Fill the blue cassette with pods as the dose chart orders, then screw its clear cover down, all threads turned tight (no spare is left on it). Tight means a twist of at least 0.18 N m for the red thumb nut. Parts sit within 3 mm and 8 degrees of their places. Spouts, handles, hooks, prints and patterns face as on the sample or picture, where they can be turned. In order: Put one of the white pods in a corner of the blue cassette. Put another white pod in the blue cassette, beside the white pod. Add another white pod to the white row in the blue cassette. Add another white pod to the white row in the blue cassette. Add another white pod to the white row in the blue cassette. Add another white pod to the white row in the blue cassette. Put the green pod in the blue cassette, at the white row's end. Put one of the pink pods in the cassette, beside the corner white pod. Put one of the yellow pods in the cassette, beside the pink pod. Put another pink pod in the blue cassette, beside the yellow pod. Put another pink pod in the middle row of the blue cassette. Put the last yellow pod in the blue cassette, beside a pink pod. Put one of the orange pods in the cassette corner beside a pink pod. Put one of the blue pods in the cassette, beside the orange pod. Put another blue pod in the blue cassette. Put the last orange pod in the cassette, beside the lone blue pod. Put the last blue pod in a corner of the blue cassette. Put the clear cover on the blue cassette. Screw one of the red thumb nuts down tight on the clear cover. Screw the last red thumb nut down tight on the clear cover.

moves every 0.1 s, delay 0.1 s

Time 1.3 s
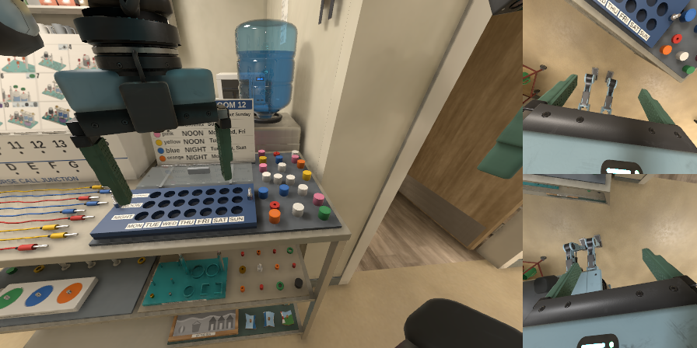C533 R569522291500600500591500542110e626490246 L476534295500600500591500542110e418502249 E476533

hold
R500497500e505505510 L500497500e499503504
R500491499e512509526 L500491499e500506508
R501484499e513506532 L501483500e501502510
R501477500e509498528 L501476500e504496508
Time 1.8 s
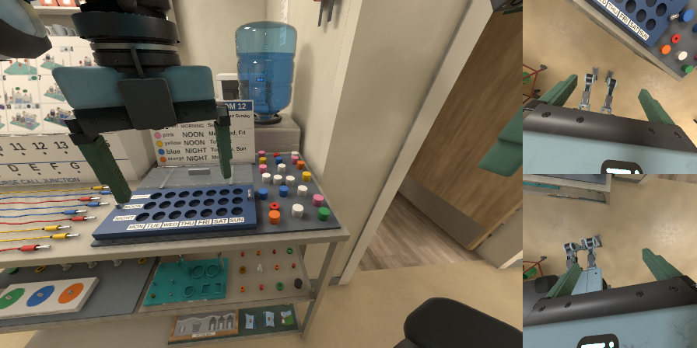C533 R568521292500600500591500542110e629495255 L476533296500600500591500542110e418506252 E476533

R501473499501500500500e504491520 L500473499501500501500e505492506
R500476499e502488514 L500476499e505490504
R500480500e502486509 L500480500500500500500e503488502
R500481501e501484507 L500481500e503487502
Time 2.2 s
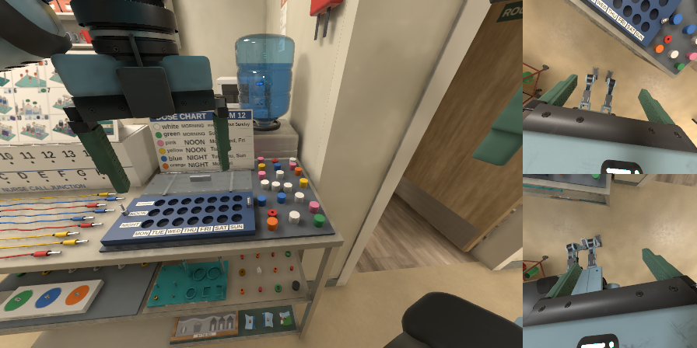C533 R567520294500600501591499542110e629500264 L475532298499600501591500542110e419511256 E476533

R500480500e501484507 L500480500e503486501
R499482500e501485508 L500483501e502485499
R499488501499500500500e502487508 L499490501499500500500e500486499
R499496502e502494507 L499498501
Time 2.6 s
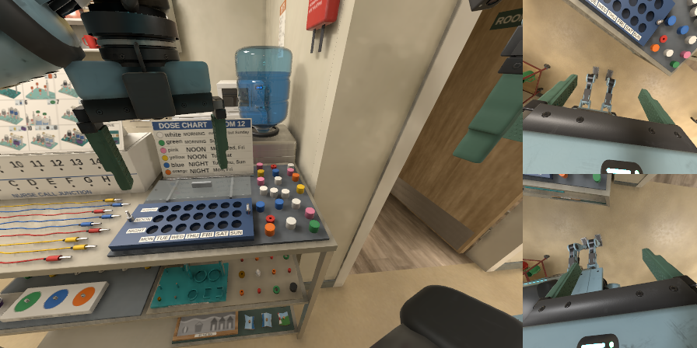C533 R566522297500600500591500542110e628503271 L473534301500600500591500542110e418514259 E476533

hold
hold
hold
hold
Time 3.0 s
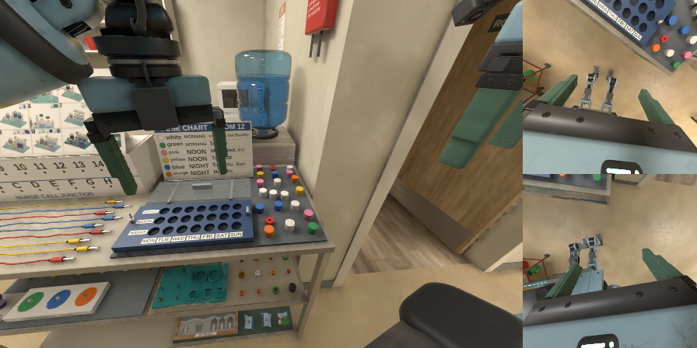C533 R565523298500600500591500542110e628504272 L473536301500600499591501542110e418515259 E476533

hold
R500500500 B502497495
B505492488
B508487479
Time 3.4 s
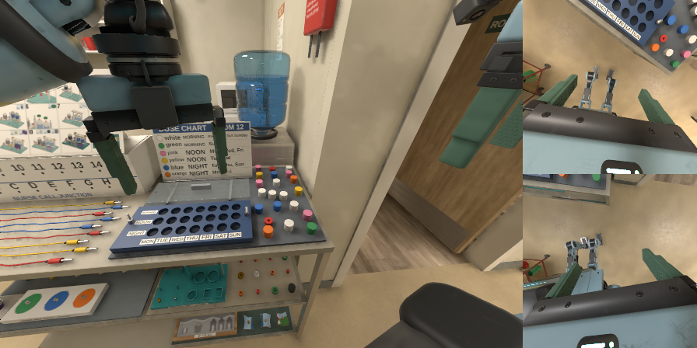C532 R566523298500600500591500542110e629504272 L473536301500600500591500542110e418515260 E476533

B511483471
B514478464
B516474458
B518470452
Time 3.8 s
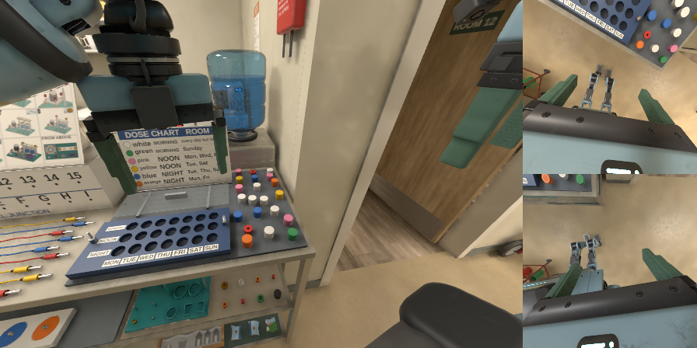C533 R566523298500600500591500542110e629504272 L473536301500600500591500542110e418515260 E476533

B519467447
B520465444
B521464441
B522463439
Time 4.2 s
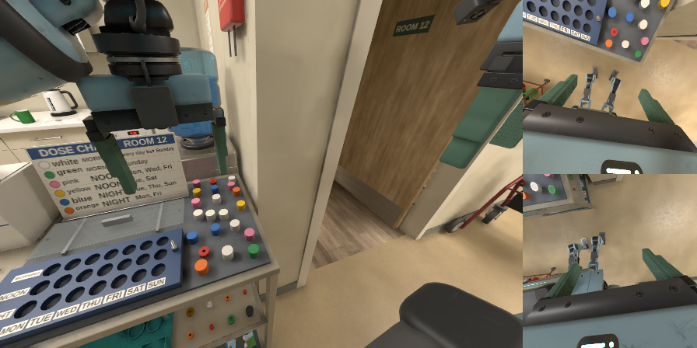C533 R565523298500600500591500542110e629504272 L473536301500600499591501542110e418515259 E476533

B522462439
B522462440
B521464442
B520466444
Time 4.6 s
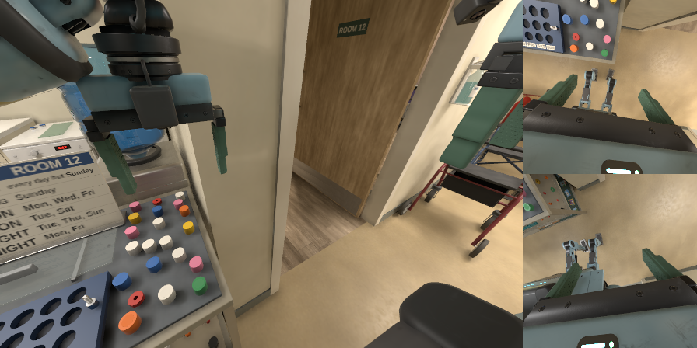C533 R565523298500600500591500542110e628504271 L473536301500600499591501542110e418515259 E476533

B519468448
B517471453
B515475459
B513479466
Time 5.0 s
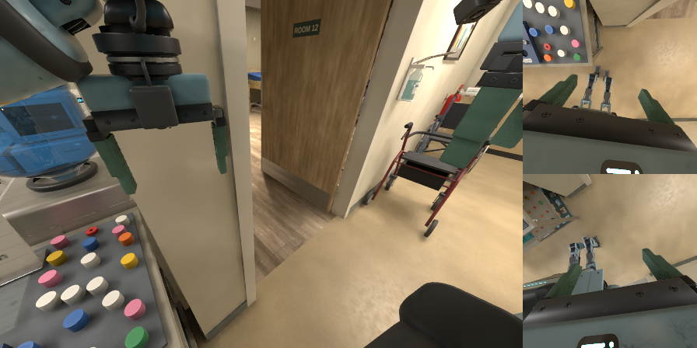C533 R565523298500600500591500542110e628504271 L473536301499600499591501542110e417515259 E476533

B510484474
B507489481
B504494489
hold
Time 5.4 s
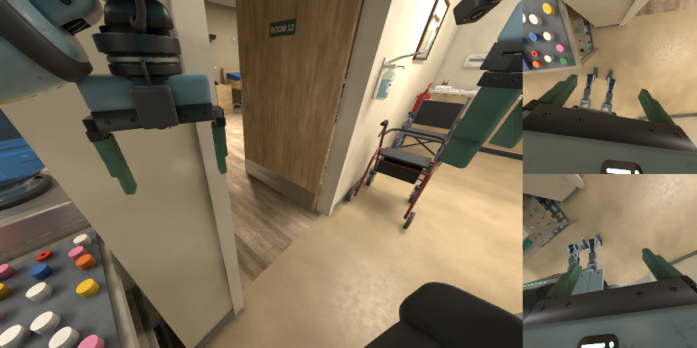C533 R565523298500600500591500542110e628504271 L473536301499600499591501542110e417515259 E476533

hold
hold
E511501
E533504
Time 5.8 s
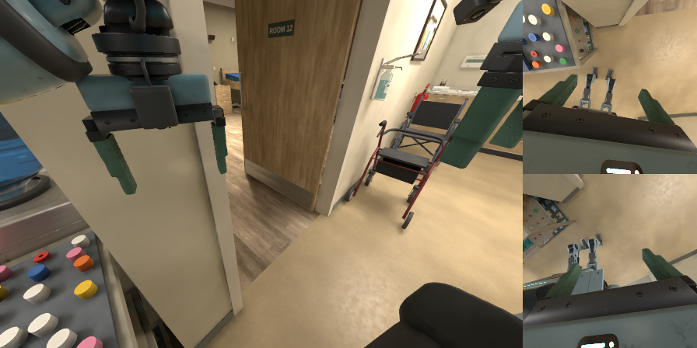C533 R566523297500600500591500541110e629504271 L473536302500600500591500541110e418515260 E476533

E563508
E595512
E622515
E642518
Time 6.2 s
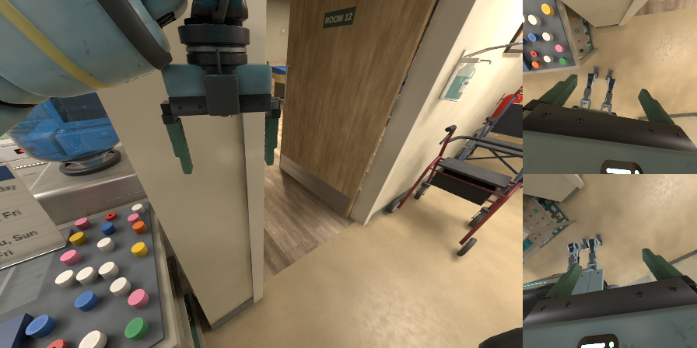C535 R586522271500600500600500507110e636503224 L501535307499600500600501507110e434514287 E496535

E654519
E657519
E650518
E634517
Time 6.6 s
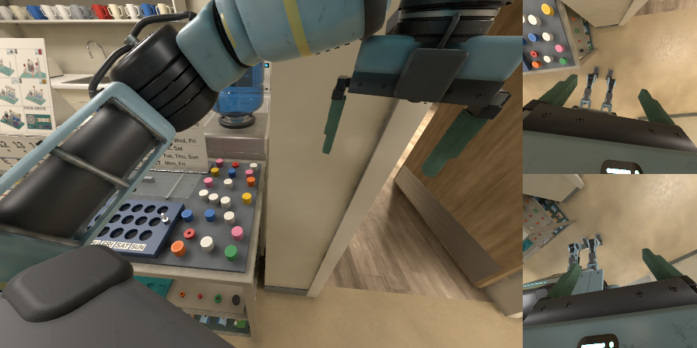C540 R595520210500600500582500443110e604501142 L550533291499600500583501444110e486512317 E535540

E609514
E578510
E545505
hold
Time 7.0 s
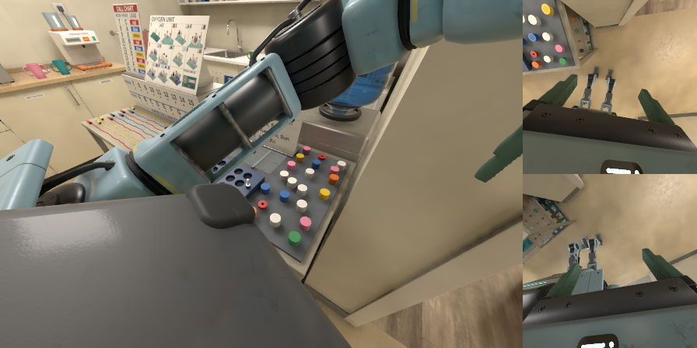C543 R580519176500600500554500416110e562500110 L571532268499600500554501416110e521511317 E558543

hold
hold
hold
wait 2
L496507508500495500460e493498510
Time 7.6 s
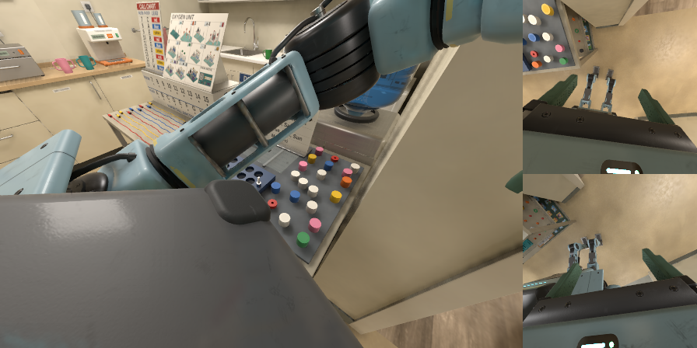C543 R578519174500600500552500414110e559500108 L571532266500600500552501415110e523511317 E559543

L491514517500490500460e483496522
L486521526499486500460e474493530
L483526531499483500460e468492533
L482529535500482500462e468500534
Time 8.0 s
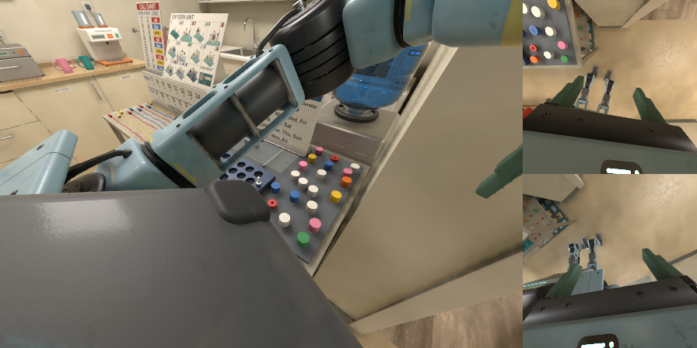C543 R578519174500600500552500414110e559500108 L567539275500600500565500424075e513508328 E559543

L481531537500482500500e471511534
L480532537500482500500e471516533
L480531537500482500500
L480532538500481500500
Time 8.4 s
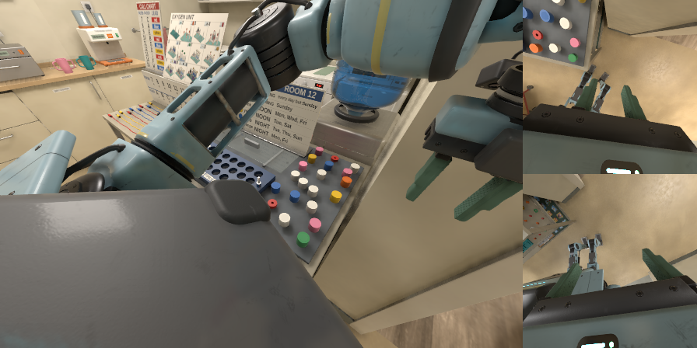C543 R578519174500600500552500414110e559500108 L558553291500600500584500445044e499515343 E559543

L480531538500481500500
L480531537500482501500
L480531537500483501500e467517519
L481532537500485500500e465516517
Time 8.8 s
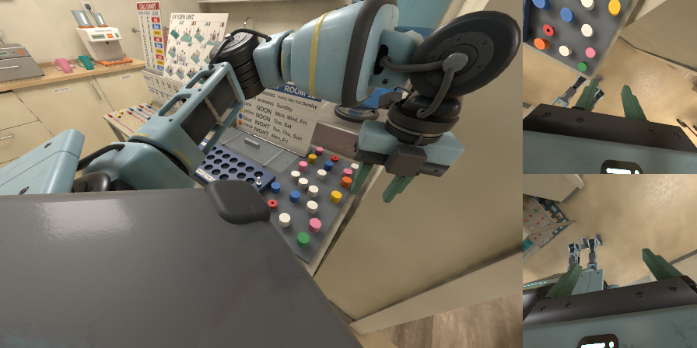C543 R578519174500600500552500414110e559500108 L550567307500600500596500471044e485523353 E559543

L481532537500488500500
L481535535
L483537532
L487537524
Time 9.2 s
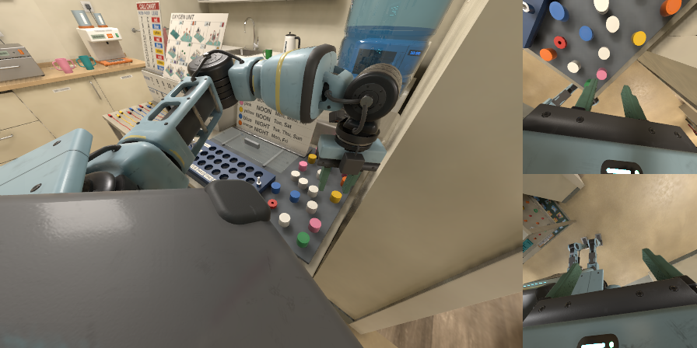C543 R578519174500600500552500414110e559500108 L541582323500600500599500485044e471532358 E559543

L491534517
L495527510
L498520505
L499511501
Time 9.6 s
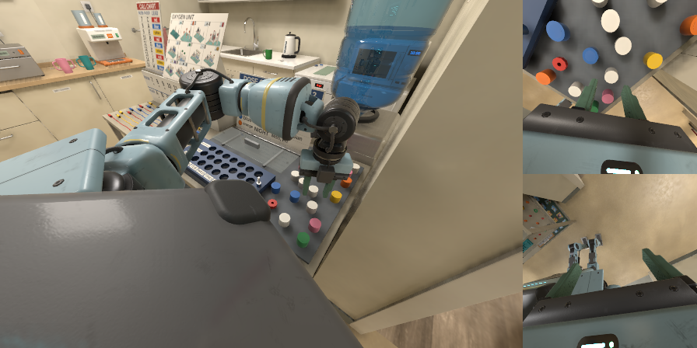C543 R578519174500600500552500414110e559500108 L538595330500600500599500485044e466538360 E559543

hold
hold
L500499500500499500500
hold
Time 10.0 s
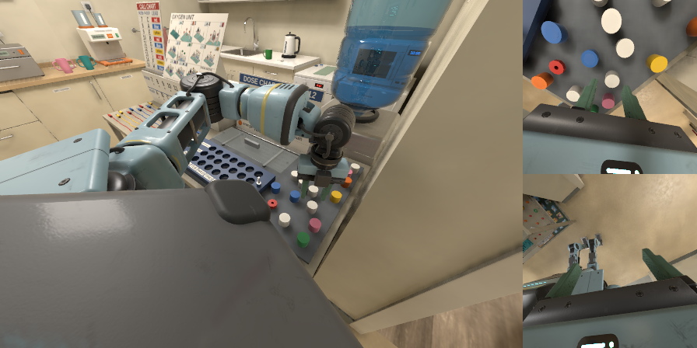C543 R578519174500600500552500414110e559500108 L538597330500600500599500485044e466539360 E559543

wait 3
L501500500
L502500499
hold
hold
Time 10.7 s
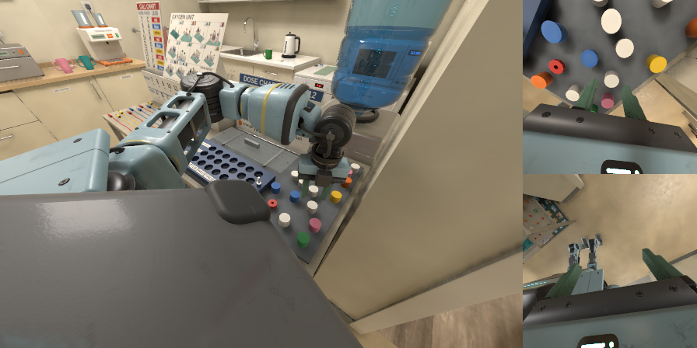C543 R578519174500600500552500414110e559500108 L538597330500600500599500485044e467539360 E559543

hold
L500508499
L501515498
L501516499
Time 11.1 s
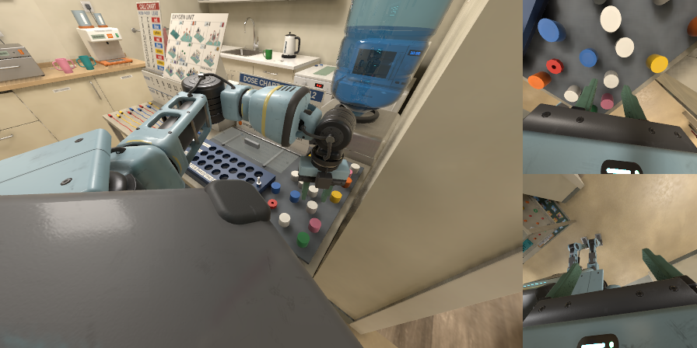C543 R578519174500600500552500414110e559500108 L538600329500600500599500485044e467540360 E559543

L501513499
L501508499
hold
hold
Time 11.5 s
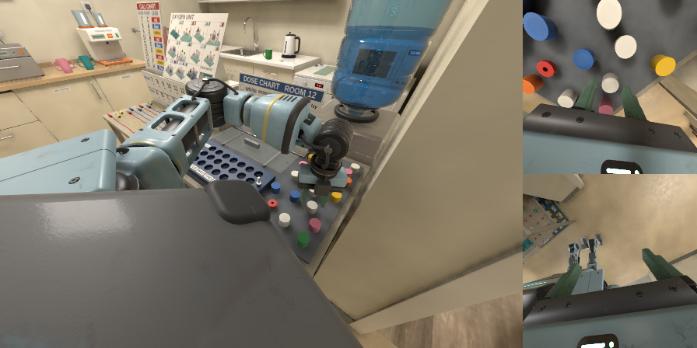C543 R578519174500600500552500414110e559500108 L539604329500600500599500485044e468542360 E559543

hold
L500506500
L500512501500501500500
L500511501
L501505500
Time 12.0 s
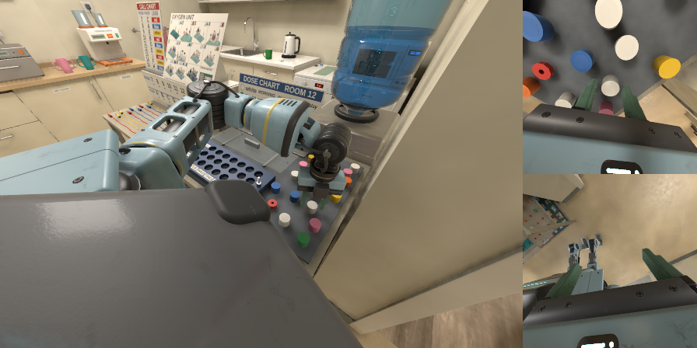C543 R578519174500600500552500414110e559500108 L539607329500600500599500484044e468543360 E559543

hold
hold
L499500500500500500483
hold
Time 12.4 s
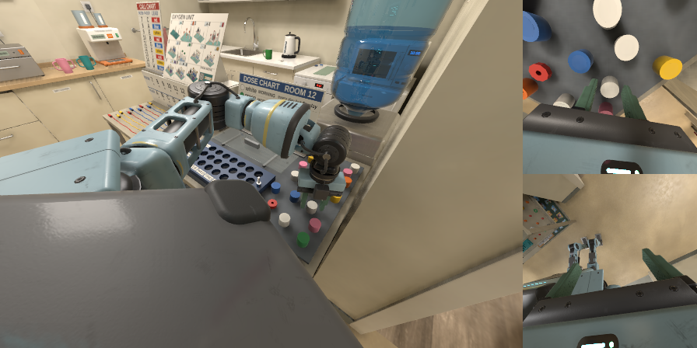C543 R578519174500600500552500414110e559500108 L539608329500600500599500484037e468543360 E559543

hold
hold
L500499500
L500489501
L498478502
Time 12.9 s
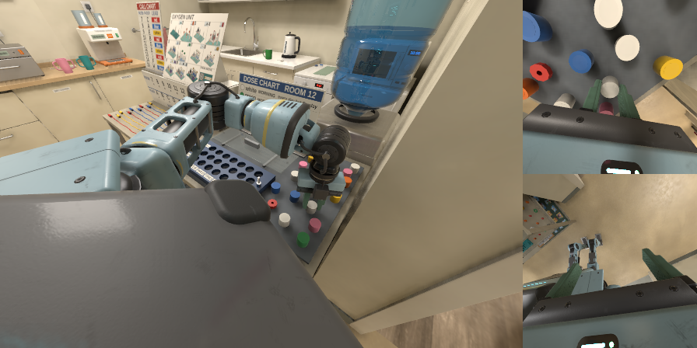C543 R578519174500600500552500414110e559500108 L539606329500600500599500484030e468543360 E559543

L488474510500499500500
L476475519500498500500
L466484528500497500500
L460493533500497500500
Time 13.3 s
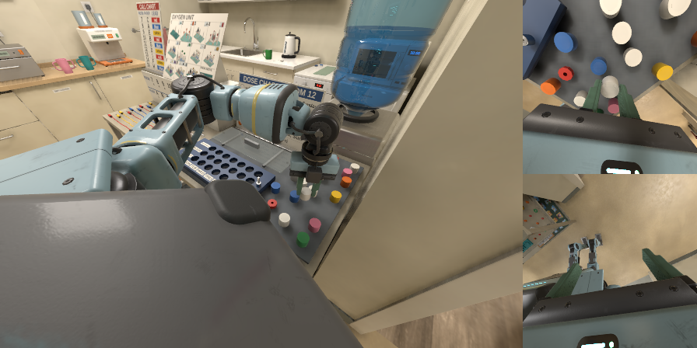C543 R578519174500600500552500414110e559500109 L529596337500600500599500487030e455540360 E559543

L458498534500497500500
L458500534500497500500
L459501533501496501500
L459500534501496501500
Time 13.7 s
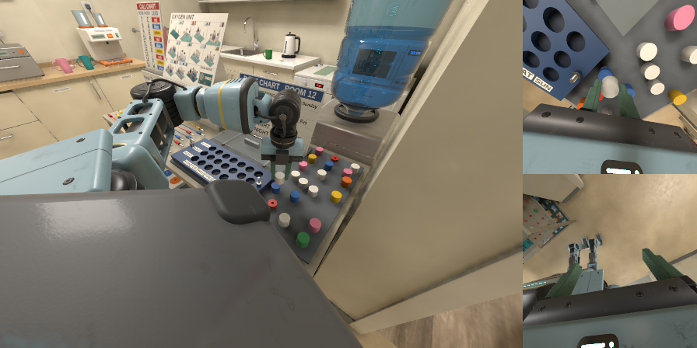C543 R578519174500600500552500414110e559500108 L511595352500600500600500492030e433543356 E559543

L459500534500497500500
L458500534500497500500
L459500534500496500500
L459500534500496501500e472505484
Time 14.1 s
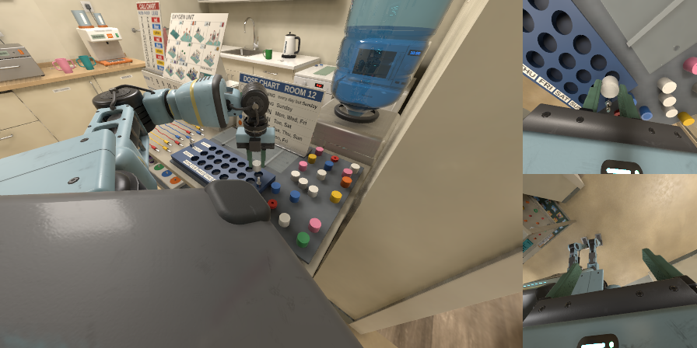C543 R578519174500600500552500414110e559500108 L493595367501600500600499498030e417545349 E559543

Re500500501 L458501534500497501500e476507485
L459500534501497500500e479506485
L459500534501497500500e482503487
L458501534500497501500e486503489
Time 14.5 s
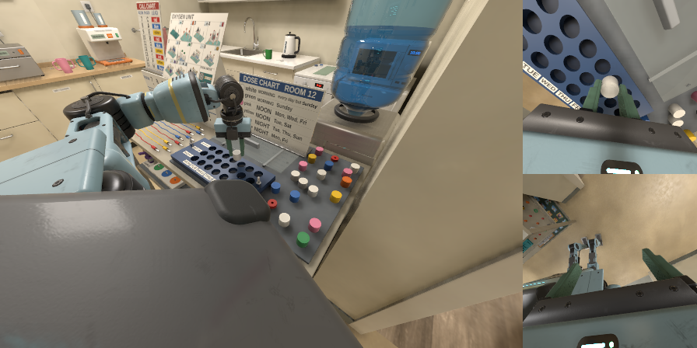C543 R578519174500600500552500414110e559500108 L474595382500600500600500502030e407547343 E559543

L459500534500497501500e489503491
L460500533501496500500e492502493
L463501530501496500500e494500495
L468502526500497500500e497500498
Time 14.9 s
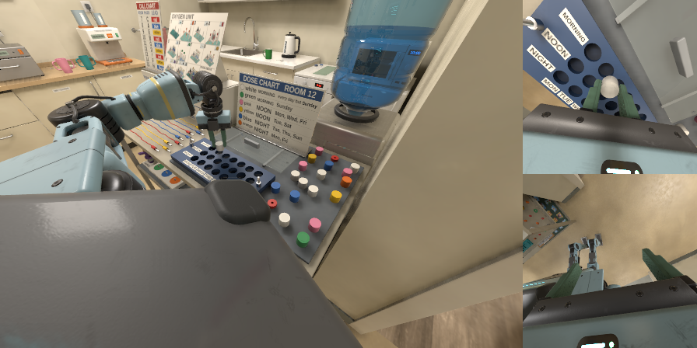C543 R578519174500600500552500414110e559500108 L457595396501600500600499508030e403548340 E559543

L476503520500497501500e499500500
L484504513e500501500
L493502507
hold
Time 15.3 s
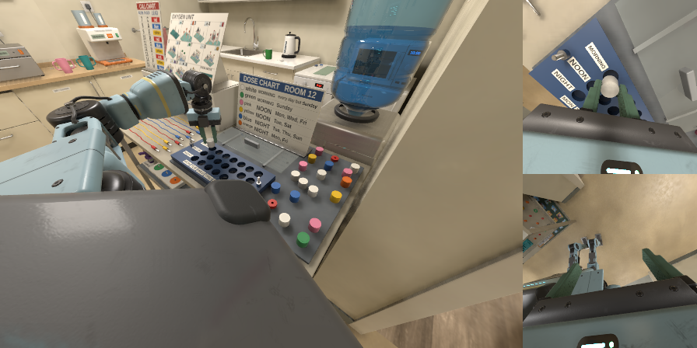C543 R578519174500600500552500414110e559500108 L449597402500600500599500511030e403548340 E559543

hold
hold
hold
L501505501
L502510501
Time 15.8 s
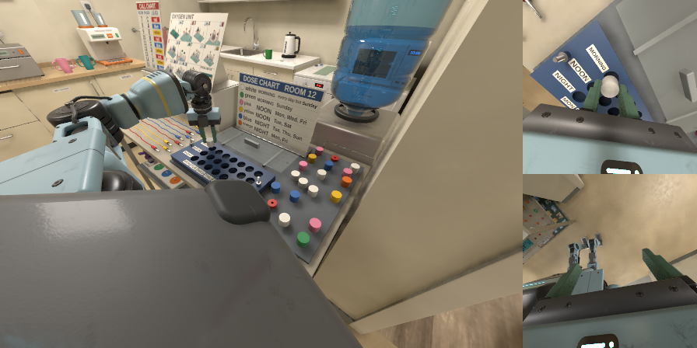C543 R578519174500600500552500414110e559500109 L449597403500600500599500510030e404548340 E559543

L502512501
L501512500
L500510500
L499508500
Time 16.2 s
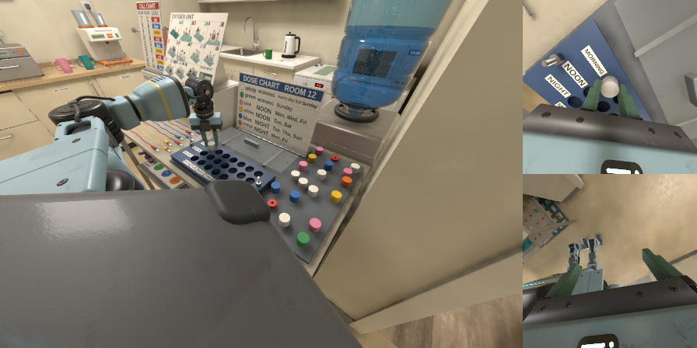C543 R578519174500600500552500414110e559500108 L450602403500600500599500510030e404548340 E559543

L500506500
L500503500500500500514
L500501500
hold
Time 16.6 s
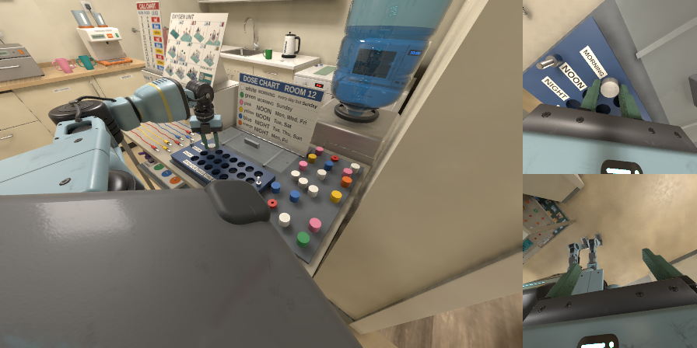C543 R578519174500600500552500414110e559500109 L450604403500600500599500510044e404548340 E559543

hold
L501498500
L503490499
L508483497
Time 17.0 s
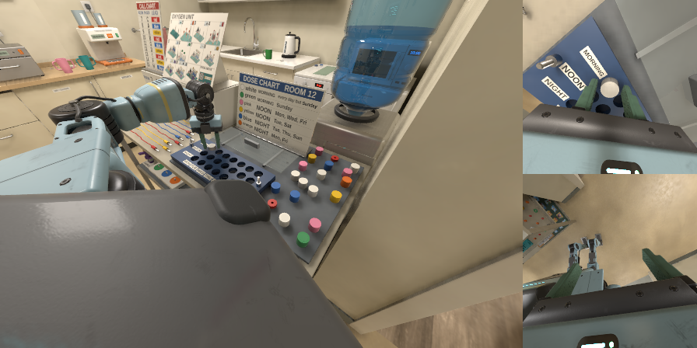C543 R578519174500600500552500414110e559500108 L450602403500600500599500510044e404547340 E559543

L522483492
L536488488
L544495485500500500500
L548499483
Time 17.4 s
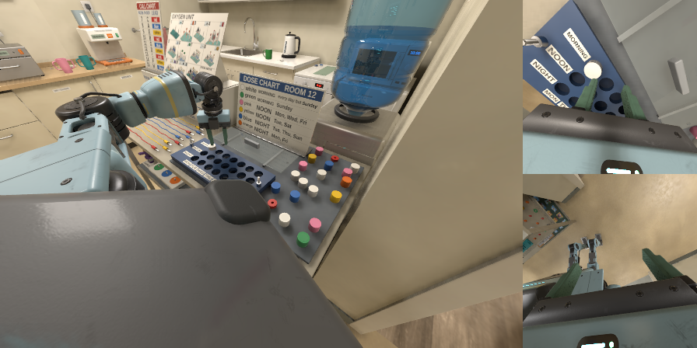C543 R578519174500600500552500414110e559500109 L464597398500600500599500510044e408546344 E559543

L549501483
L548501483
L548501483
L548501483
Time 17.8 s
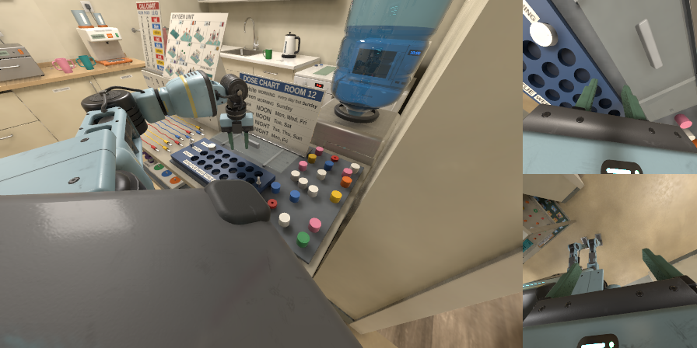C543 R578519174500600500552500414110e559500109 L485597390500600500599500510044e419545350 E559543

L548501483
L548501483e532495514
L548501483e535492513
L549500483
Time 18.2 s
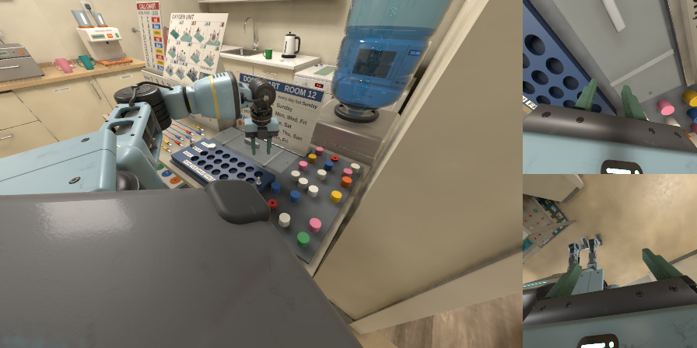C543 R578519174500600500552500414110e559500108 L507598383500600500599500510044e434543357 E559543

L548501483
L548501483
L548501483
L548501483
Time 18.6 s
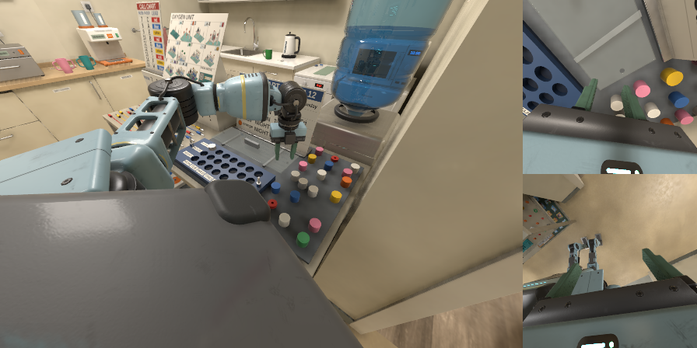C543 R578519174500600500552500414110e559500108 L528599375499600500599501510044e452541360 E559543

L548502483
L547502484e543495497
L543504485501499499500
L536506487
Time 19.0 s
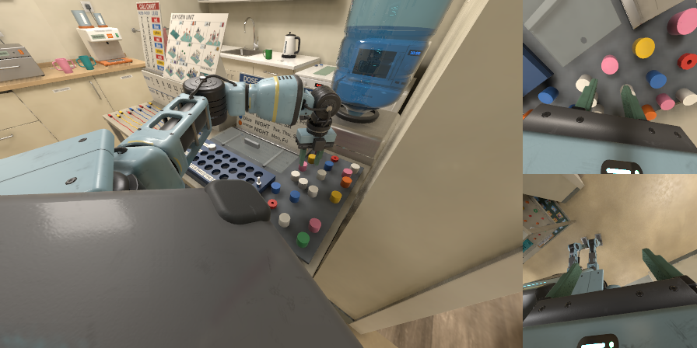C543 R579519174500600500552500414110e559500108 L548600368500600500599500511044e471540359 E559543

L524510491500500500500
L515510496
L506507498
hold
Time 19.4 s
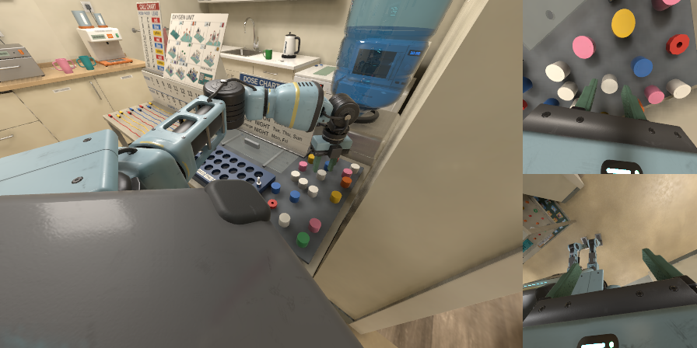C543 R579519174500600500552500414110e559500108 L556604365500600500599500511044e479542358 E559543

hold
hold
L500507500
L499512499
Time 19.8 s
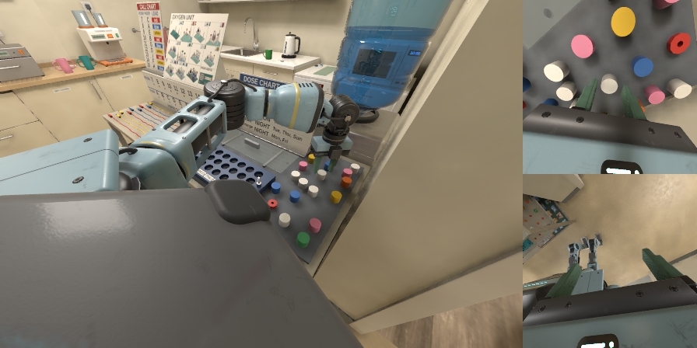C543 R579519174500600500552500414110e559500108 L556605365500600500599500511044e479542358 E559543

L499511499
L500506500
hold
hold
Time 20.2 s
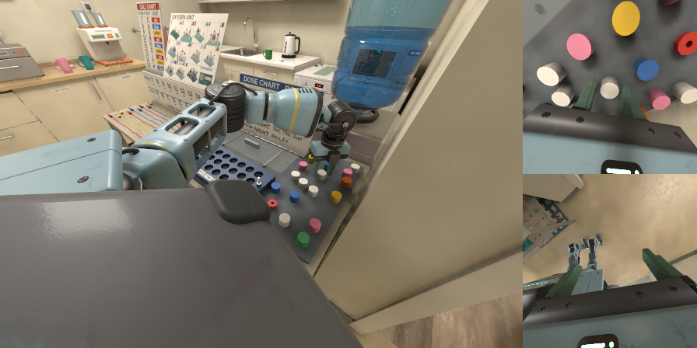C543 R579519174500600500552500414110e559500108 L555608365500600500599500511044e479544358 E559543

L500500500500500500483
hold
hold
hold
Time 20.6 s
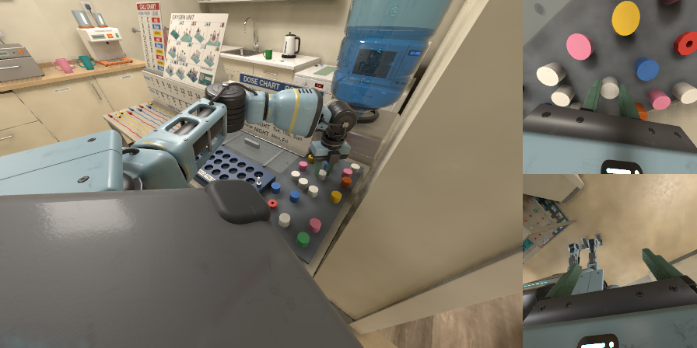C543 R579519174500600500552500414110e559500108 L555608365500600500599500511030e479544358 E559543

L500498500
L499489500
L497478501
L486473504
L472474508
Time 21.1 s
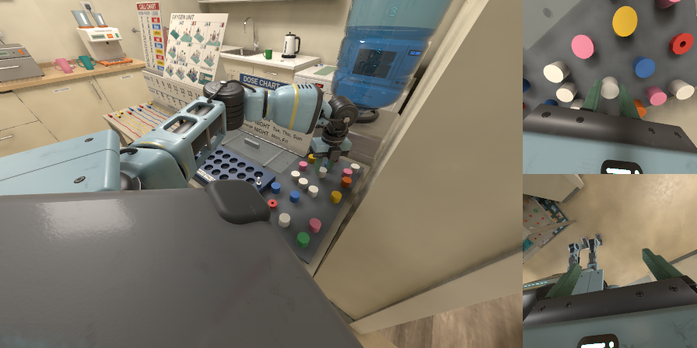C543 R579519174500600500552500414110e559500108 L554602365500600500599500511030e475541358 E559543

L459483513
L452492516
L450498516
L450500516
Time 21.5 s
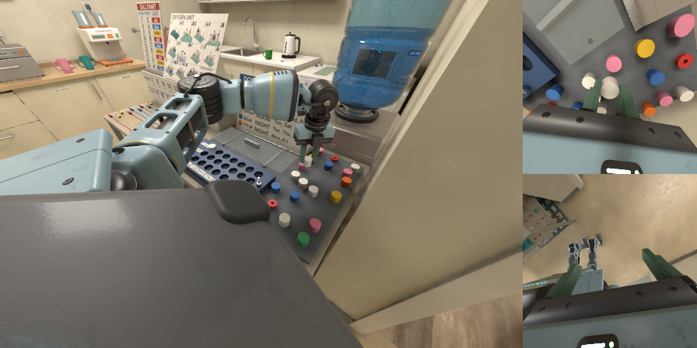C543 R579519174500600500552500414110e560500108 L536595371500600500599500511030e456540360 E559543

L450500516
L450500516
L449500516
L449501517
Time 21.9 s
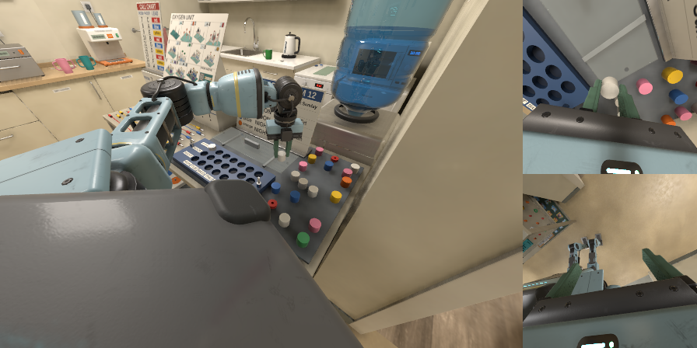C543 R579519174500600500552500414110e559500108 L514595378500600500599500511030e436543357 E559543

L450501517
L450500516
L449500516
L449500516
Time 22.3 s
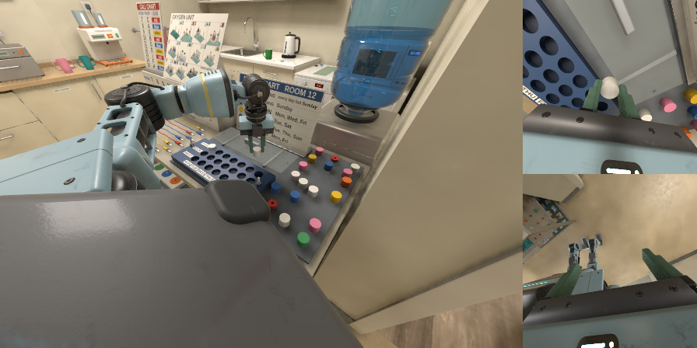C543 R579519174500600500552500414110e559500108 L491595386500600500599500511030e419545351 E559543

L450500516e471507483
Re500501501 L451501516e475509484
L455501515e479507484
L462501513500500500500e484503488
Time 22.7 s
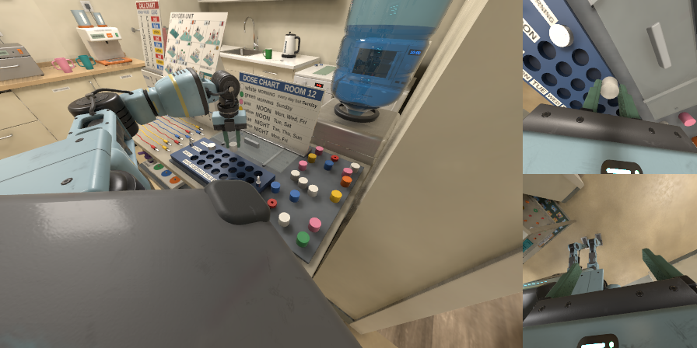C543 R578519174500600500552500414110e559499108 L469595393500600500599500511030e407547343 E559543

L471504509e489503491
L481504506
L491503503
L497501502
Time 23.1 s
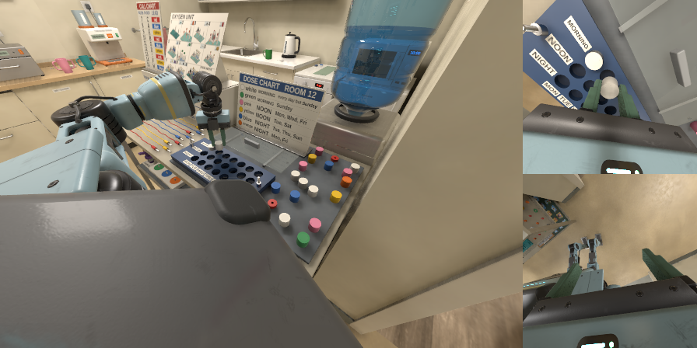C543 R578519174500600500552500414110e559500108 L458596396500600500599500511030e404548340 E559543

hold
hold
hold
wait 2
L501500500
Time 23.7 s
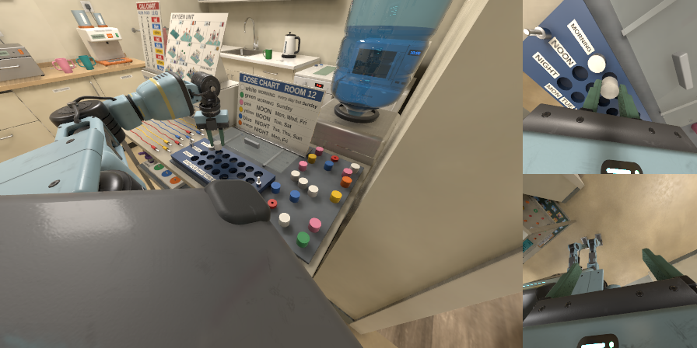C543 R578519174500600500552500414110e559500108 L458596396500600500599500511030e404548340 E559543

hold
hold
hold
L499506500
L499511500
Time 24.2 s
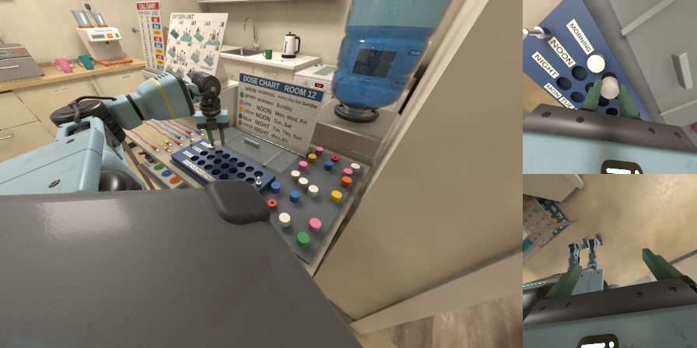C543 R578519174500600500552500414110e559500108 L458597397500600500599500511030e404548340 E559543

L499513500
L499512500
L499511500
L500508500
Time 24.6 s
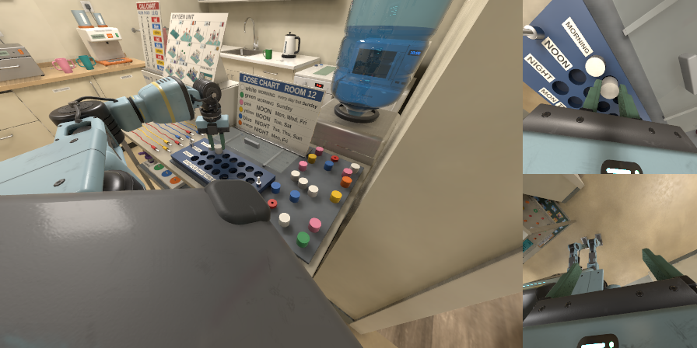C543 R578519174500600500552500414110e559500108 L458602396500600500599500511030e404548340 E559543

L500505500
L501503500500500500514
hold
L500501500
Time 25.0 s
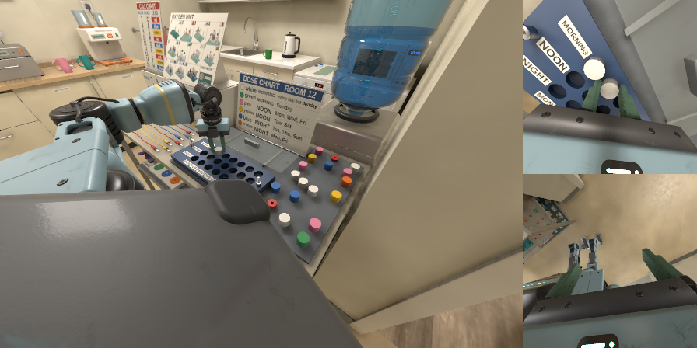C543 R578519174500600500552500414110e559500108 L458604397500600500599500511044e404548340 E559543

hold
L500498500
L503490499
L508482496
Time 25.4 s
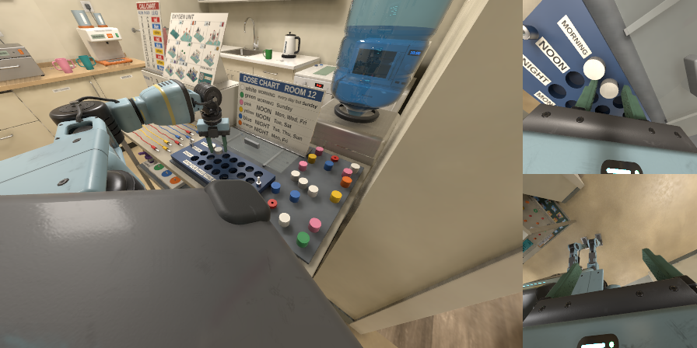C543 R578519174500600500552500414110e559500108 L458603396500600500599500511044e404548340 E559543

L522483490
L536489484
L544495480
L547499479
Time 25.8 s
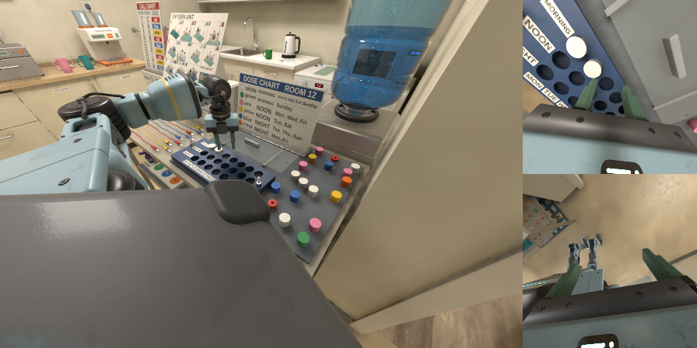C543 R578519174500600500552500414110e559500109 L472597390500600500599500511044e409546344 E559543

L548501479
L548501479
L548501479
L548501479
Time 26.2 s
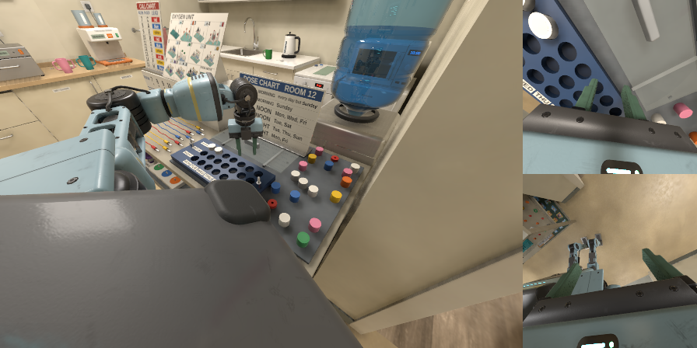C543 R578519174500600500552500414110e559500109 L493598381500600500599500511044e421545352 E559543

L548502478e535494516
L548502478e537491514
L548501479
L547502480
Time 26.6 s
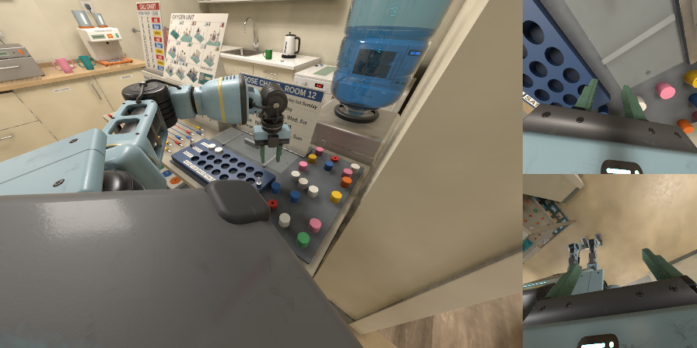C543 R578519174500600500552500414110e559500109 L514599371500600500599500511044e438542358 E559543

L542504482
L536507484
L525509489
L514511493
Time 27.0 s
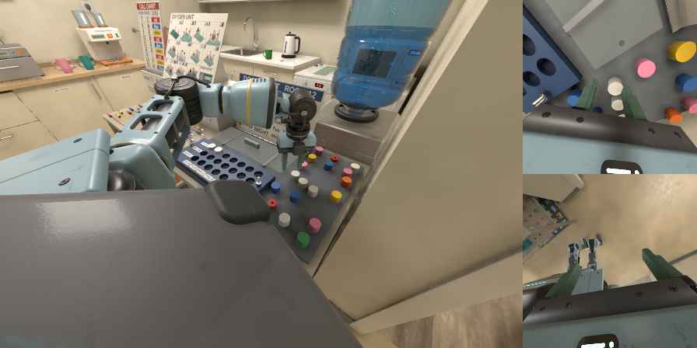C543 R578519174500600500552500414110e559500109 L530602365500600500599500511044e453541360 E559543

L506507497
hold
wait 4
L499500500
hold
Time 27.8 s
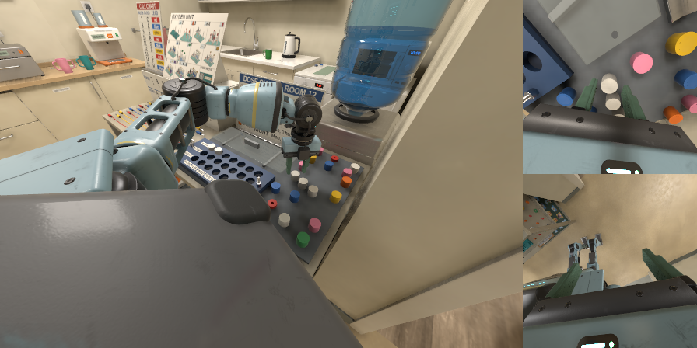C543 R578519174500600500552500414110e559500108 L531603364500600500599500511044e454542360 E559543

hold
hold
L500507499
L500513498
L500511499
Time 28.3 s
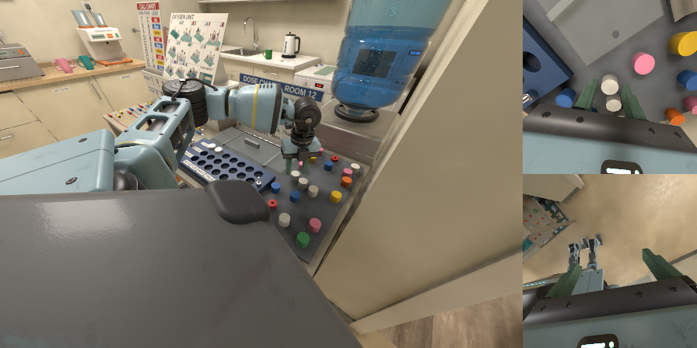C543 R578519174500600500552500414110e559500109 L531606363500600500599500511044e454543360 E559543

L501505500
L500502500
hold
L500500500500500500483
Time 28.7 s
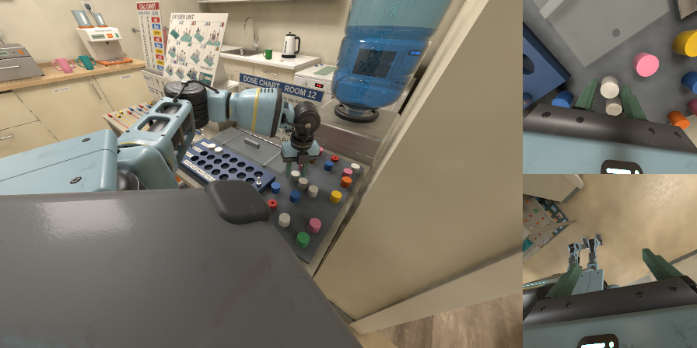C543 R578519174500600500552500414110e559500109 L531608363500600500599500511044e454543360 E559543

L500500500
hold
hold
L500498500
L499489500
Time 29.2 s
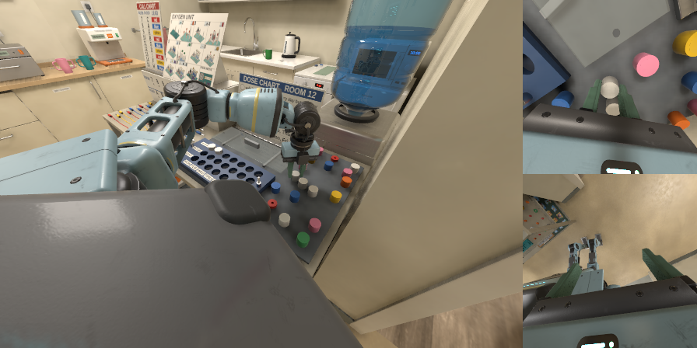C543 R578519174500600500552500414110e559500108 L531608363500600500599500511030e454543360 E559543

L497478501
L485473506
L470474512
L458484517
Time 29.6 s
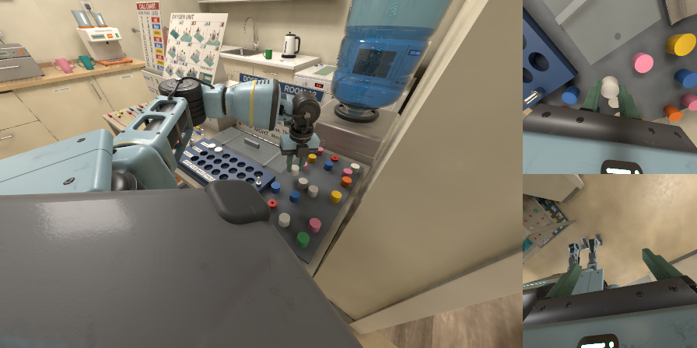C543 R578519174500600500552500414110e559500109 L527598365500600500599500511030e447541359 E559543

L451493520
L449499521
L449500521
L449500521
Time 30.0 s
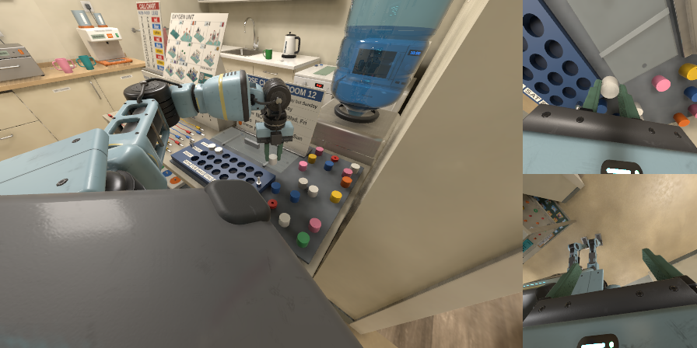C543 R578519174500600500552500414110e559500108 L506595374500600500599500511030e428543354 E559543

L449500520
L448501520
L450501520e469507482
Re500500501 L454501519e475508484
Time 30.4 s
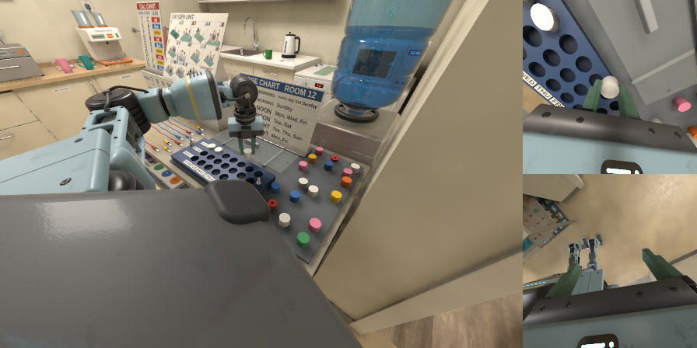C543 R578519174500600500552500414110e559500109 L483595383500600500599500511030e412546346 E559543

L460501516e482506486
L471503512e487504490
L481505508
L491503504
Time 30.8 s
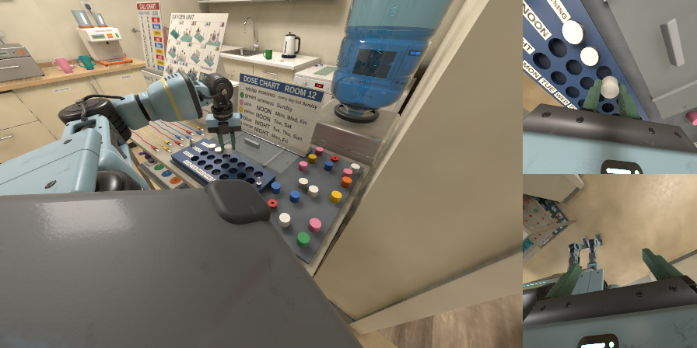C543 R578519174500600500552500414110e559500109 L467596389500600500599500511030e406548341 E559543

hold
hold
L500500500
L500501500
L500506500
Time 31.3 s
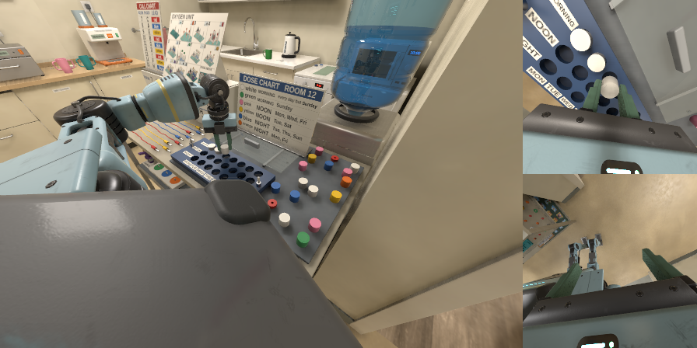C543 R578519174500600500552500414110e559500109 L466597390500600500599500511030e405548341 E559543

L500510500
L499512500
L500512500
L500511500
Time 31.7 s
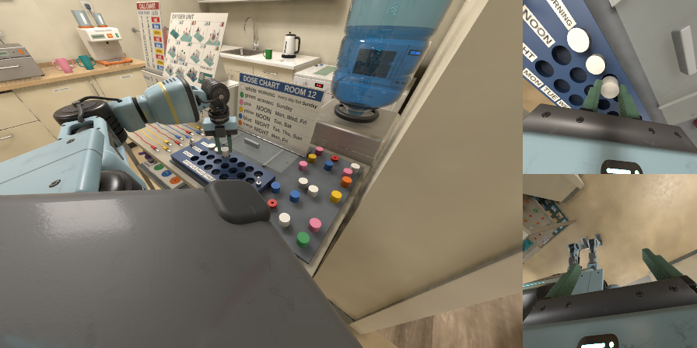C543 R578519174500600500552500414110e559500108 L466601390500600500599500511030e405548341 E559543

L500508500
L500505500
L500503500500500500514
hold
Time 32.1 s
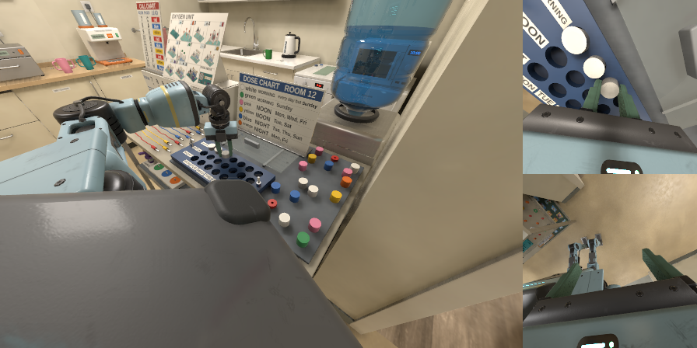C543 R578519174500600500552500414110e559500108 L466604390500600500599500511030e405548341 E559543

hold
hold
L500498500
L500489500
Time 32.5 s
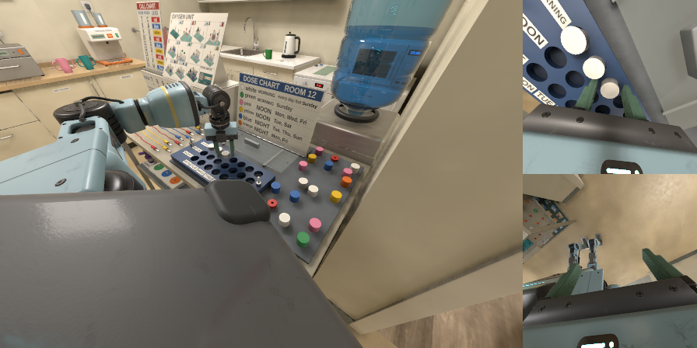C543 R578519174500600500552500414110e559500109 L466604390500600500599500511044e405548341 E559543

L502478498
L510473487
L519474474
L526483464e504501503
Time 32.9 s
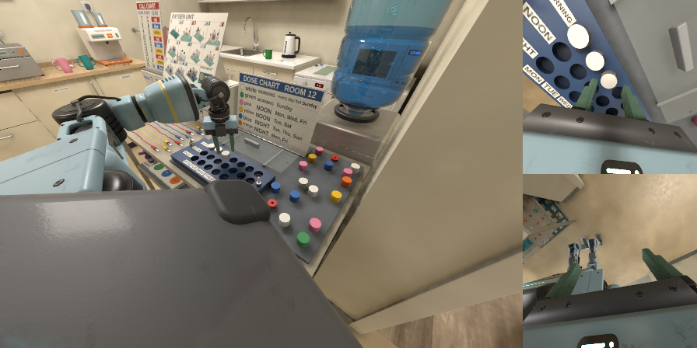C543 R578519174500600500552500414110e559500108 L469595386500600500599500511044e405547341 E559543

L531493458e507501505
L532498456e510498506
L533499456e513496509
L533501456e517495511
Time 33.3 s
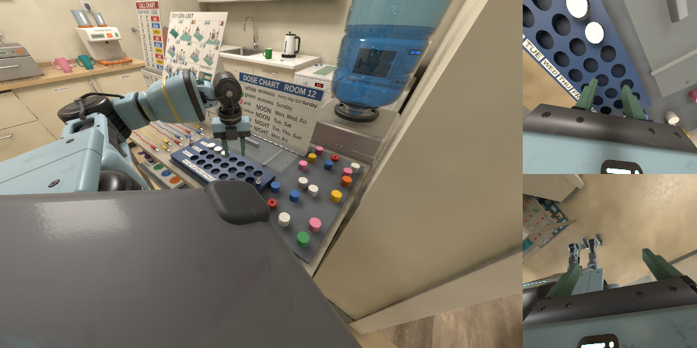C543 R578518174500600500552500414110e559499109 L482591367500600501599500511044e409546345 E559543

L532501455e521495514
L532500455
L532500456
L533500456499500499500
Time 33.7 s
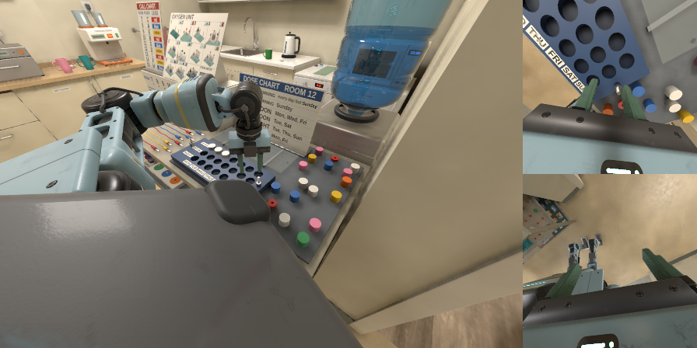C543 R578519174500600500552500414110e559500109 L496592348499600501599500511044e421544352 E559543

L533500456e542490517
L532503456e548488515
L531506457e551490512
L525515464e545496508
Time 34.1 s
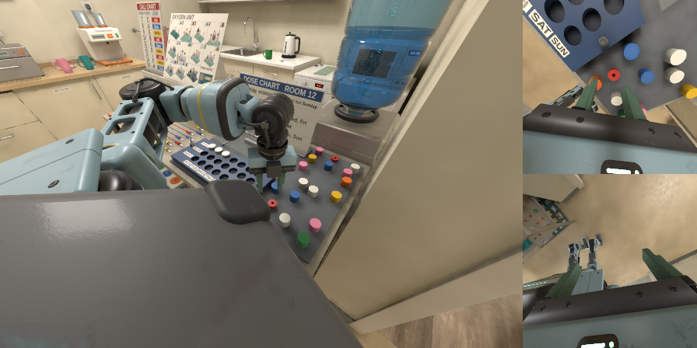C543 R579519174500600500552500414110e560500108 L511593329500600501599500511044e442540359 E559543

L519522474
L511523485
L504519494
L501511499
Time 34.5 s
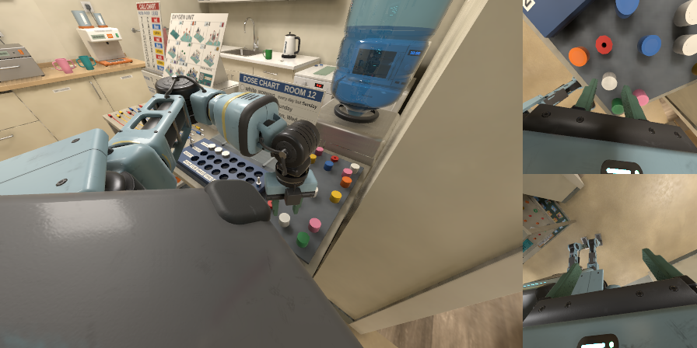C543 R578519174500600500552500414110e559500108 L518602319500600500599500511044e452541360 E559543

hold
L500500500
hold
L499501500
L499506500
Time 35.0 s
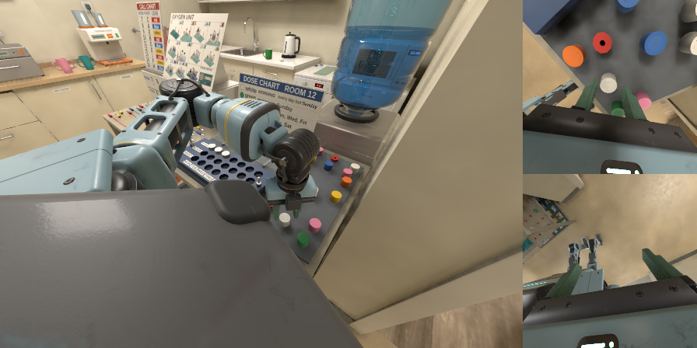C543 R578519174500600500552500414110e559500108 L518604318500600500599500511044e452542360 E559543

L498511499
L499510499
L499506500
L500502500
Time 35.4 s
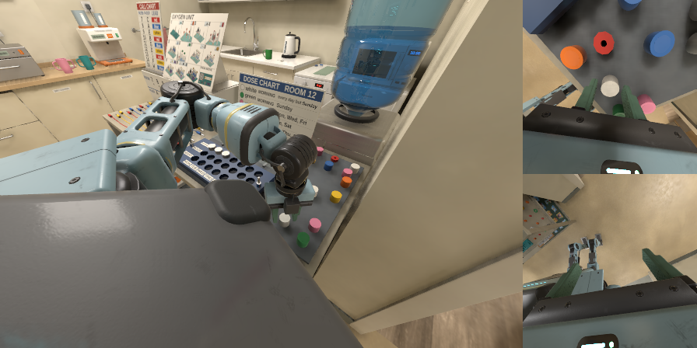C543 R578519174500600500552500414110e559500108 L517607318500600500599500511044e452543360 E559543

hold
L500500500500500500483
hold
L500500500
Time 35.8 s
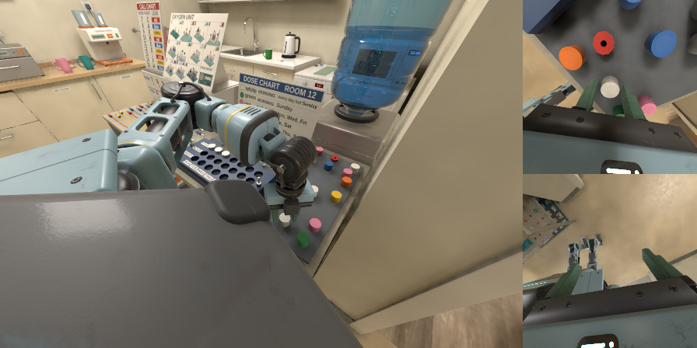C543 R578519174500600500552500414110e559500108 L517608318500600500599500511030e452543360 E559543

hold
L500498500
L500489500
L500478500
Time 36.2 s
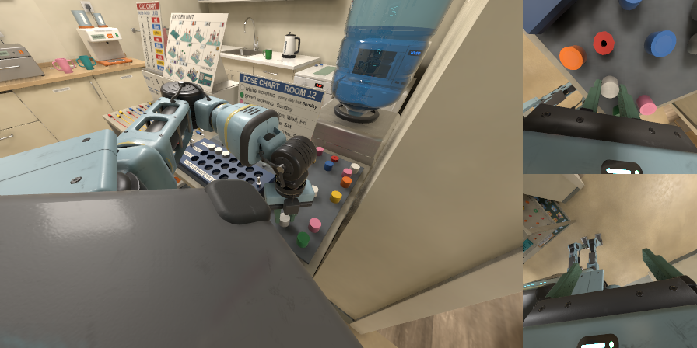C543 R578519174500600500552500414110e559500108 L517606318500600500599500511030e452543360 E559543

L498467503
L495461508e489485498
L486468521
L477481534
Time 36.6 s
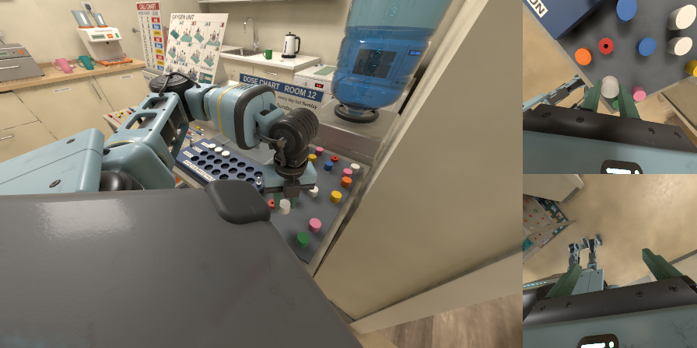C543 R578519174500600500552500414110e559500109 L514591323501600500599499511030e445538359 E559543

L472492541
L472497543
L472500543
L472501543
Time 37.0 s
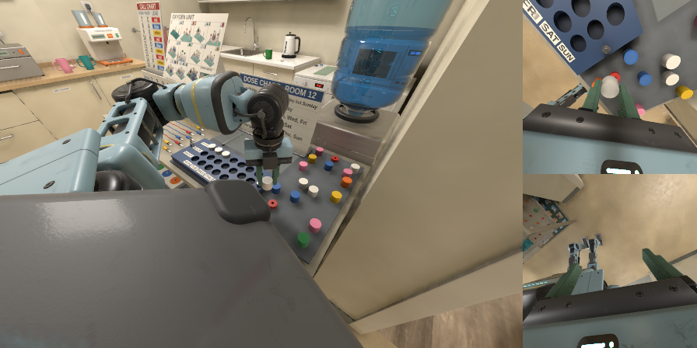C543 R579519174500600500552500414110e560500108 L502589341501600499599499511030e426543354 E559543

L471501544
L471500543
L472500543e479507488
L472500543e483507490
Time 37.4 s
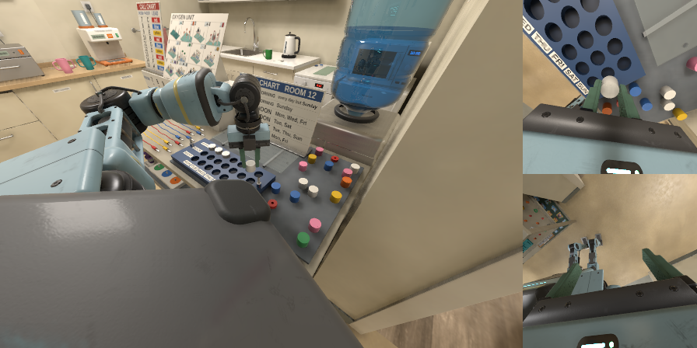C543 R578519174500600500552500414110e559500108 L489589360501600499599500511030e413545347 E559543

L472501543e487506491
Re500499501 L472503542e490504493
L475509537e493502494
L480514529e495501495
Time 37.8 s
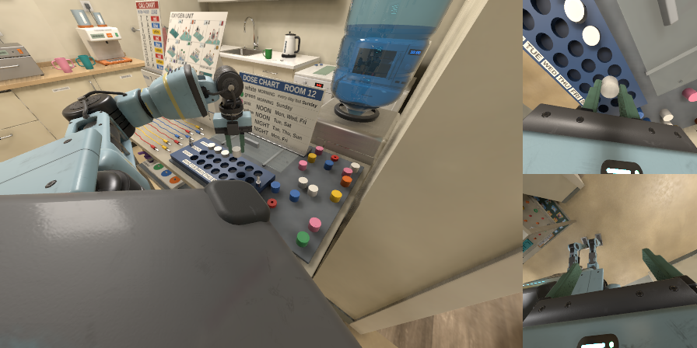C543 R578518174500600500552500414110e559499109 L477590378501600499599499511030e408547344 E559543

L488517518501500501500e497501497
L494516509e499501498
L499510503e500500499
L500503501e500501500
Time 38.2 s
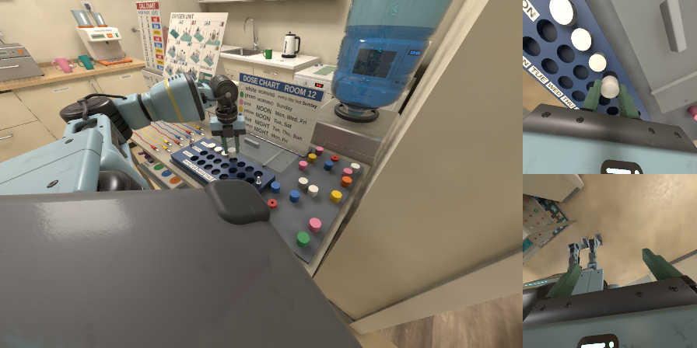C543 R578519174500600500552500414110e559500108 L474597383500600500599500511030e407548343 E559543

hold
hold
hold
hold
L501505499
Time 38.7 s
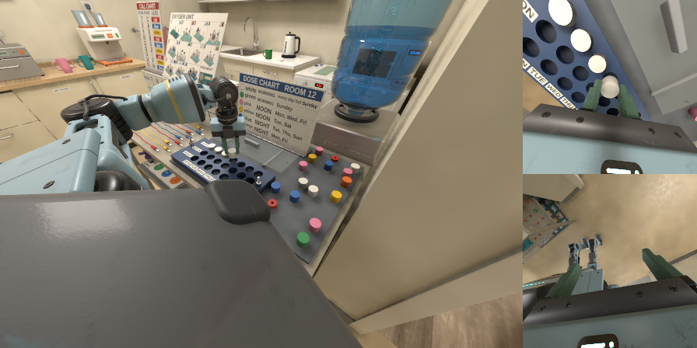C543 R578519174500600500552500414110e559500108 L474597383500600500599500511030e407548343 E559543

L501510499
L500512499
L500512500
L500511500
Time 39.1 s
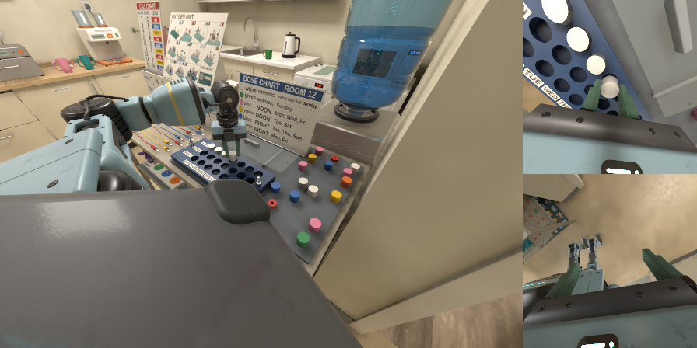C543 R578519174500600500552500414110e559500108 L474601383500600500599500511030e407548343 E559543

L500509500
L500506500
L500503500500500500514
hold
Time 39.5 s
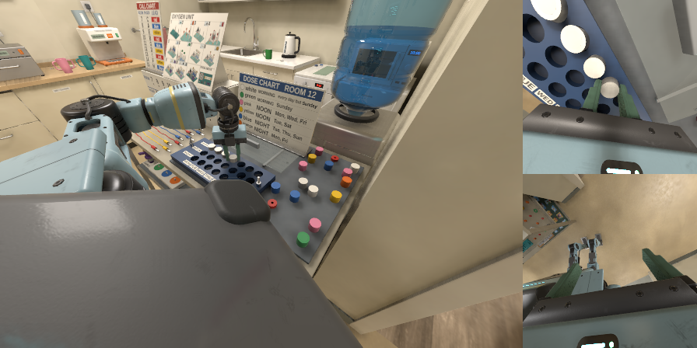C543 R578519174500600500552500414110e559500108 L474604383500600500599500511032e407548343 E559543

hold
hold
L500498500
L503490499
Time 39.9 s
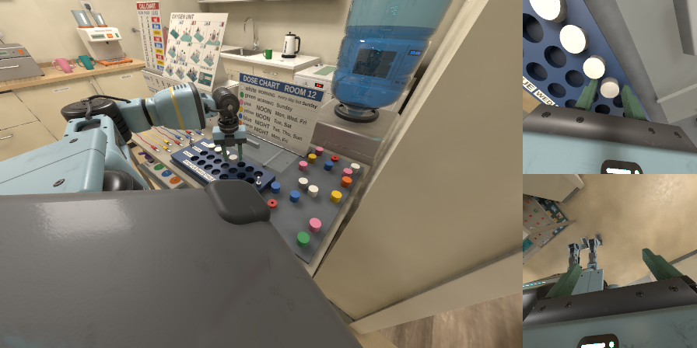C543 R578519174500600500552500414110e559500108 L474604383500600500599500511044e407548343 E559543

L508483496
L522483490
L536489484
L544495480
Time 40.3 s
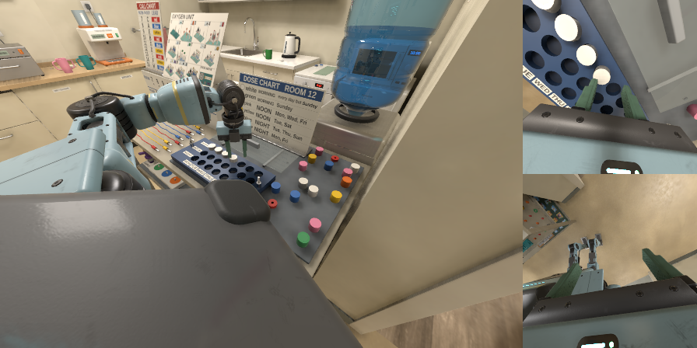C543 R578519174500600500552500414110e559500109 L483597379500600500599500511044e413546347 E559543

L547500479
L547501478
L547501478
L548501478e540491516
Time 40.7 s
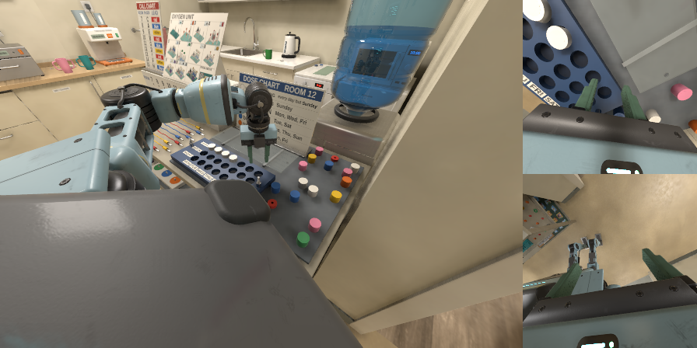C543 R578519174500600500552500414110e559500109 L504598369499600500599501511044e428544354 E559543

L548502479e543489513
L547502479
L546503479
L542504481
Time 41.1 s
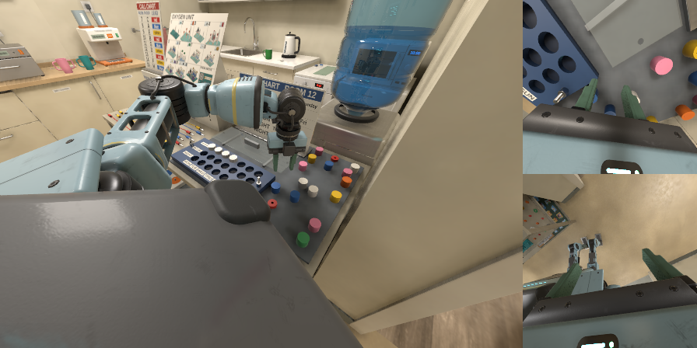C543 R578519174500600500552500414110e559500109 L525599360499600500599501511044e447540359 E559543

L536506483
L525510488
L514511494
L506507498
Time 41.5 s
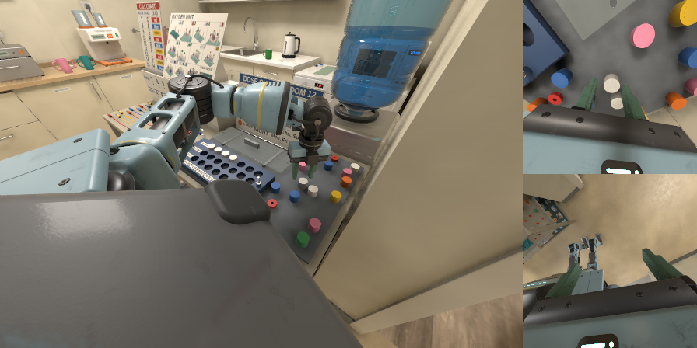C543 R578519174500600500552500414110e559500109 L536603354499600500599501511044e459541360 E559543

hold
L500500500
hold
L499501500
L499507500
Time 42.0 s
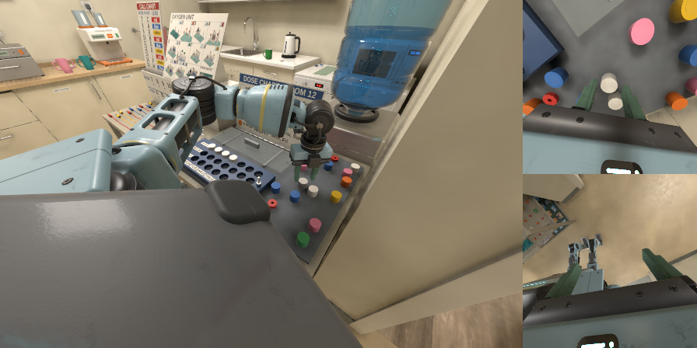C543 R578519174500600500552500414110e559500109 L537603354500600500599500511044e460541360 E559543

L499513499
L499511499
L499505500
L500502500
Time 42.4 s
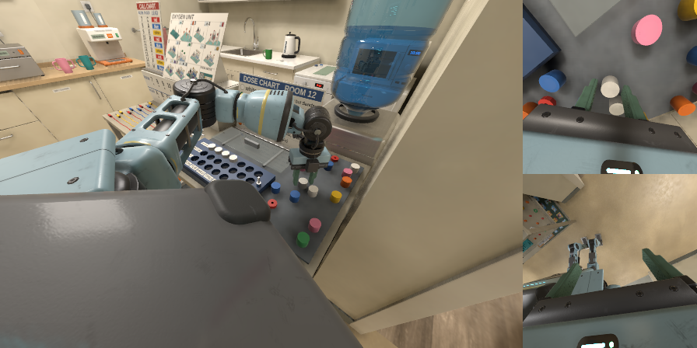C543 R578519174500600500552500414110e559500108 L536607354500600500599500511044e460542360 E559543

hold
L500500500
L500500500500500500483
hold
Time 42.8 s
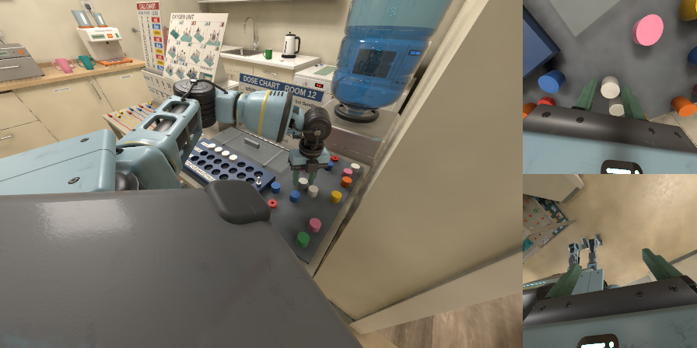C543 R578519174500600500552500414110e559500108 L537608354500600500599500511037e460542360 E559543

hold
hold
L500498500
L500490500
L498481501
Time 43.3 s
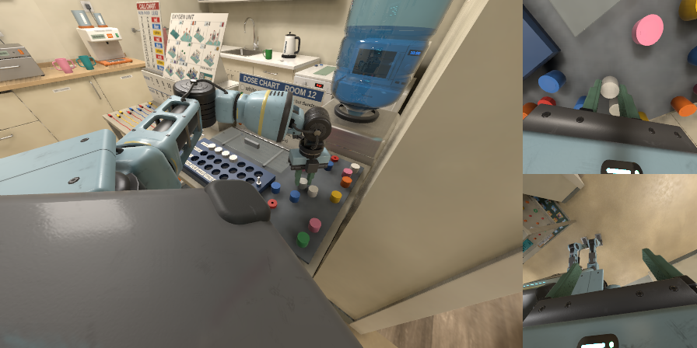C543 R578519174500600500552500414110e559500108 L537607354500600500599500511030e460542360 E559543

L488475505
L477474509
L467481513e465495498
L460492517e460499496
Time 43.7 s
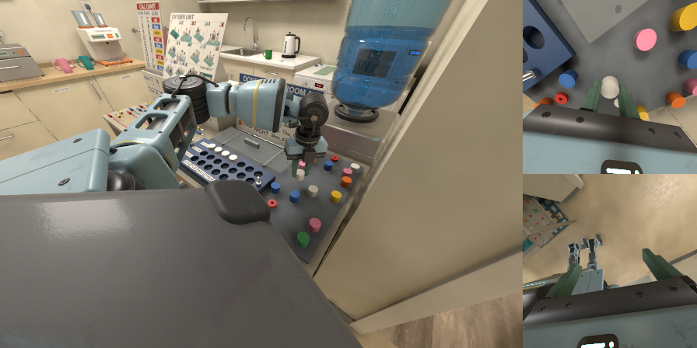C543 R578519174500600500552500414110e559500108 L530596357500600500599500511030e449539360 E559543

L457498518
L456500518
L457500518
L456500518
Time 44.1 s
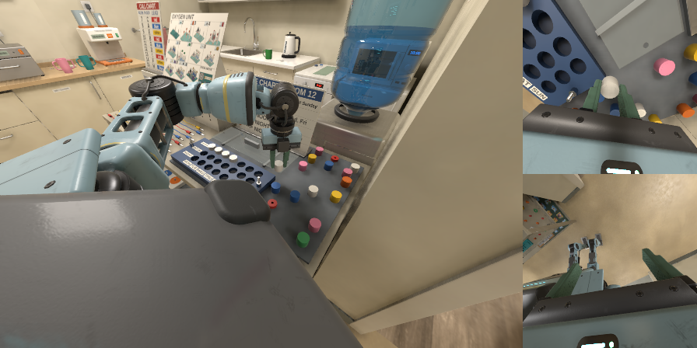C543 R578519174500600500552500414110e559500108 L511595365500600500599500511030e431542356 E559543

L457500517
L458501518
L461502516
L467502514
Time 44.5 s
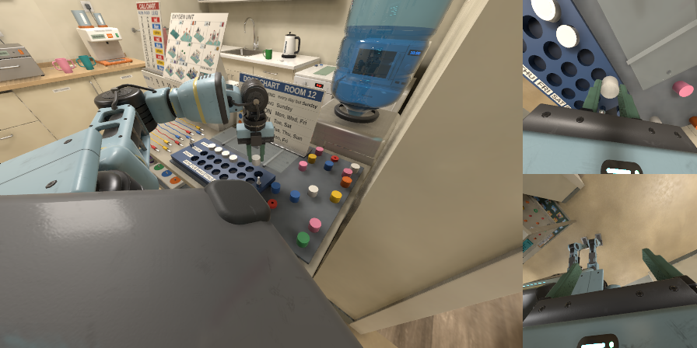C543 R578519174500600500552500414110e559500108 L492595372500600500599500511030e416545349 E559543

L476503510
L484504507
L492502503
hold
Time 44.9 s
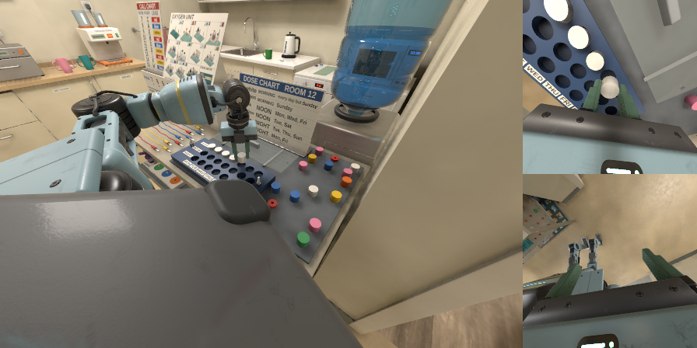C543 R578519174500600500552500414110e559500108 L482597376500600500599500511030e411547345 E559543

L500500500
hold
L500501500
L500506500
L500511501
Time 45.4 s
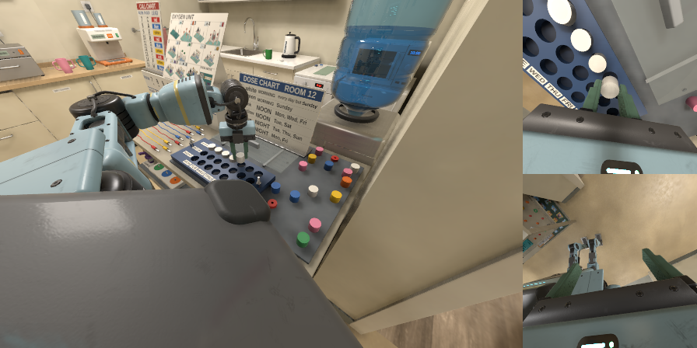C543 R578519174500600500552500414110e559500109 L482598376500600500599500511030e411547346 E559543

L500513501
L500512500
L500510500
L500508500
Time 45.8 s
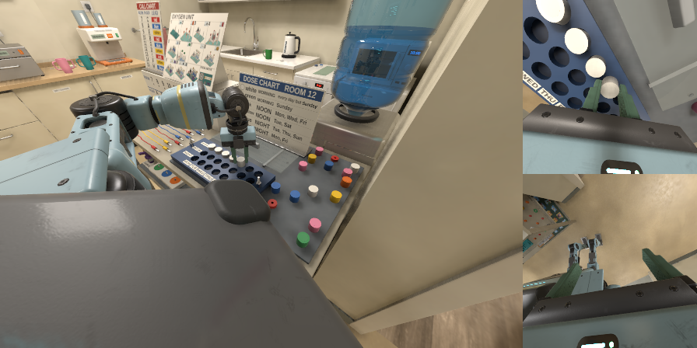C543 R578519174500600500552500414110e559500108 L482603377500600500599500511030e411547345 E559543

L501505500
L500503500500500500514
hold
hold
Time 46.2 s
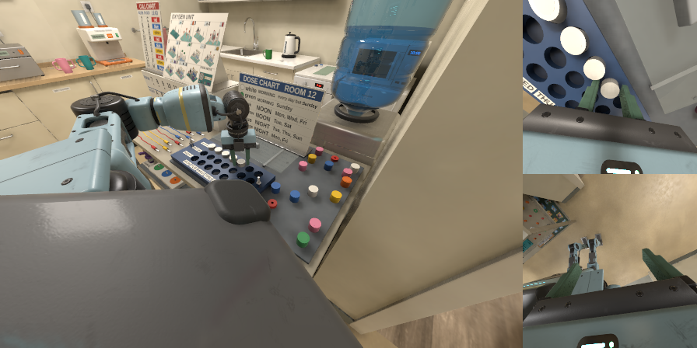C543 R578519174500600500552500414110e559500108 L482605377500600500599500511044e411547346 E559543

hold
L501498500
L503490498
L508483496
L521484489
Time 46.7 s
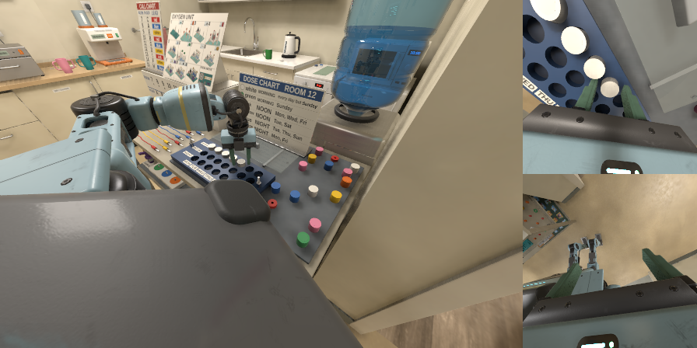C543 R578519174500600500552500414110e559500108 L483602376500600500599500511044e412546346 E559543

L535488482
L543495479
L546499477
L547501476e539492517
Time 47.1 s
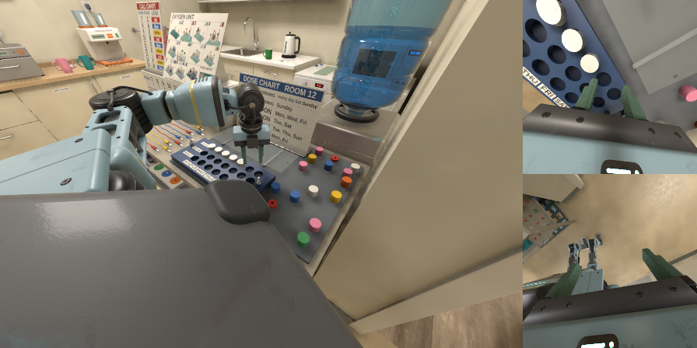C543 R578519174500600500552500414110e559500109 L498598368500600500599500511044e425544353 E559543

L546502476e541491515
L546501477e542491512
L546502477e545491510
L547501477e546493507
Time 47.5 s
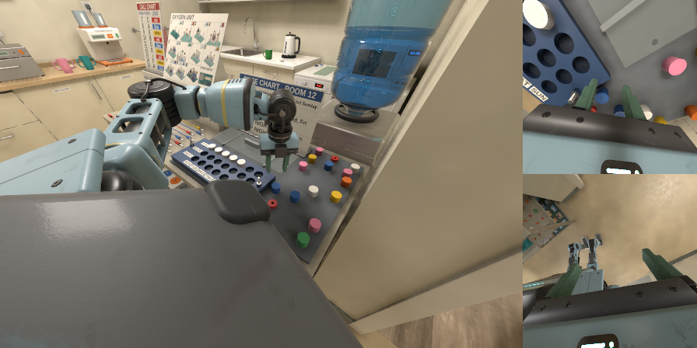C543 R578519174500600500552500414110e559500109 L519598358499600500599500511044e444540359 E559543

L546502477e547495504
L541504479
L534507482
L524510488
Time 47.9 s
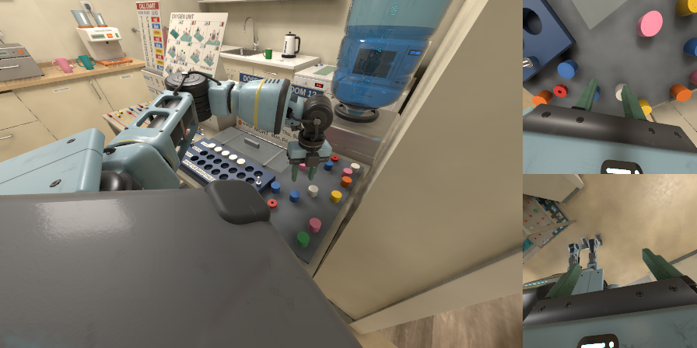C543 R578519174500600500552500414110e559500109 L538600348499600500599501511044e463539360 E559543

L514511493
L506507497500500499500
hold
hold
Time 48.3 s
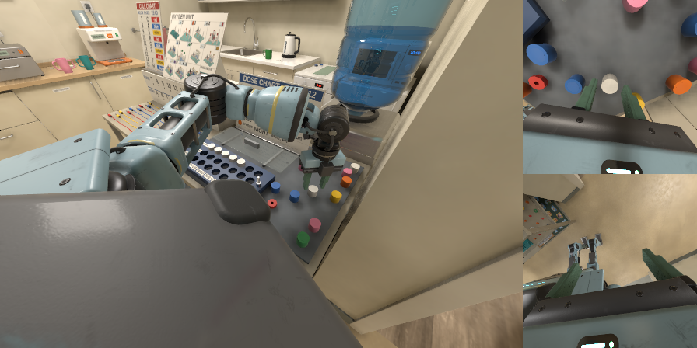C543 R578519174500600500552500414110e559500108 L543603345500600500599500511044e467540360 E559543

hold
L499506500
L499512499
L499511499
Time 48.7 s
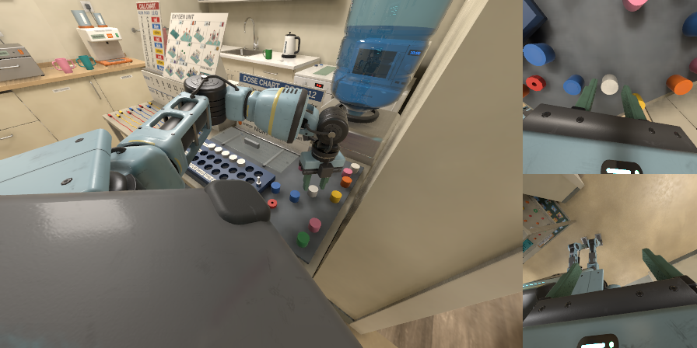C543 R578519174500600500552500414110e559500109 L543606345500600500599500511044e467541360 E559543

L500506500
hold
hold
L500500500500500500483
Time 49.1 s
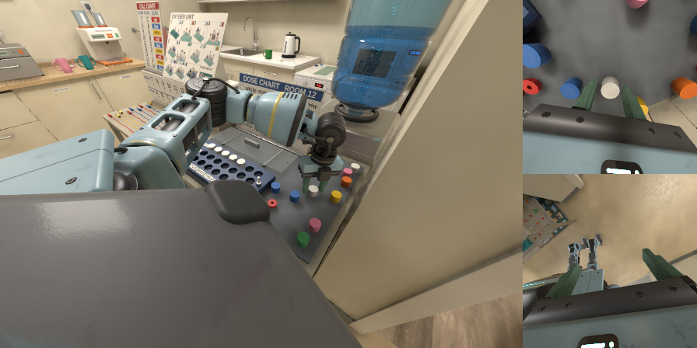C543 R578519174500600500552500414110e559500109 L543607345500600500599500511044e467541360 E559543

hold
hold
hold
L500498500
L500489500
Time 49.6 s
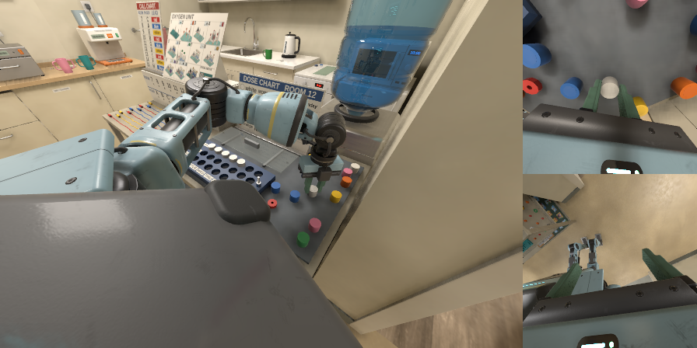C543 R578519174500600500552500414110e559500109 L543607345500600500599500511030e467541360 E559543

L497478501
L484473507
L470475514
L459484520e457495500
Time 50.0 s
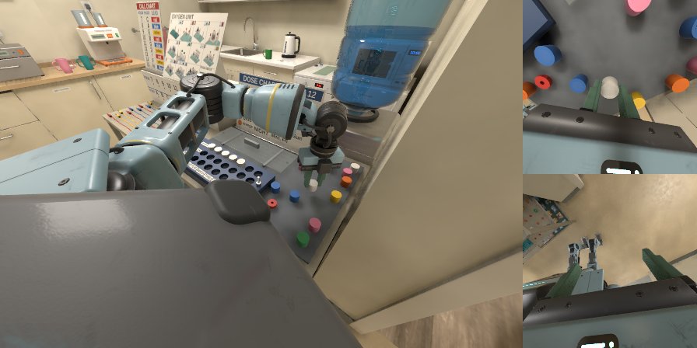C543 R578519174500600500552500414110e559500109 L538598347500600500599500511030e459539360 E559543

L453494522
L450499523
L449501523
L450500524
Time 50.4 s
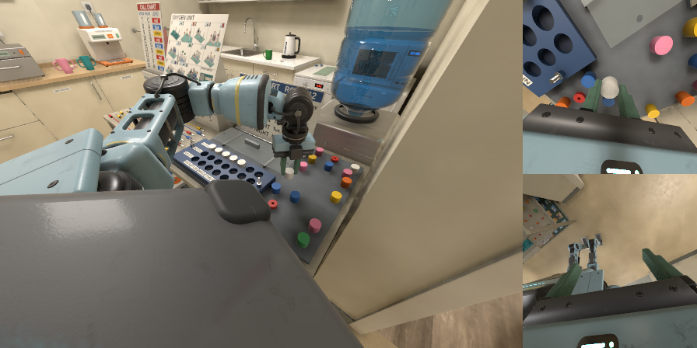C543 R579520174500600500552500414110e560500108 L518596357500600500599500511030e437541357 E559543

L452500523
L456501521
L462502518
L471504513
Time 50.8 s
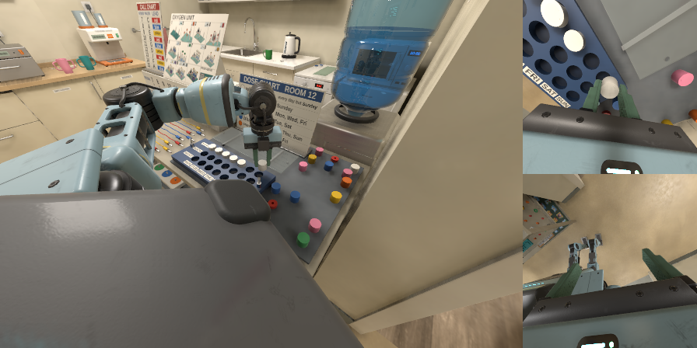C543 R579520174500600500552500414110e560500108 L498596367501600500599499511030e420545351 E559543

L481504509
L491502505
hold
hold
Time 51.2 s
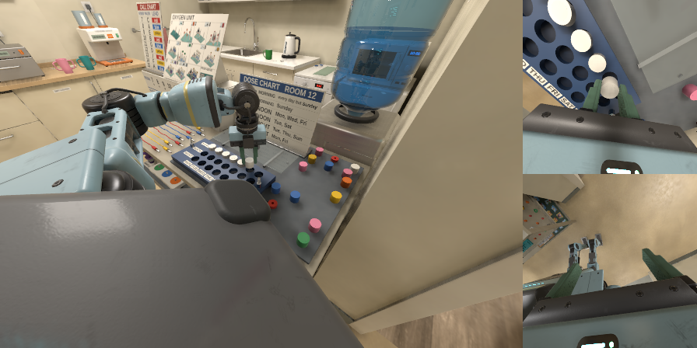C543 R579520174500600500552500414110e560500108 L490597370500600500599500511030e416546349 E559543

hold
L500506500
L500511500
L500512500
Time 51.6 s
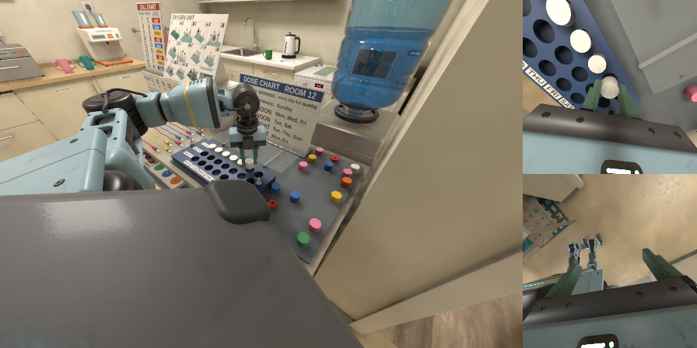C543 R579520174500600500552500414110e560500108 L490600370500600500599500511030e416546349 E559543

L501512500
L500511500
L500508500
L500505500
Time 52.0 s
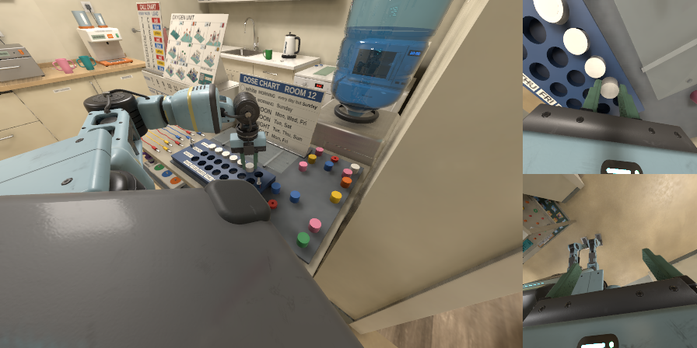C543 R579520174500600500552500414110e560500108 L490604370500600500599500511030e416546349 E559543

L500503500500500500514
hold
hold
hold
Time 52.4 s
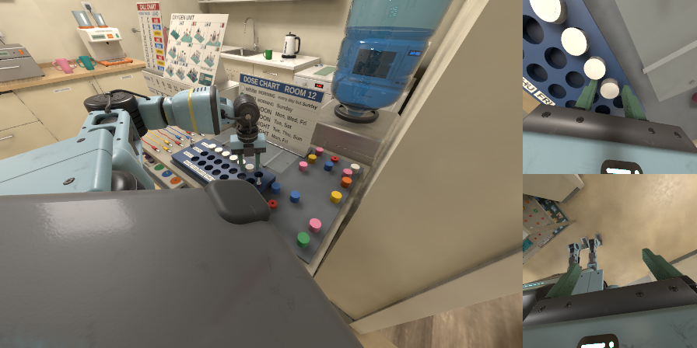C543 R579520174500600500552500414110e560500108 L490605370500600500599500511044e416546349 E559543

L500498500
L500489500
L502478497
L509473485
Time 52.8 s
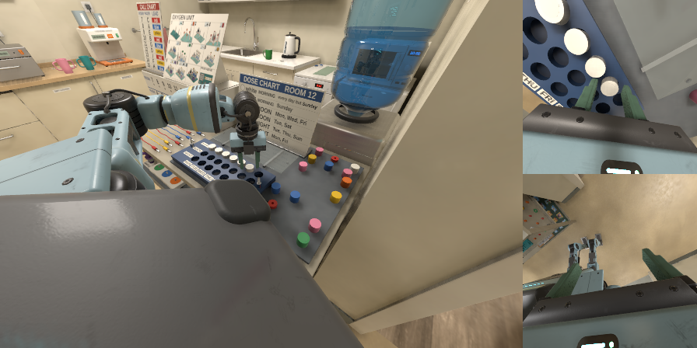C543 R579520174500600500552500414110e560500108 L491600370500600500599500511044e416546349 E559543

L516474472500499500500
L522483461500498500500
L526493455500497500500
L528499452
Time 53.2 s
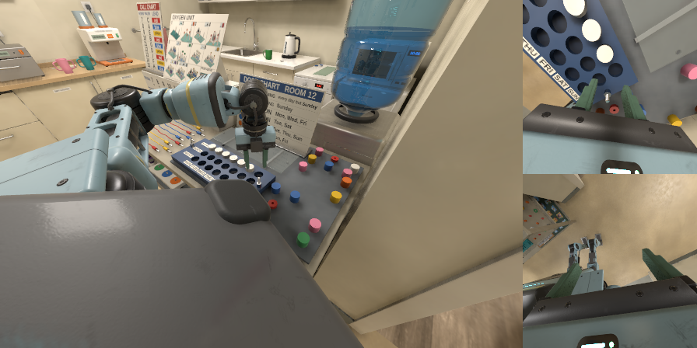C543 R579520174500600500552500414110e560500109 L500593354500600501599500514044e422544352 E559543

Re500501500 L527500452499498500500e532492513
L527500452499497500500
L527499453
L527500452499498500500
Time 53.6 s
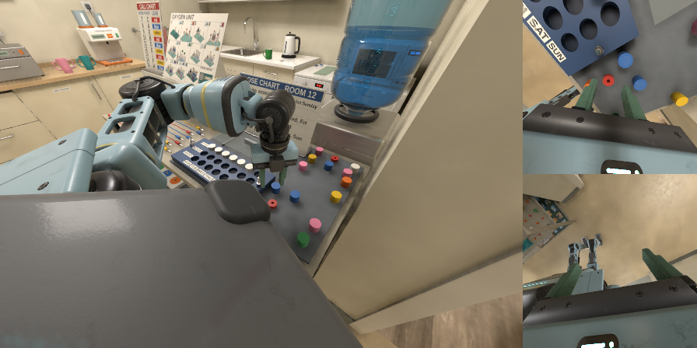C543 R578519174500600500552500414110e559500109 L512592333500600500599500517044e438540358 E559543

L527501452499497500500e553487507
L528503452500497500500e557488503
L527506454500497499500e557491499
L522515461e548499497
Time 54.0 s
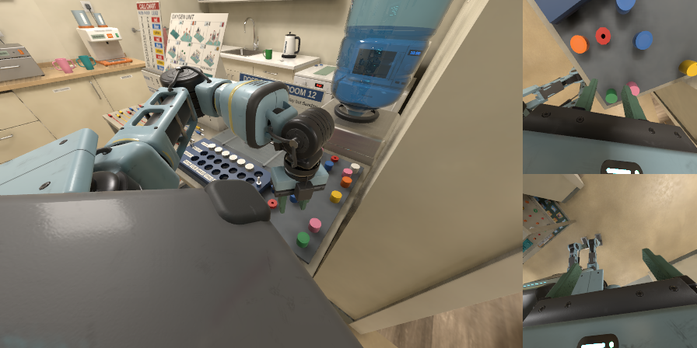C543 R578519174500600500552500414110e559500109 L524594312500600501598500521044e463535360 E559543

L516522471499498500500e538504496
L509523484499498500500
L504519494500498500500
L501511499
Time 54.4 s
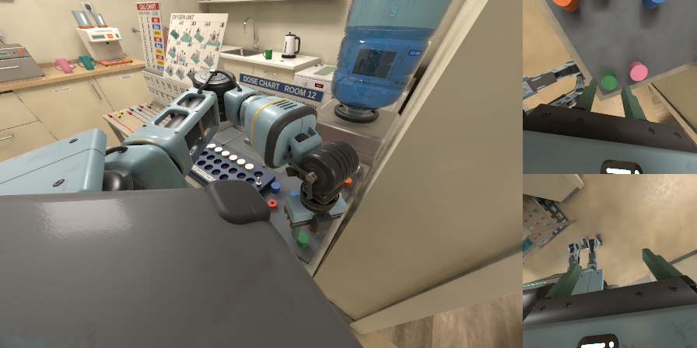C543 R578519174500600500552500414110e559500108 L528603304499600500597500524044e475538358 E559543

L500503500
hold
hold
L499507501
L498513501
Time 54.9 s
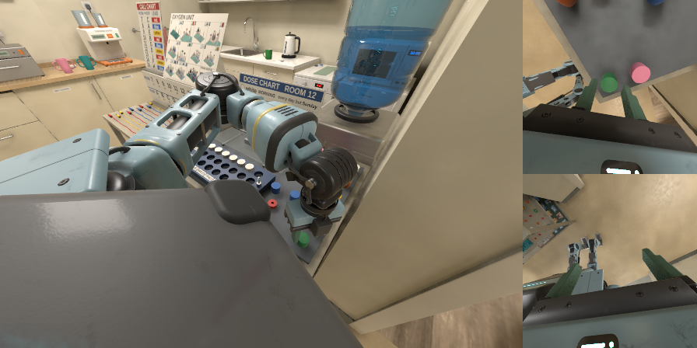C543 R578519174500600500552500414110e559500109 L528604304500600500597500524044e475539358 E559543

L498511500
L499505500
L500502500
hold
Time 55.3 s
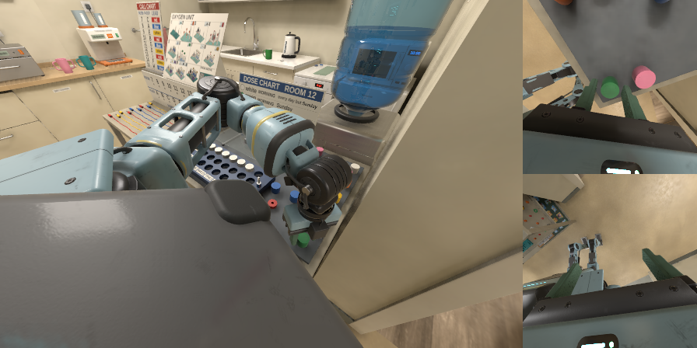C543 R578519174500600500552500414110e559500108 L528608304500600500597500524044e474541359 E559543

hold
L500500500500500500483
hold
hold
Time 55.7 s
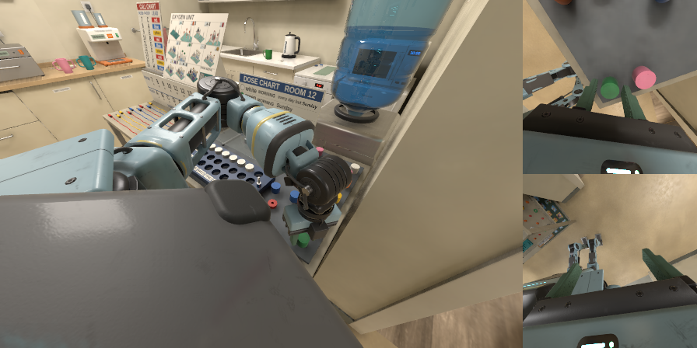C543 R578519174500600500552500414110e559500108 L528608304500600500597500524030e474541359 E559543

hold
L500498500
L500488500
L500476500
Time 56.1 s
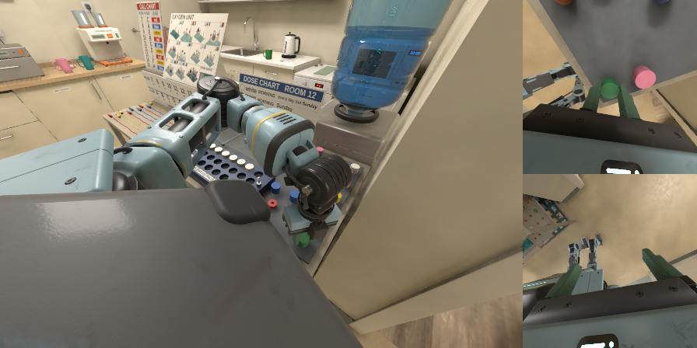C543 R578519174500600500552500414110e559500108 L528606304500600500597500524030e474540359 E559543

L500464501500497500500
L498457505500493500500e489477500
L491462519500489500500
L483472534500486500500
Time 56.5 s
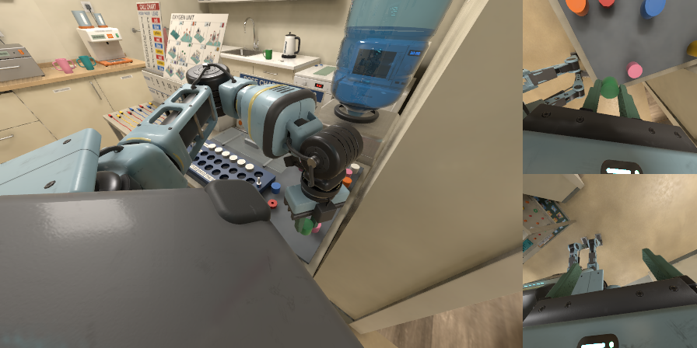C543 R579520174500600500552500414110e560500109 L526590308500600500594500533030e468533359 E559543

L478486545499485500500
L476495549500486500500
L475500550500486500500
L476500549501486500500
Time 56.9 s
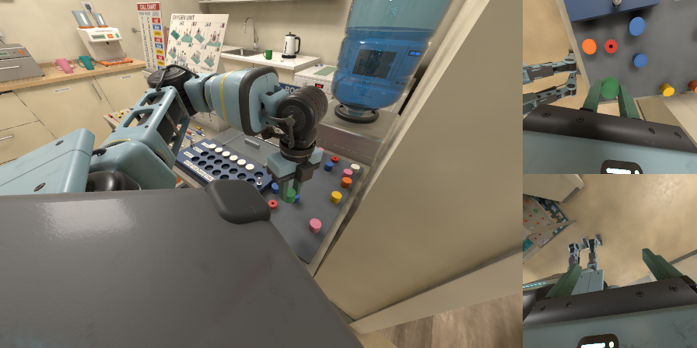C543 R579520174500600500552500414110e560500108 L516586328501600499585500553030e444537359 E559543

L476501550501486501500
L476501550501486501500
L476503549500486500500
L477507547500486500500
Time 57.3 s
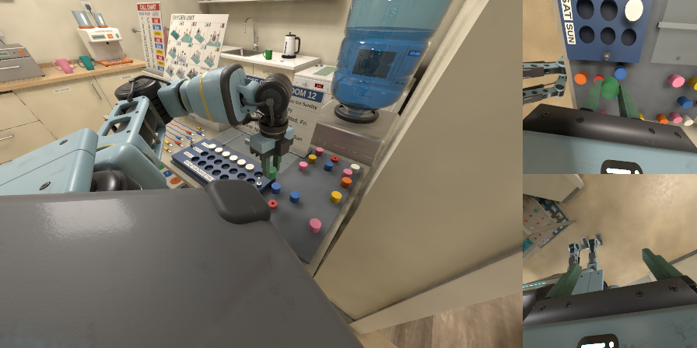C543 R579520174500600500552500414110e560500108 L505586350500600499571500570030e428542355 E559543

L481516540501486500500
L486523530501486500500
L492523517501488501500
L497519507501491500500
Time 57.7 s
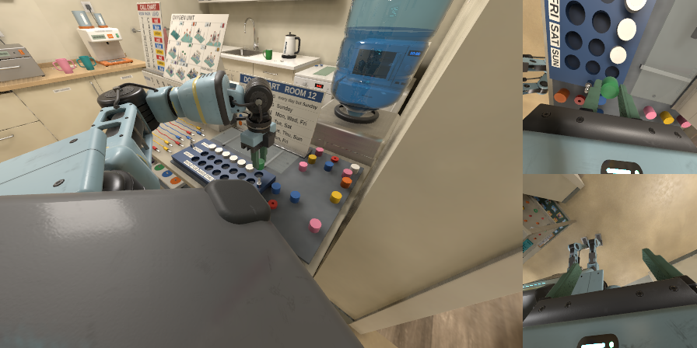C543 R579520174500600500552500414110e560500108 L499595363500600500556500583030e422544352 E559543

L500511501500495500500
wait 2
L500500500
L500501500
L500505500
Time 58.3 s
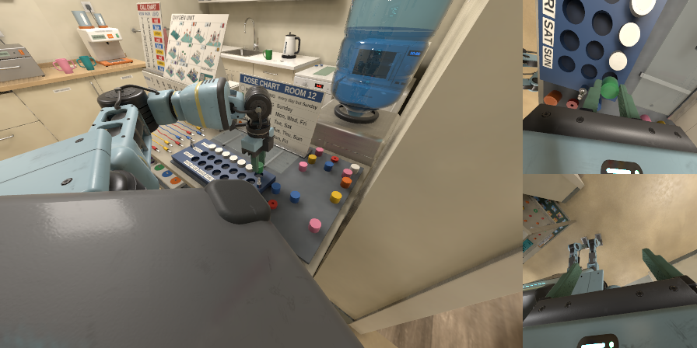C543 R579520174500600500552500414110e560500108 L499598363500600500552500585030e422545352 E559543

L500509500
L500512500
L500512500
L500511500
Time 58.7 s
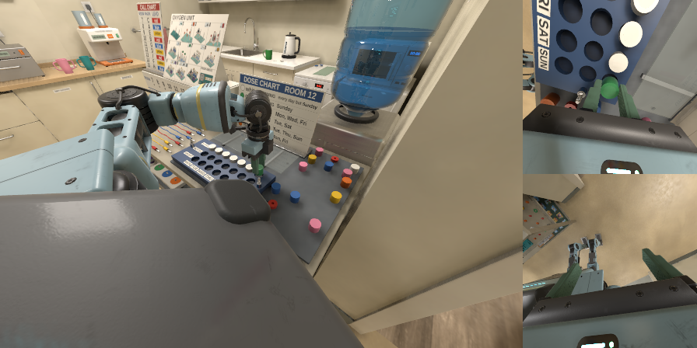C543 R579520174500600500552500414110e560500108 L499602363500600500552500585030e422545352 E559543

L500508500
L500506500
L500503500500500500514
hold
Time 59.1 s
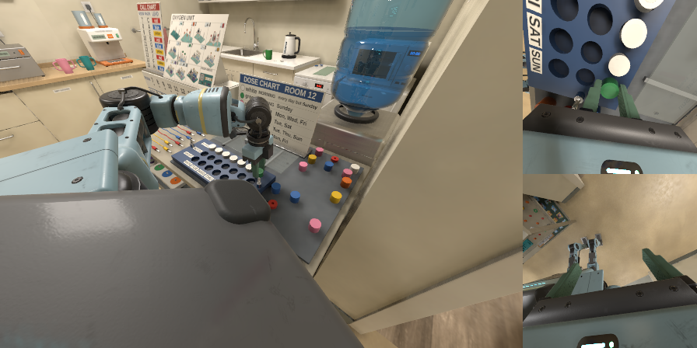C543 R579520174500600500552500414110e560500108 L499605364500600500552500585030e422545352 E559543

L500500500
hold
L500498500
L503490500
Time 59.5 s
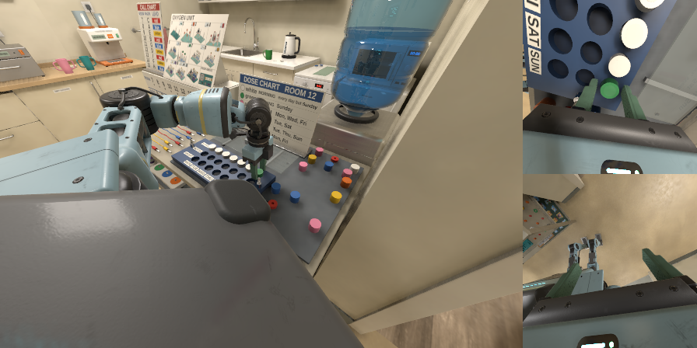C543 R579520174500600500552500414110e560500108 L499605364500600500552500585044e422545352 E559543

L509482500500499500500
L524483501500496499500
L539489502500492499500
L548495502499487498500
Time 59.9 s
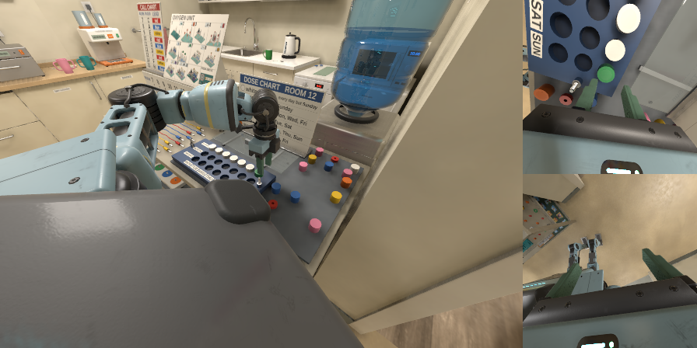C543 R579520174500600500552500414110e560500108 L509599364501600500546500589044e431544356 E559543

L552499502499484498500
L552501502499484498500e546494509
L552501502500484497500
L553500503500483497500
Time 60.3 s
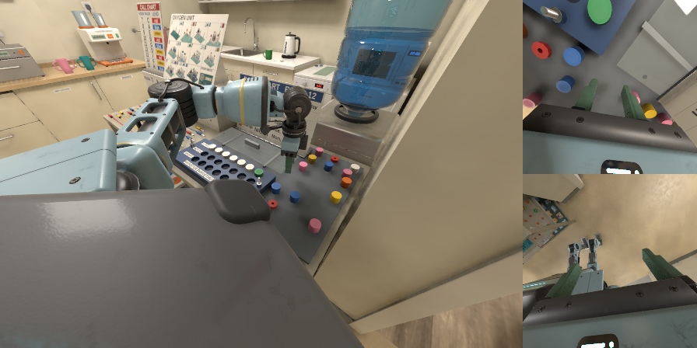C543 R579520174500600500552500414110e560500108 L532599365504600499524500597044e451542360 E559543

L553501502500483497500
L553501502500484497500
L552501503500484497500
L552501503501483497500e547499491
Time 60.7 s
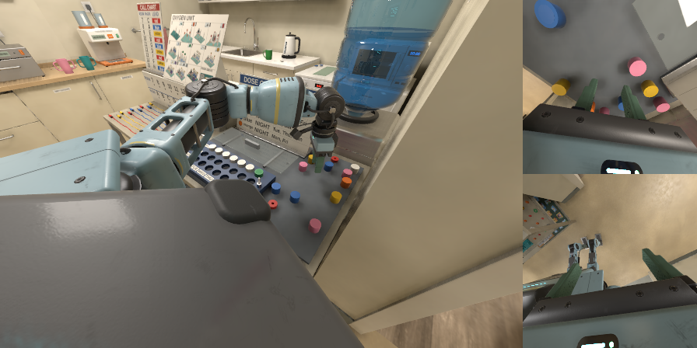C543 R579520174500600500552500414110e560500108 L555599366508600499498501600044e473542359 E559543

L551502503501483497500e547499488
L547504503501483497500e543501486
L540506503501484497500e536501485
L527509502502487497500e525503489
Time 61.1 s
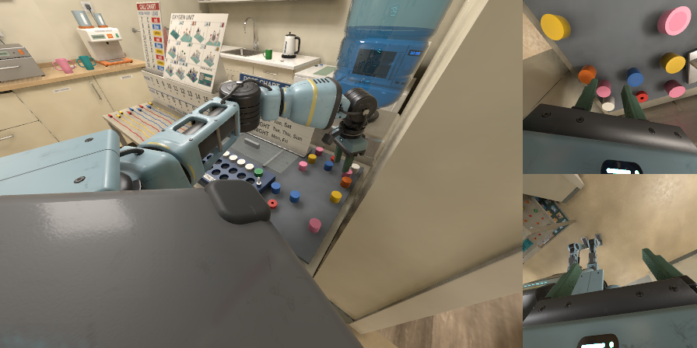C543 R579520174500600500552500414110e560500108 L575601367512599502473501596044e492542353 E559543

L516510502502490498500
L506508501501494499500
hold
hold
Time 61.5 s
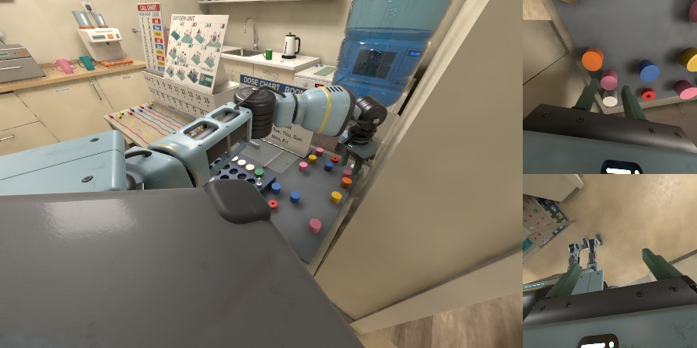C543 R579520174500600500552500414110e560500108 L580604367513599505463500593044e496544351 E559543

hold
L500502499
L500505498
L499509498
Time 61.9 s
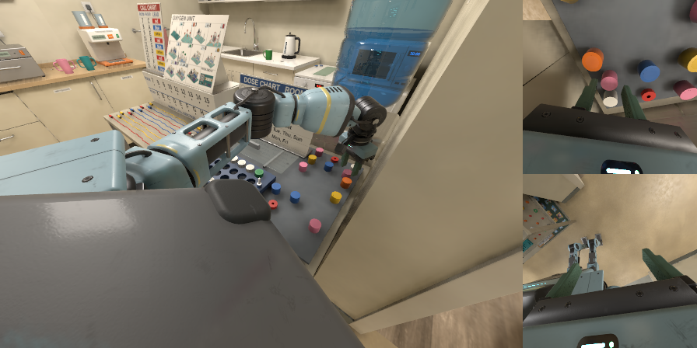C543 R579520174500600500552500414110e560500108 L580605367513599505464500593044e496545351 E559543

L499511499
L500509500
L501505500
hold
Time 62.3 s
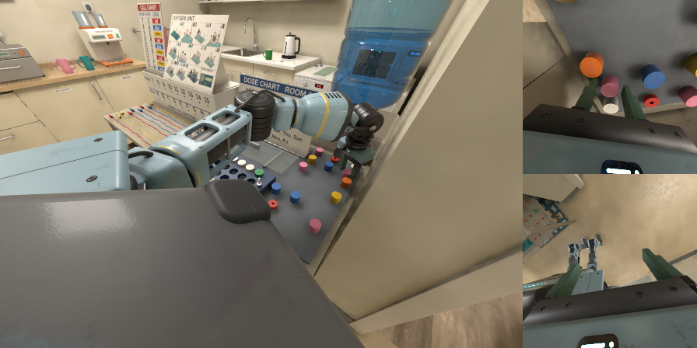C543 R579520174500600500552500414110e560500108 L580609366513599505464500593044e496546351 E559543

hold
L500500500500500500483
hold
hold
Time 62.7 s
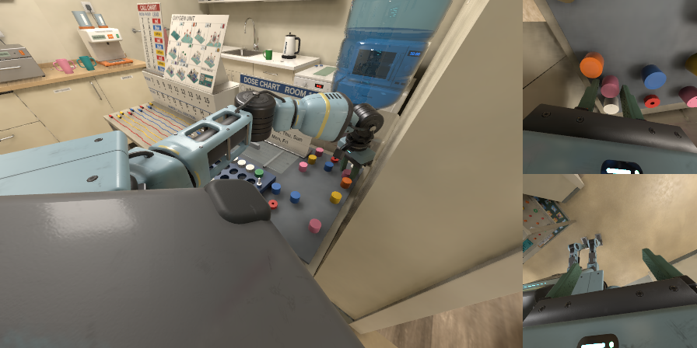C543 R579520174500600500552500414110e560500108 L580609366513599505464500593030e496546351 E559543

hold
L500498500
L499489500
L497478501
L485472504499496500500
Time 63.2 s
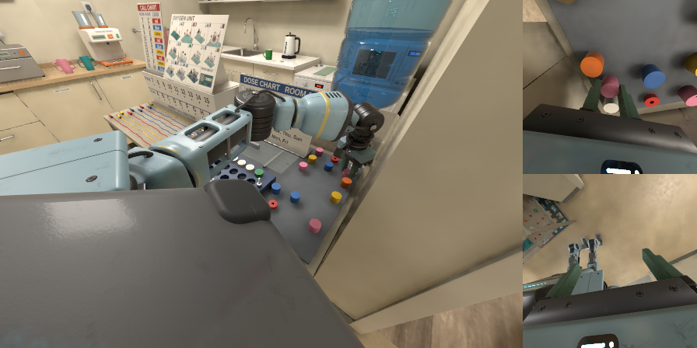C543 R579520174500600500552500414110e560500108 L579606366513599505464500593030e495544352 E559543

L471473506499492500500
L458483509500489500500
L450493510500488500500
L447499511499487500500
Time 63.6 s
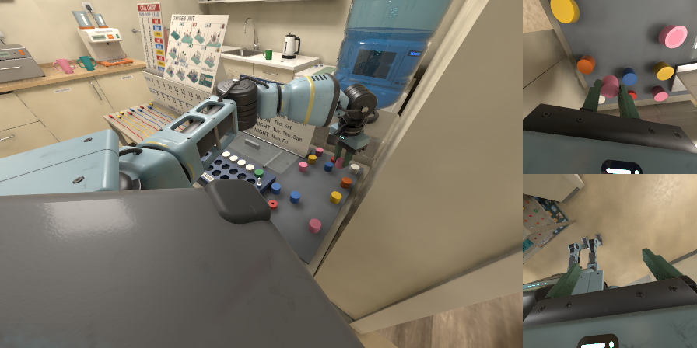C543 R579520174500600500552500414110e560500108 L565596370513599507452500588030e478541358 E559543

L447500511499486501500
L448500510499486501500
L448500511500486500500
L447501511500486500500
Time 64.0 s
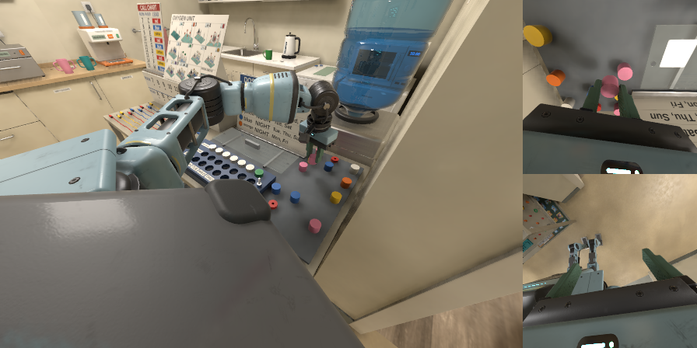C543 R579520174500600500552500414110e560500108 L542596374511599509435500576030e456542360 E559543

L447501511500486501500
L448500511499486501500
L448500511499486500500
L447500511500486500500
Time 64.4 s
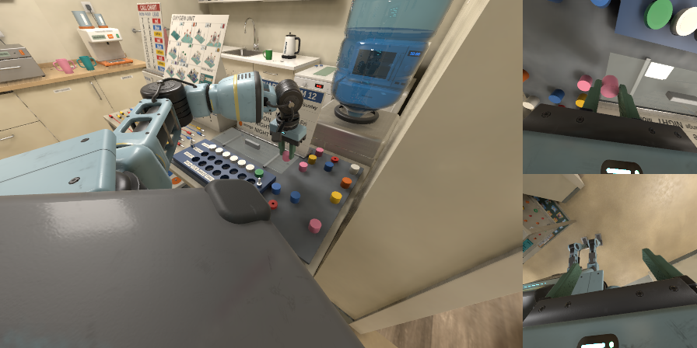C543 R579520174500600500552500414110e560500108 L519596379509599511420501560030e435543357 E559543

L447500511500486501500
L447501510500486501500
L447501510500486500500e461506481
L447500511500486500500e463508479
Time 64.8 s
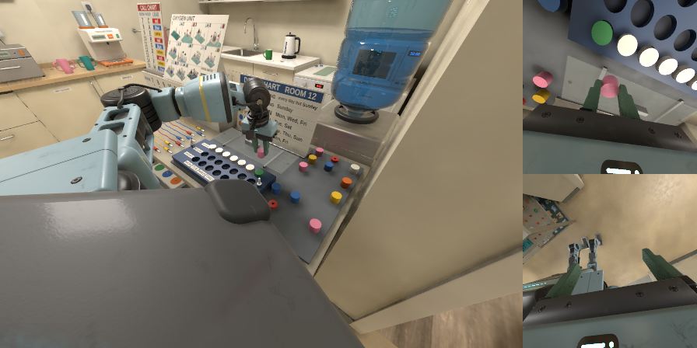C543 R579520174500600500552500414110e560500108 L495596384506599513409500541030e417545349 E559543

Re500501501 L447500511500486500500e467509478
L448500511500486500500e470507479
L448500511500486500500e471506478
L447501511500486501500e475506477
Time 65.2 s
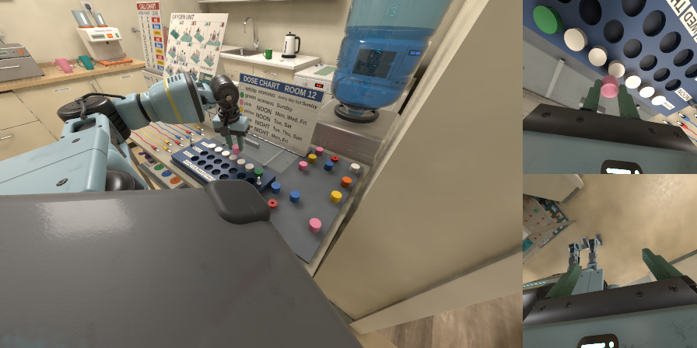C543 R579519174500600500552500414110e560500108 L472595389504599514402501521030e402548339 E559543

L448501511500486501500e478506479
L453501510500487500500
L459502508500487500500
L470504506500488501500
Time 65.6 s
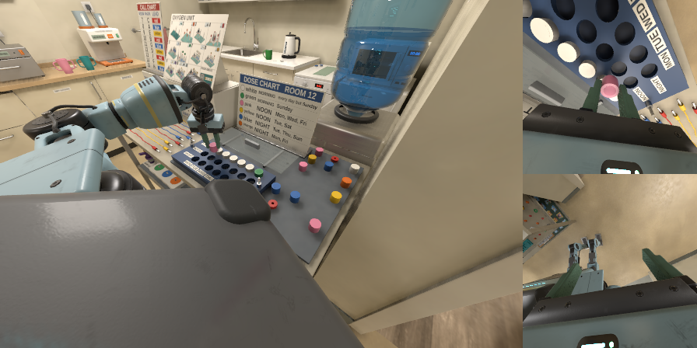C543 R579520174500600500552500414110e560500108 L450596393501599514400501500030e394550330 E559543

L481505504500491501500
L491503502500495500500
L497501501
hold
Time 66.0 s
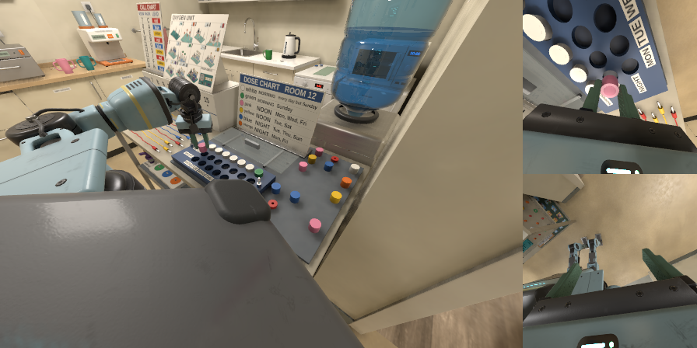C543 R579520174500600500552500414110e560500108 L443598395499599514401500488030e393550328 E559543

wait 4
L501500500
hold
hold
hold
L500505500
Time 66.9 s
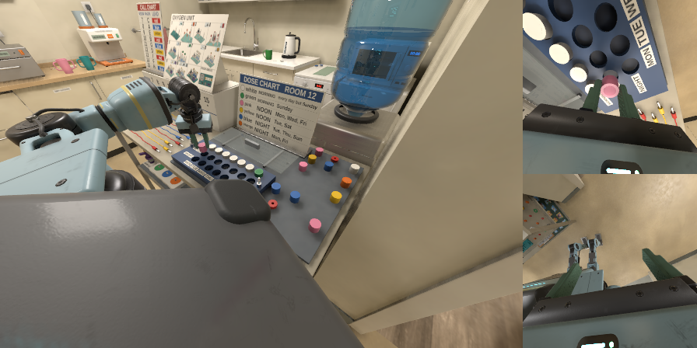C543 R579520174500600500552500414110e560500108 L443598395499599514401500489030e393550328 E559543

L500509500
L500511500e499504499
L500512500
L500511500
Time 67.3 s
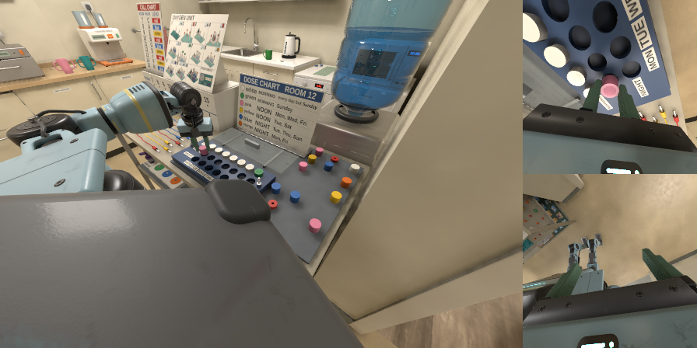C543 R579520174500600500552500414110e560500108 L443602395499599514401500489030e393551328 E559543

L500509500
L500505500
L500503500500500500514
hold
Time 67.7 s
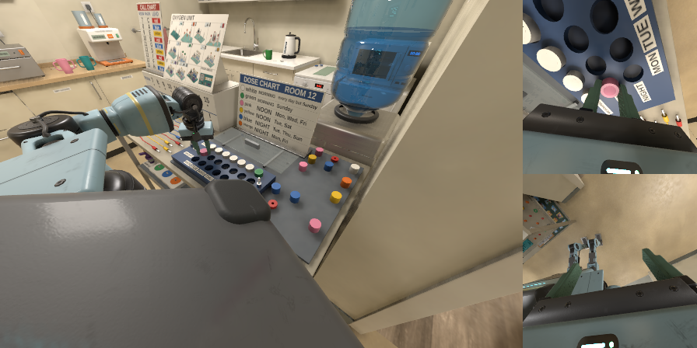C543 R579520174500600500552500414110e560500108 L443605395499599514401500489038e393551328 E559543

hold
hold
L500498500
L500489500
L503479499
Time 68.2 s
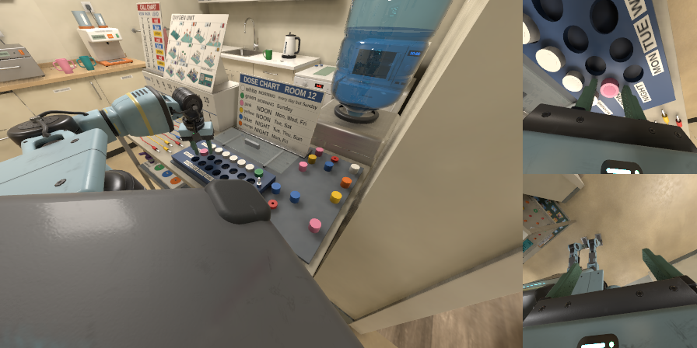C543 R579520174500600500552500414110e560500108 L443604395499599514401500489044e393551328 E559543

L514473494500498500500e505500506
L528474489500496500500
L539482484501494500500
L546493481501493501500
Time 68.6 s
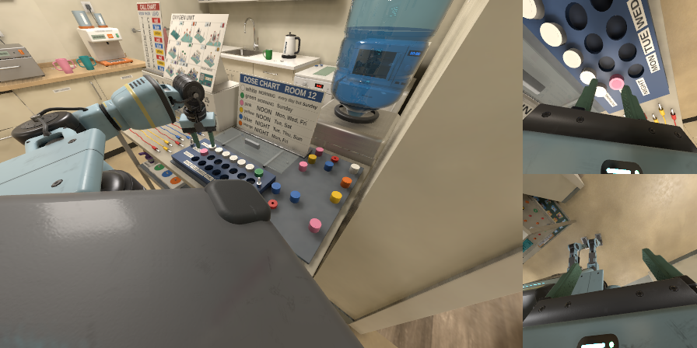C543 R579520174500600500552500414110e560500108 L451593391498599514401501485044e396549332 E559543

L549498480500493501500
L549500480500493500500
L549500479501492500500
L549500479501492500500
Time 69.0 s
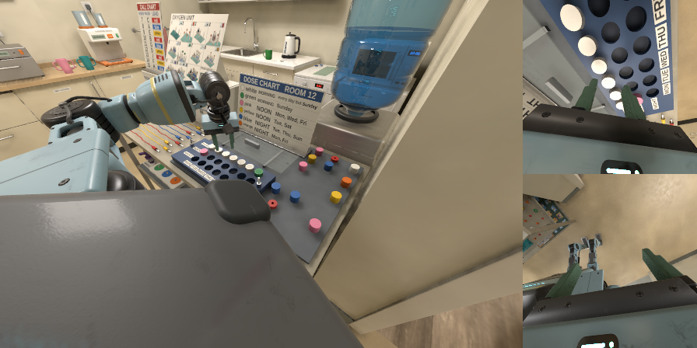C543 R579520174500600500552500414110e560500108 L472592382496599515404500474044e407546342 E559543

L549499480500492500500
L549500481500492500500
L550500483501492500500
L551500485501493500500e547493521
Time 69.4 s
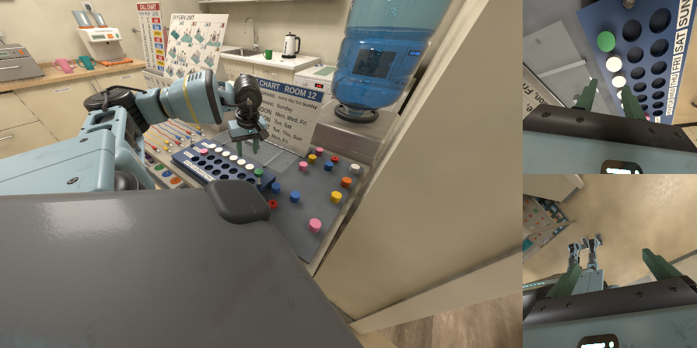C543 R579520174500600500552500414110e560500108 L494592374493599516407500462044e424544353 E559543

L551500490500493500500e550489518
L552499495501492499500e552491513
L552500502501492500500e553494510
L551500509501493500500
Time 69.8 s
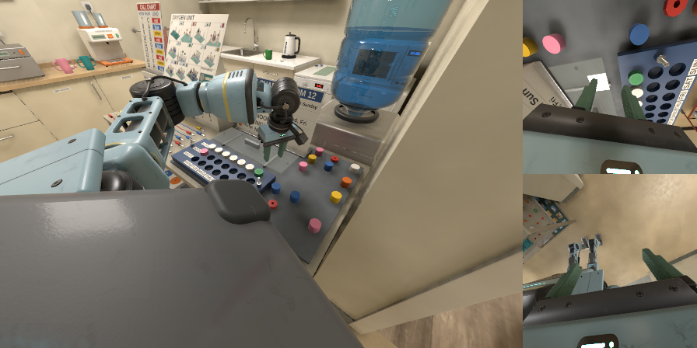C543 R579520174500600500552500414110e560500108 L517592370491598516412500452044e447540360 E559543

L549499519501493500500
L546500525501492500500
L543503529501492500500
L540507531501493500500
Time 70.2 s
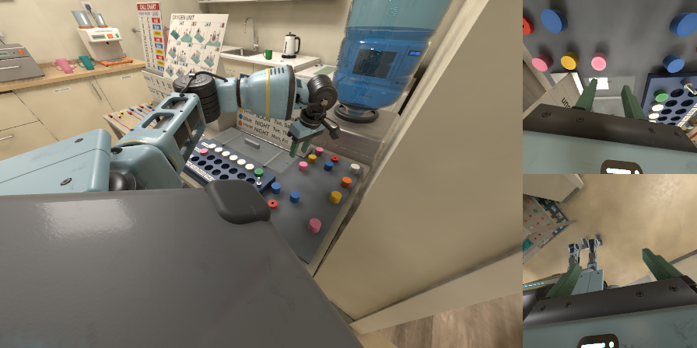C543 R579520174500600500552500414110e560500108 L538592378488598515419499442044e470539359 E559543

L533515527501493500500
L524522521502493500500
L513523513502494500500
L505518506501496500500
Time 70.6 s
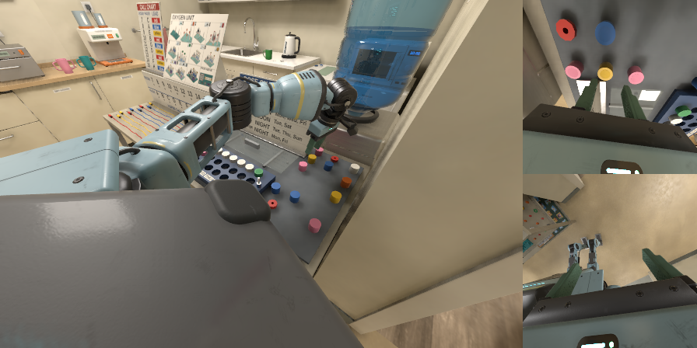C543 R579520174500600500552500414110e560500108 L551599388486598515426499433044e486543355 E559543

L500510502
L499504501501499500500
hold
L500500500500500500500
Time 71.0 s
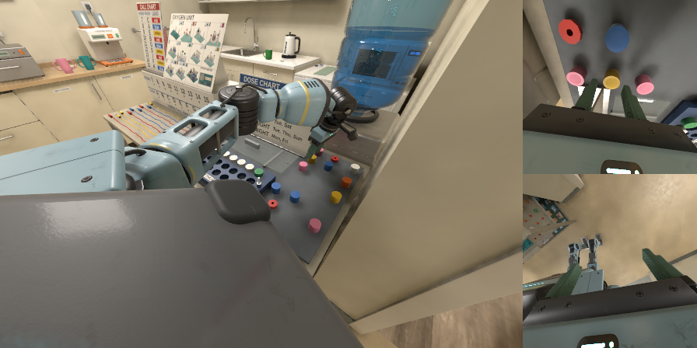C543 R579520174500600500552500414110e560500108 L552603389485598515428500431044e487544355 E559543

L500500500
L500502499
L500504497
L500508498
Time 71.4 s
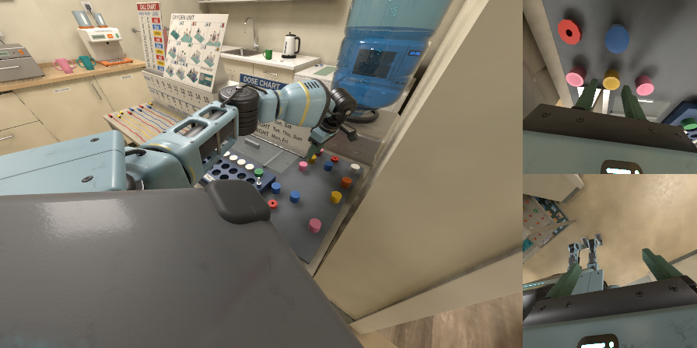C543 R579520174500600500552500414110e560500108 L552604389485598515428500431044e487545355 E559543

L500510500
L501508500
L501505500
hold
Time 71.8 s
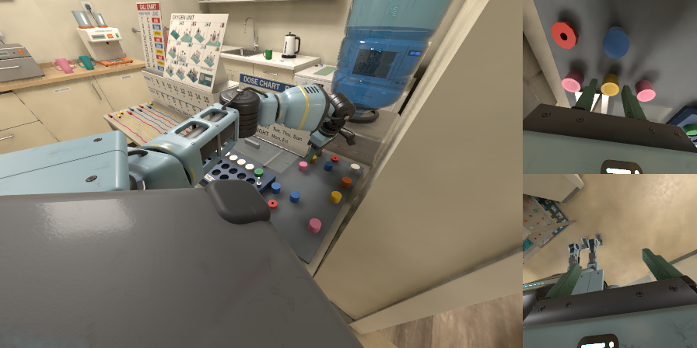C543 R579520174500600500552500414110e560500108 L552608389485598515428500431044e487546355 E559543

hold
L500500500500500500483
hold
hold
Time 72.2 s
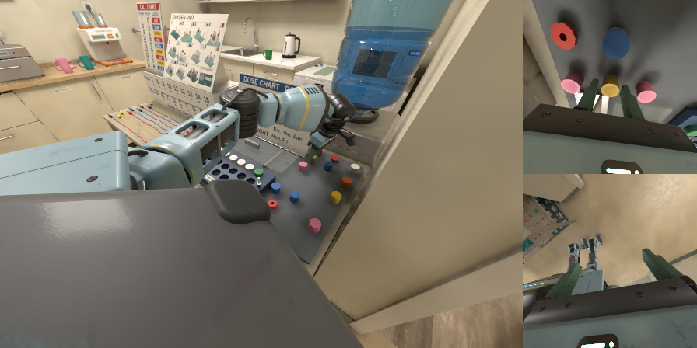C543 R579520174500600500552500414110e560500108 L552608389485598515428500431030e487546355 E559543

hold
L500498500
L500489500e499491500
L498479499
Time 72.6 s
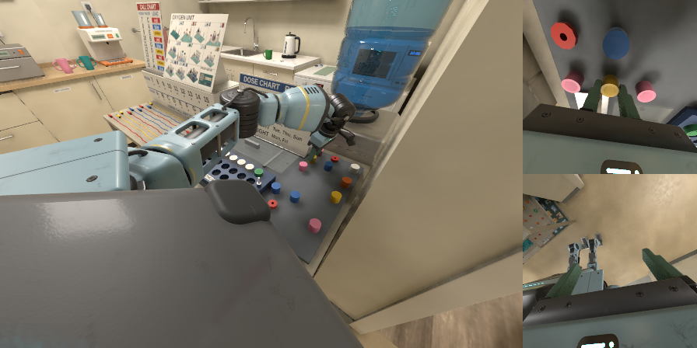C543 R579520174500600500552500414110e560500108 L552606389485598515428500431030e487545355 E559543

L491471494500502500500
L482470487500505500500
L470478480499506500500
L461490475499507500500
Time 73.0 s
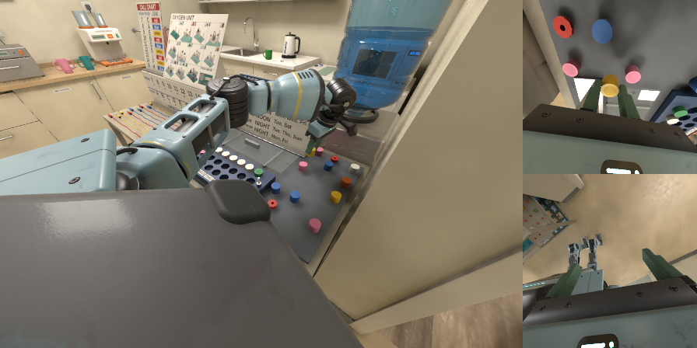C543 R579520174500600500552500414110e560500108 L544594383487598516424500435030e476540358 E559543

L456497475500508500500
L454500478499509500500
L452501484499509500500
L450501490499508500500
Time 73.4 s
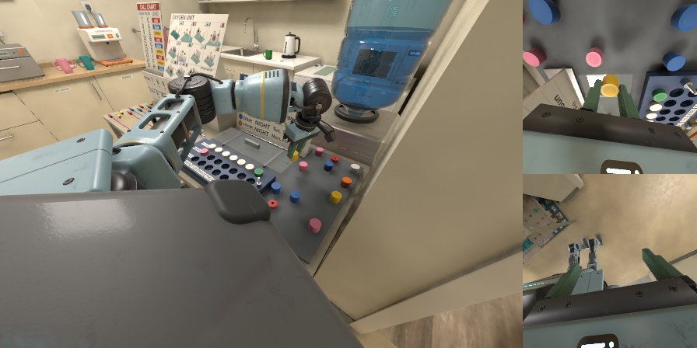C543 R579520174500600500552500414110e560500108 L525594374489598518416501446030e453541360 E559543

L449501497499508501500
L448500502499508501500
L449500506500509500500
L450501509500509500500
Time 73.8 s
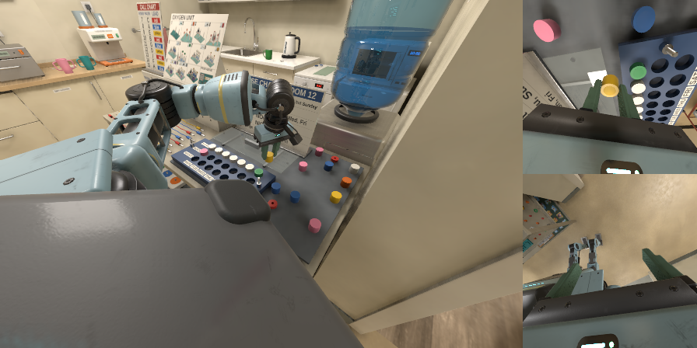C543 R579520174500600500552500414110e560500108 L502593375492598519410501457030e429543355 E559543

L450501512500508501500
L451500514500508501500
L451500514499508500500e459508475
L451500514499508500500e461509474
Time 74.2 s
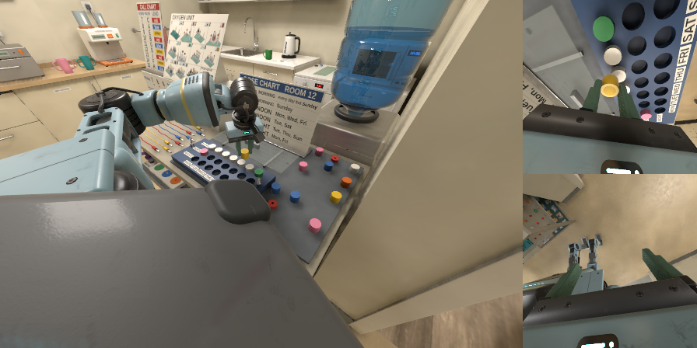C543 R578519174500600500552500414110e559500108 L480593380494598519405500469030e410546345 E559543

L451500513500508500500e465508473
L452501513501508500500e469508473
L456503513500509501500
L462505511500508501500
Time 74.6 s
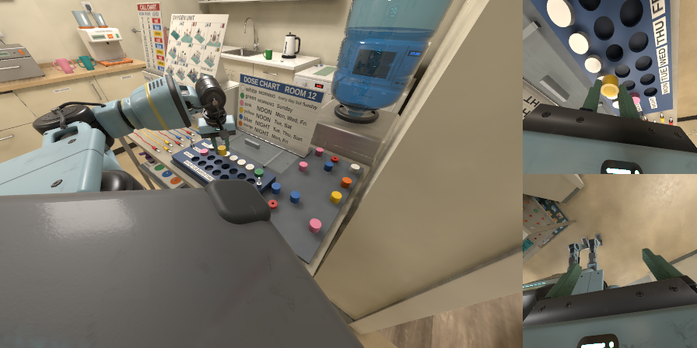C543 R579520174500600500552500414110e560500108 L460594386496598520402500481030e397550333 E559543

L473506507500507500500
L483507504500505500500
L493505502500503500500
L498502501
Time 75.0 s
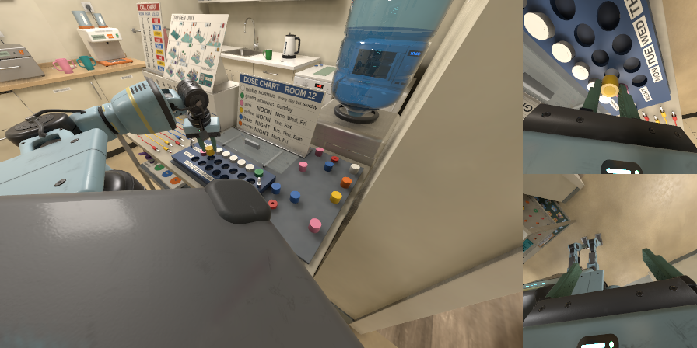C543 R579520174500600500552500414110e560500108 L451597388498598520401500489030e393550328 E559543

hold
hold
L500505500
L500510499
L500512499
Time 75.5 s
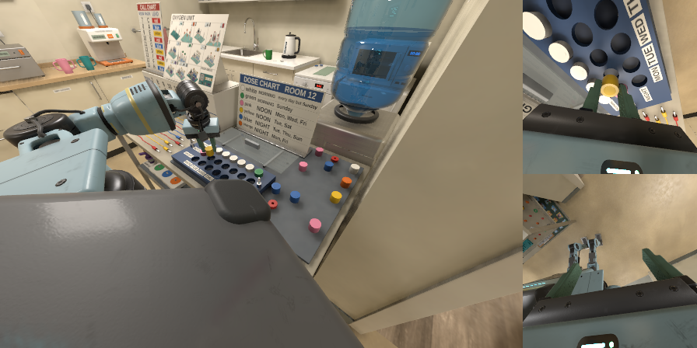C543 R579520174500600500552500414110e560500108 L451599388498598520401500489030e392550328 E559543

L500512500e500503500
L500510500e499505499
L500508500
L500506500
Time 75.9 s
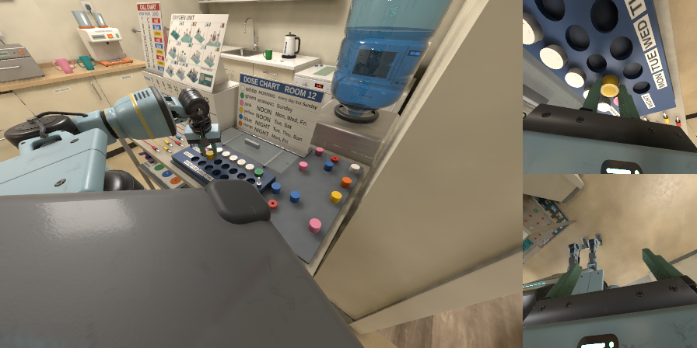C543 R579520174500600500552500414110e560500108 L451603388498598520401500489030e392551327 E559543

L500504500500500500514
hold
hold
hold
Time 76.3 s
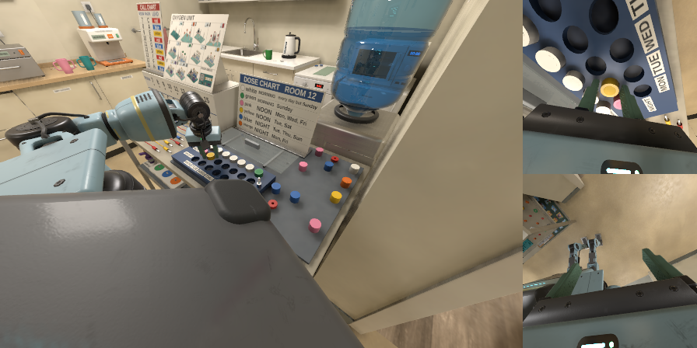C543 R579520174500600500552500414110e560500108 L451605388498598520401500489044e392551327 E559543

L500498500
L503490500
L508482499
L523483497499500500500
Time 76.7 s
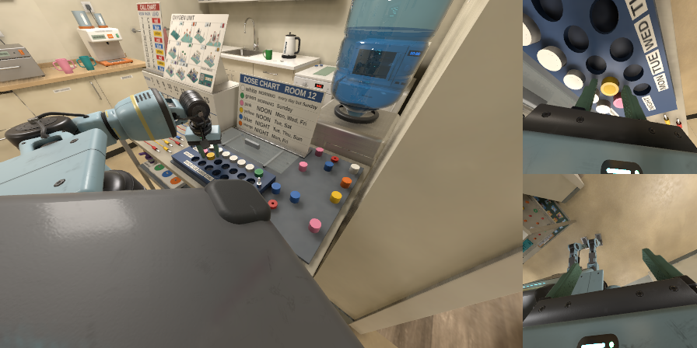C543 R579520174500600500552500414110e560500108 L452602388498598520401500489044e393551328 E559543

L539489496498499500500
L548495495497498500500
L550500495497498500500
L551502494497498500500
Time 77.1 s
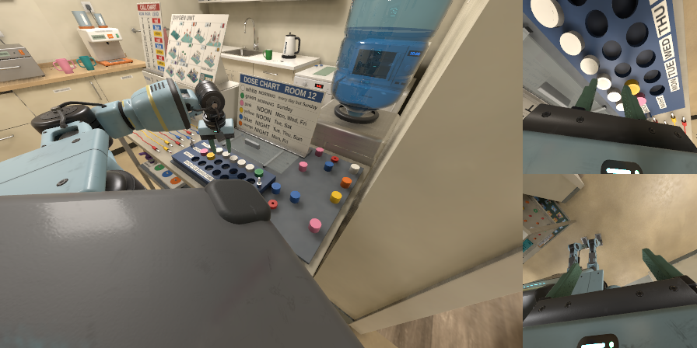C543 R579520174500600500552500414110e560500108 L469598386498598517401500487044e404547340 E559543

L551502494497498499500
L551501494497498499500
L551501494497498499500
L551501495497498499500
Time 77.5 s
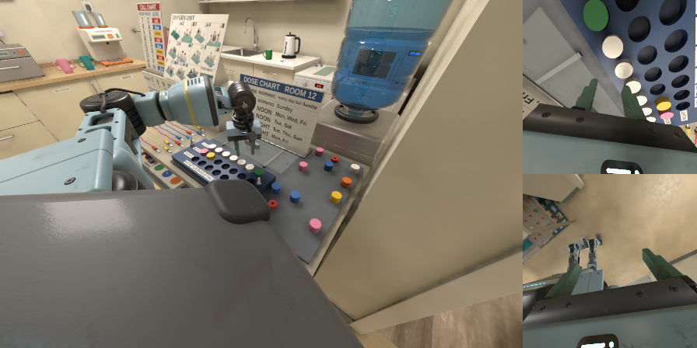C543 R579520174500600500552500414110e560500108 L492598383498599512401500484044e422545352 E559543

L551501494497498499500
L551501494497498499500e546492515
L551502494497498499500
L552501495497498499500
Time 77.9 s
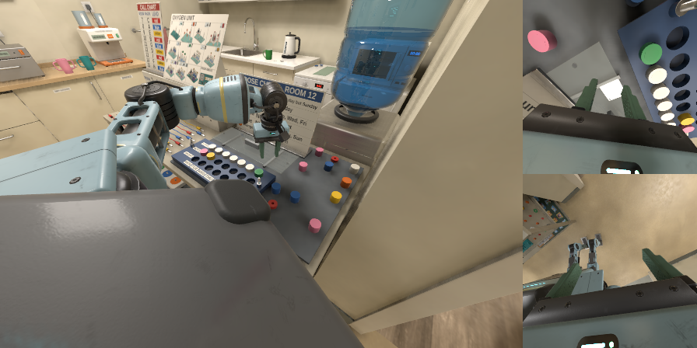C543 R579520174500600500552500414110e560500108 L514599381499600507402500481044e442542359 E559543

L550503495497498499500
L545504495497498499500
L538507495497498499500
L527509497498498499500
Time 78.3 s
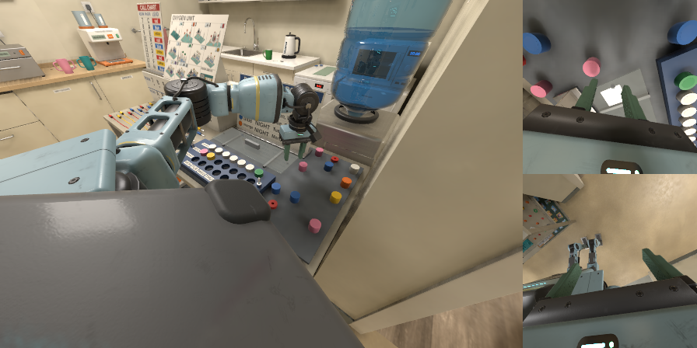C543 R579520174500600500552500414110e560500108 L535601379499600502403500478044e461542360 E559543

L515510499498499499500
L506507499
hold
L500500500
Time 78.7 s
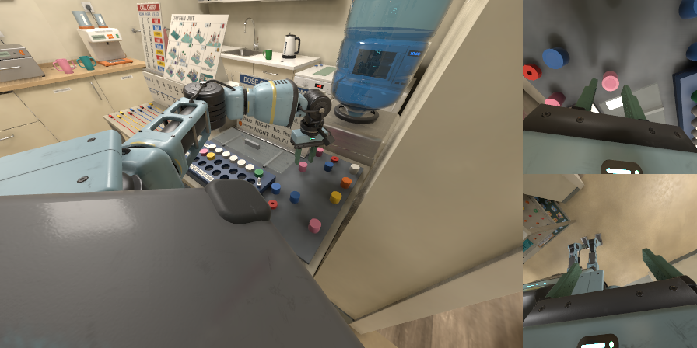C543 R579520174500600500552500414110e560500108 L541604378500600499403500476044e466544360 E559543

hold
hold
L500501499
L500503497e500497500
L500507498
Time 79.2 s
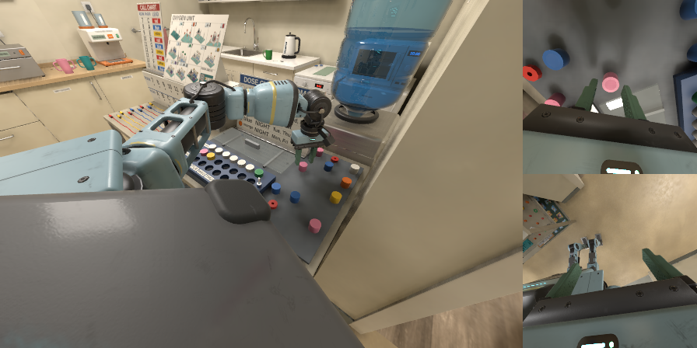C543 R579520174500600500552500414110e560500108 L541605377500600500403500476044e466543360 E559543

L500510499
L500509500
L500505500
L500502501
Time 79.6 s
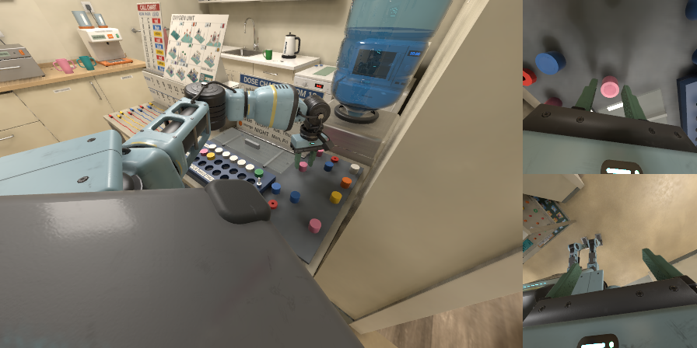C543 R579520174500600500552500414110e560500108 L541608377500600500403500476044e466544360 E559543

hold
L500500500
L500500499500500500483
hold
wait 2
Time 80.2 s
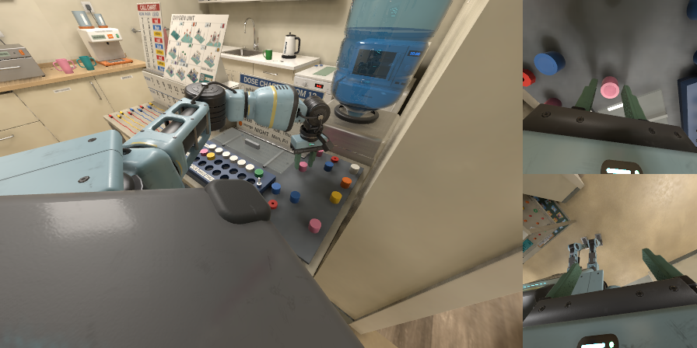C543 R579520174500600500552500414110e560500108 L541609377500600500403500476044e466544360 E559543

hold
hold
L500498501
L500489500
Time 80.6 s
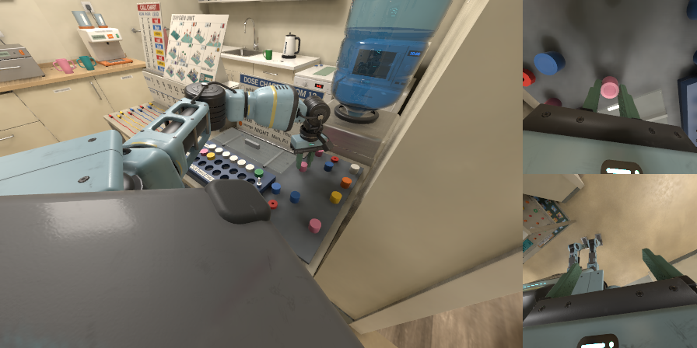C543 R579520174500600500552500414110e560500108 L541608377500600500403500476030e466544360 E559543

L499479500
L490472500
L479470501
L466478502500502500500
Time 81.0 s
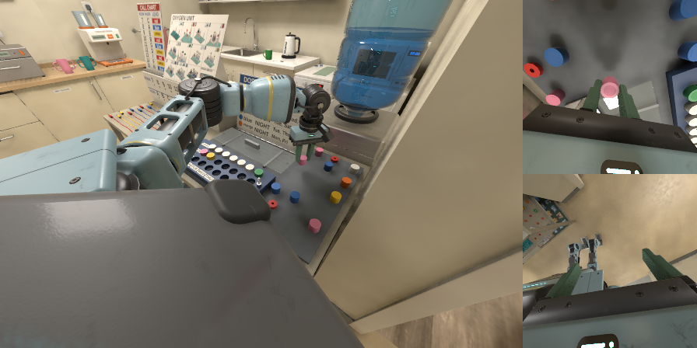C543 R579520174500600500552500414110e560500108 L537597377500600500403500476030e460541360 E559543

L455489502
L450497503500502500500
L451499503500502501500
L451500502499502501500
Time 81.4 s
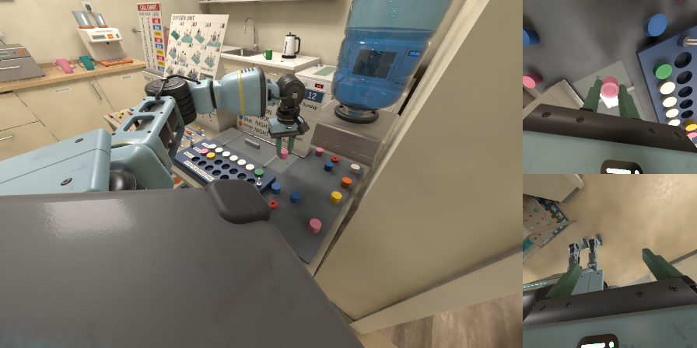C543 R579520174500600500552500414110e560500108 L516594379500600501402500480030e441542358 E559543

L451500502499502500500
L450501503500502500500
L450501503500502500500
L450500503500502500500
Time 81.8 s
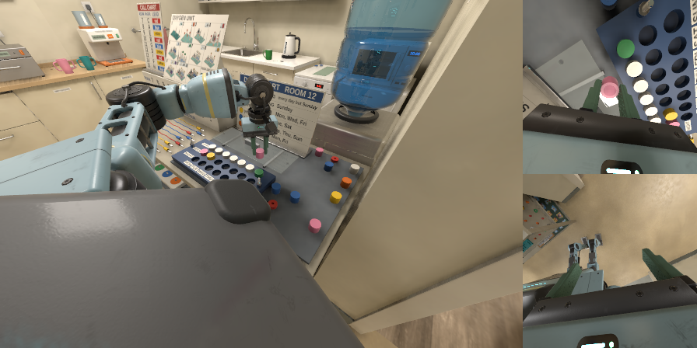C543 R579520174500600500552500414110e560500108 L494594380501600500402501483030e421544352 E559543

L450500502500502501500e463508479
Re500501501 L451500502499502501500e466511478
L452501503499503500500e468511476
L456503503e472508477
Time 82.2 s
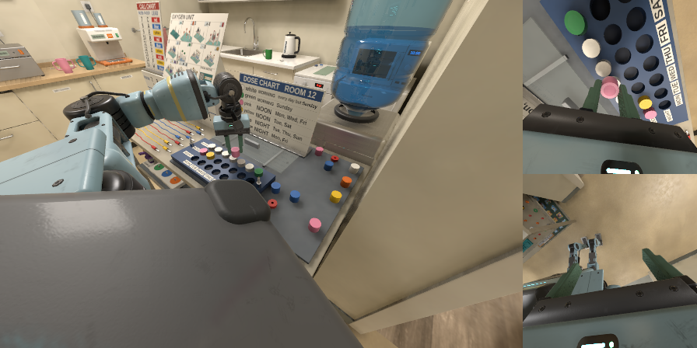C543 R579519174500600500552500414110e560500108 L472594381501600500401501486030e405548341 E559543

L462505502500502501500
L473507501
L483508501500501500500
L492505501500501500500
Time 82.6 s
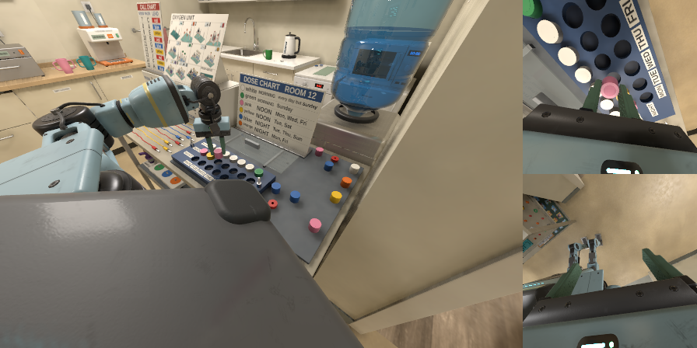C543 R579520174500600500552500414110e560500108 L460597381500600500401500489030e398550334 E559543

L498502500
hold
hold
L500505500
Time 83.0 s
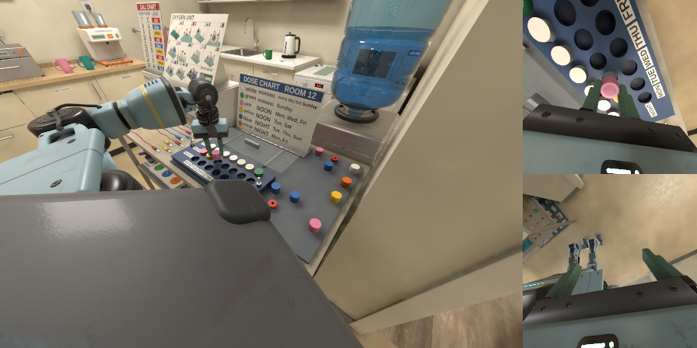C543 R579520174500600500552500414110e560500108 L459597381500600500401500489030e398550334 E559543

L500510499
L500512499
L500512500
L500511500
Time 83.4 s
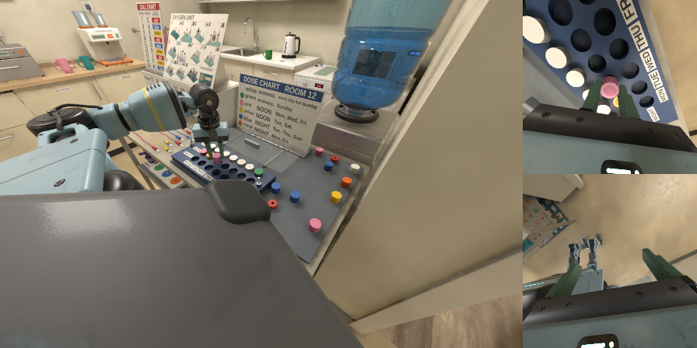C543 R579520174500600500552500414110e560500108 L459602381500600500401500489030e397549334 E559543

L500508500
L500505500
L500503500500500500514
hold
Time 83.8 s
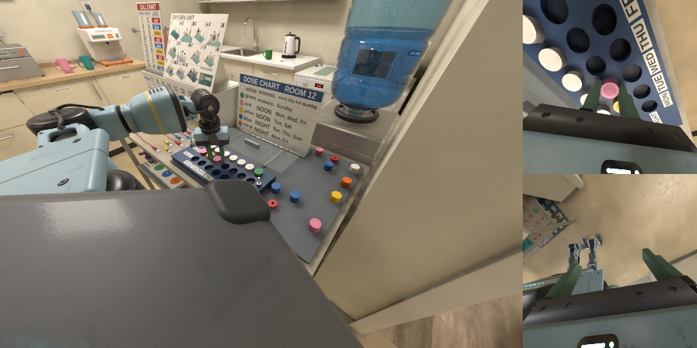C543 R579520174500600500552500414110e560500108 L459605381500600500401500489039e397549334 E559543

hold
hold
L500499500
L500490500e499503500
L502479498e501503501
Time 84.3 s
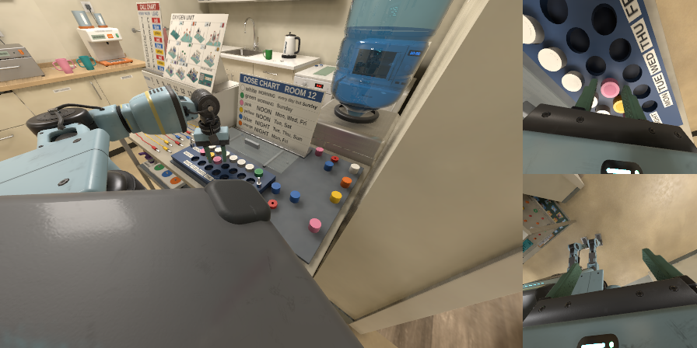C543 R579520174500600500552500414110e560500108 L459603381500600500401500489044e397550334 E559543

L511473491e504501504
L522474483
L531483474
L537492469
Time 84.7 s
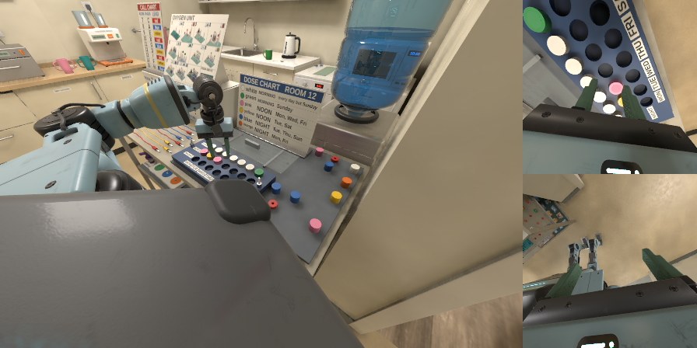C543 R579520174500600500552500414110e560500108 L468593374500600500401500489044e400549337 E559543

L539497468
L539500467
L539500467
L540500467
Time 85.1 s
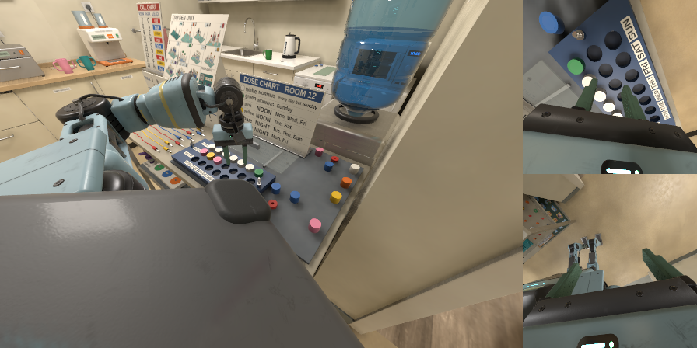C543 R579520174500600500552500414110e560500108 L485593360500600500401500489044e409546344 E559543

L540500467
L539500467
L539500467
L539500467e544491518
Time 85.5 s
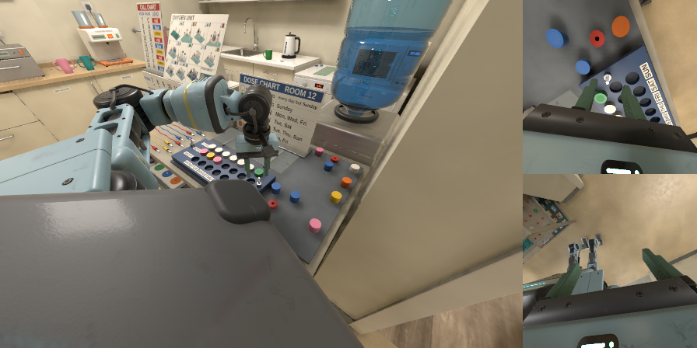C543 R579520174500600500552500414110e560500108 L502593345500600500401500489044e425544354 E559543

L539500467e548489516
L539499467e549489513
L539500467
L539500468
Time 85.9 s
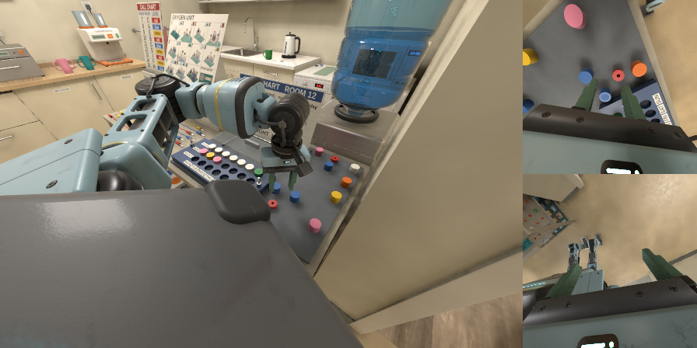C543 R579519174500600500552500414110e560500108 L519592331500600500401500489044e447539359 E559543

L539503467
L537508469
L531516474
L522522482e532504495
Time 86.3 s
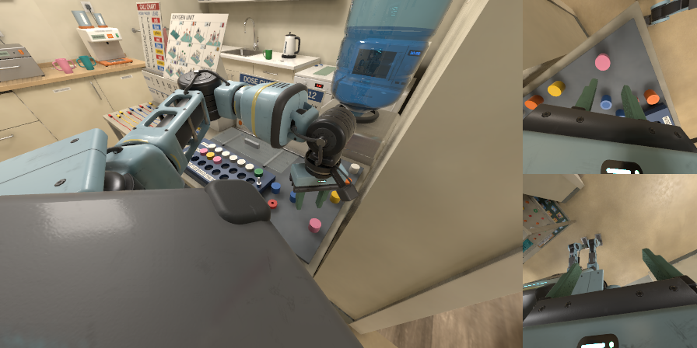C543 R579520174500600500552500414110e559500109 L535596317500600500401500489044e470538359 E559543

L512522490
L505518496
L501511499
hold
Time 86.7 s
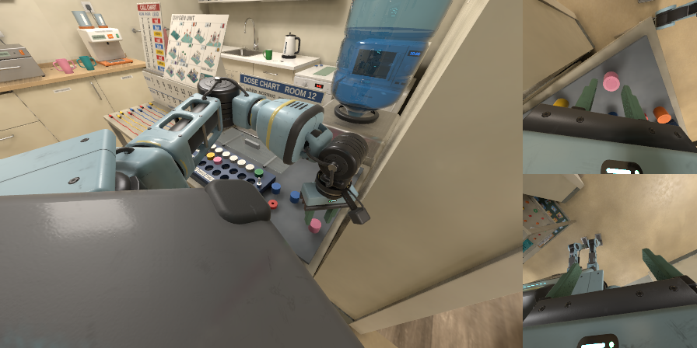C543 R579520174500600500552500414110e560500108 L539604314500600500401500489044e475541358 E559543

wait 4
L499500500
hold
hold
hold
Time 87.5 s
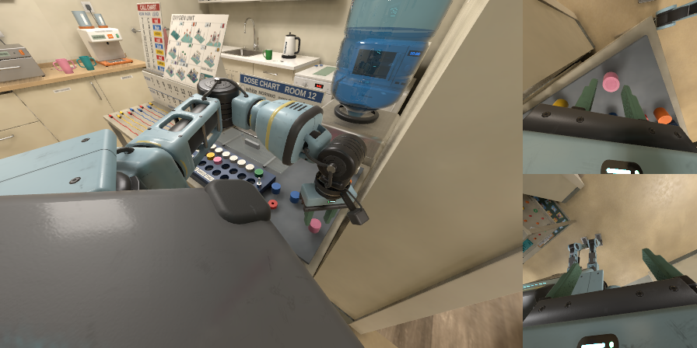C543 R579520174500600500552500414110e560500108 L539604315500600500401500489044e475541359 E559543

L500502499
L499505497
L499508498
L499510499
L500509500
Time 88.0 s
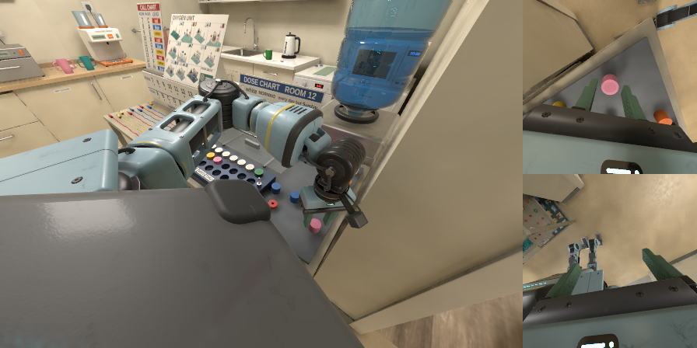C543 R579520174500600500552500414110e560500108 L538607314500600500401500489044e475543359 E559543

L500505500
L500502500
hold
hold
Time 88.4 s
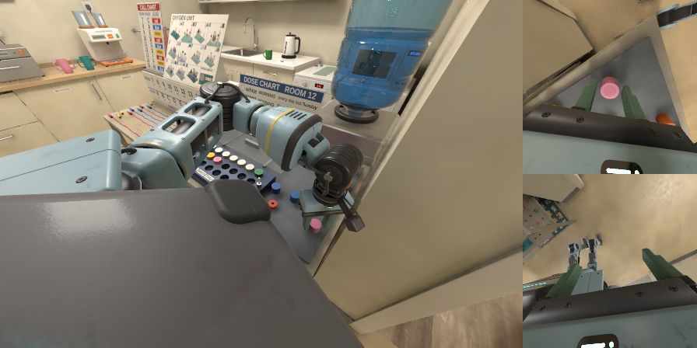C543 R579520174500600500552500414110e560500108 L538609314500600500401500489044e475543359 E559543

L500500500500500500483
hold
hold
hold
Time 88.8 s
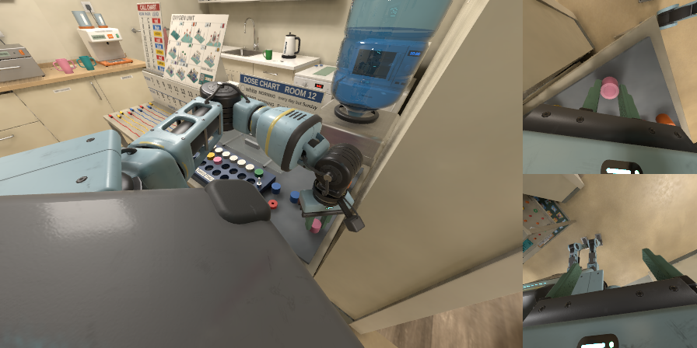C543 R579520174500600500552500414110e560500108 L538609314500600500401500489030e475543359 E559543

L500494500
L500483500
L498471502
L495461504
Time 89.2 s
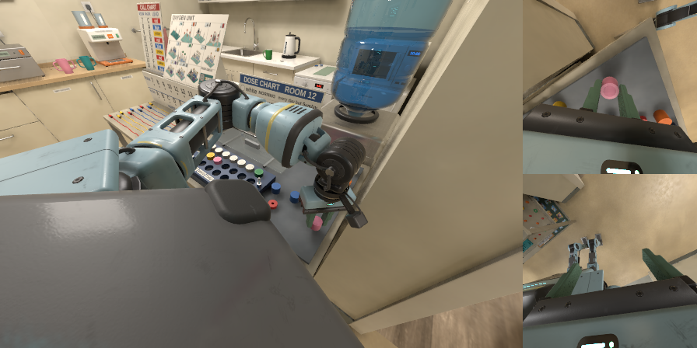C543 R579520174500600500552500414110e560500108 L538602314500600500401500489030e474541359 E559543

L486463512e478484503
L472475524e460489504
L462488533
L460495536
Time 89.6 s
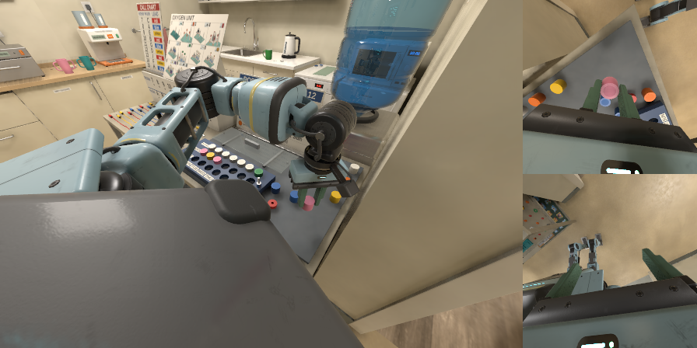C543 R579520174500600500552500414110e560500108 L527590324500600500401500489030e458537360 E559543

L459500535
L460501535
L459501535
L459500536
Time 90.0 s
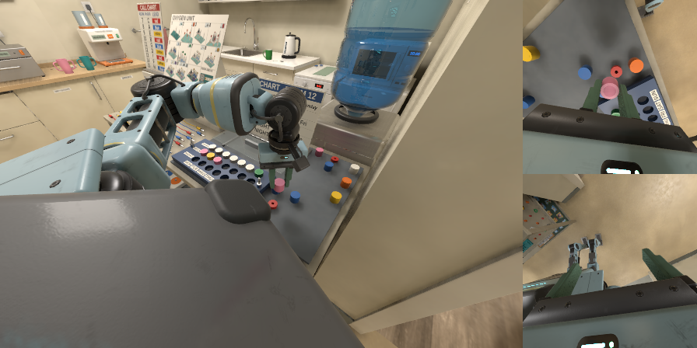C543 R579520174500600500552500414110e560500108 L509590339500600500401500489030e433541356 E559543

L459500536
L460500535
L460501535e462510480
L459502536e467511479
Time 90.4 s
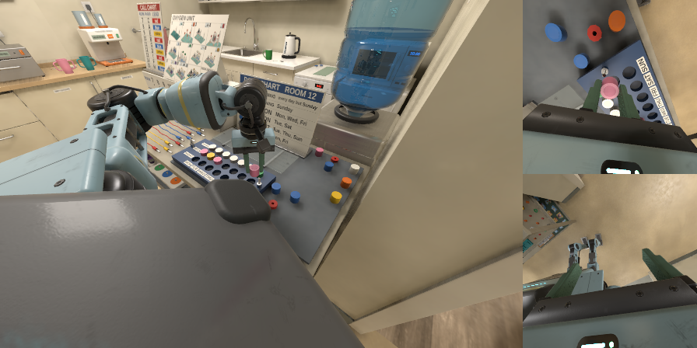C543 R579520174500600500552500414110e560500108 L491590355500600500401500489030e414545348 E559543

Re500500501 L462505533e472510481
L468510528e479506483
L478515521e486504488
L487518512
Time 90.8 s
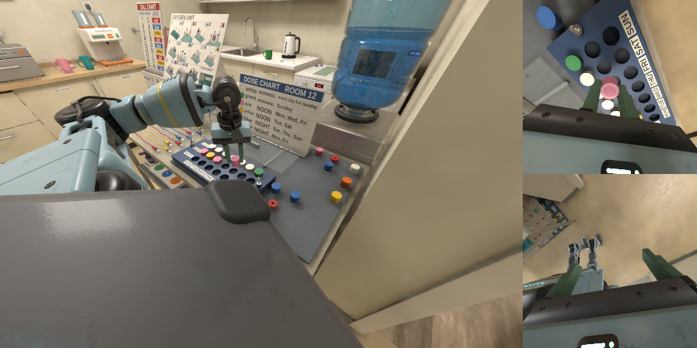C543 R579520174500600500552500414110e560500108 L477594367500600499401500489030e405548341 E559543

L495513505
L499506501
hold
hold
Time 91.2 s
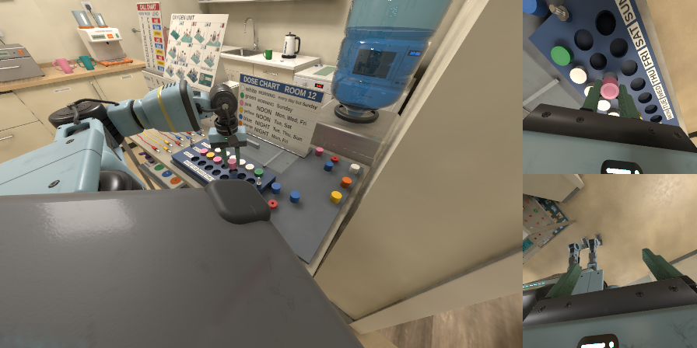C543 R579520174500600500552500414110e560500108 L476598368500600500401500489030e403549340 E559543

hold
L500505499
L499510499
L499512499
L500512499
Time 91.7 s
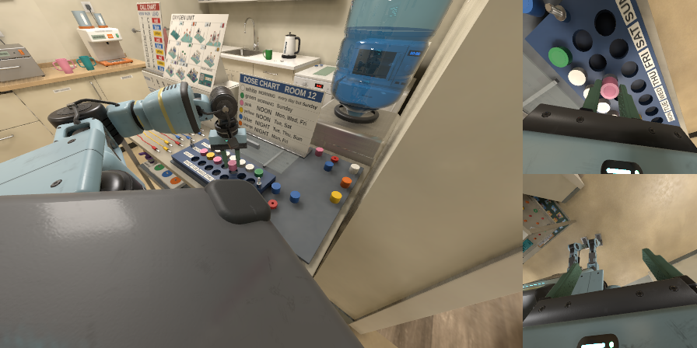C543 R579520174500600500552500414110e560500108 L475600368500600500401500489030e403549339 E559543

L500511500
L500508501
L500505500
L500503500500500500514
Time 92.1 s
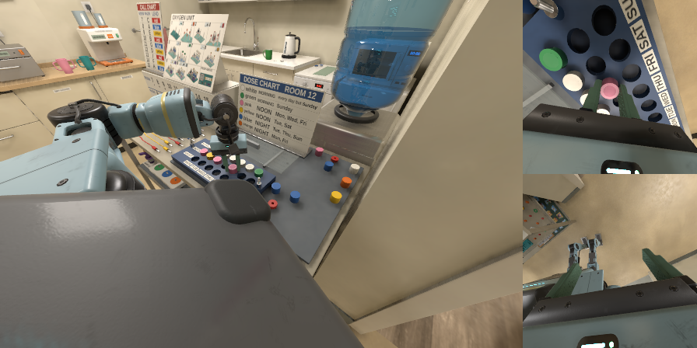C543 R579520174500600500552500414110e560500108 L475605368500600500401500489030e403548339 E559543

hold
hold
hold
L501498499
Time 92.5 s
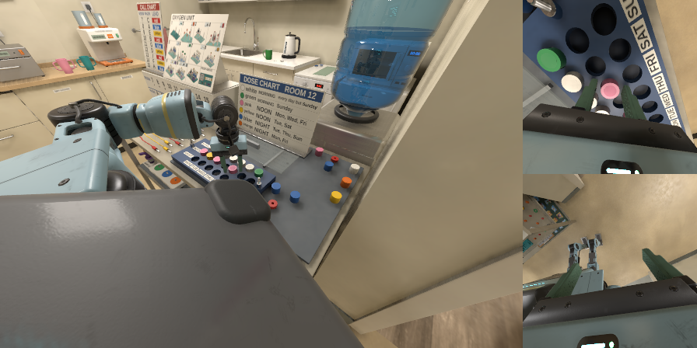C543 R579520174500600500552500414110e560500108 L475605368500600500401500489044e403548339 E559543

L503490499
L508483498
L522483493500497500500
L536488488500495500500
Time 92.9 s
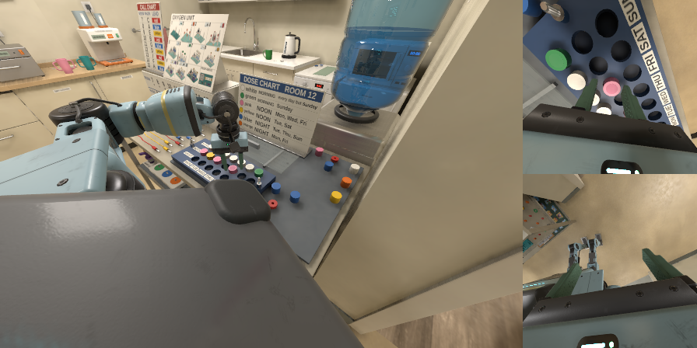C543 R579520174500600500552500414110e560500108 L478600367500600500401500488044e406547342 E559543

L545494485500492500500
L548499484500490500500
L548501484500490500500
L548501484500490500500
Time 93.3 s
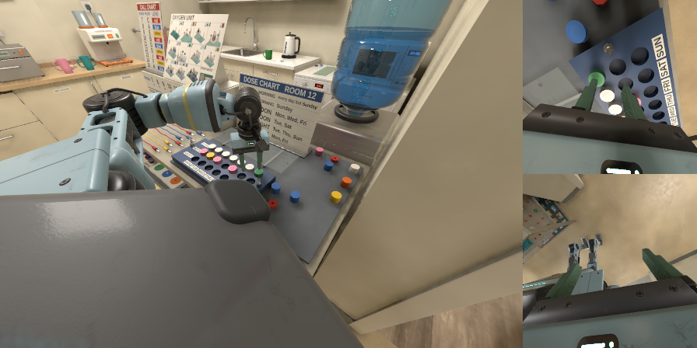C543 R579520174500600500552500414110e560500108 L498598360500600500403500476044e423544352 E559543

L549501484500489499500e547490518
L549501484500489499500
L549500485500489500500
L548502484500490500500
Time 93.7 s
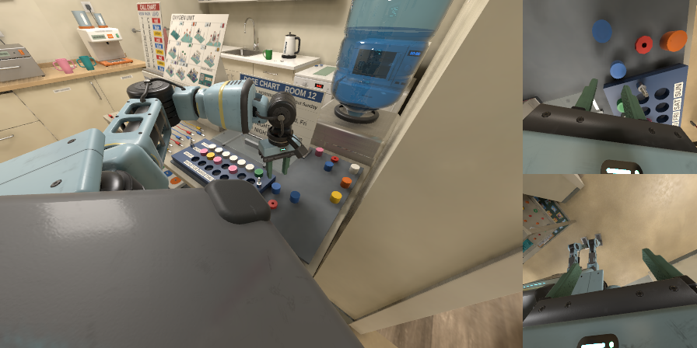C543 R579520174500600500552500414110e560500108 L519599353500600500408500460044e445541359 E559543

L548501485500490499500
L548501485500490499500
L548501484500490500500
L548502484500489500500e549497494
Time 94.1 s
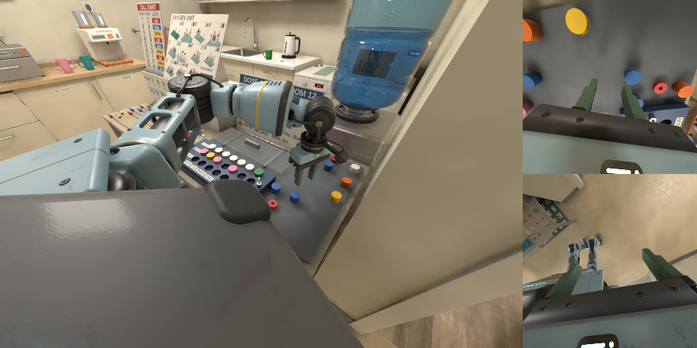C543 R579520174500600500552500414110e560500108 L541599347500600500415500447044e467540360 E559543

L543504486500489500500e543498492
L536507489500490499500e537499491
L525509492500492499500e525502493
L514510495501494500500
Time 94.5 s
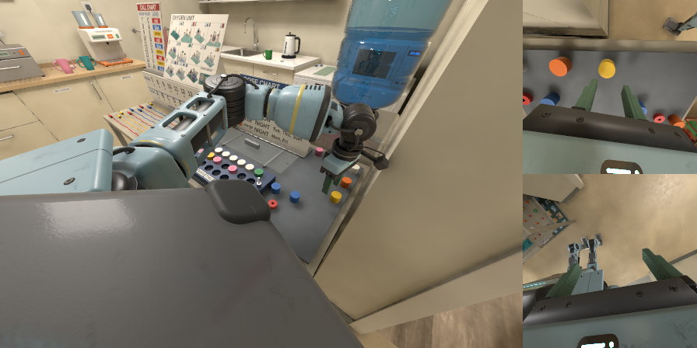C543 R579520174500600500552500414110e560500108 L558602341500600500425500434044e483539356 E559543

L506507498501496500500
hold
L500500501
hold
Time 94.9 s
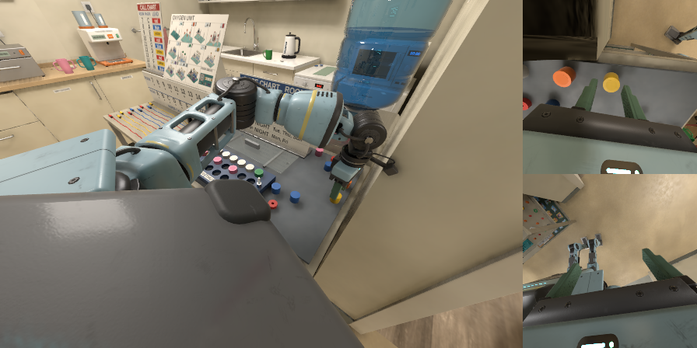C543 R579520174500600500552500414110e560500108 L561604340500600500428500430044e485540356 E559543

L500501500
L500507499
L499513498
L499511498
L500506499
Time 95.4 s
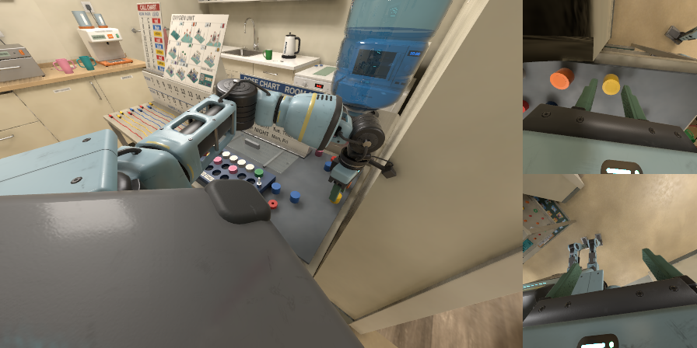C543 R579520174500600500552500414110e560500108 L561608339500600500428500430044e486542356 E559543

hold
hold
L500500500500500500483
hold
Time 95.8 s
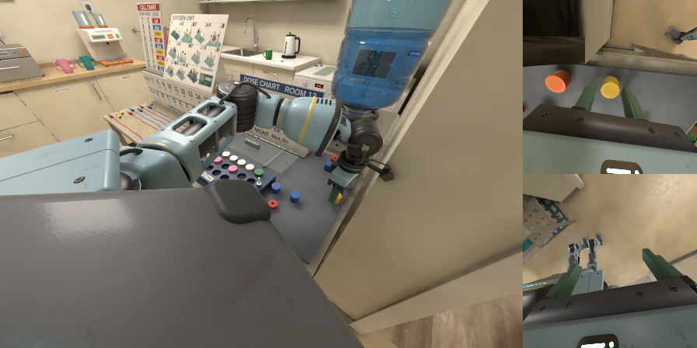C543 R579520174500600500552500414110e560500108 L561609339500600500428500430044e486542356 E559543

hold
hold
L500498500
L500488500
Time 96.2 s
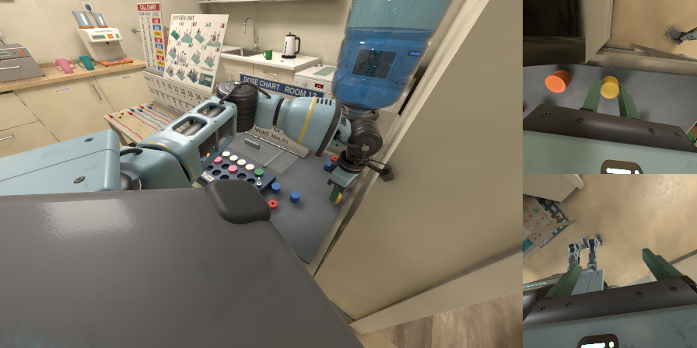C543 R579520174500600500552500414110e560500108 L561609339500600500428500430030e486542356 E559543

L498477501499501499500
L487470504499503500500
L474470507500506500500
L461479511500509500500
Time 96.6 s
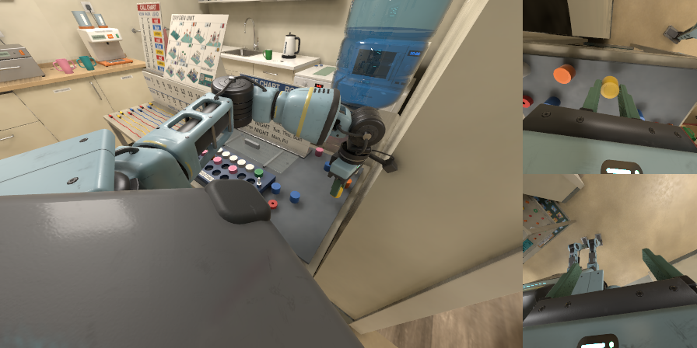C543 R579520174500600500552500414110e560500108 L557598341500600500426500433030e479538358 E559543

L451491514500511500500
L448498515500512500500
L447500516500512501500
L447500516500512501500
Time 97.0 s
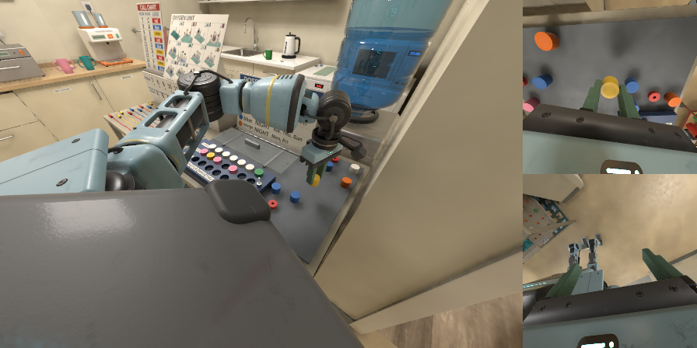C543 R579520174500600500552500414110e560500108 L536594347501600500416501446030e456539360 E559543

L447500515500512500500
L447500515500512500500
L446500515500511501500
L447501516500511501500
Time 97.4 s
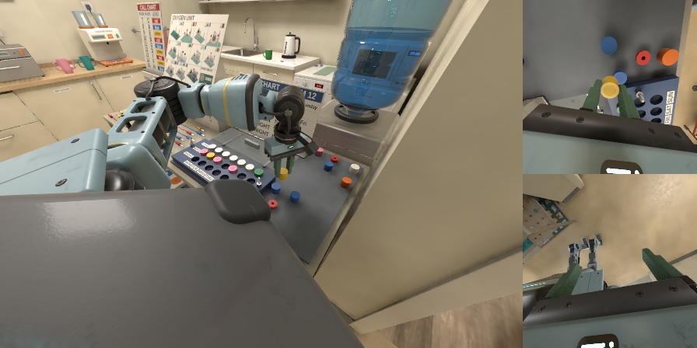C543 R579520174500600500552500414110e560500108 L512594353501600500407501463030e431543356 E559543

L449501515500512501500
L453502513500512501500
L459504512500512500500e464510478
Re500501501 L471507509500510500500e475510484
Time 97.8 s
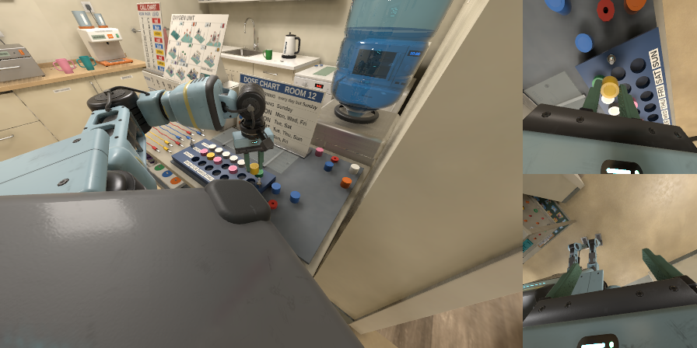C543 R579520174500600500552500414110e560500109 L491595360500600500402500480030e412546346 E559543

L482509505500507501500
L493506503500504501500
L498503501
hold
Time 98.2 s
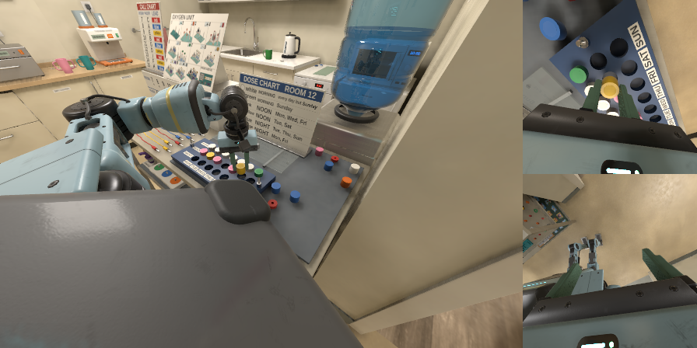C543 R579519174500600500552500414110e560500108 L483597362500600500401500489030e408547344 E559543

hold
L500505499
L500510499
L499512500
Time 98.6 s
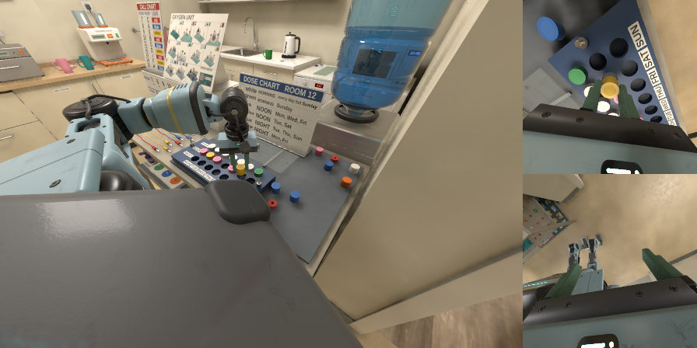C543 R579519174500600500552500414110e560500108 L484599361500600500401500489030e408547344 E559543

L500512500
L500511500
L500508500
L500505500
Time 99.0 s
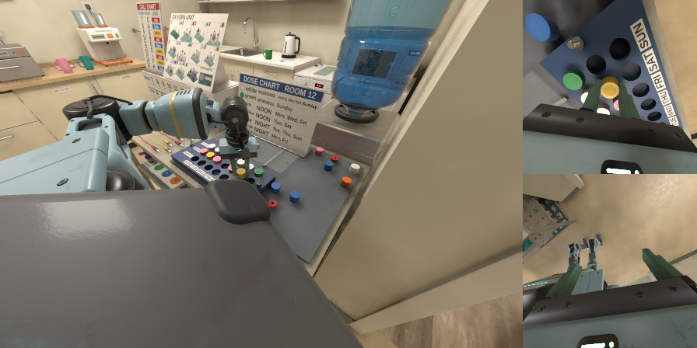C543 R579519174500600500552500414110e560500108 L483604361500600500401500489030e408547343 E559543

L500503500500500500514
hold
hold
hold
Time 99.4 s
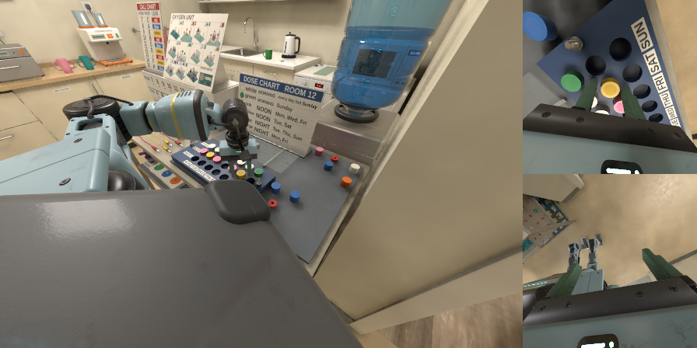C543 R579519174500600500552500414110e560500108 L483605361500600500401500489044e408547343 E559543

L501499500
L503490500
L508482499
L523483499500498499500
L539489498499494499500
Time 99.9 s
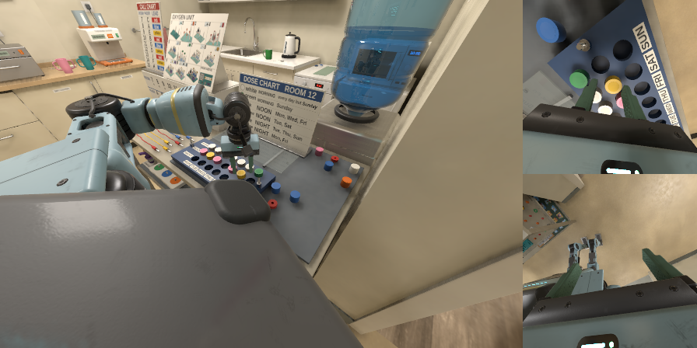C543 R579519174500600500552500414110e560500109 L488599361500600500401500487044e412546346 E559543

L548495498499492500500
L551499497499491500500e548490523
L552500497499490500500e549488520
L551501497499489500500
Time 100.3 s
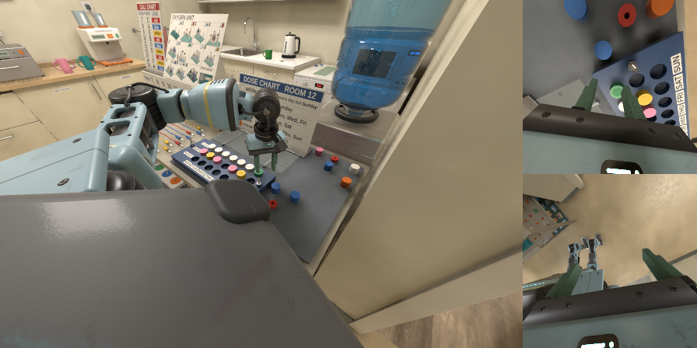C543 R579520174500600500552500414110e560500108 L510598360500600498403500474044e433542356 E559543

L551501497499489499500
L552501497499490499500
L552501497499490499500
L551501497500489499500
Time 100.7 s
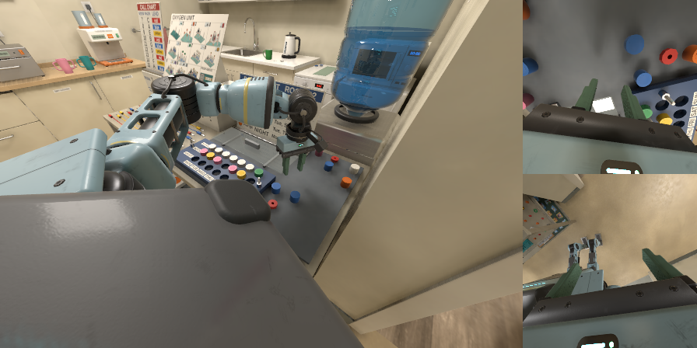C543 R579520174500600500552500414110e560500108 L533599359501600496409499459044e455540360 E559543

L552501497500489499500
L552501497499490499500e551495494
L551501497499490499500
L550501498500490499500
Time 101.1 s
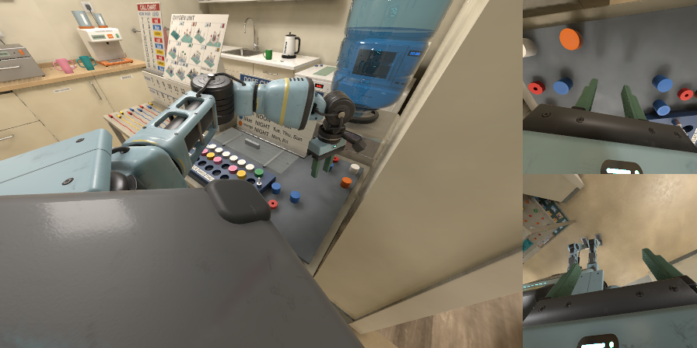C543 R579520174500600500552500414110e560500108 L556600357502600495417500445044e477539358 E559543

L546505498500490499500
L539506498500490498500
L527509499500491499500
L515511500500493499500
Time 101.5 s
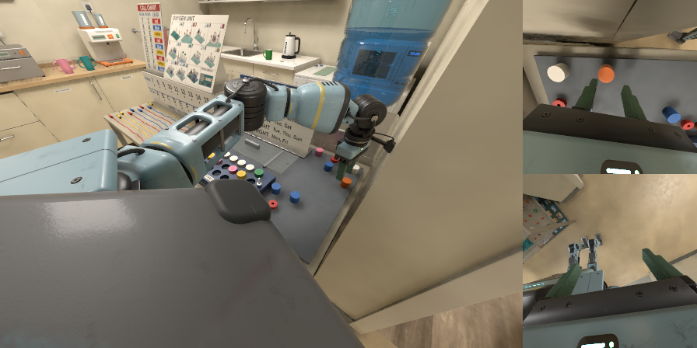C543 R579520174500600500552500414110e560500108 L573603356504600495426500433044e494541352 E559543

L507507500
hold
hold
hold
L499502499
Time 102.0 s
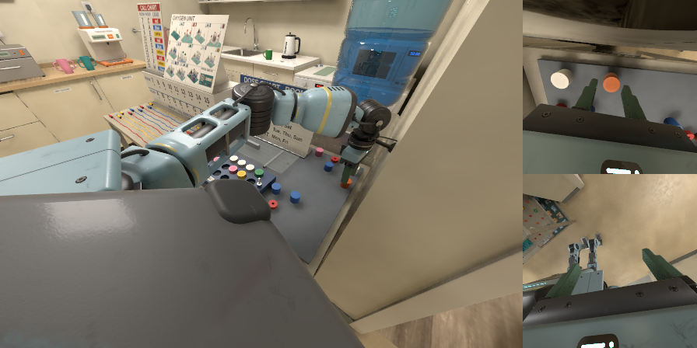C543 R579520174500600500552500414110e560500108 L575604356505600495428500431044e495542352 E559543

L500505497
L500509497
L500510499
L500508500
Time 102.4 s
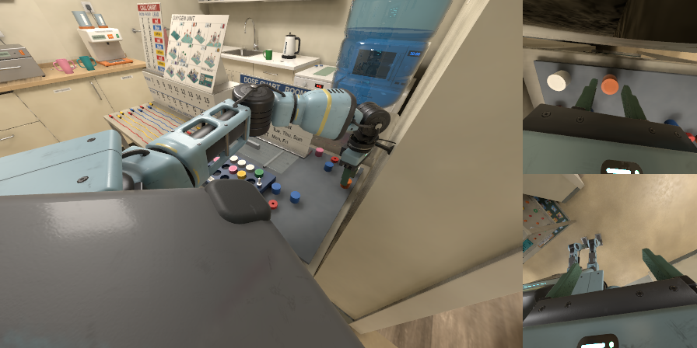C543 R579520174500600500552500414110e560500108 L575607355505600495428500431044e495544352 E559543

L500505500
hold
hold
L500500501500500500483
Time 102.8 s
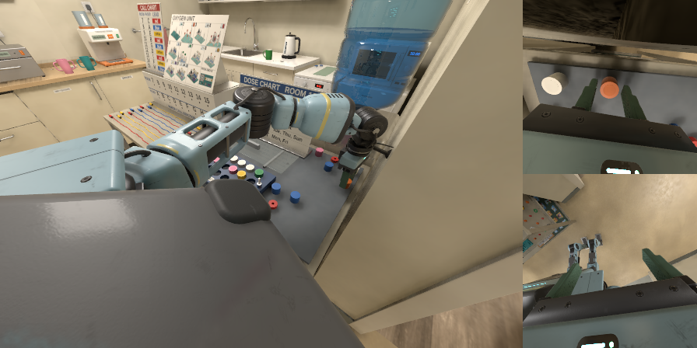C543 R579520174500600500552500414110e560500108 L575609355505600495428500431044e495544352 E559543

hold
L500500500
hold
L500498500
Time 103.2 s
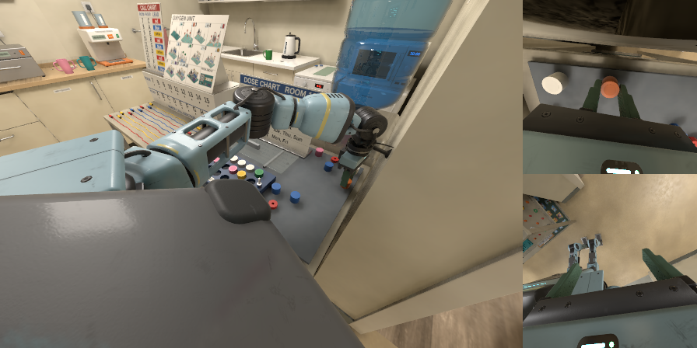C543 R579520174500600500552500414110e560500108 L575609356505600495428500431030e495544352 E559543

L500489500
L498479500
L489471502499501500500
L478470504499503500500
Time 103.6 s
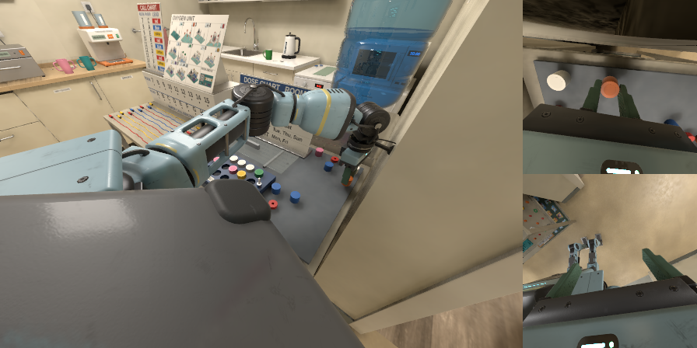C543 R579520174500600500552500414110e560500108 L574603356505600495428501431030e493541353 E559543

L465478508500505500500
L455490510500506501500
L450497511499507501500
L449499511499507500500e450498510
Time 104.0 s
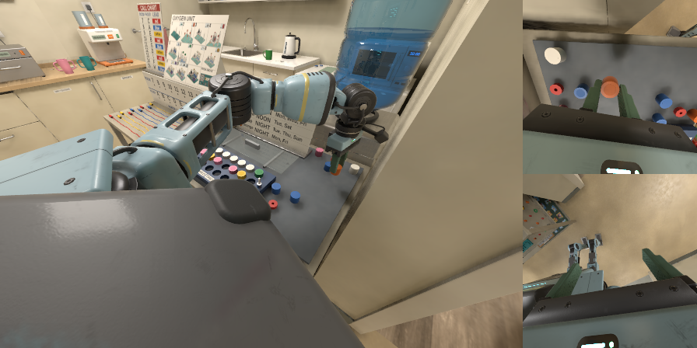C543 R579520174500600500552500414110e560500108 L558595359504600495423500437030e475538359 E559543

L449500511500506500500
L449500510500506501500
L450500511500507501500
L450501511500507500500
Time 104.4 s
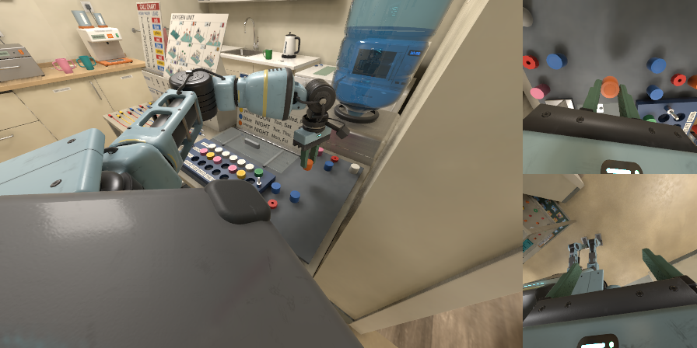C543 R579520174500600500552500414110e560500108 L535594364504600495417500445030e452539360 E559543

L450500511499506500500
L450500511499506500500
L450500511500507501500
L450500511500507501500
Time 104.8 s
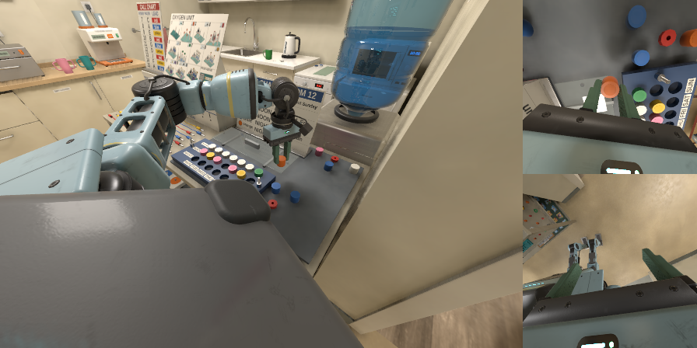C543 R579520174500600500552500414110e560500108 L513594369504600494411500453030e432542356 E559543

L450500511500506500500
L450501511500506500500
L449501511500506501500
L450500511500506501500
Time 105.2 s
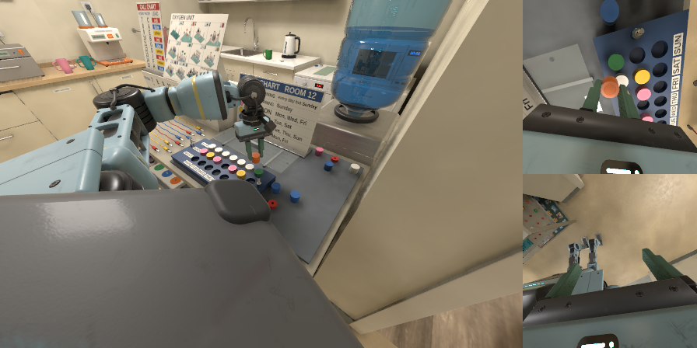C543 R579520174500600500552500414110e560500108 L490594374503600493407500462030e414546348 E559543

L450500511500507500500e469510478
L450500511500507500500e471511477
Re500500501 L449500511500506500500e474510477
L450500511500506501500e478507478
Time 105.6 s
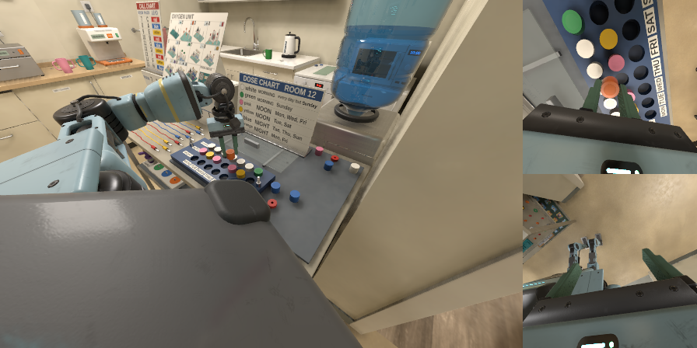C543 R578519174500600500552500414110e559499108 L468593378503600493404501472030e401549338 E559543

L450501511500506501500e479505479
L451502511500507500500e482504480
L455503510500507500500e484499483
L461503509500506501500e488494485
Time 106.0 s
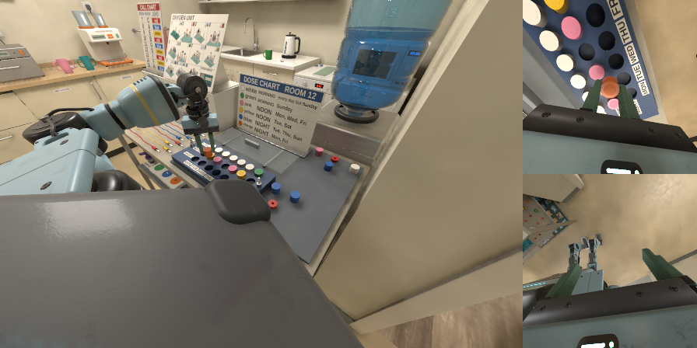C543 R579520174500600500552500414110e560500108 L446595383502600493402501482030e393552329 E559543

L472506506501505501500
L483508504501504500500
L493505502500502500500
hold
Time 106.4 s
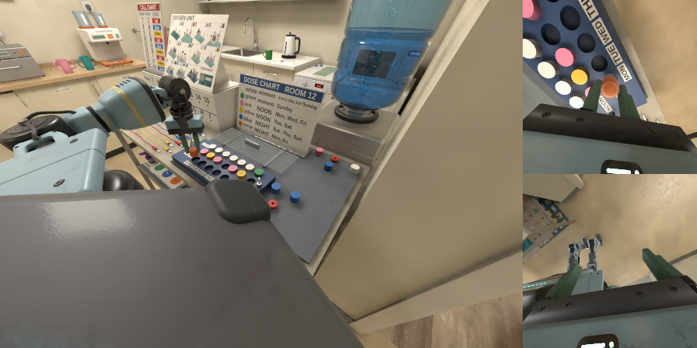C543 R579520174500600500552500414110e560500108 L436597386501600493401500488030e391551326 E559543

L500501500
L500500500
L500500500501500500500
L501500499506500501500
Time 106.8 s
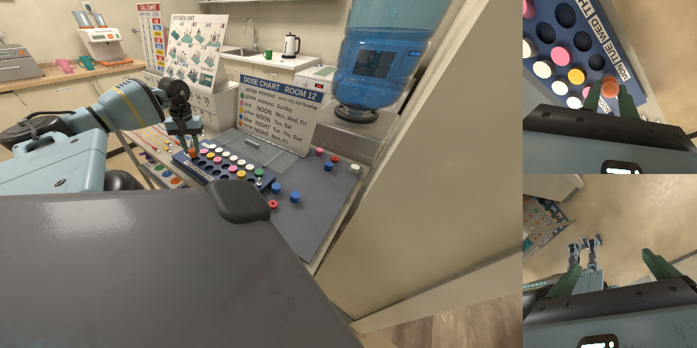C543 R579520174500600500552500414110e560500108 L436598386501600493401500489030e391551326 E559543

L502500498512500501500
L503500497514500501500
L502501498513500501500
L501505499508500501500
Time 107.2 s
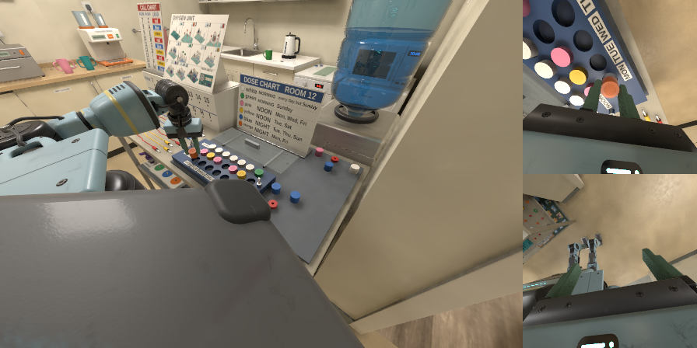C543 R579520174500600500552500414110e560500109 L436598385499599512401500489030e387551320 E559543

L500509500503500500500e499505497
L500511500
L500511500
L500510500
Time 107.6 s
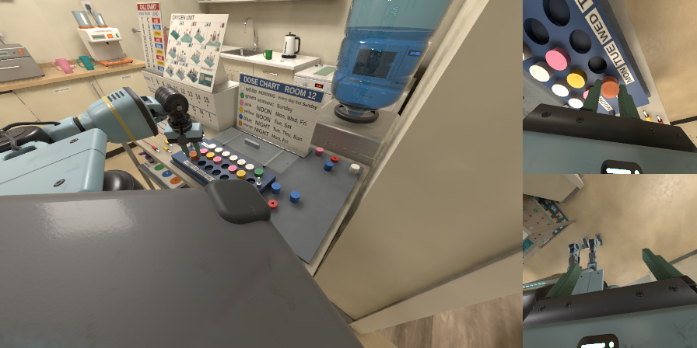C543 R579520174500600500552500414110e560500108 L436602385499599515401501488030e386552318 E559543

L500511499
L501511499
L501507499499500500514
hold
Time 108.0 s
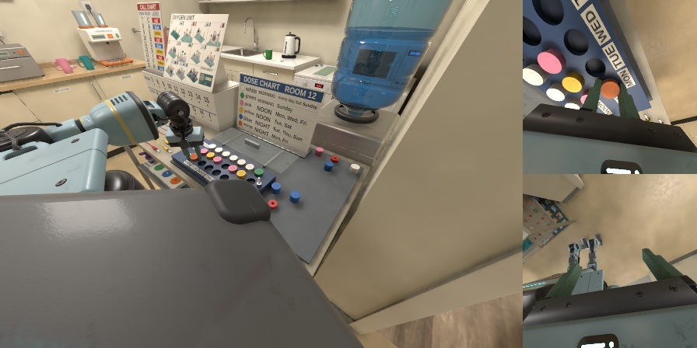C543 R579520174500600500552500414110e560500108 L436605385498599515401500488034e386552318 E559543

L501501499
hold
L501498501
L502489500
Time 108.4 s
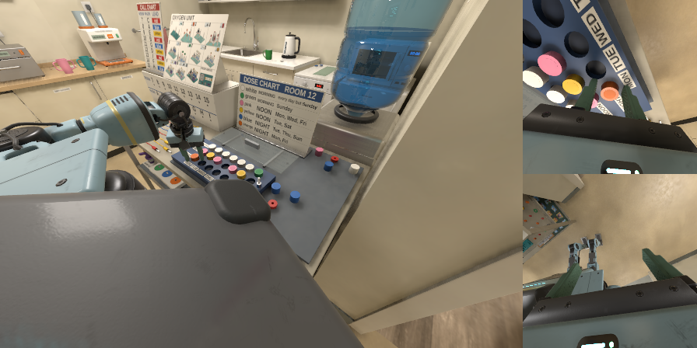C543 R579520174500600500552500414110e560500108 L437605385499599515401500488045e386552318 E559543

L506480499e504500506
L522480499499498500500e510499516
L539485499499495500500e517496526
L549492498499493500500e523495532
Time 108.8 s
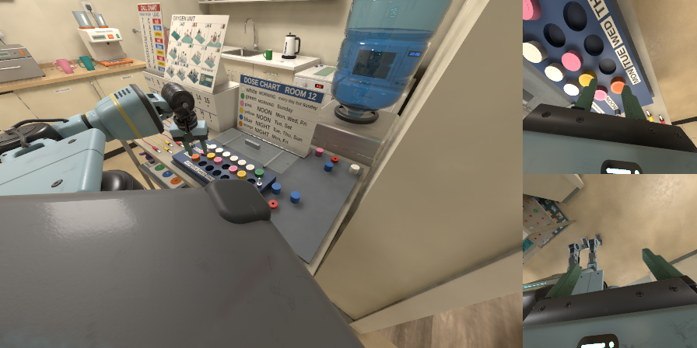C543 R579520174500600500552500414110e560500108 L446598385498599514401500485045e390552325 E559543

L553497497498491500500
L554500497498490500500
L553501497498490499500
L554501497499491499500
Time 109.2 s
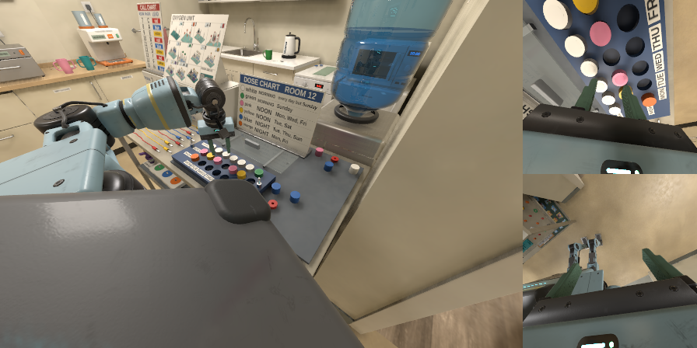C543 R579520174500600500552500414110e560500108 L469597383497599511404500471045e403548340 E559543

L555501497499491499500
L555501497498491499500
L554500498498490499500
L554500498499490499500
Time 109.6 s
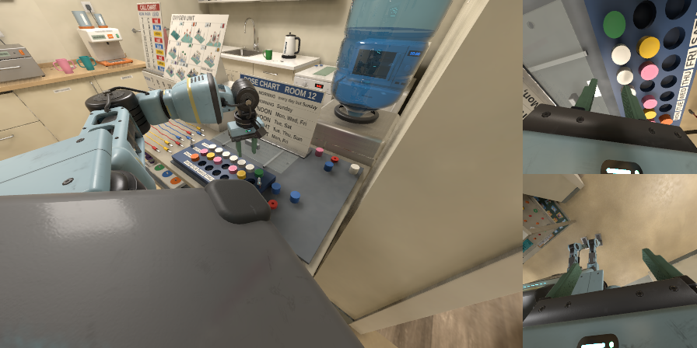C543 R579520174500600500552500414110e560500108 L493597382496600508409500458045e422544352 E559543

L554500497499491499500
L554500497499491499500e548493515
L554500498499490499500e549493511
L554500498499490499500e552494508
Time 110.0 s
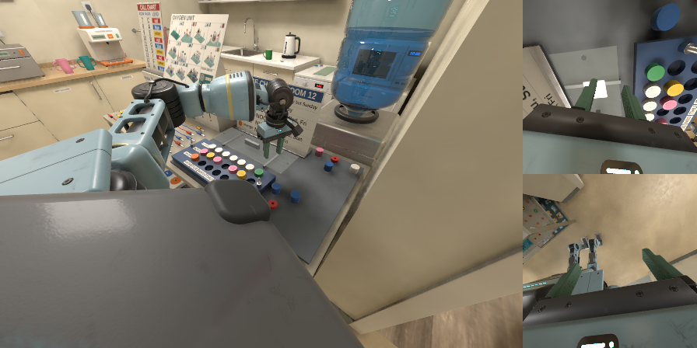C543 R579520174500600500552500414110e560500108 L520597381496600505418500443045e444542359 E559543

L554501497498491498500e550495504
L555501498499491498500
L554500498499491499500
L554502497499491499500
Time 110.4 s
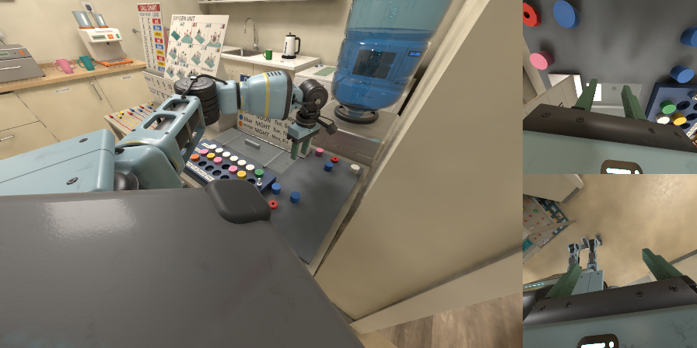C543 R579520174500600500552500414110e560500108 L541598380497600502425499433045e468541360 E559543

L553502497500491498500
L547506498500490498500
L540510499499491498500
L526514499499492498500
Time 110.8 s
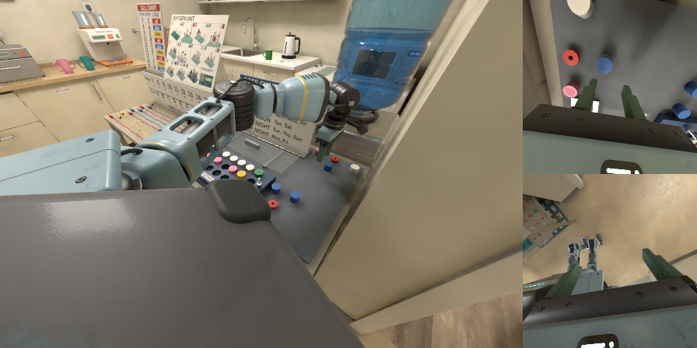C543 R579520174500600500552500414110e560500108 L562601379499600500436499423045e489543355 E559543

L513514500500494499500
L504509501
hold
hold
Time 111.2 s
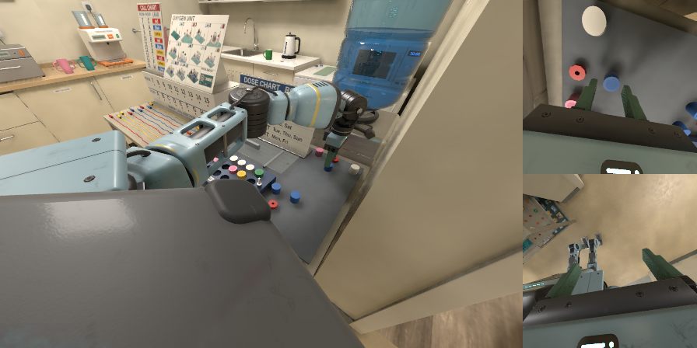C543 R579520174500600500552500414110e560500108 L566605378500600500440500420045e493545353 E559543

hold
L501502498
L501504497
L501508497
L500510499
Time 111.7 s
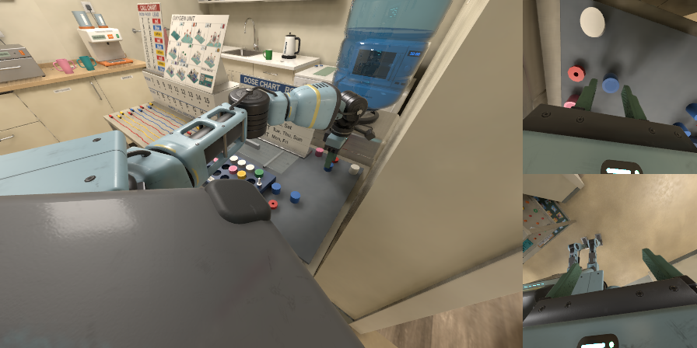C543 R579520174500600500552500414110e560500108 L566606378500600500440500420045e493546353 E559543

L500509500
L500505500
L500502500
hold
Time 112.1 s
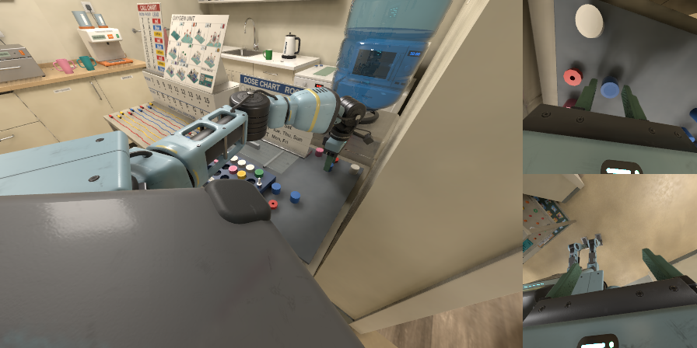C543 R579520174500600500552500414110e560500108 L566609377500600500440500420045e493547353 E559543

L500500500500499500482
hold
hold
hold
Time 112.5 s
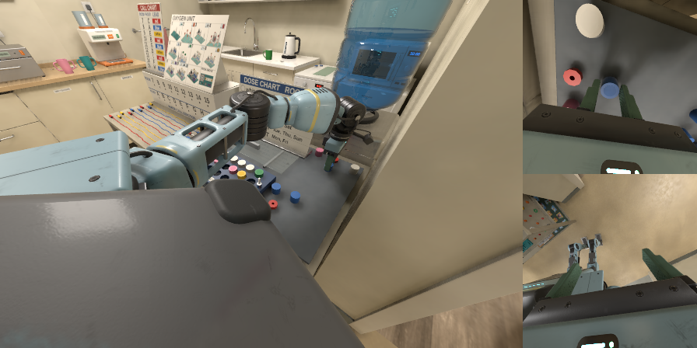C543 R579520174500600500552500414110e560500108 L566609377500600500441500419030e493547353 E559543

L500498500
L500489500
L498478500500501500500
L488471500500503500500
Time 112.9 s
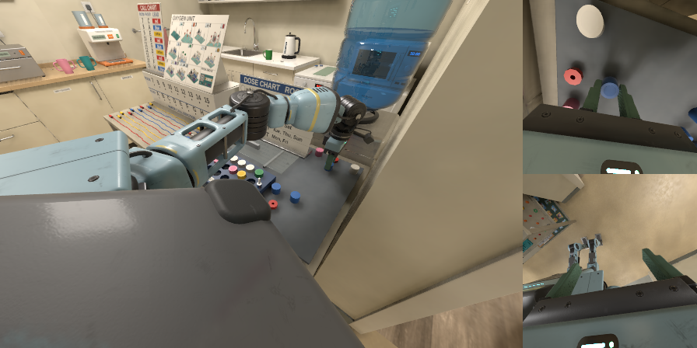C543 R579520174500600500552500414110e560500108 L566606377500600500440500420030e492545353 E559543

L476470500500505500500
L463479501499507500500
L453490501499509500500e450494514
L448497501499509500500e444496511
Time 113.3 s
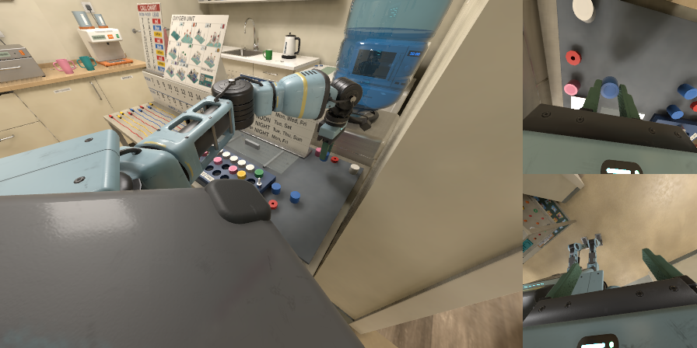C543 R579520174500600500552500414110e560501109 L554595378500600500434500425030e475540359 E559543

L447499500500509500500
L448499500500510500500
L447501501499510501500
L447500501499509501500
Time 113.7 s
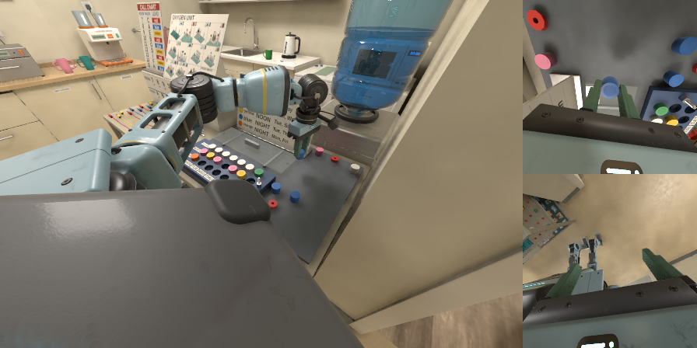C543 R579520174500600500552500414110e560500108 L530594378501600501423501436030e451541360 E559543

L447500501500509500500
L448500501500510500500
L448501501499510501500
L448501501499509501500
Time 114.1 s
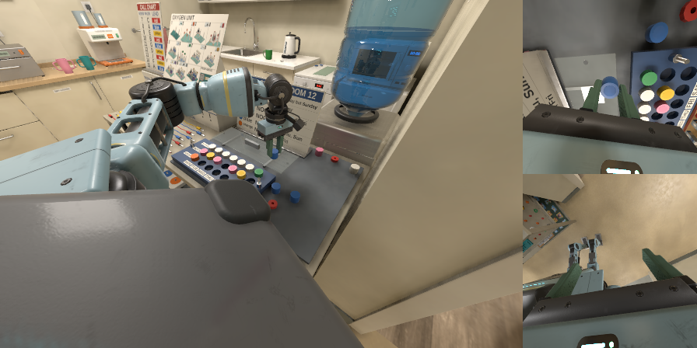C543 R579520174500600500552500414110e560500108 L507594378501600500415501448030e430543355 E559543

L448500501500509500500
L448500501500510500500
L448500501500510501500
Re500500500 L448500501500509501500e462510474
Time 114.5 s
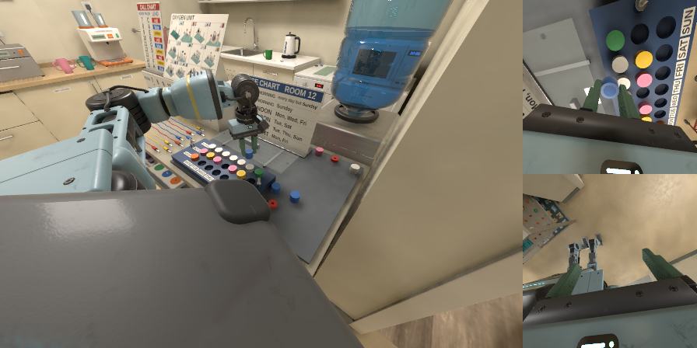C543 R579520174500600500552500414110e560500108 L484594379500600500408500461030e411546346 E559543

L448501501500509500500
L448501501500510500500
L448501501500510500500
L453502501500509500500e476508474
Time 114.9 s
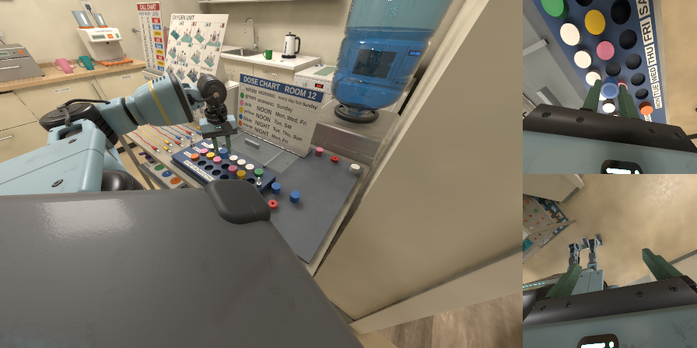C543 R579520174500600500552500414110e560500108 L461594379500600500403501475030e396549332 E559543

L460504501500509501500
L471507500500508501500
L482508500500506500500
L492505500500503500500
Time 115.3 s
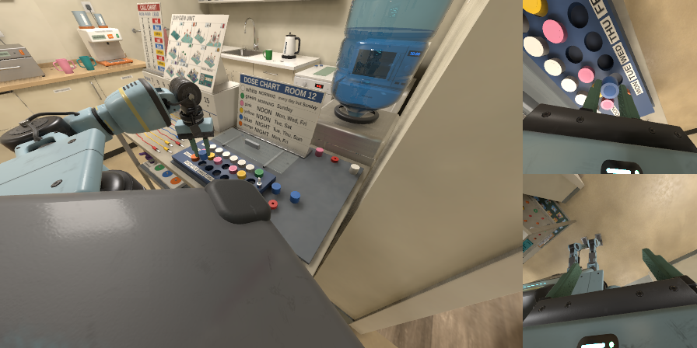C543 R579520174500600500552500414110e560500108 L446597379500600500401500487030e390551324 E559543

hold
hold
hold
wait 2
L501500501
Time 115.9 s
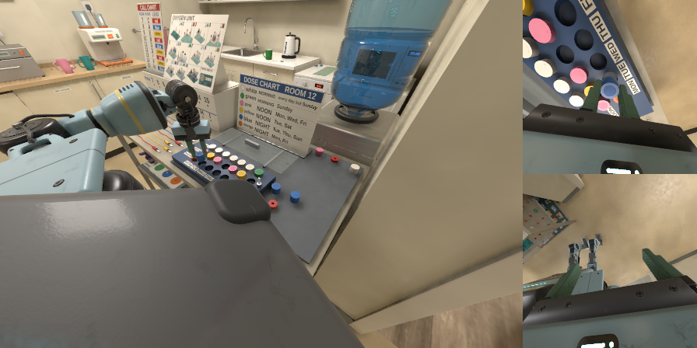C543 R579520174500600500552500414110e560500108 L444598379500600500401500489030e390551324 E559543

hold
hold
hold
L499505499
L498510499
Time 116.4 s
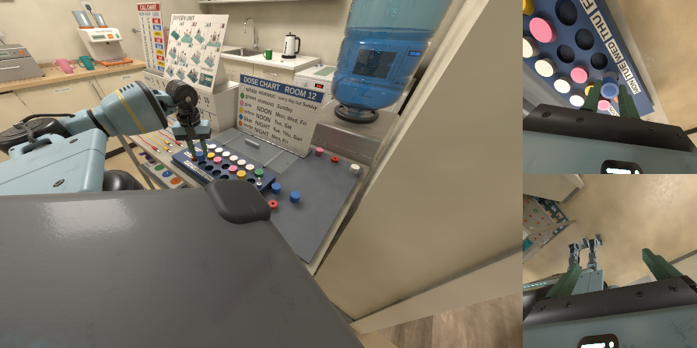C543 R579520174500600500552500414110e560500108 L445598380500600500401500489030e390551324 E559543

L499512499
L500512499
L500511500e500505500
L500508500
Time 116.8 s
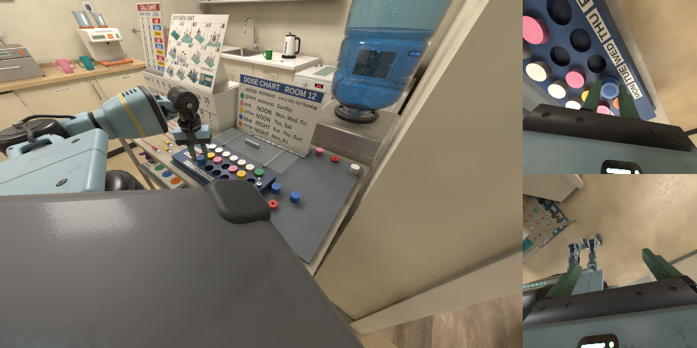C543 R579520174500600500552500414110e560500108 L444603379500600500401500489030e390552324 E559543

L500505500
L500503500500500500514
L500502500
hold
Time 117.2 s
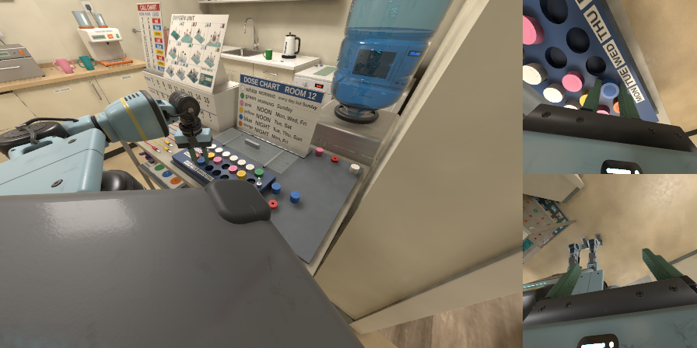C543 R579520174500600500552500414110e560500108 L444605379500600500401500489041e390552324 E559543

hold
L500498500
L500488500
L500477500
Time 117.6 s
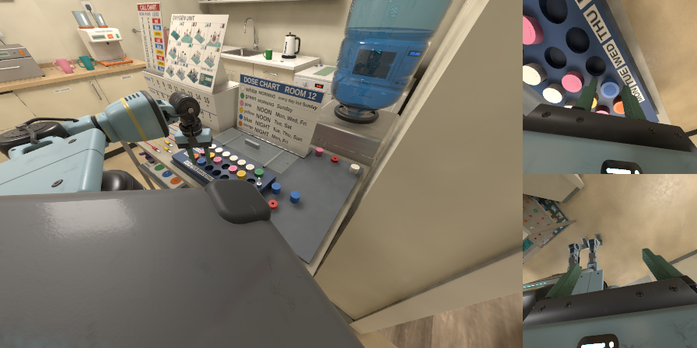C543 R579520174500600500552500414110e560500108 L444605379500600500401500489044e390552324 E559543

L505466498500499500500
L512460495500497500500
L527468489500495500500
L541482482499494500500
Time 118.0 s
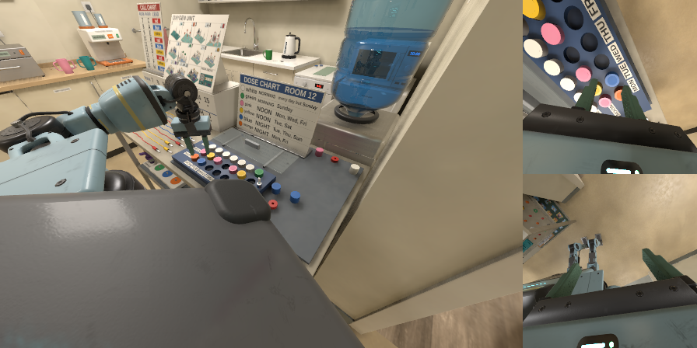C543 R579520174500600500552500414110e560500108 L448590378501600501401501485044e392549327 E559543

L549493479499494501500
L551498479500494500500
L550500479500494500500
L550500478500493500500
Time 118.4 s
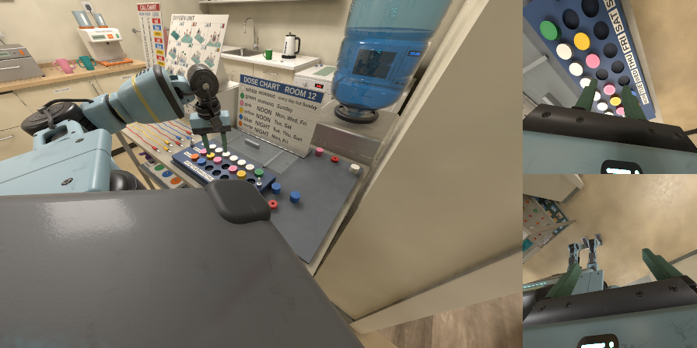C543 R579520174500600500552500414110e560500108 L469587369500600500403500476044e401546338 E559543

L551500478500493499500
L550500478500494499500
L550500478499494500500
L550502479499494500500
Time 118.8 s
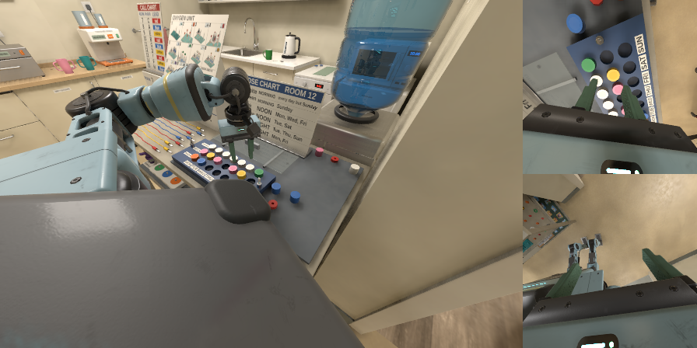C543 R579520174500600500552500414110e560500108 L491587359500600500406500467044e418544350 E559543

L548510480500494499500
L543519481500494499500
L529528487500493500500
L515534494500494500500
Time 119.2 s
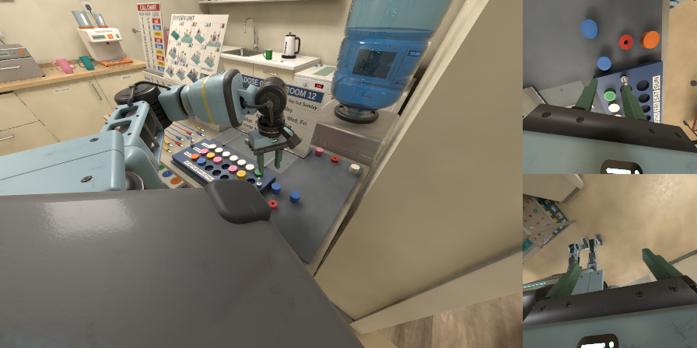C543 R579520174500600500552500414110e560500108 L511593350500600500409500459044e435545357 E559543

L506530498500495500500
L501521499500496499500
L499511500
hold
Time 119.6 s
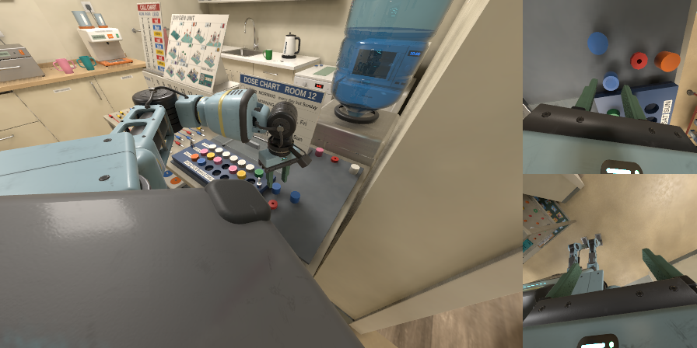C543 R579520174500600500552500414110e560500108 L514604349500600500412500452044e436547357 E559543

L500500500500500500500
hold
L500501500
L500507500
L500513499
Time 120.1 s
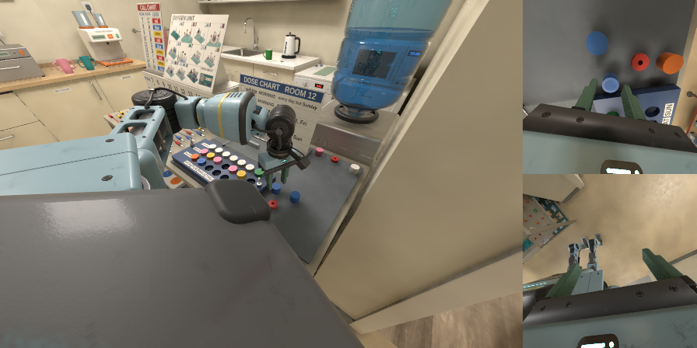C543 R579520174500600500552500414110e560500108 L514606349500600500412500452044e436547357 E559543

L501511499
L501506500e502496501
L500502500e501498500
hold
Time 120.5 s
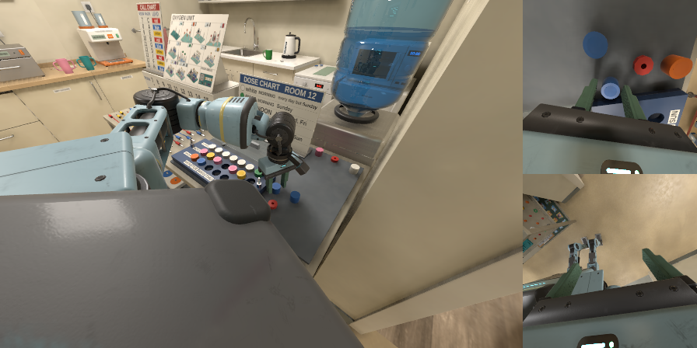C543 R579520174500600500552500414110e560500108 L514608349500600500412500452044e437547357 E559543

hold
L500500500500500500483
L500500500
hold
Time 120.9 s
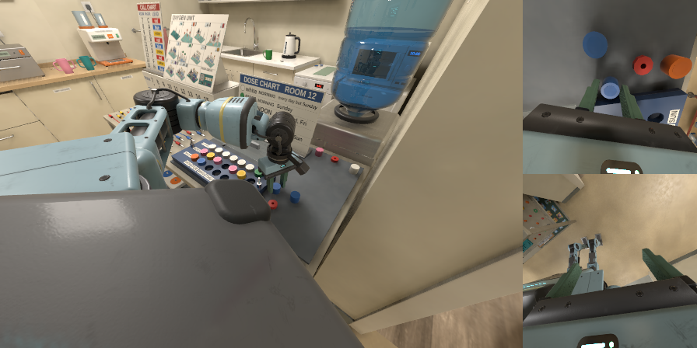C543 R579520174500600500552500414110e560500108 L514609349500600500412500452030e436547357 E559543

hold
L500498500
L500490500
L500480500
L500468500500502500500
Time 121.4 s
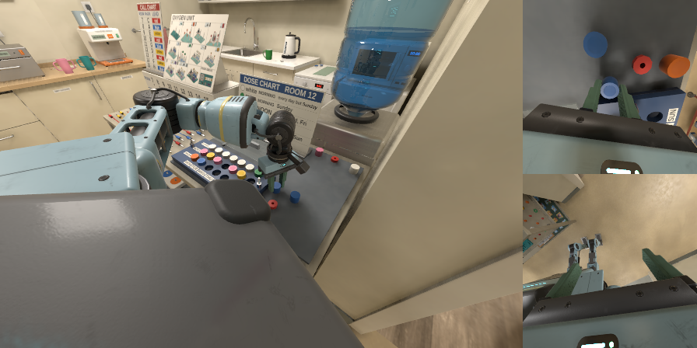C543 R579520174500600500552500414110e560500108 L514606349500600500412500452030e436546357 E559543

L498461501500504500500
L487462504500505500500
L474469509500506501500
L463481512500507501500
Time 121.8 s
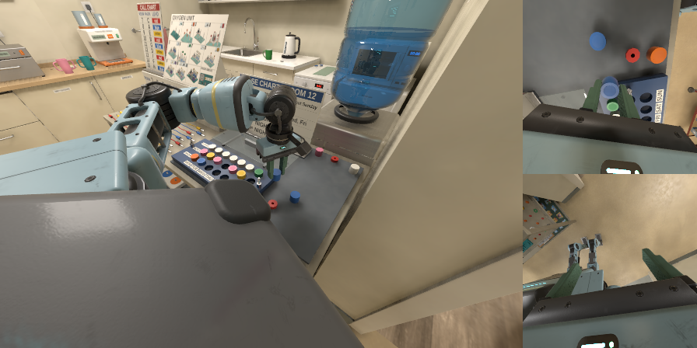C543 R579520174500600500552500414110e560500108 L510590350501600500410501457030e430543356 E559543

L456492514500507500500
L454498515500507500500
L454500515500507500500e459505478
L454500515500507500500e462507475
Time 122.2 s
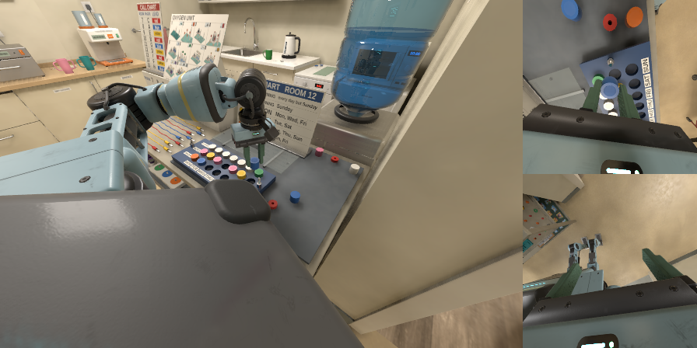C543 R579520174500600500552500414110e560500108 L491586356500600500405500468030e412544346 E559543

L454501516500507500500e464507473
L454504516500507501500e468505473
L456509514500507501500e473505474
L465516512500507500500
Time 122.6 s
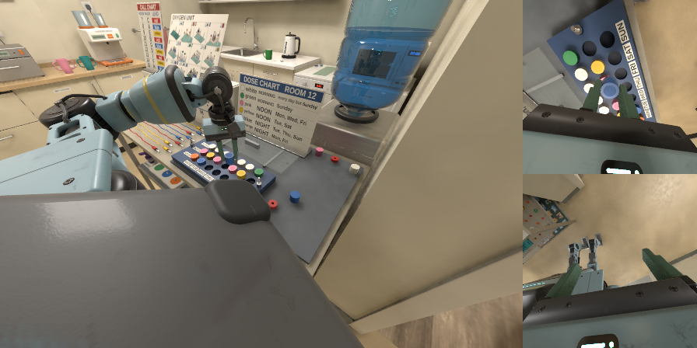C543 R579520174500600500552500414110e560500108 L470587363500600500402500478030e398547334 E559543

L475522509500507500500
L486522505501506501500
L494517501501505500500
L498510500500503500500
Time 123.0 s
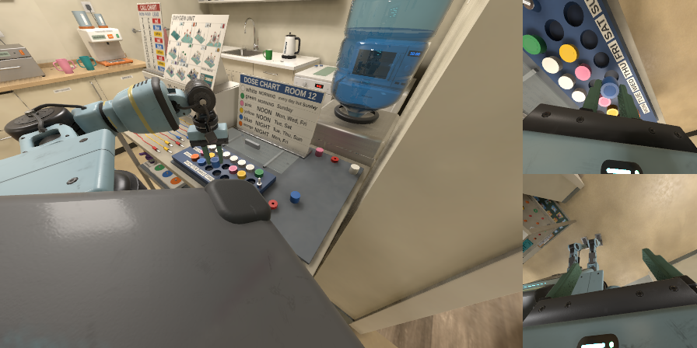C543 R579520174500600500552500414110e560500108 L461596366500600500401500487030e393548329 E559543

L500503500
hold
hold
L500505499
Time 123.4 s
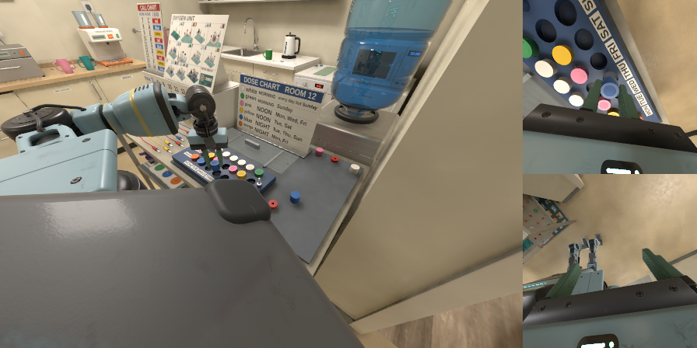C543 R579520174500600500552500414110e560500108 L461598366500600500401500489030e393547329 E559543

L499510499
L499512499
L500512500
L500511500e499503499
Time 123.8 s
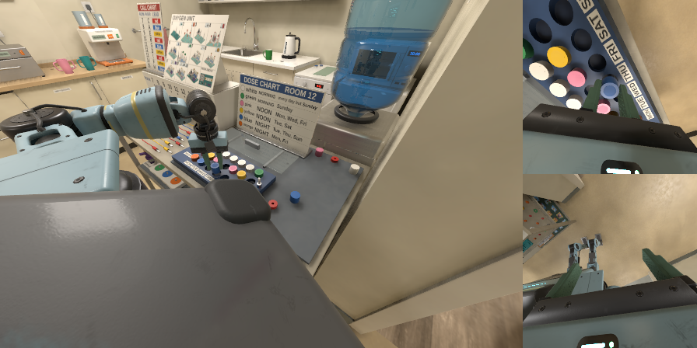C543 R579520174500600500552500414110e560500108 L461602366500600500401500489030e393547328 E559543

L500508500
L500505500
L500503500500500500514
hold
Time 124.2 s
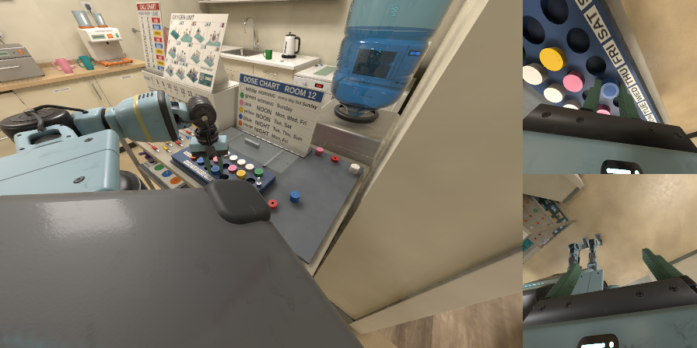C543 R579520174500600500552500414110e560500108 L460605366500600500401500489030e392547328 E559543

hold
hold
L501498500
L502490498
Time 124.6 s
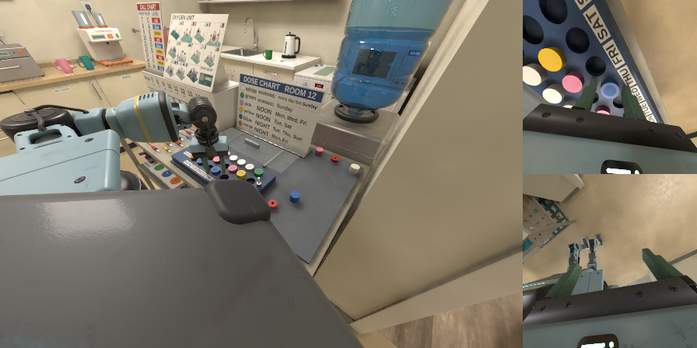C543 R579520174500600500552500414110e560500108 L461605366500600500401500489044e393547328 E559543

L506482494
L517484483500501500500
L528489473499502500500e510502513
L534495467498502500500e516501518
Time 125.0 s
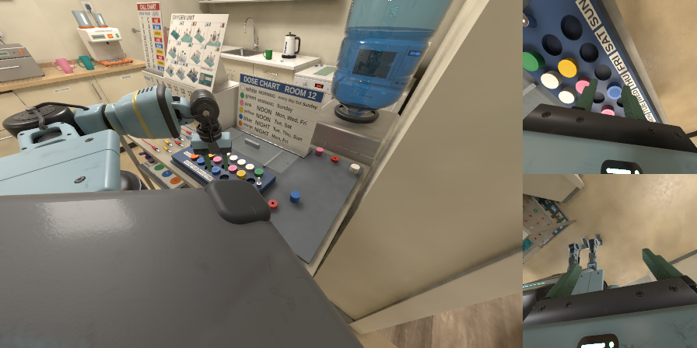C543 R579520174500600500552500414110e560500109 L468599359500600500400500491044e395548331 E559543

L537500464498503500500e520499522
L538502462498503500500
L538501463498503499500
L537502463498503500500
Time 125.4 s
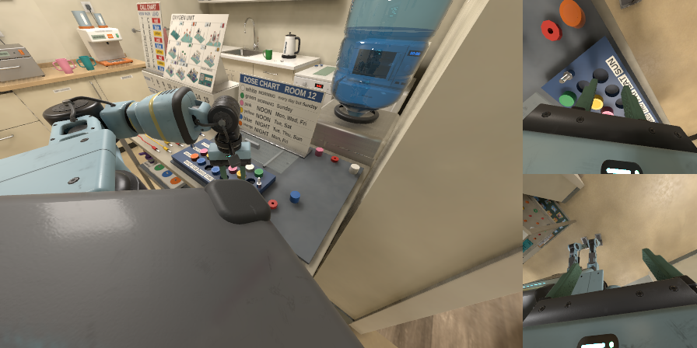C543 R579520174500600500552500414110e560500108 L484599343500600497400500495044e406546342 E559543

L536503464498503500500
L533505468498504499500
L528507472497504500500
L519509480
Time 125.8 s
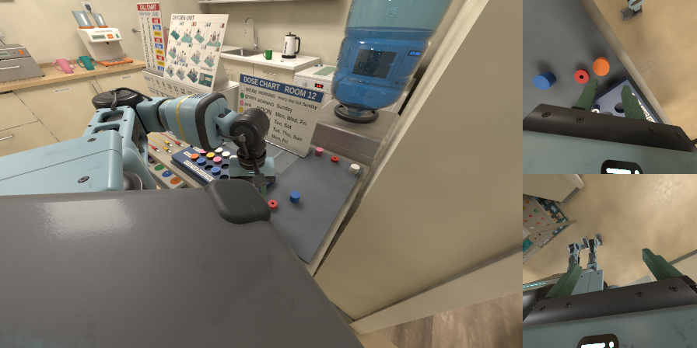C543 R579520174500600500552500414110e560500108 L498601329500600494400500500044e424545353 E559543

L511510489499502500500
L505507495
hold
hold
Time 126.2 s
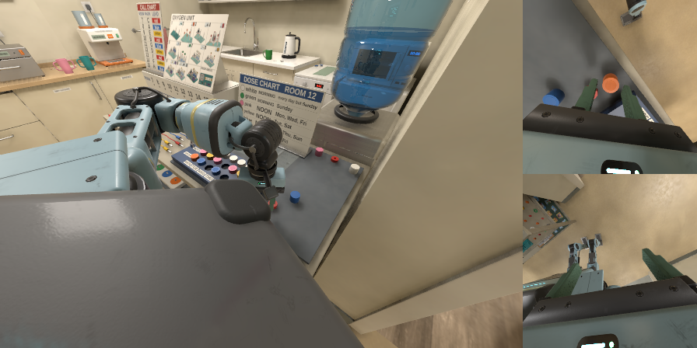C543 R579520174500600500552500414110e560500108 L501604326499600493400500502044e429545355 E559543

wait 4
L499500500
hold
hold
hold
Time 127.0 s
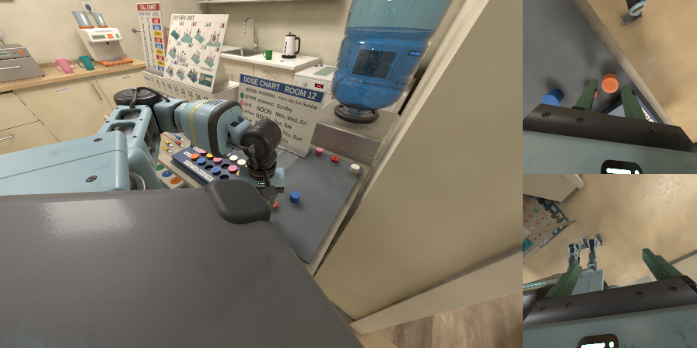C543 R579520174500600500552500414110e560500108 L501604326500600493400500502044e428545355 E559543

L500507500
L500514500
L500512500
L500505500
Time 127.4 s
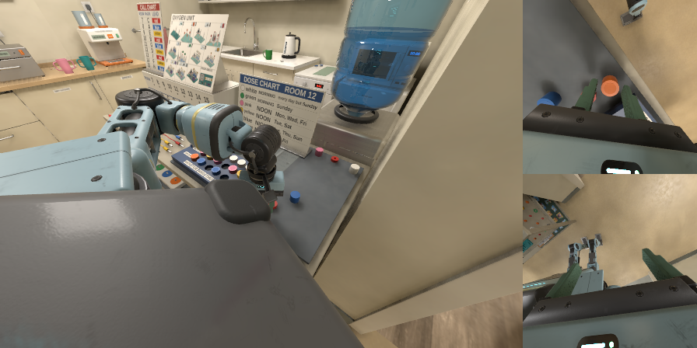C543 R579520174500600500552500414110e560500108 L501608326499600493400500502044e428546355 E559543

L500502500
hold
hold
L500500500500500499483
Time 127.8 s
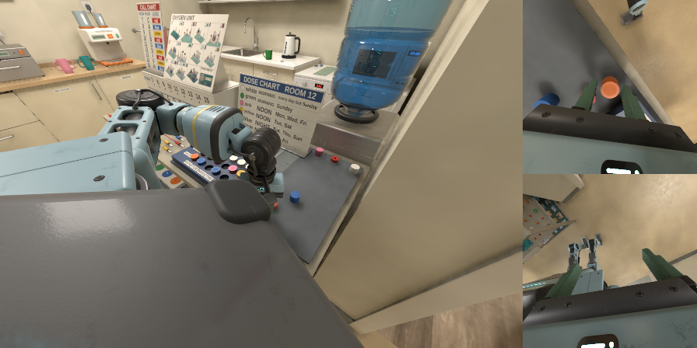C543 R579520174500600500552500414110e560500108 L501609326500600493400500502044e428546355 E559543

hold
hold
hold
L500498500
L500490500
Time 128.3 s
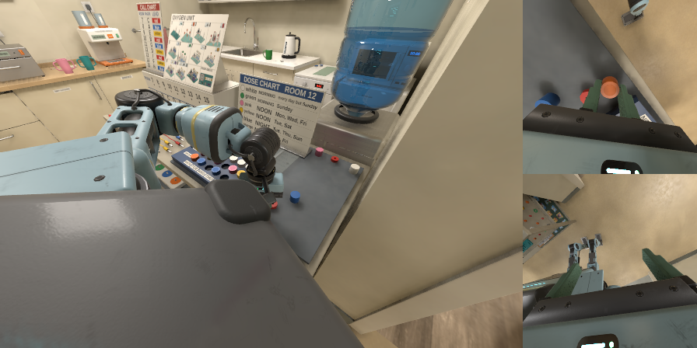C543 R579520174500600500552500414110e560500108 L501609326500600493400500502030e428546355 E559543

L499481501
L492475508500499500500
L484474516499498501500
L477482525499497501500
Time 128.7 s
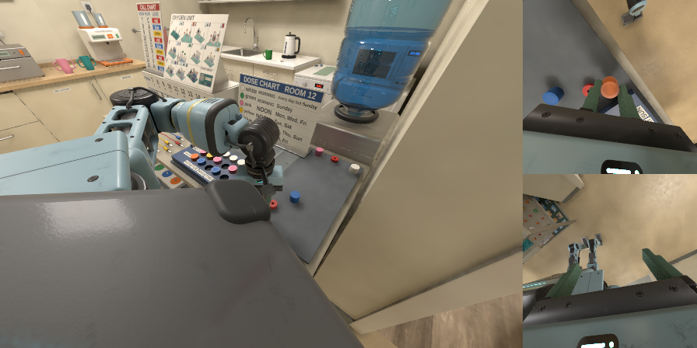C543 R579520174500600500552500414110e560500108 L499600328500600493400500501030e422545352 E559543

L472491531500497500500
Re500500500 L469497533500497500500e463506477
L468500533501497500500
L468500533501497500500
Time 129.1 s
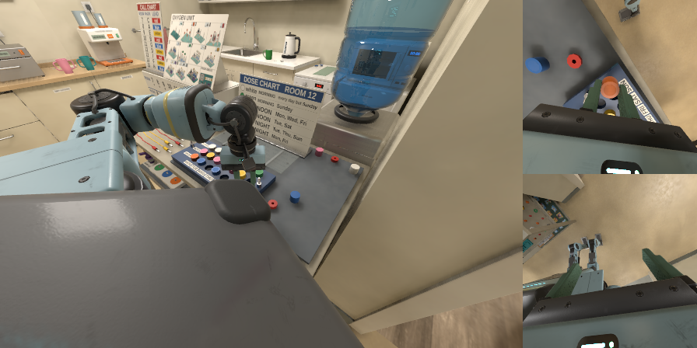C543 R579520174500600500552500414110e560500108 L486596341501600492400500496030e407546342 E559543

L469501533500497501500
L472501530500497501500
L476502526501497500500e487504487
L482503519501497500500
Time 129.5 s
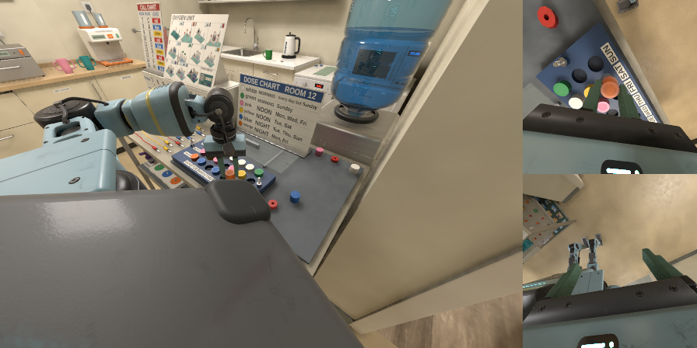C543 R579520174500600500552500414110e560500108 L473596355501600493400500492030e398547335 E559543

L488504512500497500500
L494503506
hold
hold
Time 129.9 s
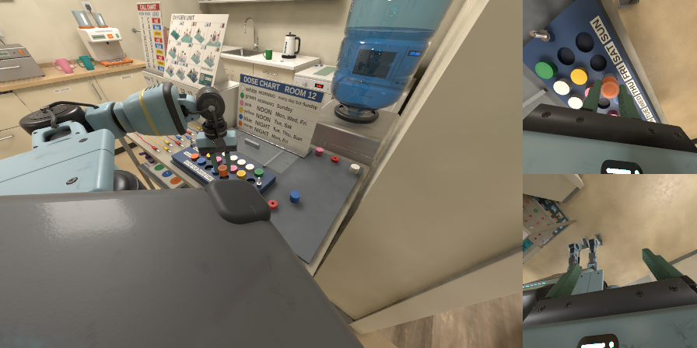C543 R579520174500600500552500414110e560500108 L469598359501600493401500489030e397548333 E559543

hold
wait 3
L501500500
hold
hold
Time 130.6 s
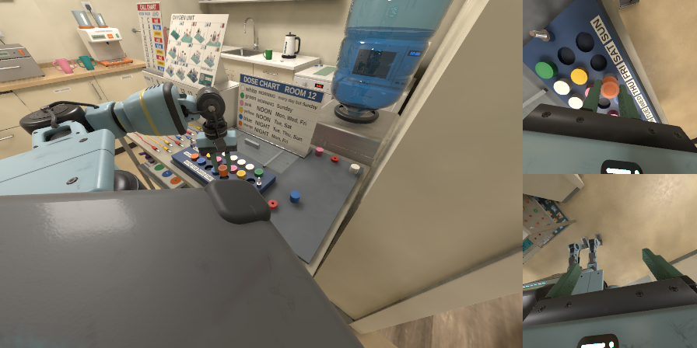C543 R579520174500600500552500414110e560500108 L469598359501600493401500489030e397547333 E559543

hold
L499505500
L498511500
L498513500
L499513500
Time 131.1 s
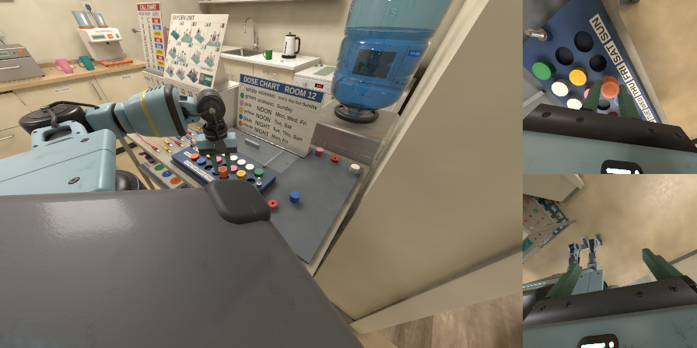C543 R579520174500600500552500414110e560500108 L469601359501600493401500489030e396547333 E559543

L500510500
L500508500
L501506500
L501503500500500500514
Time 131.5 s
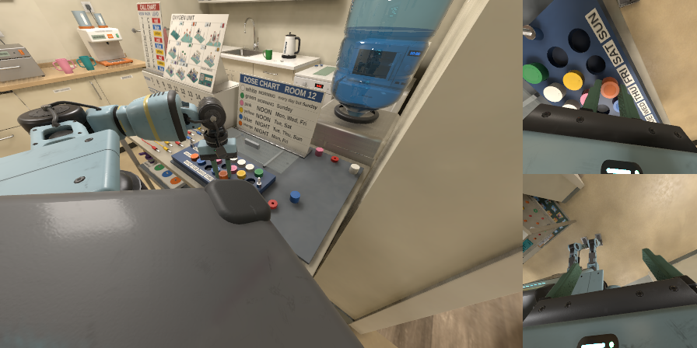C543 R579520174500600500552500414110e560500108 L468605359501600493401500489030e396547333 E559543

L500501500
hold
hold
L500498500
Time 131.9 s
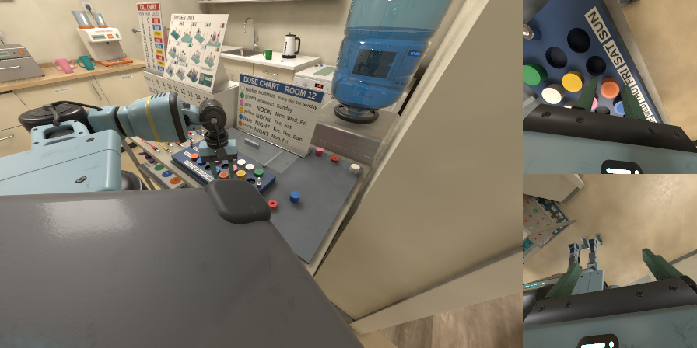C543 R579520174500600500552500414110e560500108 L469605359501600493401500489044e397547333 E559543

L500489500
L502478499e501503501
L515473495e510502510
L530474491501500500500e520499520
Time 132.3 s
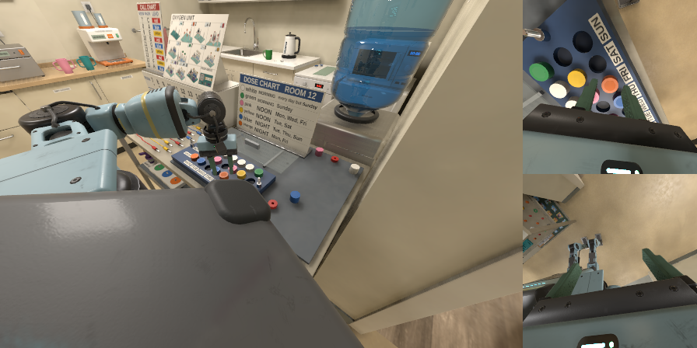C543 R579520174500600500552500414110e560500109 L471597359501600493401500489044e398547335 E559543

L542483487
L548493484501500501500
L551499483
L551500483502500500500
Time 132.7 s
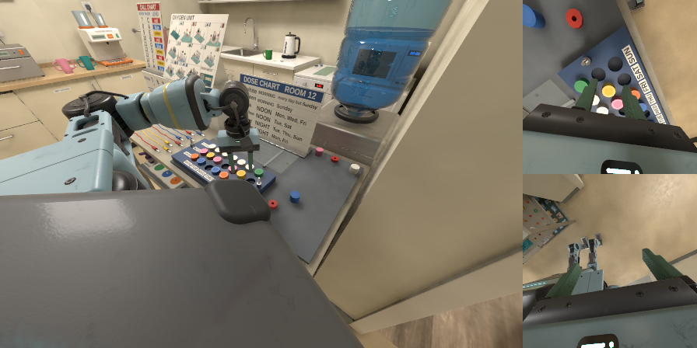C543 R579520174500600500552500414110e560500108 L491593352500600495401499489044e414545348 E559543

L551500483
L551501483501500500500
L551503483502500500500
L550506484e554495513
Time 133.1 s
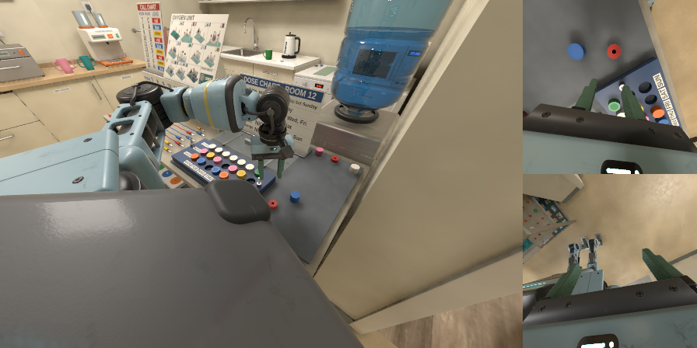C543 R579520174500600500552500414110e560500108 L514593345500600497401499489044e437543358 E559543

L541514487501500499500e543498508
L530522490502500499500e533502504
L516523495
L507518499
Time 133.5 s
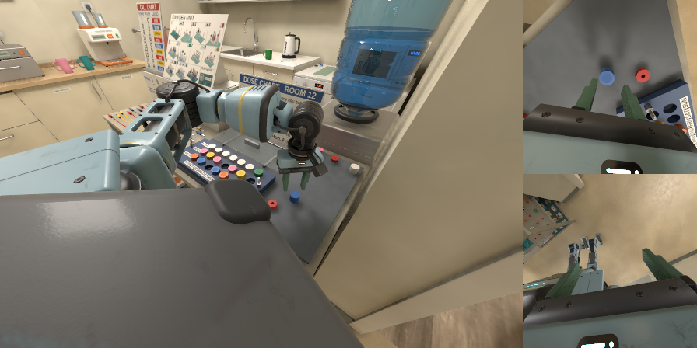C543 R579520174500600500552500414110e560500108 L528601340500600500401500489044e452544360 E559543

L501511500500500500500
L500503500
hold
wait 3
L499500500
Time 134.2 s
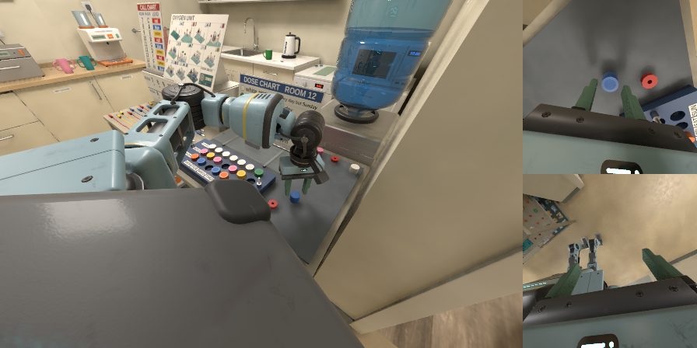C543 R579520174500600500552500414110e560500108 L528604340500600500401500489044e453545360 E559543

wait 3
L501502499
L501505497
L501509498
L501510499
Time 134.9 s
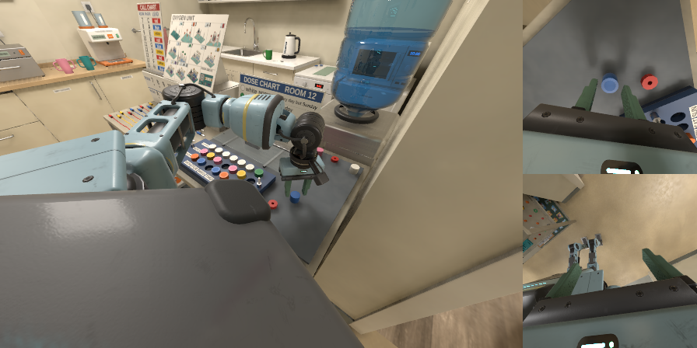C543 R579520174500600500552500414110e560500108 L528606339500600500401500488044e453545360 E559543

L500508500
L500505500
hold
L500501500
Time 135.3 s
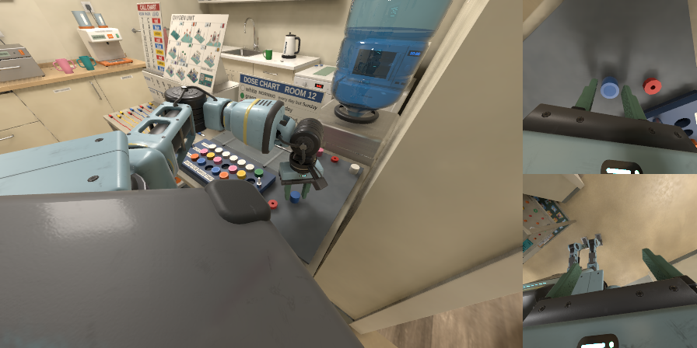C543 R579520174500600500552500414110e560500108 L528609339500600500401500489044e454546360 E559543

L500500500500500500483
hold
hold
L500500500
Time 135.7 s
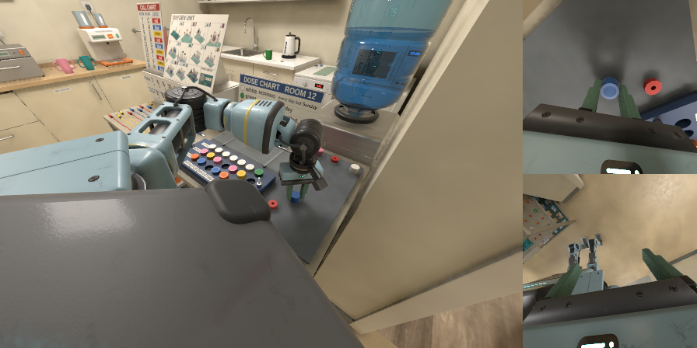C543 R579520174500600500552500414110e560500108 L528609339500600500401500489030e453546360 E559543

L500498500
L500490500
L500480500
L500469500
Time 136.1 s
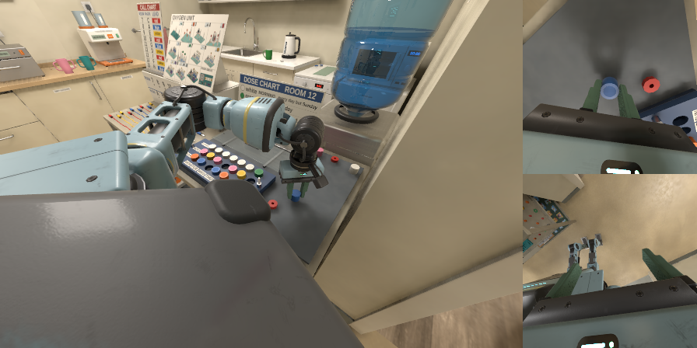C543 R579520174500600500552500414110e560500108 L528604339500600500401500489030e453545360 E559543

L498461500
L487462502
L474469504
L463480506
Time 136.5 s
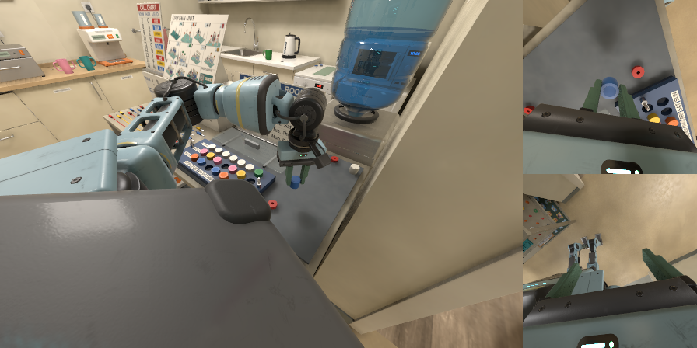C543 R579520174500600500552500414110e560500108 L522589340500600500401500489030e447541360 E559543

L456491507
L453498508
L453500508
L454504507
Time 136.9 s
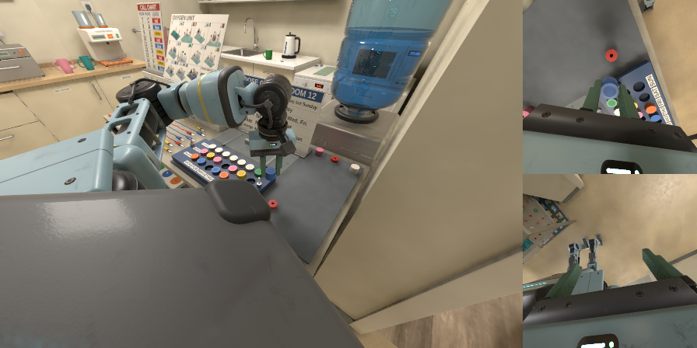C543 R579520174500600500552500414110e560500108 L503586343501600500401501489030e426543354 E559543

L456509507
L464516506e463508479
L474522505e472508483
L486522503e485505490
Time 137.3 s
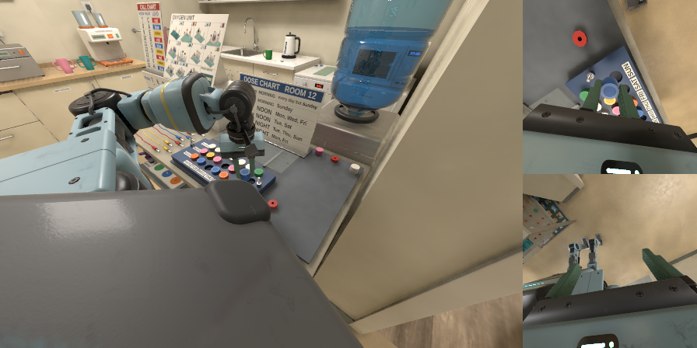C543 R578519174500600500552500414110e560500109 L486592346500600500401500489030e409545344 E559543

L494517501e493501496
L499509500e498501499
L500503500
hold
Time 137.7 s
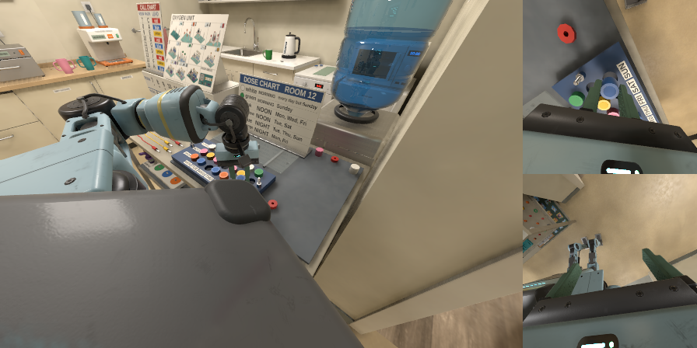C543 R579520174500600500552500414110e560500108 L485597346500600500401500489030e407546343 E559543

hold
L500505500
L500511499
L499513499
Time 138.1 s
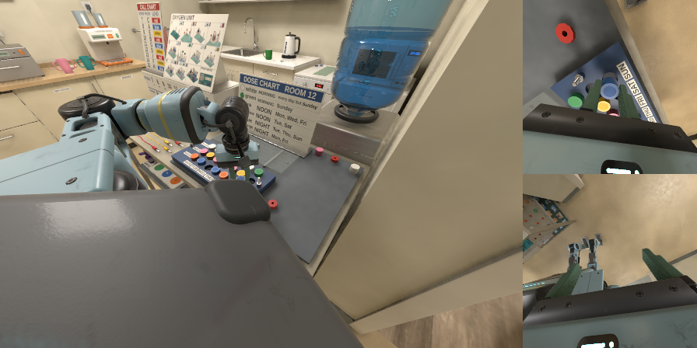C543 R579520174500600500552500414110e560500108 L485600346500600500401500489030e407546343 E559543

L500512500
L500511500
L500508500
L500505500
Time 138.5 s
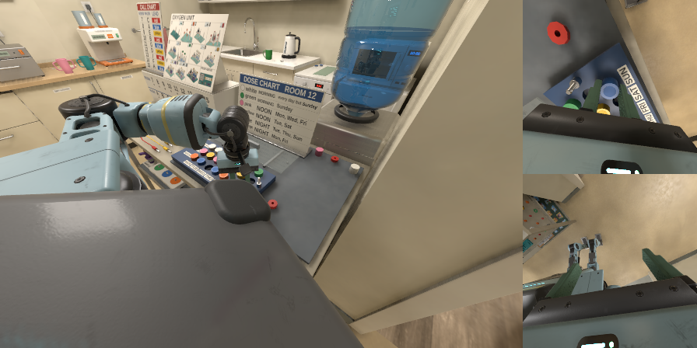C543 R579520174500600500552500414110e560500108 L485605346500600500401500489030e407546343 E559543

L500503500500500500514
hold
hold
hold
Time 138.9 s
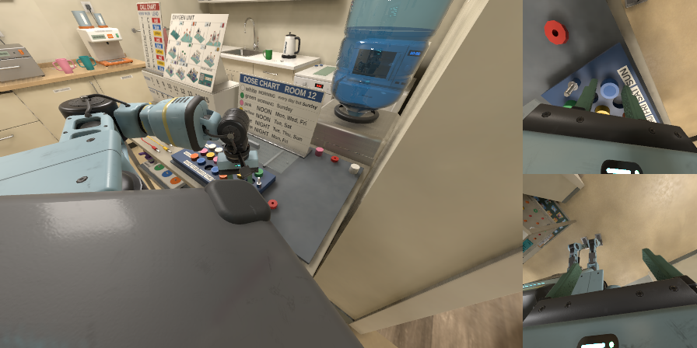C543 R579520174500600500552500414110e560500108 L485605346500600500401500489044e407546343 E559543

hold
L500496500
L500492500500501500500
L500488502500505500500
L501486505500509500492
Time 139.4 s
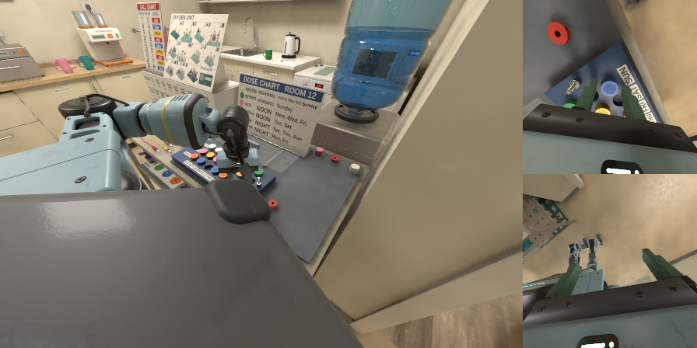C543 R579520174500600500552500414110e560500108 L485602346500600500400500492044e407546343 E559543

L501487510500513500500
L501490515500516500500
L502493518500518500500
L502495519500518500500
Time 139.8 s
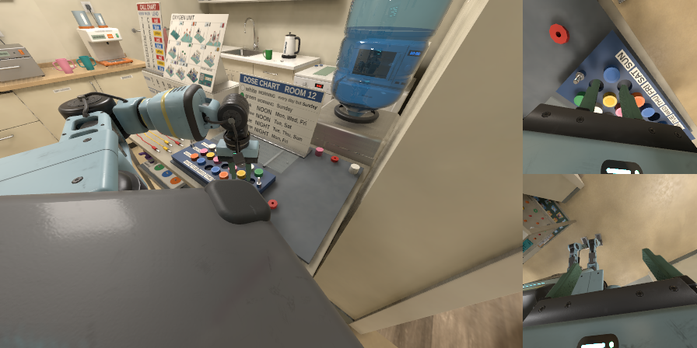C543 R579520174500600500552500414110e560500108 L485597352500600500401500515036e408546344 E559543

L502498519500518500500
L502499519501518500500
L502499519501518500500
L501500519500518500500
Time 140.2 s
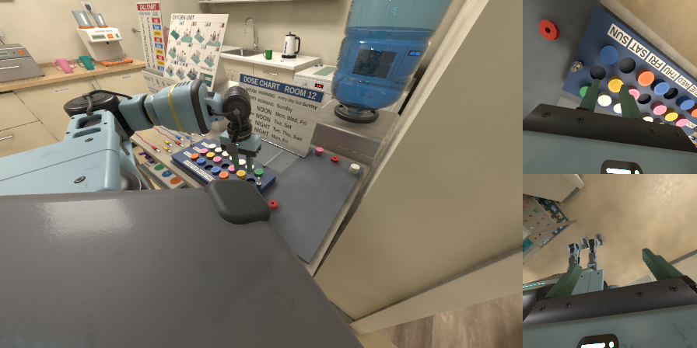C543 R579520174500600500552500414110e560500108 L486597361500600500409500541036e410545345 E559543

L501500519500518500500
L502500519500518500500
L502500519500518500500
L502500519501518500500
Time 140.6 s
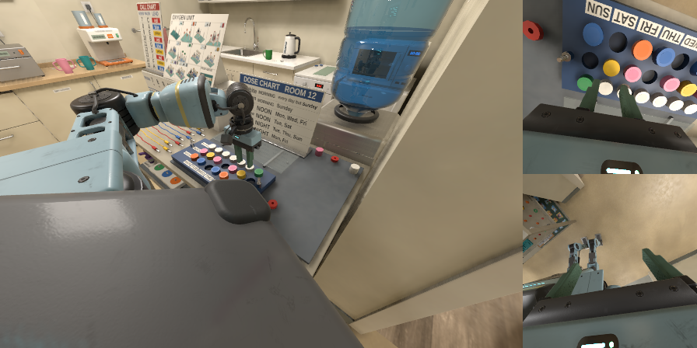C543 R579520174500600500552500414110e560500108 L487597369500600499424500565036e413545347 E559543

L502500520501518500500
L501500519500517500500
L501500519500518500500
L502500519501518500500
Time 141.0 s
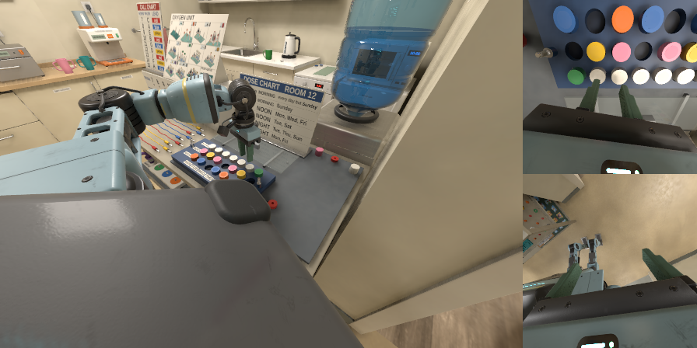C543 R579520174500600500552500414110e560500108 L488597377500600499444500583036e416545349 E559543

L502500519501518500500
L502500519500518500500
L502500519500518500500
L501500519500518500500
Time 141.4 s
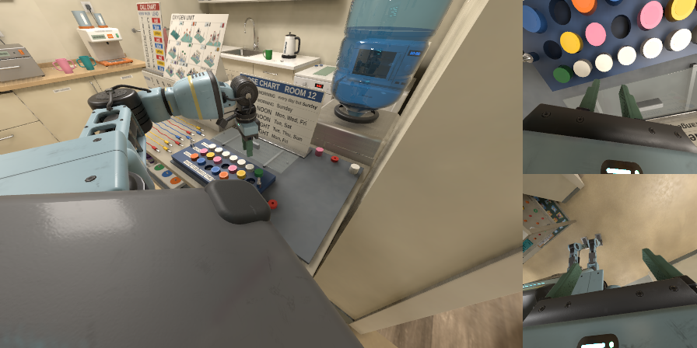C543 R579520174500600500552500414110e560500108 L489597386500600500468500595036e419544351 E559543

L501500519500518500500
L502500519500517500500
L502500519501518500500
L502500519501518500500
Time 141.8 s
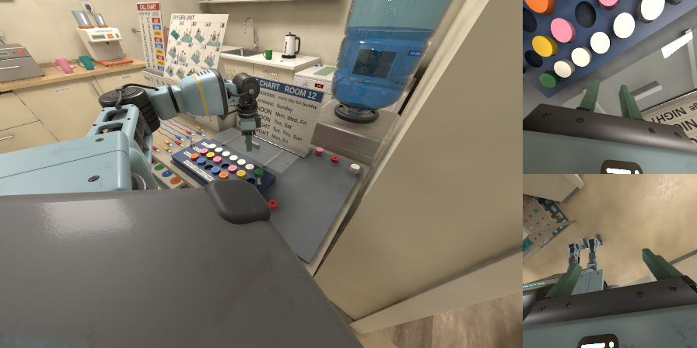C543 R579520174500600500552500414110e560500108 L489597394500600500495500600036e423545353 E559543

L502500519500518500500
L501501519500518500500e512497506
L501501519501518500500e512497505
L502501519501517500500e511497505
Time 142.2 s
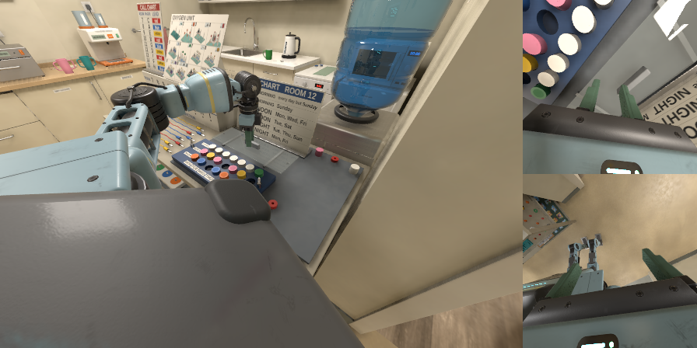C543 R579520174500600500552500414110e560500108 L490598403500600500522500597036e429545355 E559543

L502504519500518500500
L502503519500518500500
L501505516500518500500
L501506513501517500500
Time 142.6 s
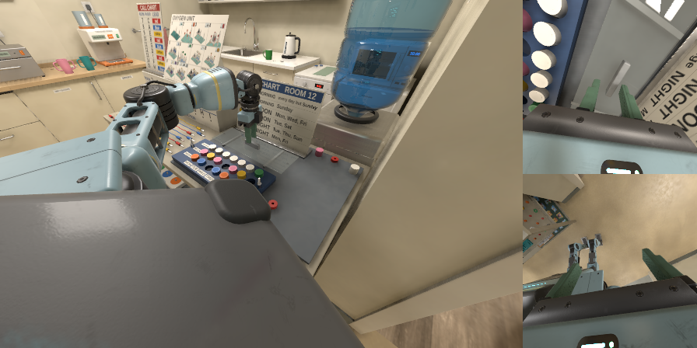C543 R579520174500600500552500414110e560500108 L491599411500600499548500588036e435544357 E559543

L501506508501515500500
L501506504500512500500
L500504501500506500500
hold
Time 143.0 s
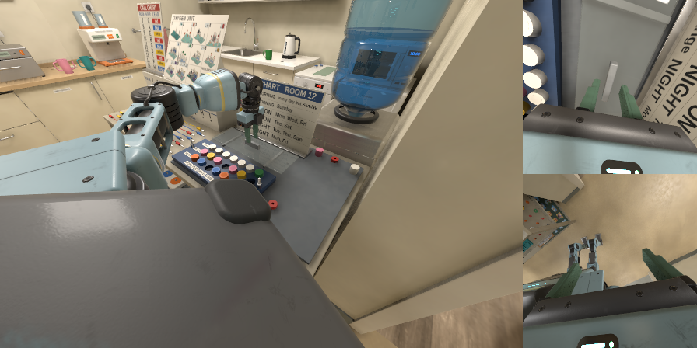C543 R579520174500600500552500414110e560500108 L491602413500600500562500578036e437545357 E559543

hold
hold
L500504499
L501508498
L500512499500501500500
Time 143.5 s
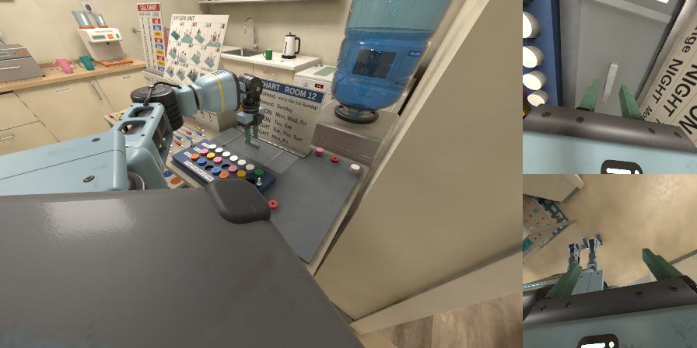C543 R579520174500600500552500414110e560500108 L491603413500600500562500578036e436545357 E559543

L500513500
L500510500
L501505500500500500464
L500502500
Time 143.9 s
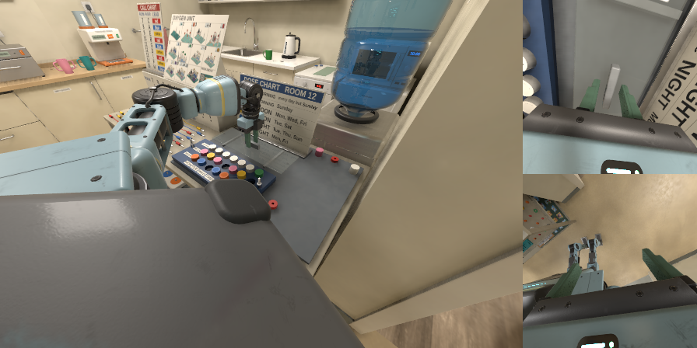C543 R579520174500600500552500414110e560500108 L491607412500600500563500578036e437546357 E559543

hold
hold
hold
hold
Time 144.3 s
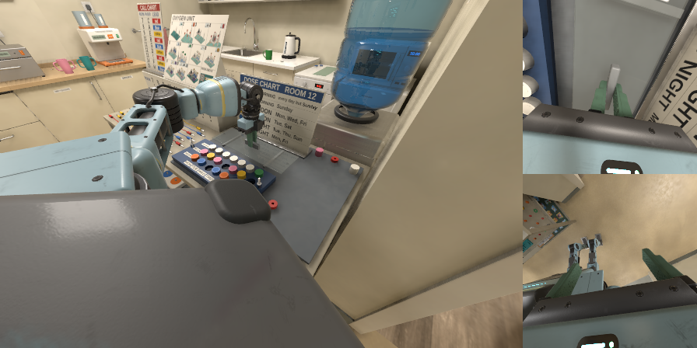C543 R579520174500600500552500414110e560500108 L491608412500600500563500578014e437546357 E559543

L500499500
L500491500
L500481499
L499471498
L496466494
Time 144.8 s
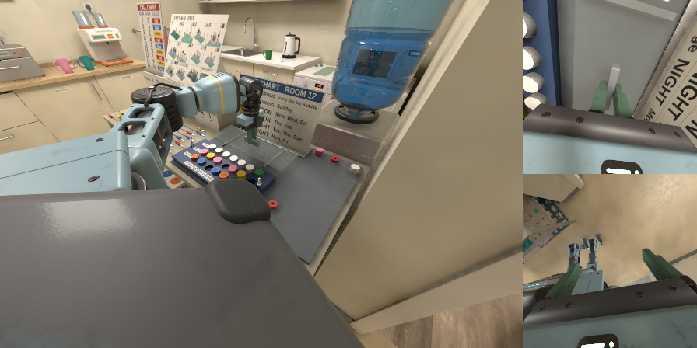C543 R579520174500600500552500414110e560500108 L491601412500600500563500578014e436545357 E559543

L487470483
L476479471
L469488464
L467496461e456505479
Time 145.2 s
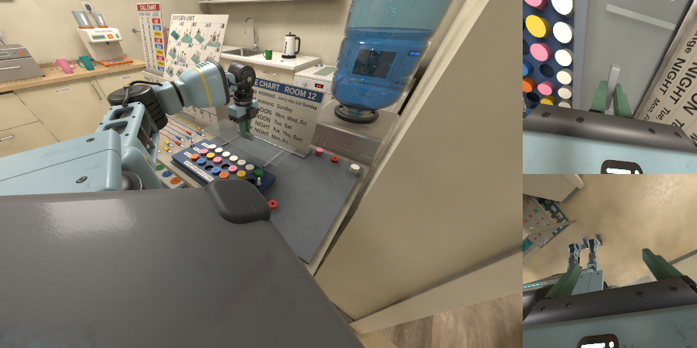C543 R579520174500600500552500414110e560500108 L482591401500600501563499578014e422544352 E559543

Re500501501 L468499460e458509476
L469500461
L474499466
L477500472
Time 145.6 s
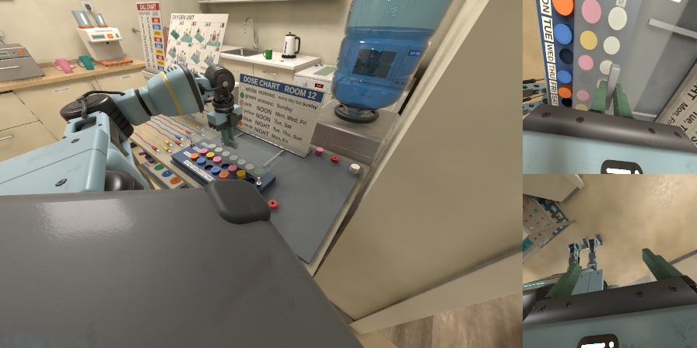C543 R579520174500600500552500414110e560500108 L468590385500600501563499578014e405547341 E559543

L483500478
L488500484e487504488
L494501492e493506494
L498502498e498503498
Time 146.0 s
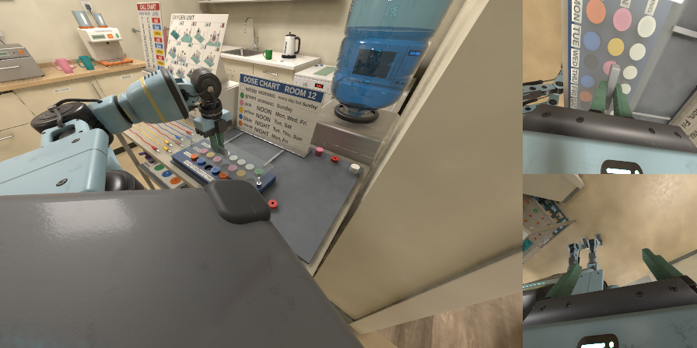C543 R579520174500600500552500414110e560500108 L463591378500600501563500578014e399549335 E559543

hold
hold
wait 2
L501500499
L501501499
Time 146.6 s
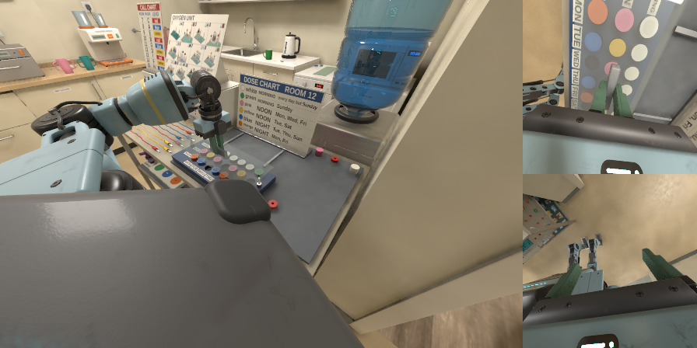C543 R579520174500600500552500414110e560500108 L463592378500600500563500578014e399549335 E559543

L501501500
L500501500
L500502500
L500503500
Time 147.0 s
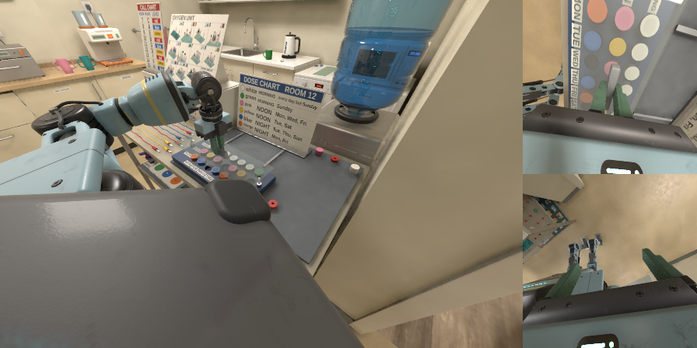C543 R579520174500600500552500414110e560500108 L463593378500600500563500578014e399549335 E559543

L500504500
L500505500
L500505499
L500504499
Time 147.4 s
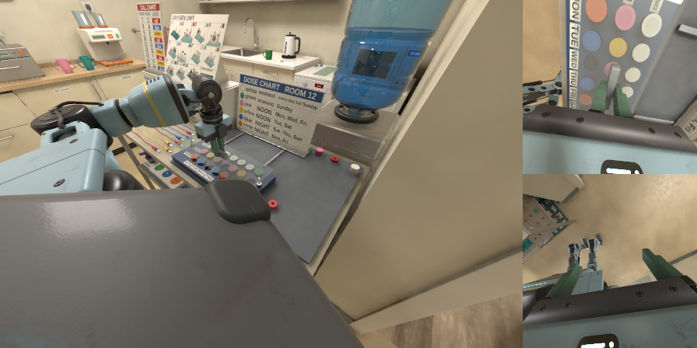C543 R579520174500600500552500414110e560500108 L463595378500600500563500578014e399549335 E559543

L500504500
L500504500
L500504500
L500504500
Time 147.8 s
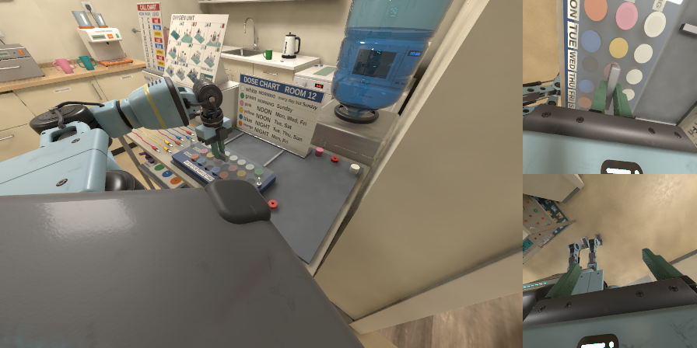C543 R579520174500600500552500414110e560500108 L463597378500600500563500578014e399549335 E559543

L500504500
L500504499
L500502499
hold
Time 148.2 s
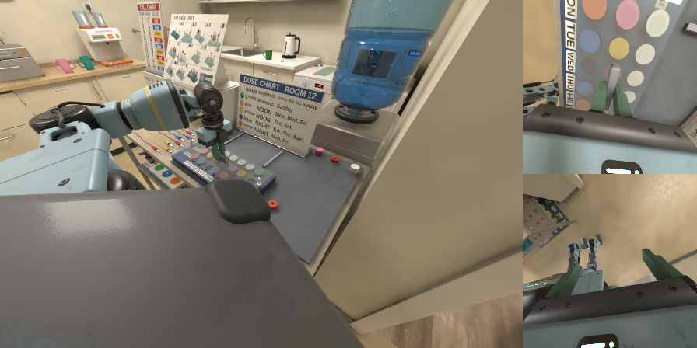C543 R579520174500600500552500414110e560500108 L463599378500600500563500578014e398549335 E559543

hold
L500502500500500500527
L500500500
L500490500
L501478499500499500500
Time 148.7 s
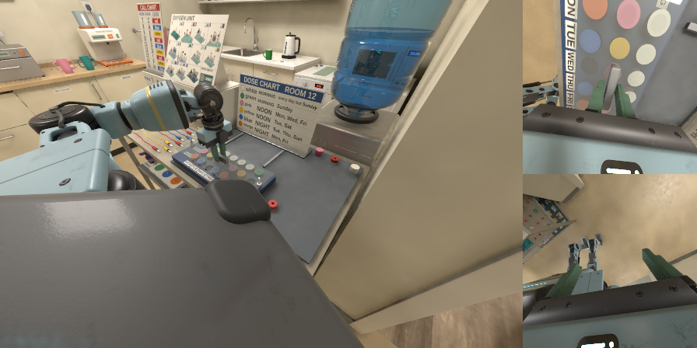C543 R579520174500600500552500414110e560500108 L463599378500600500563500578035e398548335 E559543

L507469494500492500500e505501505
L514467487500483500500e509501508
L525478477499475500500e511499510
L535493468499469500500
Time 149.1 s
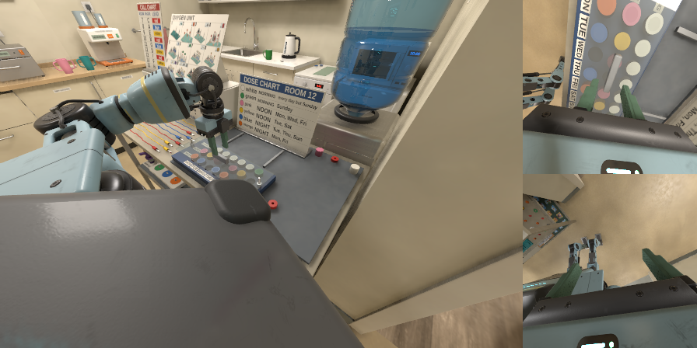C543 R579520174500600500552500414110e560500108 L468586374500600501548499588041e402548338 E559543

L539503464500467500500
L539506463500466500500
L538507463499466500500
L538507464499466500500
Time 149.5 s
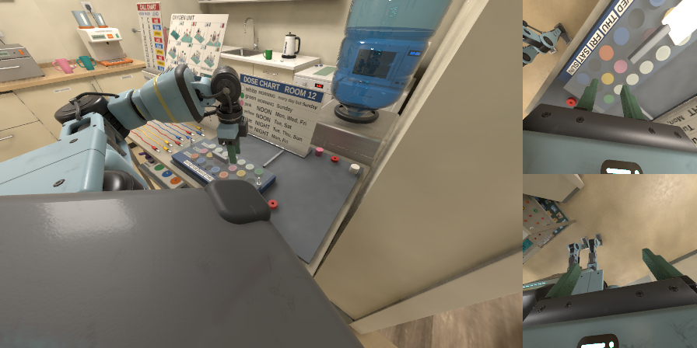C543 R579520174500600500552500414110e560500108 L484587358499600500500500600041e411545345 E559543

L539507463500466499500
L538509464500466499500
L536515465500466500500
L533522469500467500500
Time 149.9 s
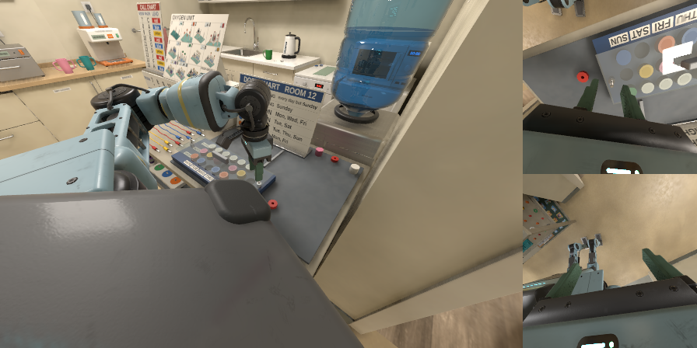C543 R579520174500600500552500414110e560500108 L501591342500600500452500587041e427544354 E559543

L523529478499472499500e529499510
L513533488499478499500e517502504
L505528495500488499500
L501521499500496500500
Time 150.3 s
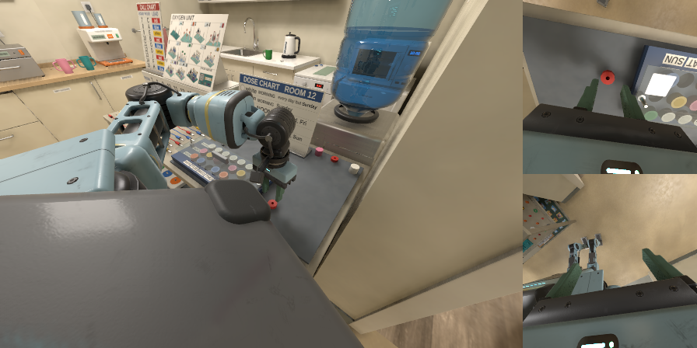C543 R579520174500600500552500414110e560500108 L510604334500600500423500563041e436545357 E559543

L500511500
hold
hold
hold
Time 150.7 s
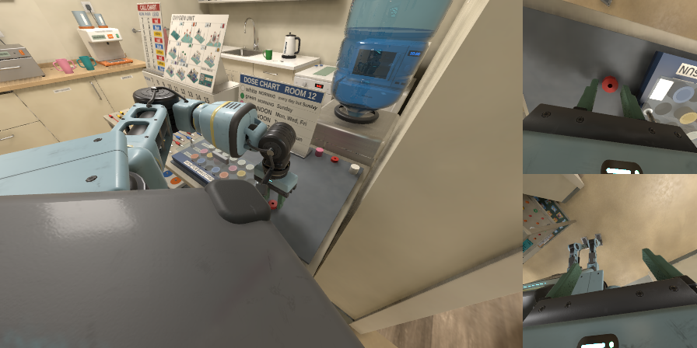C543 R579520174500600500552500414110e560500108 L510608334500600500422500562041e437546357 E559543

L499506500
L499511500
L499510500
L501505500500500500477
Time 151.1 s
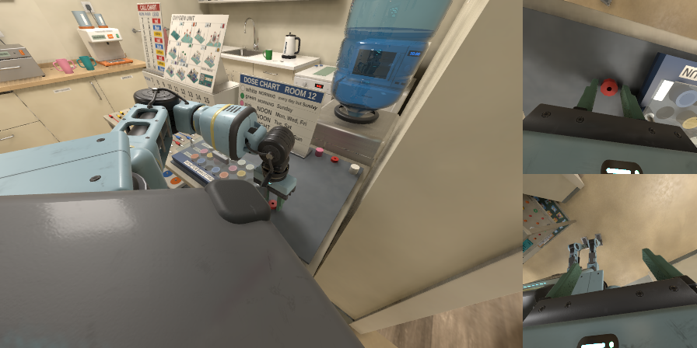C543 R579520174500600500552500414110e560500108 L510611334500600500422500562041e437547357 E559543

hold
hold
hold
hold
L499496500
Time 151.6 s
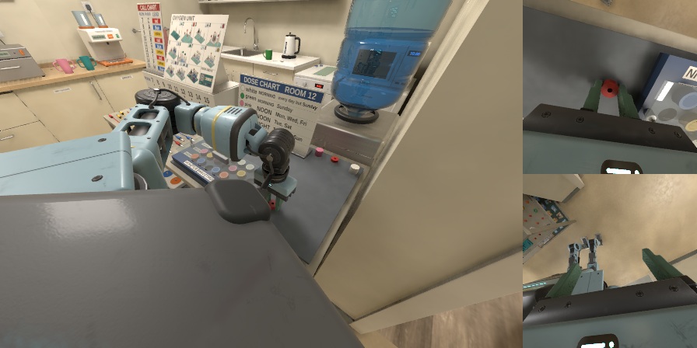C543 R579520174500600500552500414110e560500108 L510612334500600500422500562029e437547358 E559543

L499490500
L500485500
L501482500500498500500
L501480500500490500500
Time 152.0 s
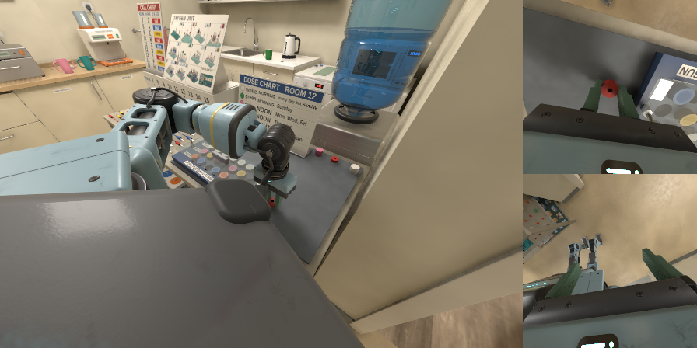C543 R579520174500600500552500414110e560500108 L510607334500600500422500562029e436546357 E559543

L500479500500480500500
L499478502500471500500
L497479504500464500500
L495482508500461500500
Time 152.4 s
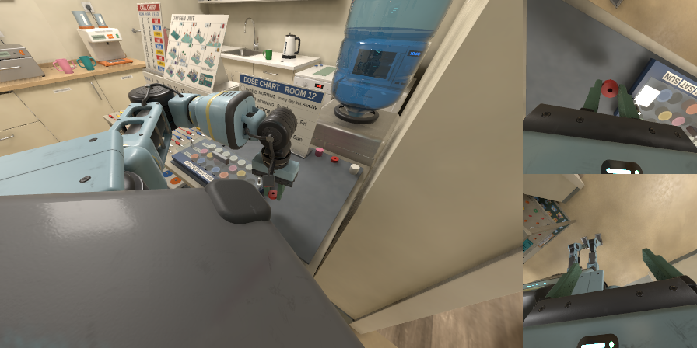C543 R579520174500600500552500414110e560500108 L510598334500600500405500531028e435544357 E559543

L492486511500460500500
L489491515500460500500
L488495517500460500500
L488498518500461501500
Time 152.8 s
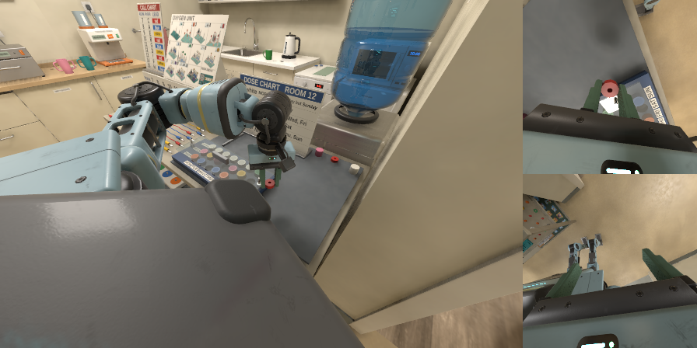C543 R579520174500600500552500414110e560500108 L506592340501600500404501472028e429544355 E559543

L488500518500462501500
L489502516500467500500
L491503513500475500500
L493503510500486500500
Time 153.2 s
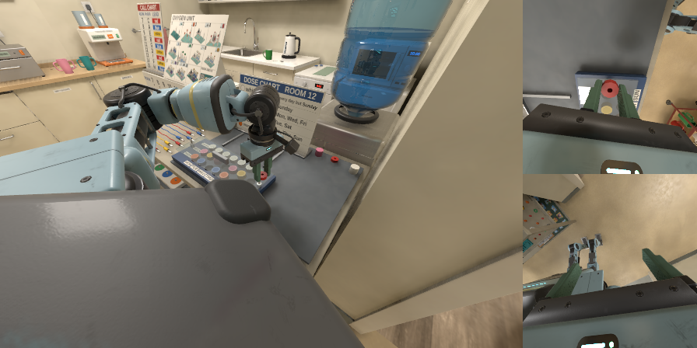C543 R579520174500600500552500414110e560500108 L501592347500600500432500427028e423544353 E559543

L496503507
L498502503
hold
hold
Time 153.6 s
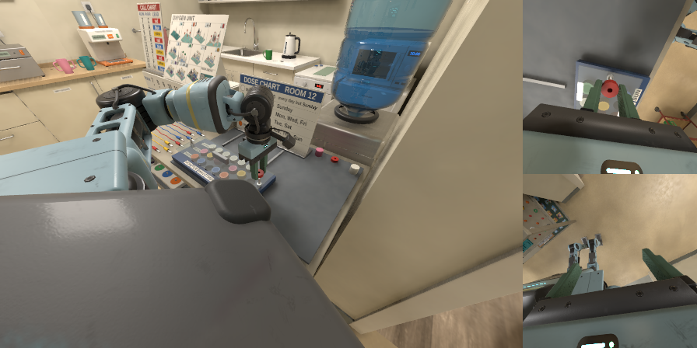C543 R579520174500600500552500414110e560500108 L499593349500600500438500422028e422544352 E559543

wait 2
L501500499
L501502499
L500505500
L500506500
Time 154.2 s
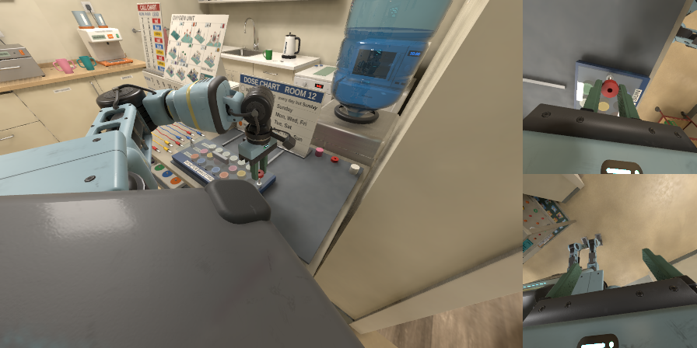C543 R579520174500600500552500414110e560500108 L499594349500600500437500422028e422544352 E559543

L500505500
L500505499
L500505500
L500505500
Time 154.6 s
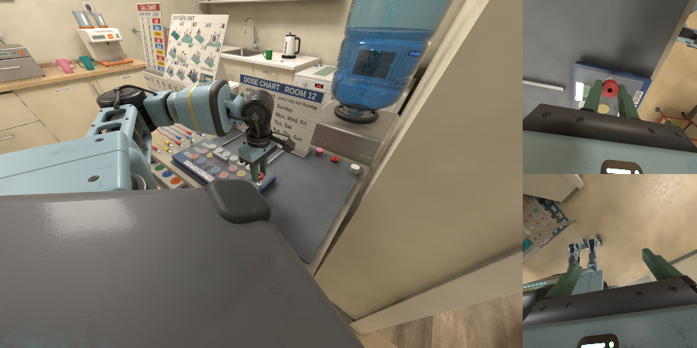C543 R579520174500600500552500414110e560500108 L499596349500600500437500422028e422545352 E559543

L500505500
L500505500
L500505500
L500505500
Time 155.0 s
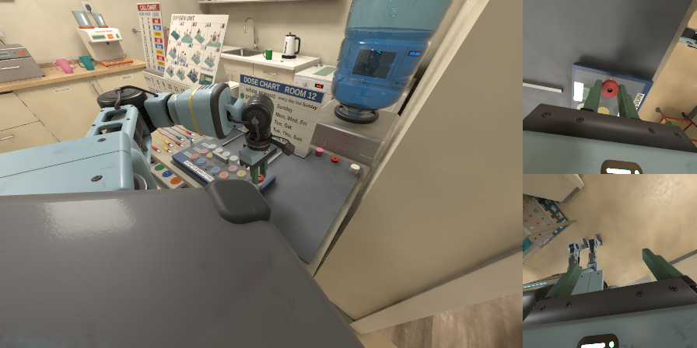C543 R579520174500600500552500414110e560500108 L499599349500600500437500422028e422545352 E559543

L500504500
L500504500
hold
L500500500
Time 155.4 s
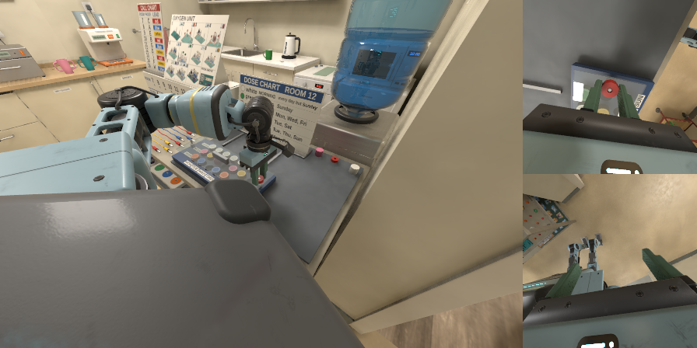C543 R579520174500600500552500414110e560500109 L499599349500600500437500422028e422545352 E559543

hold
hold
hold
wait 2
L501500500500516500500
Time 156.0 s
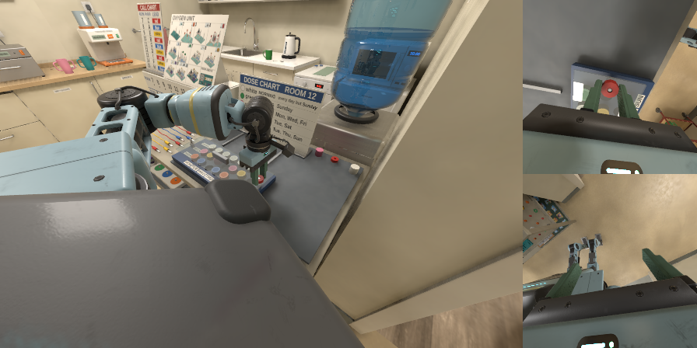C543 R579520174500600500552500414110e560500108 L499599349500600500437500422028e422545352 E559543

L501500500500533500500
L501500500500544500500
L501500500500550500500
L501500500500553500500
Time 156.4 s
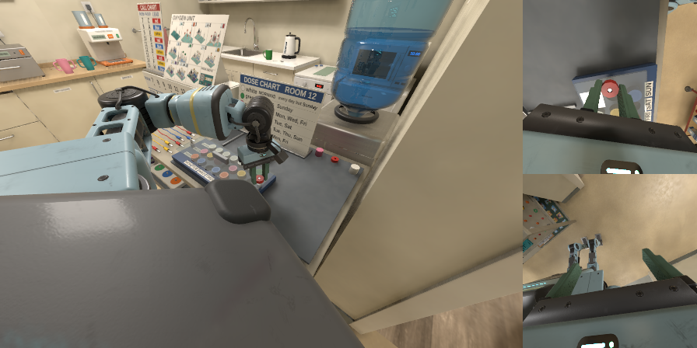C543 R579520174500600500552500414110e560500108 L499599349500600500404500472028e422545352 E559543

L501500500500554500500
L501500500500554500500
L501500500500553500500
L501500500500554500500
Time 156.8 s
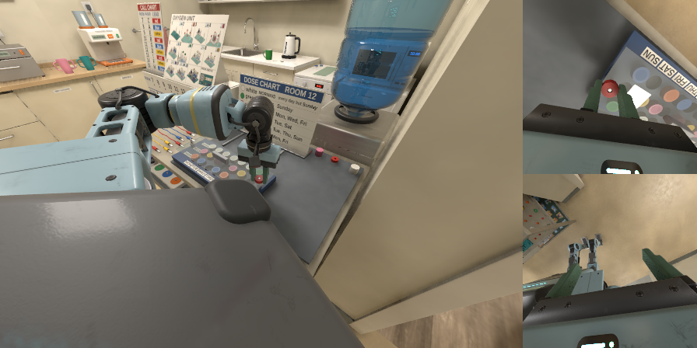C543 R579520174500600500552500414110e560500108 L499599349500600500414500551028e422545352 E559543

L501500500500554500500
L501500500500554500500
L501500500500554500500
L501500500500553499500
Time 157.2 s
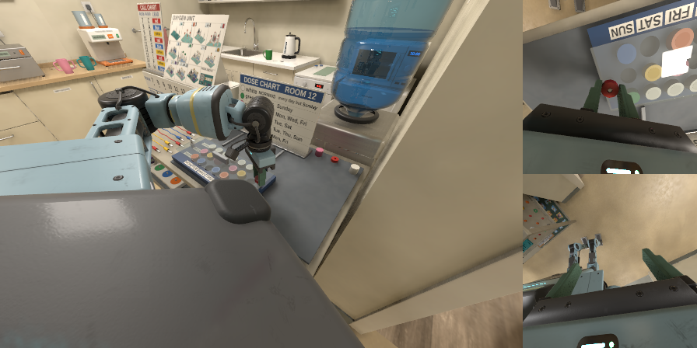C543 R579520174500600500552500414110e560500108 L499599349500600500478500598028e422545352 E559543

L501500500500553499500
L501500500500554500500
L501500500500554500500
L501500500500554500500
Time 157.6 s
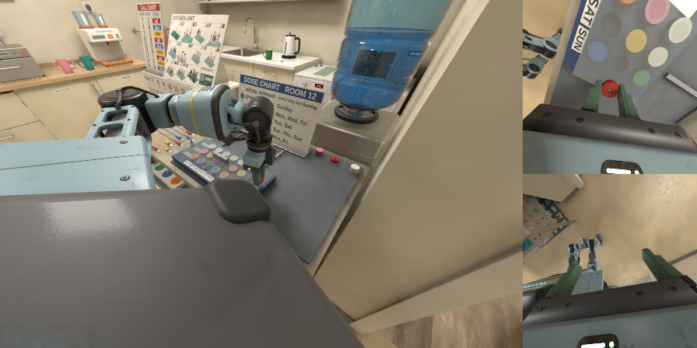C543 R579520174500600500552500414110e560500108 L500599349500600500555500583028e422545352 E559543

L501500500500554500500
L501500500500554500500
L501500500500553500500
L501500500500554500500
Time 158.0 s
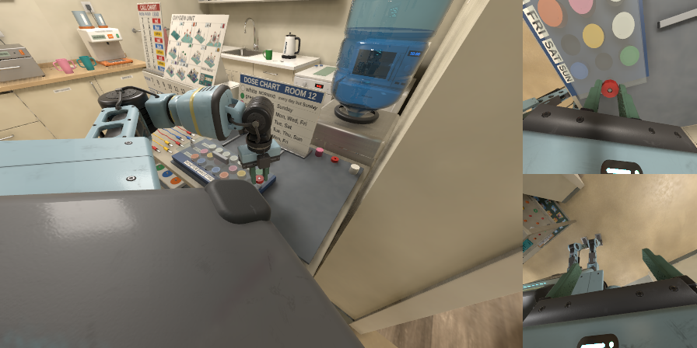C543 R579520174500600500552500414110e560500108 L500600349500600500598500517028e422545352 E559543

L501500500500554500500
L501500500500554500500
L501500500500554500500
L501500500500553500500
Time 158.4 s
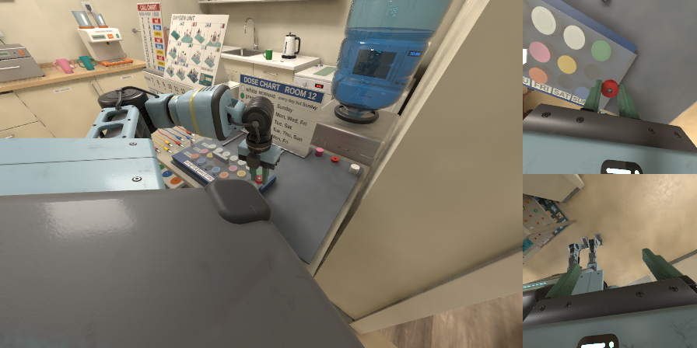C543 R579520174500600500552500414110e560500108 L500600349500600500580500440028e422545352 E559543

L501500500500552500500
L501500500500547500500
L501500500500539500500
L501500500500523500500
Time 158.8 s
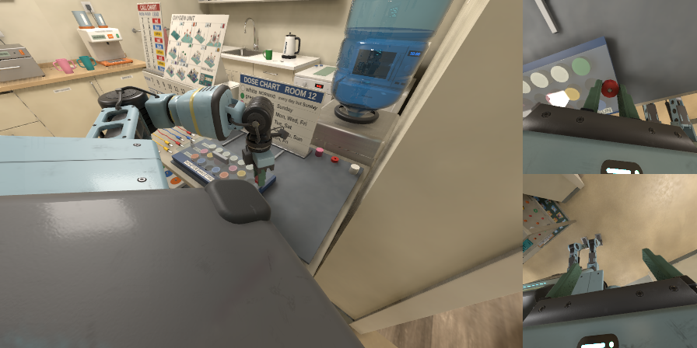C543 R579520174500600500552500414110e560500108 L500600349500600500523500403028e422545352 E559543

hold
hold
hold
L501500500500500500513
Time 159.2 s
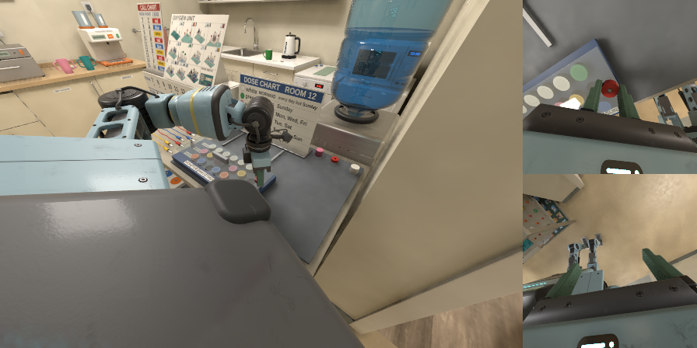C543 R579520174500600500552500414110e560500108 L500600349500600500516500401028e422545352 E559543

hold
L501500500
hold
L500500500500491500500
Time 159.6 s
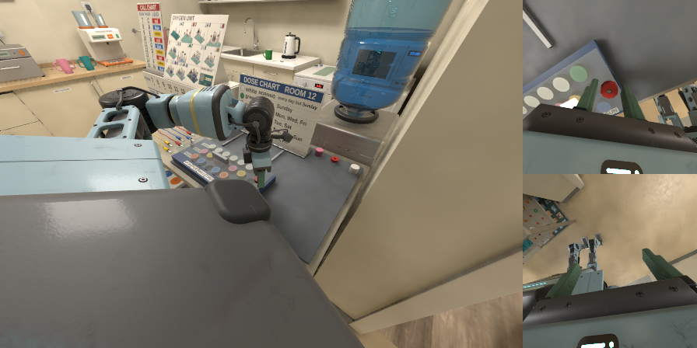C543 R579520174500600500552500414110e560500108 L500600349500600500516500401041e422545352 E559543

L500500500500477500500
L500500500500464500500
L500500500500454500500
L500500500500449500500
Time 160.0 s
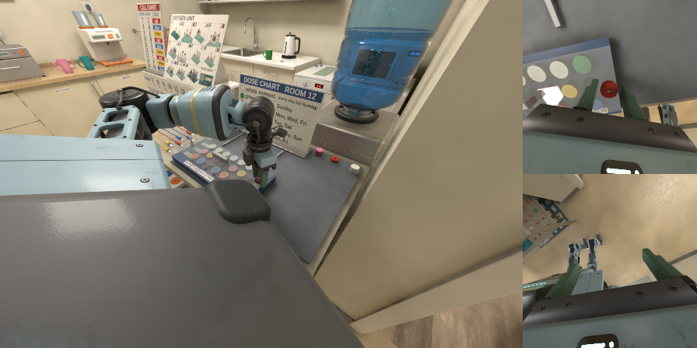C543 R579520174500600500552500414110e560500108 L500600349500600500562500421041e422545352 E559543

L500500500500448500500
L500500500500449500500
L500500500500449500500
L500500500500448500500
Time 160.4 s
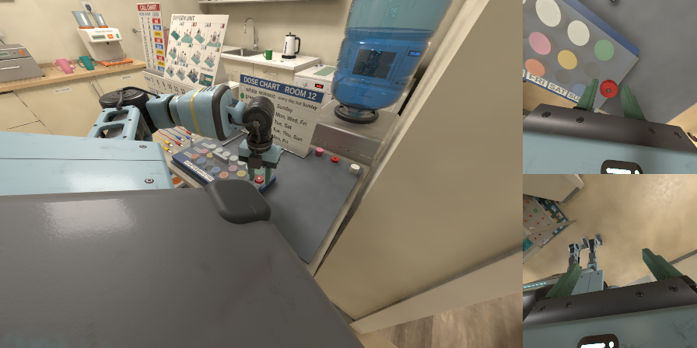C543 R579520174500600500552500414110e560500108 L500600349500600500599500487041e422545352 E559543

L500500500500448500500
L500500500500448500500
L500500500500448500500
L500500500500448500500
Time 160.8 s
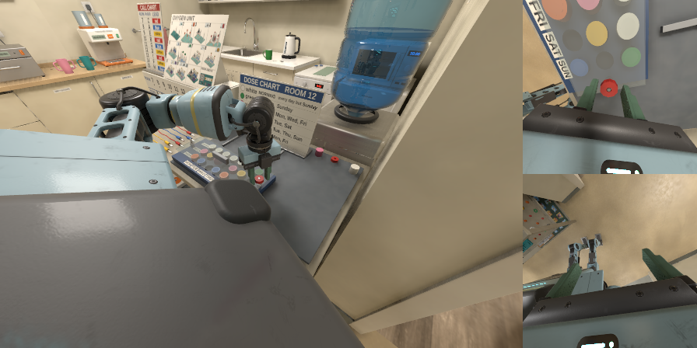C543 R579520174500600500552500414110e560500108 L500600349500600500579500561041e422545352 E559543

L500500500500448500500
L500500500500448500500
L500500500500449500500
L500500500500448500500
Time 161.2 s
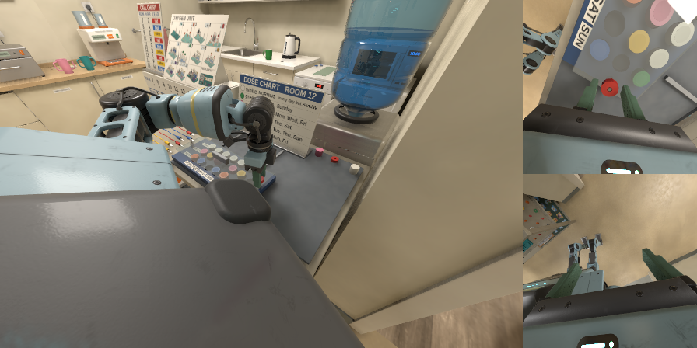C543 R579520174500600500552500414110e560500108 L500600349500600499513501599041e422545352 E559543

L500500500500448500500
L500500500500448500500
L500500500500448500500
L500500500500449500500
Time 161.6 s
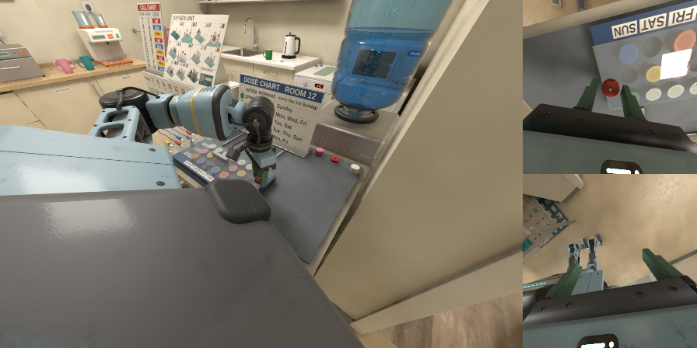C543 R579520174500600500552500414110e560500108 L500600349500600499439501579041e422545352 E559543

L500500500500448500500
L500500500500448500500
L500500500500448500500
L500500500500452500500
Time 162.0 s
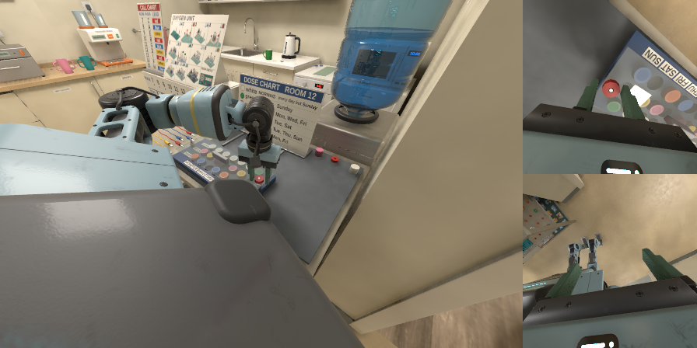C543 R579520174500600500552500414110e560500108 L500600349501600499401501512041e422545352 E559543

L500500500500458500500
L500500500500470500500
L500500500500487500500
hold
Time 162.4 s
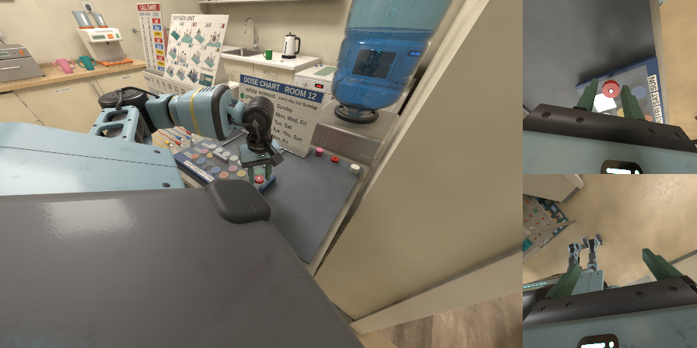C543 R579520174500600500552500414110e560500108 L500600349501600500405501469041e422545352 E559543

hold
L499501500500500500477
hold
L500500500
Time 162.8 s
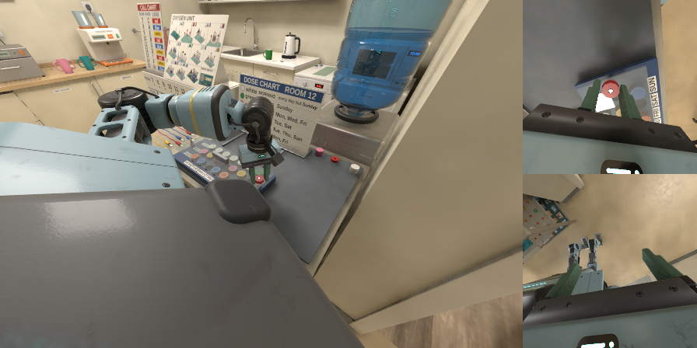C543 R579520174500600500552500414110e560500108 L500600349501600500405500469028e422545352 E559543

hold
hold
hold
L501500500500515500500
L501500500500532500500
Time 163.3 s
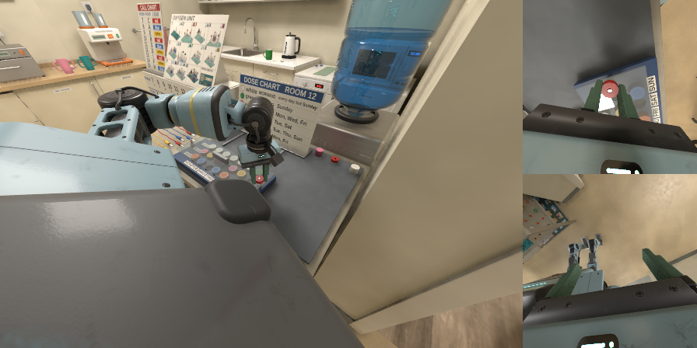C543 R579520174500600500552500414110e560500108 L500600349500600500403500477027e422545352 E559543

L501500500500543500500
L502500500500549500500
L502500500500552500500
L502500500500553500500
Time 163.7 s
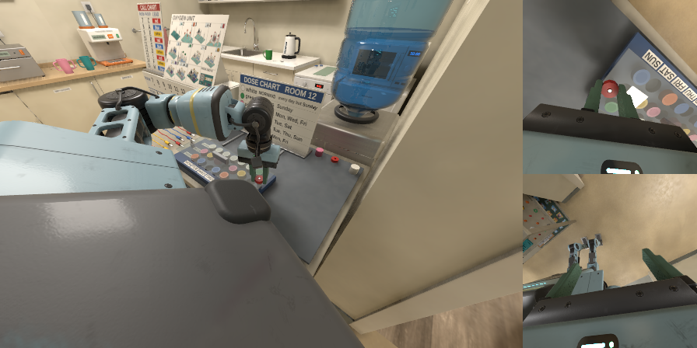C543 R579520174500600500552500414110e560500108 L500600349500600499411500545027e422545352 E559543

L501500500500553500500
L502500500500553500500
L502500500500552500500
L502500500500552499500
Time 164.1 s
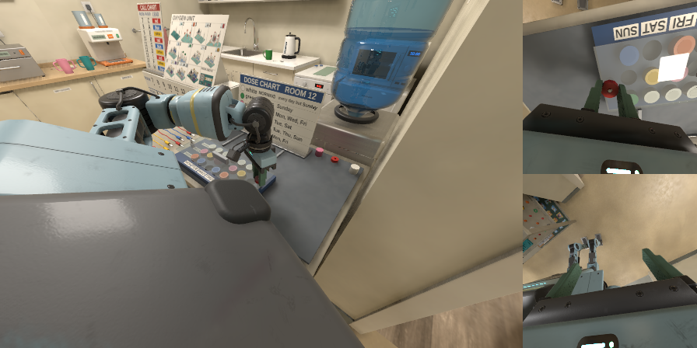C543 R579520174500600500552500414110e560500108 L500600349500600499469500595027e422545352 E559543

L502500500500552499500
L502500500500553499500
L502500500500553499500
L502500500500553499500
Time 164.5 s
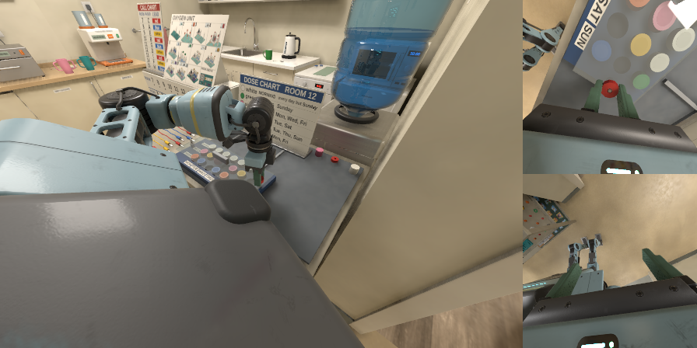C543 R579520174500600500552500414110e560500108 L499600349500600500545501589027e422545352 E559543

L502500500500552499500
L502500500500552499500
L502500500500552499500
L502500500500553499500
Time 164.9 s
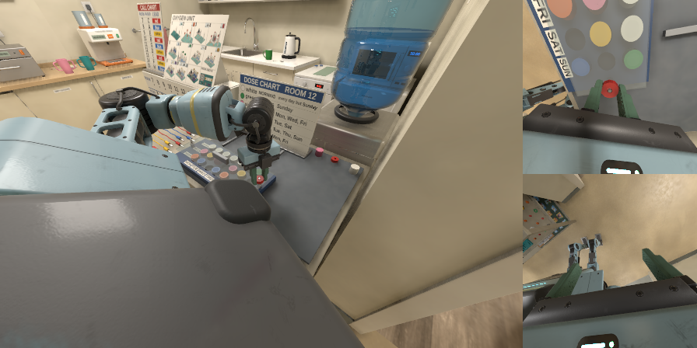C543 R579520174500600500552500414110e560500108 L499600349500600500595500531027e422545352 E559543

L502500500500553499500
L502500500500552499500
L502500500500552499500
L502500500500553500500
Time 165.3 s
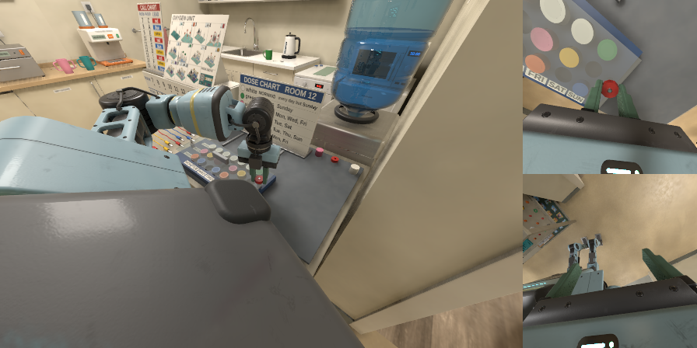C543 R579520174500600500552500414110e560500108 L500600349500600500589500455027e422545352 E559543

L501500500500553500500
L501500500500551500500
L501500500500546500500
L501500500499537500500
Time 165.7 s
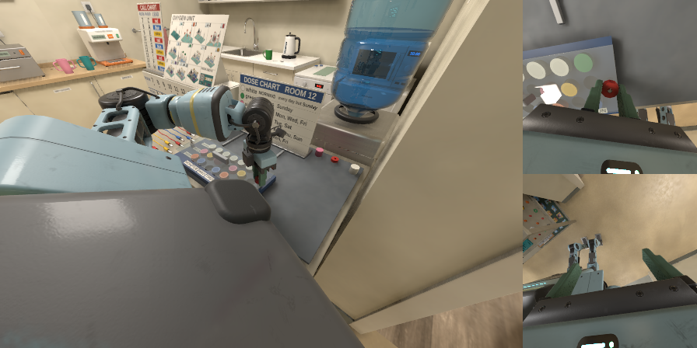C543 R579520174500600500552500414110e560500108 L499600349500600500535500406027e422545352 E559543

L501500500499521500500
L501500500500508500500
hold
hold
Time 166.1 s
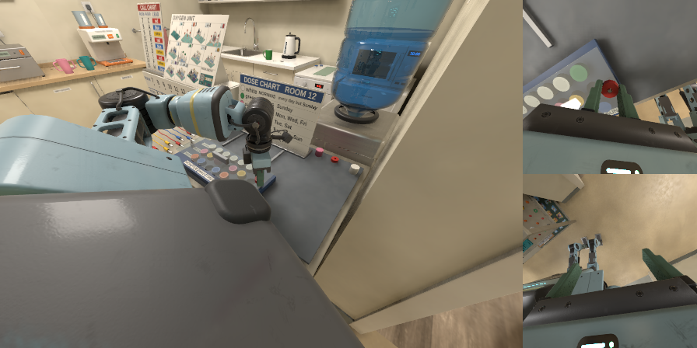C543 R579520174500600500552500414110e560500108 L499600349500600500516500401027e422545352 E559543

L501500500499499500514
hold
L501500500
L500500500500500500500
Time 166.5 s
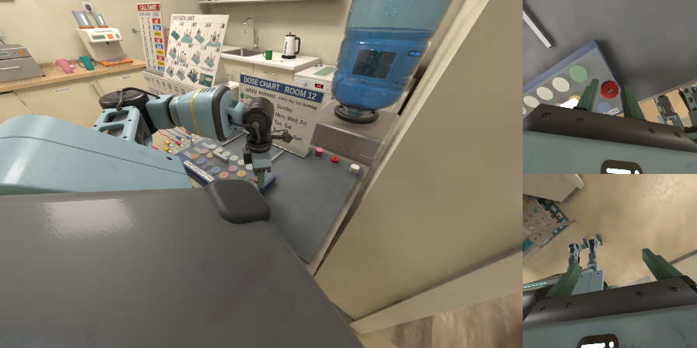C543 R579520174500600500552500414110e560500108 L500600349500600499516499401041e422546352 E559543

L500500500500492500500
L500500500500477500500
L500500500500464500500
L500500500500455500500
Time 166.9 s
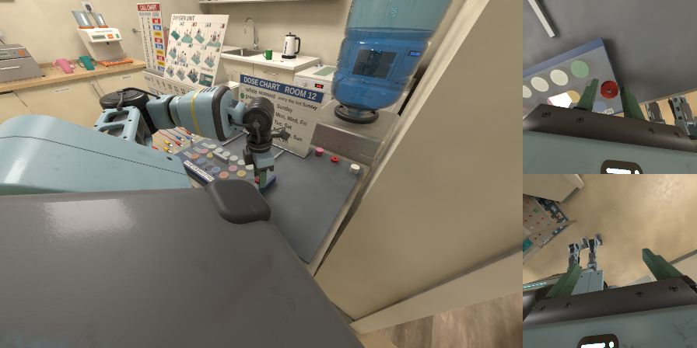C543 R579520174500600500552500414110e560500108 L500600349500600499546499411041e422546352 E559543

L500500500500450500500
L500500500500448500500
L500500500500448500500
L500500500500448500500
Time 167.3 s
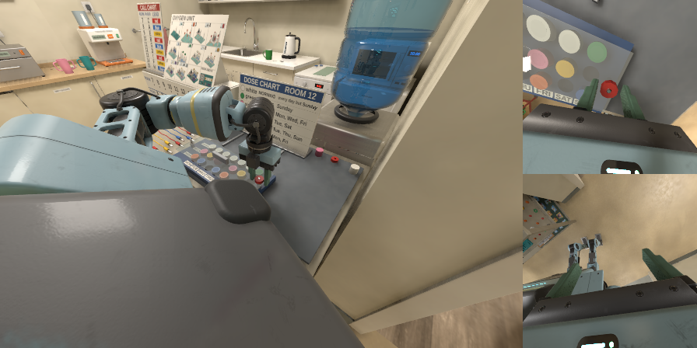C543 R579520174500600500552500414110e560500108 L500600349500600499595500468041e422546352 E559543

L500500499500448500500
L500500499500448500500
L500500500500448500500
L500500500500448500500
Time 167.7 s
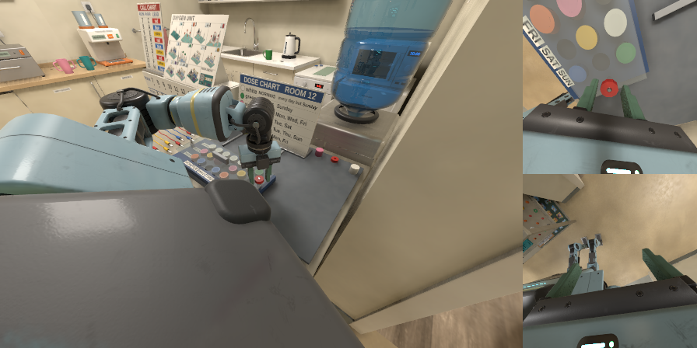C543 R579520174500600500552500414110e560500108 L500600349500600499590500544041e422546352 E559543

L500500500500448500500
L500500500500448500500
L500500500500448500500
L500500500500449500500
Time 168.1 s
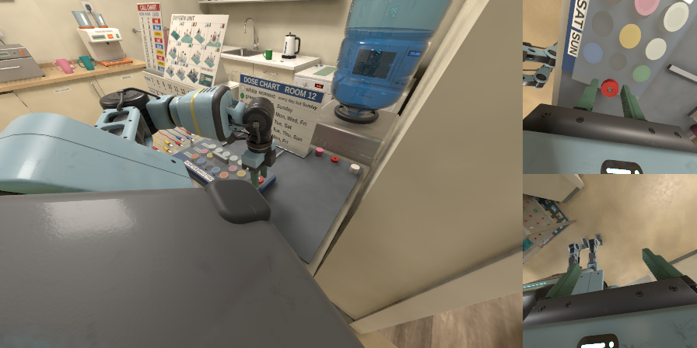C543 R579520174500600500552500414110e560500108 L500600349500600499532501595041e422546352 E559543

L500500500500449500500
L500500500500448500500
L500500500500448500500
L500500500500448500500
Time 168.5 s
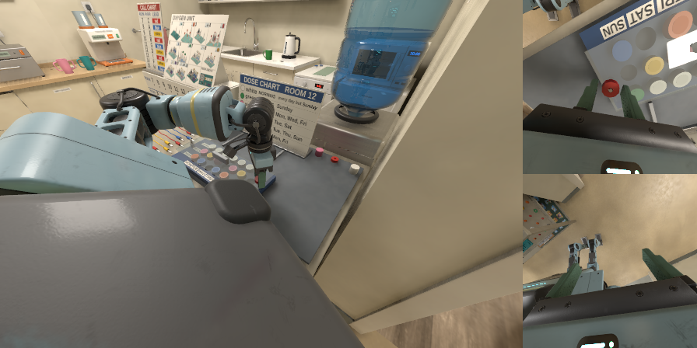C543 R579520174500600500552500414110e560500108 L500600349500600499456501590041e422546352 E559543

L500500500500448500500
L500500500500449500500
L500500500500448500500
L500500500500448500500
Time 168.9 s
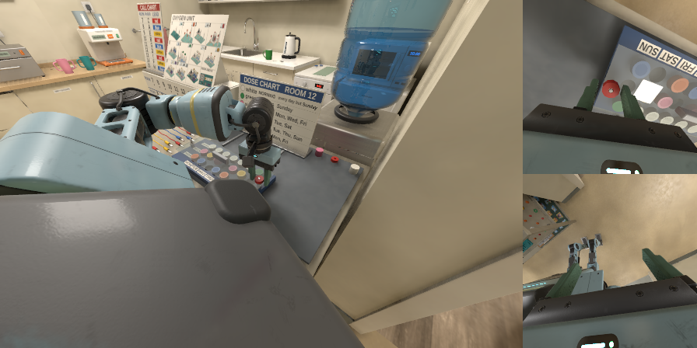C543 R579520174500600500552500414110e560500108 L500600349501600499405501532041e422546352 E559543

L500500500500452500500
L500500500500458500500
L500500500500470500500
L500500500500487500500
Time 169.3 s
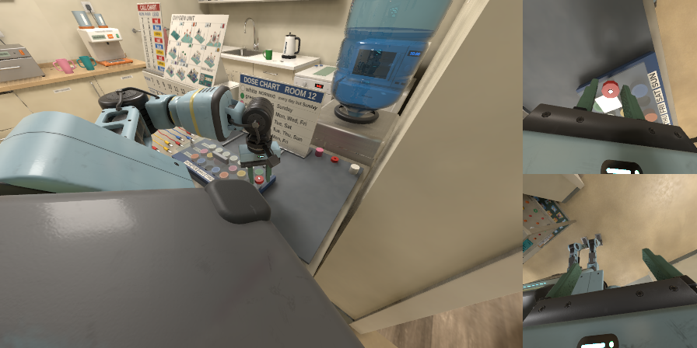C543 R579520174500600500552500414110e560500108 L500600349501600499404501472041e422546352 E559543

hold
hold
L500500500500500501477
hold
hold
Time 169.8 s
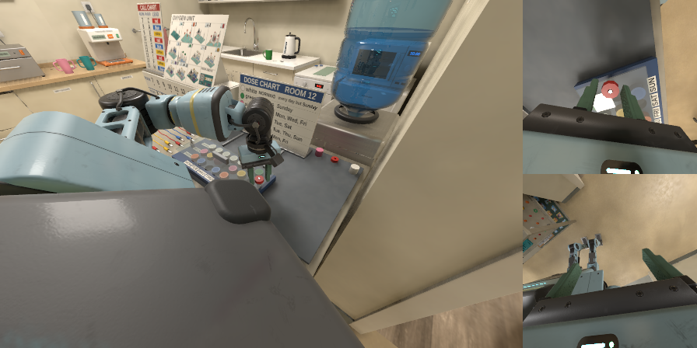C543 R579520174500600500552500414110e560500108 L500600349500600499405500469033e422546352 E559543

L501500501500500499500
hold
hold
hold
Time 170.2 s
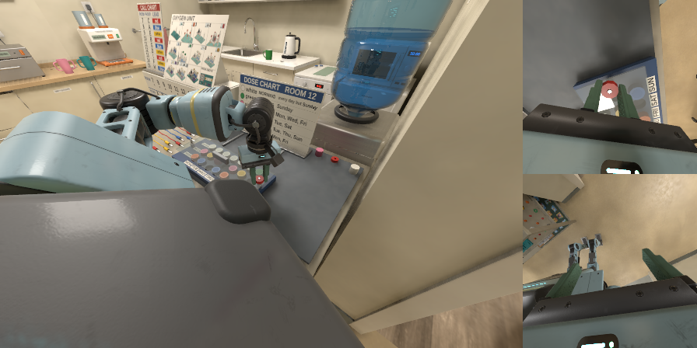C543 R579520174500600500552500414110e560500108 L500600349500600499405500469028e422546352 E559543

hold
L501500501500515499500
L501500501500532499500
L501500501501543499500
L501500501501549499500
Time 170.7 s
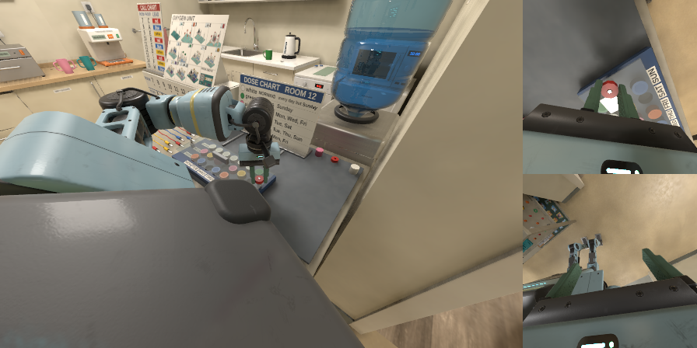C543 R579520174500600500552500414110e560500109 L499600349500600499400500509028e422546352 E559543

L502500501500552499500
L502500501500552499500
L502500501500552499500
L502500500500552499500
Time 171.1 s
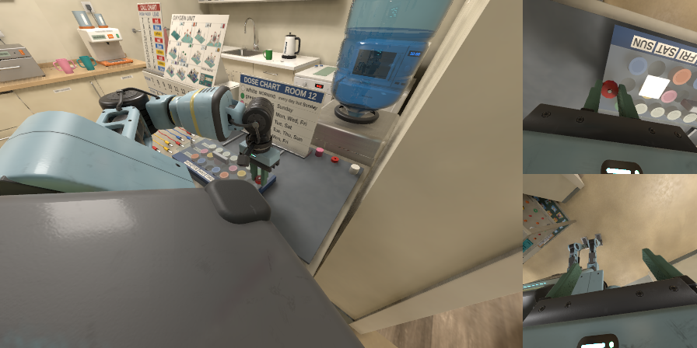C543 R579520174500600500552500414110e560500108 L499600349500600499435501576027e422546352 E559543

L502500500500553499500
L502500500500553499500
L502500500500553499500
L502500500500553499500
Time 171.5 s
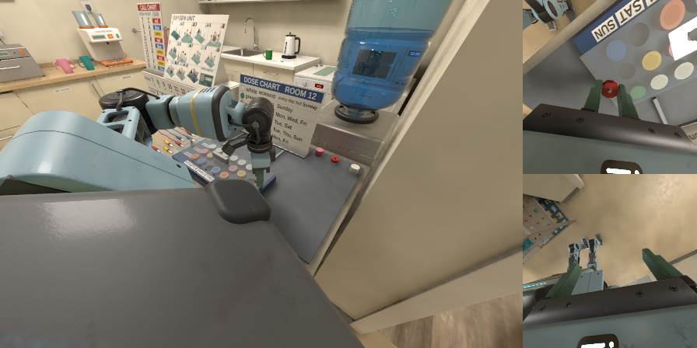C543 R579520174500600500552500414110e560500108 L499600349500600499507501600027e422546352 E559543

L502500500500553499500
L502500500500553499500
L502500499500553499500
L502500499500553500500
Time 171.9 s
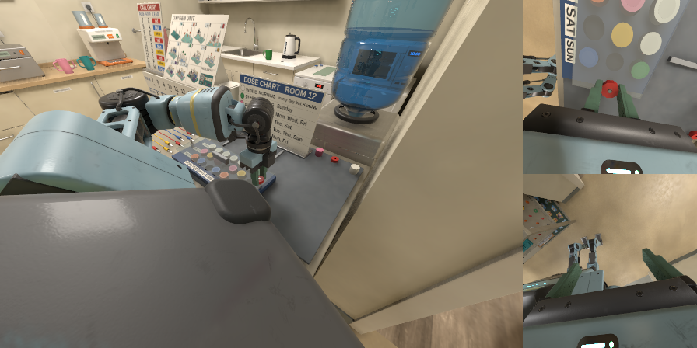C543 R579520174500600500552500414110e560500108 L499600349500600500576500565027e422546352 E559543

L502500499500553500500
L502500499500553500500
L502500499499552500500
L501500499499552500500
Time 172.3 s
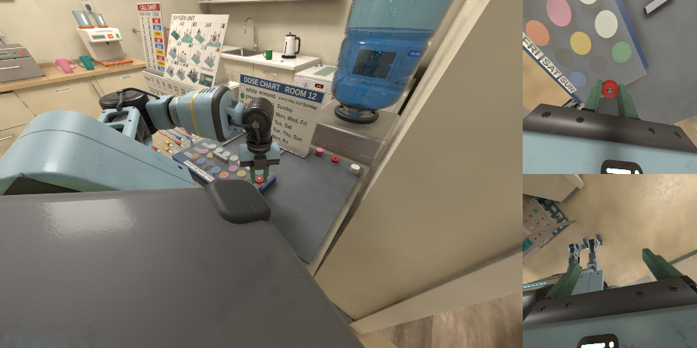C543 R579520174500600500552500414110e560500108 L500600349500600500600500493027e422546352 E559543

L501500499500553500500
L501500499500553500500
L501500499500553500500
L501500499500552500500
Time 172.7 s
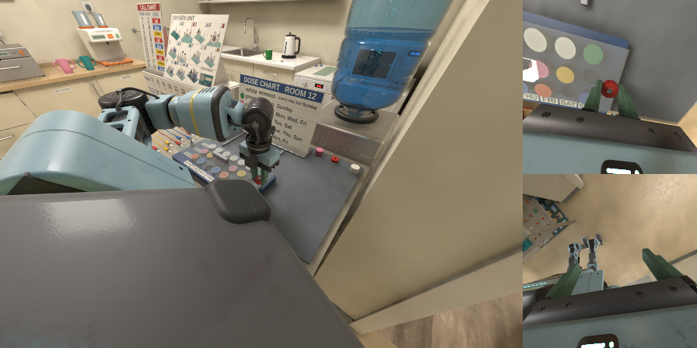C543 R579520174500600500552500414110e560500108 L499600349501600500565499424027e422546352 E559543

L501500499500546500500
L501500499500538500500
L501500500500523500500
hold
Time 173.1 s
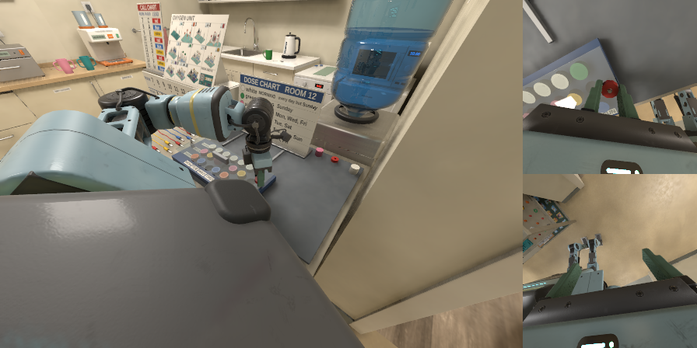C543 R579520174500600500552500414110e560500108 L500600349501600499517499402027e422546352 E559543

hold
hold
L501500500500500500514
hold
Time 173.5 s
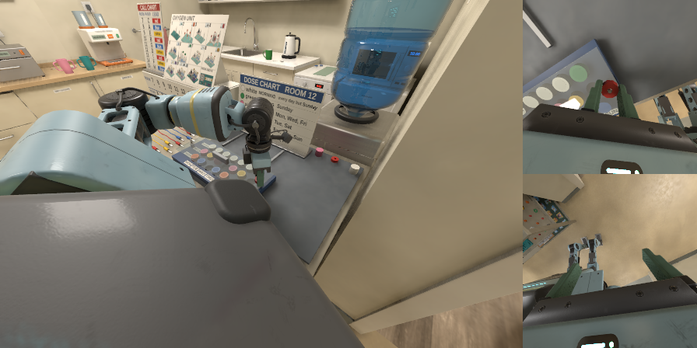C543 R579520174500600500552500414110e560500108 L500600349501600499516499401034e422546352 E559543

hold
hold
L500500499500492500500
L500500499500478500500
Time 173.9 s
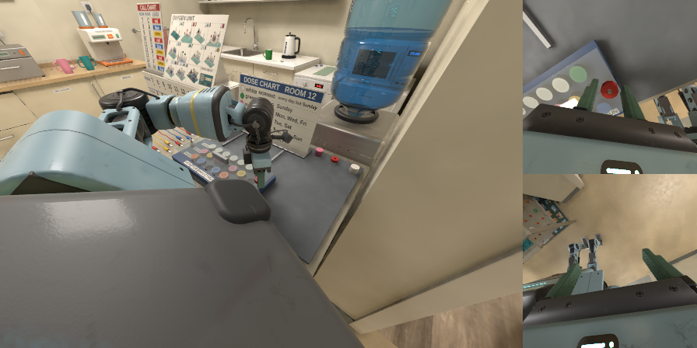C543 R579520174500600500552500414110e560500108 L500600349501600499521499402041e422546352 E559543

L500500500500464500500
L500500501500454500500
L500500500500450500500
L500500500500448500500
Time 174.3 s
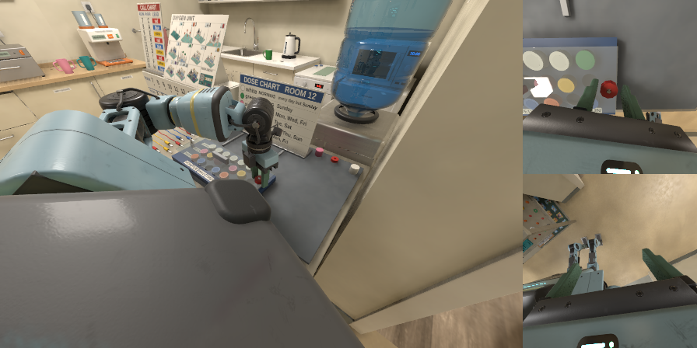C543 R579520174500600500552500414110e560500108 L500600349501600500575499434041e422546352 E559543

L500500500500448500500
L500500500499448500500
L500500500499448500500
L500500500500448500500
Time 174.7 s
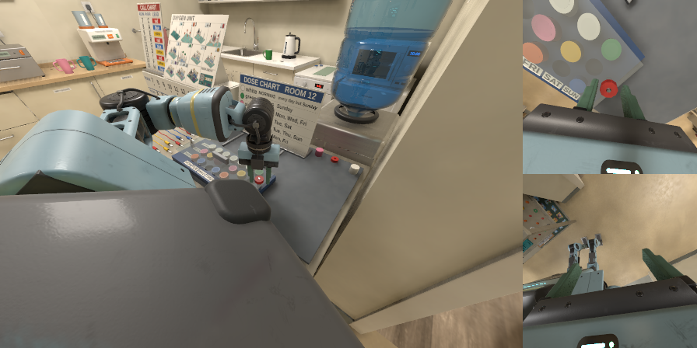C543 R579520174500600500552500414110e560500108 L500600349501600499600500507041e422546352 E559543

L500500500500449500500
L500500500500449500500
L500500500500448500500
L500500500500448500500
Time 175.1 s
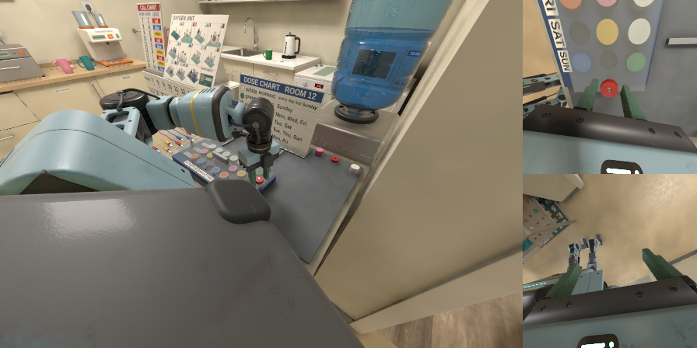C543 R579520174500600500552500414110e560500108 L500600349500600499566500575041e422546352 E559543

L500500500500449500500
L500500500500448500500
L500500500500448500500
L500500500500448500500
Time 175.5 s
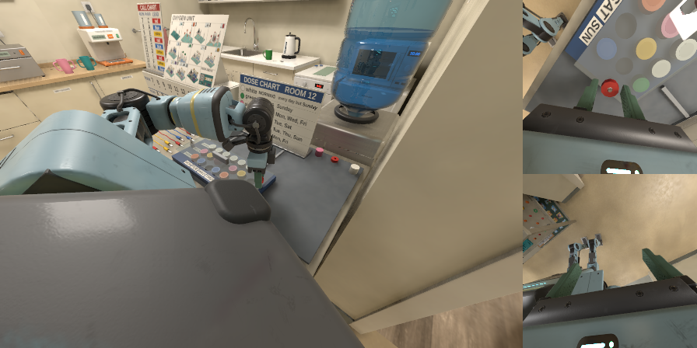C543 R579520174500600500552500414110e560500108 L500600349500600499493501600041e422546352 E559543

L500500500500449500500
L500500500500449500500
L500500500500448500500
L500500500500448500500
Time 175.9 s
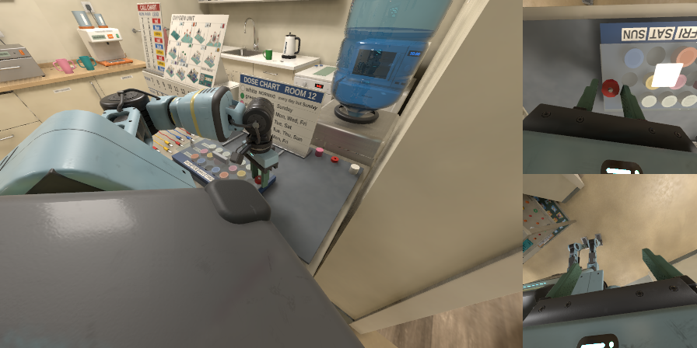C543 R579520174500600500552500414110e560500108 L500600349500600499425501566041e422546352 E559543

L500500500500448500500
L500500500500449500500
L500500500500452500500
L500500500500458500500
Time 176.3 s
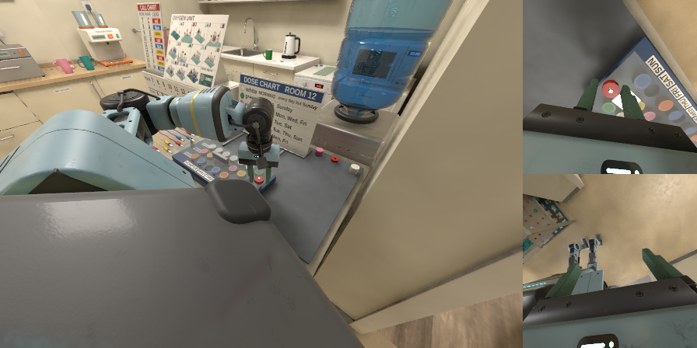C543 R579520174500600500552500414110e560500108 L500600349500600499400500496041e422546352 E559543

L500500500500470500500
L500500500500486500500
hold
hold
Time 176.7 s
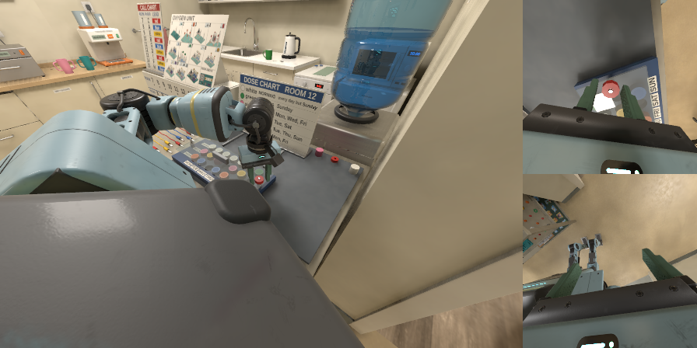C543 R579520174500600500552500414110e560500108 L500600349500600499405500469041e422546352 E559543

L500500500500501500477
hold
hold
hold
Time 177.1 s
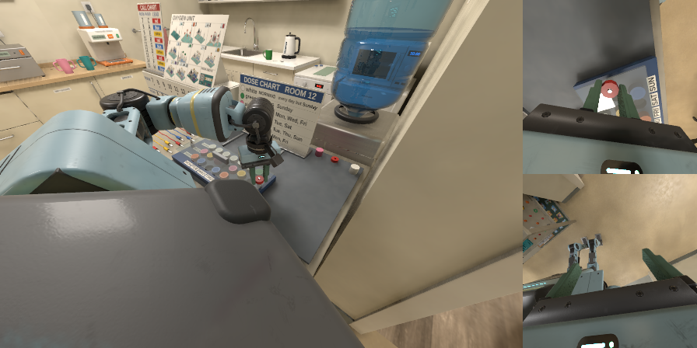C543 R579520174500600500552500414110e560500108 L499600349500600499405500470028e422546352 E559543

hold
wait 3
L501500500500515500500
L501500500500531500500
L501500500500542499500
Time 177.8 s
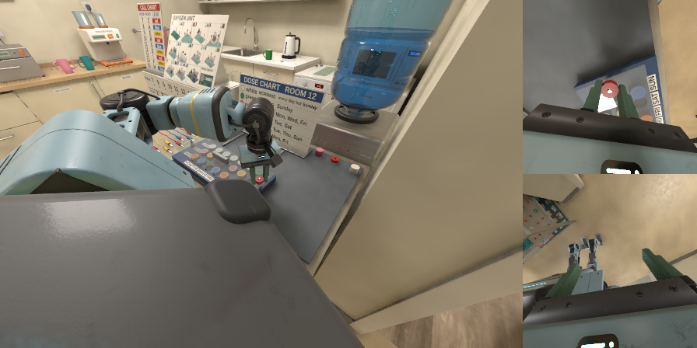C543 R579520174500600500552500414110e560500108 L499600349500600499401500485028e422546352 E559543

L501500500500549500500
L502500500500551500500
L502500500500551499500
L502500500500552499500
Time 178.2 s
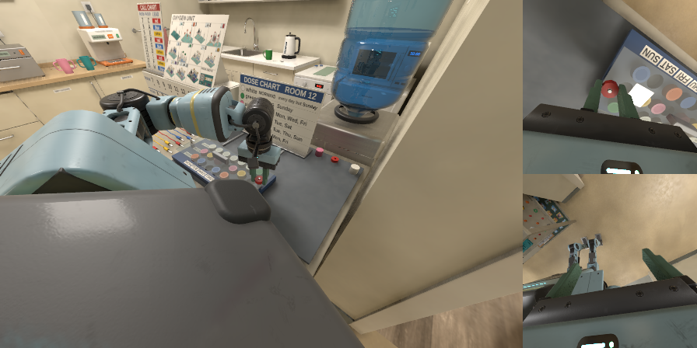C543 R579520174500600500552500414110e560500108 L499600349500600499416500554028e422546352 E559543

L502500500500552500500
L502500500500552500500
L502500500500551499500
L502500500500551499500
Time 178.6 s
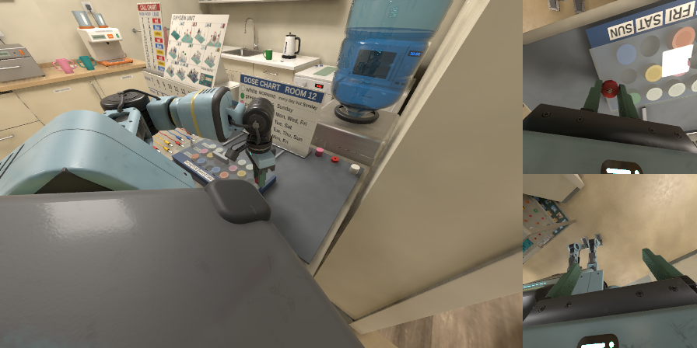C543 R579520174500600500552500414110e560500108 L499600349500600499478501598028e422546352 E559543

L502500500500552499500
L502500500500552499500
L502500500500552500500
L502500499500551500500
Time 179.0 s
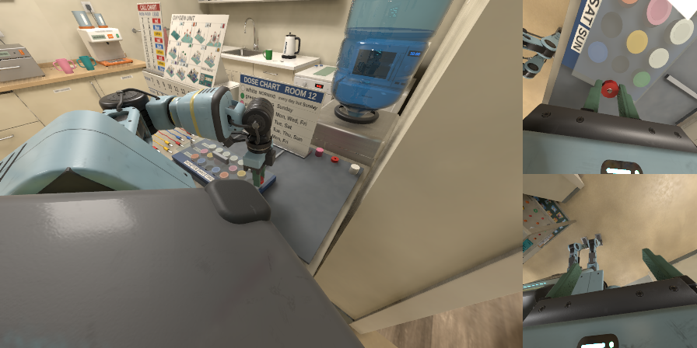C543 R579520174500600500552500414110e560500108 L499601349500600500553500585028e422546352 E559543

L502500499499551499500
L502500499499552499500
L502500499500551500500
L502500499500548500500
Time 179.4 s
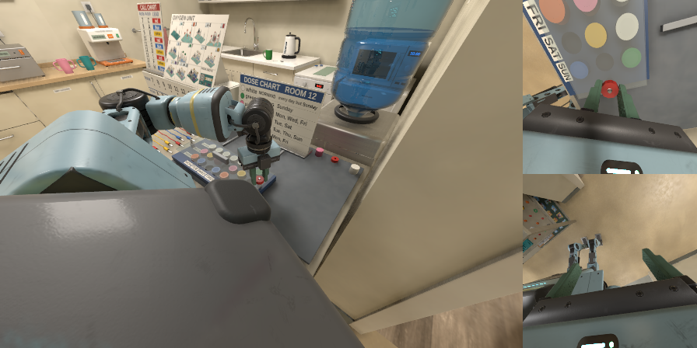C543 R579520174500600500552500414110e560500108 L499601349500600500597500524028e422546352 E559543

L501500499500542500500
L501500499499535500500
L501500499499529500500
L501500500500526500500
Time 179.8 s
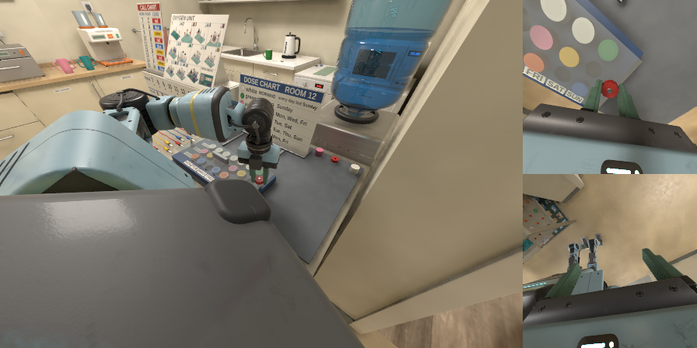C543 R579520174500600500552500414110e560500108 L499601349500600499594500466028e422546352 E559543

L502500500500526499500
L502500500500526499500
L502500500500525499500
L500500500500497500500
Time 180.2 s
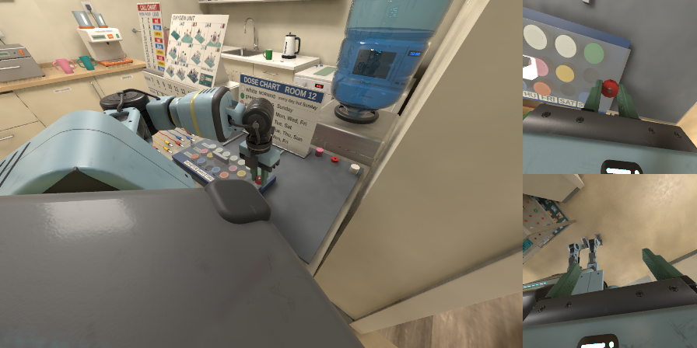C543 R579520174500600500552500414110e560500108 L499601349500600499575499434027e422546352 E559543

hold
hold
hold
hold
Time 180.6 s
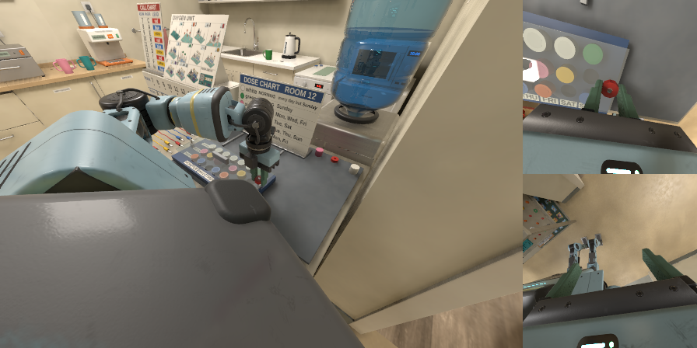C543 R579520174500600500552500414110e560500108 L499601349500600499579499438027e422546352 E559543

L500500500500504500500
L500500500500508500500
L500500500500507500500
hold
hold
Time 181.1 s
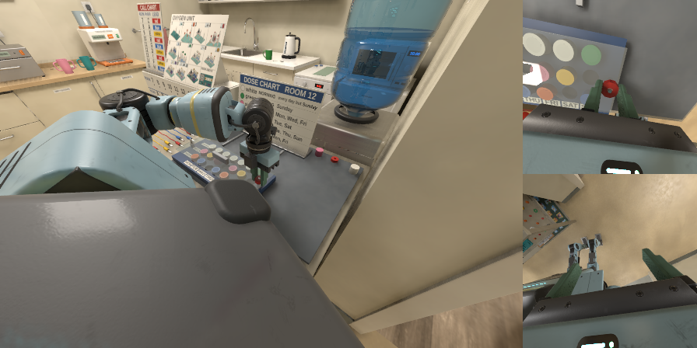C543 R579520174500600500552500414110e560500108 L499601349500600499575499434027e422546352 E559543

L500500500500502500500
hold
L500500500500502500514
hold
L500500500500501500500
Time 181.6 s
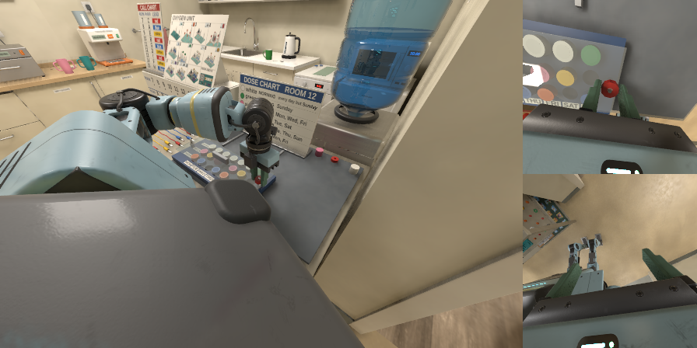C543 R579520174500600500552500414110e560500108 L499601349500600499574499432041e422546352 E559543

hold
L501494500
L503485501
L513482505501499500500e518526506
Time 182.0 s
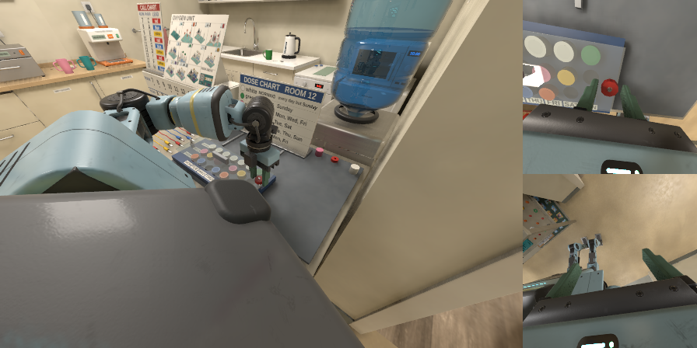C543 R579520174500600500552500414110e560500108 L500597349500600499573499432041e423547352 E559543

L529486510e538542511
L542494514501498500500e551538512
L549501516502497499500e551522510
L550505517502496498500e547509507
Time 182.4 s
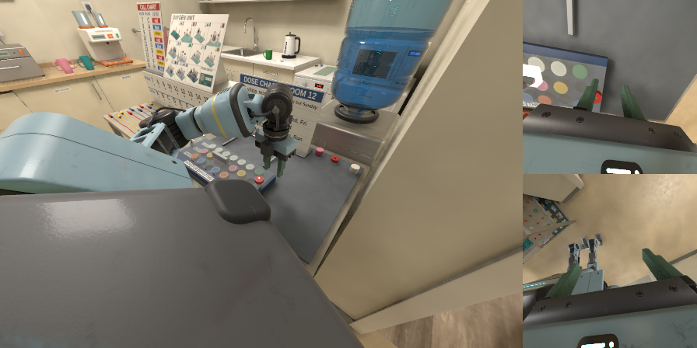C543 R579520174500600500552500414110e560500108 L516594354501600501575500434041e441561357 E559543

L549507518502496498500e544502505
L550508518503497498500e544503502
L550508518503497498500e544501500
L550507519503496498500e543499498
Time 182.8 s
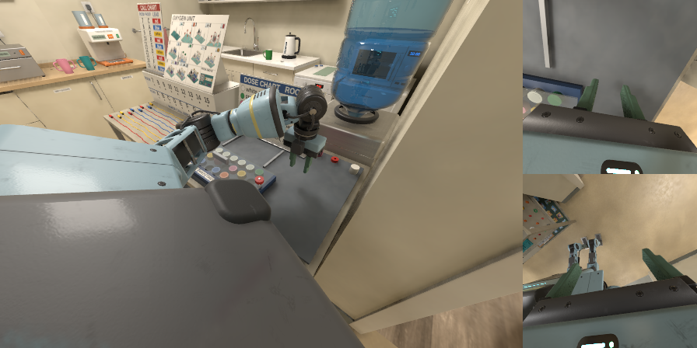C543 R579520174500600500552500414110e560500108 L538597362503600504579500438041e462563358 E559543

L549507520503496497500
L548507520503497497500
L548507522502497498500
L545508526502497498500
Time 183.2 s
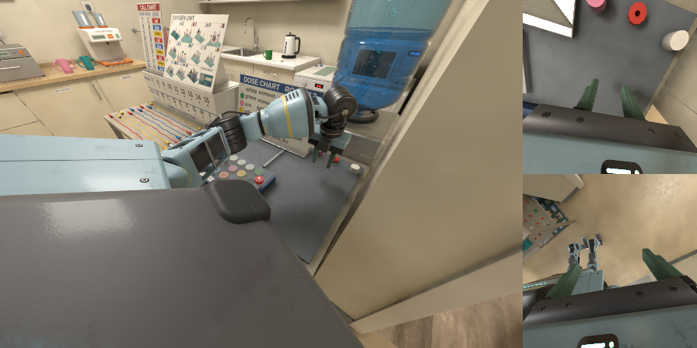C543 R579520174500600500552500414110e560500108 L559599371505600507582500442041e482562355 E559543

L540508529503496498500
L534508532503496498500
L524510535502498498500
L514513532502498498500
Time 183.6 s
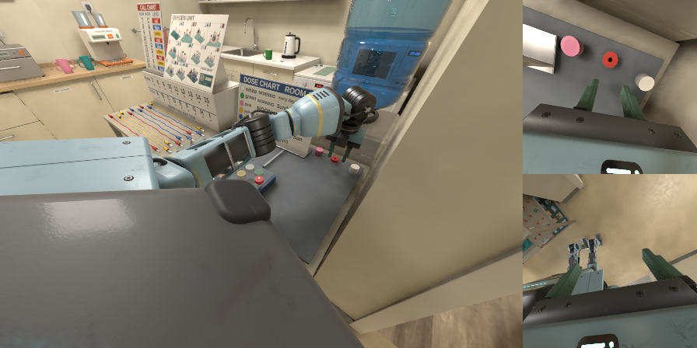C543 R579520174500600500552500414110e560500108 L574602384506599510584500446041e500557348 E559543

L506516522
L503515512
L500510505
hold
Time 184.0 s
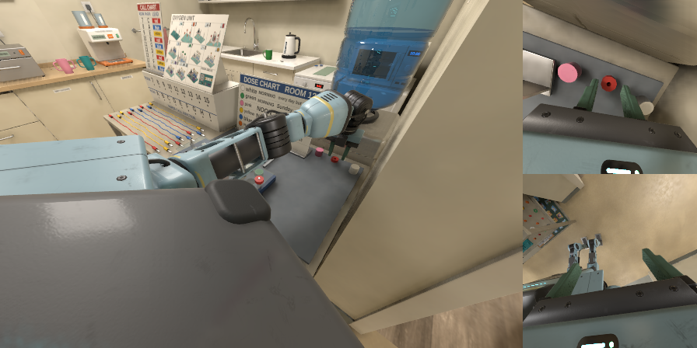C543 R579520174500600500552500414110e560500108 L576607390507599511585500447041e506557345 E559543

hold
hold
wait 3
L499501501
hold
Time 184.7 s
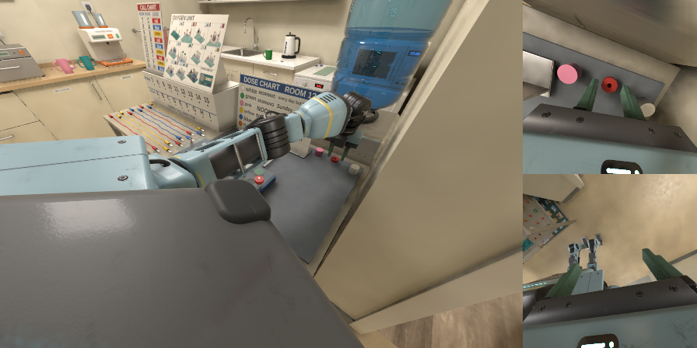C543 R579520174500600500552500414110e560500108 L576608390507599512585500447041e505557345 E559543

hold
hold
L501506500
L501511500
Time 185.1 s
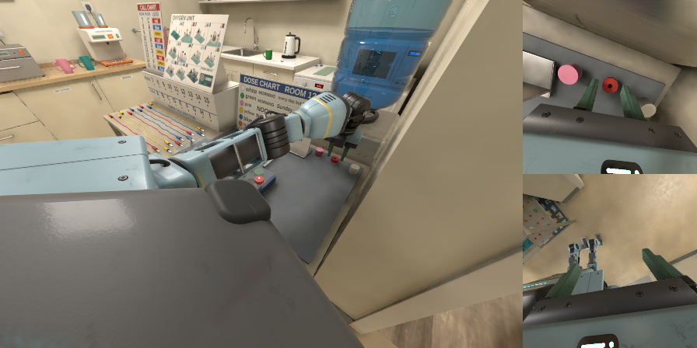C543 R579520174500600500552500414110e560500108 L576609390507599512585500447041e505557345 E559543

L501510500
L501505500500500500477
hold
hold
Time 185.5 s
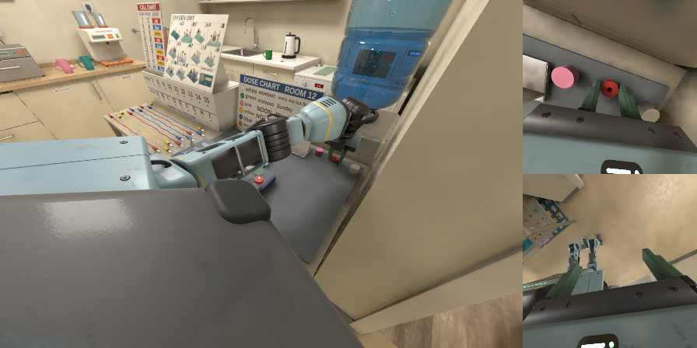C543 R579520174500600500552500414110e560500108 L576612390507599512585500447029e506558344 E559543

hold
L500498500
L500489500
L499477500
L498465498
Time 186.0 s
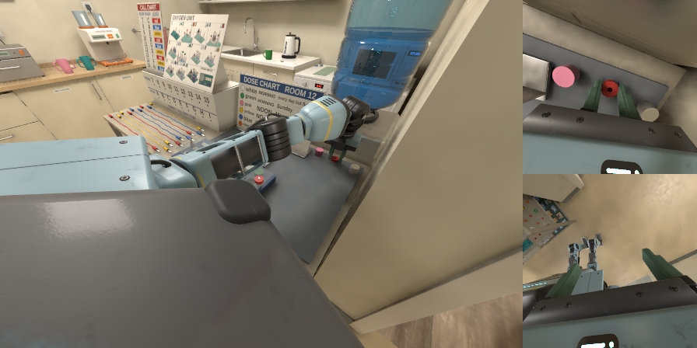C543 R579520174500600500552500414110e560500108 L576608390507599512585500447029e505556345 E559543

L496460495500499500500
L489468488500497500500
L481481480500495500500
L476489476499494500500
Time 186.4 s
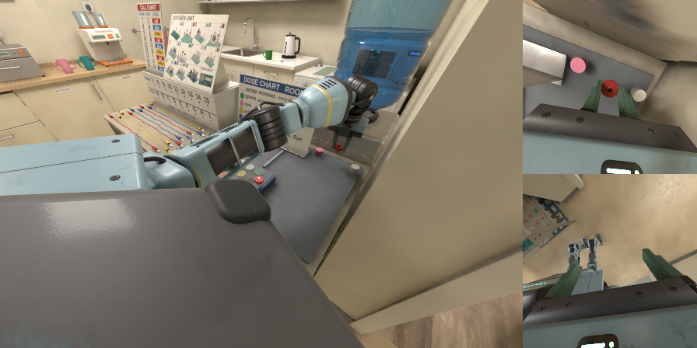C543 R579520174500600500552500414110e560500109 L573594386507599513587500450029e497554350 E559543

L470494471499491500500
L464498468499487500500
L458500471499486500500
L453501479499486501500e454503511
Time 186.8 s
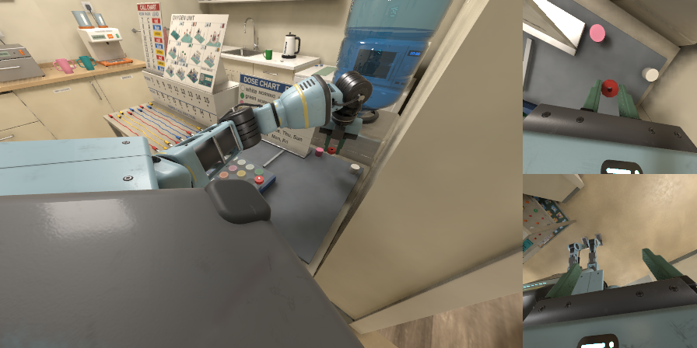C543 R579520174500600500552500414110e560500108 L559591374506599514593500464029e479558356 E559543

L448501488499485501500
L447501497499485500500
L447502504499486500500
L447501510499486501500
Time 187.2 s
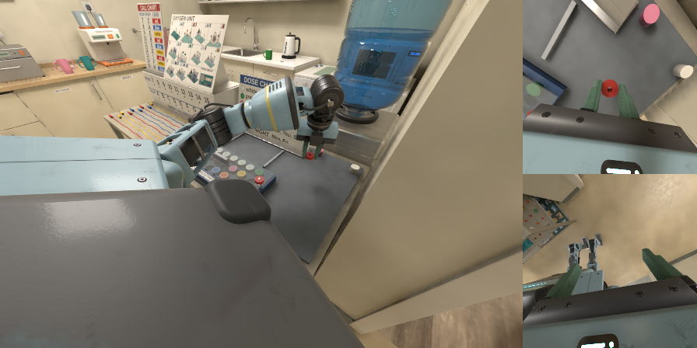C543 R579520174500600500552500414110e560500108 L537591370503599514599500485029e458558359 E559543

L449500515499485501500
L450500518500485500500
L450500518500486500500
L450500518500486500500
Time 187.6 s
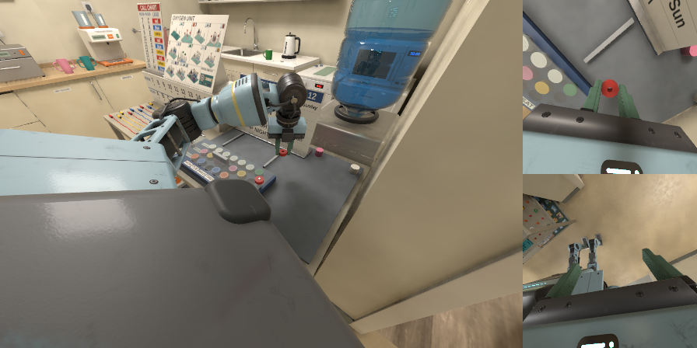C543 R579520174500600500552500414110e560500108 L514592377499599514600500507029e437552357 E559543

L450500518500486500500
L450500518500486500500
L450499519500486500500
L450499519500485500500
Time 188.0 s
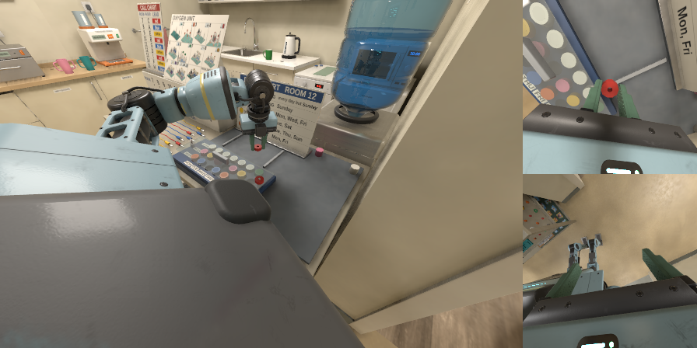C543 R579520174500600500552500414110e560500108 L492592385496599514596500528029e419543351 E559543

L450500518500485500500
L451500518500486500500
L450500518500486501500
L450499518500486501500
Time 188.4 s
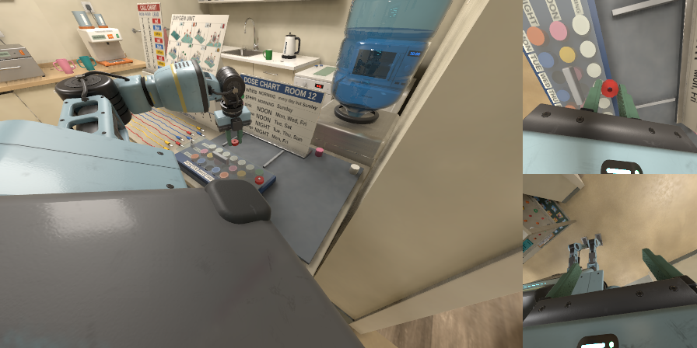C543 R579520174500600500552500414110e560500108 L470592393493599512587500548029e408533342 E559543

L451499518500486500500e484489485
L450500519500486500500e486492486
L450500519500486500500e489493488
L451500517500486500500
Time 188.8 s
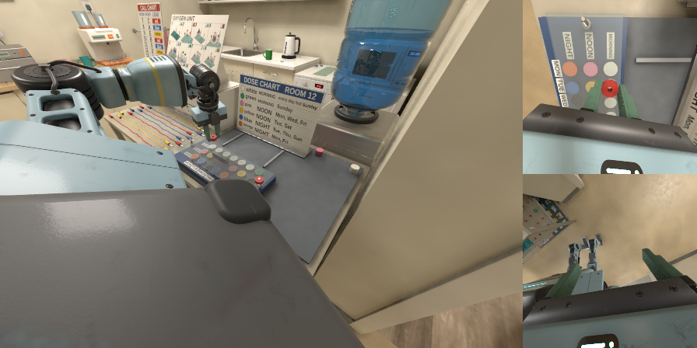C543 R579520174500600500552500414110e560500108 L448591401491599510575500566029e402529336 E559543

L456500516501488500500
L462501514501491501500
L472503510
L482504507
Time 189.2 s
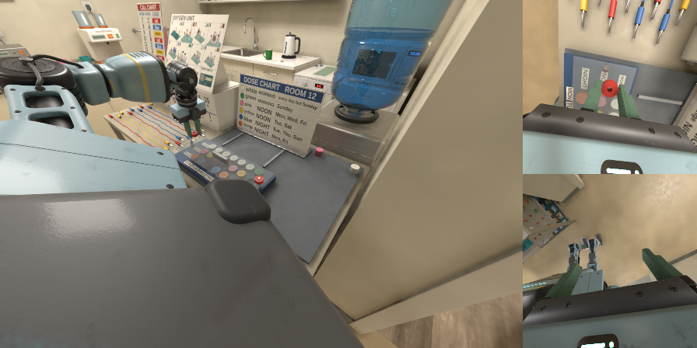C543 R579520174500600500552500414110e560500108 L430592407489599509563500577029e400527334 E559543

L491503504500500500500
hold
hold
hold
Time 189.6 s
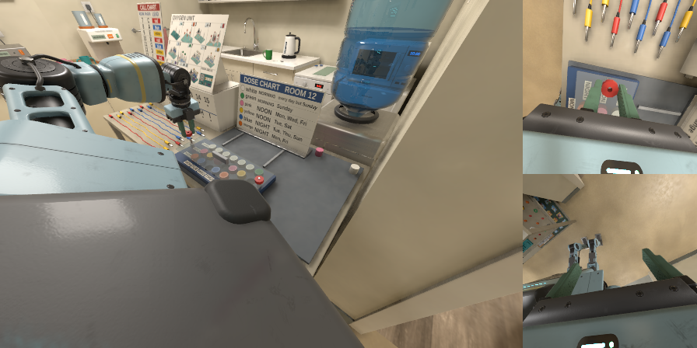C543 R579520174500600500552500414110e560500108 L427593409489599509563500577029e400527334 E559543

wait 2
L501500498
L501500496
hold
L500500499
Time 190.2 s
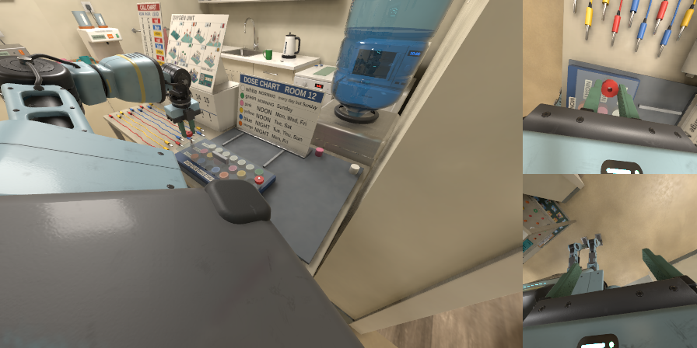C543 R579520174500600500552500414110e560500108 L427593408489599509563500577029e399527333 E559543

L500502500
L500504500
L500506500
L500506500
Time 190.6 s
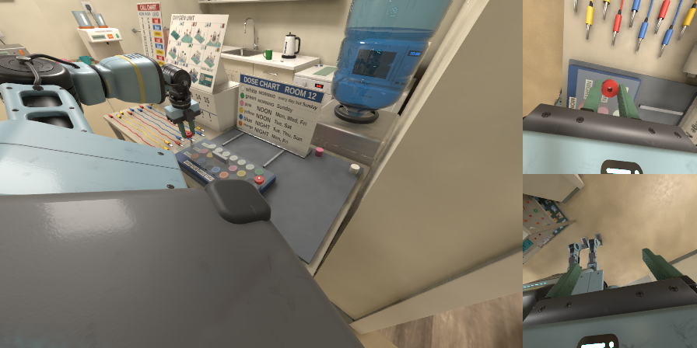C543 R579520174500600500552500414110e560500108 L427594407489599509563500577029e400527333 E559543

L500505500
L500504500
L500505500
L500506500
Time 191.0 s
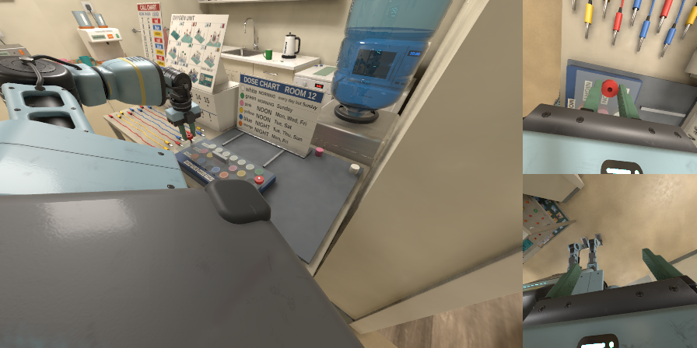C543 R579520174500600500552500414110e560500109 L427596408489599509563500577029e400527334 E559543

L500507501
L500505501
L500504500
L500505500
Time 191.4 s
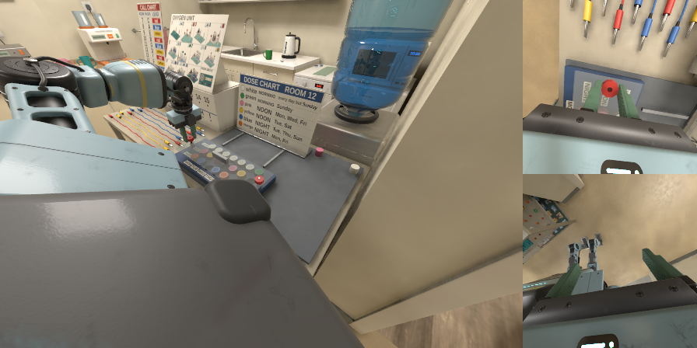C543 R579520174500600500552500414110e560500108 L427598408489599509563500577029e400528334 E559543

L500505500
L500503500
hold
hold
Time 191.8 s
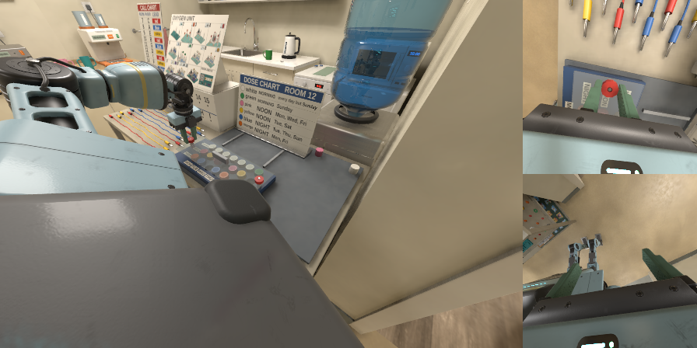C543 R579520174500600500552500414110e560500108 L427599407489599508563501577029e400528334 E559543

L500500501
hold
hold
hold
L500500500500500500512
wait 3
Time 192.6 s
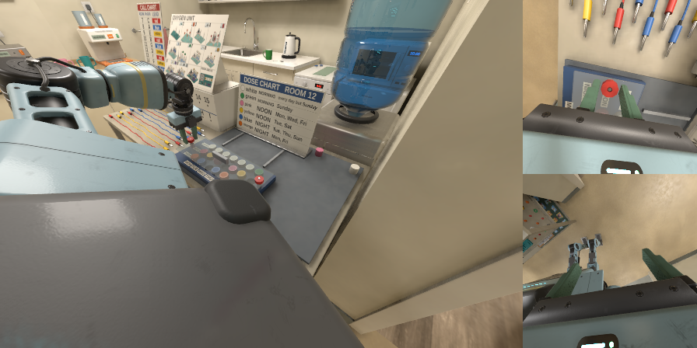C543 R579520174500600500552500414110e560500108 L427599407489599509563501577041e400528334 E559543

L500501500499500498500
L500502500495500493500
L500502500492496489500
L500501500495482492500
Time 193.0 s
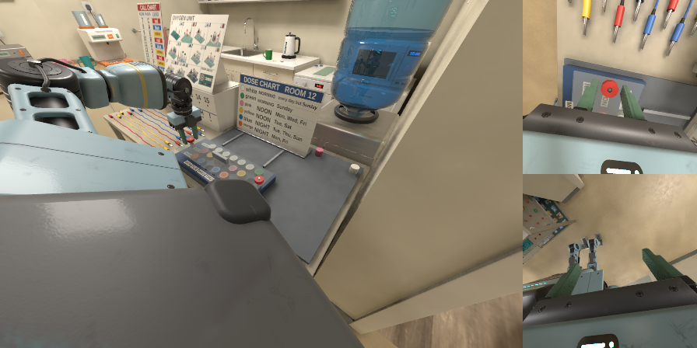C543 R579520174500600500552500414110e560500108 L427600407496600504563500578041e401529335 E559543

L501501500498468497500
L501500499500456500500
L500500500501449500500e500498500
L500500500501447500500
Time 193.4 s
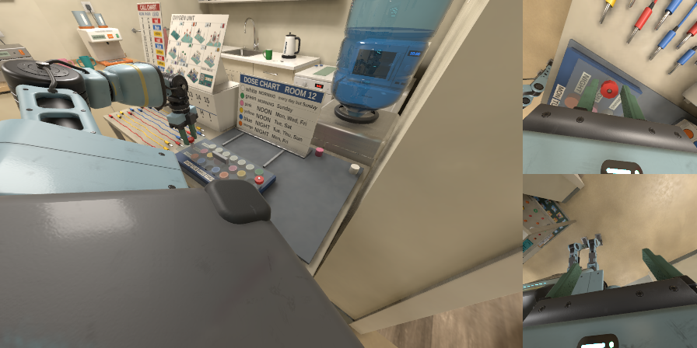C543 R579520174500600500552500414110e560500108 L427600407500600500514500599041e401529336 E559543

L500500500500446499500
L500500500500445499500
L500500500500446500500e501498500
L500499500500446500500
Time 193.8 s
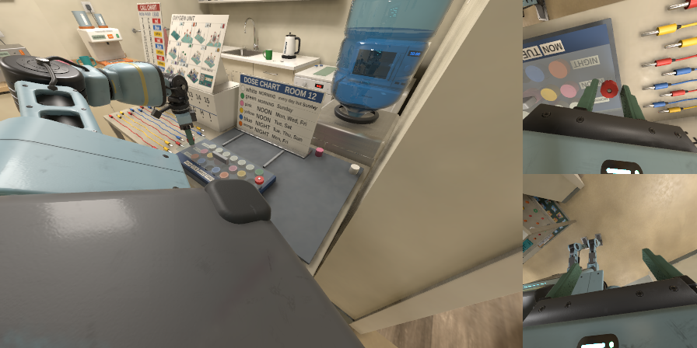C543 R579520174500600500552500414110e560500108 L427600407500600500437500578041e402527336 E559543

L500500500501446500500
L500500500501446500500
L500500500500446500500e501499500
L500499501500446499500
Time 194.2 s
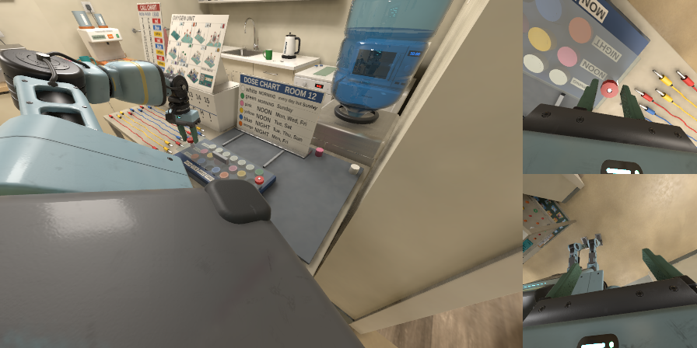C543 R579520174500600500552500414110e560500108 L427600407500600500400500508041e403525336 E559543

L500500501501446499500
L500500500501446500500
L500500499500446500500
L500500500500447500500e502498501
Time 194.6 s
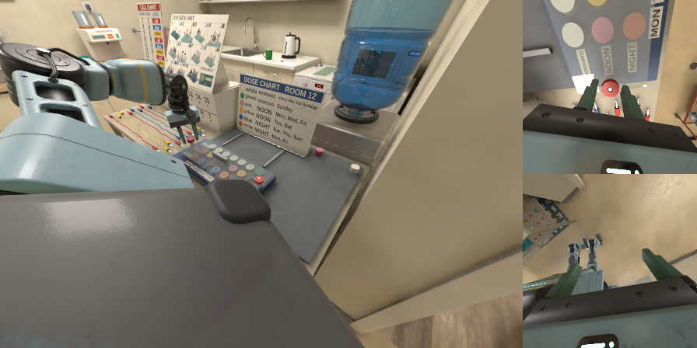C543 R579520174500600500552500414110e560500108 L427600407500600500426500432041e404522336 E559543

L500500501500448500500
L500500500500453499500
L500499500500463499477
L500500500500480500500
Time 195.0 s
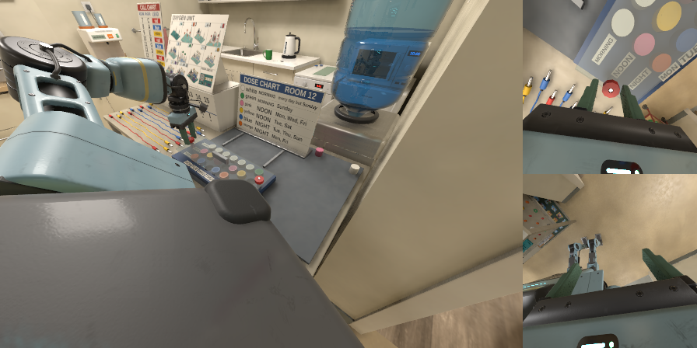C543 R579520174500600500552500414110e560500108 L427600407500600500491500400038e405521337 E559543

L500500500
L500500501501499500500
hold
hold
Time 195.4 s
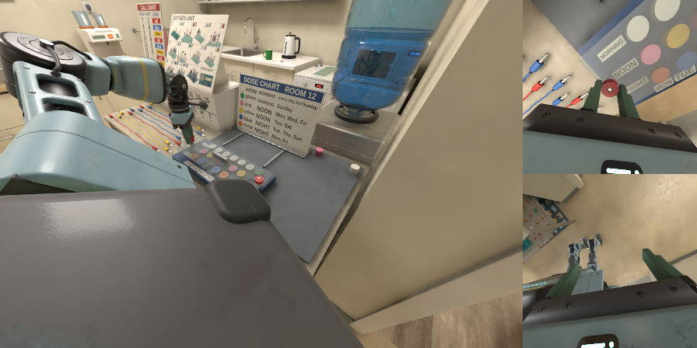C543 R579520174500600500552500414110e560500108 L427600407500600500502500400029e405521337 E559543

hold
L501500501500503500500
L501500501500515500500
L500500501501530500500
L500500501500542500500e496506499
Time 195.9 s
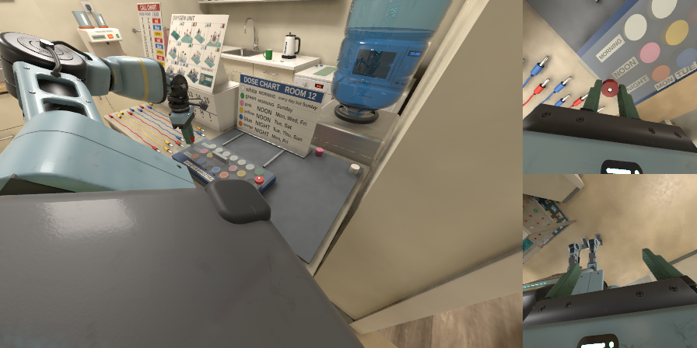C543 R579520174500600500552500414110e560500108 L427600407500600500487500401029e405521337 E559543

L500500501500549501500
L500500501500551500500
L500501500500552500500
L500501500500552501500e496507498
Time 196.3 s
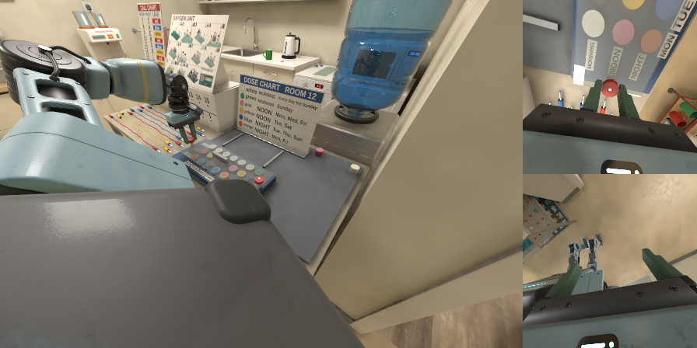C543 R579520174500600500552500414110e560500108 L427600407500600500425500434029e404523336 E559543

L500501500500552501500
L500501500500551501500
L500501500500551501500
L499501500500552501500
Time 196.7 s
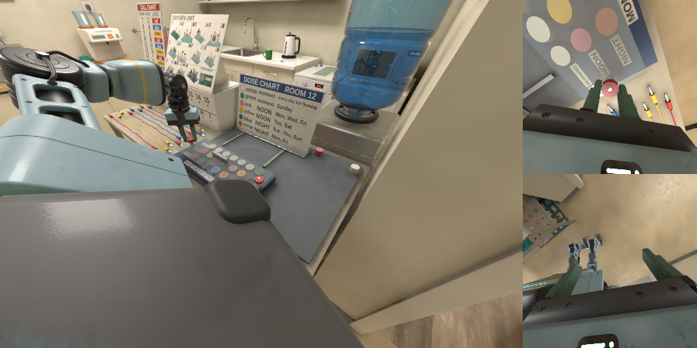C543 R579520174500600500552500414110e560500108 L427600407501600500400501506029e403525336 E559543

L499501500500552501500e498506500
L499501500500551501500
L499501500500551501500
L499501500500552502500
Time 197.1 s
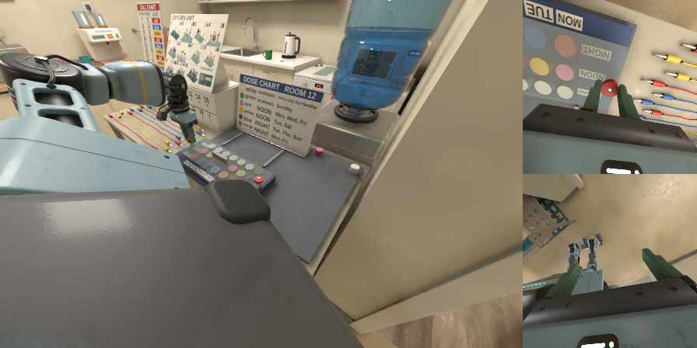C543 R579520174500600500552500414110e560500108 L427600407501600500433501575029e402527336 E559543

L499501500500551502500e498505500
L499501500500551501500
L499501500500551501500
L498501501500551501500
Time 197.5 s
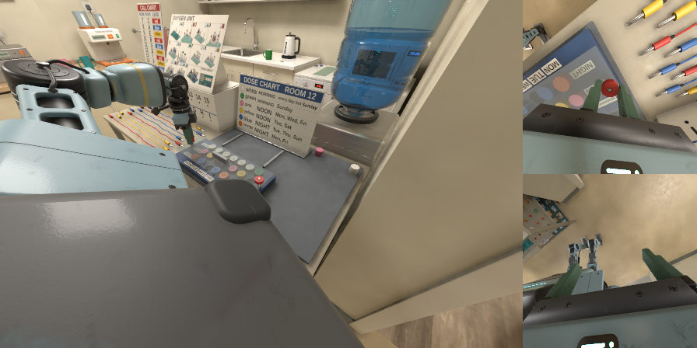C543 R579520174500600500552500414110e560500108 L428600407500600500505500600029e401529336 E559543

L498501501500551500500e498505499
L498501501500551500500
L499501501500551501500
L499501501500552501500
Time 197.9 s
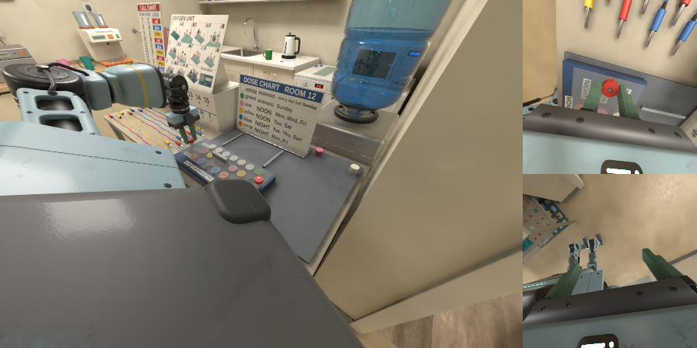C543 R579520174500600500552500414110e560500109 L427600407500600500574500568029e401530336 E559543

L499501501500550500500
L499502501500545500500e499504500
L499502501500537501500
L499502501500521501500
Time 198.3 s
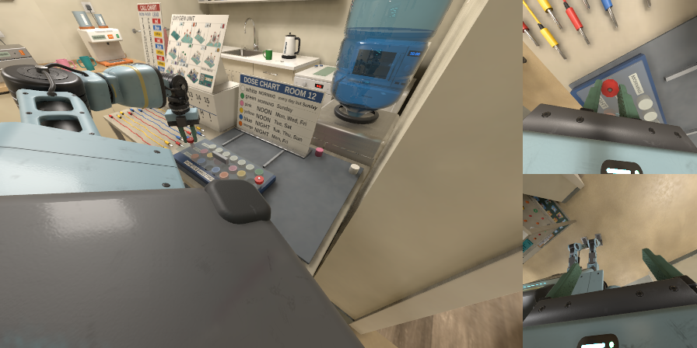C543 R579520174500600500552500414110e560500109 L427600407500600500600500503029e400531336 E559543

hold
L499502501500501500500
hold
hold
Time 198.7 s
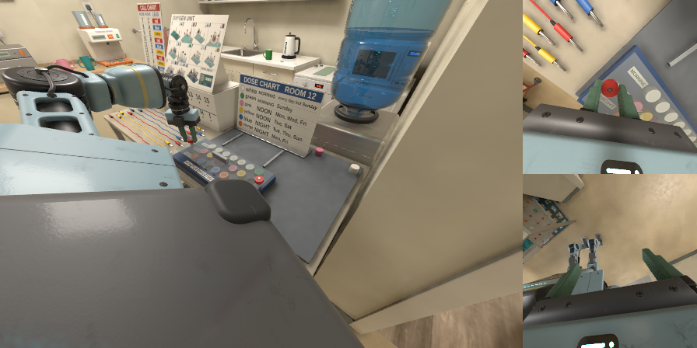C543 R579520174500600500552500414110e560500109 L427600407501600500600499491029e400531336 E559543

L500501501500500500500
hold
hold
hold
L500500500500500500500
hold
hold
hold
L500500500500500500512
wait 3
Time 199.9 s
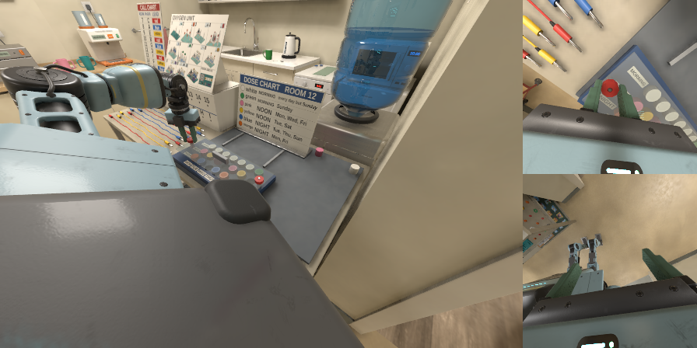C543 R579520174500600500552500414110e560500108 L427600407501600500599499490033e400531335 E559543

hold
hold
hold
L500501501500489500500
L500501501500473500500
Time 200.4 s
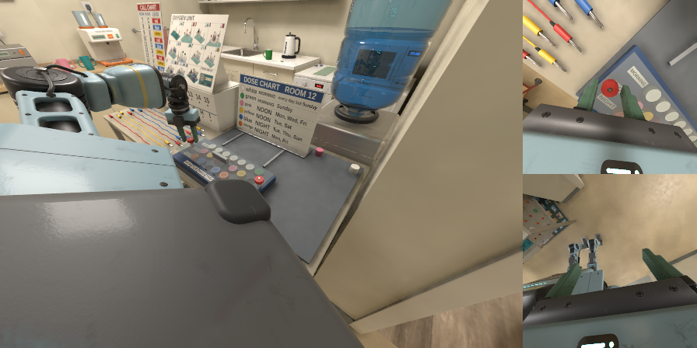C543 R579520174500600500552500414110e560500108 L427600407501600500600499497041e400531335 E559543

L500501501500461500500
L499500501501452500500
L499500500501448500500e500499500
L500500500500447500500
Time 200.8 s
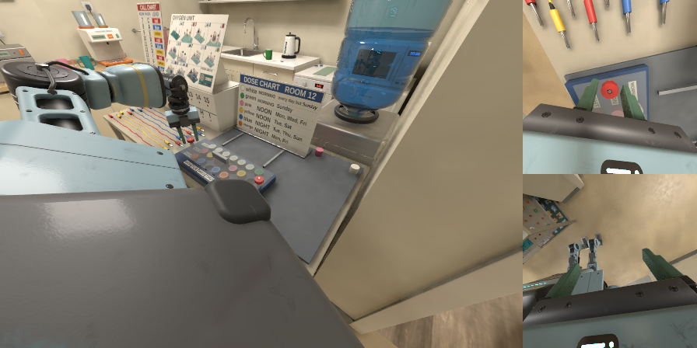C543 R579520174500600500552500414110e560500108 L427600407500600500580500560041e401530336 E559543

L501500500500446500500
L500500500500446500500
L500500500501446499500e500498500
L500500500501447499500
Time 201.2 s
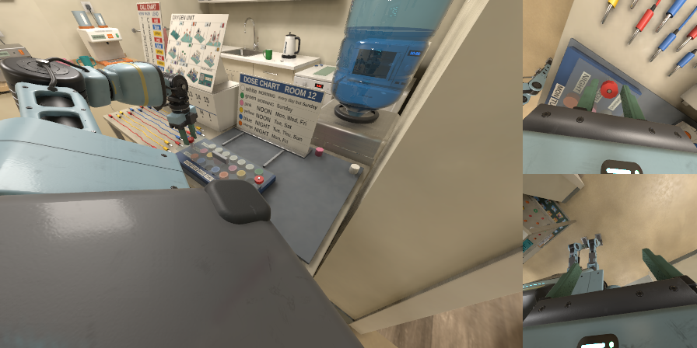C543 R579520174500600500552500414110e560500108 L427600407500600500511500599041e401528336 E559543

L500500500500447500500
L500500500500446500500
L501500500501446500500e500498500
L500499500501447499500
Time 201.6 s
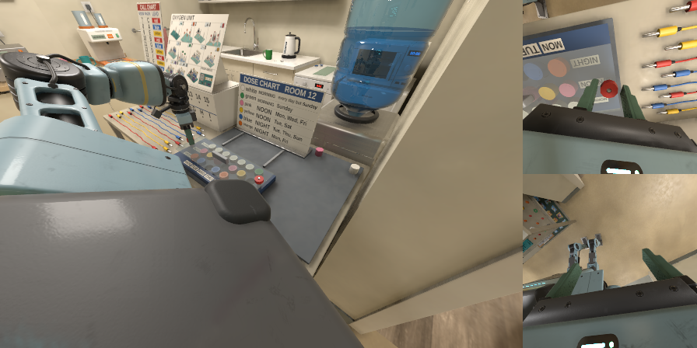C543 R579520174500600500552500414110e560500108 L427600407500600500435500576041e402527336 E559543

L500500500500447499500
L500500500500446500500
L500500500500446500500e502496500
L500499500501446500500
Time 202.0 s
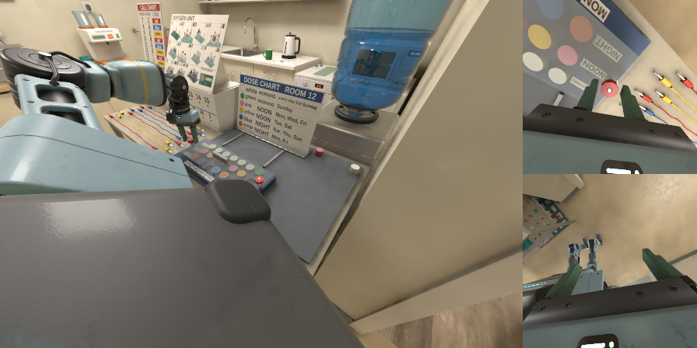C543 R579520174500600500552500414110e560500108 L427600407500600500400500505041e403525336 E559543

L500499500501446500500
L500500500500446499500e502496500
L500500500500447499500
L500500500500447500500
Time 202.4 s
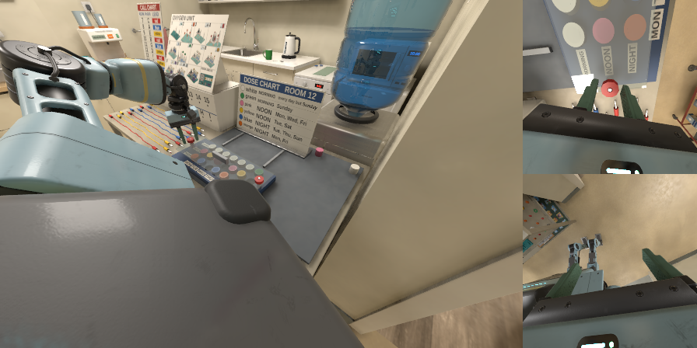C543 R579520174500600500552500414110e560500108 L427600407500600500427500431041e404523336 E559543

L500500500501447500500e503495501
L500500500501447500500
L500500500500451499500
L500500500500457499500
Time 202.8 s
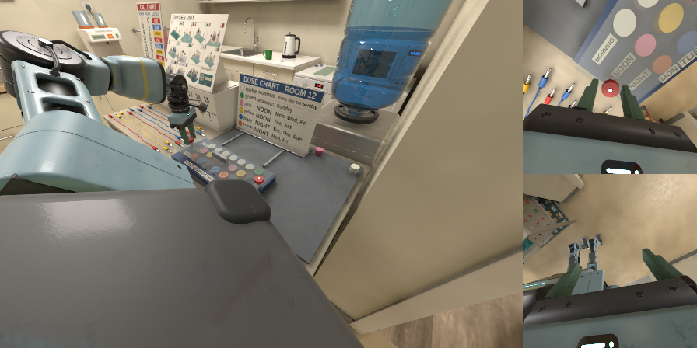C543 R579520174500600500552500414110e560500108 L427600407500600500497500400041e406520337 E559543

L500500500500471500500e501498501
L500500500500487500500
L500500500
L500500500500500500477
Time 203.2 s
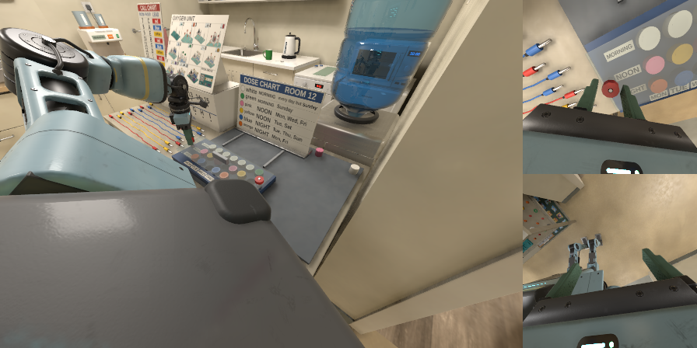C543 R579520174500600500552500414110e560500108 L427601407500600500524500403041e406520337 E559543

hold
hold
hold
hold
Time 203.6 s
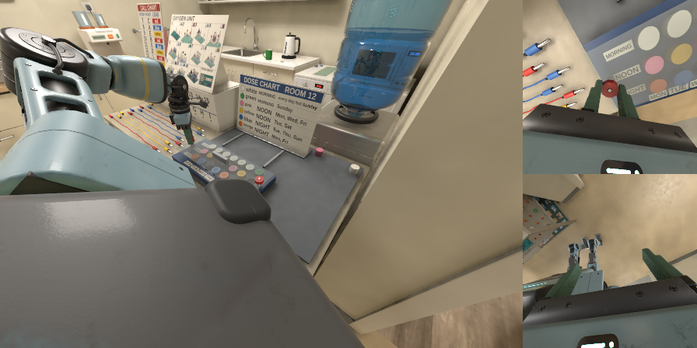C543 R579520174500600500552500414110e560500108 L427600407500600500524500403027e406520337 E559543

hold
L500500501500516500500
L500500501500533500500
L500500501500545501500
L500500501500551501500e496508499
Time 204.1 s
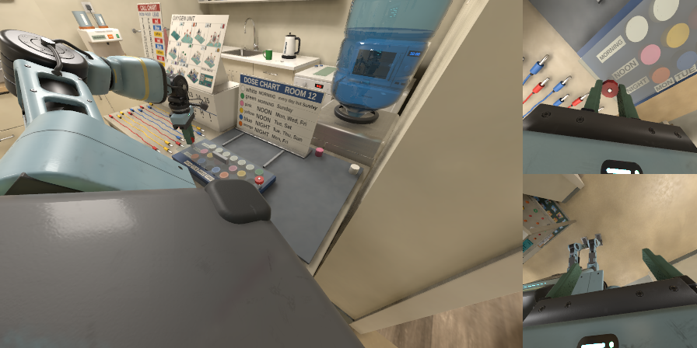C543 R579520174500600500552500414110e560500109 L427600407500600500483500402027e406520337 E559543

L499500501500554501500
L499500501500554501500
L499501501500554501500
L500501501499554501500
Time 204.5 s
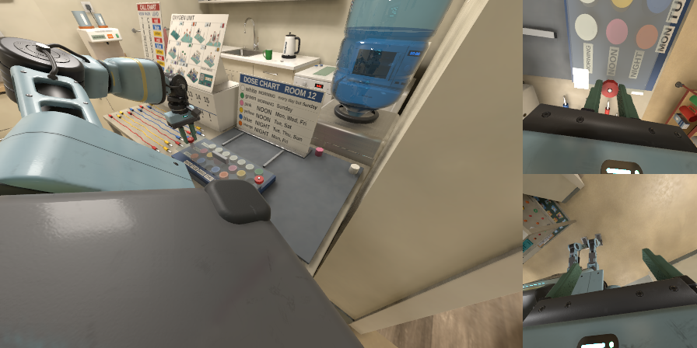C543 R579520174500600500552500414110e560500109 L427600407501600500417501444027e404523336 E559543

L500501501500554501500e497508501
L499501501500555501500
L499501501500555501500
L499501501500554501500
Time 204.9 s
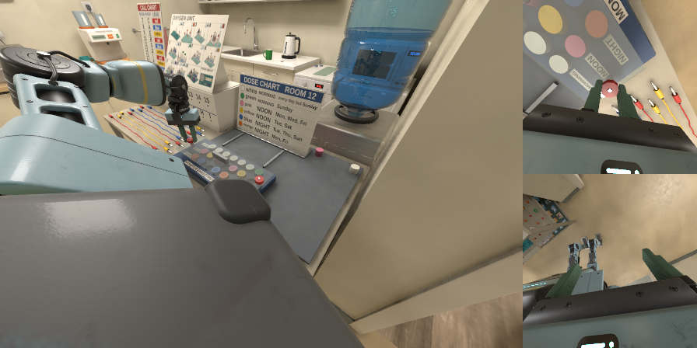C543 R579520174500600500552500414110e560500109 L427600407501600500403501522027e403525336 E559543

L499501501500554501500e498506500
L499501501501553501500
L500501501501553501500
L500501501501554501500
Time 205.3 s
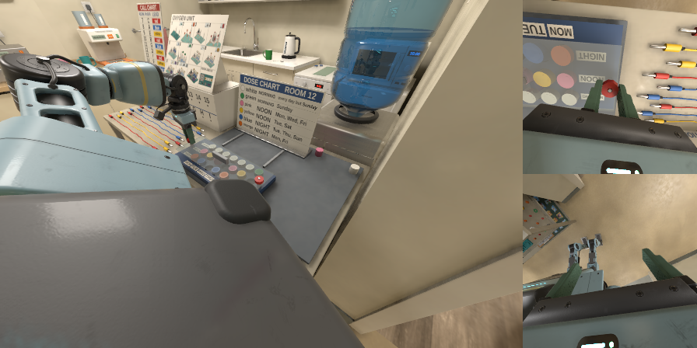C543 R579520174500600500552500414110e560500108 L427600407501600499449501586027e402527336 E559543

L500501501501554501500e498505500
L499501501501554501500
L499501501500554500500
L499501501500553500500
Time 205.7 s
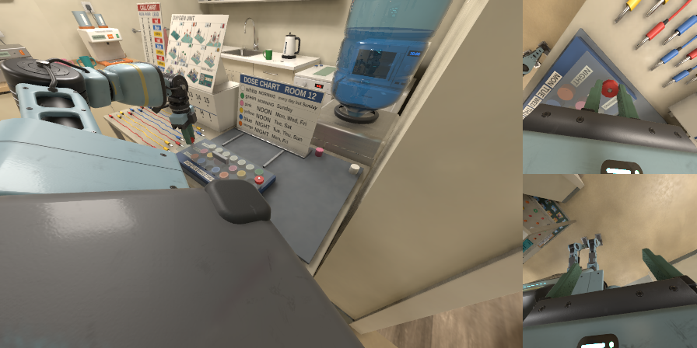C543 R579520174500600500552500414110e560500109 L427600407500600500528500596027e401529336 E559543

L500501501500553500500e498505499
L500501500500554501500
L499501500500554501500
L499501500500552501500
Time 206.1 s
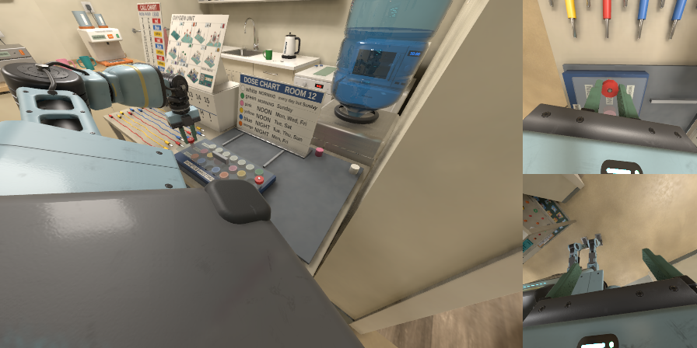C543 R579520174500600500552500414110e560500108 L427600407500600500589500546027e401530336 E559543

L499502500500547501500e498505499
L499502500500538501500
L499502500500522501500
L499502500500508501500
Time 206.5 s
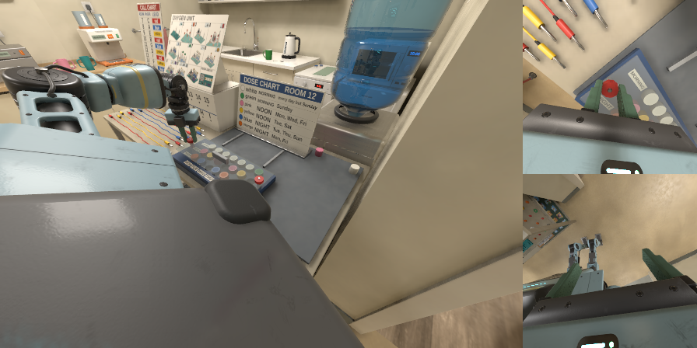C543 R579520174500600500552500414110e560500108 L427600407501600500600499493027e400531336 E559543

hold
hold
L500500500500500500500
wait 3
L500500500500500500514
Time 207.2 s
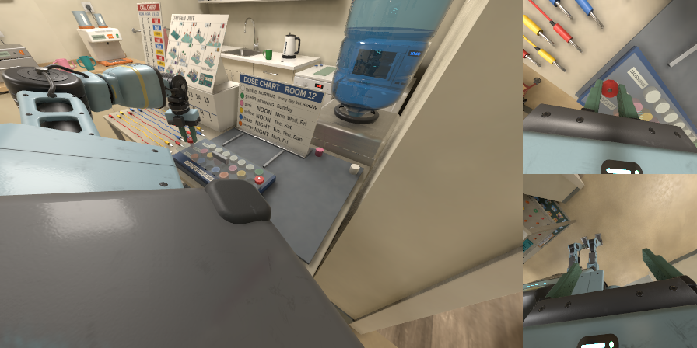C543 R579520174500600500552500414110e560500108 L427600407501600500600499491027e400531335 E559543

hold
hold
hold
L500500500500499500500
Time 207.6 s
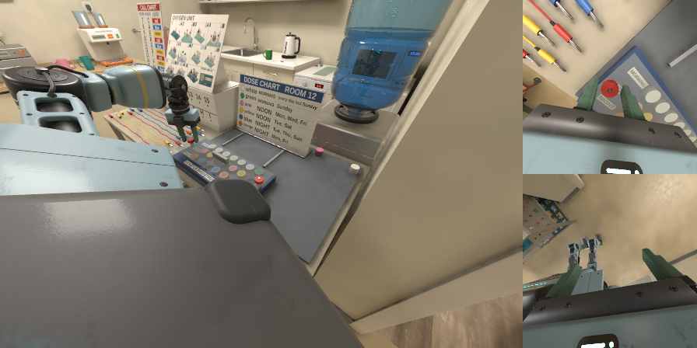C543 R579520174500600500552500414110e560500108 L427600407501600500600499491041e400531336 E559543

L499501500500486501500
L499501500500471501500
L500501500501459500500
L500500500501450499500e499499499
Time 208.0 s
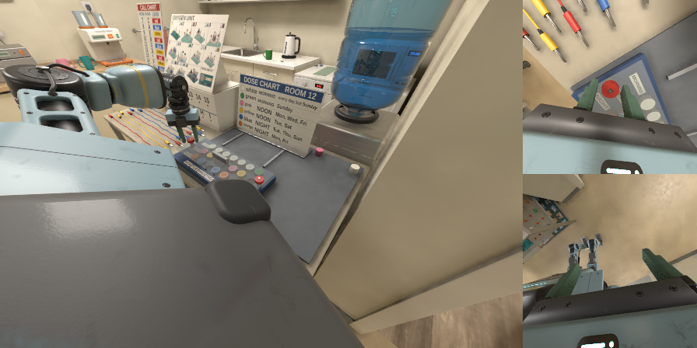C543 R579520174500600500552500414110e560500108 L427601407500600500596500529041e401530336 E559543

L500500500500446499500
L500500501500446500500
L501500500500446500500
L501500500501446500500
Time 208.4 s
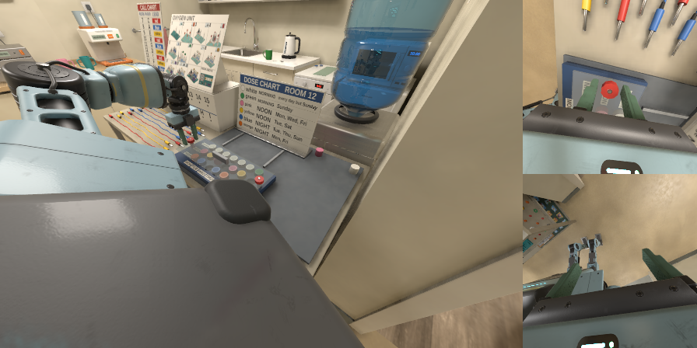C543 R579520174500600500552500414110e560500108 L427601407500600500544500590041e401529336 E559543

L500499500501446500500e500499500
L500500500500446499500
L500500500500446499500
L500500500500446500500
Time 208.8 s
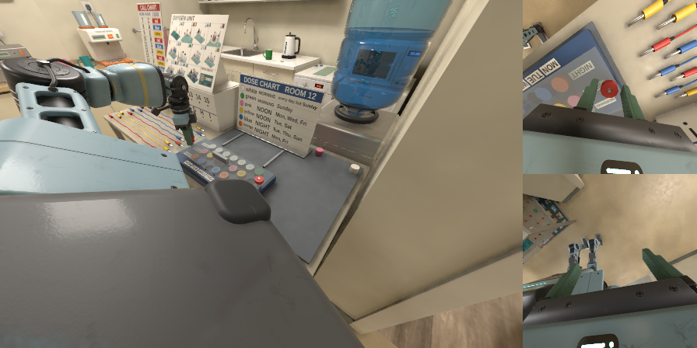C543 R579520174500600500552500414110e560500108 L427601407500600500465500594041e402528336 E559543

L500500500501446500500
L500500500501445500500e500498499
L500500500500445499500
L500500500500446499500
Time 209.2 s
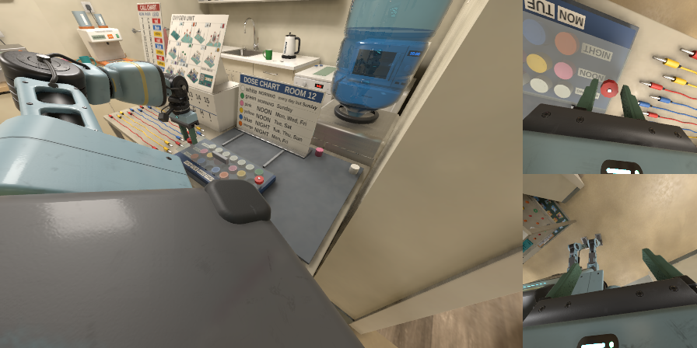C543 R579520174500600500552500414110e560500108 L427601407500600500407500537041e403526336 E559543

L499500500500446500500
L500499500501446500500
L500499500501446500500e501496500
L500500500500446500500
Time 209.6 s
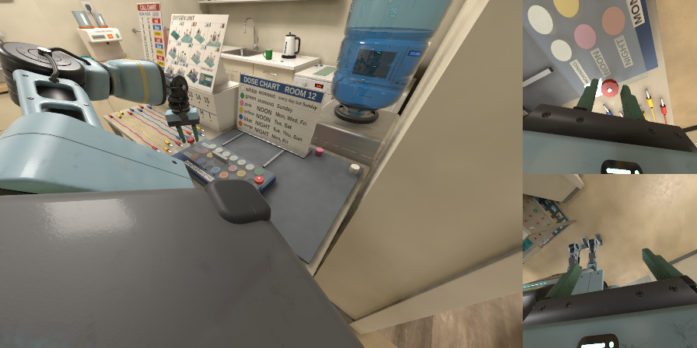C543 R579520174500600500552500414110e560500108 L427600407500600500409500458041e404523336 E559543

L500501501500446499500
L500500500501446500500
L500499500500446500500e503495500
L501500500500446499500
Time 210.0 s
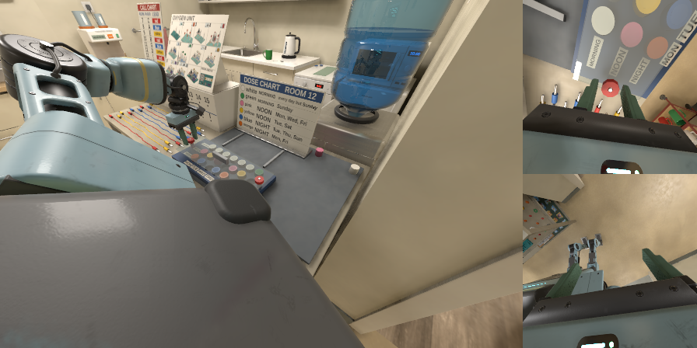C543 R579520174500600500552500414110e560500108 L427600407500600500469500405041e405521337 E559543

L501500500500451499500
L500499500500459500500e502496500
L500500500500474500500
L500500500500490500500
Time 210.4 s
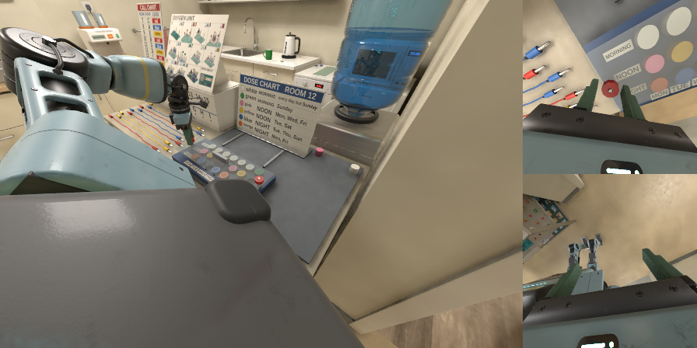C543 R579520174500600500552500414110e560500108 L427601407500600500528500404041e406520337 E559543

hold
L500500500500500500477
hold
hold
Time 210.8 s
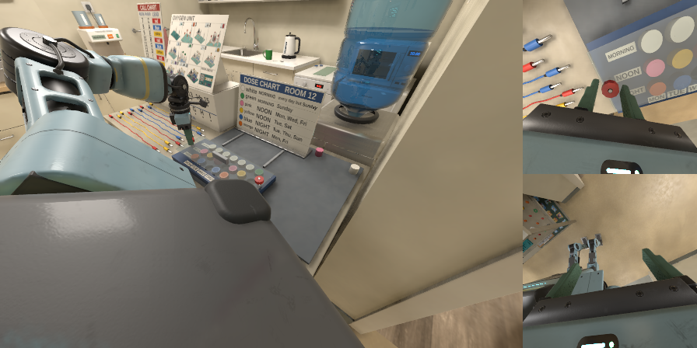C543 R579520174500600500552500414110e560500108 L427601407500600499530499404030e406519337 E559543

L499500501
hold
hold
L499500501501517500500
L499500501500534500500
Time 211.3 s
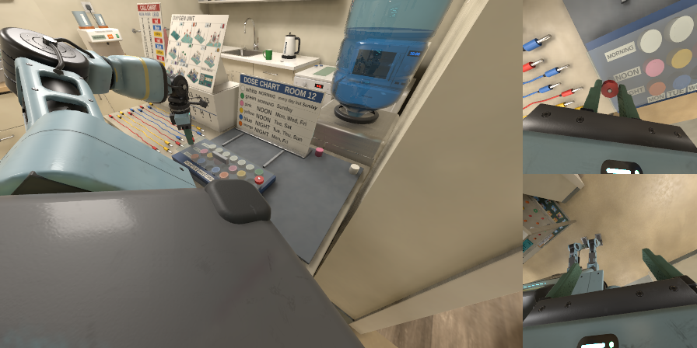C543 R579520174500600500552500414110e560500108 L427601407500600500520499402029e406520337 E559543

L499500501500545501500
L499500501500551501500
L499500501500554501500e495508499
L499500501500555501500
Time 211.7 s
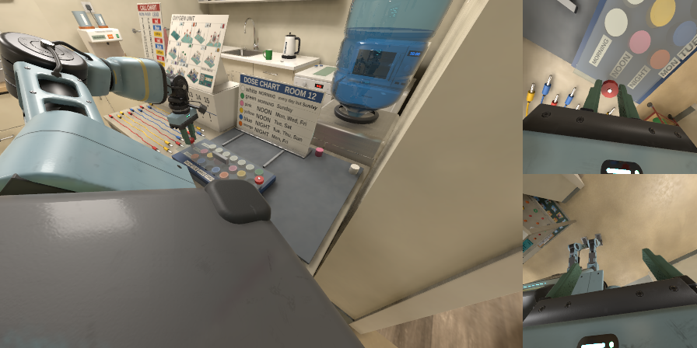C543 R579520174500600500552500414110e560500108 L427601407500600500450500414029e405522337 E559543

L499501501500555501500
L499501501500555501500
L499501501500554501500e497507500
L499501501500555501500
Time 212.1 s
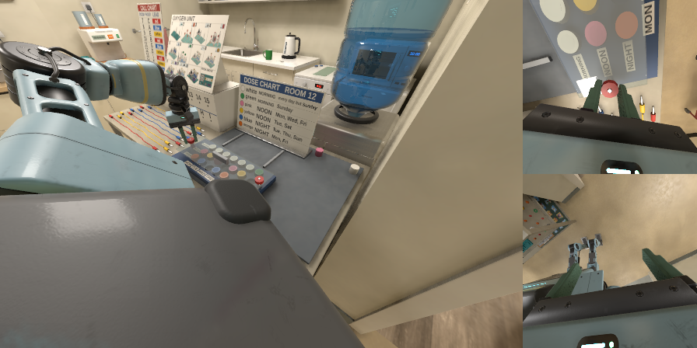C543 R579520174500600500552500414110e560500109 L427601407501600500403501477029e403524336 E559543

L499501501500555501500
L499501501500555501500
L499501501500555502500e498507500
L499501501500555502500
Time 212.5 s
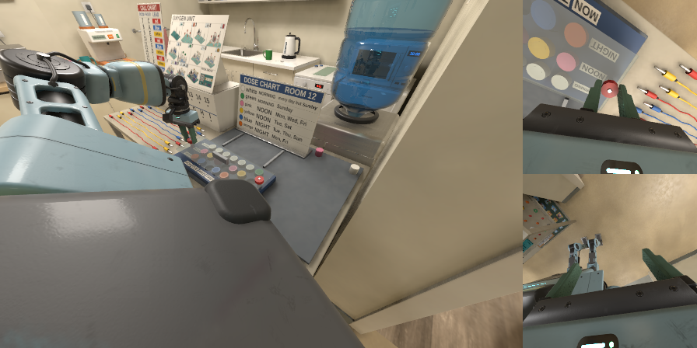C543 R579520174500600500552500414110e560500109 L427600407501600500417501556029e402526336 E559543

L500501501500555501500
L500501501500555501500
L500501501500554501500
L500501501500554501500e498505499
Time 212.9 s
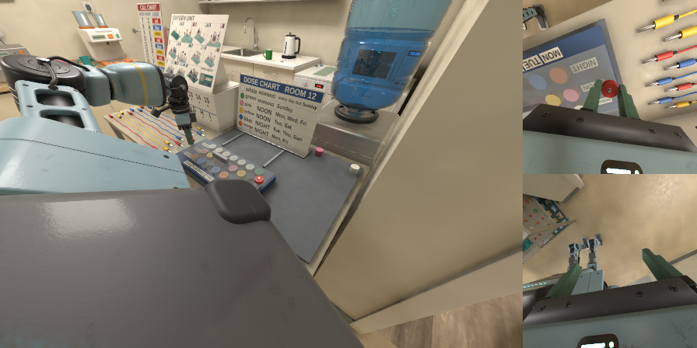C543 R579520174500600500552500414110e560500109 L427600407500600499485501599029e402528336 E559543

L500501501500555500500
L500501500500555500500
L500501500500554500500
L500501500500554500500e498504499
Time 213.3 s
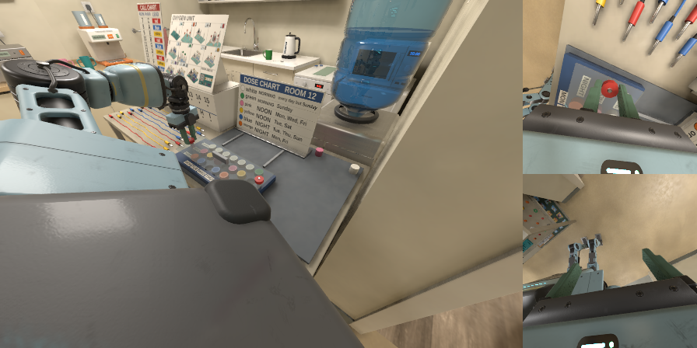C543 R579520174500600500552500414110e560500108 L427600407500600500562500578029e401529336 E559543

L500502500500554500500
L500502500500553501500
L499502500500548501500e499505501
L499502500500539501500
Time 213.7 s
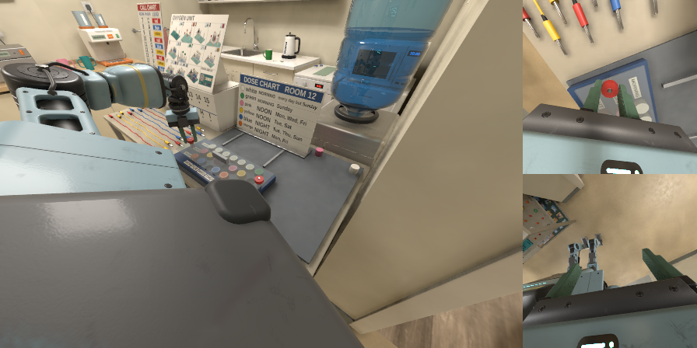C543 R579520174500600500552500414110e560500109 L427600407500600500599500512029e401531336 E559543

L499502500500522501500
L499502500500508501500
hold
hold
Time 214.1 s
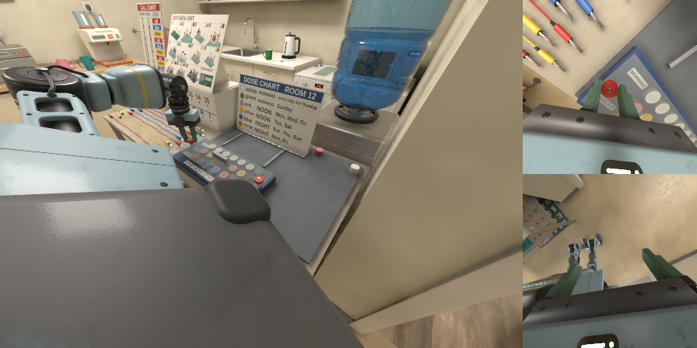C543 R579520174500600500552500414110e560500108 L427600407501600500600499491029e400531336 E559543

L500500500500500500500
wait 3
L500500500500500500512
hold
hold
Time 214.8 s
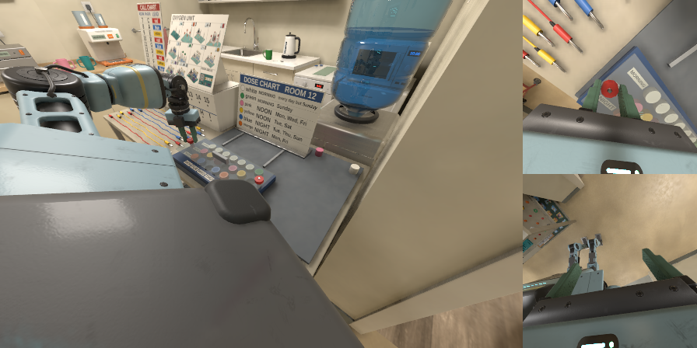C543 R579520174500600500552500414110e560500108 L427600407501600500600499491041e400531335 E559543

hold
L500500500500498500500
L499501500500487501500
L499501500500473501500
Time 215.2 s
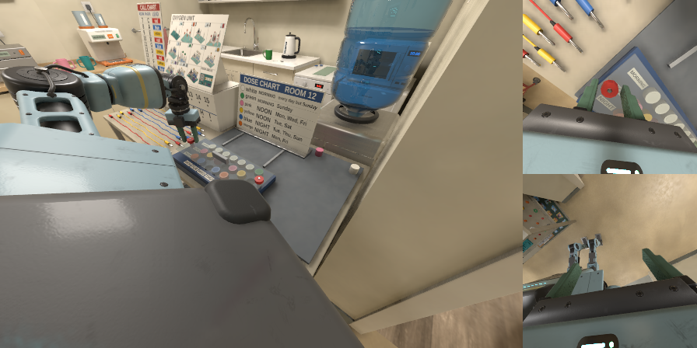C543 R579520174500600500552500414110e560500108 L427600407500600500600500499041e401531336 E559543

L500501500500461500500
L500500500500453499500
L500500500500449499500e500500500
L500500500500448500500
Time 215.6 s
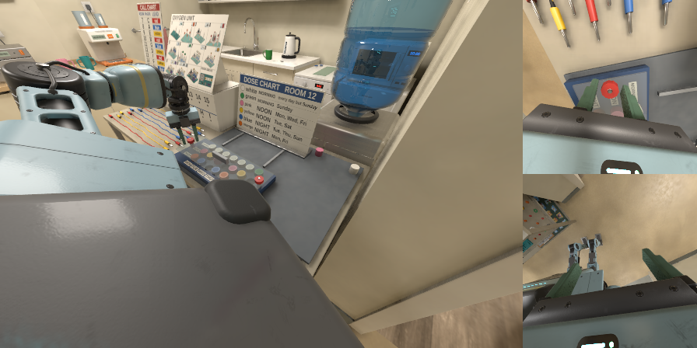C543 R579520174500600500552500414110e560500108 L427601407500600500579500562041e401530336 E559543

L500500500501449500500
L500500500501449500500
L500499500500449499500e501497500
L500500500500449499500
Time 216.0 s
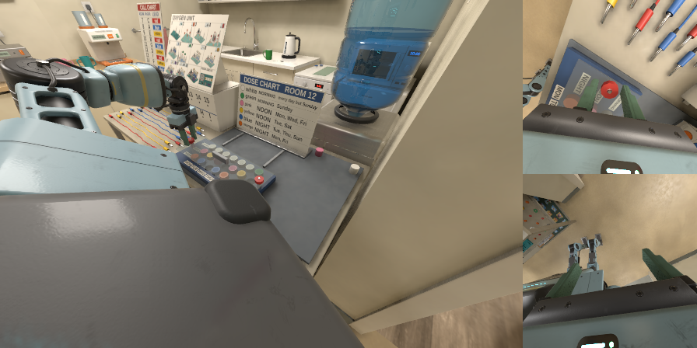C543 R579520174500600500552500414110e560500108 L427601407500600500513500599041e402528336 E559543

L500500500500449500500
L500500500500448500500e501498500
L501500500501448500500
L501500500501449500500
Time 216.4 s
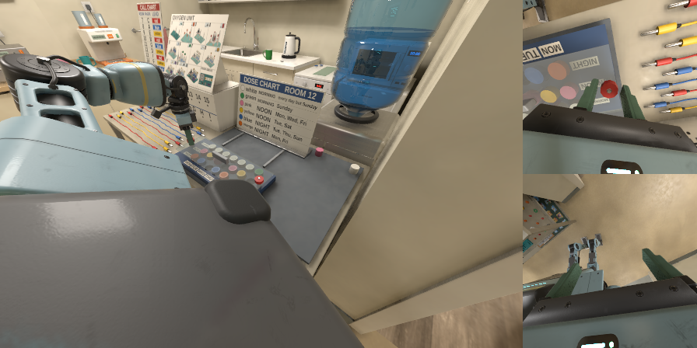C543 R579520174500600500552500414110e560500108 L427601407500600500439500580041e402527336 E559543

L500499500500449500500
L499500500500449499500e501497500
L500500501501449499500
L500500501501449500500
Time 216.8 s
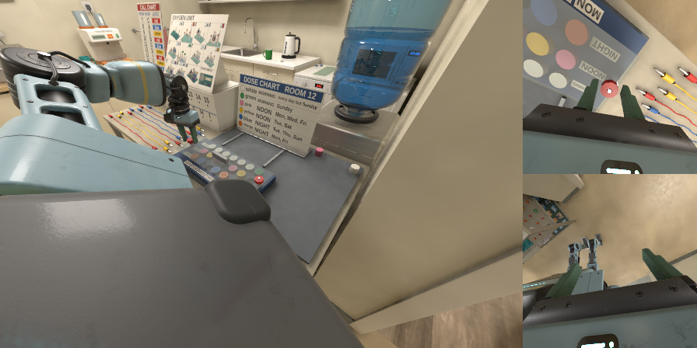C543 R579520174500600500552500414110e560500108 L427601407501600500401500515041e403525336 E559543

L500500500500448500500e502497501
L500500499500448500500
L500500500500449500500
L500499500501449500500e502496500
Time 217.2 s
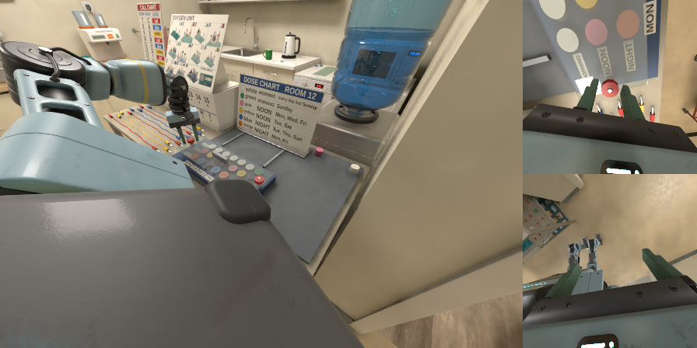C543 R579520174500600500552500414110e560500108 L427601407500600500419500441041e404523337 E559543

L500499500501449499500
L500500500500449499500
L500500500500449500500
L501500500500449500500e503495501
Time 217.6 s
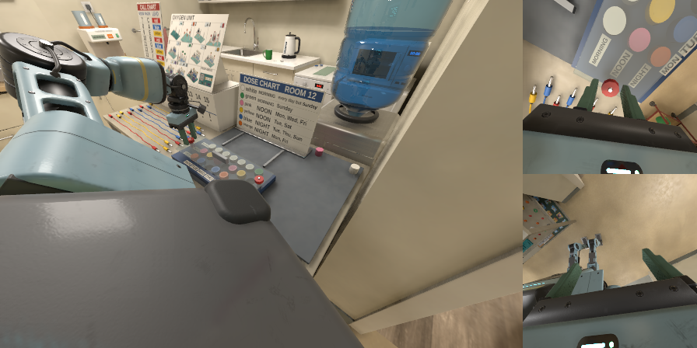C543 R579520174500600500552500414110e560500108 L427600407500600500484500401041e406520337 E559543

L500500500500454499500
L500500500500461499500
L500500500500476500500
L500500500500491500500
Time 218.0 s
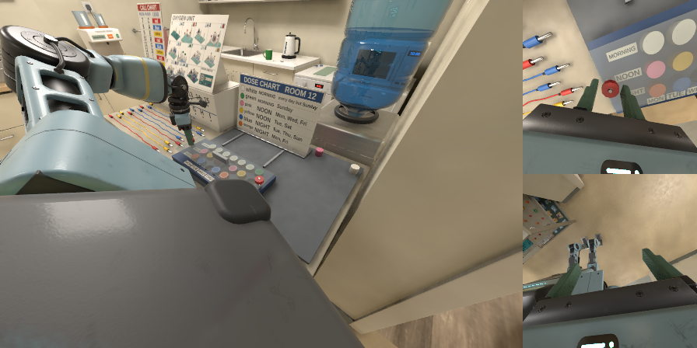C543 R579520174500600500552500414110e560500108 L427601407500600500539500408041e407519337 E559543

L500500500
L500500500500500500477
L500500500
hold
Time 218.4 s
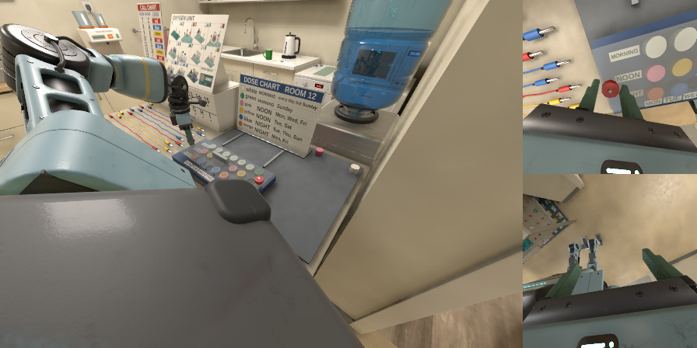C543 R579520174500600500552500414110e560500108 L427601407500600499540499409028e407519337 E559543

hold
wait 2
L499500501501515501500
L499500501500531501500
L499500501500542501500e495507498
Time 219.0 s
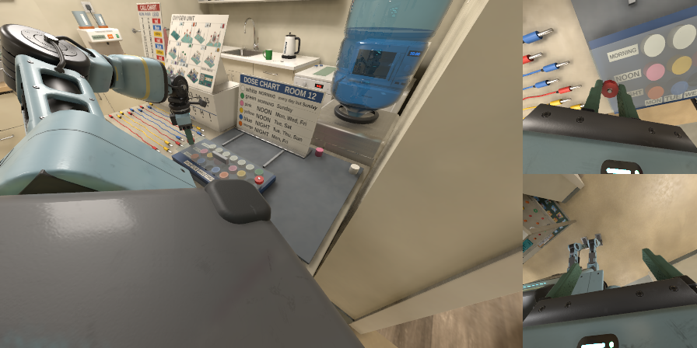C543 R579520174500600500552500414110e560500108 L427601407500600499526499403027e407519337 E559543

L499500501500549501500
L499500501500552500500
L499500501500552500500
L499500501500552501500
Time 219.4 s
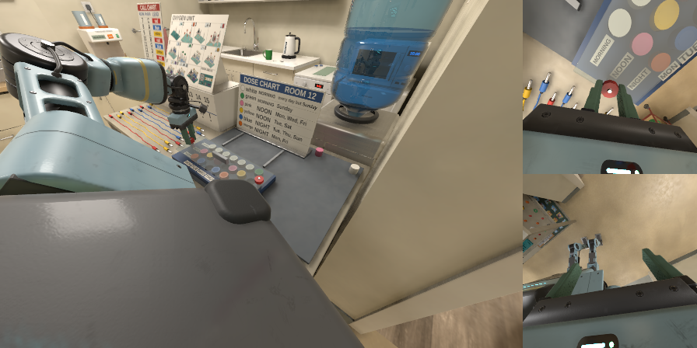C543 R579520174500600500552500414110e560500109 L427601407500600500455500410027e405522337 E559543

L499500501500553501500e496508499
L499501501500553501500
L499501501500552501500
L499501501500552501500
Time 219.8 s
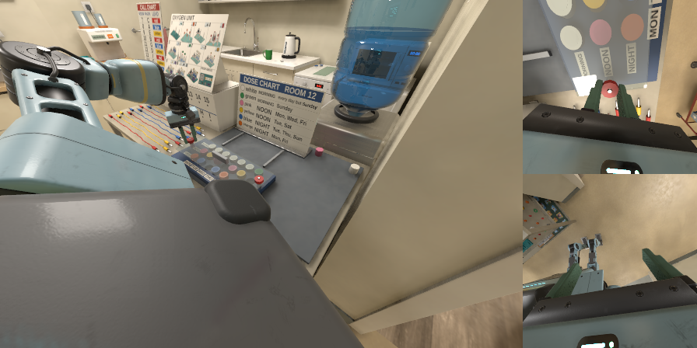C543 R579520174500600500552500414110e560500109 L427600407501600500405501468027e403524336 E559543

L499501501500552501500
L499501501500552501500e497507500
L499501501500552501500
L499501501500552501500
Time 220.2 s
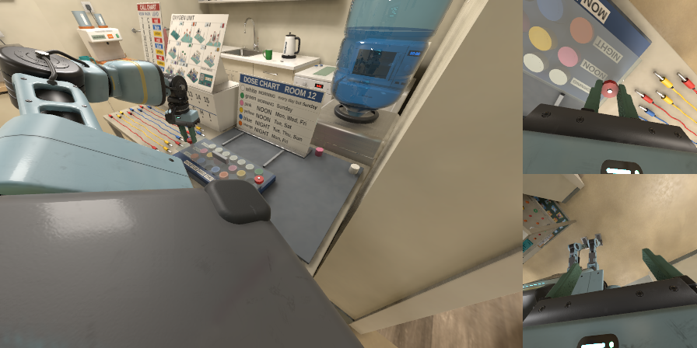C543 R579520174500600500552500414110e560500109 L427601407501600500410501544027e402526336 E559543

L500501501500552502500
L500501501500552502500
L500501501500552501500e498506500
L500501501501552501500
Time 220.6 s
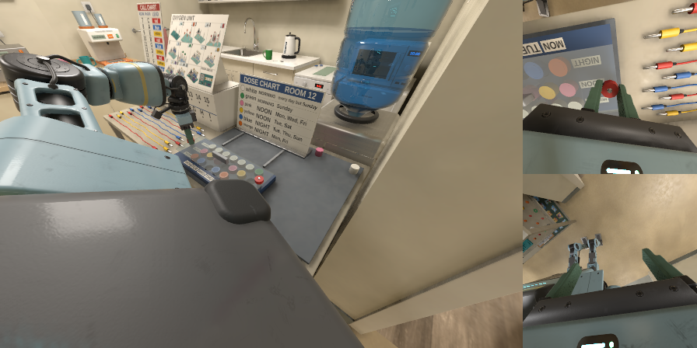C543 R579520174500600500552500414110e560500108 L427601407501600499468501595027e402528336 E559543

L500501501501551501500
L500501501500547501500
L500501500500542501500
L500501500500535500500e498504499
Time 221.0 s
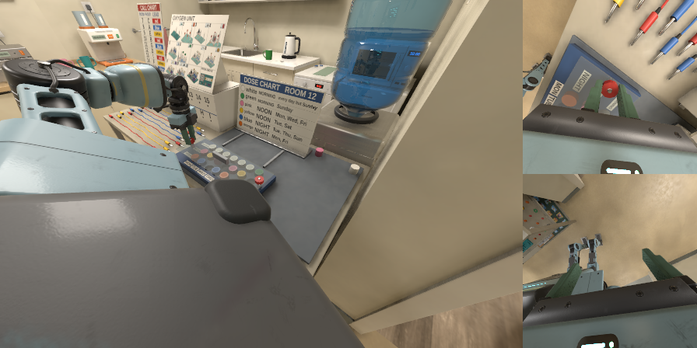C543 R579520174500600500552500414110e560500109 L427601407500600500540500592027e402529336 E559543

L500501500500527500500
L500501500500519500500
L500500500500491500500
hold
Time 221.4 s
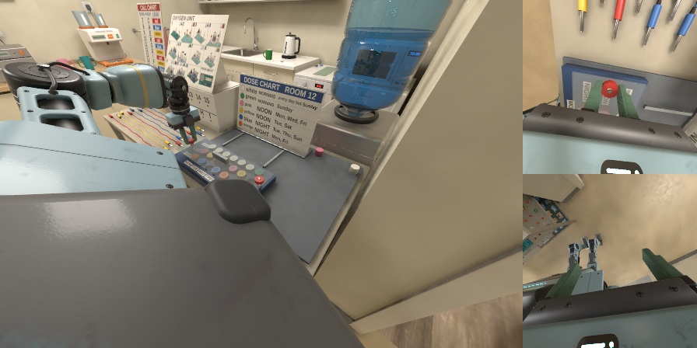C543 R579520174500600500552500414110e560500108 L427601407500600500566500575027e401530336 E559543

hold
hold
hold
L500500500500499500514
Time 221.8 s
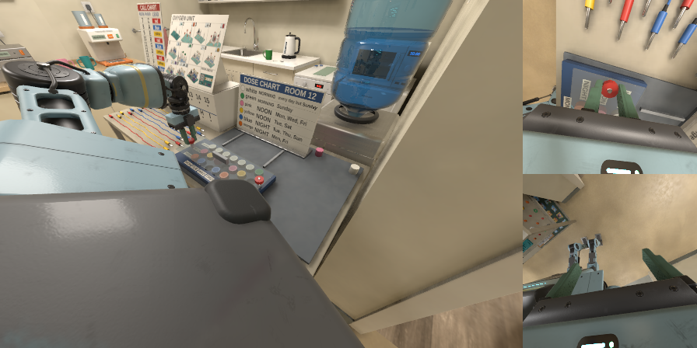C543 R579520174500600500552500414110e560500108 L427601407500600500557500582027e401529336 E559543

hold
hold
hold
L500495500
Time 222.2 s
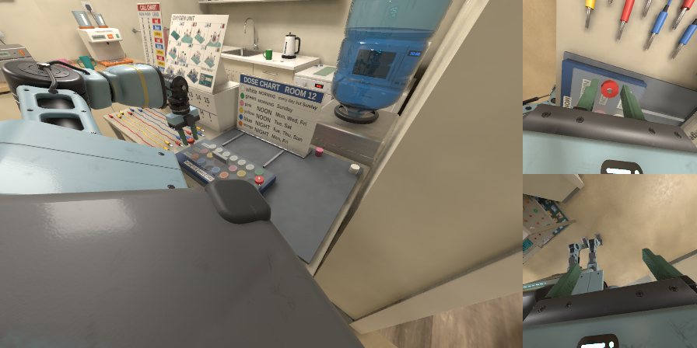C543 R579520174500600500552500414110e560500108 L427601407500600500557500582041e401529336 E559543

L500487500
L500477499500500500529
L500469498
L502465493
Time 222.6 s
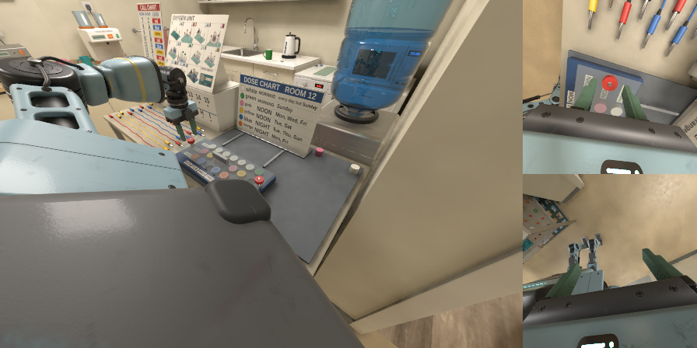C543 R579520174500600500552500414110e560500108 L427591407500600500557500582061e401527335 E559543

L503465485e492490489
L505468480e490491486
L505473479
L505480481
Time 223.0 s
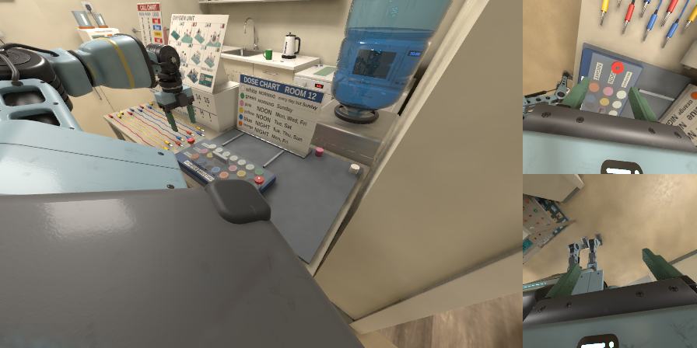C543 R579520174500600500552500414110e560500109 L429577399500600500557500582070e397522329 E559543

L504486486
L503492492
hold
L500500499
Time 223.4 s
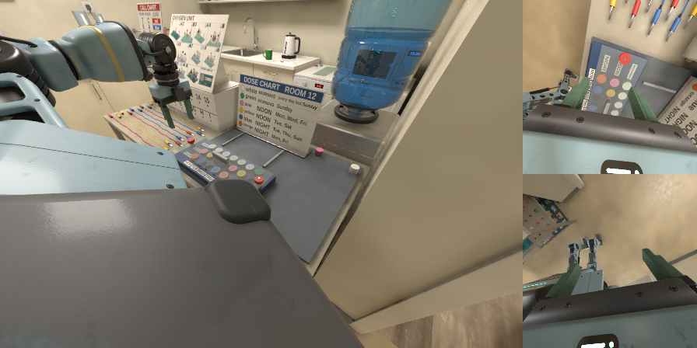C543 R579520174500600500552500414110e560500108 L430573395500600500557500582070e395520326 E559543

hold
hold
hold
hold
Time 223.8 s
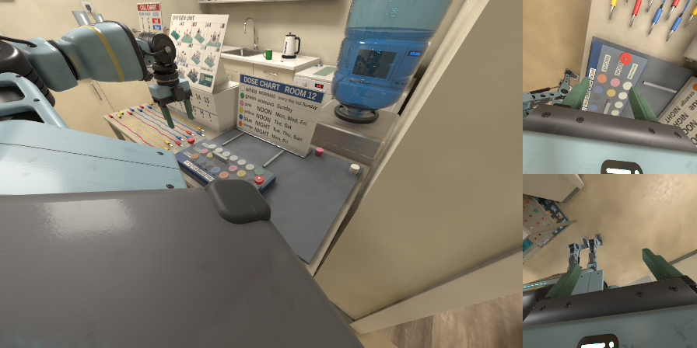C543 R579520174500600500552500414110e560500108 L430573395500600500557500582070e395520326 E559543

hold
hold
hold
hold
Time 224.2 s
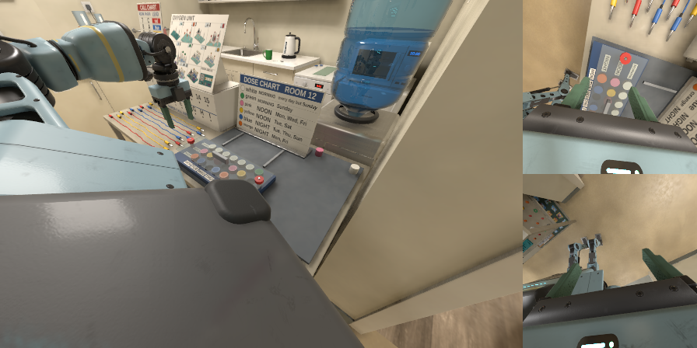C543 R579520174500600500552500414110e560500108 L430573395500600500557500582070e395520326 E559543

done
